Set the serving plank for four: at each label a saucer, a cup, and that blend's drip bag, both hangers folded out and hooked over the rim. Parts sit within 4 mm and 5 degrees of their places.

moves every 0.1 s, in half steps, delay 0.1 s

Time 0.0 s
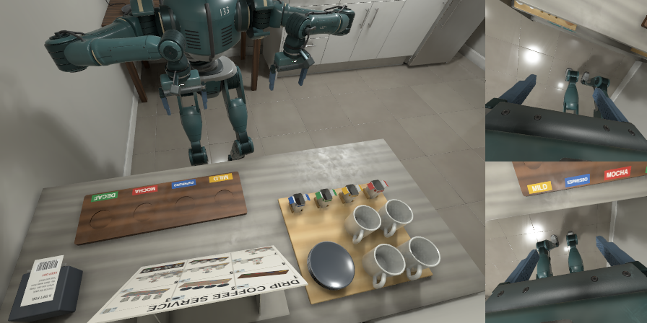C555 R456633397500600500404500473110e382587403 L544637438499600500404500473110e597599488

hold
R500506500 L500506500
R500520500e500518500 L500520500e500518500
R500536500e500536500 L500536500e500536500
R500548500e500546500 L500546500e500546500
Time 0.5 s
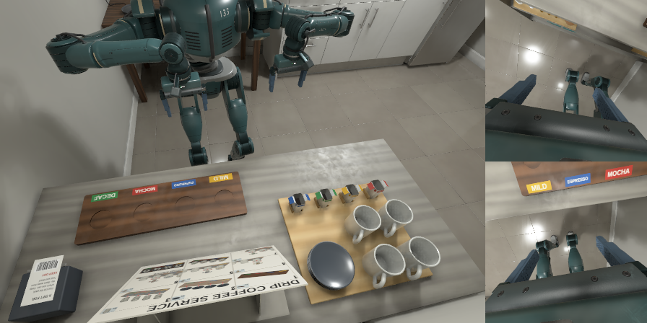C555 R456638397500600500404500473110e382591403 L544641438499600500404500473110e597603489

R500550500e500546500 L500548500e500546500
R500546500e500546500 L500546500e500544500
R500534500e500540500 L500536500e499540498
R500518500e500524500 L500518500e499526498
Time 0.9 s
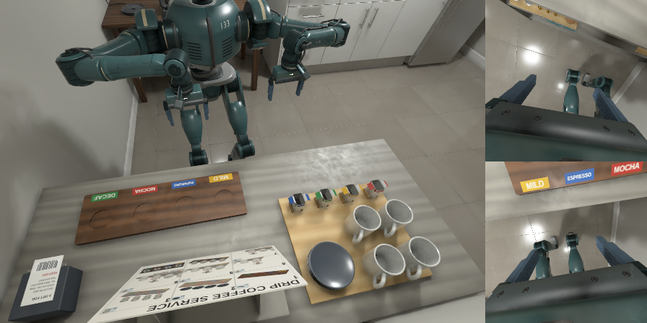C555 R456647397500600500404500473110e382601403 L545651438499600500404500473110e597612489

hold
hold
hold
hold
hold
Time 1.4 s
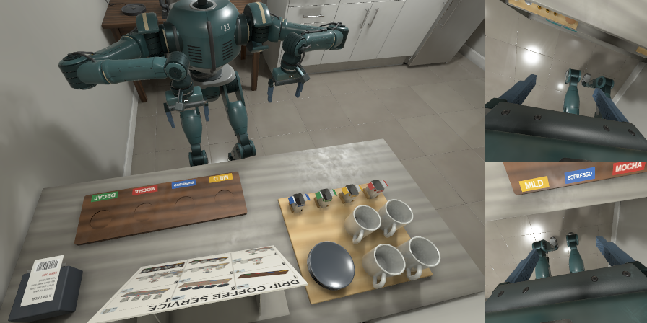C555 R456648397500600500404500473110e382602403 L544651438499600500404500473110e597614488

B501501497
B502505489
B503510478
B505514467
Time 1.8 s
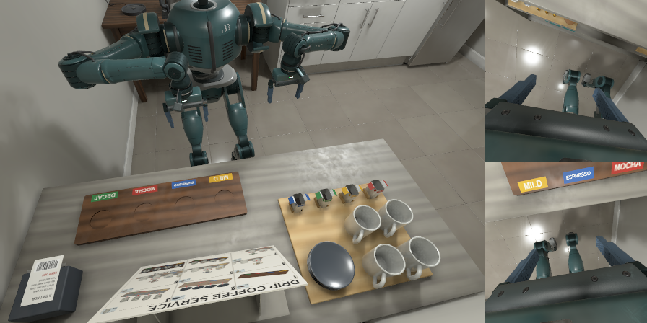C555 R455648397500600500403500475110e381602404 L544651436500600500403500475110e598614487

B507518458
B509521450
B510525442
B512528434
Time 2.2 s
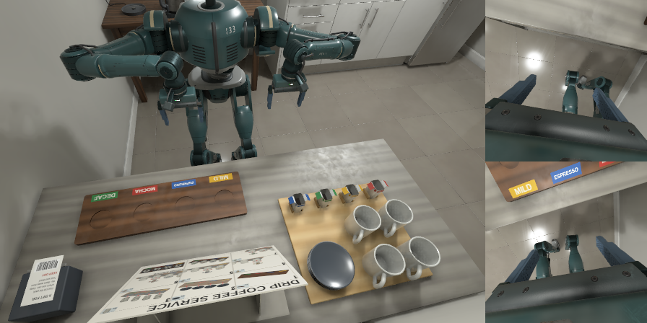C555 R450648398500600500401500488110e378602413 L544651425500600500401500488110e603614470

B513530429
B514531425
B514532422
B514533419
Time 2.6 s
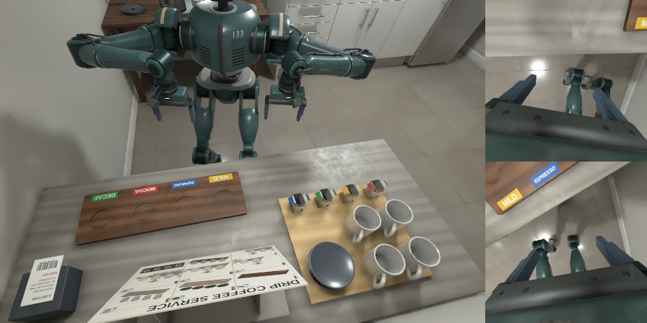C555 R442648401500600500400500510110e375602431 L539651406500600501400500510110e607614439

B515534419
B515533421
B514532424
B513530427
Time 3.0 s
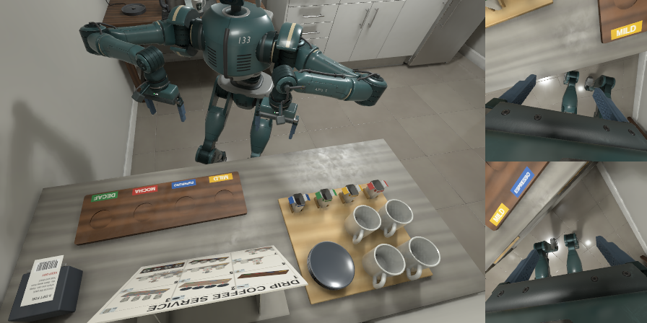C555 R434648406500600500406500534110e376602451 L530652388500600501406500533110e603614403

B512528432
B511526439
B509523446
B508519454
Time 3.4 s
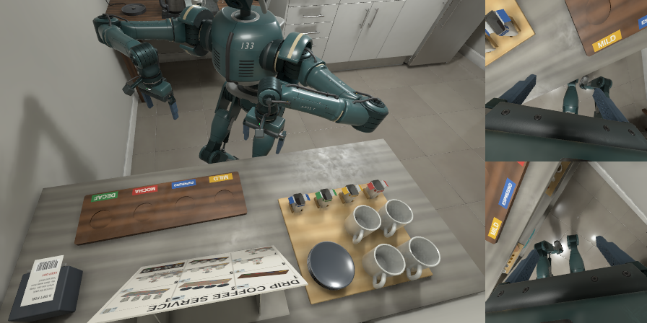C555 R428648412500600500415500553110e382602471 L518652374500600501415500553110e590614369

B506515464
B504511474
B502507484
hold
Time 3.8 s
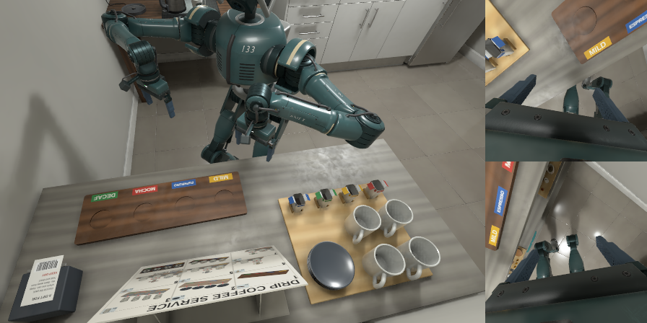C555 R426648415500600500420500560110e386602477 L512651369500600501420500560110e584614358

hold
R499500503 L502500499500498500460 B500500500
R496496509 L511504488500494500460
R491492523 L526508474501486502460
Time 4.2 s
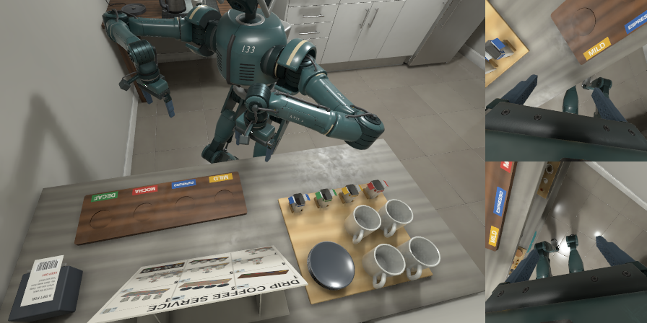C555 R425648416500600500420500560110e385602478 L513652368500600501419500558097e585614359

R482484542499502498500 L541510457500472504460
R474476564495502496500 L553512442498460508460
R468474580493504493500 L556514438498452508468
R465474591489506490500 L555514441498450508500
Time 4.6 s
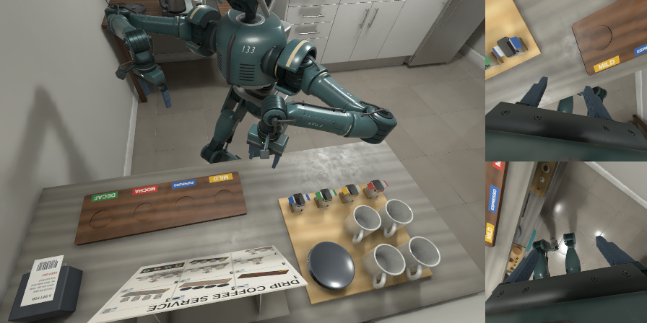C555 R421644426502600497421504561110e384602488 L522654359496600500408496539065e595614364

R463478595487508487500 L550512444495450508500
R461480596486510485500 L548510448495450508500
R460482594488508489500 L544508450495448508500
R459482595493506493500 L544510450497448507500
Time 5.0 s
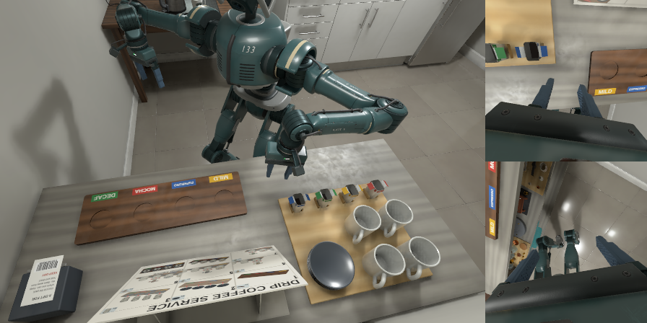C555 R412639449512598485426519565110e388608526 L533657345490599494401490497047e608613375

R456482599502500499500 L543510451497450507500
R456484599509496506500 L543508451497450507500
R459488595515492512500 L544508453497450507500
R459490585520488516500 L544508453495450508500
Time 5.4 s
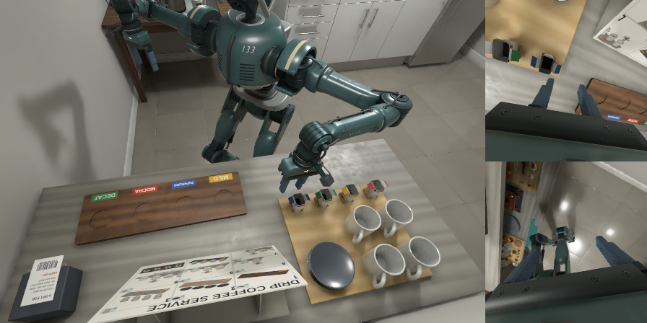C555 R404635470509599489425514564110e398612544 L543659335488599489409485460047e613612380

R468492568517490515500 L541508457494452506500
R474494552514494510500 L540508458496456505500
R481496538509496506500e517496520 L541508457497456507500e503500505
R487496525e517492515 L546510454497452507500
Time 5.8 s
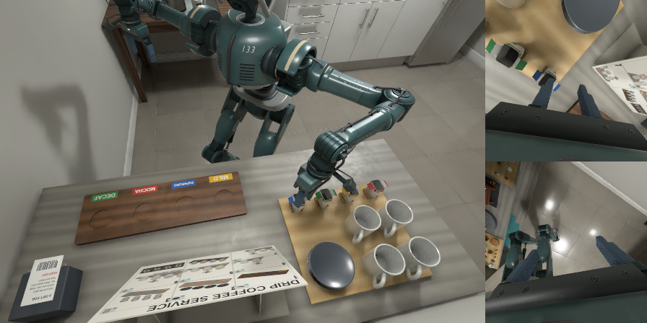C555 R398634482502600499421502561110e402613548 L550660327489598483426480436047e615612383

R494498513e511494510 L550512449495450508500
L554514447494450509500
L554516447494452509500
L554520447494456506500
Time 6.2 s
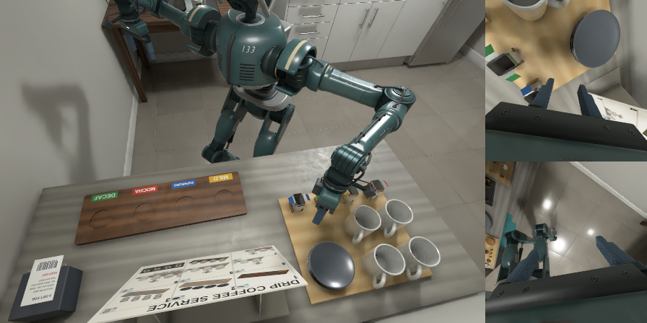C555 R397634484501600500420501561110e404612551 L563663314491596475460473412047e616612385

L547526451494462506500
L537534457495470503500
R498500501 L524532471497480502500
L511524484498488501500
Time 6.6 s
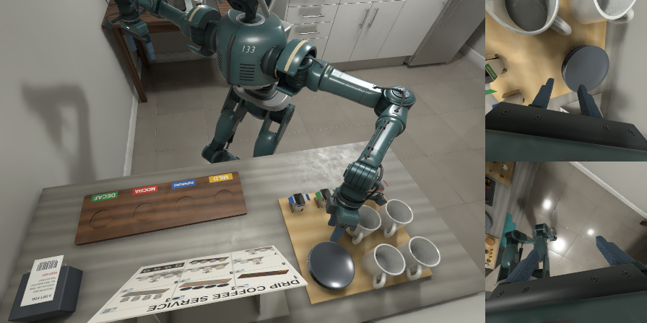C555 R397634484501600500420501561110e404612551 L571670305494595470482470406047e615612384

L503514493
hold
hold
L500500500
L501508497
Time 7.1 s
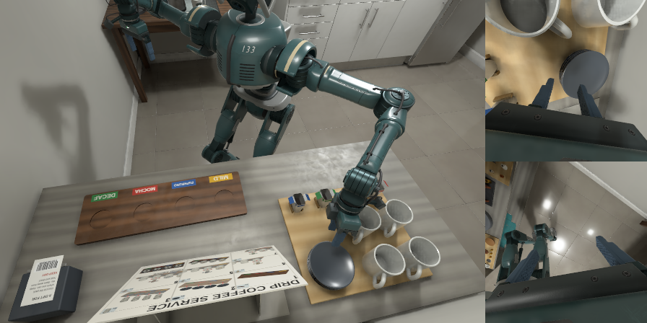C555 R397634484501600500420501561110e404612551 L571672304495595470484470406047e615612383

L501516494498498501500
L502524492
L502528492
L502530492
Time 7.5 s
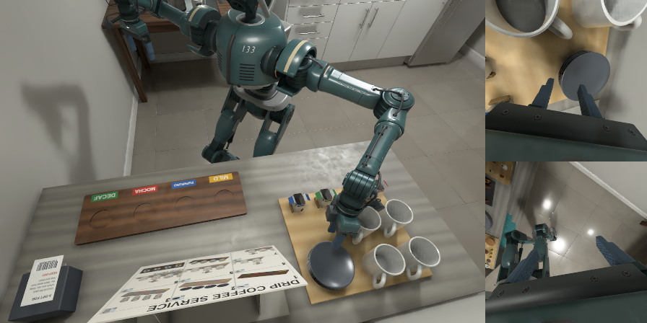C555 R397634484501600500420501561110e404612551 L572676303495595469485469406047e614613382

L501530490
L499528491
L500526493
L500518496
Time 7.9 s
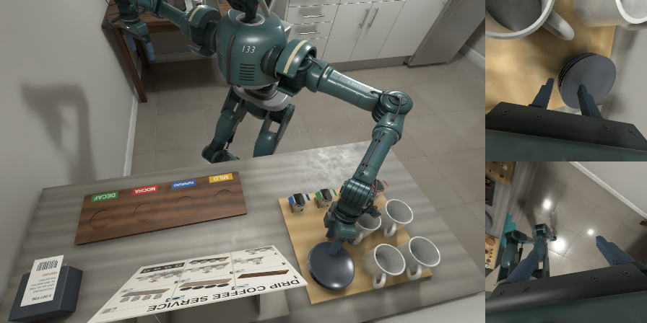C555 R397634484501600500420501561110e404612551 L572682301495595469485469406047e613614380

L498510497499500498489
L500506500
L502504506500500500482
L502500511494500502500
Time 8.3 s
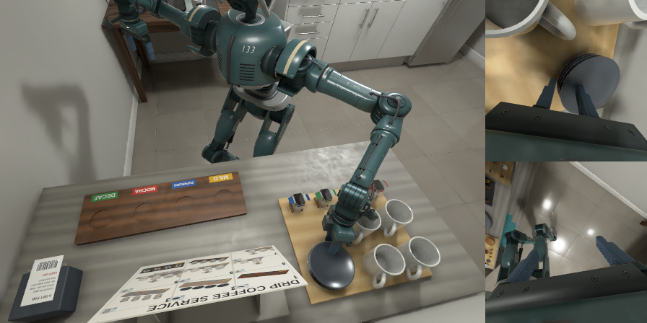C555 R397634484501600500420501561110e404612551 L572684300495595469485468406032e612614380

L502502515488500503487
L505496511478500502500
L504494510471500502490
L502494506470500505491
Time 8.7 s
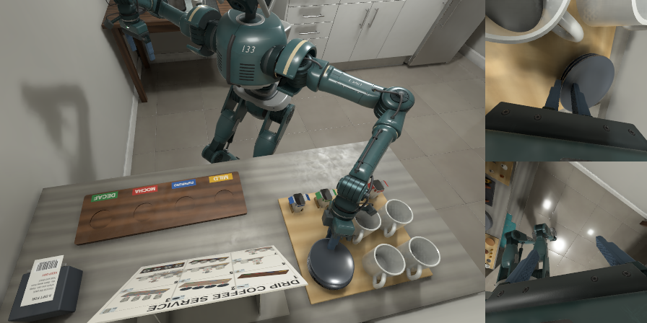C555 R397634484501600500420501561110e404612551 L572683302494591459486458410019e616612385

L499494503473500506492
L498498501483500504493
L499502503497500502494
L501506502504500500495
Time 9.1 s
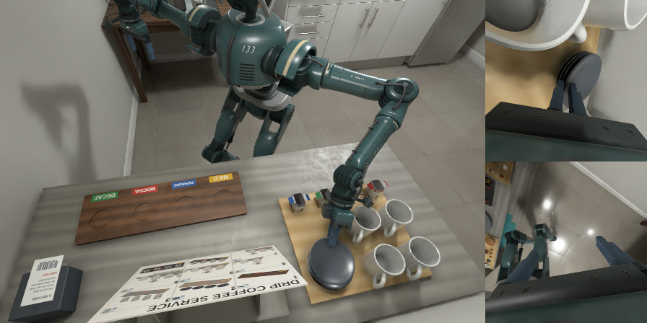C555 R397634485501600500420501561110e404612551 L572680303491579440488439422010e620609391

L501508502506500498495
L501508502504500500495
hold
hold
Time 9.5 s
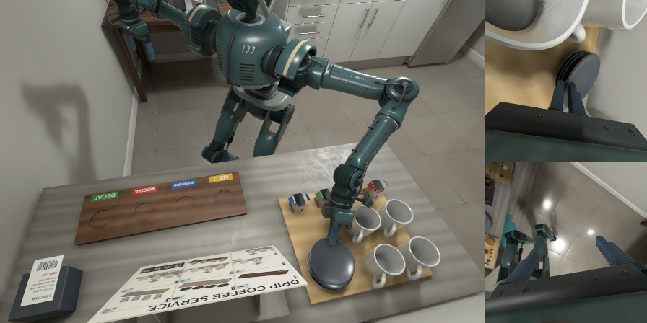C555 R397634485501600500420501561110e404612551 L572680302490579440488439422010e620609391

L501494502
L501476502e504504507
L499454503499500498500
L498432504491500501500
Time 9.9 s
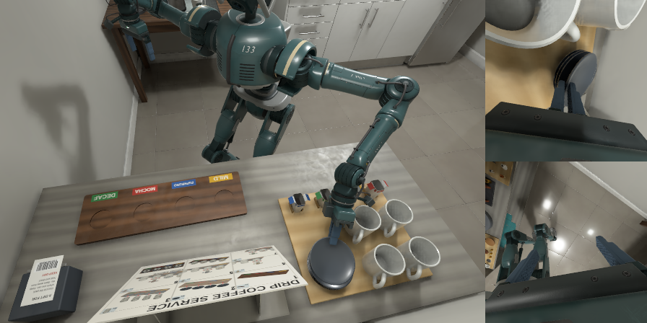C555 R397634484501600500420501561110e404612551 L572677302490579440488439422008e620609392

L488418515489504502500
L473416529489508502500
L451434546492514503500
L428456558497520502500
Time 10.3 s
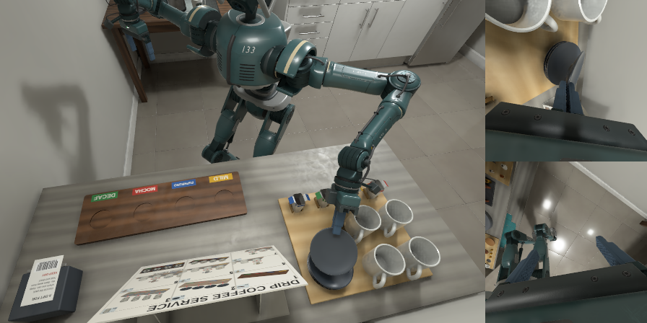C555 R397634484501600500420501561110e404612551 L568659307487574434485433428003e624607400

L412472559497526502500e503508505
L403480552496530505500
L398486544496530505500
L393492537498532504500
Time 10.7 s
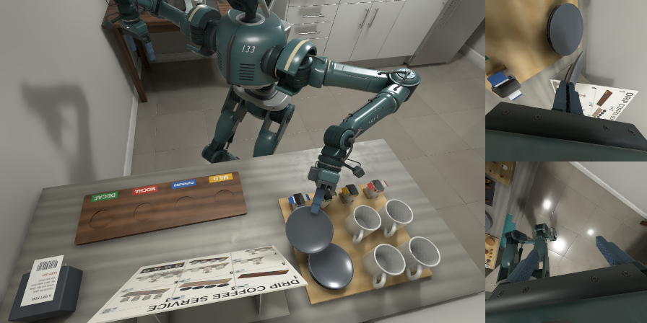C555 R397634484501600500420501561110e404612551 L549654319472572436473430433003e623608398

L391496529498532504500
L390498525496530505500
L389502519496530505500
L389502516497528502500
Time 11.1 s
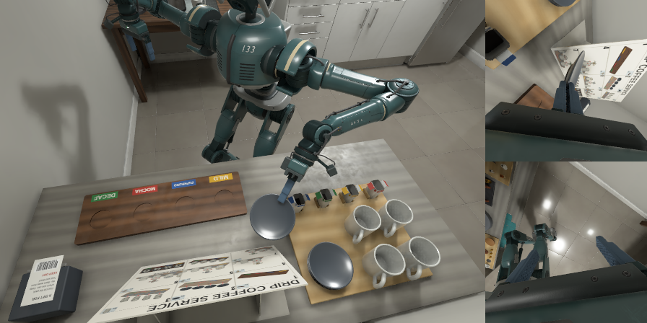C555 R397634484501600500420501561110e404612551 L525653325456570443461428442003e616611386

L389504512497526502500
L389506509498524504500
L390508506498520504500
L392508505497518502500
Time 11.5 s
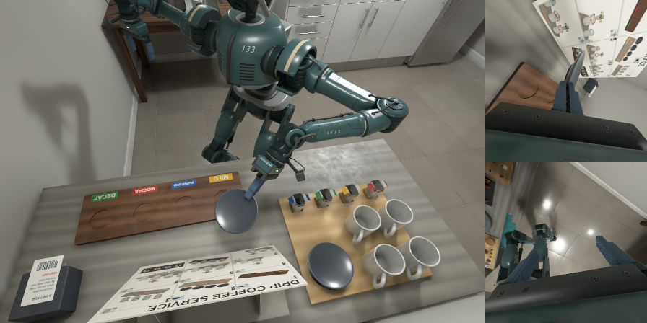C555 R397634484501600500420501561110e404612551 L501655328445568451452427452003e602617370

L392510502497516502500
L394510501497514502500e414520448
L393510500497512502500e409518454
L395508498497510502500e406514460
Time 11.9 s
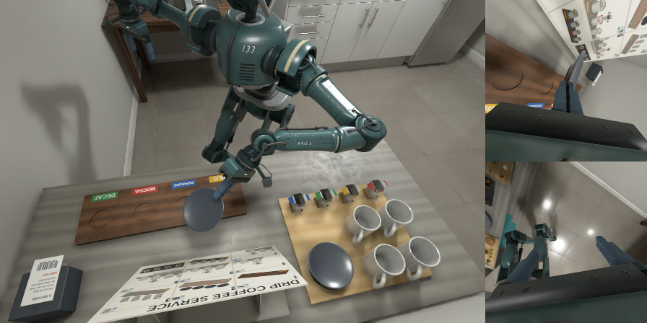C555 R397634484501600500420501561110e404612551 L478657328439567457448425459003e583622358

L395512498498508501500
L395512498498506501500
L394512497
L395512496497502502500
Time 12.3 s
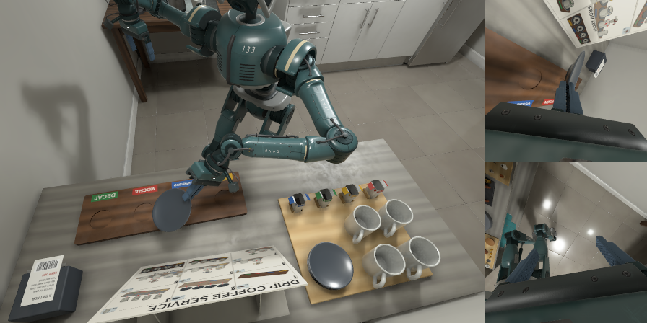C555 R397634484501600500420501561110e404612551 L455660328437566460446425463003e562626352

L396512497e398508496
L396512500498502501500
L396512500
L397514502498502501500
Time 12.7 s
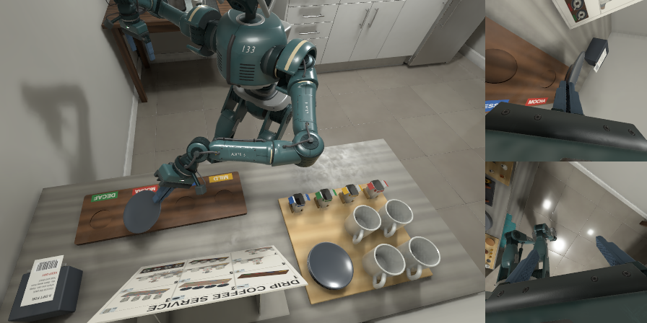C555 R397634484501600500420501561110e404612551 L432663328436565460445424464003e539628353

L398516503e398506527
L399518505e394500534
L404518506497502502500
L414520507
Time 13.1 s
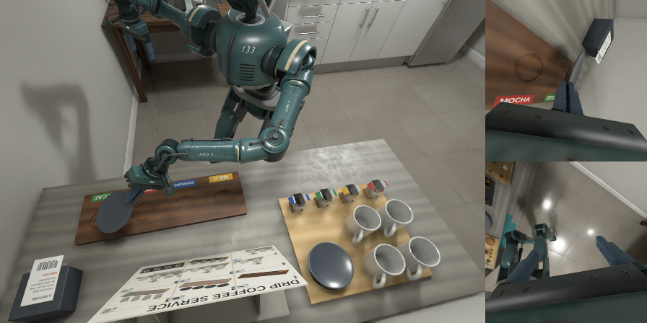C555 R397634484501600500420501561110e404612551 L409667329435565460445424465003e517629361

L433524507498502501500
L452524507
L473522503
L488516500498500501500
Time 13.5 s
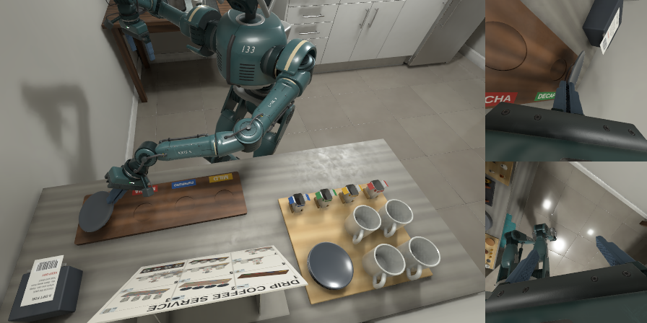C555 R397634484501600500420501561110e404612551 L397672331435565461444424467003e506630368

hold
hold
L502500499
hold
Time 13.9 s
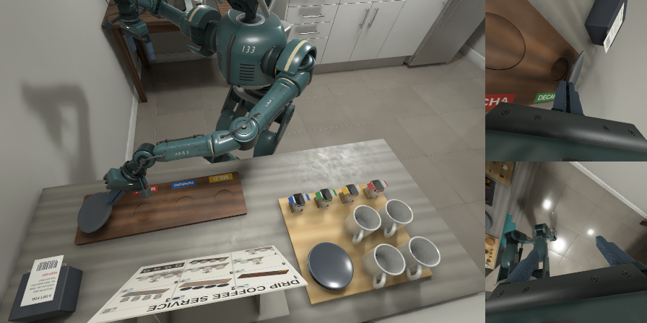C555 R397634484501600500420501561110e404612551 L395674331435564460445424467003e504631370

L499502498
L496508498
L495516496
L495528496
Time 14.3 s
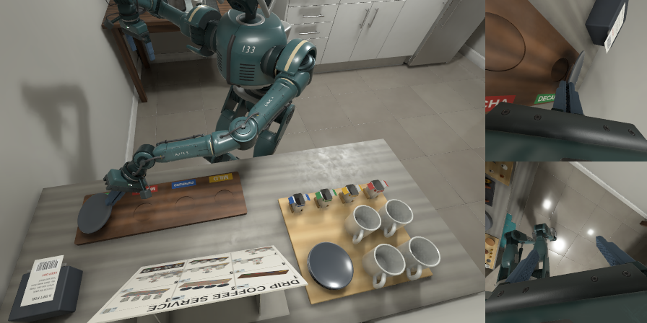C555 R397634484501600500420501561110e404612551 L395676331435565460445424467003e503632371

L496534498
L497538499
L499536498
L500534500
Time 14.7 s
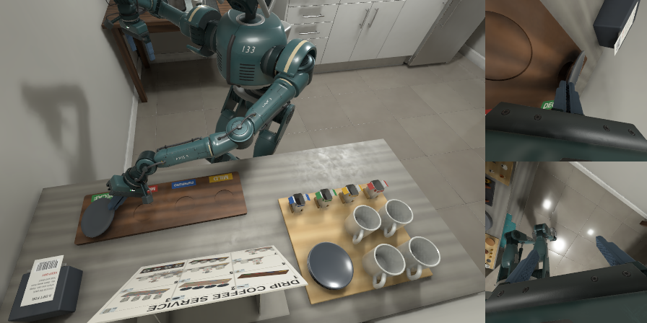C555 R397634484501600500420501561110e404612551 L394683331434564460445423467004e501635374

L502532499
L500526500502500499490
L503520501502500496510
L503512501502500496507
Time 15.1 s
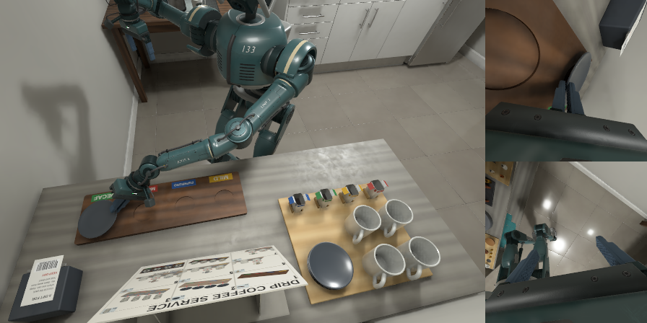C555 R397634484501600500420501561110e404612551 L394687330433563460446422468006e500637376

L504510502
L508500505e509494487
L512500507
L510500505
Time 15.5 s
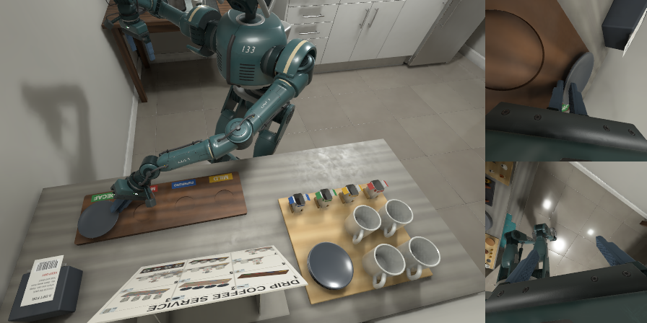C555 R397634484501600500420501561110e404612551 L395688331434564461445423467013e501637374

hold
hold
hold
L509486504
L523470507
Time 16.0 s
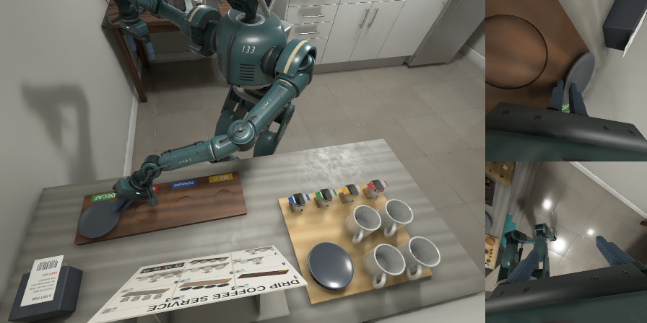C555 R397634484501600500420501561110e404612551 L396688331434564461445423467013e502637373

L557460492501496497500
L589460476504494495534e590480436
L612468467508492495500e605480438
L623480466510492494500e614484448
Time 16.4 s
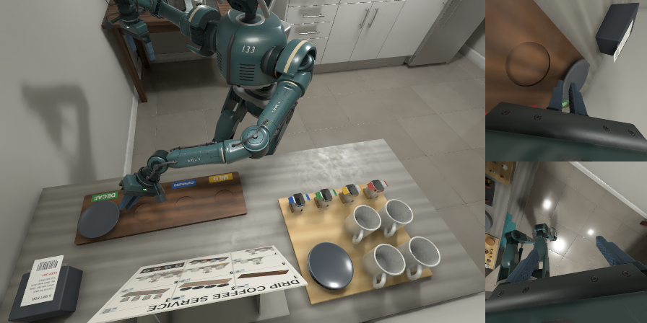C555 R397634484501600500420501561110e404612551 L410680329437566460444425464018e521634360

L630492469509492492500e615488460
L631494471511490491500e612486471
L631498471512488492500e609486481
L632500473513488491500e610482489
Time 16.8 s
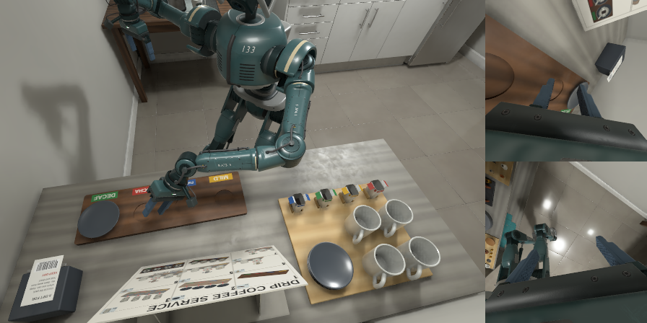C555 R397634484501600500420501561110e404612551 L434677323443572460443430456047e540632354

L633500474513486491500
L633498477513484491500
L634502479513482491500
L634502479513480491500e595478518
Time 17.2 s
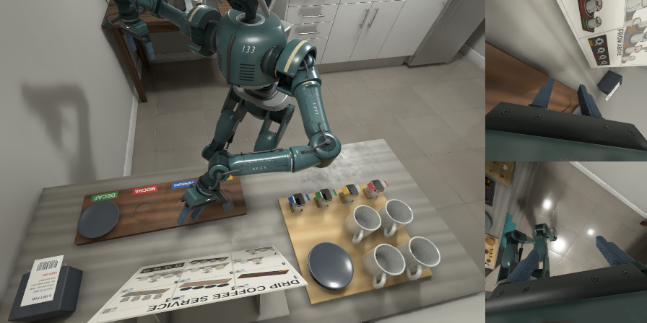C555 R397634484501600500420501561110e404612551 L463677318451578461445438444047e563628353

L635502481513478491500e592476525
L636500482512478490500e585476529
L636500482512476490500e581478534
L636498482512474490500e573478536
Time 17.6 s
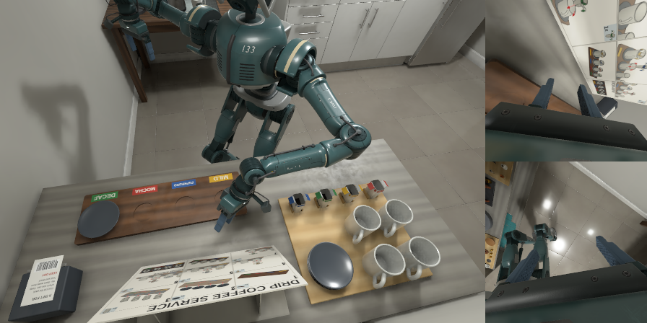C555 R397634484501600500420501561110e404612551 L491677314462585462450447431047e583624358

L635496485512474490500e571474540
L635496485511474491500
L635496485511472491500
L635494488510472489500
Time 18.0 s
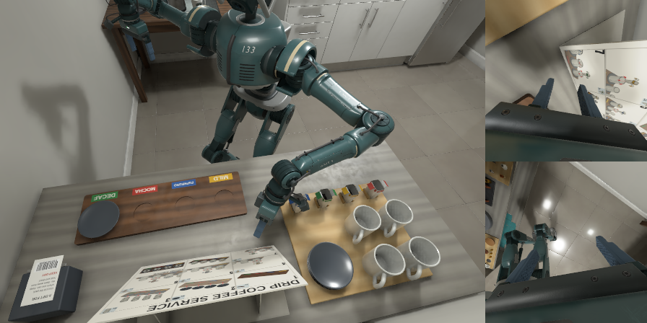C555 R397634484501600500420501561110e404612551 L524676310477590464464458417047e602618370

L635494488508474490500
L632494487507476493500
L625496487507480493500
L611498488507484493500
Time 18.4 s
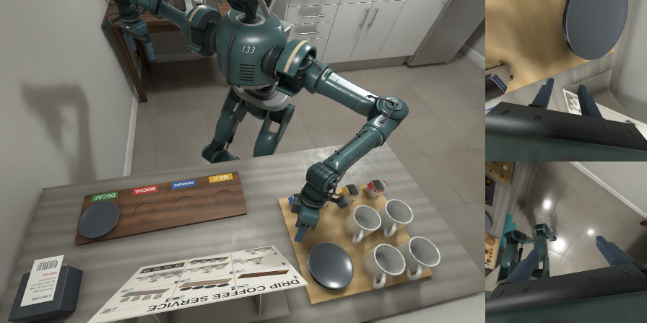C555 R397634484501600500420501561110e404612551 L553675307489594466478465409047e612614379

L591502487505488497500
L570508486503492498500
L541514490503496498500
L519514493502496499500
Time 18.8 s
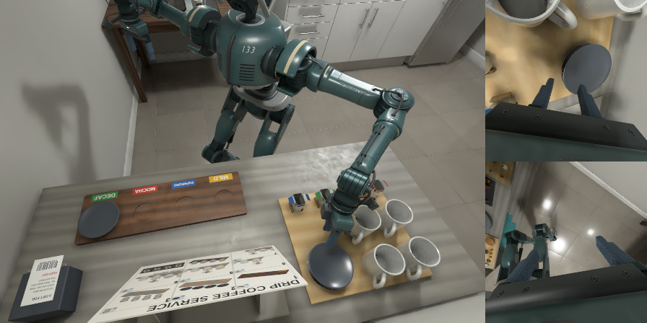C555 R397634484501600500420501561110e404612551 L571675304495595469484469406047e615612383

L507508496
hold
hold
hold
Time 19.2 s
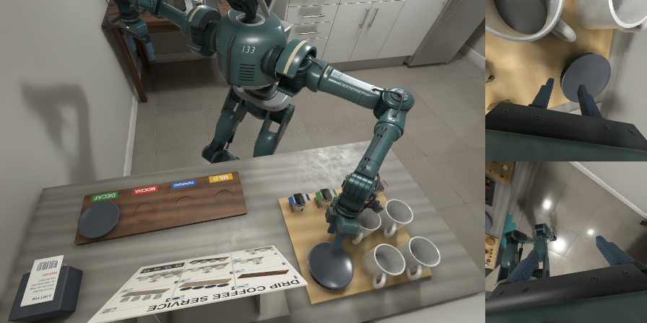C555 R397634484501600500420501561110e404612551 L572677304495595469485469406047e615612383

L499508498
L498518494
L499526491500502500500
L499530491
L497530492
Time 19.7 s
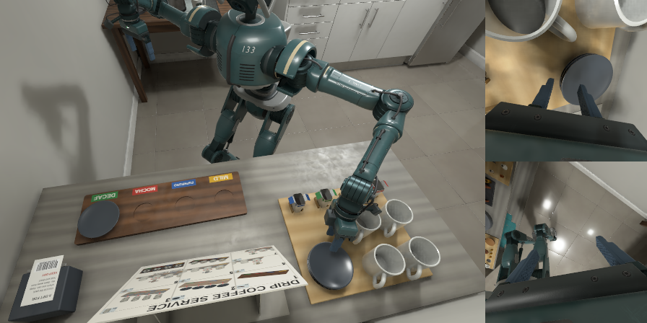C555 R397634484501600500420501561110e404612551 L572681302495595469485469406047e613613381

L497526492
L500518493
L500510496500500500489
L500506500
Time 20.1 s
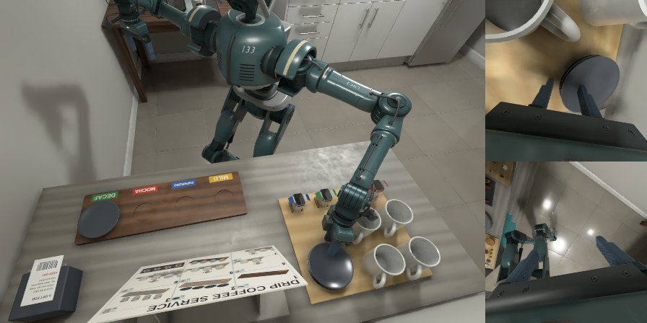C555 R397634484501600500420501561110e404612551 L572686301495595469484469406047e612614379

L500504504499500498478
L502502511494500499500
L504502517489500502485
L504498514479500504500
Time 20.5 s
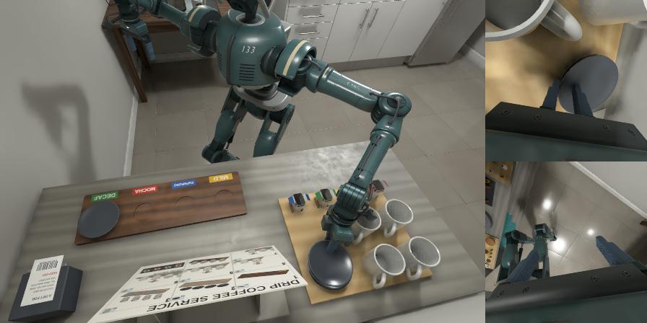C555 R397634484501600500420501561110e404612551 L572686302495594466484466407023e614613382

L504494510470500505490
L502492503467500504481
L499494503472500504500
L499500503485500502500
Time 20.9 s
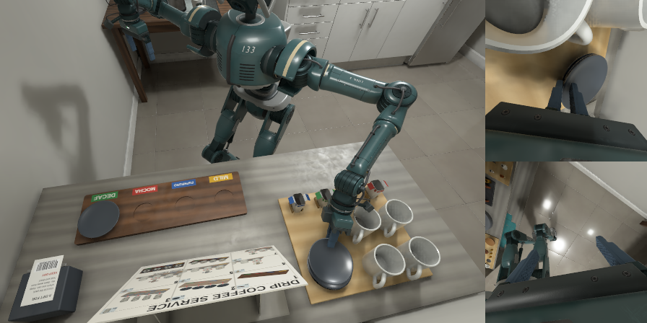C555 R397634485501600500420501561110e404612551 L572683303491583445486444418012e619609389

hold
hold
hold
L499496503
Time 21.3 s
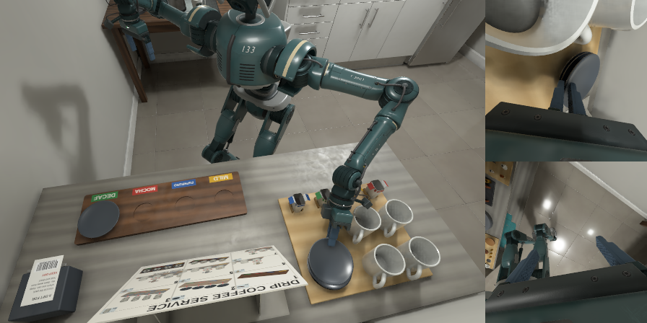C555 R397634485501600500420501561110e404612551 L572682303490579440487439422010e619609390

L499478503504500500500
L501454502498500501500e509498518
L499434506492500503500e513494527
L488422515489504502500e515490535
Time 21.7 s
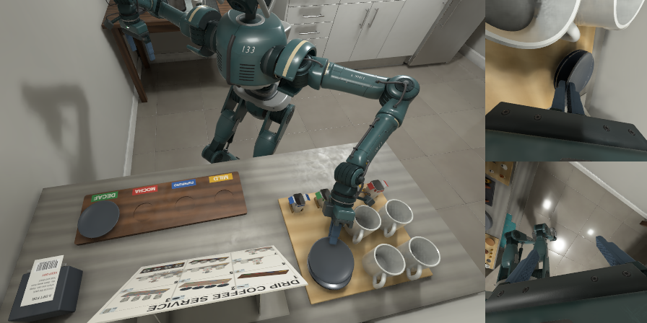C555 R397634484501600500420501561110e404612551 L572676302490578438487437423005e620608393

Re500496500 L474416526490510504500e518494539
L452434547495516503500e516496537
L430456561496522505500e510492527
L415476564499528506500
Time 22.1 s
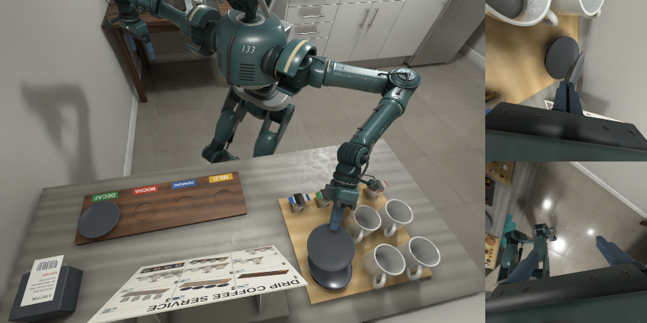C555 R397634484501600500420501561110e404612551 L564660310482573434482432429003e624606402

L406484557500530507500
L399490550497532507500
L395494543497532507500
L393498537499534506500
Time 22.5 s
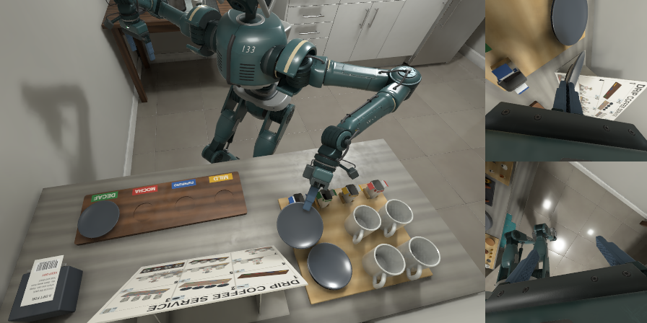C555 R397634484501600500420501561110e404612551 L547657321467572439471431434003e624606400

L393502533498536504500
L391506527498536504500
L391506522496534505500
L389506516495534503500
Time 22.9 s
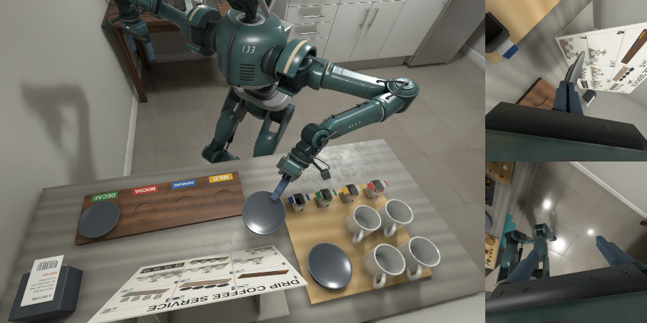C555 R397634484501600500420501561110e404612551 L521657329448570450456429445003e616611385

L392508512497534502500
L392510509497532502500
L394510508494530502500
L393512507494528502500e424522437
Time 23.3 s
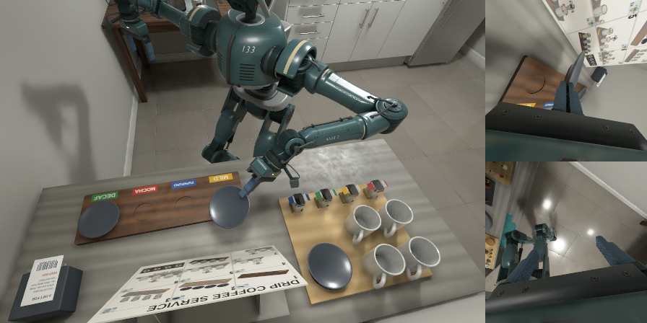C555 R397634484501600500420501561110e404612551 L497660332436568463445427460003e602618370

L393512504496526500500e420518442
L394510501496524500500
L394512501497522502500
L396514500495520503500
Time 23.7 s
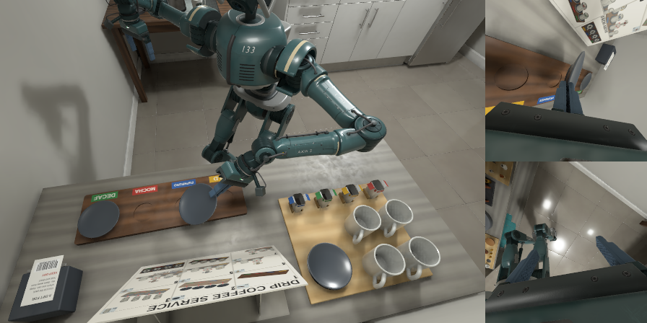C555 R397634484501600500420501561110e404613551 L477662333431567472439426472003e589621361

L397514499495518503500
L396514500497514502500
L397516499498512501500
L404518502498510501500e410512489
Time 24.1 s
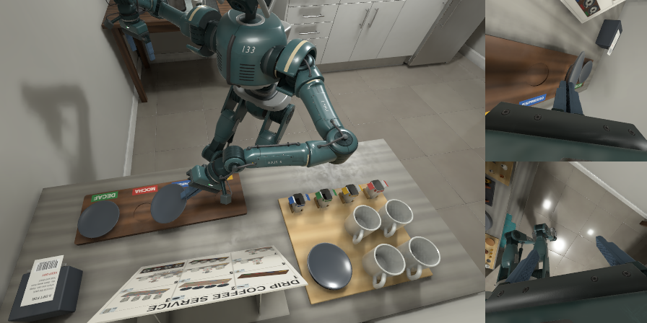C555 R397634484501600500420501561110e404613551 L451666333426565481437424483003e563627353

L416520502498508501500e419508495
L433522503498506501500
L453526501498504501500
L477522501
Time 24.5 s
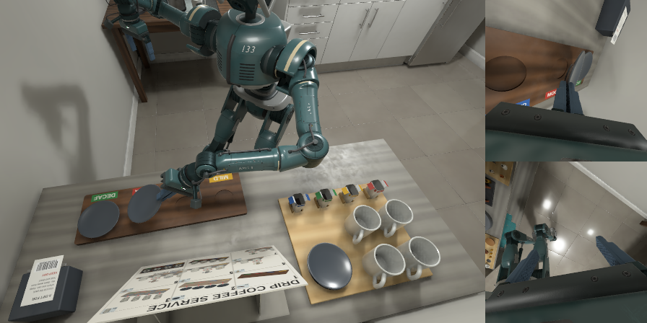C555 R397634484501600500420501561110e404612551 L434671334425565486436424487003e548630353

L490516499
L497510499
L500504500
hold
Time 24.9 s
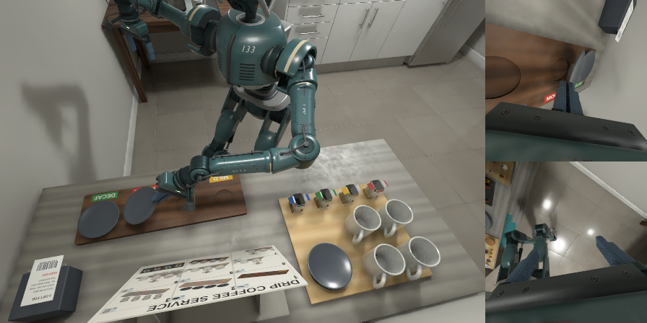C555 R397634484501600500420501561110e404612551 L432674334425565486436424488003e547631353

hold
L498506497
L495516496
L494528499
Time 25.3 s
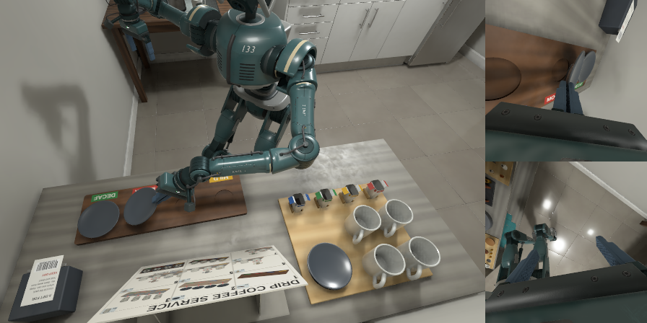C555 R397634484501600500420501561110e404612551 L431675334425565485436424488003e546632353

L496534500
L497538499
L500534500
L502532499
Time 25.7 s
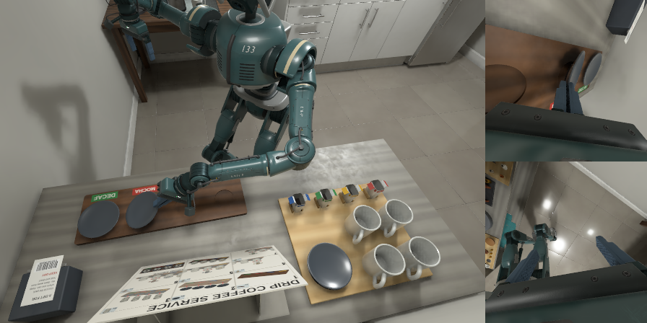C555 R397634484501600500420501561110e404612551 L430682333424563485438423488003e545636355

L503534501
L502534499501500494500
L500530500502500492510
L501520502502500492509
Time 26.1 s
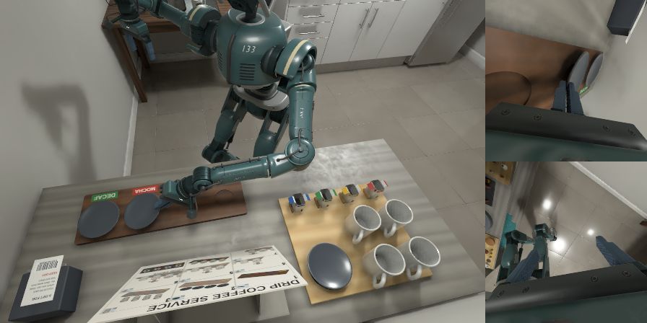C555 R397634484501600500420501561110e404612551 L431687333423562485439422488008e545638355

L501508502e493490497
L508500502
L514500503
L513498501
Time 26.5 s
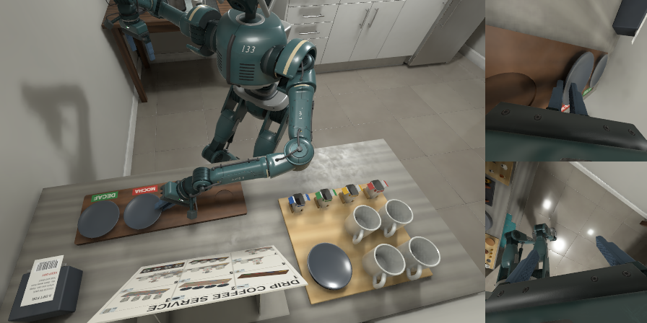C555 R397634484501600500420501561110e404612551 L432688334425564485437423488013e546637355

hold
hold
hold
L508486502
L522472500500498500500
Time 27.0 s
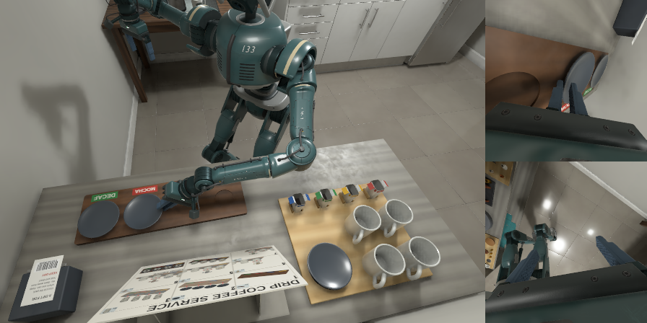C555 R397634484501600500420501561110e404612551 L433687334425564486437424488013e547637355

L552460488501494497500
L581458479503488493534
L604466469506484491500
L616482466511482491500e591468506
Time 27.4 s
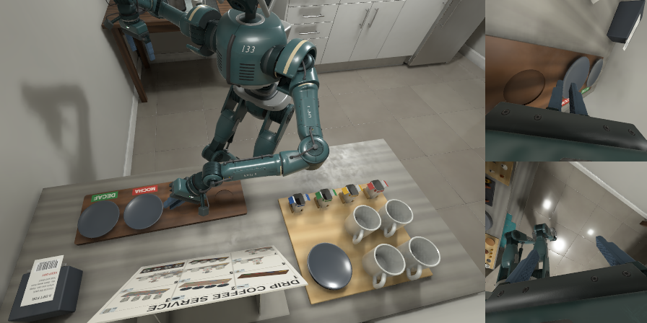C555 R397634484501600500420501561110e404612551 L446679331428567482435426483020e561632354

L622494465512480490500e590466511
L623498466511476488500
L623502466513474487500
L626504467515470486500
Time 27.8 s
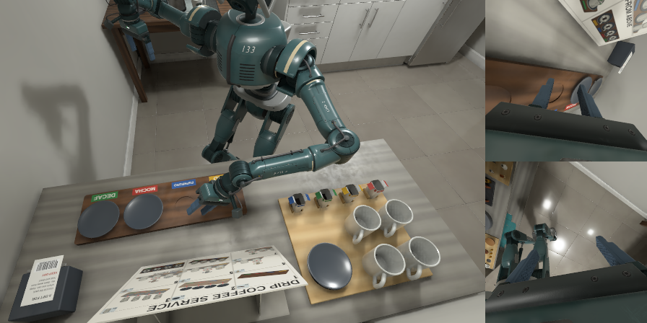C555 R397634484501600500420501561110e404612551 L472677324437574476434433467047e580626357

L627504469516468488500
L625502470516466488500
L625502470515464486500
L625502473513464487500
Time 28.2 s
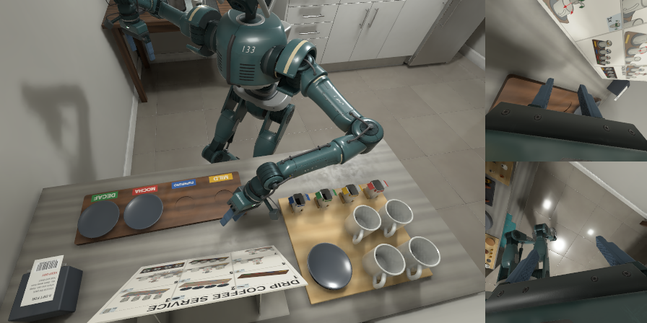C555 R397634484501600500420501561110e404612551 L499677317451582471439444444047e595621364

L626500474513462487500
L626498474513460487500
L627498476510460486500
L628498478509462487500
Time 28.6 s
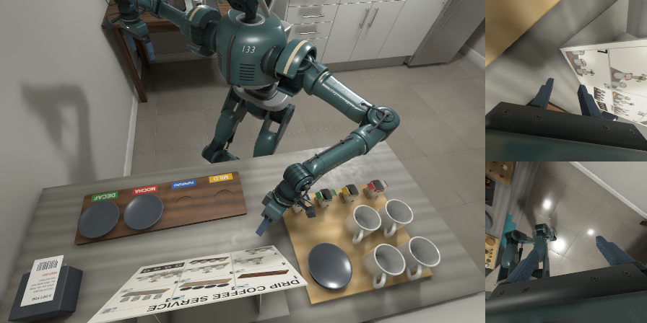C555 R397634484501600500420501561110e404612551 L526677311468589468453455424047e606617373

L627496480509462487500
L626496481509464487500
L617496482507468488500
L606500484507474488500
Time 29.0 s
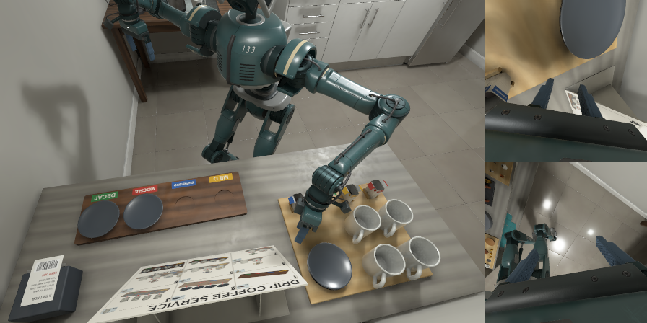C555 R397634484501600500420501561110e404612551 L554676306486593467473464411047e612613380

L588506489506480491500
L566510489504486495500
L540514491503492498500
L517514494502496499500
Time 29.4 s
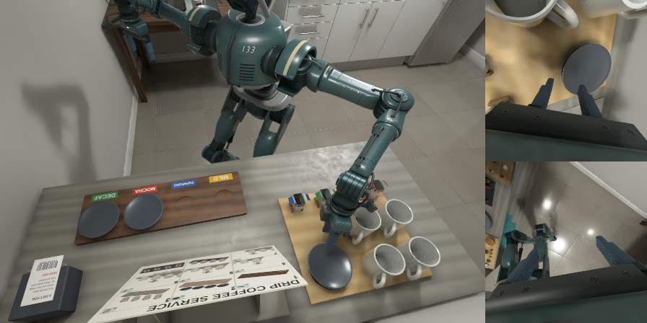C555 R397634484501600500420501561110e404612551 L571678304495595469483469407047e614612382

L505510497
hold
hold
hold
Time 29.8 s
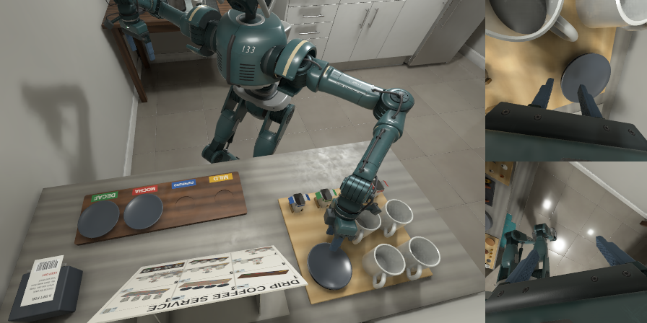C555 R397634484501600500420501561110e404612551 L572679303495595469484469406047e614612382

L499508498
L500518496
L500526493500498500500
L499528491
L497528492
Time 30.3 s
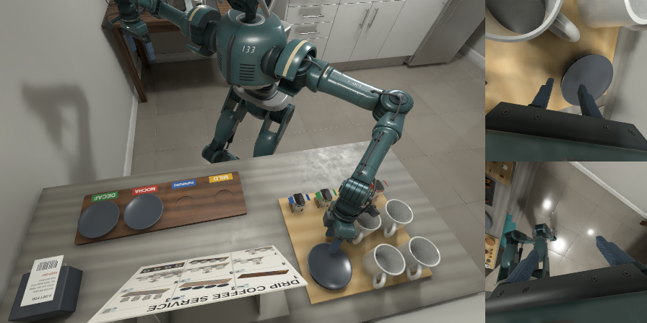C555 R397634484501600500420501561110e404612551 L572684302495595469485469406047e613613380

L500524493
L500518496
L501510497500500500489
L500506500
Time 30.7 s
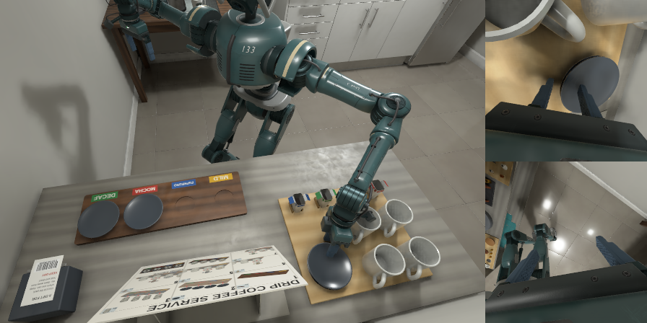C555 R397634484501600500420501561110e404612551 L572688301495595469485469406046e612614379

L500504504498500501484
L502500511494500502500
L504502517489500502486
L503498512478500502500
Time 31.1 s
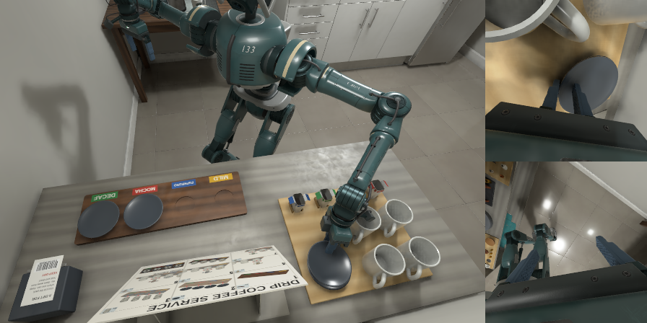C555 R397634484501600500420501561110e404612551 L572688302495594467485467407026e613614380

Re498500501 L504494510470500505490e526488538
L503492505470500505490e524492534
L499494503473500506492
L498498501485500502493
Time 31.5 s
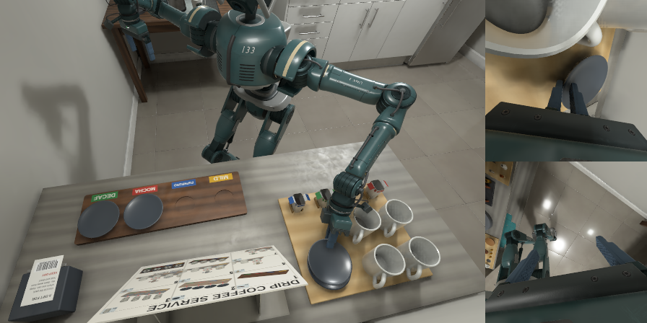C555 R397633484501600500420501561110e404612551 L572686303491583445487445418013e619610389

L499504503497500499494
L499506503502500499495
L499508503504500500495
L499504503504500500495
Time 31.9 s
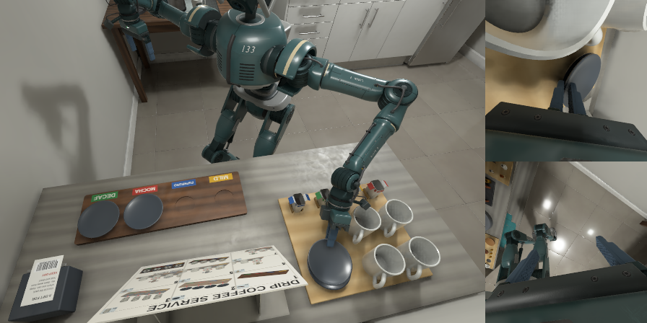C555 R397634484501600500420501561110e404612551 L572685303491579440488439421010e619610390

L499494503
L500478500
L500452500498502501500
L499430503489502502500
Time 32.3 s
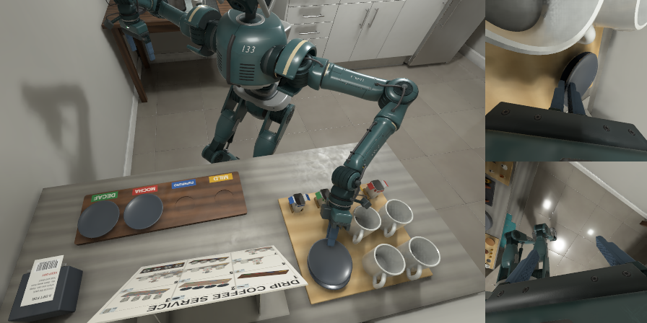C555 R397634484501600500420501561110e404612551 L572682303491579440488439422008e619610390

L490416518489506502500
L475416535492510503500
R500500500 L452436555495518503500
L430464568496526505500
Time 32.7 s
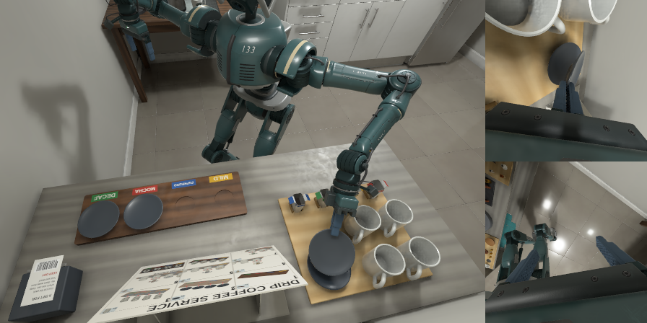C555 R397634484501600500420501561110e404612551 L568664308485574435485433427003e624606401

L414482569499532506500e507504519
L405490563499534506500e501508502
L399496553499536506500
L395502548499538506500
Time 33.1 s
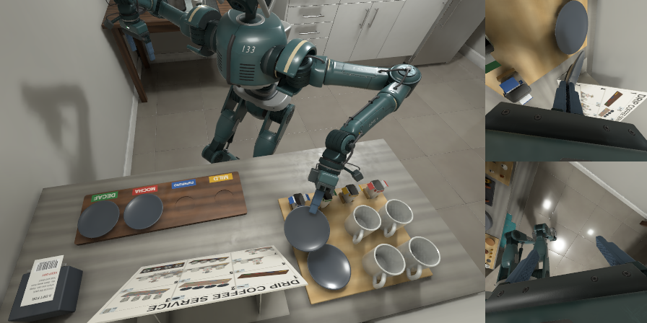C555 R397634484501600500420501561110e404612551 L550660322468573439471431433003e624606401

L395504541498538504500
L397504535498538504500
L398506530496538505500
L398508527496538505500
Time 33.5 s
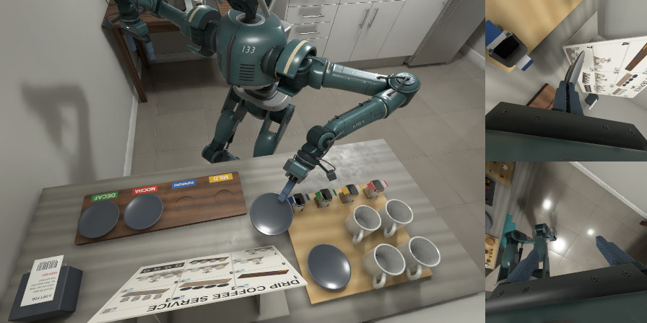C555 R397634484501600500420501561110e404612551 L527661331450571450455430445003e619609391

L396510523497536502500
L394508520495536503500
L392508517495536503500
L391510515495536503500
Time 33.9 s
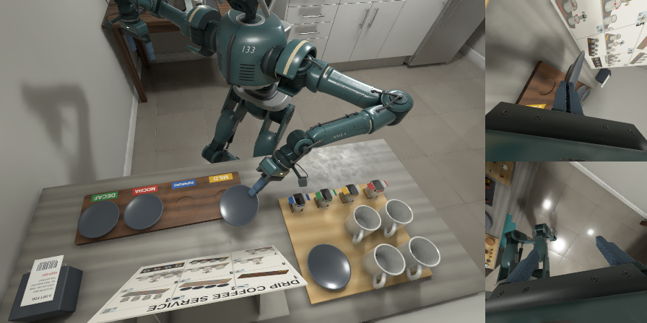C555 R397634484501600500420501561110e404612551 L505663336436568464444427461003e609616376

L390512513492534503500e426528433
L392514512492530503500
L399514512495526503500
L410518512497522502500
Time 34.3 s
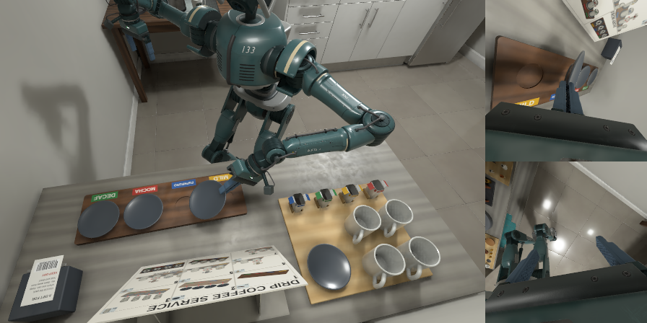C555 R397634484501600500420501561110e404612551 L481667339428566478437425479003e592622362

L430520509497516502500
L450524508498510504500
L474524504499506503500
L490518504
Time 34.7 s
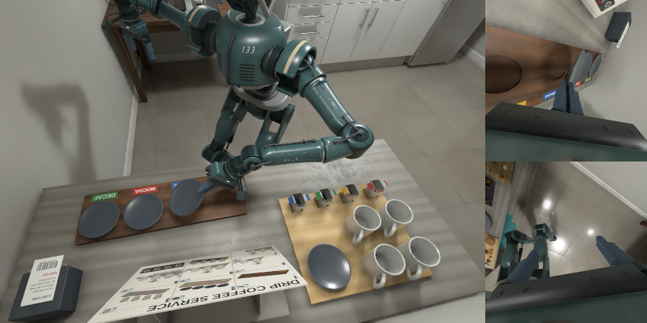C555 R397634484501600500420501561110e404612551 L468671341425565485437424487003e583626358

L498508501
hold
hold
hold
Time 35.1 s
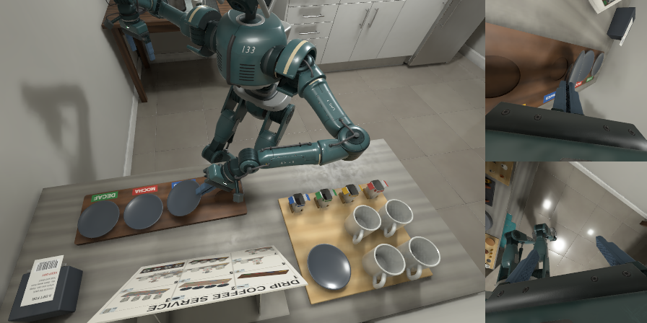C555 R397634484501600500420501561110e404612551 L466673341425564486437424487003e581627358

L497510499
L494520499498502501500
L496530498
L496534498
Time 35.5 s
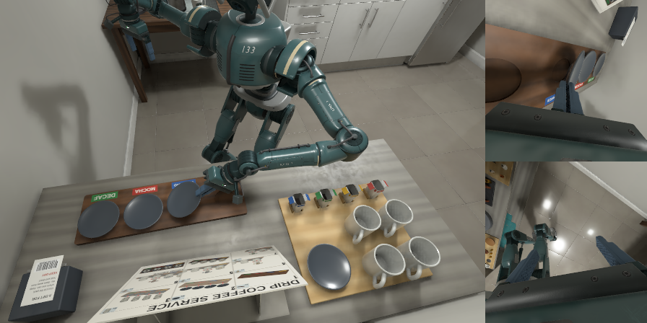C555 R397634484501600500420501561110e404612551 L466676341425564486437423488003e581628358

L500538500
L500538500
L500534500
L500532500
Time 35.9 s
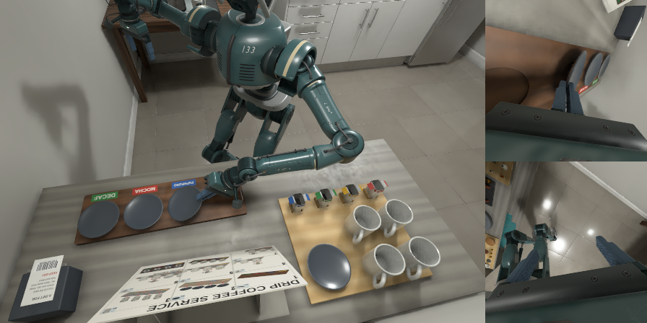C555 R397633484501600500420501561110e404612551 L465684341424563486438423489004e580631358

L500526500501500497490
L500520500502500496510
L503514501503498493507
hold
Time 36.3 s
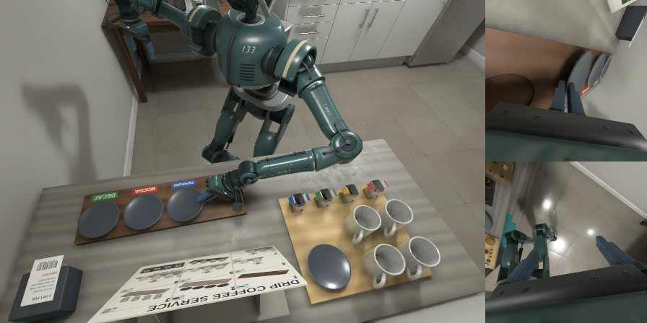C555 R397634484501600500420501561110e404612551 L466688340424563486438422488011e579633359

L506500501501500497500
L511500502
L511500502
L506500501
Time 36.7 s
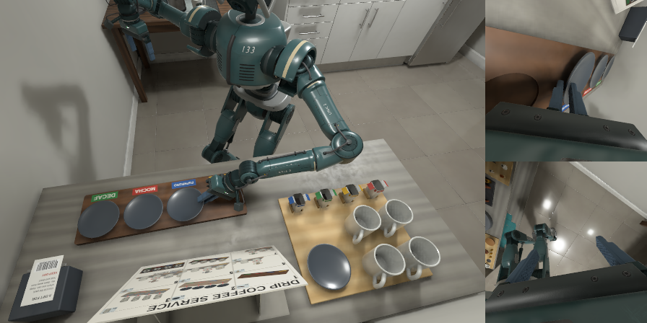C555 R397634484501600500420501561110e404612551 L467688341425564486437423488012e580633359

hold
hold
L510490501
L518480503501500497500e513480501
L514470500501500487500e501472494
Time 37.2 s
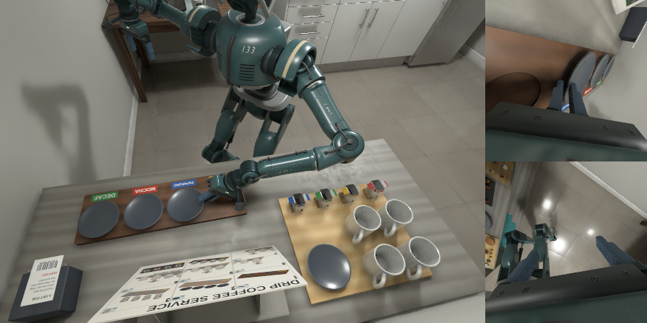C555 R397634484501600500420501561110e404612551 L469686341425564486437424488013e582631359

L506466501504500473500e484470486
L504466502507500467500e469470482
L506468501507500467500
L506474498506500468500
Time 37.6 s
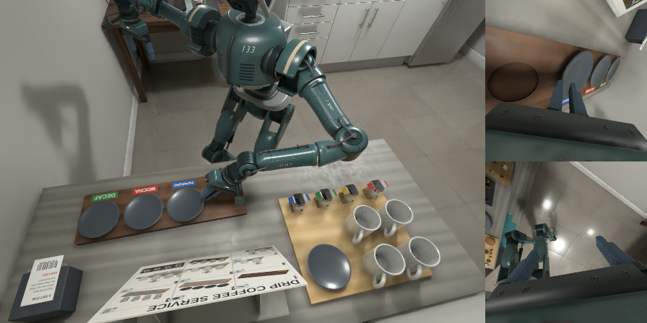C555 R397634484501600500420501561110e404612551 L471679341438578489423437485013e577625356

L503482501505500471518
L498500501505500475500
L494516499504500481500
L494520499501500487500
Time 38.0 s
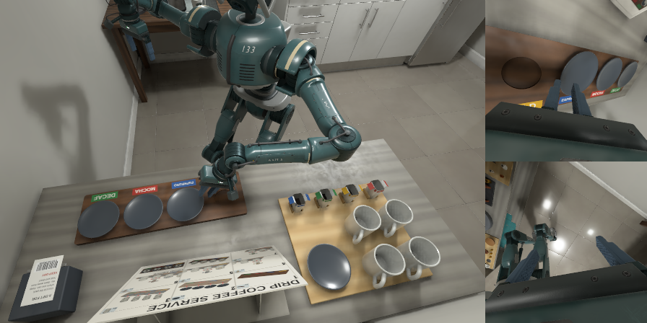C555 R397634484501600500420501561110e404612551 L471677341455589492412455483030e569622353

L494516499500500493500
hold
hold
hold
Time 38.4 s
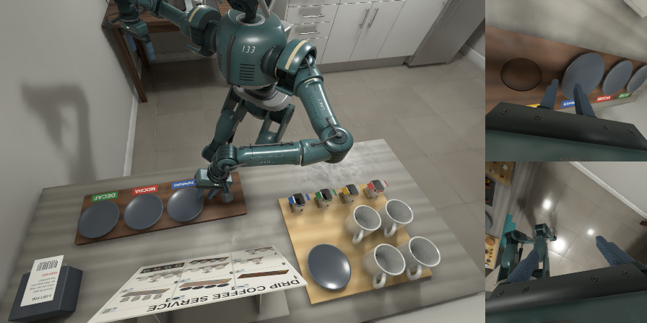C555 R397634484501600500420501561110e404612551 L470680341460591492410459483031e567623353

L496508500500500496500
L492514498499500491500
L487520499498500489500
L489524498499498491500
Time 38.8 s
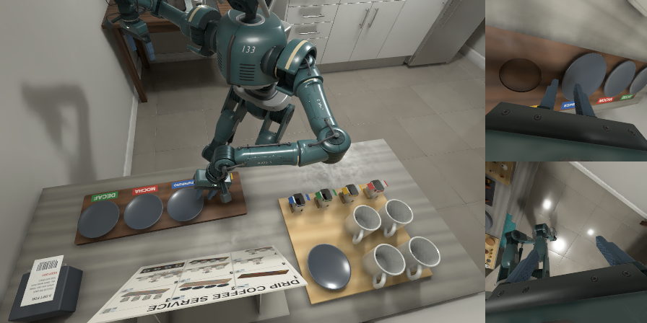C555 R397634484501600500420501561110e404612551 L469682341463592492409462483031e564623352

L490526499498498494500
L492524498
L494518499
L496510498501500502492
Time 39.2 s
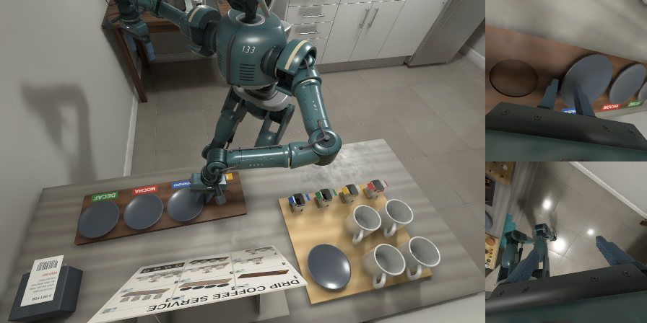C555 R397634484501600500420501561110e404612551 L467687341467594491407466483031e559625352

L497504499499502506500
L497502499498502511482
L500500500497500521500
L500498500495500529492
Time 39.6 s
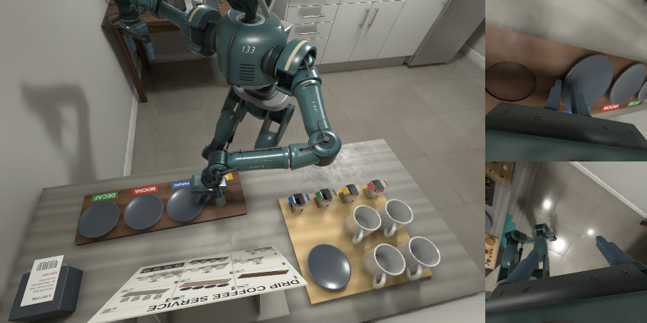C555 R397634484501600500420501561110e404612551 L466688341463593491409462484016e560626352

L500498500495502529493
L500498500495502525494
L501500502497500514494
L501502502499500503495
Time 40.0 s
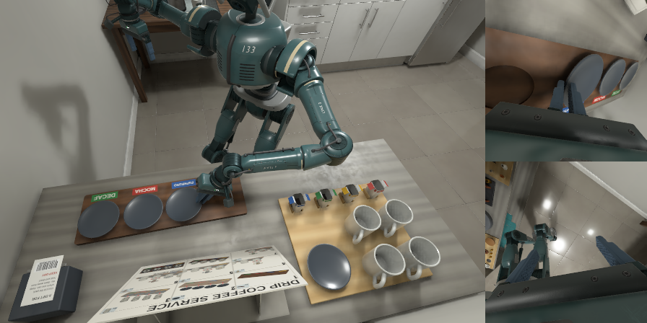C555 R397634484501600500420501561110e404612551 L466687340442581487421441487009e571629355

hold
hold
L501492502
L501476502502500496500e500480496
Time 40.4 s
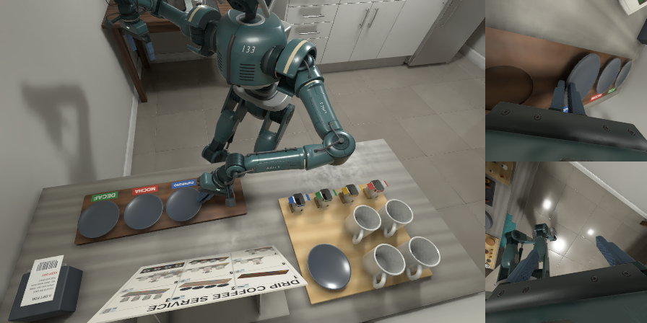C555 R397634484501600500420501561110e404612551 L466686340441580487421440487008e572629355

L503452501502500503500
L503432501500500512500
L504426502499500517500
L504436502498502520500
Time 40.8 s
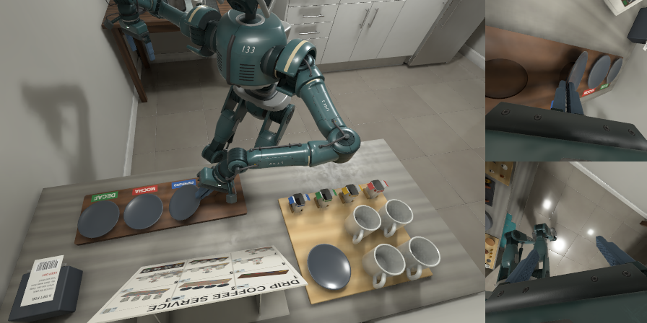C555 R397634484501600500420501561110e404612551 L466677340438577487424436486004e574625355

L504474502497500521500
L501514502497500518500
L500526500499500513500
L500518500498500508500
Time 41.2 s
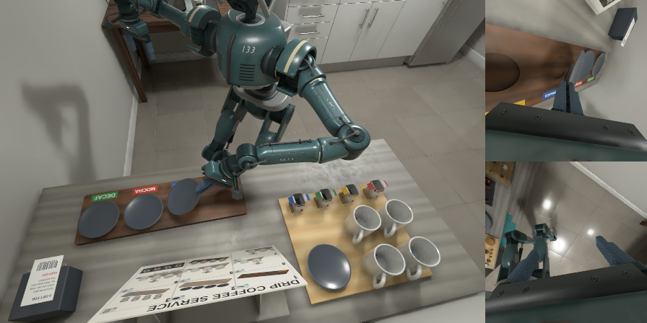C555 R397634484501600500420501561110e404612551 L467671341427567486434426488003e581625357

L501510502
hold
L500500500
hold
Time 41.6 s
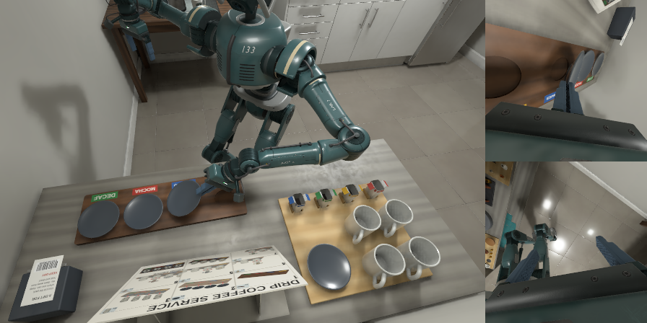C555 R397634484501600500420501561110e404612551 L467673341425565485437424488003e582627358

L499500498
L498508497
L495518496
L496528498
L497536499
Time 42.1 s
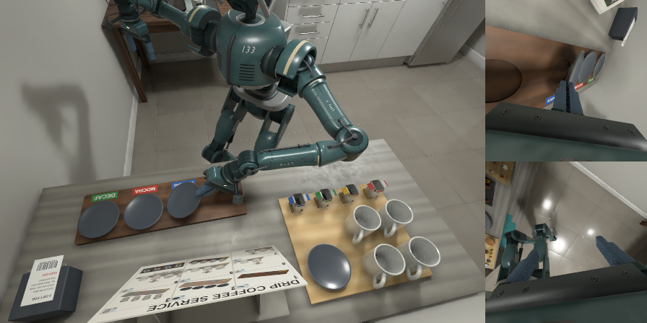C555 R397634484501600500420501561110e404612551 L466677340425565485436424488003e580629358

L500540500
L500538500
L500534500e494504499
L500532500500500500490e492504498
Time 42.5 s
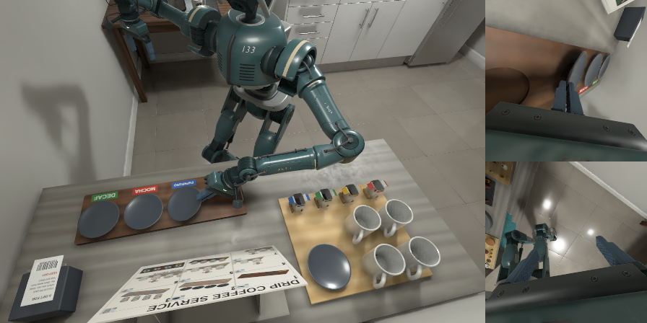C555 R397633484501600500420501561110e404612551 L466685340424564485438423488005e580631358

L500524500e496508500
L501516502502500496510
L501512502503500493508
hold
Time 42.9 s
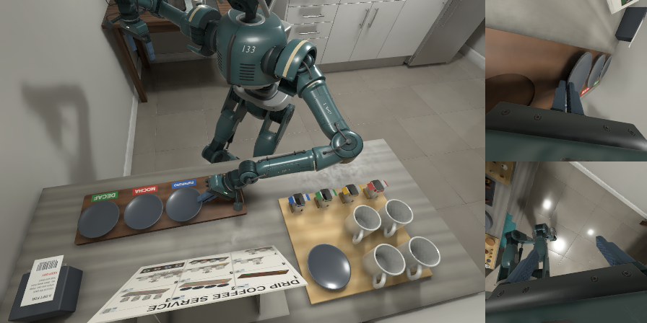C555 R397634484501600500420501561110e404612551 L466688340424563485438423488013e579632358

L506500501
L511500502
L511500502
hold
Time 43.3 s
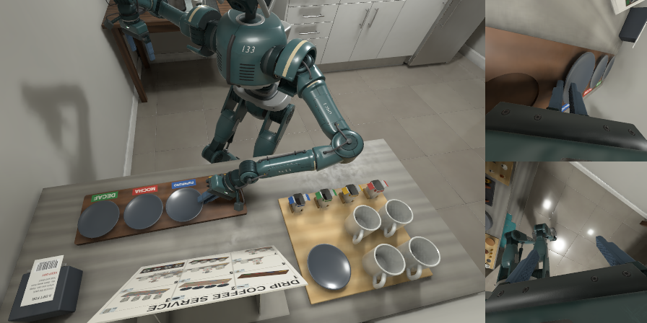C555 R397634484501600500420501561110e404612551 L467688341425565486437424488013e580632359

hold
hold
L510486501
L523472499500498500500
L546456480501490497500
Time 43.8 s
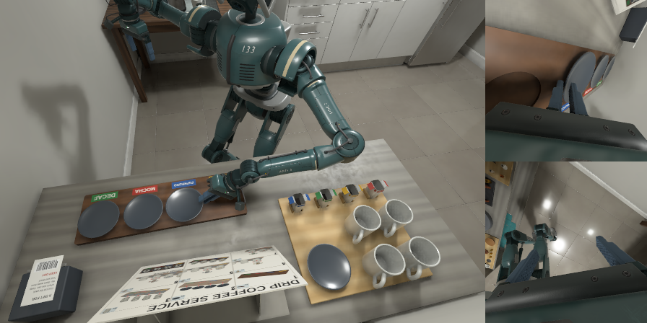C555 R397634484501600500420501561110e404612551 L469686341425565485437424488013e583630359

L568450461506480494517
L590458447509472492500
L601474443512468490500
L609484440514464489500
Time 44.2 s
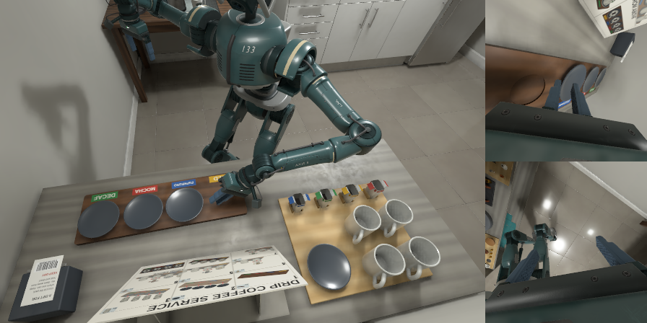C555 R397634484501600500420501561110e404612551 L485677332432569477436428474030e595623365

L611488443514460489500
L615492446514456489500
L617494449514456489500
L617496454513454487500
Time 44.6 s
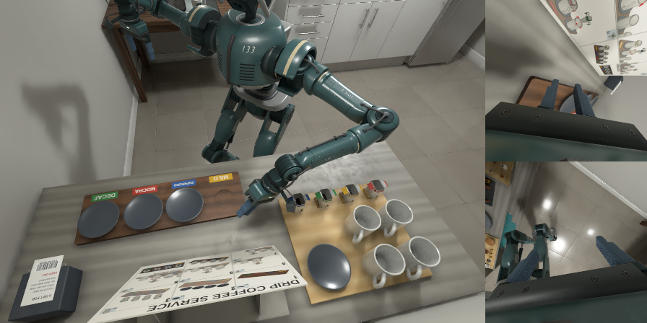C555 R397634484501600500420501561110e404612551 L509674320447577466442437448030e606617373

L620496457513452487500
L623498462511454488500
L623500466510456486500
L624502471510458486500
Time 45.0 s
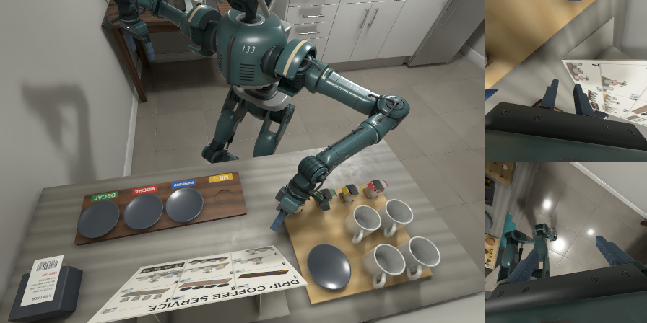C555 R397634484501600500420501561110e404612551 L532674312465584459457447427030e611614379

L623506476509460487500
L617510482507466488500e522492527
L605514485508472490500e517496523
L582520488507480493500e512500516
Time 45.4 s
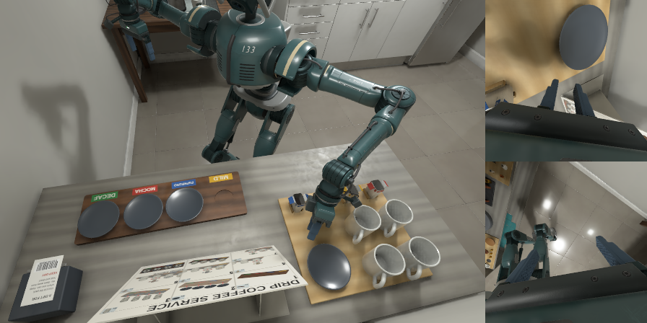C555 R397634484501600500420501561110e404612551 L558675307485589457476455414030e616611385

L560524490504486495500
L534522490501490497500
L515518493502494499500
L502512496
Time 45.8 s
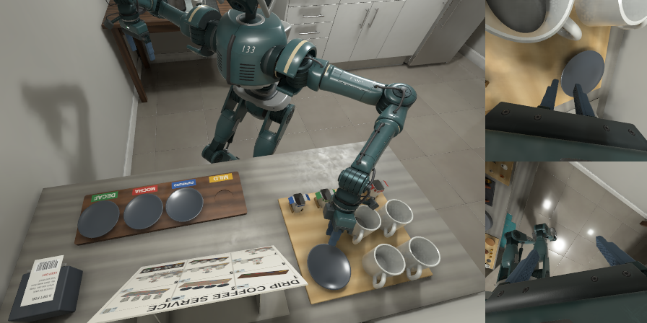C555 R397634484501600500420501561110e404612551 L572680304493591459485459410030e617611386

hold
L500500500
hold
L500500500
L498508497
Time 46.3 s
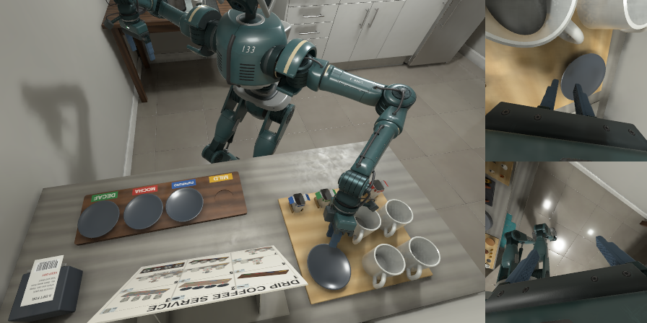C555 R397634484501600500420501561110e404612551 L573681304493591460485459410030e617612386

L497516492
L496524490
L498528489
L498526489
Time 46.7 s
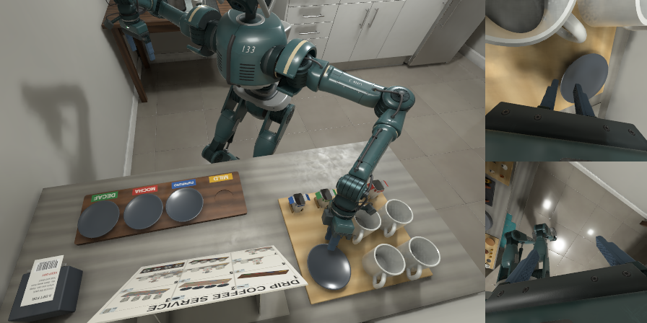C555 R397634484501600500420501561110e404612551 L572685302494591460485459410030e615613384

L498524489
L500518493
L500510496497500499492
L498504497493500500500
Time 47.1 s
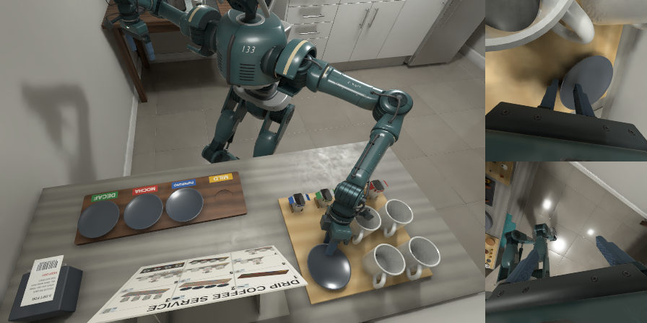C555 R397634484501600500420501561110e404612551 L572689300494591459485459410025e614613382

L499502498489500502487
L501500497481500503500
L502496499472500504485
L500496500470500505500
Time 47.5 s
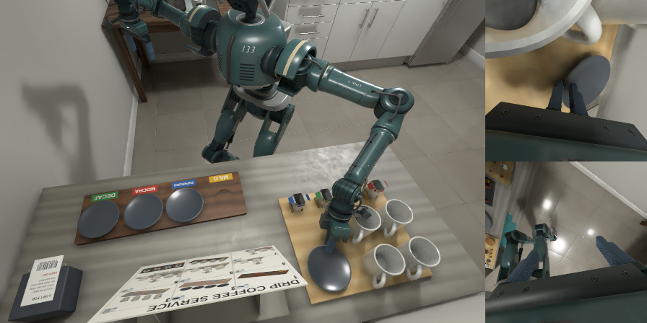C555 R397634484501600500420501561110e404612551 L572688299492584446487445417012e616612385

L500498500474500504500
L498502501
L499504503498500501500
hold
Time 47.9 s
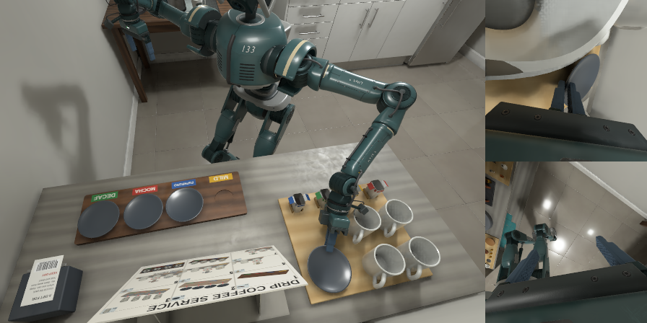C555 R397634484501600500420501561110e404612551 L572687299490575435488434426008e618611388

hold
L501492502
L501476502
L501452502502500499500
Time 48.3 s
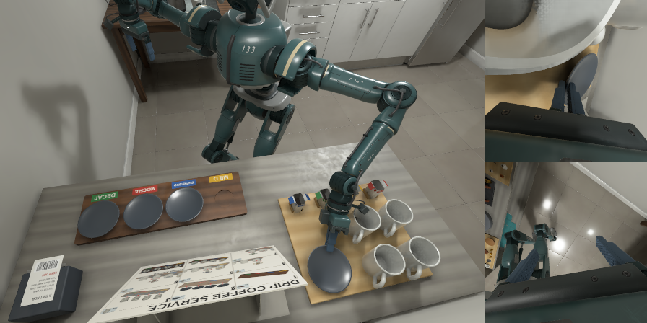C555 R397634484501600500420501561110e404612551 L572685299489575435488434426006e618610389

L500430504500502500500
L493418519500506500500
L482412531498512501500
L463430554497524499500
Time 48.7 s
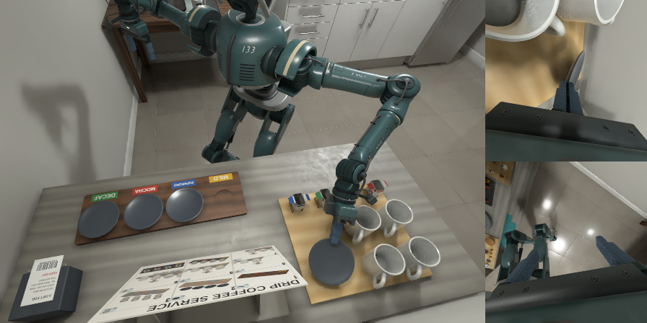C555 R397634484501600500420501561110e404612551 L570668303486574435485433427003e622607396

L446456572497532499500e518488548
L436478574498536501500
L430490566498538501500
L429498560498538501500
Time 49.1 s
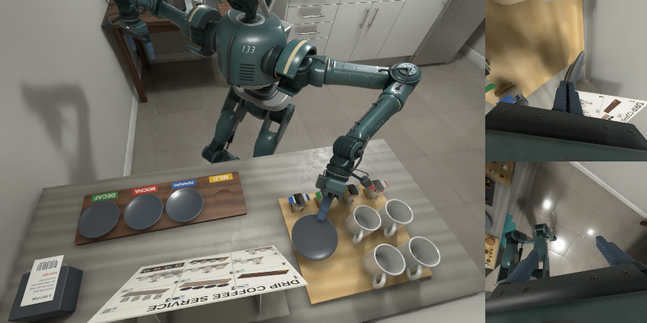C555 R397634484501600500420501561110e404612551 L557662318470573439467432434003e625604404

L430500554497538502500
L430502547497538502500
L429504545497538502500
L427504542498538504500
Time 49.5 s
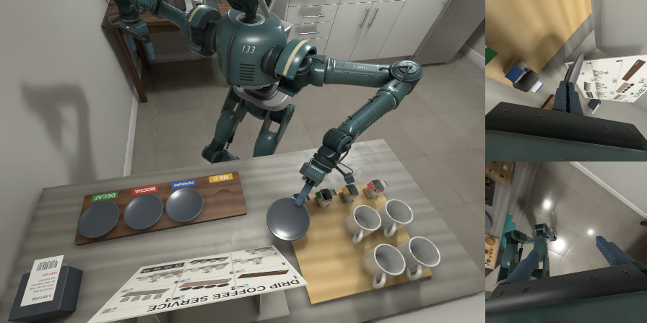C555 R397634484501600500420501561110e404612551 L542662329453572449451430448003e624603403

L428506539496538505500
L425508538496538505500
L423508540496538505500
L420508539497538507500
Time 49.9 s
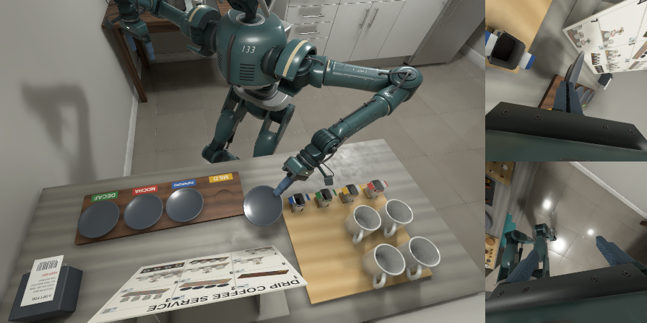C555 R397634484501600500420501561110e404612551 L528664336439569461442428463003e622604398

L417512537497536507500
L416516535499532506500
L420520534499530506500
L437524528498524504500
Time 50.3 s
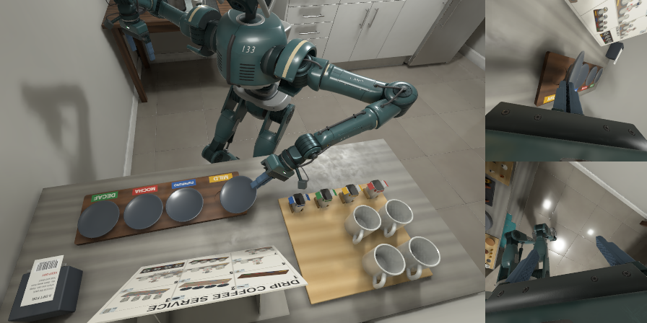C555 R397634484501600500420501561110e404612551 L510667344428566477437425480003e617610387

L455530519499518503500
L476526511499510503500
L489518505499504503500
L498508501500502500500
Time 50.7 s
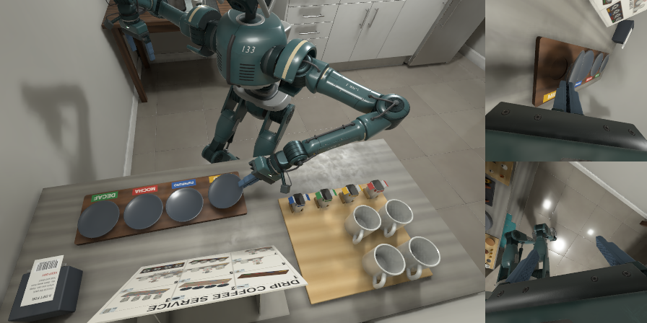C555 R397634484501600500420501561110e404612551 L501673348425564485437423488003e611615378

hold
L500500500
hold
L500502500
L497508499
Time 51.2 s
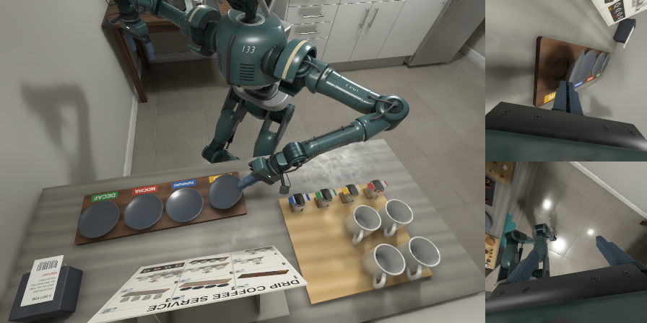C555 R397634484501600500420501561110e404612551 L501673348425565486436424488003e611616378

L494518499
L494528499
L497536499
L500538500
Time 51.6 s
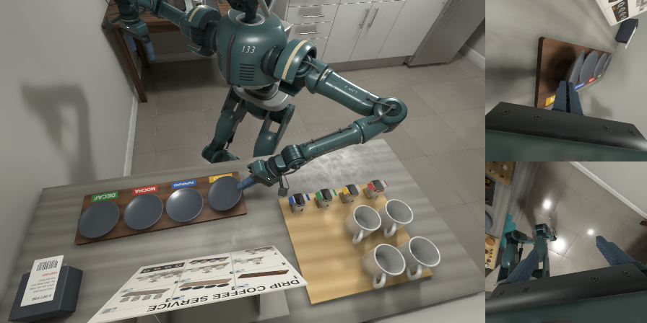C555 R397634484501600500420501561110e404612551 L500678348425565486436424488003e609618376

L500536500
L501536502500500500500
L503536501
L502528499
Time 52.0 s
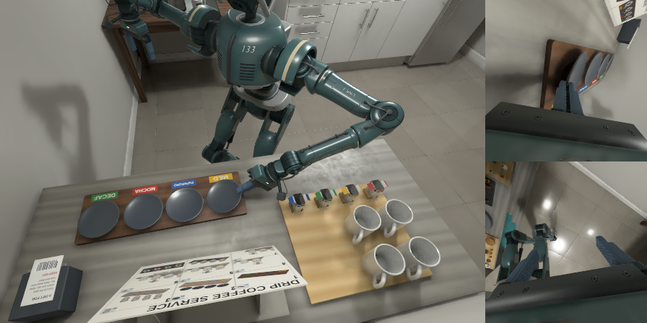C555 R397634484501600500420501561110e404612551 L500685348423562485439422489004e608620375

L502520499501500494510
L502514499501500494508
L500504500
L507502500
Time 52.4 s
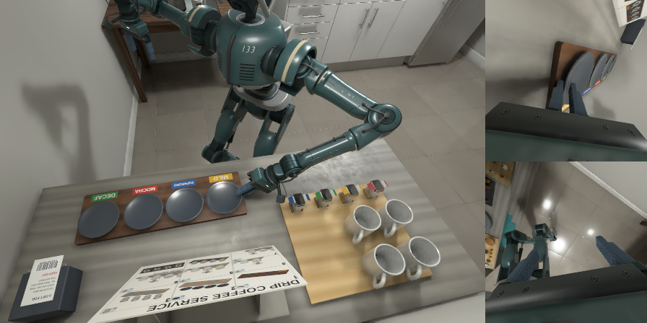C555 R397634484501600500420501561110e404612551 L500687348424563485438422488012e607620375

L514502503
L514502503
hold
hold
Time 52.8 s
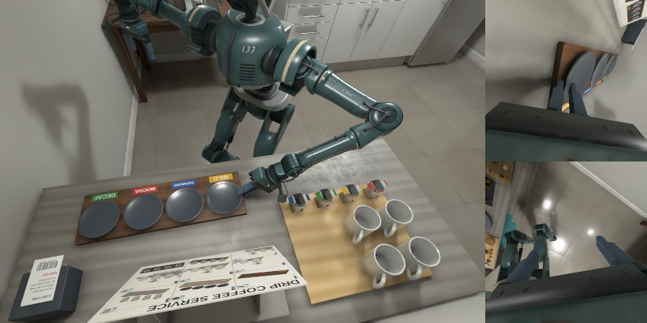C555 R397634484501600500420501561110e404612551 L502687348424563485438423488012e608619376

hold
L510486501501498497500
L519468497502496496500
L525438472507486496500
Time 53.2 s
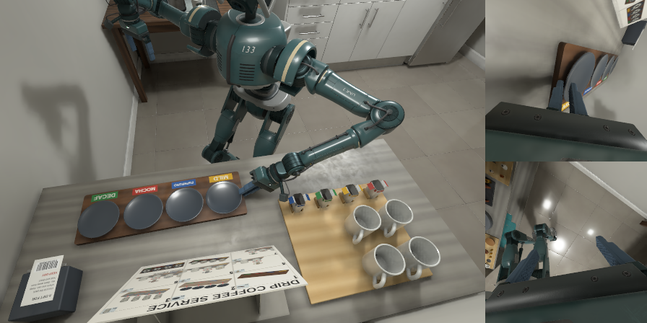C555 R397634484501600500420501561110e404612551 L504684348425565485437424487013e610617377

L532420442512476492540
L545422419520466490540
L561436406525460491540
L570450405526456493540
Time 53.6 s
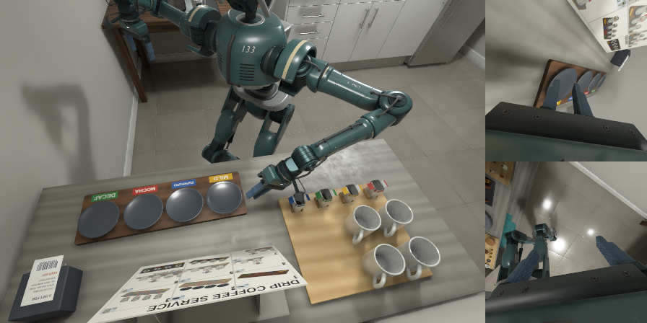C555 R397634484501600500420501561110e404612551 L514669332434572478438431462034e613613381

L576458411526452493540
L580466421527452494540
L581474427528452496540
L585480432527452497539
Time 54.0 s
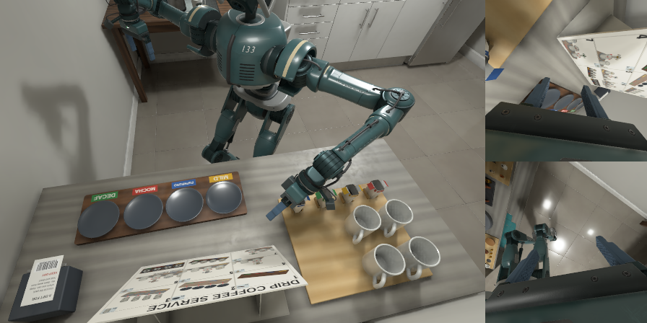C555 R397634484501600500420501561110e404612551 L531661314447580472455445430070e614611382

L586482438527452497500
L589484443525450498500
L590488447523450499500
L595492451523450499500
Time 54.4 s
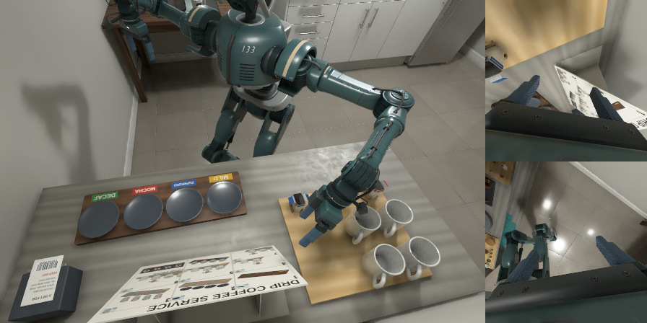C555 R397634484501600500420501561110e404612551 L547658303457585471480460411100e613612381

L599494454524450501500
L602496459524450501500
L607498463524450501500
L616502466523452502500
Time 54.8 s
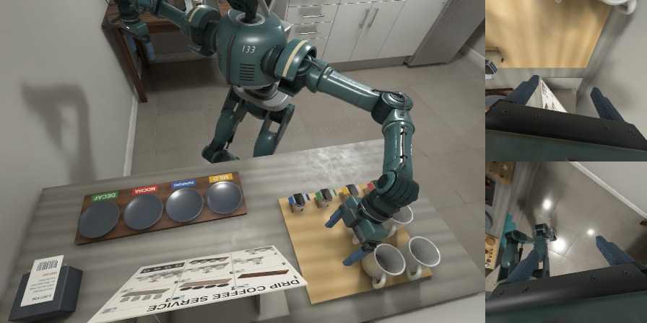C555 R397634484501600500420501561110e404612551 L569657294466590473516478404100e612612379

L622506472523452502500
L617512480521456503500
Re502500499 L608518483517464504500e477504475
L586526490511472502500
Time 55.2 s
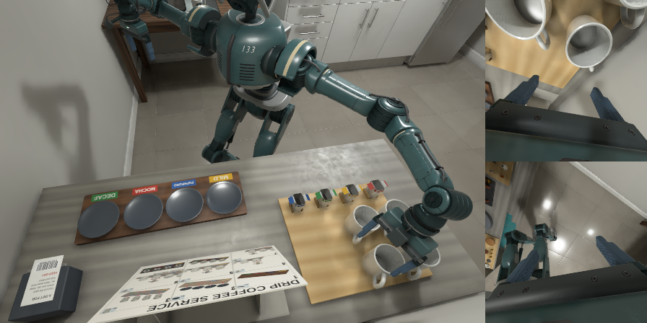C555 R397634484501600500420501561110e404612551 L597659288472594479550496414100e607615374

L563532495507480503500
L537530498504488502500
L516522499503494501500
L504512500
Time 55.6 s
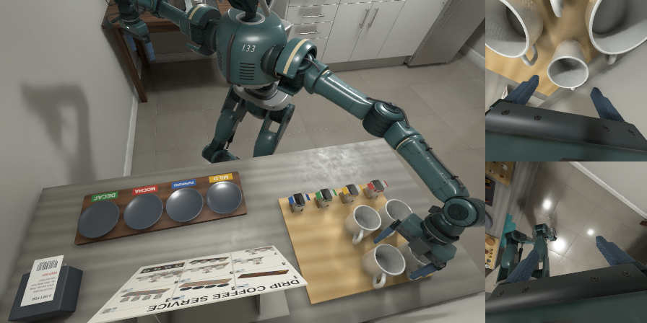C555 R397634484501600500420501561110e404612551 L606665287472594480559500420100e604616371

hold
hold
hold
L498514501
L498530501498502501500
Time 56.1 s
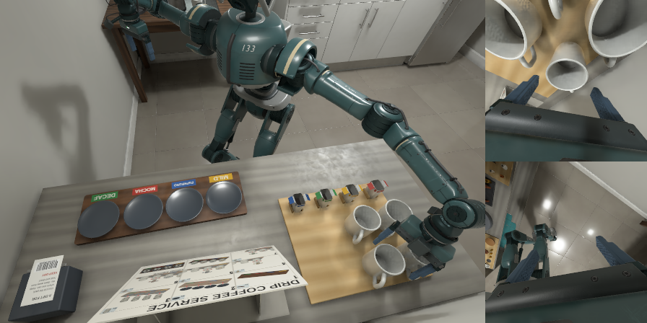C555 R397634484501600500420501561110e404612551 L606665287472594480559500420100e604616371

L500542500
L500546500
L498538501
L500524500499500498474
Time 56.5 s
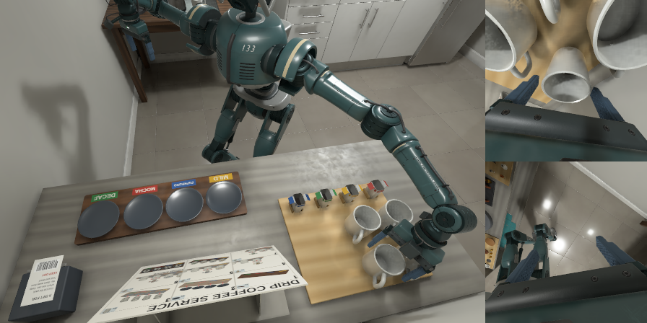C555 R397634484501600500420501561110e404612551 L606674287472594480559500419100e604618371

L500512500
L500506500
hold
hold
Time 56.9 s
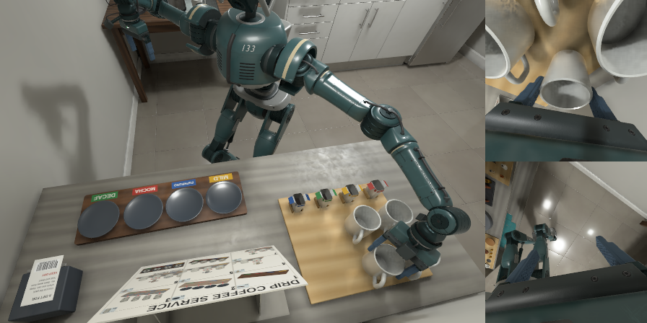C555 R397634484501600500420501561110e404612551 L606677287472594479559499419082e604619372

hold
L500484500
L500460500500500500490
L497424499500506500500
L489396498500514500500
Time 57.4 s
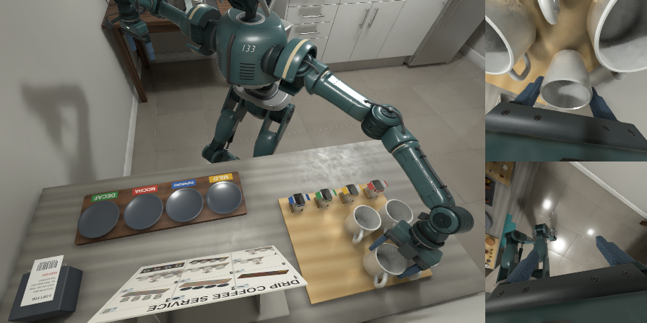C555 R397634484501600500420501561110e404612551 L606671287473594480558499419082e604617371

L461392499500524500500
L433404503499530498500
L406434513498536497500
L389464526497540495500
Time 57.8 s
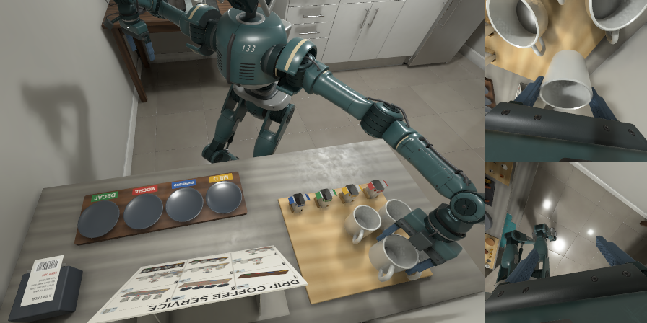C555 R397634484501600500420501561110e404612551 L596650287471594484542498409082e602614369

L382488538498542497500
L380498546499546498500
L380506550499548498500
L382508554499550498500e501500497
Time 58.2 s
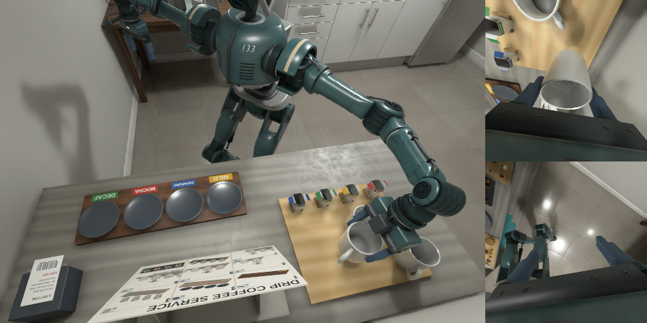C555 R397634484501600500420501561110e404612551 L574648295470595491515496401082e604614371

L385510557498552501500
L386510559498552501500
L387514560500552500500
L388512562503552501500
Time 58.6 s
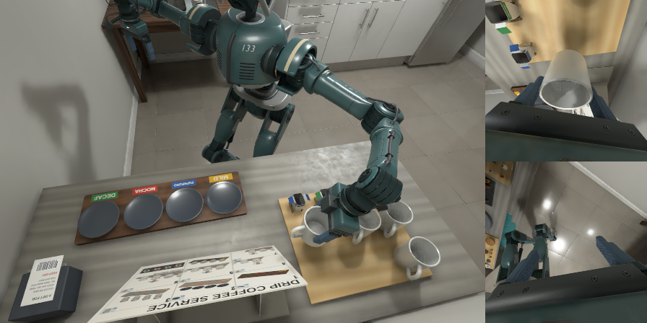C555 R397634484501600500420501561110e404612551 L546650308470595503473494404082e600616368

L389514564504550502500
L390514565504548502500
L393516566504548500500e446514468
L393516566504546500500e438510466
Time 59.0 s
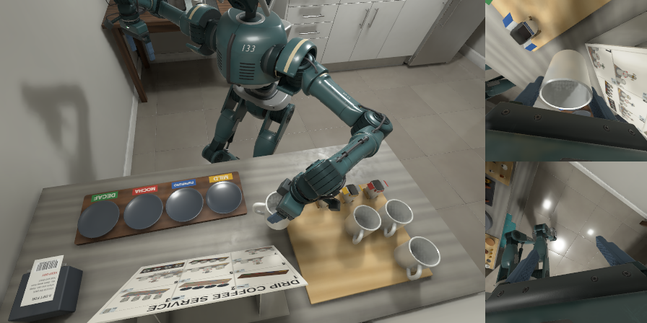C555 R397634484501600500420501561110e404612551 L523654322473595516440496420082e590619361

L395516567506542501500e432516468
L398518567506538501500e427520471
L405522563504534500500
L418526557502528499500
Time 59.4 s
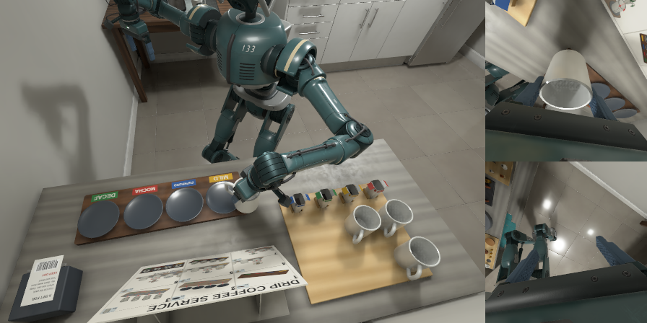C555 R397634484501600500420501561110e404612551 L503657335479594526420499440082e578622356

L436530545502520499500
L454532532501514502500
L473528517501508502500
L488520508500504500500
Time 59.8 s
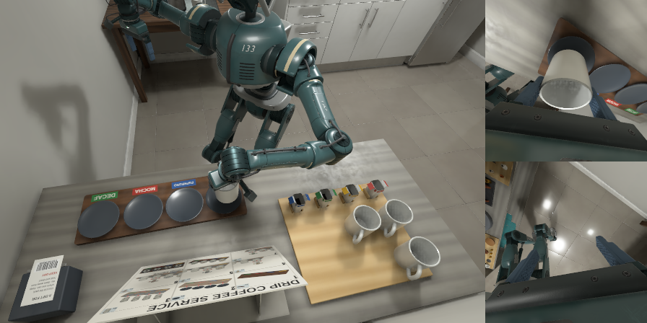C555 R397634484501600500420501561110e404612551 L488665346484594530411500455082e566627353

L497510502500502500500
hold
hold
hold
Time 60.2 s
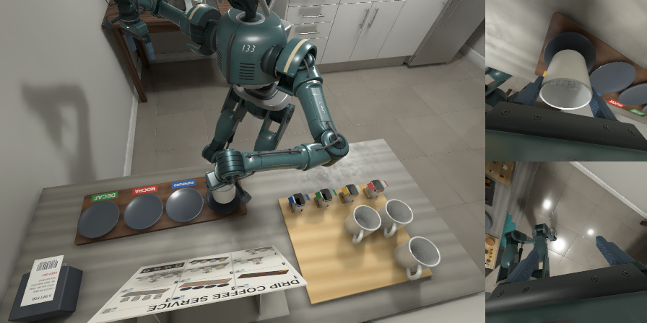C555 R397634484501600500420501561110e404612551 L487667346485594530410500456082e565628353

L501504502
L499514503
L498522501
L498524501
L500522500
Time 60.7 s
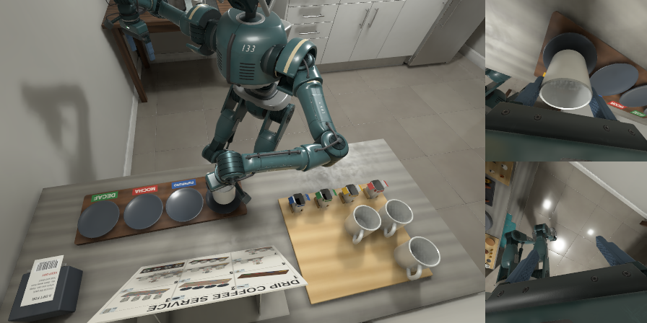C555 R397634484501600500420501561110e404612551 L487671347485594530410500456082e565629354

L500518500
L500512500
L500508500
L500502500
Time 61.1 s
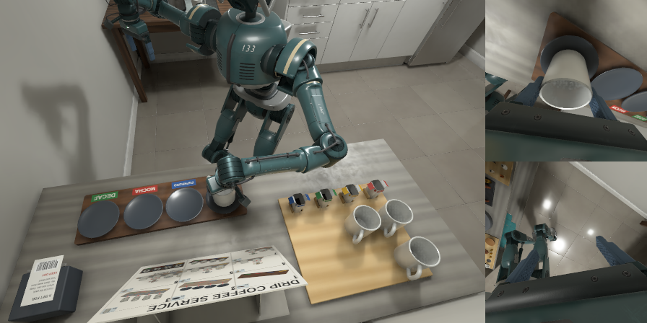C555 R397634484501600500420501561110e404612551 L487674347485594530410500456082e565631354

L500500500500500500518
hold
hold
hold
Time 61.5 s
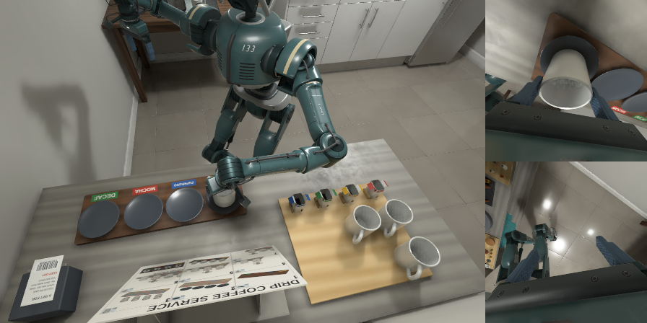C555 R397634484501600500420501561110e404612551 L487675347485594530410500456096e565631354

hold
hold
L500482500
L504460500
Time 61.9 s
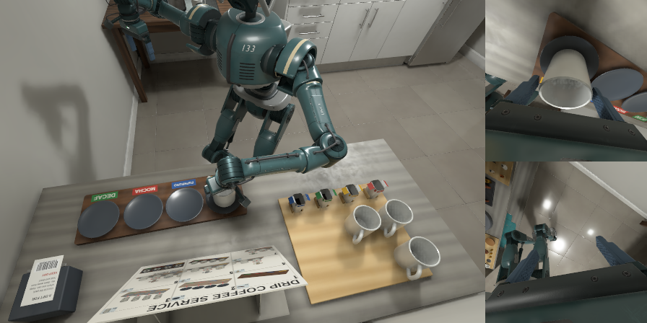C555 R397634484501600500420501561110e404612551 L487673347485594530410500456100e565630354

L521436492
L545426478497500499500
L581446463493500497500e558464508
L609476452492502495500
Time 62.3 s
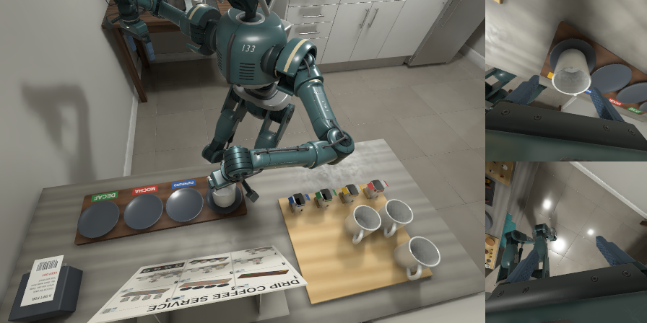C555 R397634484501600500420501561110e404612551 L496660342485595528410499456100e572624354

L623496448491502494500
L625502446490502492500
L626504448487502491500
L629506449486502493500
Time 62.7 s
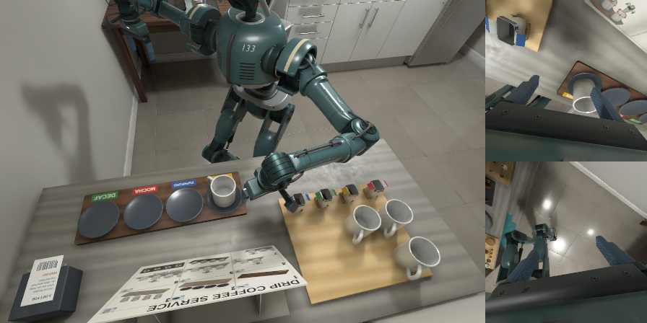C555 R397634484501600500420501561110e404612551 L523660331490597520410500457100e589620361

L627506450486502493500
L627504450485502491500
L626504453484502489500
L627504454482502490500
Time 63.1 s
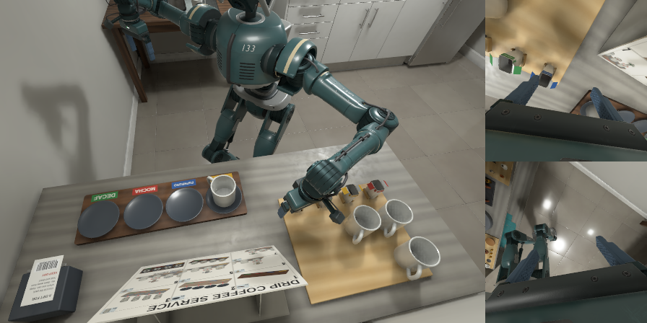C555 R397634484501600500420501561110e404612551 L551661320496600509409501459100e602616370

L629502453480502491500
L629500453480504491500
L628500456479504490500
L628500456479502490500
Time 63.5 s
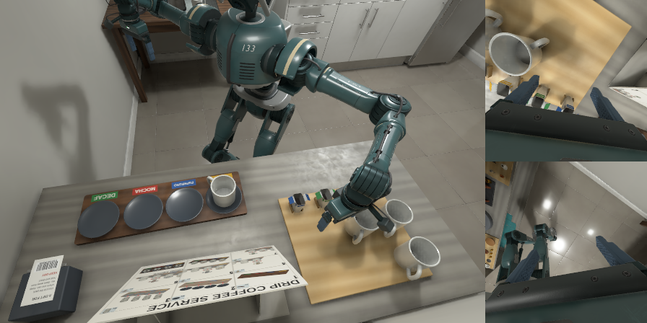C555 R397634484501600500420501561110e404612551 L578661310503600495408500461100e612612379

L630498458480502491500
L630498458480502491500e522490527
L629498460481502493500e515496519
L626498460481502493500
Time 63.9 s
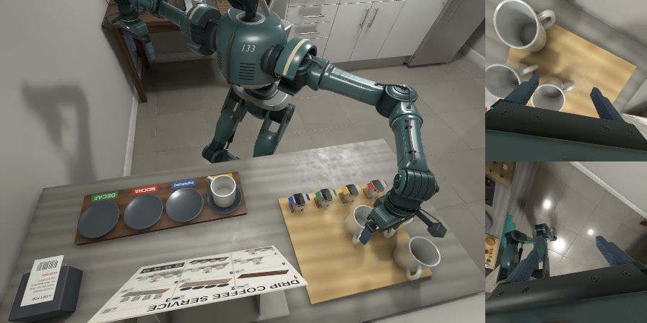C555 R397634484501600500420501561110e404612551 L606661301508598480407500463100e616609385

L619500464484502494500
L608504469487502494500
L588510475488502496500
L565516480
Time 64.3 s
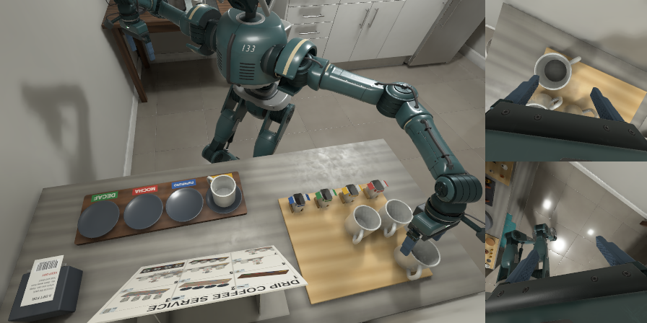C555 R397634484501600500420501561110e404612551 L630661294511595470407500464100e616609385

L537518488496500498500
L517518494
L505510497497500499500
hold
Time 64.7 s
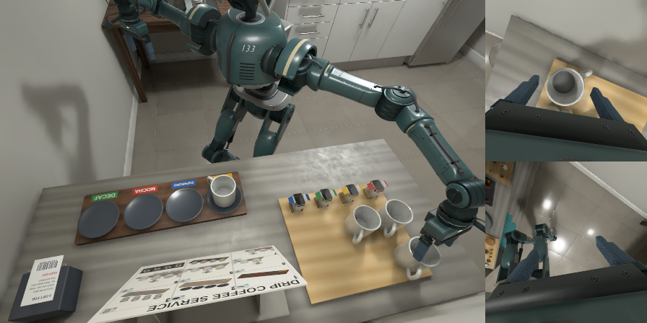C555 R397634484501600500420501561110e404612551 L636664292512594469407500464100e615610383

hold
hold
hold
L498510501
L497522502
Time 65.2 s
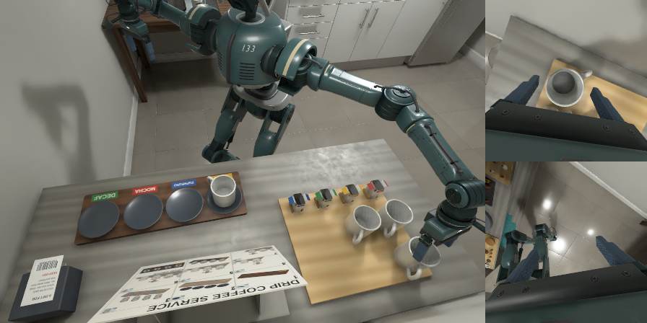C555 R397634484501600500420501561110e404612551 L635665292512594468407500464100e615610383

L497532502
L497536499
L497536499
L500534500
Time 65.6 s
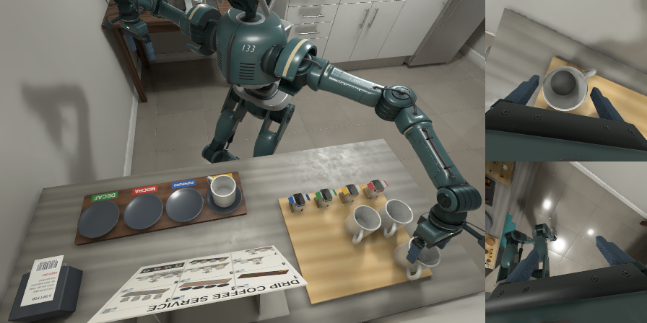C555 R397634484501600500420501561110e404612551 L635673292512594468407500464100e615611383

L500526500
L500516500500500500474
L500508500
L500504500
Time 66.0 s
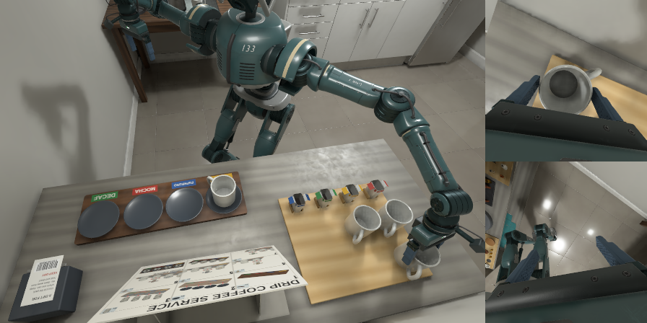C555 R397634484501600500420501561110e404612551 L635677292512594468407500464093e614611382

hold
hold
hold
L500482500
L498460501
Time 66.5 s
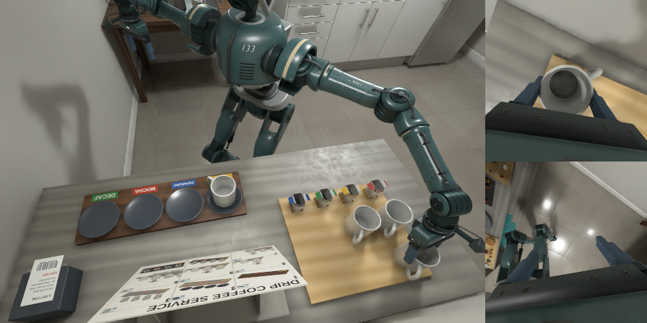C555 R397634484501600500420501561110e404612551 L635677292512594468407500464082e614611382

L496422500500506500500
L487392499499514498500
L465382497497522499500
L437390495496528498500
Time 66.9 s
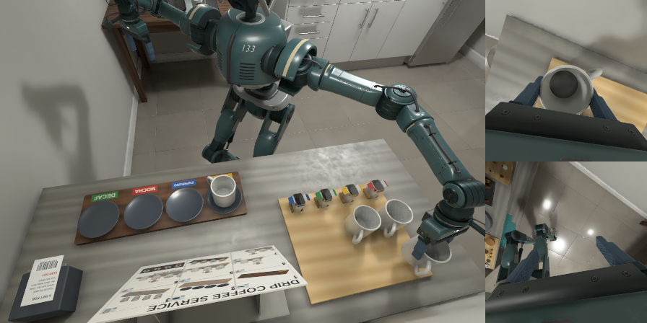C555 R397634484501600500420501561110e404612551 L633659292510594467404500471082e616609385

L410412496496532498500
L387436498496534498500
L372458501496536498500
L367472504496538498500
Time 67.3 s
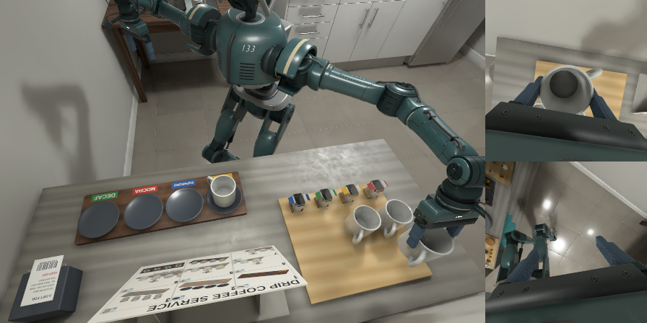C555 R397634484501600500420501561110e404612551 L615643292505593463400502491082e616608385

L363482509496540500500
L364490513496540500500
L363494516497542499500
L363498519500542500500
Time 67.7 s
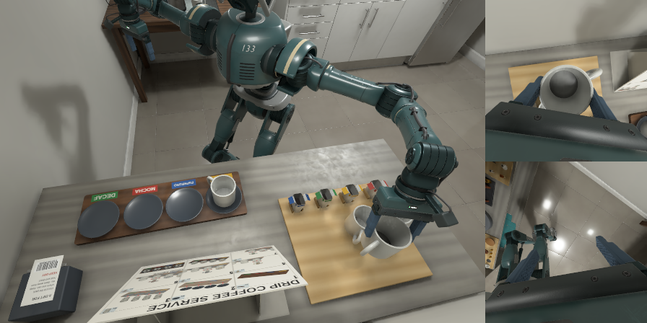C555 R397634484501600500420501561110e404612551 L587638294495592460402503520082e615609383

L364500521501542502500
L366500524499542503500
L366500528500540500500e464514459
Re502498503 L366502528500538500500e455510455
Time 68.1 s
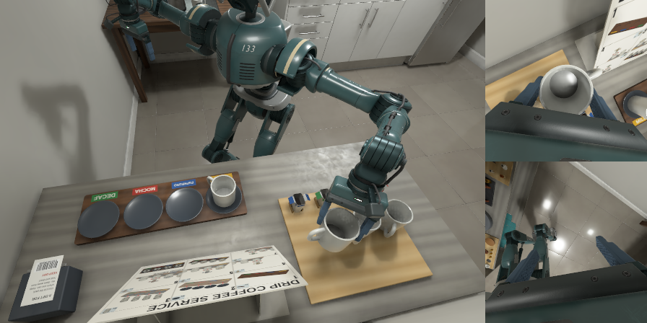C555 R397634484501600500420501561110e404612551 L554638299482592464415503553082e606613373

L367502530503538501500e448514452
L370504533503538501500e441514452
L370504538502536499500e435514454
L371504540502534499500e429512455
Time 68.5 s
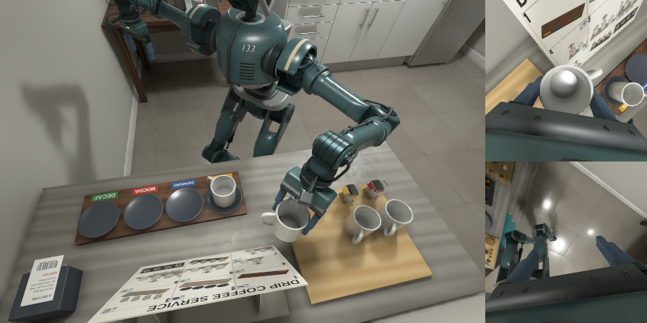C555 R397634484501600500420501561110e404612551 L529639305474592471431503572082e597615366

L372506541503532501500e424512459
L375508542503530501500e416510461
L376510544503528498500e412508466
L376512548502526499500e408508471
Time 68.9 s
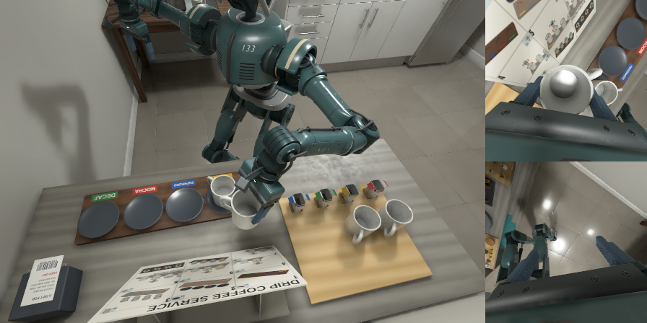C555 R397633484501600500420501561110e404612551 L498641315468593482453501588082e575618355

L377516550502522499500e408508478
L380522553502520499500e409506484
Re503498501 L385528554502520499500
L391538556502518499500
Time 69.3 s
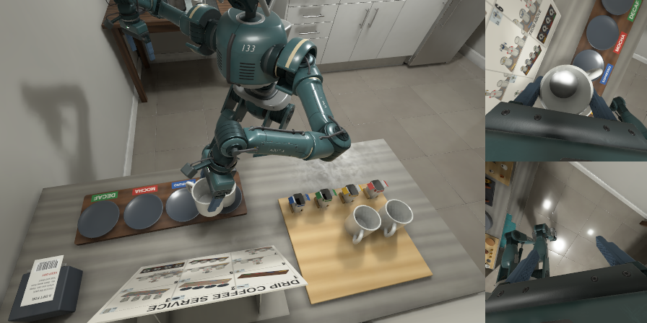C555 R397634484501600500420501561110e404612551 L475645325467594488466501594082e560619352

L407554552500514500500
L428566543500512500500
L454566529501508502500
L476560518501506502500
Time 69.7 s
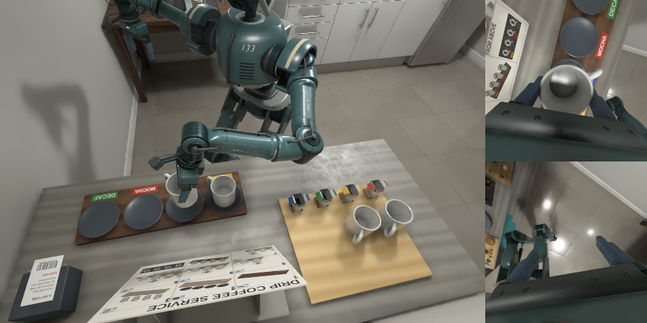C555 R397634484501600500420501561110e404612551 L453658337467594493478500598082e543625352

L493544507
L499526503500502500500
L500512500
hold
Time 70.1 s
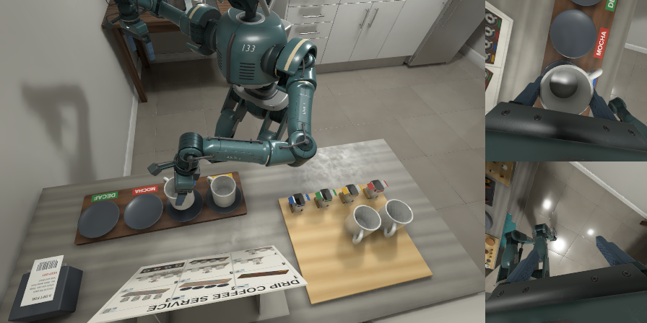C555 R397634484501600500420501561110e404612551 L451667338466594493480500598082e543629353

hold
hold
L500504500
L502510499
L502516499
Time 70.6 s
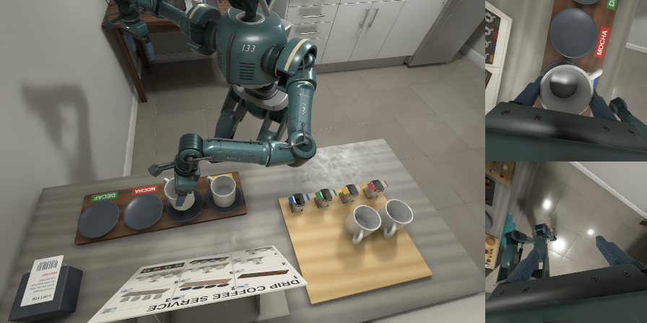C555 R397634484501600500420501561110e404612551 L451668338467594493480500598082e543629353

L502518499
L500520500
L501520502
L501518502
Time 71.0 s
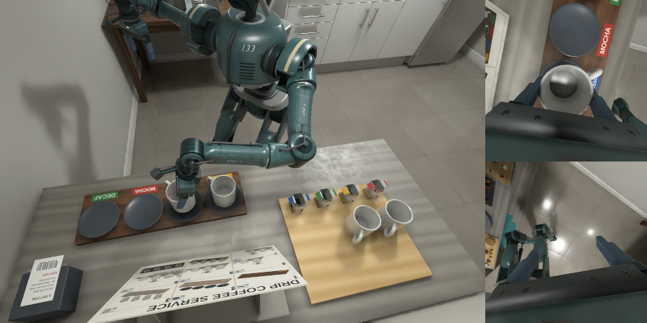C555 R397634484501600500420501561110e404612551 L451671338467594493480500598082e543631354

L500512500
L499506498
L500504500
hold
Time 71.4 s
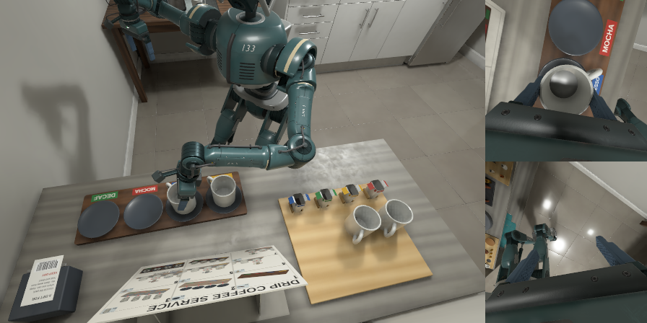C555 R397634484501600500420501561110e404612551 L452675338467594493480500598082e543632354

L500500500500500500518
hold
hold
hold
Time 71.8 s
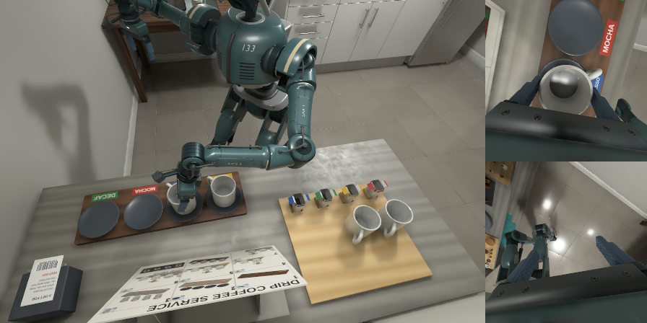C555 R397634484501600500420501561110e404612551 L451675338466594493480500598099e543633354

hold
hold
L501482502
L504460500
L520432494500492500500
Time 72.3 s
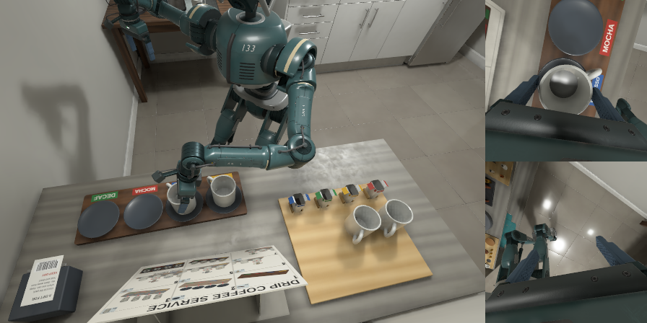C555 R397634484501600500420501561110e404612551 L452674338467594494480500598100e543632354

L540418489501482497500
L577426479502470496500
L609450473502460496500e585476496
L627468471505452497500e601480502
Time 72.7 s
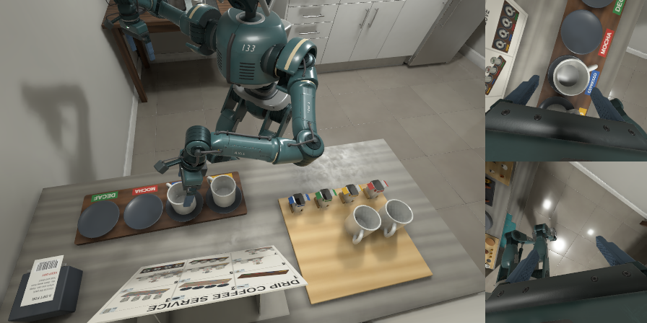C555 R397634484501600500420501561110e404612551 L461658336469594490468500595100e549626352

L626478474505448497500e596484510
L621482477504446495500e591488516
L616486481506446494500e580482518
L611490481507446496500
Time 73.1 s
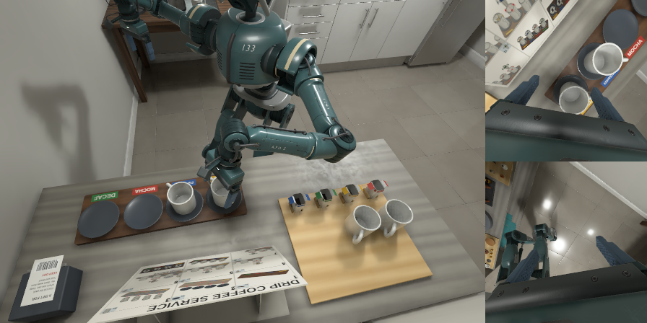C555 R397634484501600500420501561110e404612551 L490652329478596481432499573100e574621355

L608490483508444497500
L603492487508446497500
L600492489506446498500
L598494490506446498500
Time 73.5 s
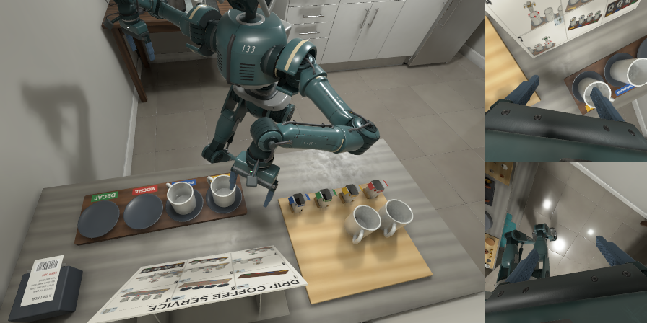C555 R397634484501600500420501561110e404613550 L510650326487597479410498544100e586619359

L596494491506446498500
L594496492506446498500
L593494493506446498500
L591496494507446500500
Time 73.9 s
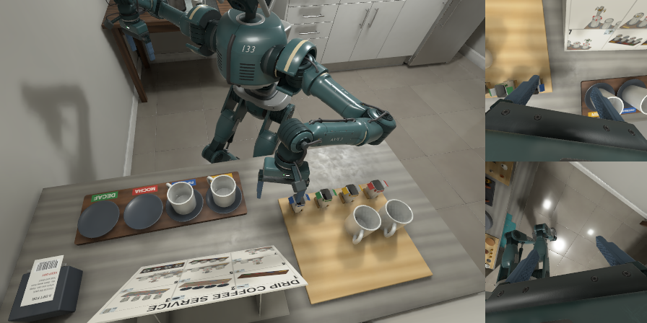C555 R397634484501600500420501561110e404613551 L534648324497598480400497500100e601616368

L591498494507446500500
L592498496506446501500
L593498497506446501500
L592498499507446503500
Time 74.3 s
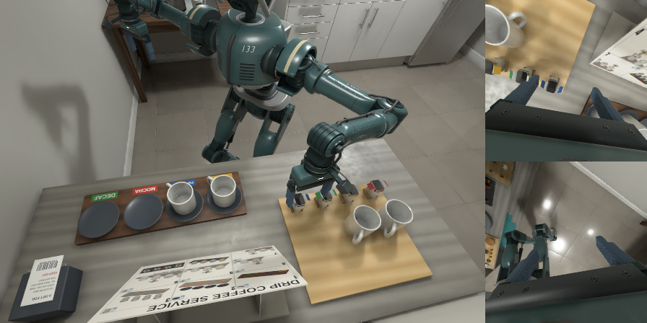C555 R397634484501600500420501561110e404613551 L554648323504599485408497460100e610612377

L592500499507446503500
L593502497505446504500
L594504499505446504500
L597504500505446504500
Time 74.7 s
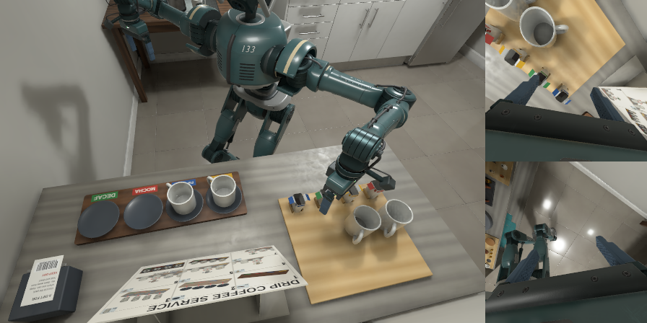C555 R397634484501600500420501561110e404613551 L574648322506599491432498426100e616609386

L598506501504448502500
L604508503504448502500
L606512503503446505500
L614518503503446505500
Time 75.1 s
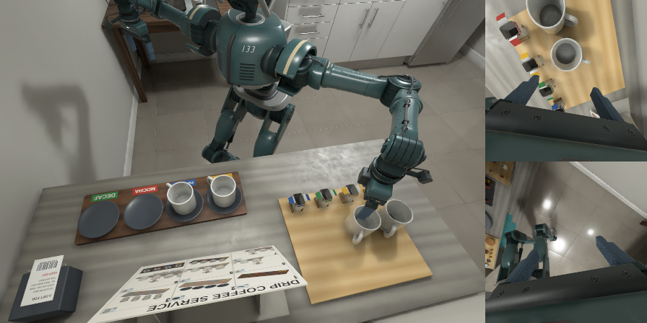C555 R397634484501600500420501561110e404613551 L596649323505600497467499406100e621605394

L616526504502448506500e513494527
L610534506500452504500e510502520
L598540504500458504500
L574544505501470502500
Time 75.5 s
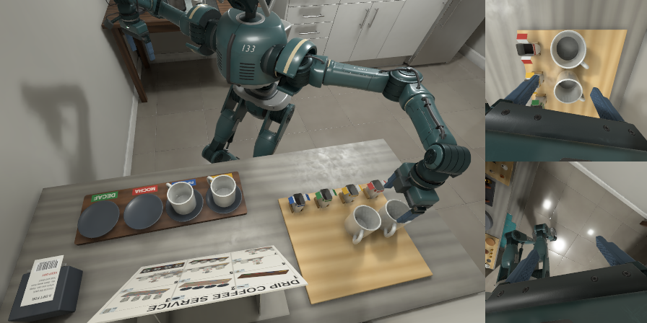C555 R397634484501600499420501561110e404612551 L620656323501600500504500400100e623605398

L550544504500480500500
L527536502498486501500
L512526500498492501500
hold
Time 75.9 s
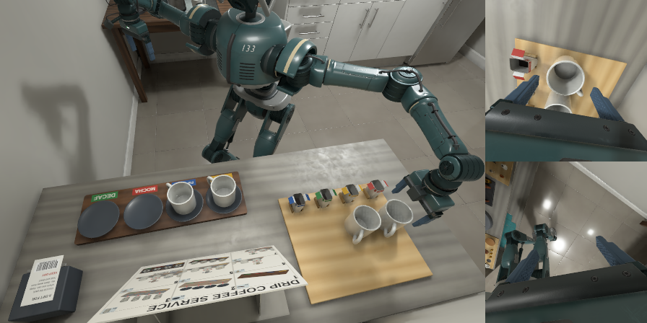C555 R397634484501600500420501561110e404612551 L629664324500600500519500402100e623605399

hold
L498500501
hold
L500502500
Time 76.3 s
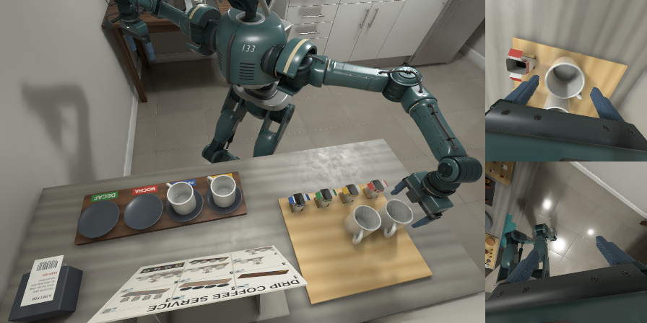C555 R397634484501600500420501561110e404612551 L629665324500600500519500402100e623605399

L497514499
L494528502502502499500
L494542502
L498548501
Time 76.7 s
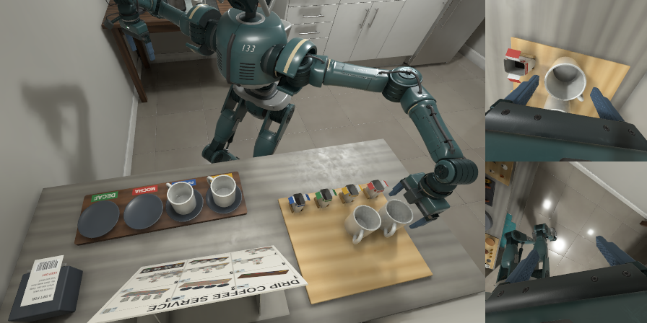C555 R397634484501600500420501561110e404612551 L629669324500600500518500402100e623605398

L500540500
L500524500500500500474
L498512501
L500506500
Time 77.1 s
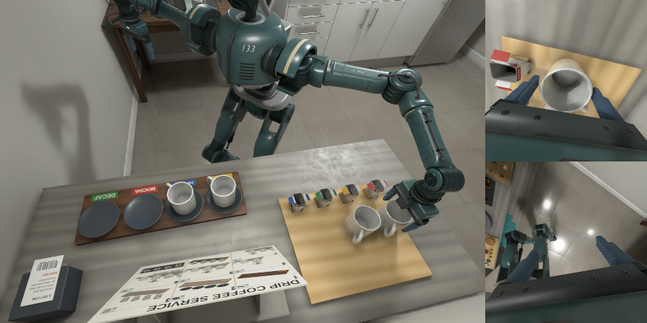C555 R397634484501600500420501561110e404612551 L628676324500600501518501402091e622606397

hold
hold
hold
L500488500
L500470500
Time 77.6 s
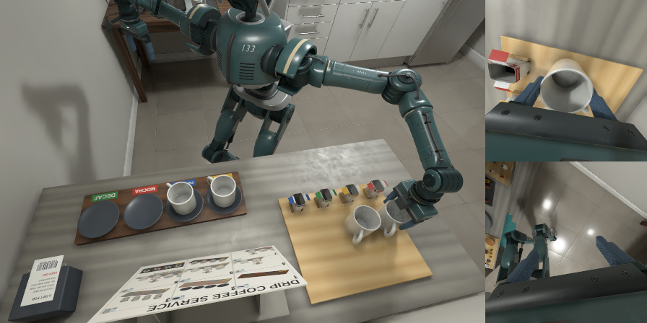C555 R397634484501600500420501561110e404612551 L628677324500600501518501402082e622606397

L500444500
L501424502
L500418500
L500420500
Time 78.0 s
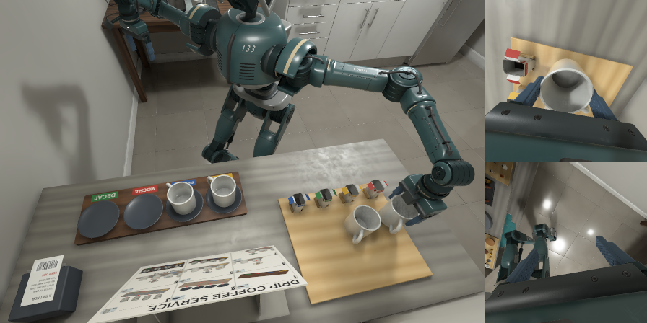C555 R397634484501600500420501561110e404612551 L628664324500600501518500402082e623604399

L500426500
L500436500
L500456500
L500474500
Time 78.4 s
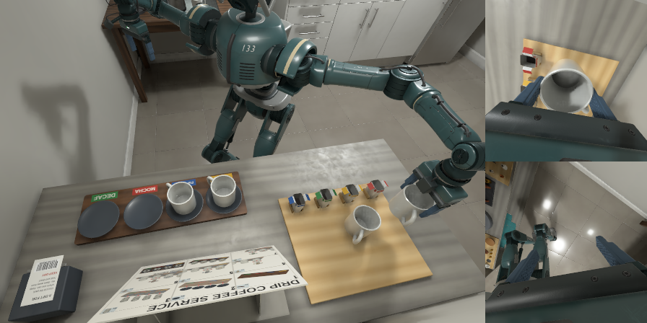C555 R397634484501600500420501561110e404612551 L628649324500600500518500402082e623603398

L500488500
hold
hold
hold
B504497500
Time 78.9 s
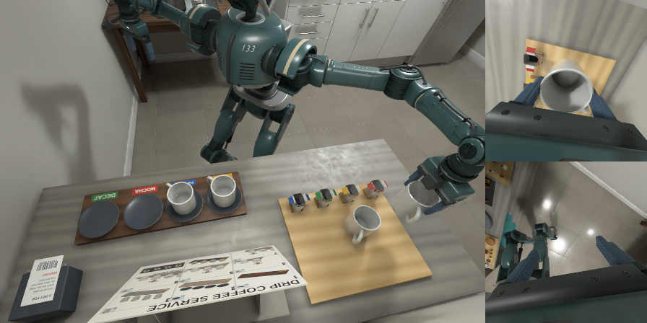C555 R397634484501600500420501561110e404612551 L629647324500600501518501402082e623603398

B510491500
L497496499 B517485500
B523479500
B529474501
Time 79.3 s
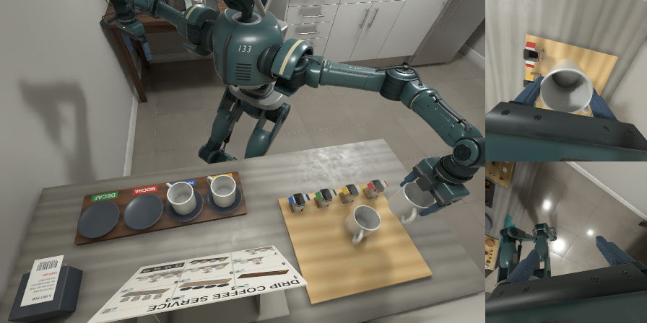C555 R392633483501600500420501561110e399612550 L624647323500600501518501402082e618603397

B533470501
B536467500
B538465500
B539464501
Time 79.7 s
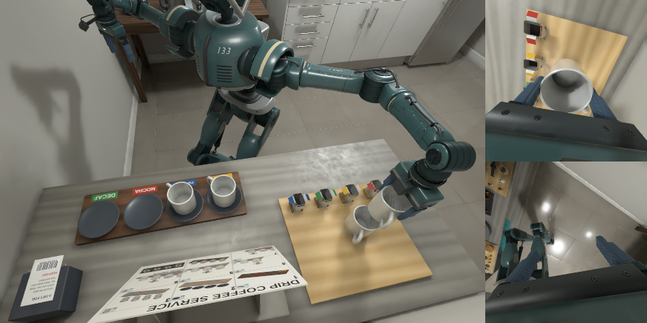C555 R374633479501600500420501560110e381612546 L606647320500600501518501402082e599603394

B539465501
B537467500
B533470500
B529474501
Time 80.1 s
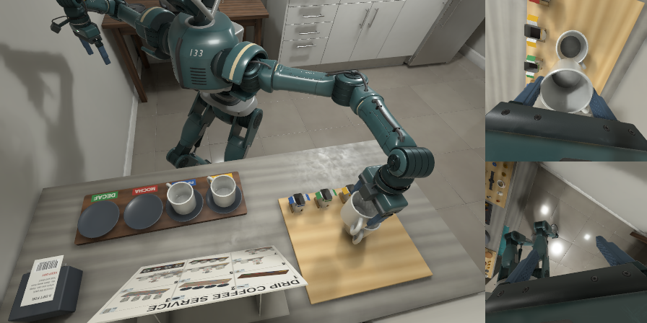C555 R349634474501600500420501560110e354612540 L581647315500600501519501402082e573603388

B523479501
B517485500
B511490500
hold
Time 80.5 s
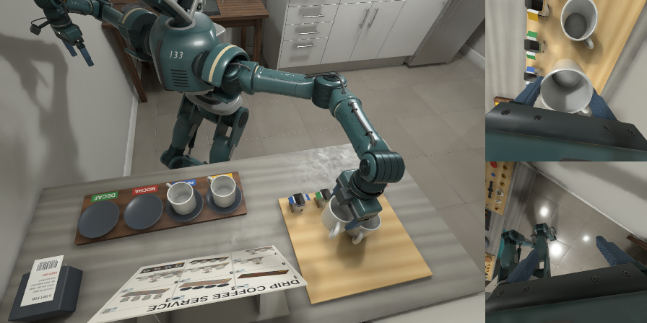C555 R337634472501600500420501560110e343612538 L569647313501600501519501402082e562603386

hold
hold
hold
hold
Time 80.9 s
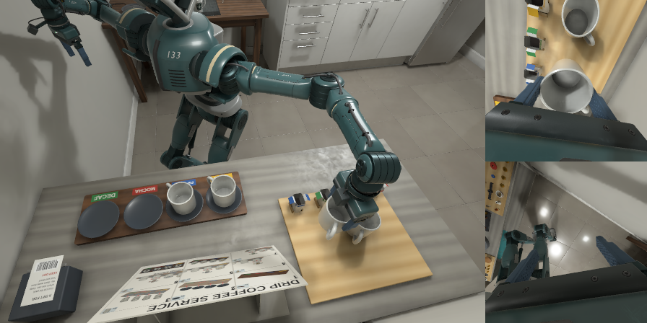C555 R337633472501600500420501560110e343612538 L569647313500600501519501402082e562603387

L482502502500504500500
L462510503498508501500
L427518501498514501500
L399522498497522502500
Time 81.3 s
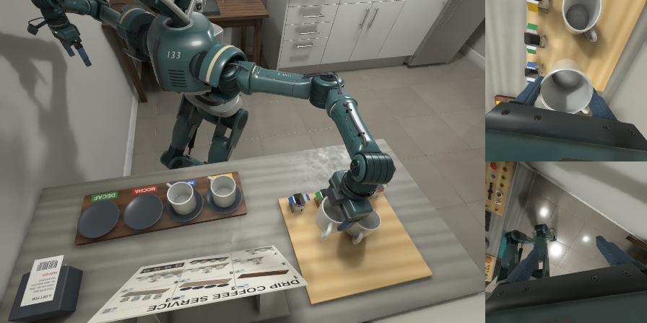C555 R337634472501600500420501560110e343612538 L565648313500600500516500401082e563603387

L380524494494530506500
L373522491494536509500
L371522487494538509500
L370520486494542509500
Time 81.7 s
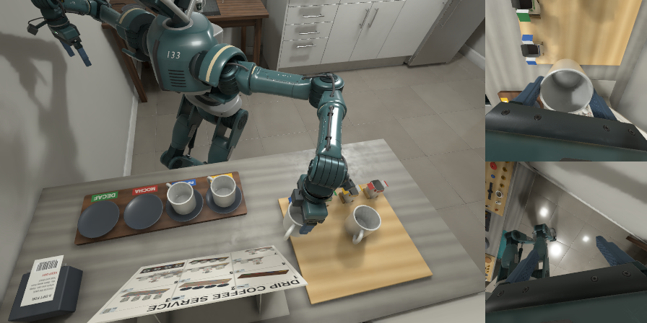C555 R336634472501600500420501560110e343612538 L537654312496600497491496400082e561605384

L370518486494544509500
L371514487496546509500
L371512487497548507500
L369510488499548506500
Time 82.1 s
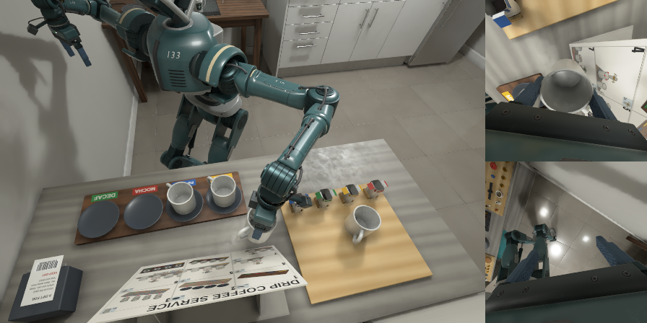C555 R336634472501600500420501560110e343612538 L512658309489599496464492407082e557608376

L370508490498548504500
L373508494499548503500
L372506496500548500500e423528428
L371502499500548496500
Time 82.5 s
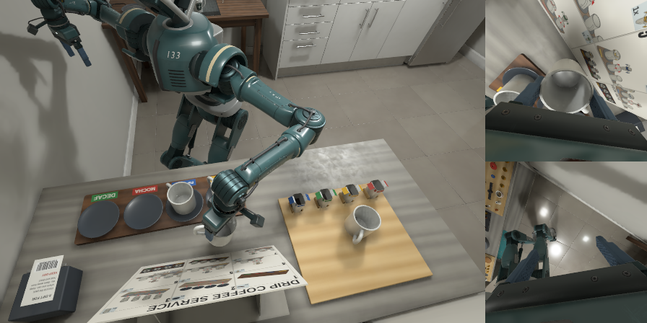C555 R336634472501600500420501560110e343612538 L481661307485599501430490429082e540617357

L373498505497546495500
L373498512498544494500
L375498520497542492500
L378496528495540492500
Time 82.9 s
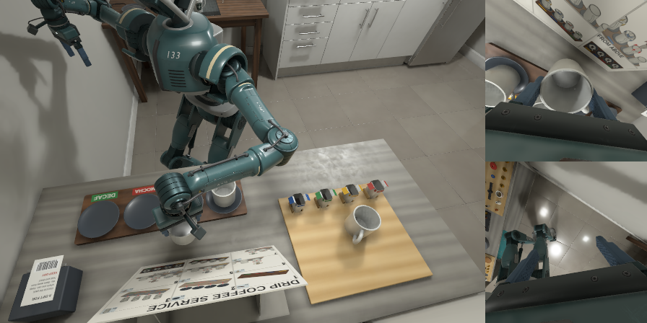C555 R336634472501600500420501560110e343612538 L457661309490599504412493454082e524620347

L382494542495538492500e402500473
L390494554496536493500e406494479
L403500564497530495500
L422508567495524496500
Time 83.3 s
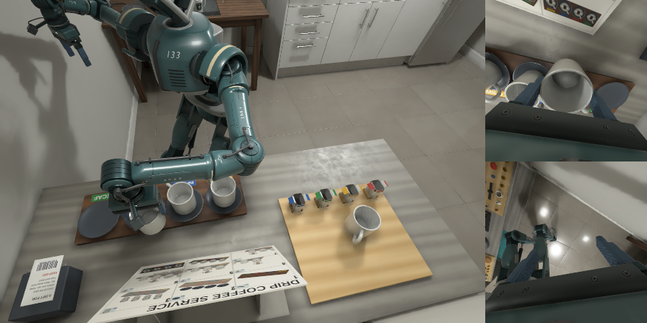C555 R336634472501600500420501560110e343613538 L429661319498600502401498485082e498621340

L444516562496518498500
L466524550499512498500
L483526530500508500500
L493522512
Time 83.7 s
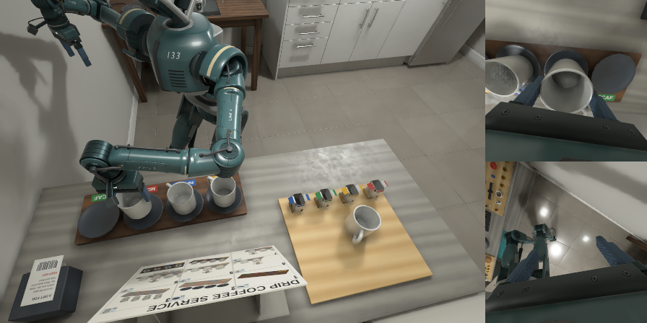C555 R336634472501600500420501560110e343613538 L418665331500600500400500497082e491624340

L499510503501502502500
L500502500
hold
hold
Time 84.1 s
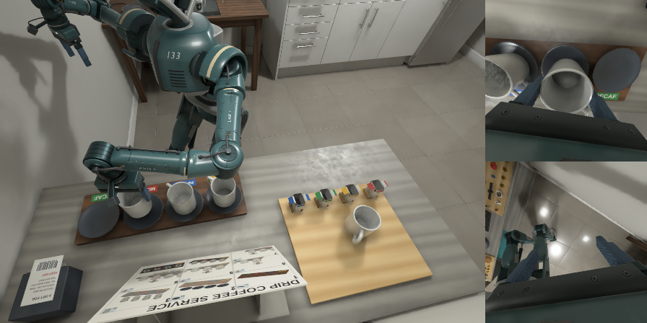C555 R336634472501600500420501560110e343613538 L418667332500600500400500498082e491624340

L502506499500502500500
L502514499
L503522501500502500500
L502524499500502500500
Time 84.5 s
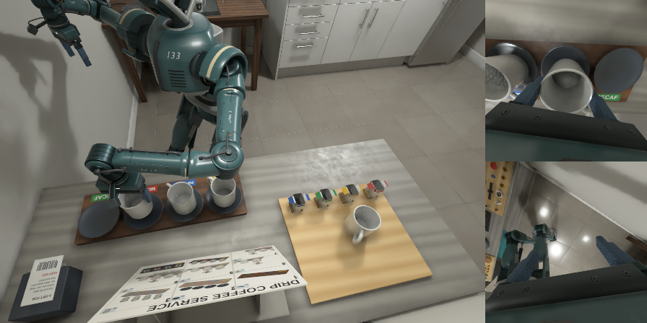C555 R336634472501600500420501560110e343613538 L418670332500600500400500499082e492626340

L502520499
L500516500
L500512500
L500506500
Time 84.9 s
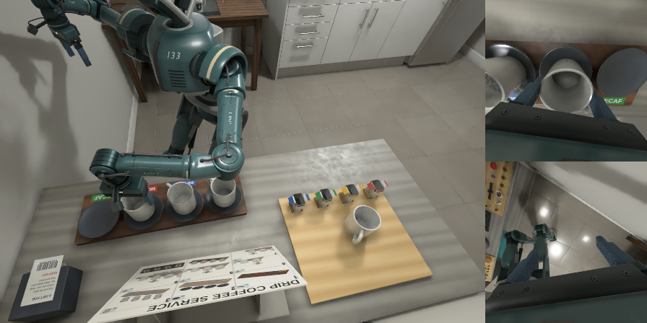C555 R336634472501600500420501560110e343613538 L418674332500600500400500500082e492628340

hold
L500500500500500500518
hold
hold
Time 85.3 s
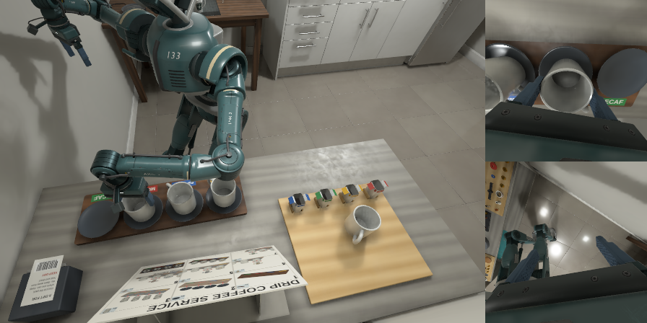C555 R336634472501600500420501560110e343613538 L418675332500600500400500500088e492628340

hold
hold
hold
L500482500
L503462501
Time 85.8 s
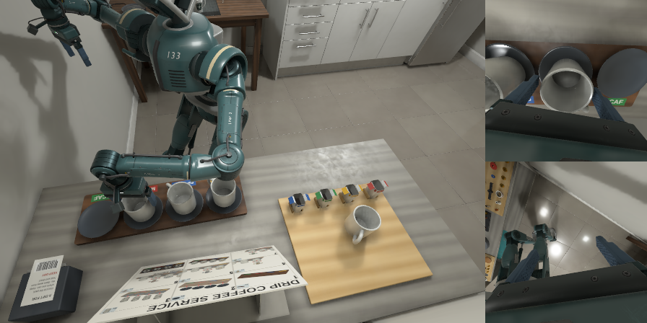C555 R336634472501600500420501560110e343613538 L418674332500600500400500500100e492627340

L519440497500496500500e514468496
L544432491500490500500
L581450482499480498500
L609478478501474497500
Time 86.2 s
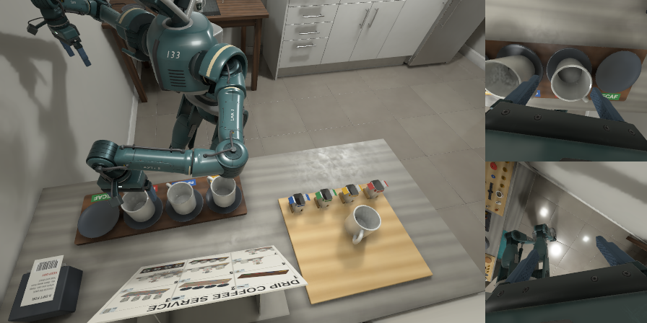C555 R336634472501600500420501560110e343612538 L425662330500600500400499495100e500621340

L623494474501470497500
L623498474501466497500
L623500476501462497500
L624500475500460496500
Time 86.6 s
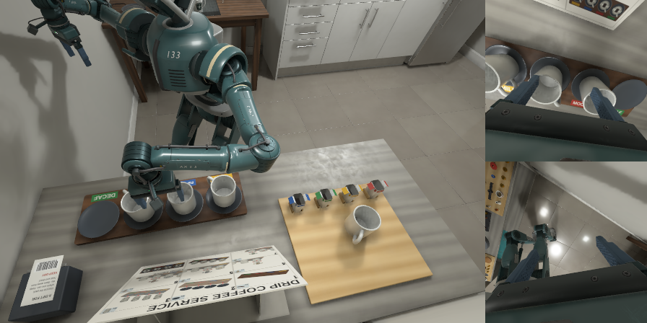C555 R336634472501600500420501560110e343612538 L451660325501600500404501471100e523620346

L625500477500458496500
L624498478501456497500
L622498479501454497500
L624498478502452496500
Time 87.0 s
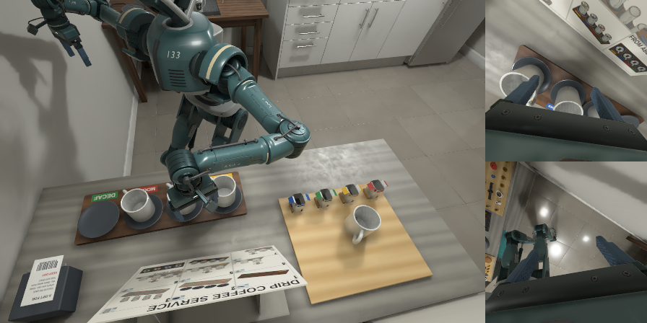C555 R336634472501600500420501560110e343612538 L478660320504600500418503442100e542616358

L623498481501450497500
L624498483501450497500
L623498485502450499500
L625496487500448500500e542482554
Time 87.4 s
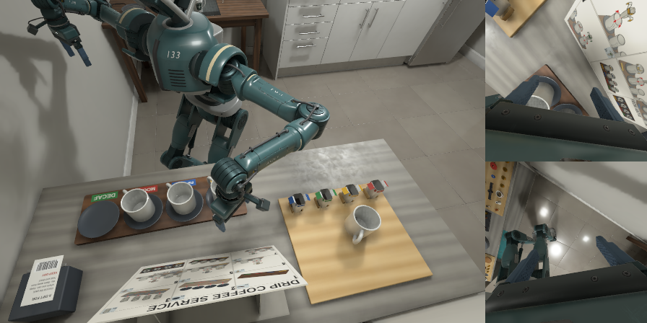C555 R336634472501600500420501560110e343612538 L504659315505600503445505416100e553610370

L624496490500448500500
L624496490500448500500
L623496492499450498500
L625496496497450499500
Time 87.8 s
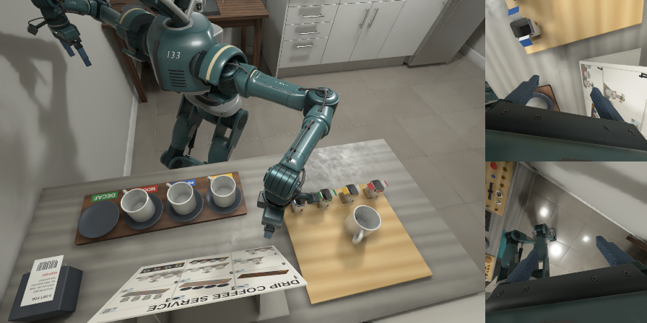C555 R336634472501600500420501560110e343612538 L531658313503600505482505402100e560607380

L625496499496452500500
L623496500497454499500
L623496502497454499500e508504516
L623498507497456499500e505502511
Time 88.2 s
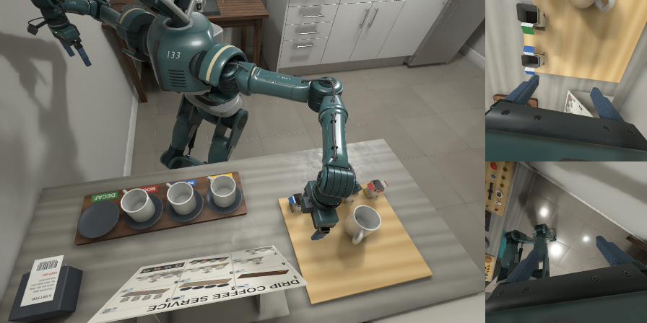C555 R336634472501600500420501560110e343612538 L558657312501600503517503402100e562606386

L625500510497460499500e501498502
L622504512497464499500e497502492
L612508516497468499500
L602514518497474499500
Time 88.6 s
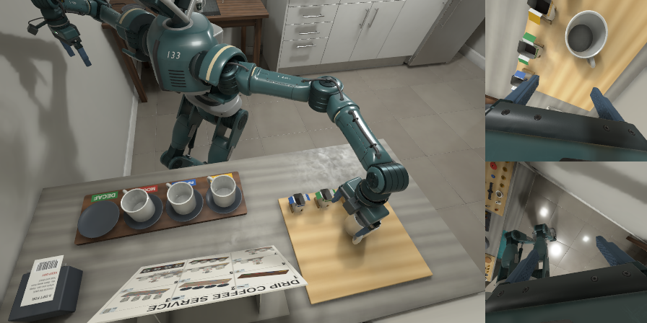C555 R336634472501600500420501560110e343612538 L582657314500600502543502410100e562606386

L581520515499480498500
L557526511499486498500
L532524506499492498500
L514520503499496498500
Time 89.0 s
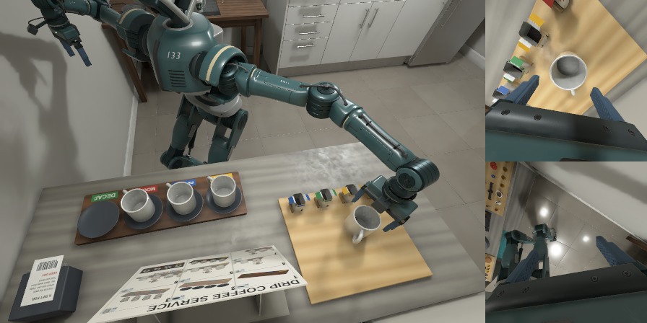C555 R336634472501600500420501560110e343613538 L601662318499600500558501418100e560608381

hold
L500504500
hold
hold
L498510501
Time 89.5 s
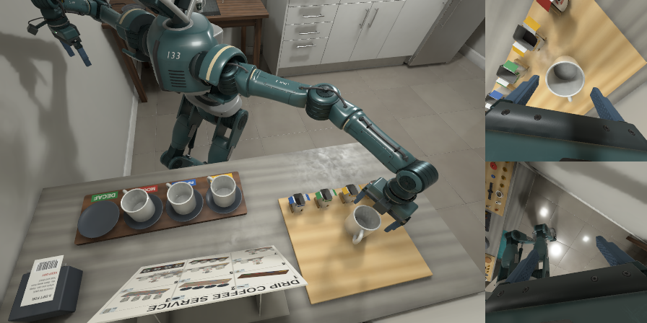C555 R336634472501600500420501560110e343613538 L601664318500600500559500419100e560608381

L498522501
L498530501
L498536501502502499500
L500538500
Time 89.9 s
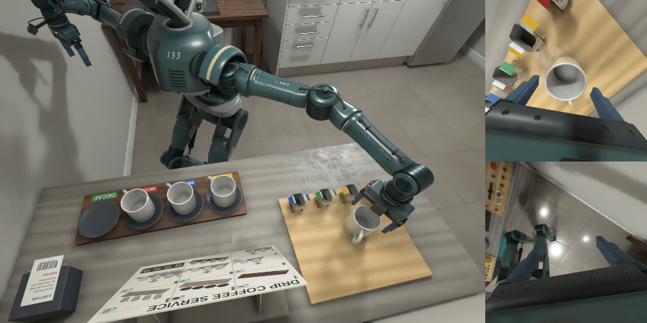C555 R336634472501600500420501560110e343613538 L601669319500600500559500419100e560609381

L500536500
L500526500
L500516500500500500474
L499508498
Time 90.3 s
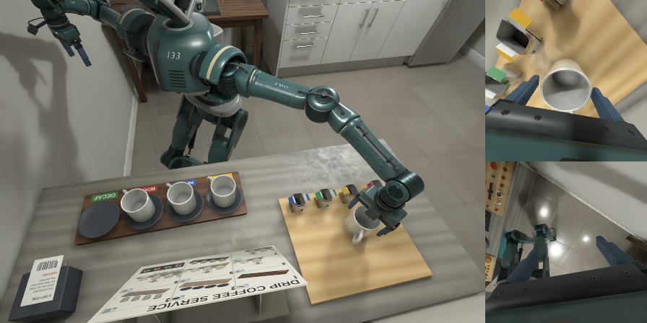C555 R336634472501600500420501560110e343613538 L601676319501600501558500419100e560610380

L500504500
L500502500
hold
hold
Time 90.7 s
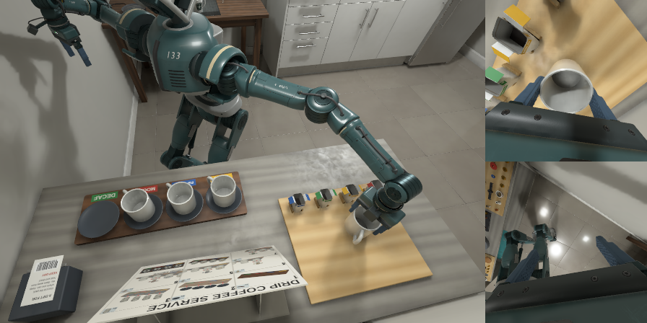C555 R336634472501600500420501560110e343613538 L601677318500600501558500419082e560611380

L501484502
L496464500500500500490
L473442498498502501500
L442428494498506501500
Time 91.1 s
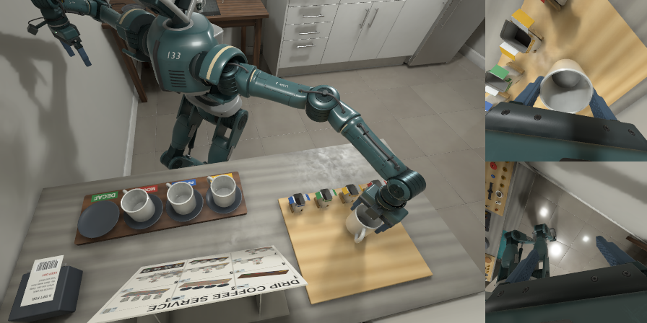C555 R336634472501600500420501560110e343613538 L599670318500600500558500418082e561609383

L411438490500508500500
L386460485498510501500
L375476483498514501500
L373480484497516502500
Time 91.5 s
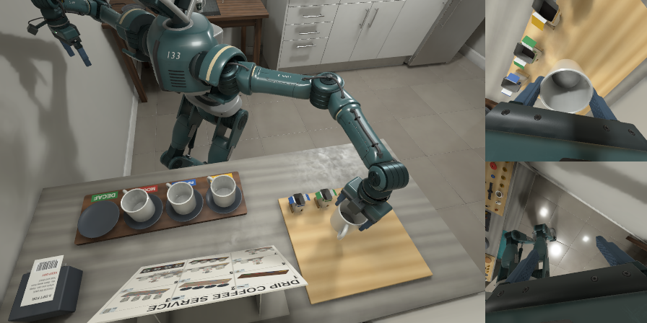C555 R336634472501600500420501560110e343613538 L576660316501600499551499414082e564604390

L372482482498516504500
L374484481496518505500e495510482
L371486480495522503500e493512478
L371484480495524503500e488514467
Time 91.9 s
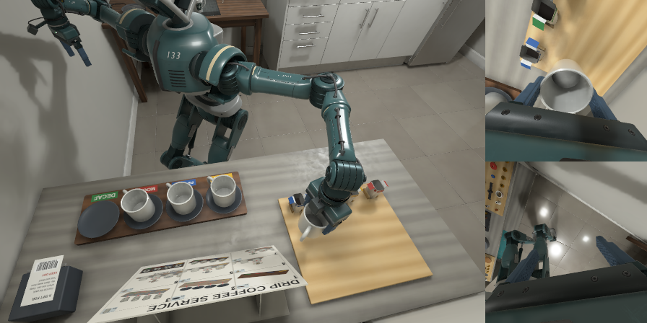C555 R336633472501600500420501560110e343612538 L549657312499600496538497408082e563605388

L372484482495526503500
L372486482495528503500
L372486485495530503500
L372484485496532505500
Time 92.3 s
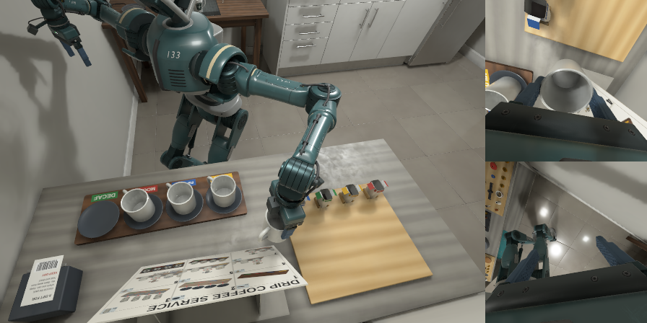C555 R336634472501600500420501560110e343612538 L521654308496600493519494402082e558608378

L373484486496532505500
L371486487494532506500
L371486487495534503500
L372484489495536503500
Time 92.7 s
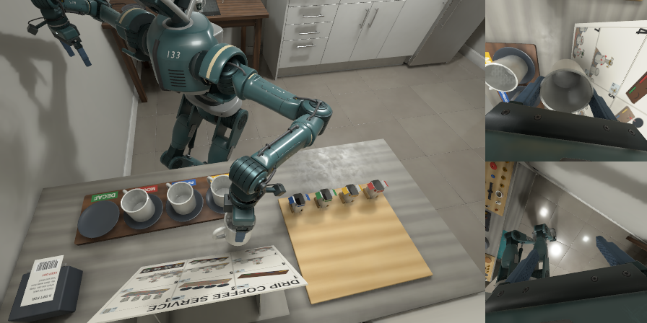C555 R336634472501600500420501560110e343612538 L494651306492599492494491401082e548612364

L371484492498538504500
L374486495498536504500
L372486496498536504500
L372486501498536501500e408502445
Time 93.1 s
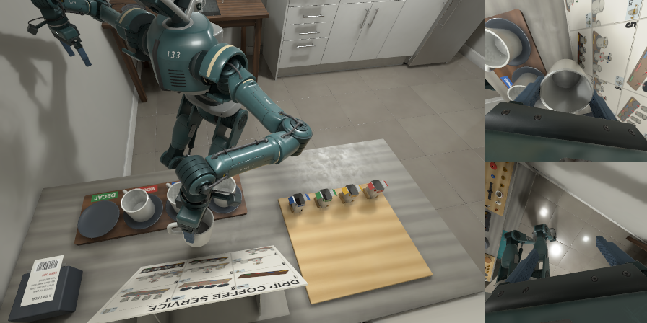C555 R336634472501600500420501560110e343612538 L470648305488599493471489405082e536615353

L372488504500536500500e402494451
L373488505500536500500e395498458
L373490510501536497500e391498467
L374490514500534496500
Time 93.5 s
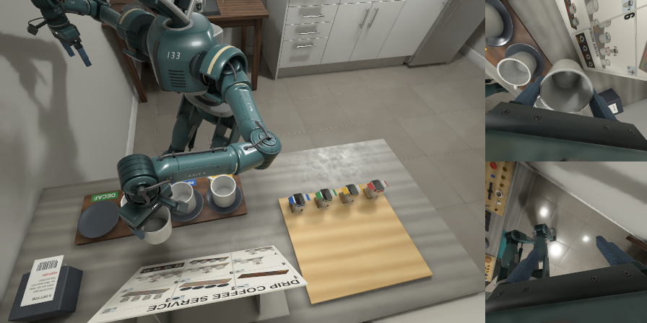C555 R336633471501600500420501560110e343612538 L438646306487599498443491418082e508615341

L376494517500532496500
L376498522501530494500
L378504528500528493500
L381510536499526491500
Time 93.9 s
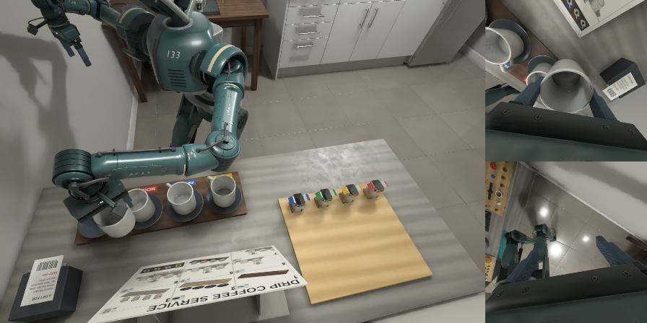C555 R336634472501600500420501560110e343612538 L412646311492600501426495433082e481613339

Re500502500 L387520542497524492500e387488524
L394534546497524492500e397496532
L414552543498522494500e418508531
L433564540498518494500
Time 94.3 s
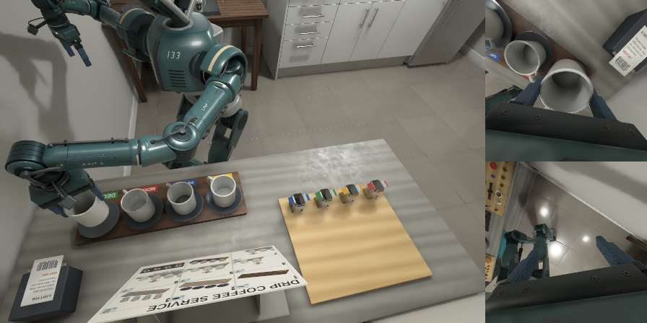C555 R336634472501600500420501560110e343612538 L391652319498600501416499447082e463612344

L461566528498514497500
L480560517499510498500
L493542504500506500500
L497526502500504500500
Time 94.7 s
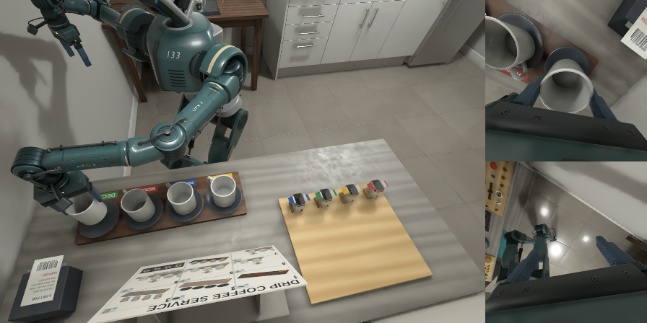C555 R336634472501600500420501560110e343612538 L383666324501600500411501455082e454618349

L498512501
hold
hold
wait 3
L503496501
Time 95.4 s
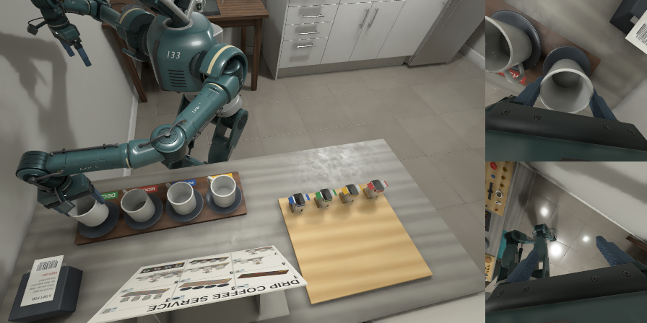C555 R336634472501600500420501560110e343612538 L383668325500600500410500456082e453619349

hold
hold
hold
L499506498
L497514499500502500500
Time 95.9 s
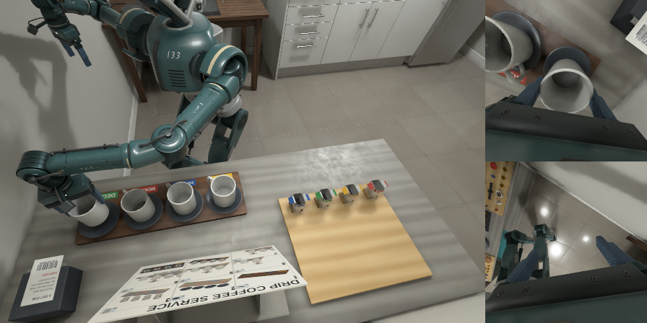C555 R336634472501600500420501560110e343612538 L383668325500600500410500456082e454619349

L497520499
L497522499
L500522500
L500518500
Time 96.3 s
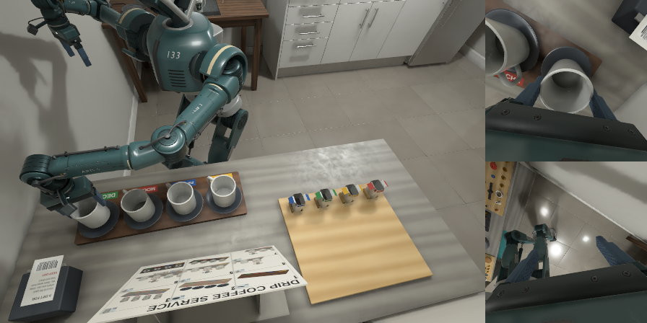C555 R336634472501600500420501560110e343612538 L383672324500600500410500457082e453621349

L500510500
L500504500
hold
L500500500500500500518
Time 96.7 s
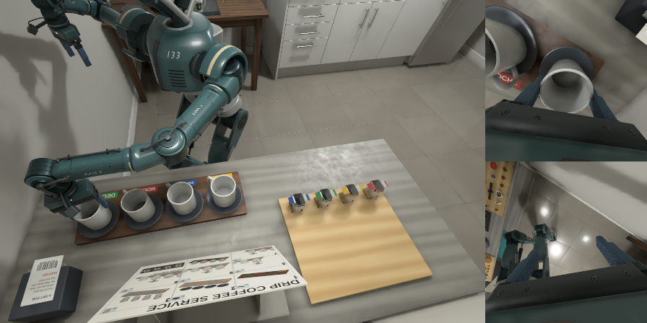C555 R336634472501600500420501560110e343612538 L383675324501600500410501457082e453622350

L500500500
hold
hold
hold
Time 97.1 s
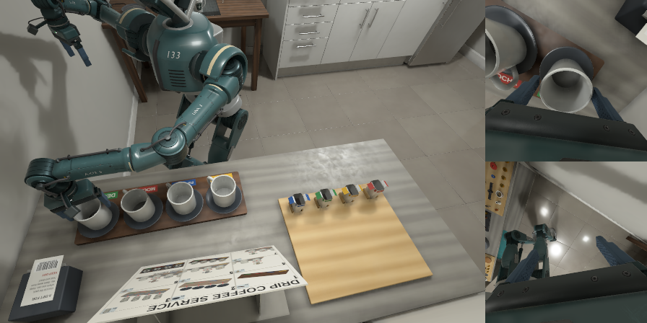C555 R336634472501600500420501560110e343612538 L383675324501600500410500457100e453622350

hold
L500488500
L500474500
L500456500
L500442500
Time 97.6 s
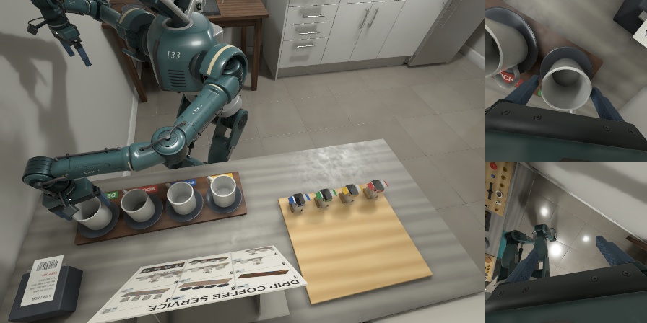C555 R336634472501600500420501560110e343612538 L383671324501600500410500457100e453620349

L500442500
L501448502
L501464502
L500478500
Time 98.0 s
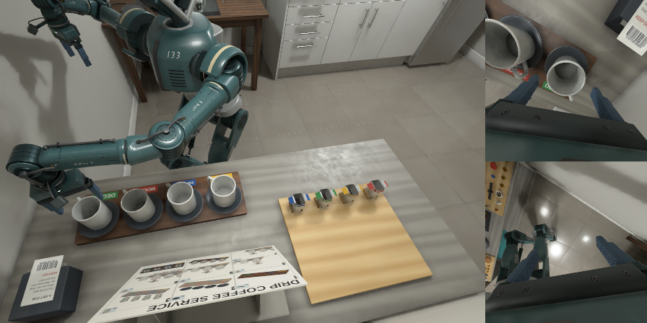C555 R336634472501600500420501560110e343612538 L383659324500600500410500457100e453615349

L500490500
hold
L500500500
hold
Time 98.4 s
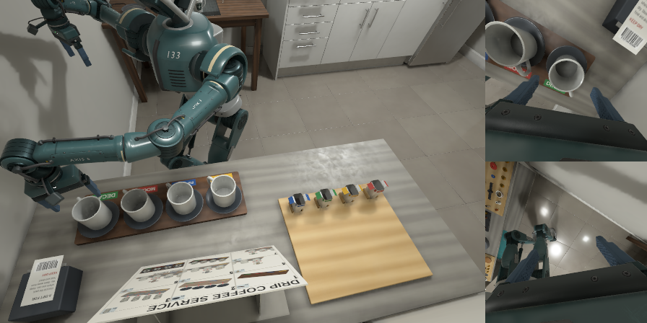C555 R336634472501600500420501560110e343612538 L383657324501600500410501457100e452614349

hold
hold
hold
L500502500
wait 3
B498502500
B494506500
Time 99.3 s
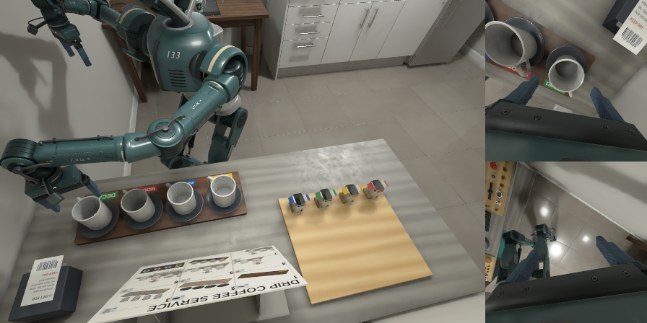C555 R336634472501600500420501560110e343612538 L383658324501600500410501457100e452614349

B488511500
B482517500
B476522500
B471527500
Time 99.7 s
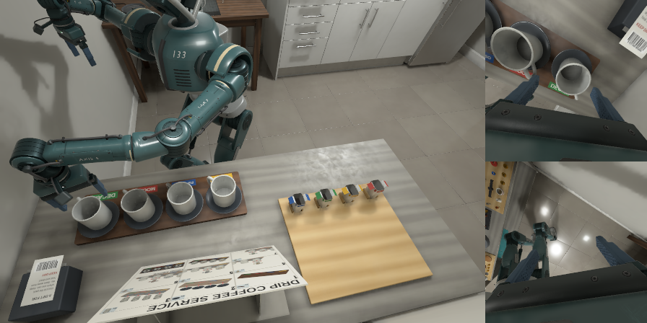C555 R342634473501600500420501560110e349612539 L389658326501600500410501457100e459614350

B467531500
B464533500
B462535500
B461536500
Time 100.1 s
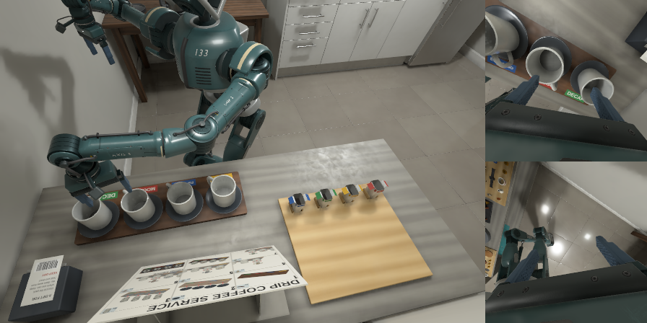C555 R361634476501600500420501560110e368612543 L408658329501600500410501457100e477614354

B461536500
B463534500
B465532500
B469530500
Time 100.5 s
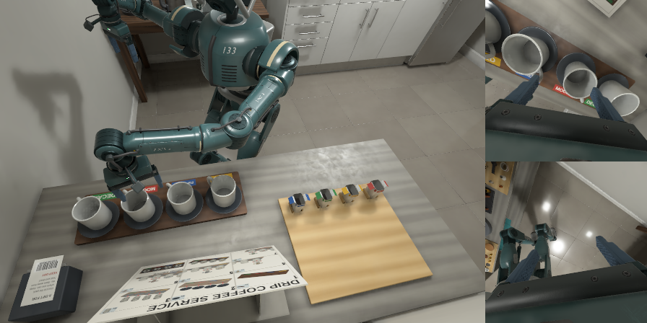C555 R384634481501600500420501560110e390612547 L430658333500600500410500457100e499614358

B473526500
B478521500
B483515500
B489510500
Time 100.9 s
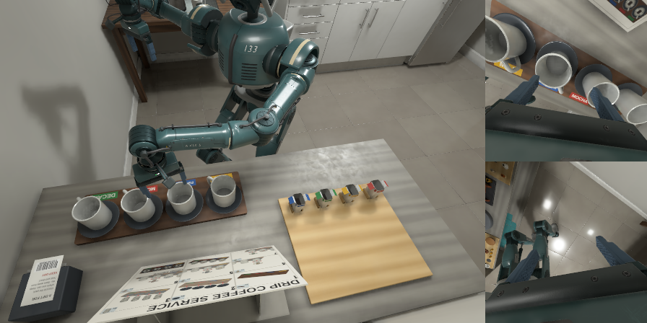C555 R401633484501600500420501560110e409612550 L448657337500600500410500457100e518614362

B495505500
hold
hold
hold
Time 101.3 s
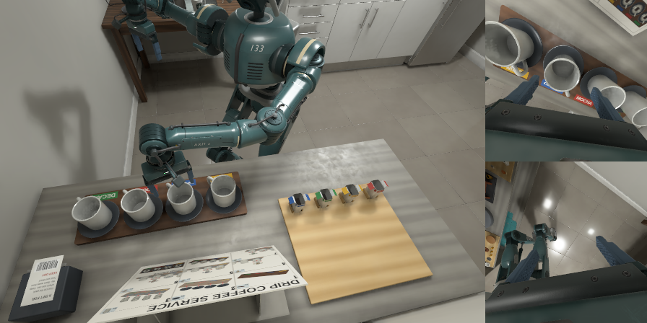C555 R404634484501600500420501560110e410612551 L450658337500600500410500457100e520614362

hold
L518500495500500500460
L542500492500502500460
L577502487500504500460
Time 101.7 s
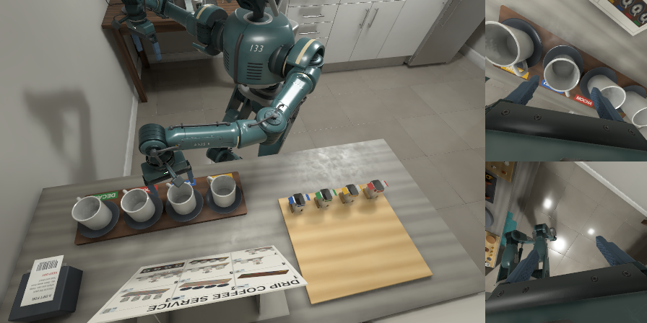C555 R404634484501600500420501560110e410612551 L452658337501600500410501457095e521615361

L605504485500506500460
L623506488500508500460
L631508493500508500460e637514477
L633506496500510500460
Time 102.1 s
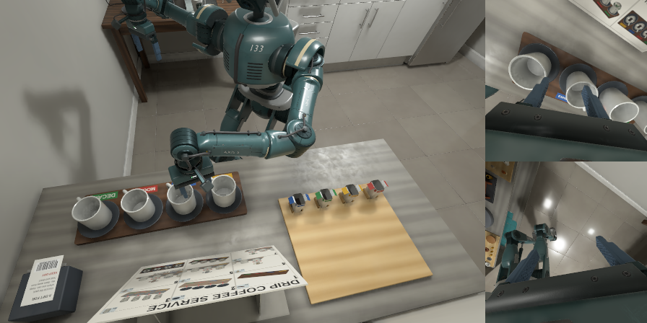C555 R404634484501600500420501560110e410612551 L476658334500600499408499461055e550620352

L633506500500510500460
L633508503500510500460
L634508505500510500500
L633506508502510499500
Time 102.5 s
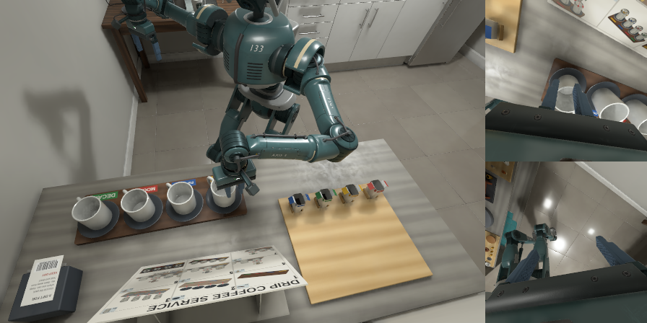C555 R404634484501600500420501560110e410612551 L504660334499600498405498468019e579621355

L632506510502510499500
L633506512502508499500
L633506515502506499500
L631506516502506499500
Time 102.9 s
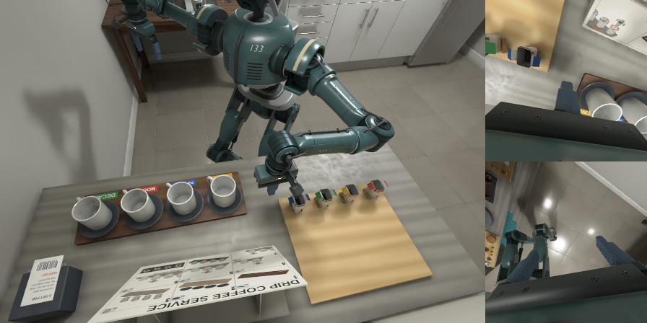C555 R404634484501600500420501560110e410612551 L529661336499600498404498474000e599619363

L631506516502506499500
L632504518502504499500
L630504521503504498500
L630506521e558460598
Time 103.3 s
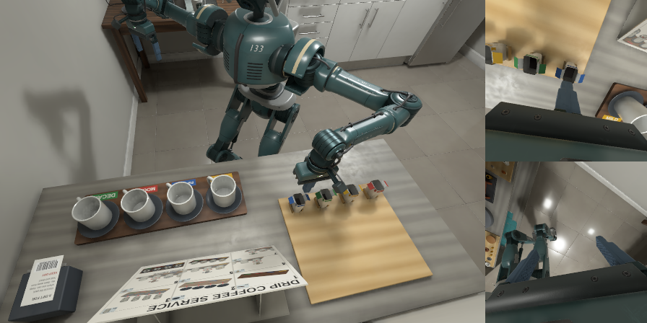C555 R404634484501600500420501560110e410612551 L558662339499600498403499478000e620611382

L628508523502502499500e549472599
L623508521502502499500e536474591
L609510518e524476575
L588518515501502497500
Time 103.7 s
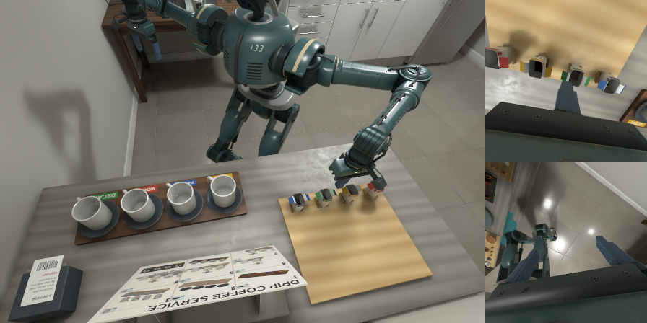C555 R404633484501600500420501560110e410612551 L585663344499600500402499480000e631603403

L567520512
L540522507
L518518503
L506512501
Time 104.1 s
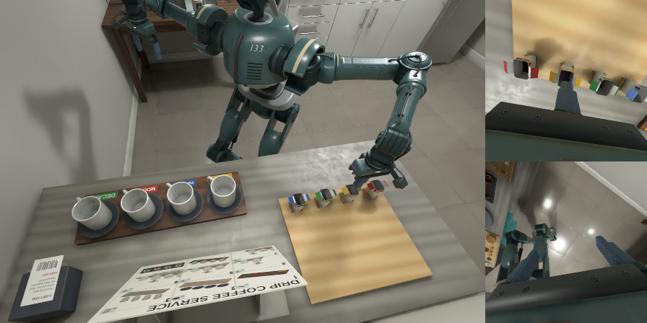C555 R404634484501600500420501560110e410612551 L600667346500600500402500481000e633601412

hold
hold
hold
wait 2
L496498498
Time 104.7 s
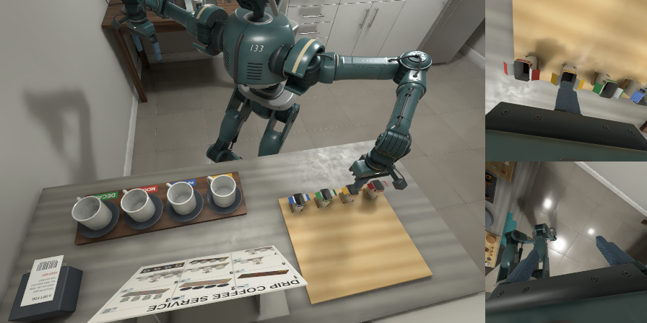C555 R404634484501600500420501560110e410612551 L601669346500600500402500480000e634600413

hold
hold
hold
L498508501
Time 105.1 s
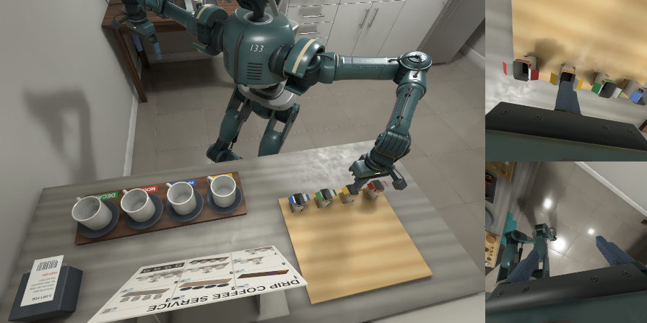C555 R404634484501600500420501560110e410612551 L600669346500600500402500480000e633601412

L497516502500502500500
L495522503
L497522502
L498518501
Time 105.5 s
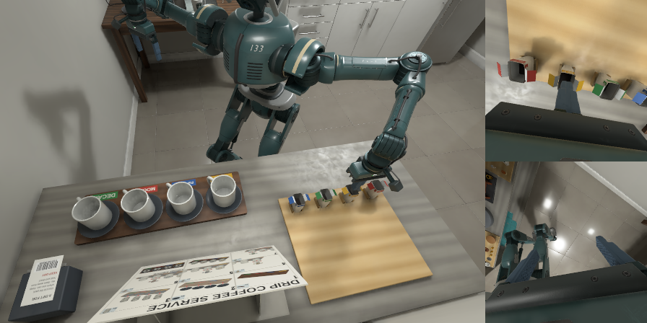C555 R404634484501600500420501560110e410612551 L599673347500600500402500481000e633601411

L500514500501500502535
hold
L500502500500500500500
hold
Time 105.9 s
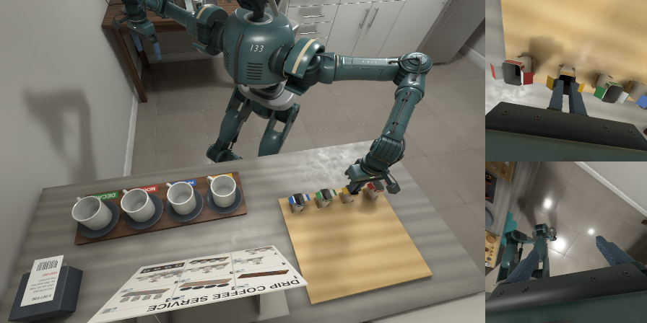C555 R404634484501600500420501560110e410612551 L599675347500600500402500481021e633601411

hold
hold
L501500502500500500504
L501506502
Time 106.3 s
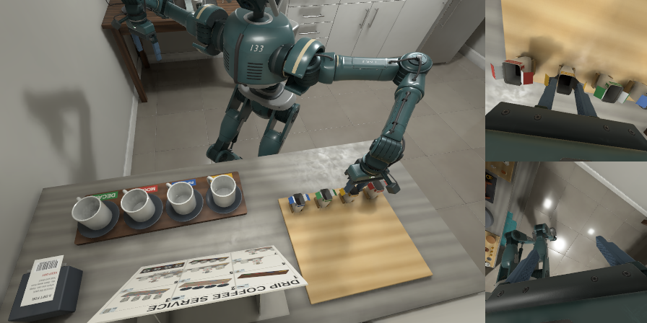C555 R404634484501600500420501560110e410612551 L599675347500600500402500481035e633601411

L500512500500500500510
L499514498
L500512500500500500508
L500510500
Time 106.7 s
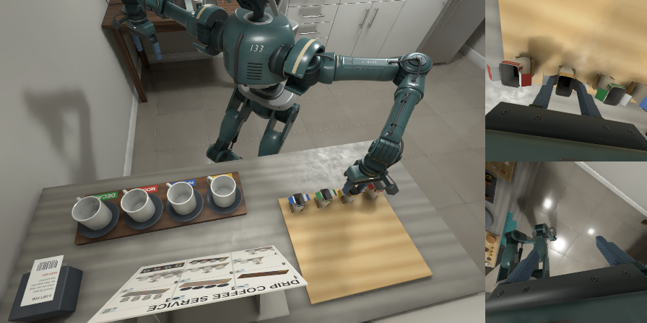C555 R404634484501600500420501560110e410612551 L599677347500600500402500481050e633601410

L500508500
L500506500
hold
hold
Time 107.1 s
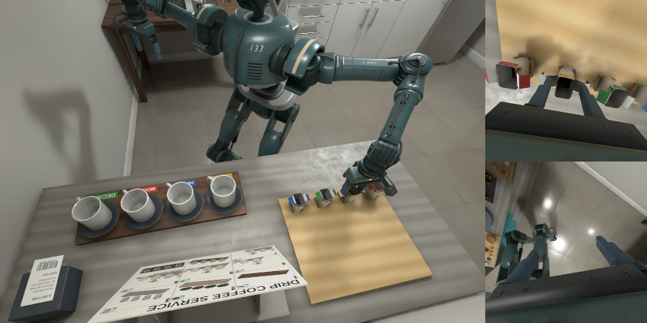C555 R404634484501600500420501560110e410612551 L599678347500600500402500481054e633601410

L502490499500500500492
L504480500500502500500
L504478500500512500504
L503482501500528500500
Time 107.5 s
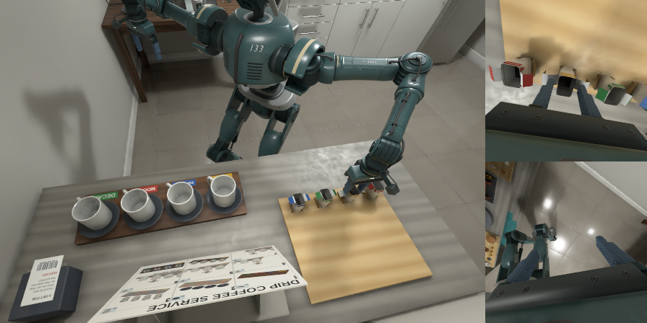C555 R404634484501600500420501560110e410612551 L600676347500600500401500483046e633601411

L502490499500552500500e501508502
L500498500500574500500e502506503
L500500500500590500500
L500500500500600500500
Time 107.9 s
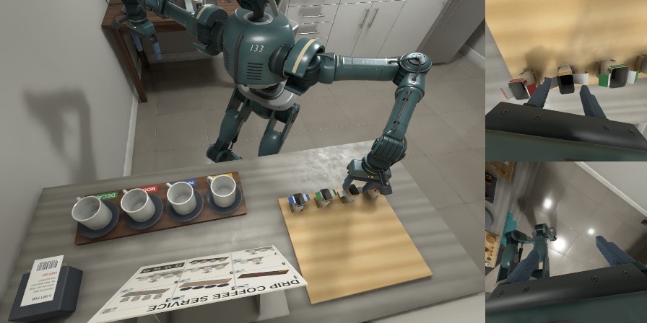C555 R404634484501600500420501560110e410612551 L600674347500600500404500526056e633601412

L500500500499604498500e501506502
L500500500499602498500
L500500500500592500500
L500502500500578500500
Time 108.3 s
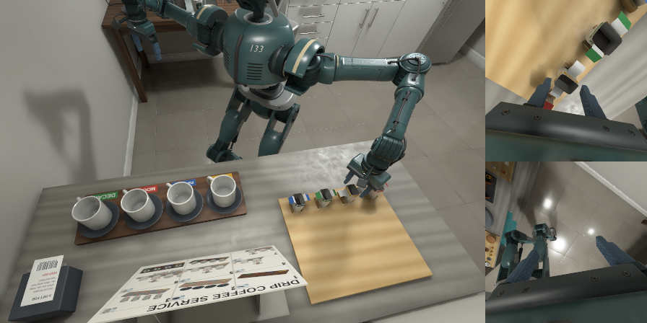C555 R404634484501600500420501560110e410612551 L600674347500600500448500585056e633602412

L500508500500554500500
L500512500500532500500
L500514500500514500500
L500512500500504500483
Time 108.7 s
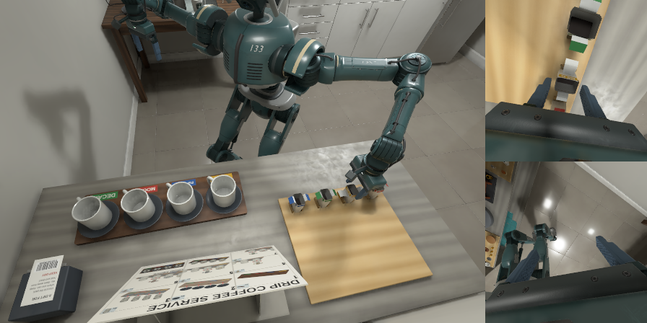C555 R404634484501600500420501560110e410612551 L600676347500600500481500598056e633601411

L500508500
hold
hold
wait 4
L500484500e502508503
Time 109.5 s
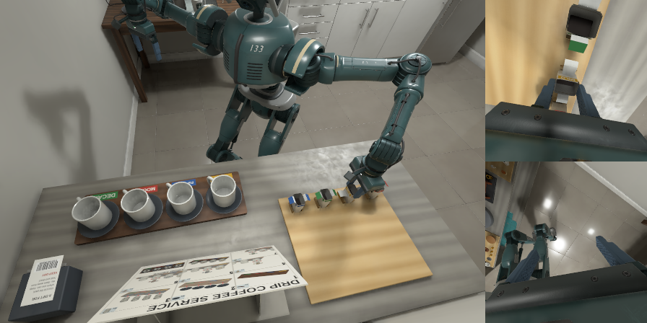C555 R404634484501600500420501560110e410612551 L600677347500600500481500598041e633601411

L498460501
L496426500
L485402498501500502500
L453400497502500506500
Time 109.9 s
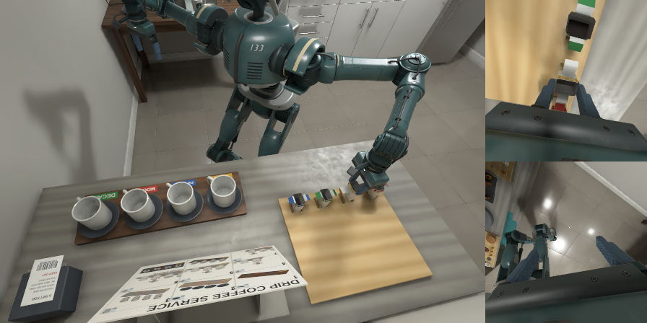C555 R404634484501600500420501560110e410612551 L599665347500600500481500598041e634602413

L421412496502498511500
L395436496503498512500
L376460496502500515500e477522427
L367478497504500517500e474530422
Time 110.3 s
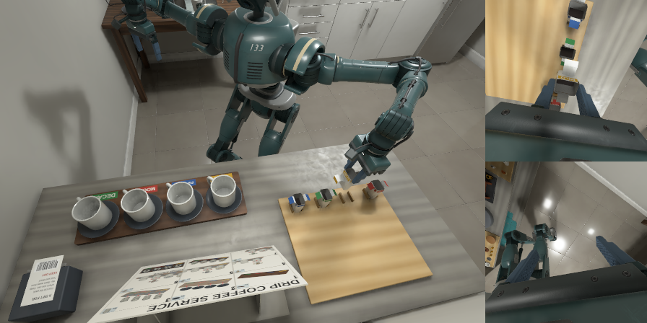C555 R404634484501600500420501560110e410612551 L581649346492600501481498598041e631604402

L369486498505500518500
L369490498504500517500
L369494498502498515500
L370496500
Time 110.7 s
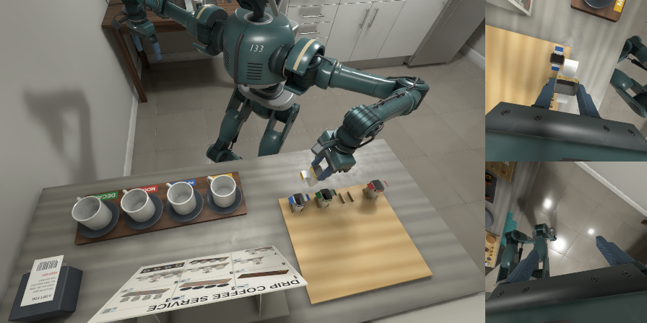C555 R404634484501600500420501560110e410612551 L557646346482598503481493598041e625608389

L371496499500500504500
L371498499499500498500
L376500499497500492500e384522411
L377502500498500485500e367512419
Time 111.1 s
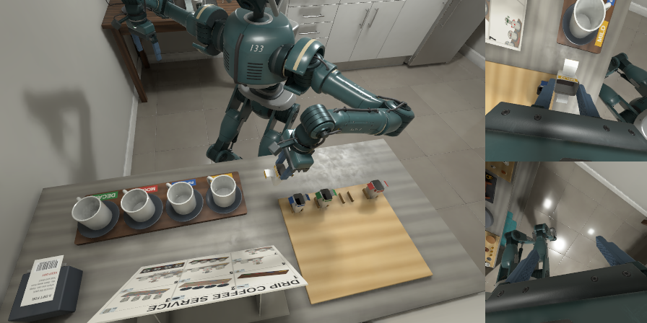C555 R404634484501600500420501560110e410612551 L525645346480598504481492598041e601616364

L379504499497502481500
L386506499496502479500e363490450
L397508499494502480500e379468466
L416508499496500486500e405464485
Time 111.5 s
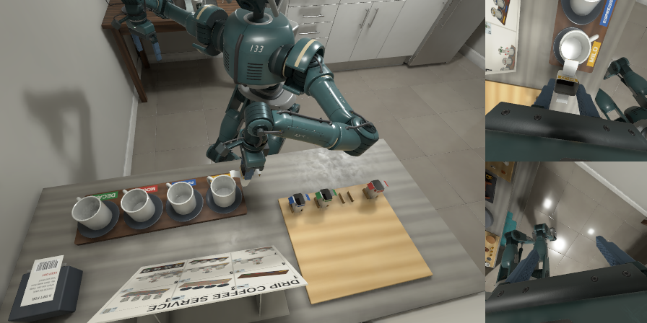C555 R404634484501600500420501560110e410613551 L500646345494600502481497598041e571614353

L436510500497500492500e426478492
L460512500500500496500e456492497
L477512498e476502499
hold
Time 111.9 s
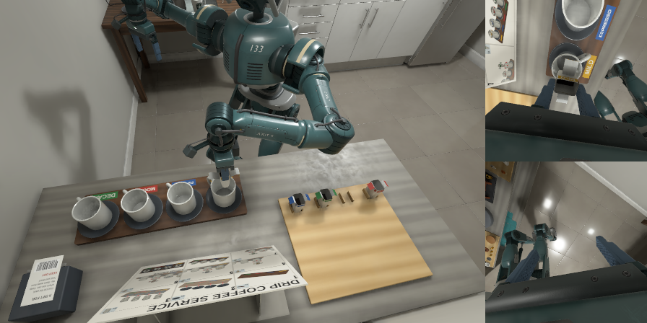C555 R404634484501600500420501560110e410613551 L488648346501600500480500598041e561611352

hold
L500500500
hold
L500502500
L503510501
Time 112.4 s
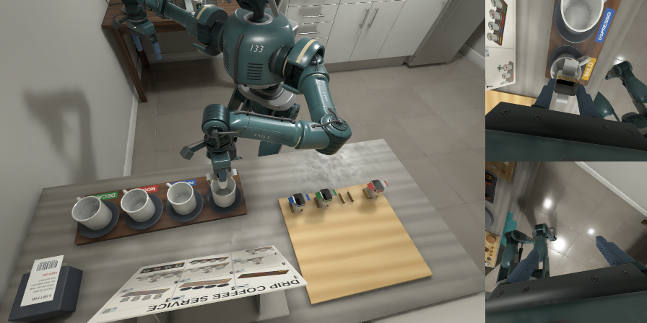C555 R404634484501600500420501560110e410613551 L487649345500600500480500598041e560611352

L503520501500502500500
L502530499
L500534500
L500536500
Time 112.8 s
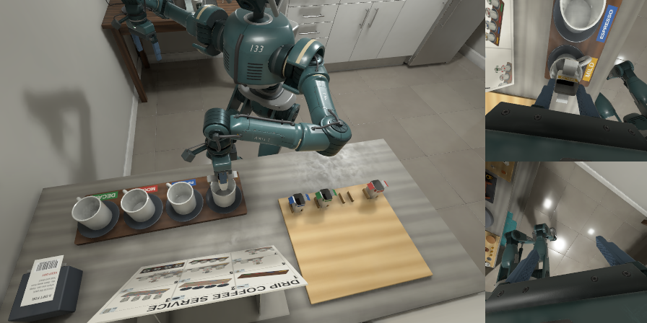C555 R404634484501600500420501560110e410613551 L488654345500600500481500598041e561614352

L500536500
L500532500
L500526500
L500520500
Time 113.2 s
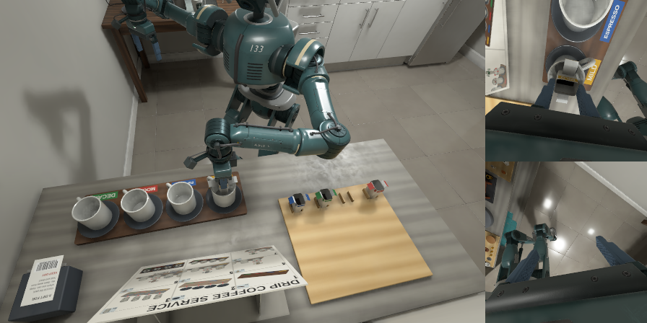C555 R404634484501600500420501560110e410613551 L488661345501600500481500598041e561617352

L500518500
L500516500
L500514500
L500512500
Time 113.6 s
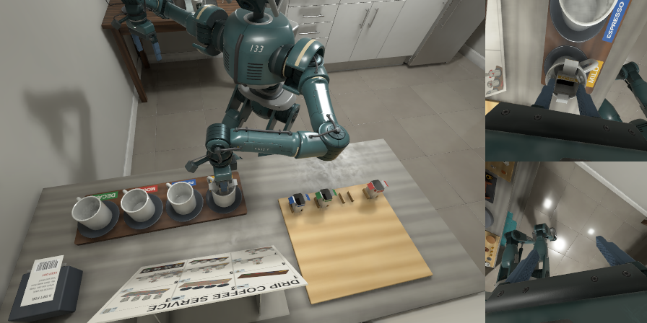C555 R404634484501600500420501560110e410613551 L488665345501600500481500598041e561619352

L500510500
L500508500
L500506500500502500509
hold
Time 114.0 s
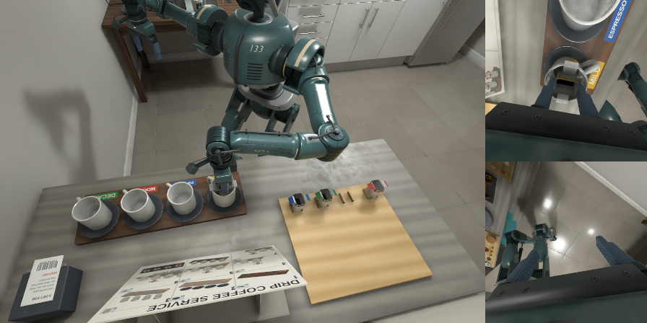C555 R404634484501600500420501560110e410613551 L487667345500600500481500598042e562619352

hold
hold
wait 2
L500484500
L504466500500496500500
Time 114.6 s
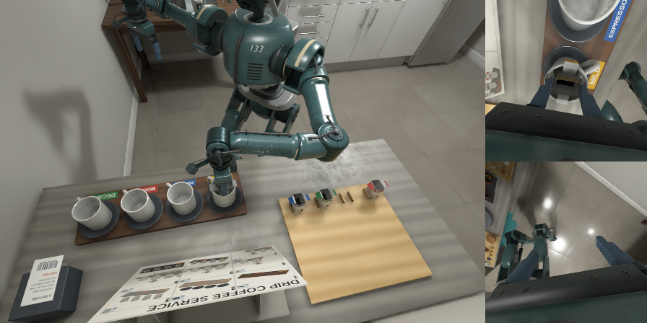C555 R404634484501600500420501560110e410613551 L488667345501600500482500598050e562619352

L528452496498480501500
L557452492498464501460e554472503
L575470490501456502460e572482509
L578492488500452500460
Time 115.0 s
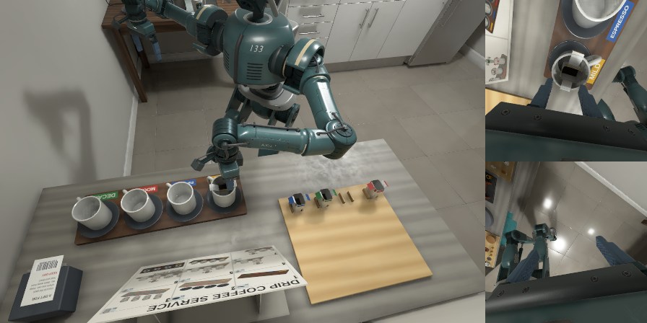C555 R404634484501600500420501560110e410612551 L494658345500600499469501595045e567615352

L575504488500450500464
L571506488500450500500
L566506489500450500500
L563508488500450500500
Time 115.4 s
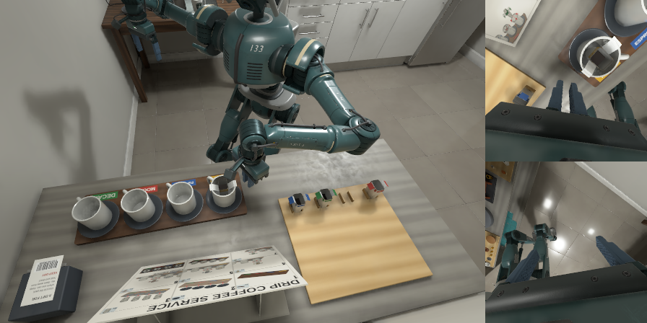C555 R404634484501600500420501560110e410612551 L510658342500600499436500577009e583615355

L562508486500450500500
L563506488500450500500
L565506490500450500500
L565508490500450500500
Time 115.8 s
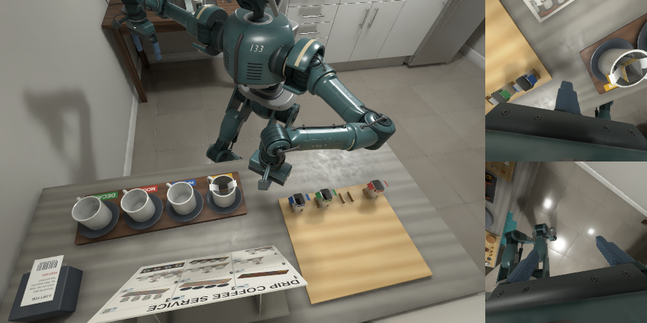C555 R404634484501600500420501560110e410612551 L525659339500600499410500544000e598615362

L567508490500450500500
L571508493502450499500
L572512494503454501500
L569518496501458502500
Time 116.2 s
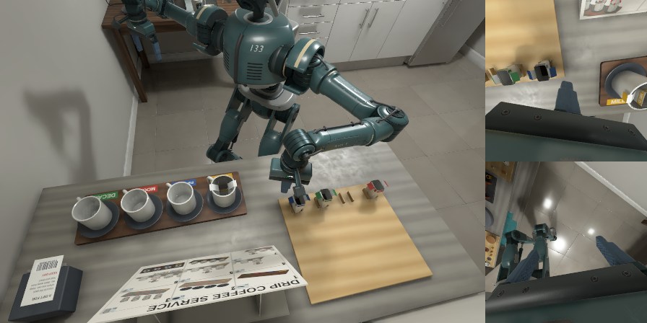C555 R404634484501600500420501560110e410612551 L538661337500600499401501512000e606615368

L557526499500466500500
L543532501500474500500
L524530501500482500500
L510522501500490500500
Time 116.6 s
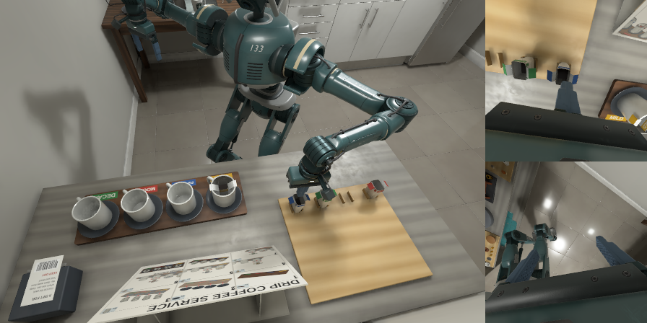C555 R404634484501600500420501560110e410612551 L551667337500600500401500484000e616614376

L502512499
hold
hold
hold
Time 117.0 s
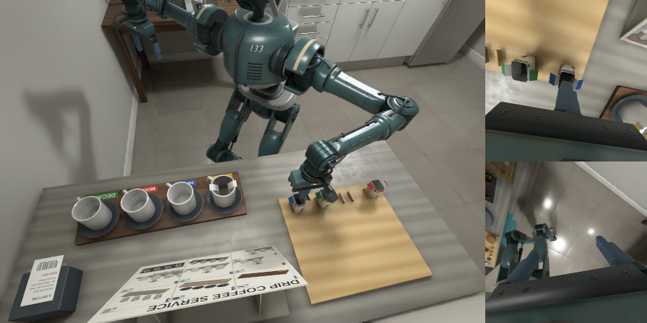C555 R404634484501600500420501560110e410612551 L552669337500600500402500481000e616614377

L499506503
L499514503
L499520503
L499520503
L498518501
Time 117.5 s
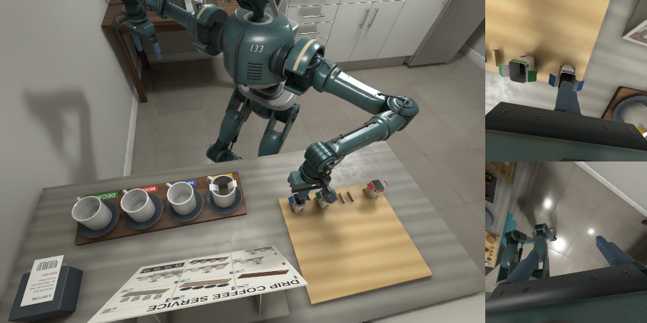C555 R404634484501600500420501560110e410612551 L552672337500600500402500481000e616614377

L500512500502498499535
L500506500
L500502500500500500500
hold
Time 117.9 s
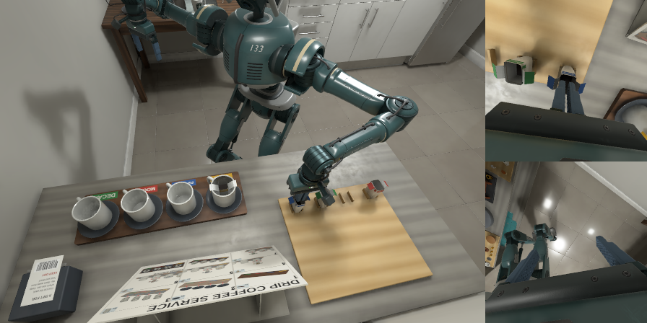C555 R404634484501600500420501560110e410612551 L552675337500600501402500481015e615614376

hold
hold
L500500500500500500504
L500504500
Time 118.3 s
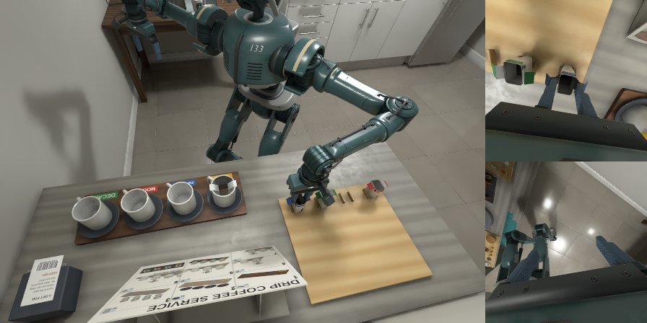C555 R404634484501600500420501560110e410612551 L552675337500600500402500481035e616614376

L500510500500500500508
L500514500
L500512500500500500508
L500510500
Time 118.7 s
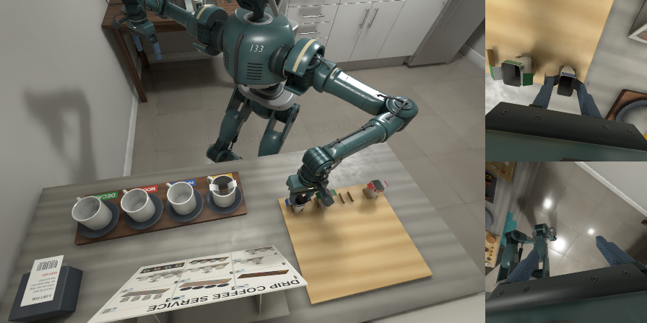C555 R404634484501600500420501560110e410612551 L552677337500600500402500481050e615615376

L500508500
L500506500
hold
hold
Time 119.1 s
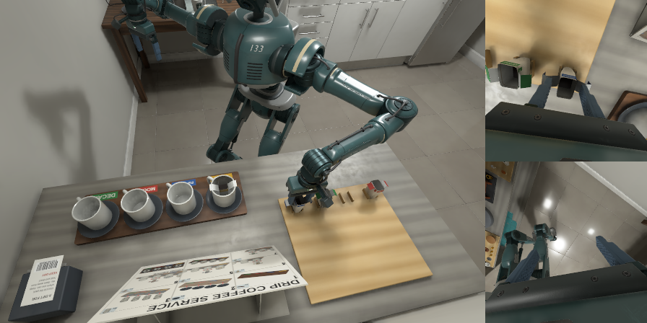C555 R404634484501600500420501560110e410612551 L552678337500600500402500481054e615615376

L500490500500500500492
L500482500500502500500
L498480501500512500503
L500484500500526500500
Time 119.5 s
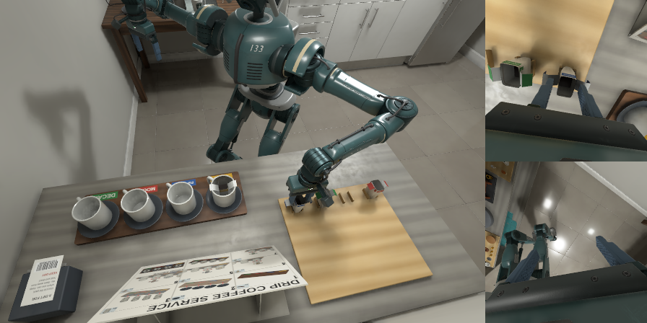C555 R404634484501600500420501560110e410612551 L552676337500600500402500481046e615615376

L500492500500552500500
L500498500500574500500
L500500500499592498500
L500500500499602498500
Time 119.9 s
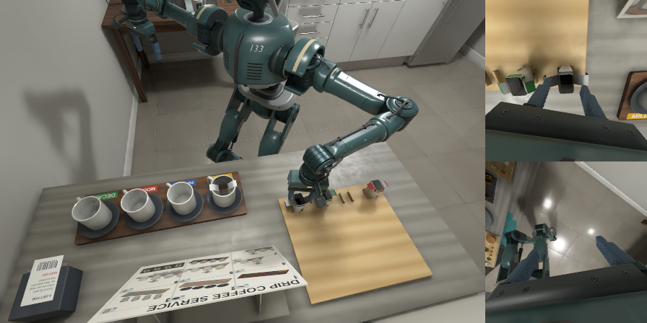C555 R404634484501600500420501560110e410612551 L552674338500600500403500526056e616614376

L500500500500604500500
L500500500502602499500
L500500500500594500500
L499502498500580500500
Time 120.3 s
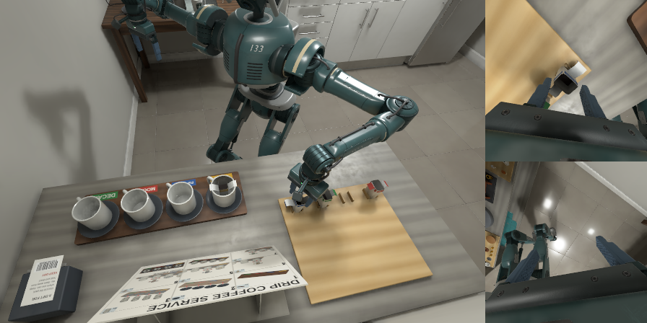C555 R404634484501600500420501560110e410612551 L552674338500600500440500580056e616614376

L500508500500554500500
L500512500500530500500
L500514500500514500500
L500512500499504498483
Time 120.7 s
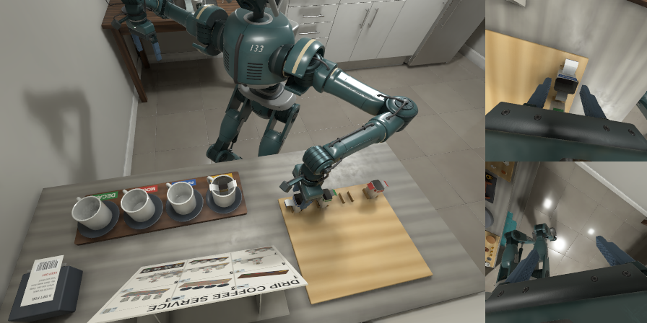C555 R404634484501600500420501560110e410612551 L552676337500600500481500598056e616615376

L500508500
L500504500
hold
hold
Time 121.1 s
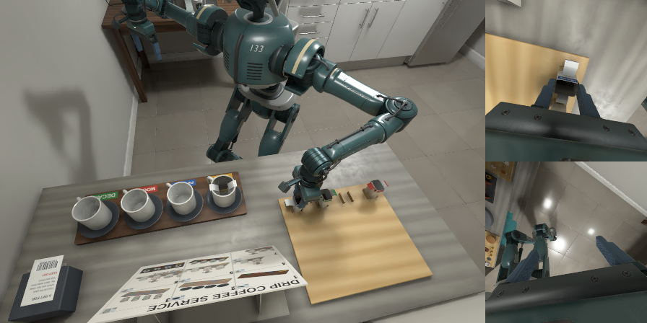C555 R404634484501600500420501560110e410612551 L552677337500600500482501598042e615615376

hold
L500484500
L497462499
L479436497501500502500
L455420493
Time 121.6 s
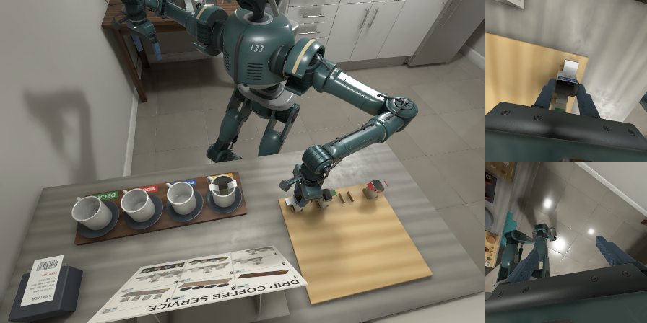C555 R404634484501600500420501560110e410612551 L551672337500600500481500598041e615615375

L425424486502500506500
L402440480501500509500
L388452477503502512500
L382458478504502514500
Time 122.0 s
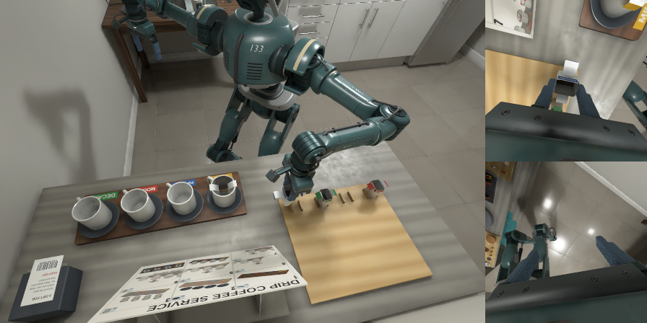C555 R404634484501600500420501560110e410612551 L537658335496600500481499598041e605616367

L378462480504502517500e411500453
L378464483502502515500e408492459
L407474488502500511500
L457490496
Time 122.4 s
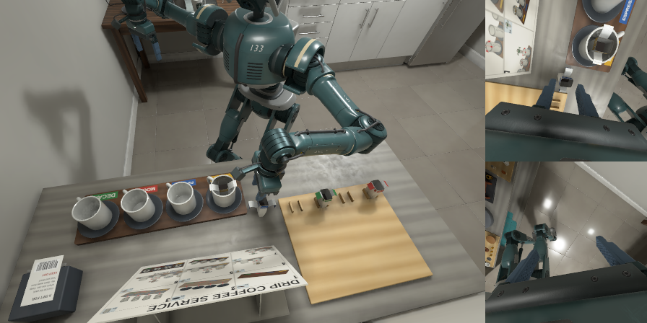C555 R404634484501600500420501560110e410612551 L508649330484599504484493598039e581616355

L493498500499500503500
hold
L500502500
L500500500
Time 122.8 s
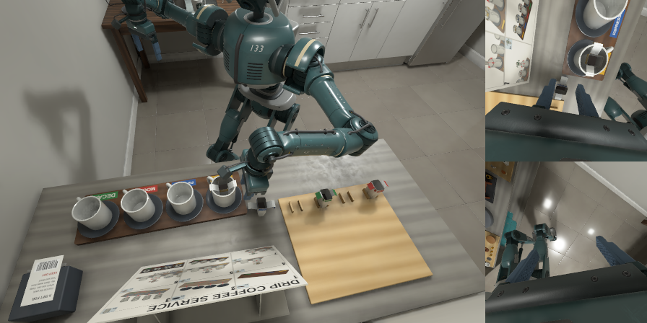C555 R404634484501600500420501560110e410612551 L505648330483598504484493598039e580616355

L503502501500500500517
L509510504499500498500
L519526507500502496500
L538548511498504489500
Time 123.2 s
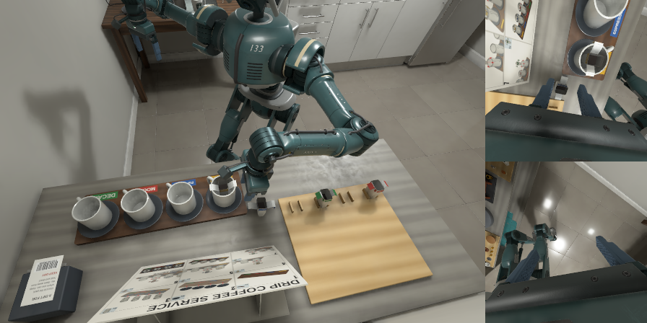C555 R404634484501600500420501560110e410612551 L506649330483599504484493598051e581617355

L550566515496506486500
L553572516496508483500
L547568515496508483500
L533560510497506488500
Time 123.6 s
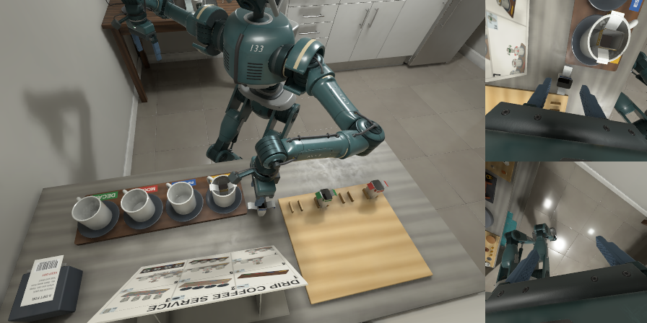C555 R404634484501600500420501560110e410612551 L517663334495600502488497599056e590621358

L518548505497504492500
L508534502
L503520501499502498500
L500508500
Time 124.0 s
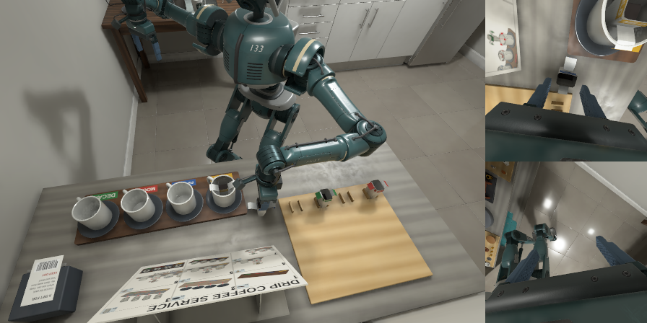C555 R404634484501600500420501560110e410612551 L520673335500600500491500600056e591623359

hold
hold
L500500500
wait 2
L503500501
hold
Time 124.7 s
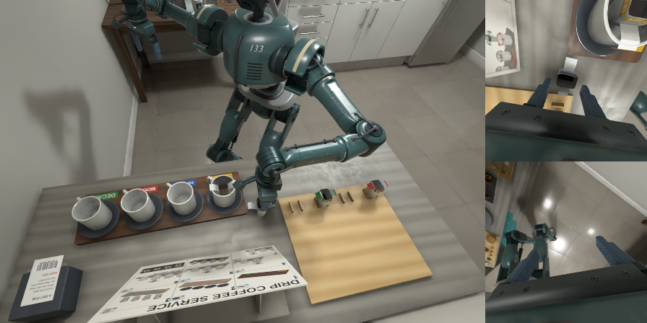C555 R404634484501600500420501560110e410612551 L520673335500600500491500600056e591623359

hold
L498502501
L498510501
L499518503
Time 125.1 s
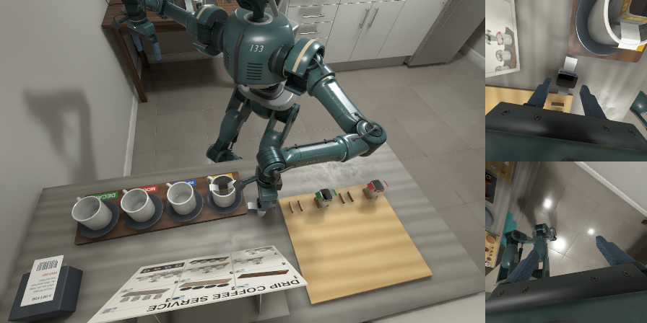C555 R404634484501600500420501560110e410612551 L520674335500600500491500600056e591623359

L500526500
L500528500
L500524500
L498516501
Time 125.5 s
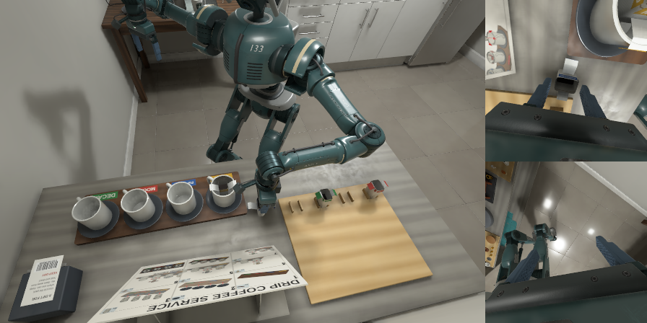C555 R404634484501600500420501560110e410612551 L520679335500600500491500600056e591624360

hold
L500502500
L500500500500500500483
hold
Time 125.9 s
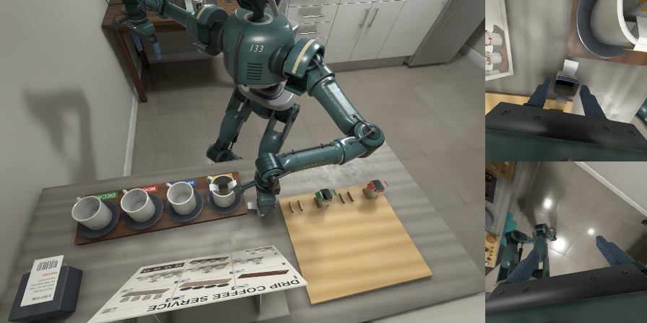C555 R404634484501600500420501560110e410612551 L520680335500600500491500600056e591625360

L500502500
hold
hold
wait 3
L500484500
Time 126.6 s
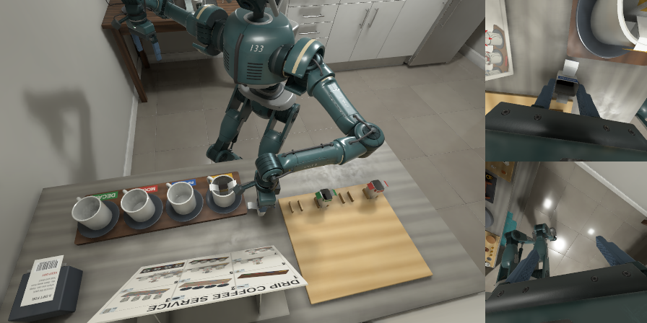C555 R404634484501600500420501560110e410612551 L520680335500600500491500600041e591625360

L499462498
L486432490500498500500e484476489
L467412478
L440414462499496503500
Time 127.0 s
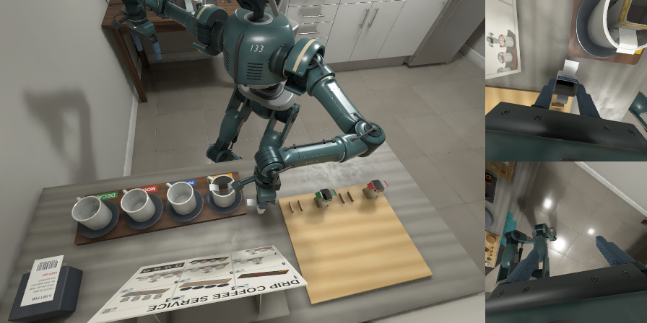C555 R404633484501600500420501560110e410612551 L517667333500600500490500600041e587621357

L418428453497494507500
L398442456498492508500
L389450464496490509500
L383456480495490508500
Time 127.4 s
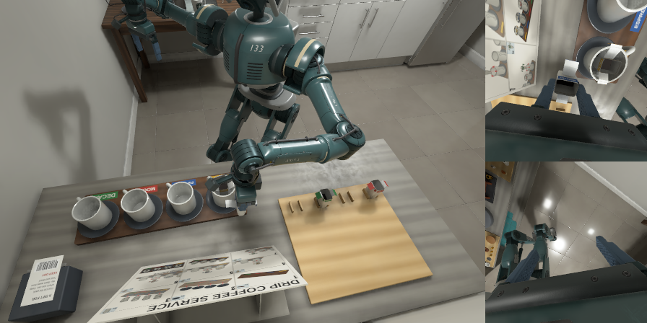C555 R404634484501600500420501560110e410612551 L496654324494600499485500599041e566618352

L380462498496492505500e391470496
L380470517498494501500
L386476533499494498500
L396486545501498494500
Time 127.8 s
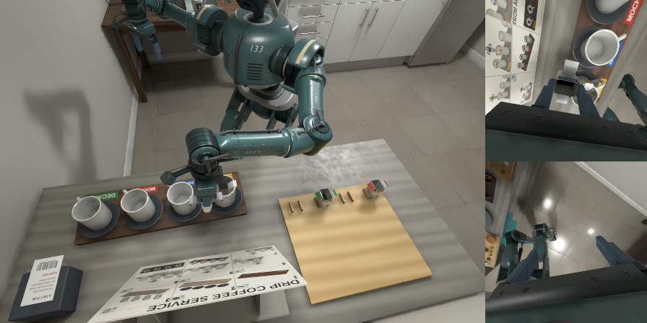C555 R404634484501600500420501560110e410613551 L471647327494600498480501598041e542612353

L408494549502502492500
L428504546502502492500
L447510539501500494500
L468514525501500497500
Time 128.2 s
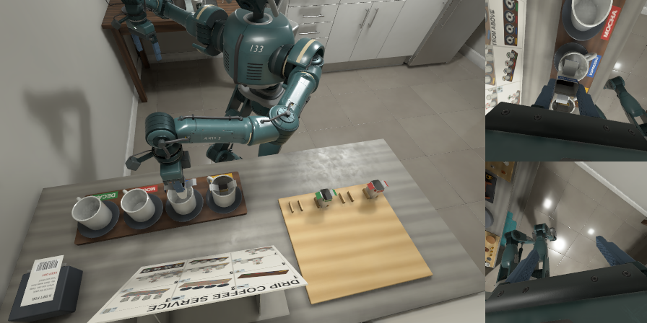C555 R404634484501600500420501560110e410613551 L455647336500600500480500598041e524610360

L484514512
L495510503
L498504501
hold
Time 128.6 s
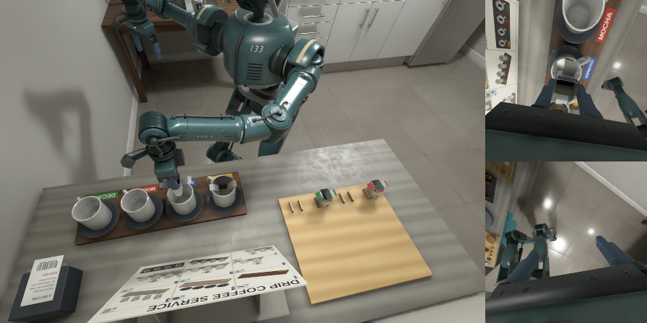C555 R404634484501600500420501560110e410613551 L453649338500600500481500598041e522611361

hold
L500510500
L500520500
L500530500
L500534500
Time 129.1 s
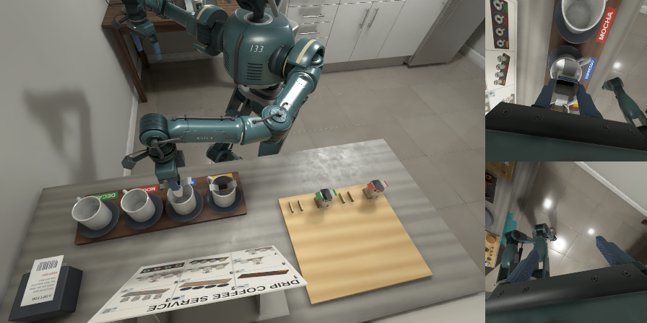C555 R404634484501600500420501560110e410613551 L453652338500600500481500598041e523613360

L500538500
L500538500e501512497
L500532500
L500524500
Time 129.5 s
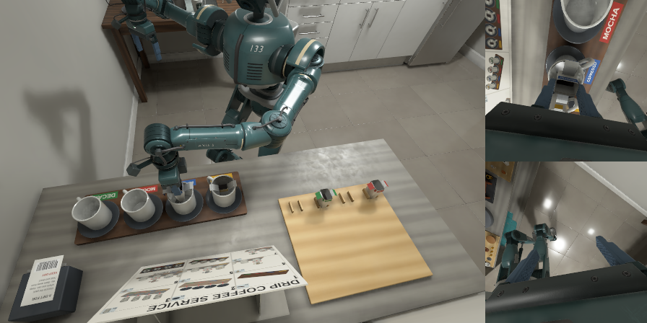C555 R404634484501600500420501560110e410612551 L453660338500600500481500598041e524616360

L500522500
L500518500
L502516499
L502514499
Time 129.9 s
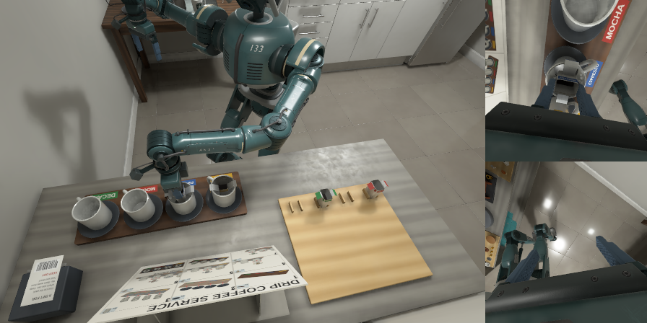C555 R404634484501600500420501560110e410612551 L453665338500600500481500598041e524618360

L500512500
L500510500
L500508500
L500506500500500500509
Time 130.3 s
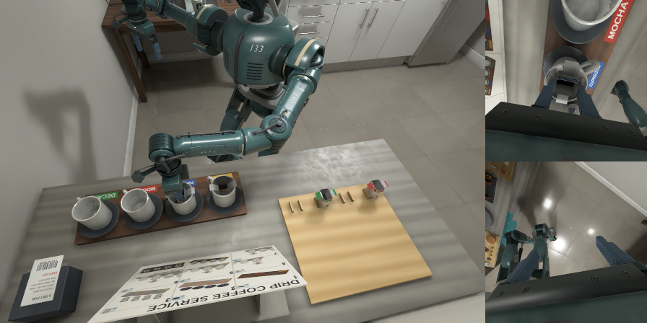C555 R404634484501600500420501560110e410612551 L453667338500600500480500598041e524619360

hold
hold
hold
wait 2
L500480500
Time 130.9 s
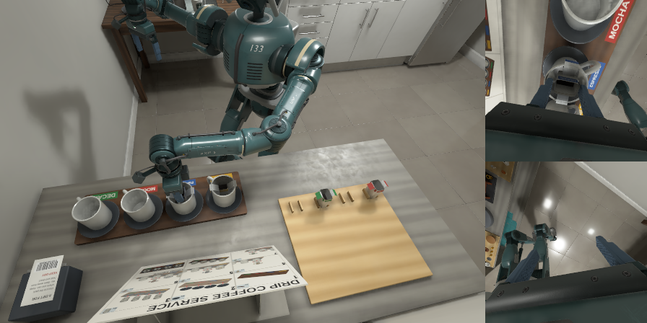C555 R404634484501600500420501560110e410612551 L453668338500600500480500598050e524620360

L507462500500498500500
L542454499500494500500
L585458496500490500460
L614470493501486502460e614500463
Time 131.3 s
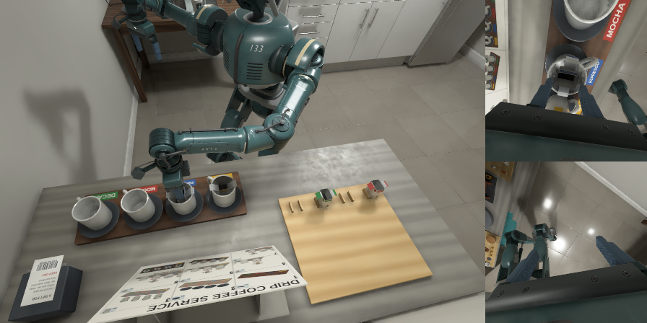C555 R404634484501600500420501560110e410612551 L459660338500600500478500597050e533618356

L628488496503482501460e629508472
L632498499503480501463e634508483
L633502500501478502500
L634504502501476502500
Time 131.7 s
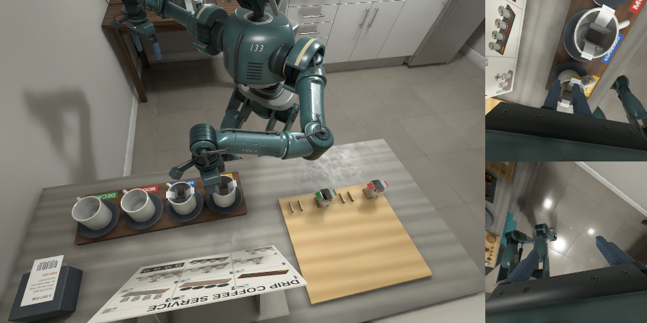C555 R404634484501600500420501560110e410613551 L486657337498600500465500594015e562619352

L634504502503474501500
L634504505503470501500
L634506505501468502500
L633506508501466502500
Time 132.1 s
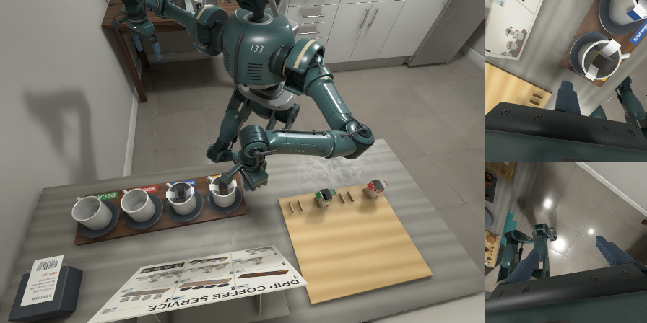C555 R404634484501600500420501560110e410613551 L514658338497600500447499584000e590619358

L633506508500464500500
L634504509500462500500
L632504510500460500500
L632504513502458499500
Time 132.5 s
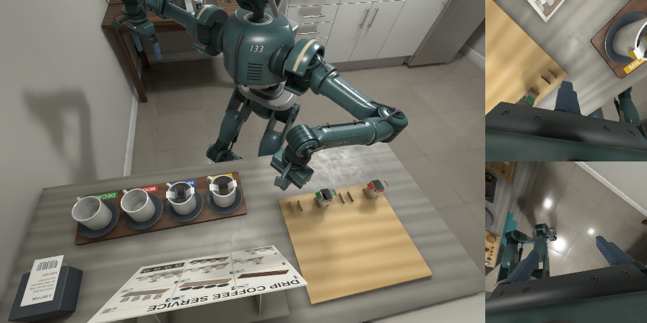C555 R404634484501600500420501560110e410613551 L539659339496600498428499570000e609616370

L632506513502456499500
L632506513502454499500
L631506516502454499500e553470601
L632504518502454499500
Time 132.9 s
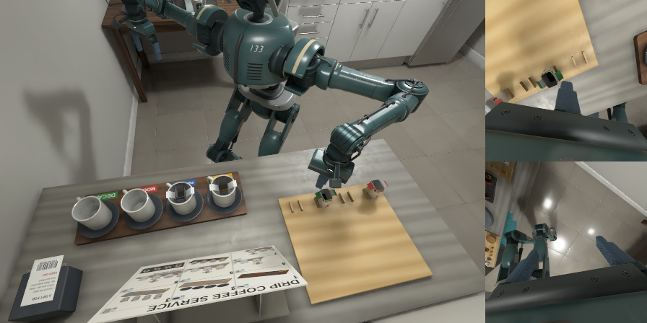C555 R404634484501600500420501560110e410612551 L572660342498600498408499538000e629606397

L631506519502454499500
L630508521503456498500
L628510523503458498500
L621514522502462496500
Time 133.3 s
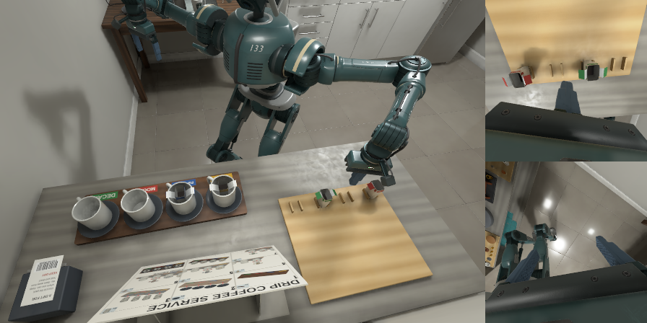C555 R404634484501600500420501560110e410612551 L600661346499600499400499506000e634601416

L609518523502468496500e505492549
L586524519502478499500e504502536
L562528515500484500500
L536526508499490498500
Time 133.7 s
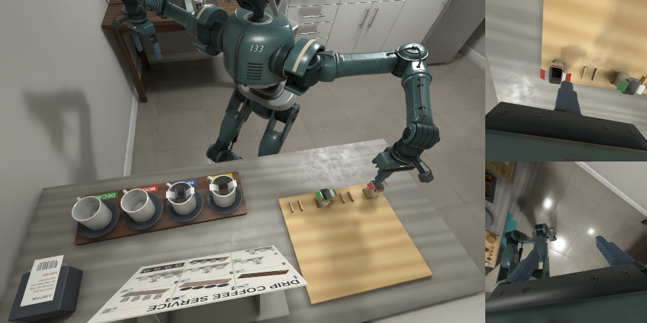C555 R404634484501600500420501560110e410613551 L621666351499600500401499484000e635600424

L515520502
L503512501502498499500
L500504500
hold
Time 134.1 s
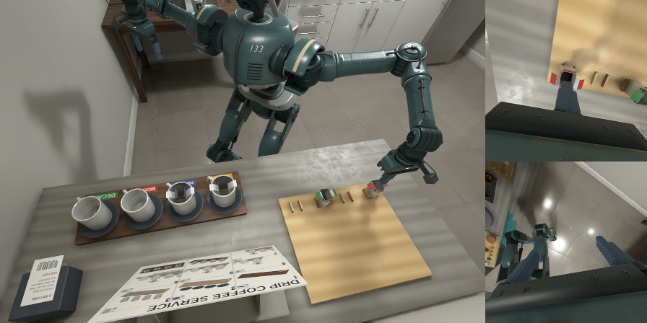C555 R404634484501600500420501560110e410613551 L624669351500600500402500481000e635600424

hold
L498506501
L496514500
L496518500
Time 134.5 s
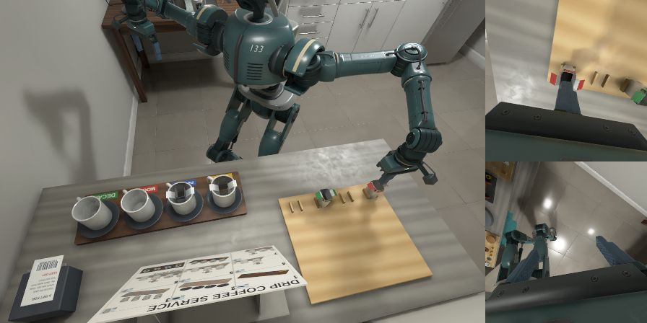C555 R404634484501600500420501560110e410613551 L624671351500600500402500481000e635600424

L497520499498502501500
L498516501
L498512501500500500535
hold
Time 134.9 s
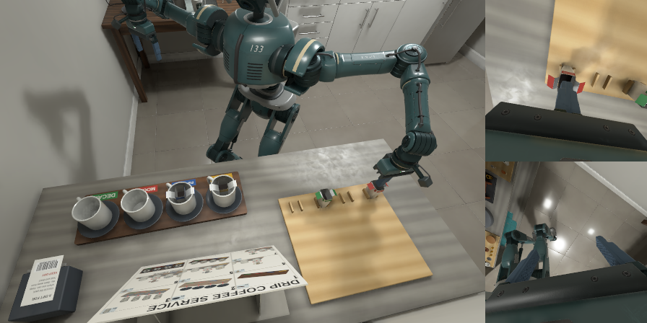C555 R404634484501600500420501560110e410613551 L624674351500600500402500481000e635601423

hold
hold
hold
hold
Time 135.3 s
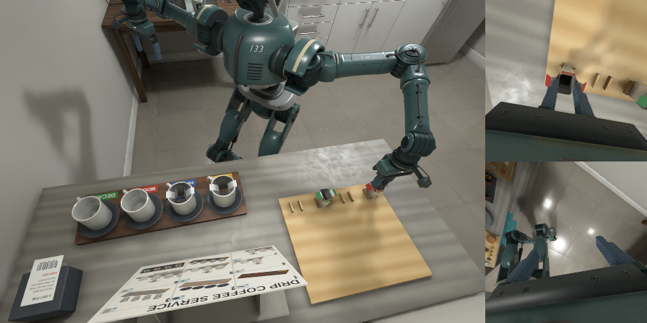C555 R404634484501600500420501560110e410613551 L623674351500600500402500481035e635601423

L502500499500500500504
L502504499
L500510500500500500511
L500512500
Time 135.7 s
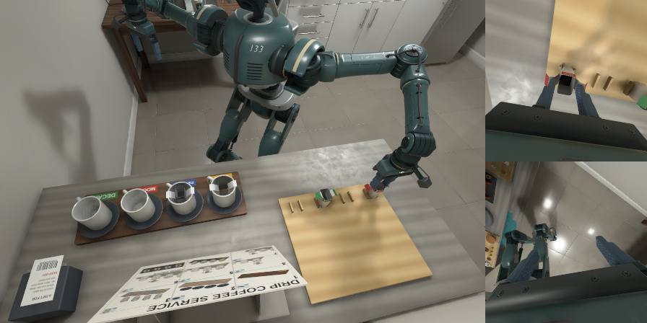C555 R404634484501600500420501560110e410613551 L624675351500600500402500481043e635601423

L500512500500500500508
L500510500
L500508500
L500506500
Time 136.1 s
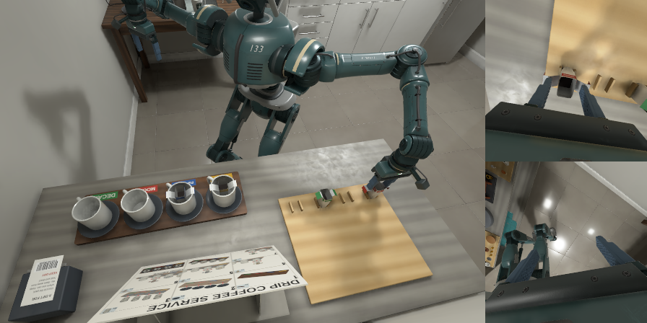C555 R404634484501600500420501560110e410613551 L624677351500600500402500481054e635601422

hold
hold
hold
L500490500500500500492
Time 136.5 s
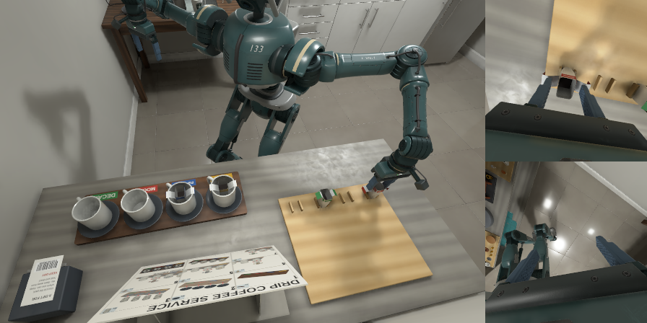C555 R404634484501600500420501560110e410613551 L624678351500600500402500481054e635601422

L500482500500502500500
L500480500500512500500
L500486500500526500510
L500492500500552500500e503510508
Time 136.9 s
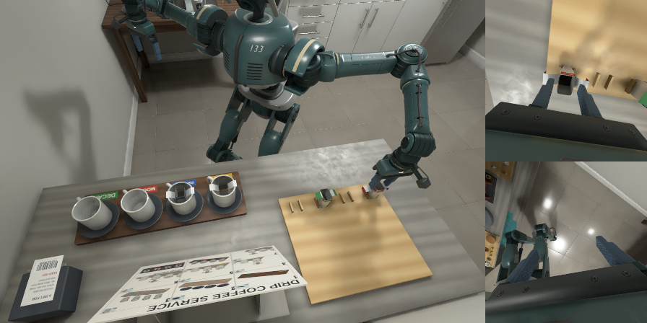C555 R404634484501600500420501560110e410613551 L624674351500600500400500491051e635600423

L500496500500574500500
L500500500499590498500
L500502500499600498500
L500500500500604500500
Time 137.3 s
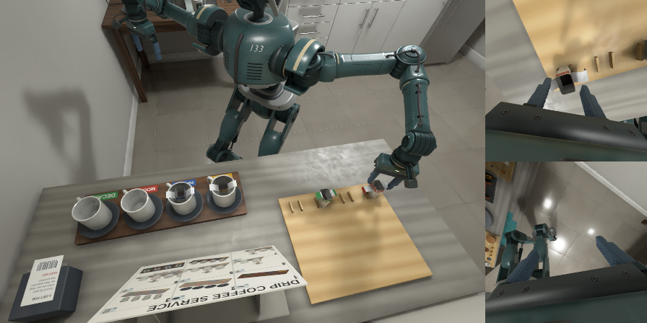C555 R404634484501600500420501560110e410612551 L624674351500600499415501552056e635602424

L500500500500604500500e501508502
L500500500500594500500
L501502502502578499500
L500506500502554499500
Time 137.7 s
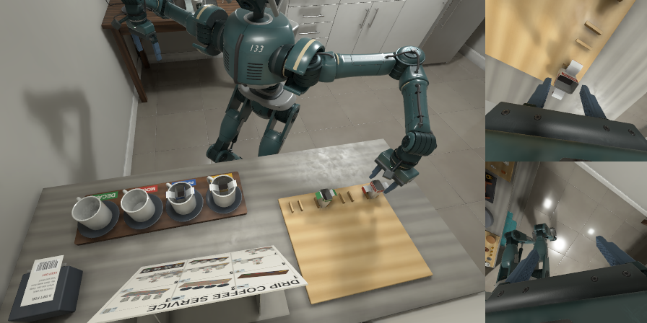C555 R404634484501600500420501560110e410612551 L624674351500600500467500594056e635603424

L500512500500532500500
L500514500
L500512500499504498483
L500508500
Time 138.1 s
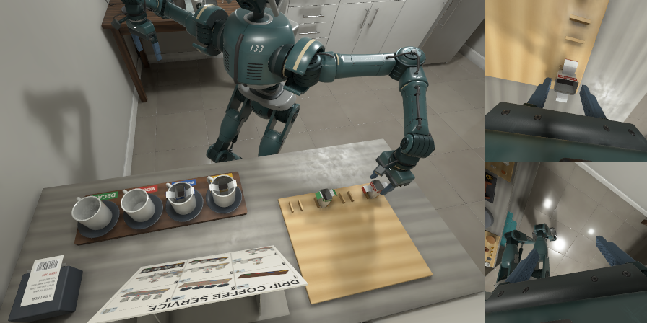C555 R404634484501600500420501560110e410612551 L624676351500600500481500598051e635603423

L500504500500500500500
hold
hold
hold
L500486500e502508506
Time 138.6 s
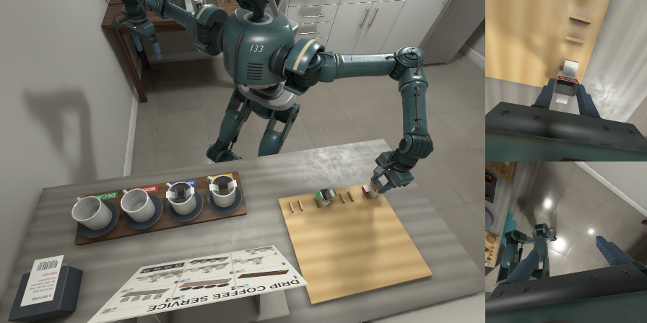C555 R404634484501600500420501560110e410612551 L624677351500600500481500598041e635603423

L500466500e501502509
L500442500e499490510
L498424504e499486513
L485424517e500490522
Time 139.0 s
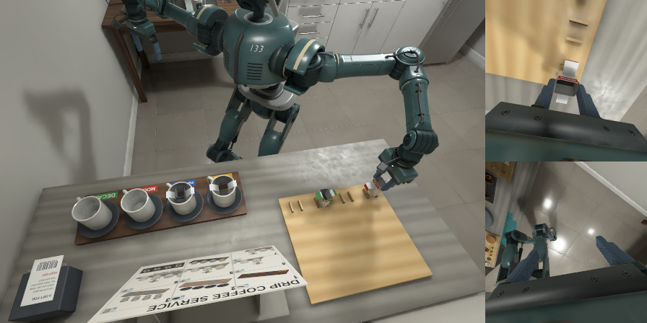C555 R404634484501600500420501560110e410612551 L624668352500600499481501598041e635602426

L473436532
L463456543
L462476545
L470490535
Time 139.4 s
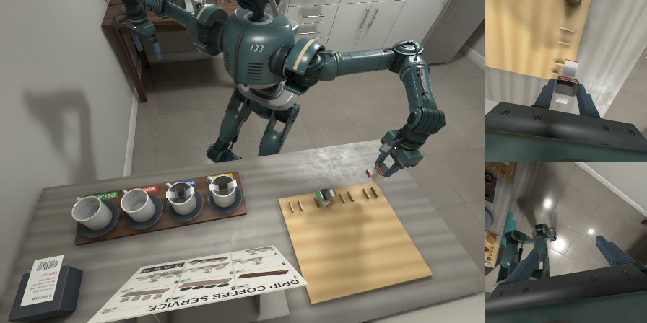C555 R404634484501600500420501560110e410612551 L617656359500600499481501598041e635600433

L481496522
L490498511
hold
hold
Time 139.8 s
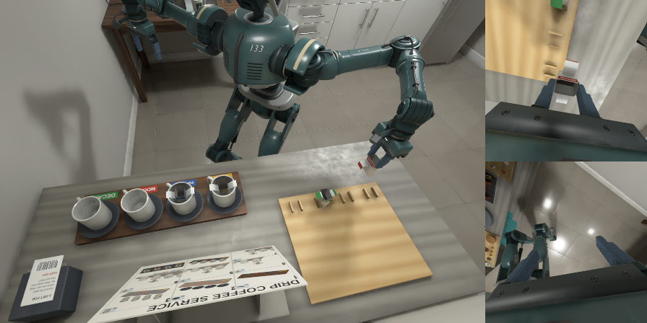C555 R404634484501600500420501560110e410612551 L614655363500600500481501598041e635599435

hold
B501499500
B505495500
B511489500
B517483500
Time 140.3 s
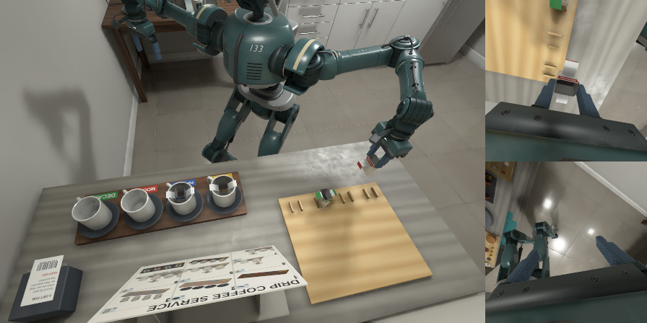C555 R403633484501600500420501560110e409612551 L613655363500600500481500598041e634599435

B522478500
B526474501
B529470501
B532467501
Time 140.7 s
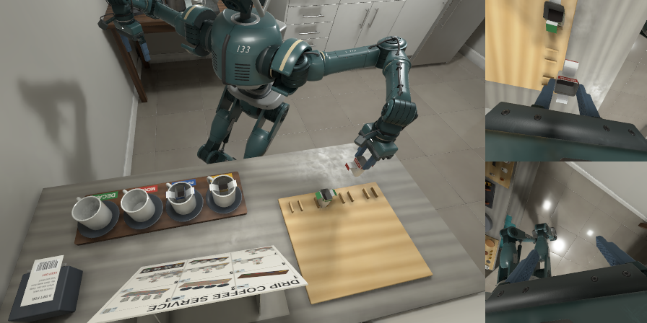C555 R391633482501600500420501560110e397612549 L601655361500600500481500598041e621599433

B535465500
B536464500
B536464500
B535465501
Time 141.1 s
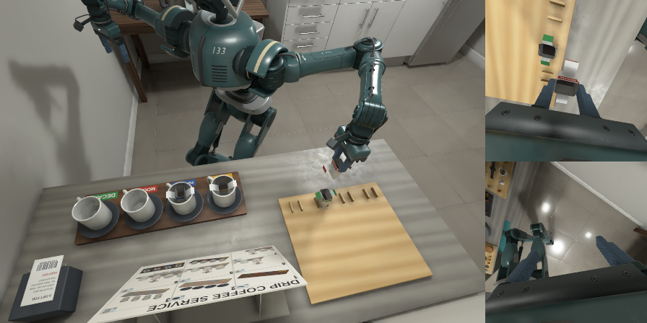C555 R367634478501600500420501560110e370612545 L577655358500600500481500598041e595599430

B533466501
B531469500
B527472500
B523477500
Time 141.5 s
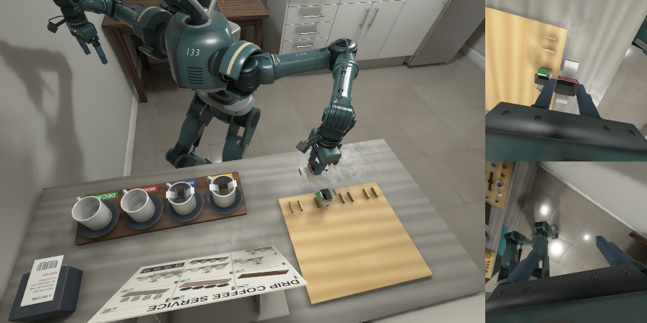C555 R347634475501600500420501560110e351612542 L557654355500600500481500598041e576599427

B518482501
B513487500
L502500499 B508492500
hold
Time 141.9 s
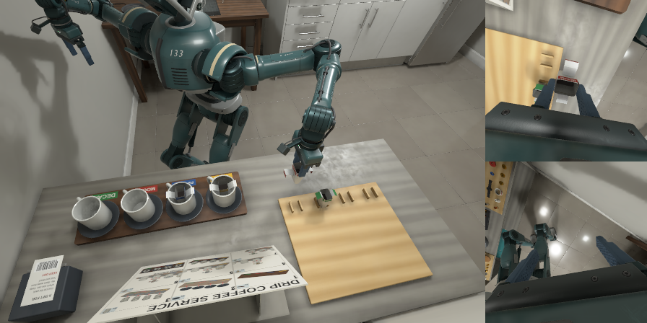C555 R337634474501600500420501560110e343612540 L547655353500600500481500598041e568599426

hold
hold
hold
hold
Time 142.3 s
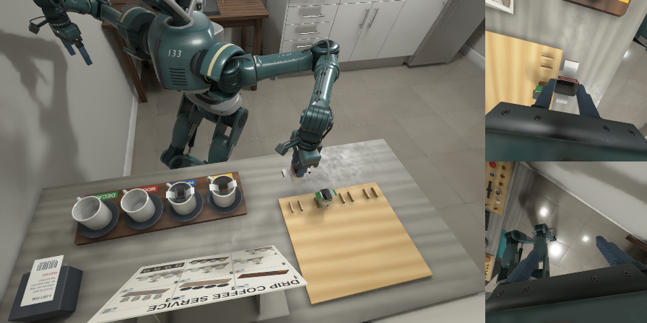C555 R337634474501600500420501560110e343612540 L547654353500600500481500598041e568599426

L489510490
L475522476
L448534452500502504500
L426540436499504510500
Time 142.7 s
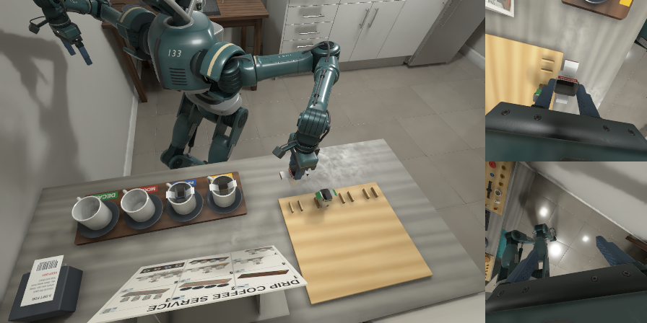C555 R336634474501600500420501560110e343612540 L545657351500600500481500598041e568600422

L406540427498508515500
L397530424499508517500
L390520428500508519500e480532399
L385510431497508518500e474534403
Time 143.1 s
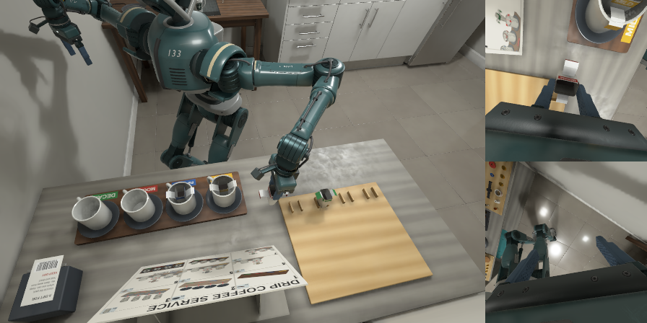C555 R336634474501600500420501560110e343612540 L523665334489599500486498599041e565605396

L384498437498506515500e464528407
L381490443499506513500
L379484452499504510500
L378474457
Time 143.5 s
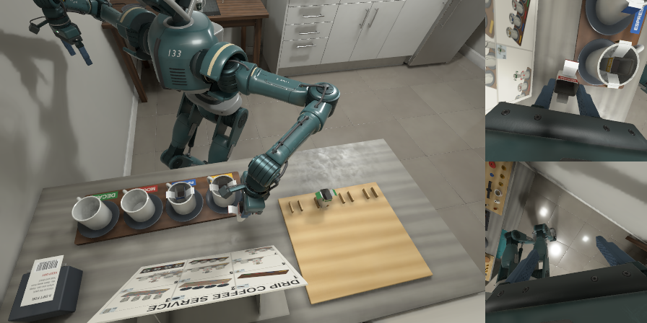C555 R336634474501600500420501560110e342612540 L497665321478598501491497600041e556611376

L378470464
L378466473500498496500
L379462485499496491500
L380460494500494488500e403502426
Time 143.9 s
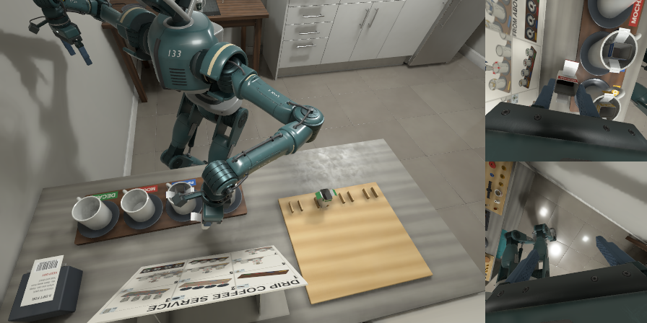C555 R336634474501600500420501560110e342612540 L471658315479598501491497600041e538615358

L380460505500494488500e393490433
L382462516500494486500e387484442
L384464527499492484500
L386468537499492484500
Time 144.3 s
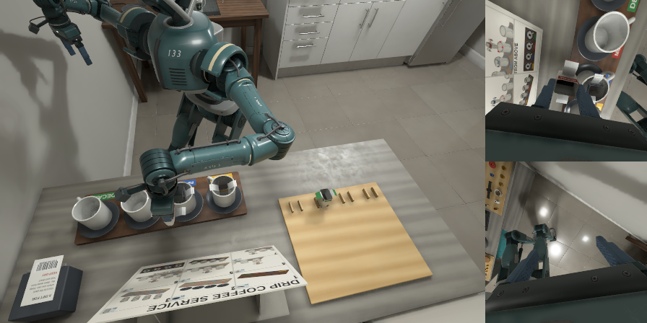C555 R336634474501600500420501560110e342612540 L445650316489599500486498599041e514612345

L395478548500494486500
L407488552501496490500
L428502546500496493500
L447512539e454498499
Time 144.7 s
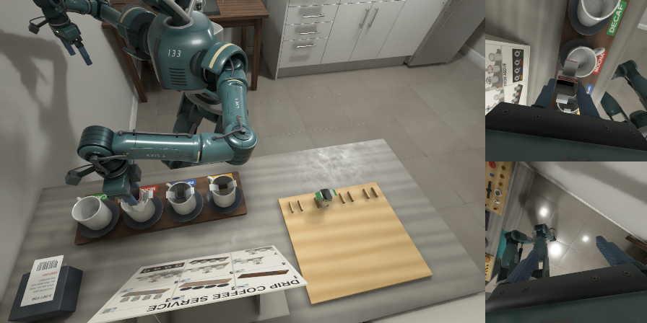C555 R336634474501600500420501560110e342612540 L424646327499600500481500598041e493610342

L468518525e478500500
Re500502500 L487516513
L496510505
hold
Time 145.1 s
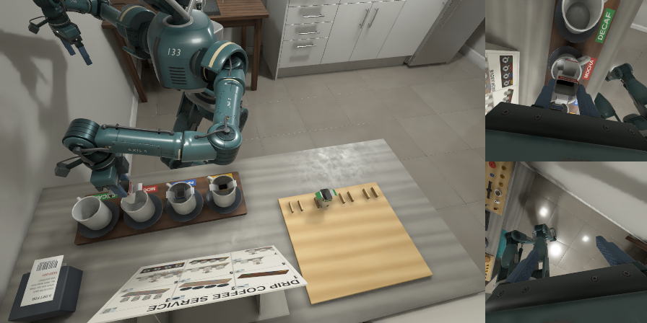C555 R336634474501600500420501560110e343612540 L418649331500600500481500598041e490611342

hold
hold
hold
hold
L502510499
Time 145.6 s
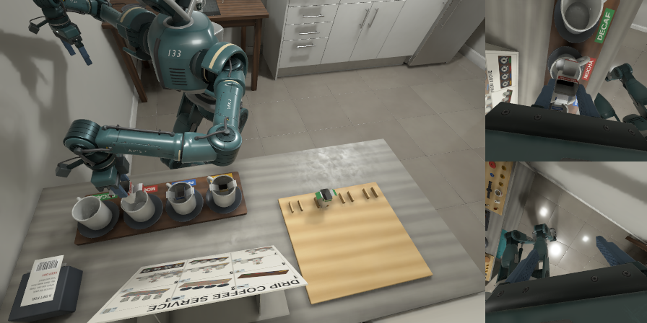C555 R336634474501600500420501560110e342612540 L418649331500600500481500598041e490611342

L503520498
L502530499
L500536500
L500538500
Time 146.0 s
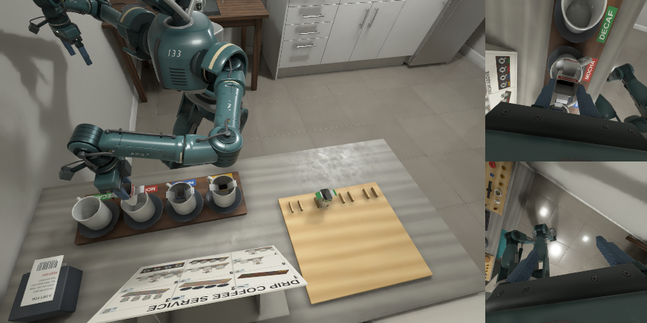C555 R336634474501600500420501560110e342612540 L418654331500600500481500598041e491614342

L502536499e507508500
L502532499
L500526500
L500522500
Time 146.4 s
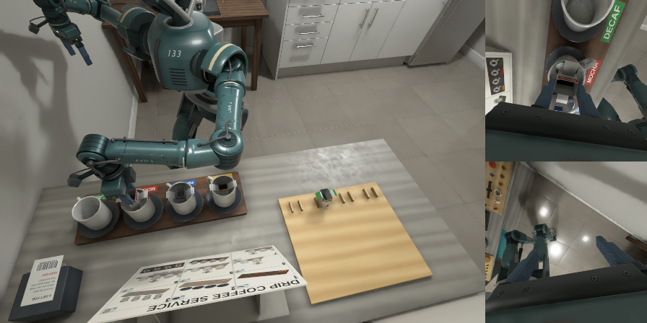C555 R336634474501600500420501560110e342612540 L418661331500600500481500598041e492616342

L500518500
L500516500
L500514500
L500512500
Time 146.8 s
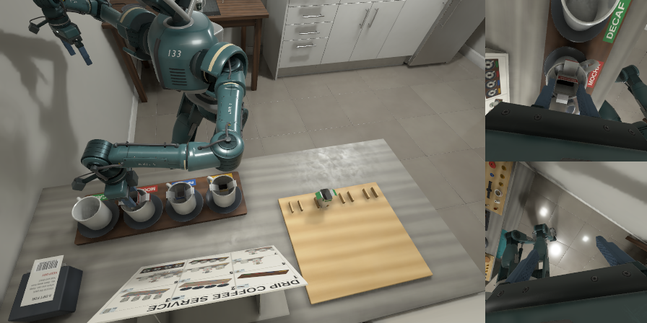C555 R336634474501600500420501560110e342612540 L418665331500600500481500598041e492618342

L500510500
L500506500
L500504500500500500509
hold
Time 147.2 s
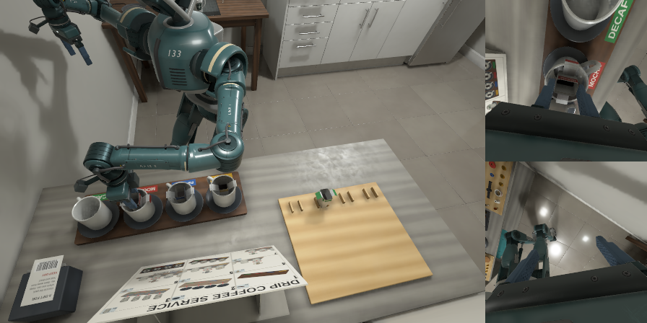C555 R336634474501600500420501560110e342612540 L418667331500600500481500598041e492619342

L500502500
hold
hold
hold
L500482500
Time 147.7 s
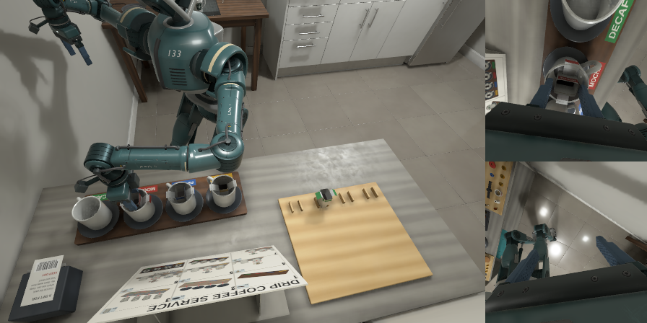C555 R336634474501600500420501560110e342612540 L418668331500600500481500598050e492619342

L507462500500498500500
L544452498500492500500
L585456496500486500460
L614468493502480499460
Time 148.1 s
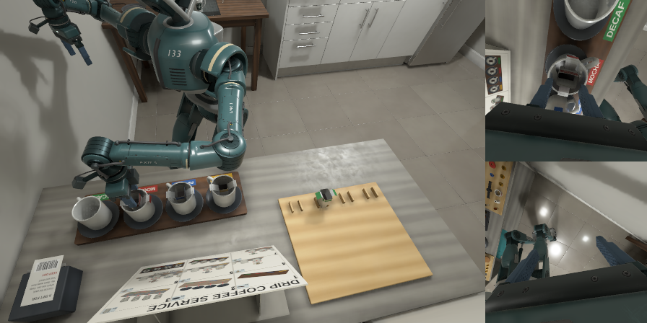C555 R336634474501600500420501560110e342612540 L422661331500600500478500598050e495616342

L627482495502476499460
L634494498503474498462e621492537
L634500498503470498500e618490548
L632502499503466498500
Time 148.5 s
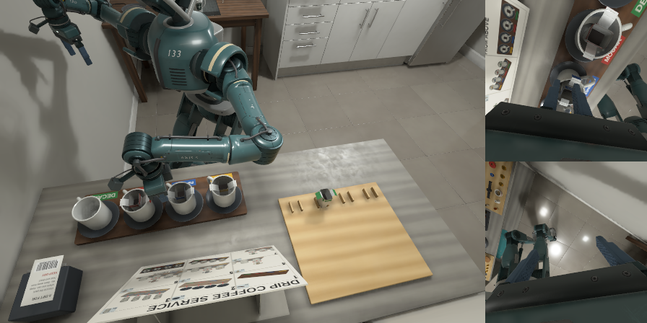C555 R336634474501600500420501560110e342612540 L452656330500600501460499591016e526614350

L633504500503464498500
L633504503503462498500
L634506505503460498500
L634506505503458501500
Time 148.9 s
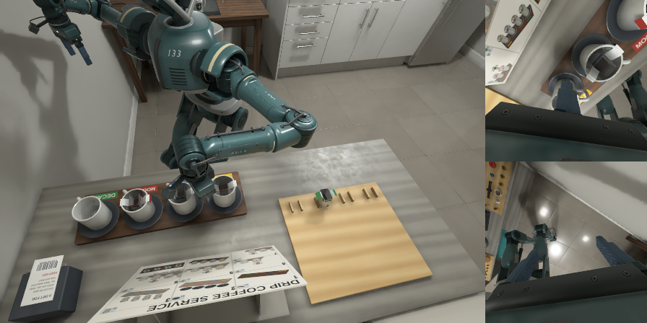C555 R336634474501600500420501560110e343612540 L480657330501600503436498577000e548613366

L632508506500458500500
L630508507500456500500
L630508510502454499500e550492589
L631508512502454499500e542498587
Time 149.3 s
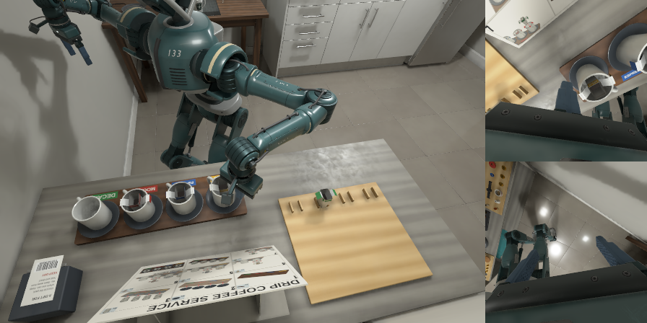C555 R336634474501600500420501560110e343612540 L509658331499600504415497552000e562610386

L632508513499454498500e533494588
Re499502498 L630510514496454498500e524492579
L629508517498456497500
L631510519499458498500
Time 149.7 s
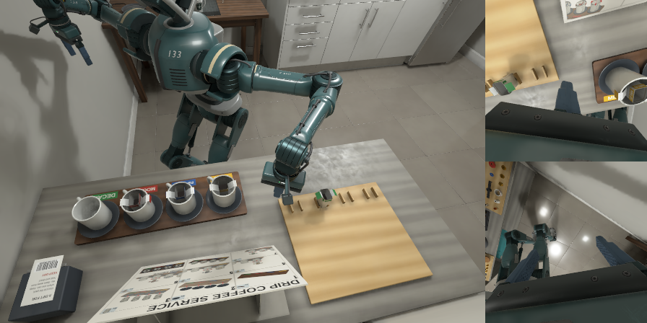C555 R336633474501600500420501560110e342612540 L537660334499600502402498520000e567608404

L631514523499460498500
L619514523498464497500
L607518522498470497500
L586522519498478497500e502508522
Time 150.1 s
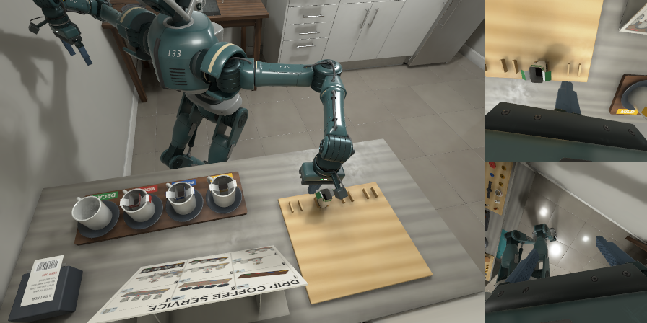C555 R336634474501600500420501560110e343612540 L564663339499600501400499492000e569607414

L565524516499486498500
L537524510500492500500
L517520504500494500500
L504510502
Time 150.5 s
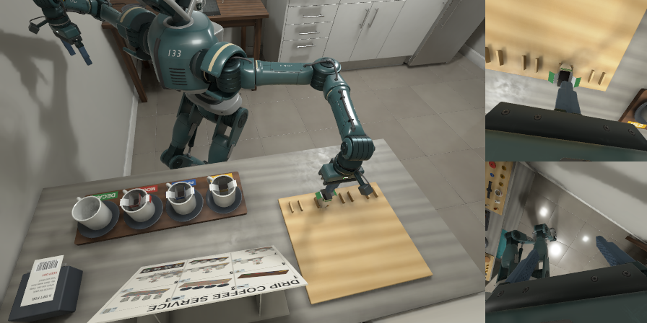C555 R336634474501600500420501560110e343612540 L576668341500600500402500482000e569609416

hold
L500500500
hold
hold
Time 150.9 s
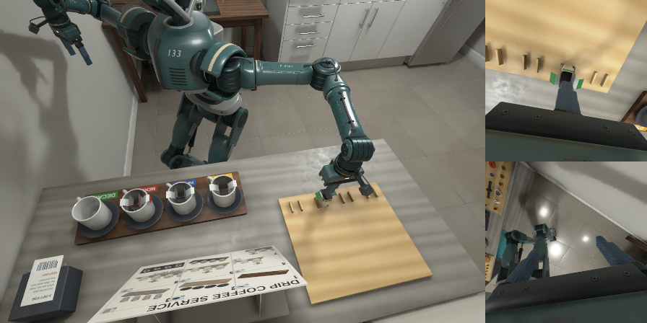C555 R336634474501600500420501560110e343612540 L576669342500600500402500481000e569609416

L498508501
L498514501
L498520501
L498522501499502498500
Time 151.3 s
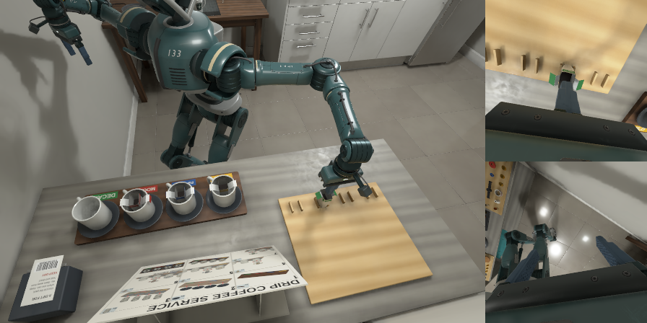C555 R336634474501600500420501560110e343612540 L576670342500600500402500481000e569609416

L498518501
L500512500500500500535
hold
hold
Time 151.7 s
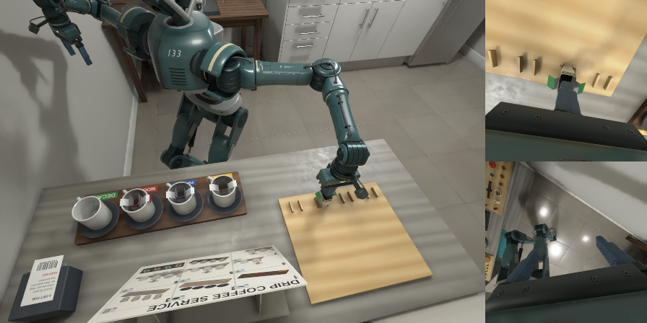C555 R336634474501600500420501560110e343612540 L576674342500600500402500481002e569610416

hold
hold
hold
hold
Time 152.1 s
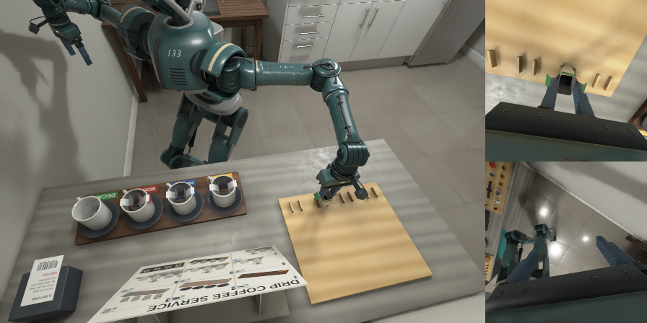C555 R336634474501600500420501560110e343612540 L576674342500600500402500481035e569610416

hold
L500500500500500500504
L500504500
L500510500500500500508
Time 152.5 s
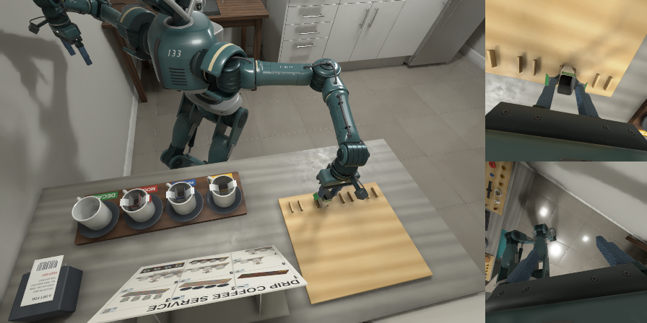C555 R336634474501600500420501560110e343612540 L576674342500600500402500481039e569610416

L499512498
L499512498500500500507
L500510500
L500508500
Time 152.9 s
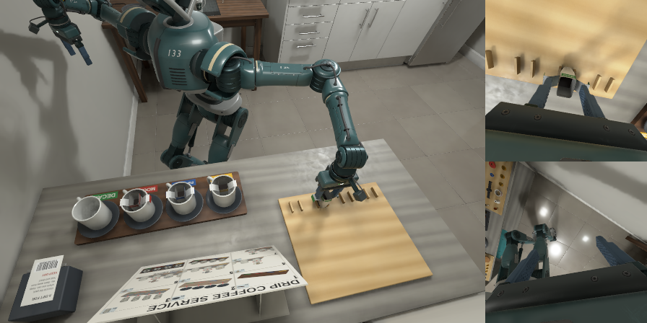C555 R336634474501600500420501560110e343612540 L576677342500600500402500481054e569610415

L500506500
hold
hold
L501490502500500500492
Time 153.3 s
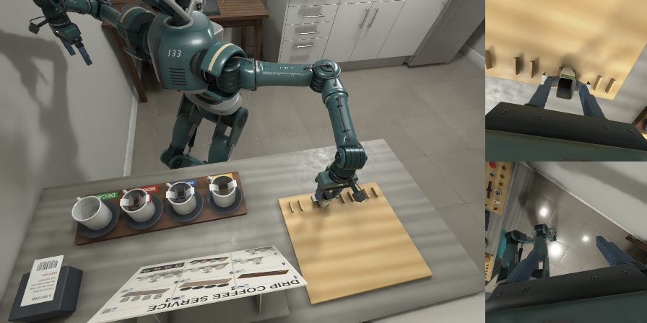C555 R336634474501600500420501560110e343612540 L576678342500600500402500481054e569610415

L501482502500502500500
L501480502500512500507
L500486500500526500500
L500492500500552500500
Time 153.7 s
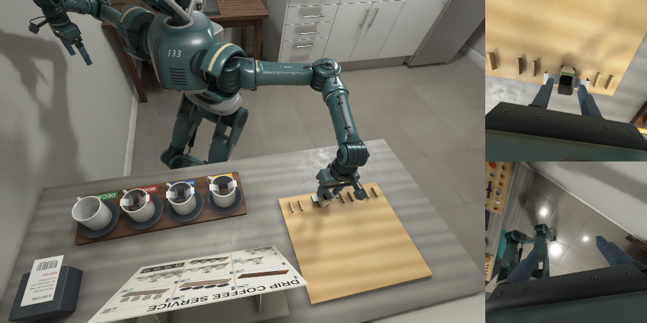C555 R336634474501600500420501560110e343612540 L576674342500600500400500491056e569609416

L500498500502574499500e500504500
L500500500502590499500
L499500498500600500500
L500500500500604500500e500504504
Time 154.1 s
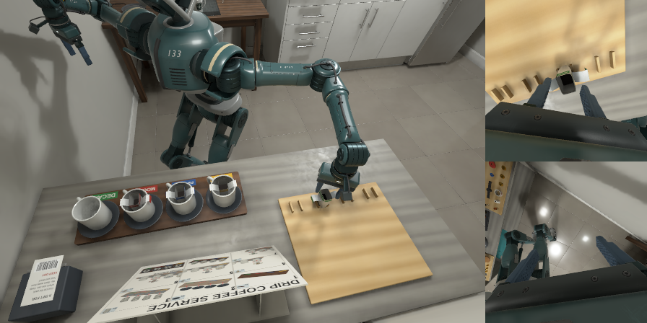C555 R336634474501600500420501560110e342612540 L576674342501600500410500543056e569610416

L500500500500602500500
L500500500501592502500
L500502500500578500500
L500506500500554500500
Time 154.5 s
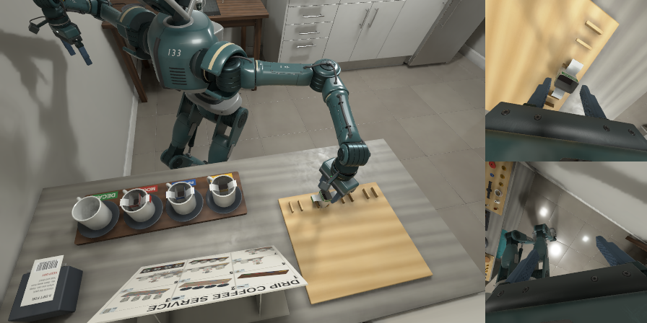C555 R336634474501600500420501560110e343612540 L576674342500600500461500592056e569610416

L500512500500532500500e500508500
L500514500500514500500e501512497
L500512500500504500483
L500508500
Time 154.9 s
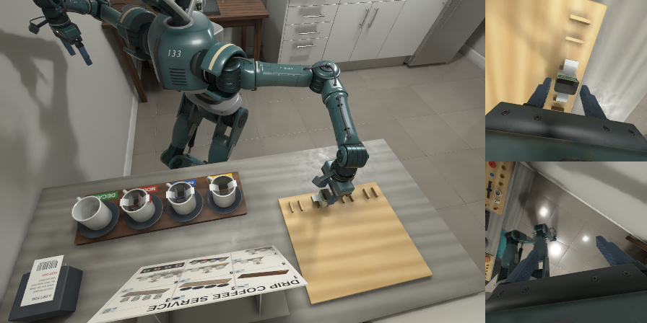C555 R336633474501600500420501560110e343612540 L576676342500600500481500598056e569612416

hold
hold
hold
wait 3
L500482500
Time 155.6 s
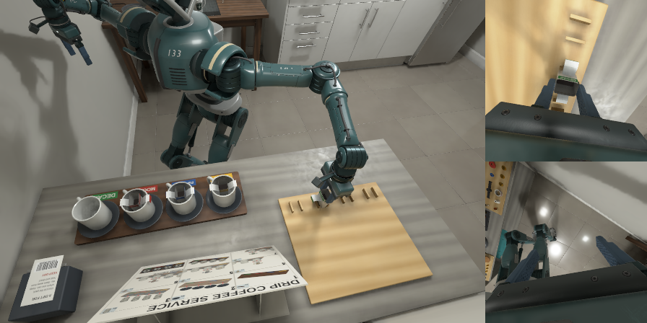C555 R336634474501600500420501560110e343612540 L576677342500600500481500598041e569612416

L494464499
L466454488
L433456476
L400474466501500502500
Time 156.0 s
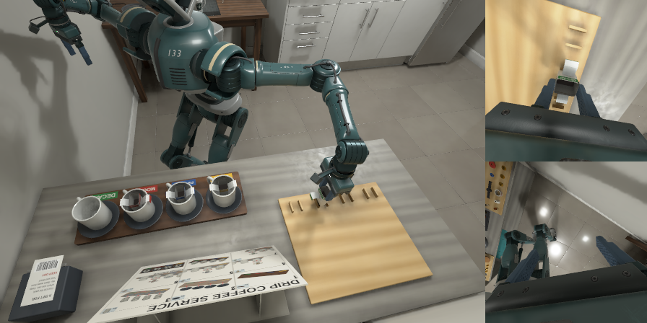C555 R336634474501600500420501560110e343612540 L568668339500600500481500598041e569609414

L382492459500500504500
L374498459502500506500e492508439
L373494460502500506500e487510432
L372490463500502507500e484508430
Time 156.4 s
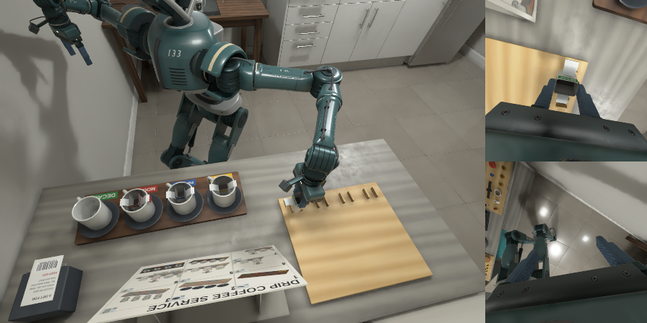C555 R336634474501600500420501560110e342612540 L542667331497600501481498598041e567610402

L370488464501502509500e478508424
L371486466501500509500
L372484467500500507500
L372480470
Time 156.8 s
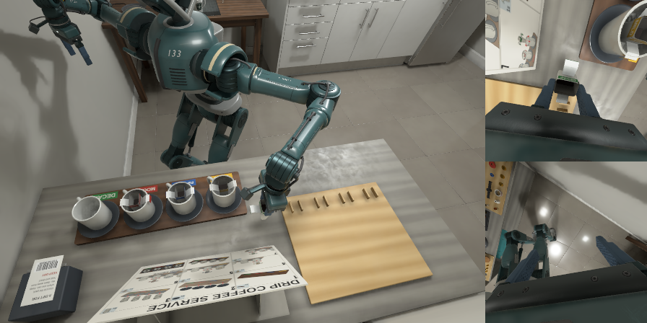C555 R336634474501600500420501560110e342612540 L514664324491600501481497598041e561611385

L373478472500500504500
L372476475
L374474478
L374472481
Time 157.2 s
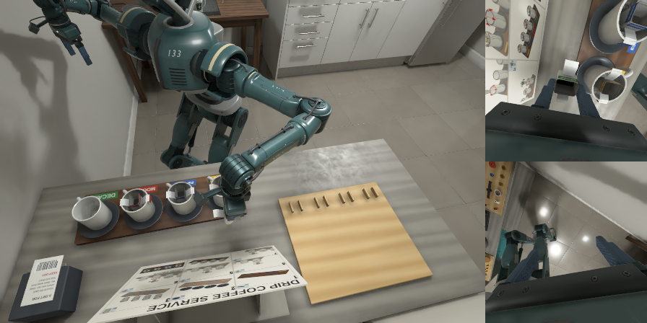C555 R336634474501600500420501560110e342612540 L487659318490599502481496598041e548612366

L372472482
Re500502500 L373472486499500498500e408490430
L374472488
L373470491498500497500
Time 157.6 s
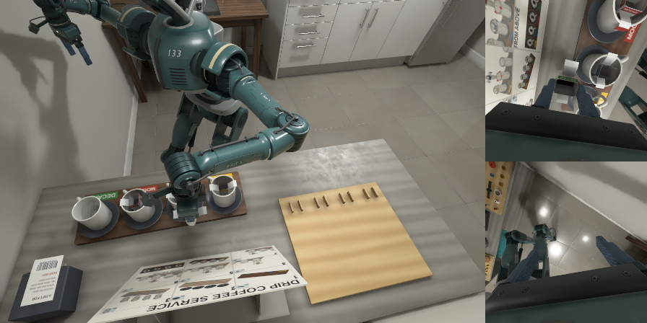C555 R336634474501600500420501560110e342612540 L459653315491600502481496598041e528611351

L374474495498500497500
L371474499498500497500
L373474502498500494500e377474474
L372476508498500494500
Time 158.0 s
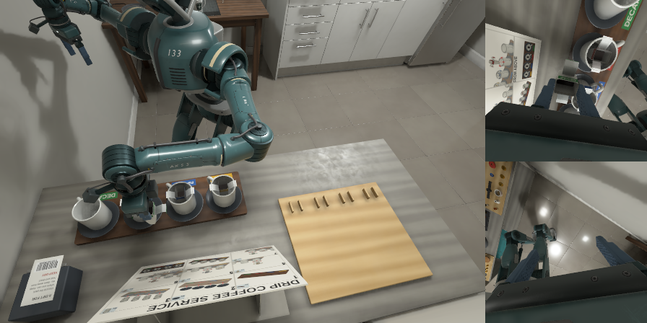C555 R336634474501600500420501560110e342613540 L432647315495600501481498598041e502607343

L372480511497498495500
L372486515498500497500
L374492519500500496500
L382500523
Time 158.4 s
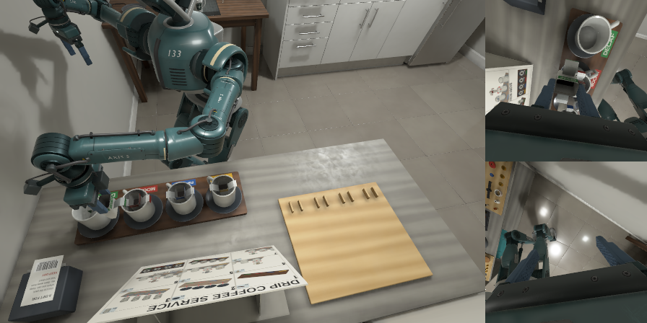C555 R336634474501600500420501560110e342613540 L404644318499600501481499598041e473604344

L395508525498500497500
L417518522
L438524518
L464524511
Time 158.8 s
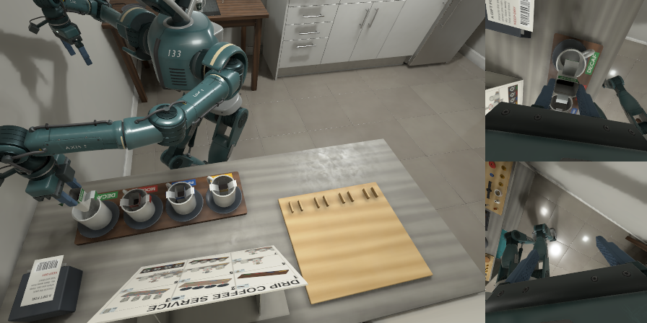C555 R336634474501600500420501560110e342613540 L385647324501600500481500598041e453604353

L484520505
L496512500
hold
hold
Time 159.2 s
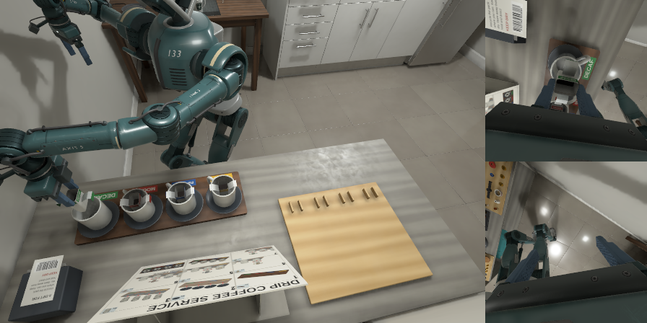C555 R336634474501600500420501560110e342613540 L383650324500600500481500598041e451605354

hold
hold
L502510499e501498497
L502520499
L502530499
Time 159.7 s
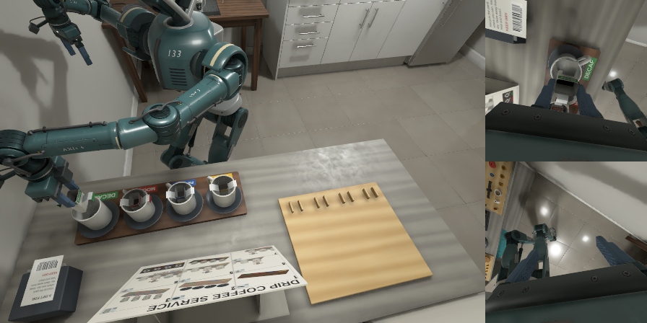C555 R336634474501600500420501560110e342613540 L383652324500600500481500598041e452606353

L500536500
L500538500
L500536500
L500530500
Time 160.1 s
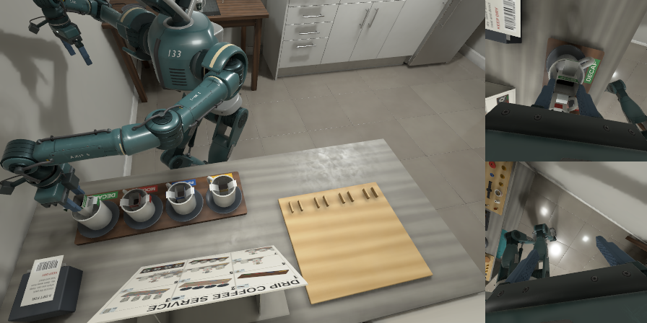C555 R336634474501600500420501560110e342613540 L383659324500600500481500598041e452610352

L500526500
L500522500
L500518500
L500516500
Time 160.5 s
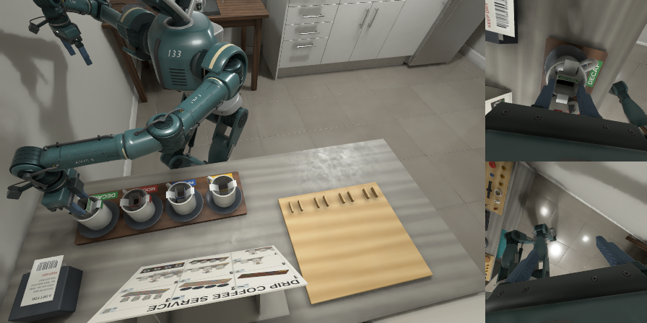C555 R336634474501600500420501560110e342613540 L383664324500600500481500598041e453612352

L500514500
L500512500
L500510500
L500506500
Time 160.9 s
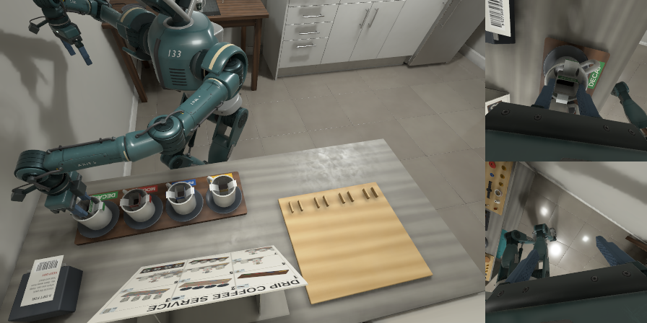C555 R336634474501600500420501560110e342613540 L383667324500600500481500598041e453614352

L500504500500498500509
L500504500
L500502500500500500500
hold
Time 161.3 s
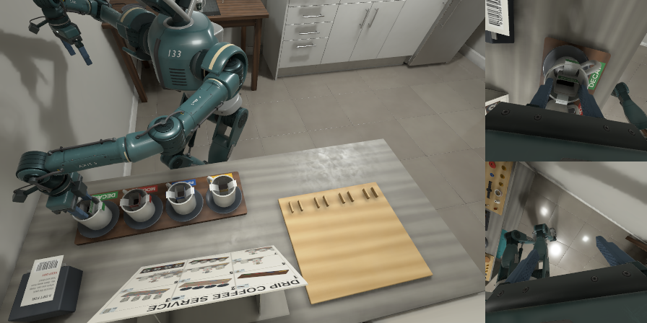C555 R336634474501600500420501560110e342613540 L383668324500600500480500598050e453614352

hold
hold
L500482500
L505464497
L536450486e540472481
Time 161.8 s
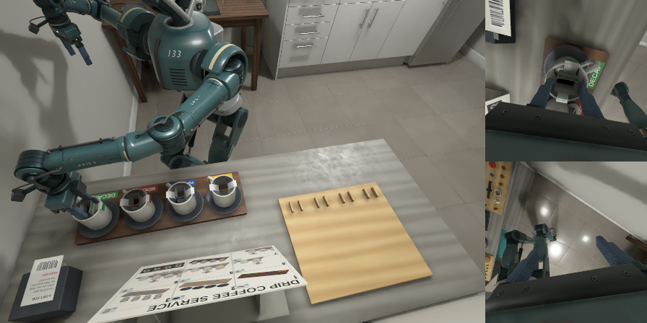C555 R336634474501600500420501560110e342613540 L384664324500600500480500598050e453613352

L573450473500500500540e570472465
L601460462500500500540e598482461
L615474460500500500540e608490464
L620482461499502498540
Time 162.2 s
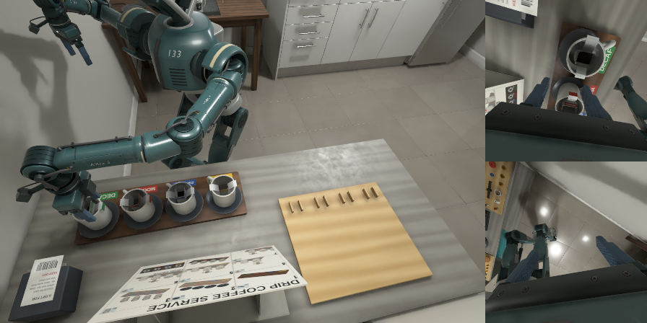C555 R336634474501600500420501560110e342613540 L400656318500600499480501598066e466609346

L624482464501502497539
L622482467502500499500
L621482470
L623480474e602492508
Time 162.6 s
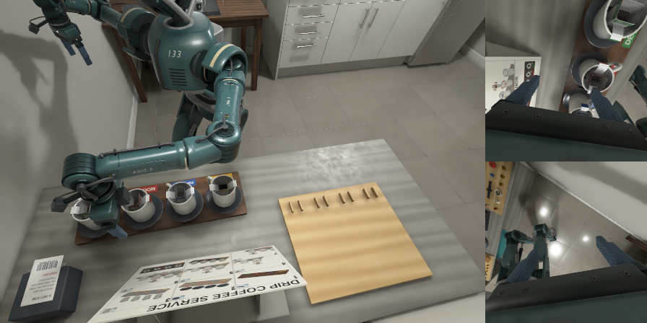C555 R336634474501600500420501560110e342613540 L426652310500600499481501598102e490608342

L623478476
L616480481
L604484484502498499500
L585486488
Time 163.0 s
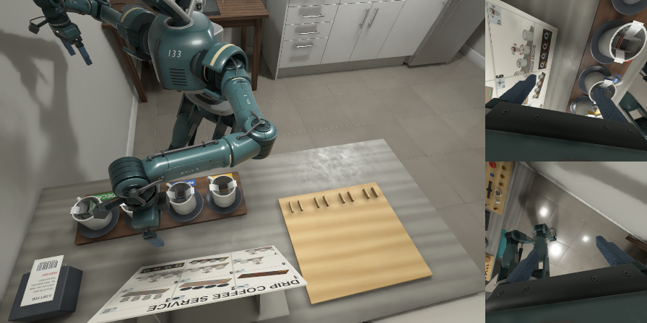C555 R336634474501600500420501560110e342613540 L452648305500600499481501598110e511607345

L568490492
L546494497
L528498499
L512498500
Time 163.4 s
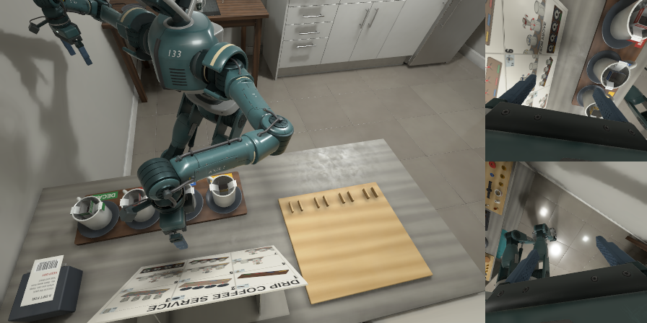C555 R336634474501600500420501560110e342613540 L465646304500600500480500598110e523608348

hold
L500500500
hold
hold
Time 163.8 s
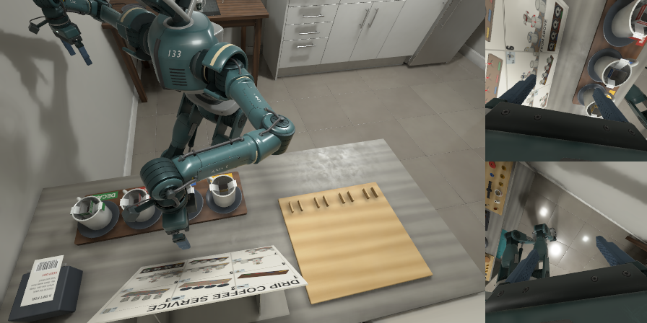C555 R336634474501600500420501560110e342613540 L466646304501600500480500598110e523608349

hold
hold
hold
hold
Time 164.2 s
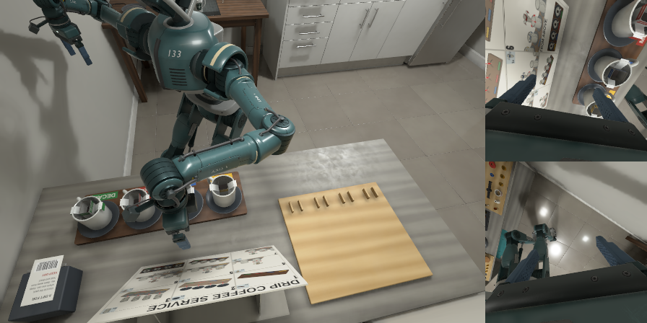C555 R336634474501600500420501560110e342613540 L466646304501600500480500598110e523608349

done
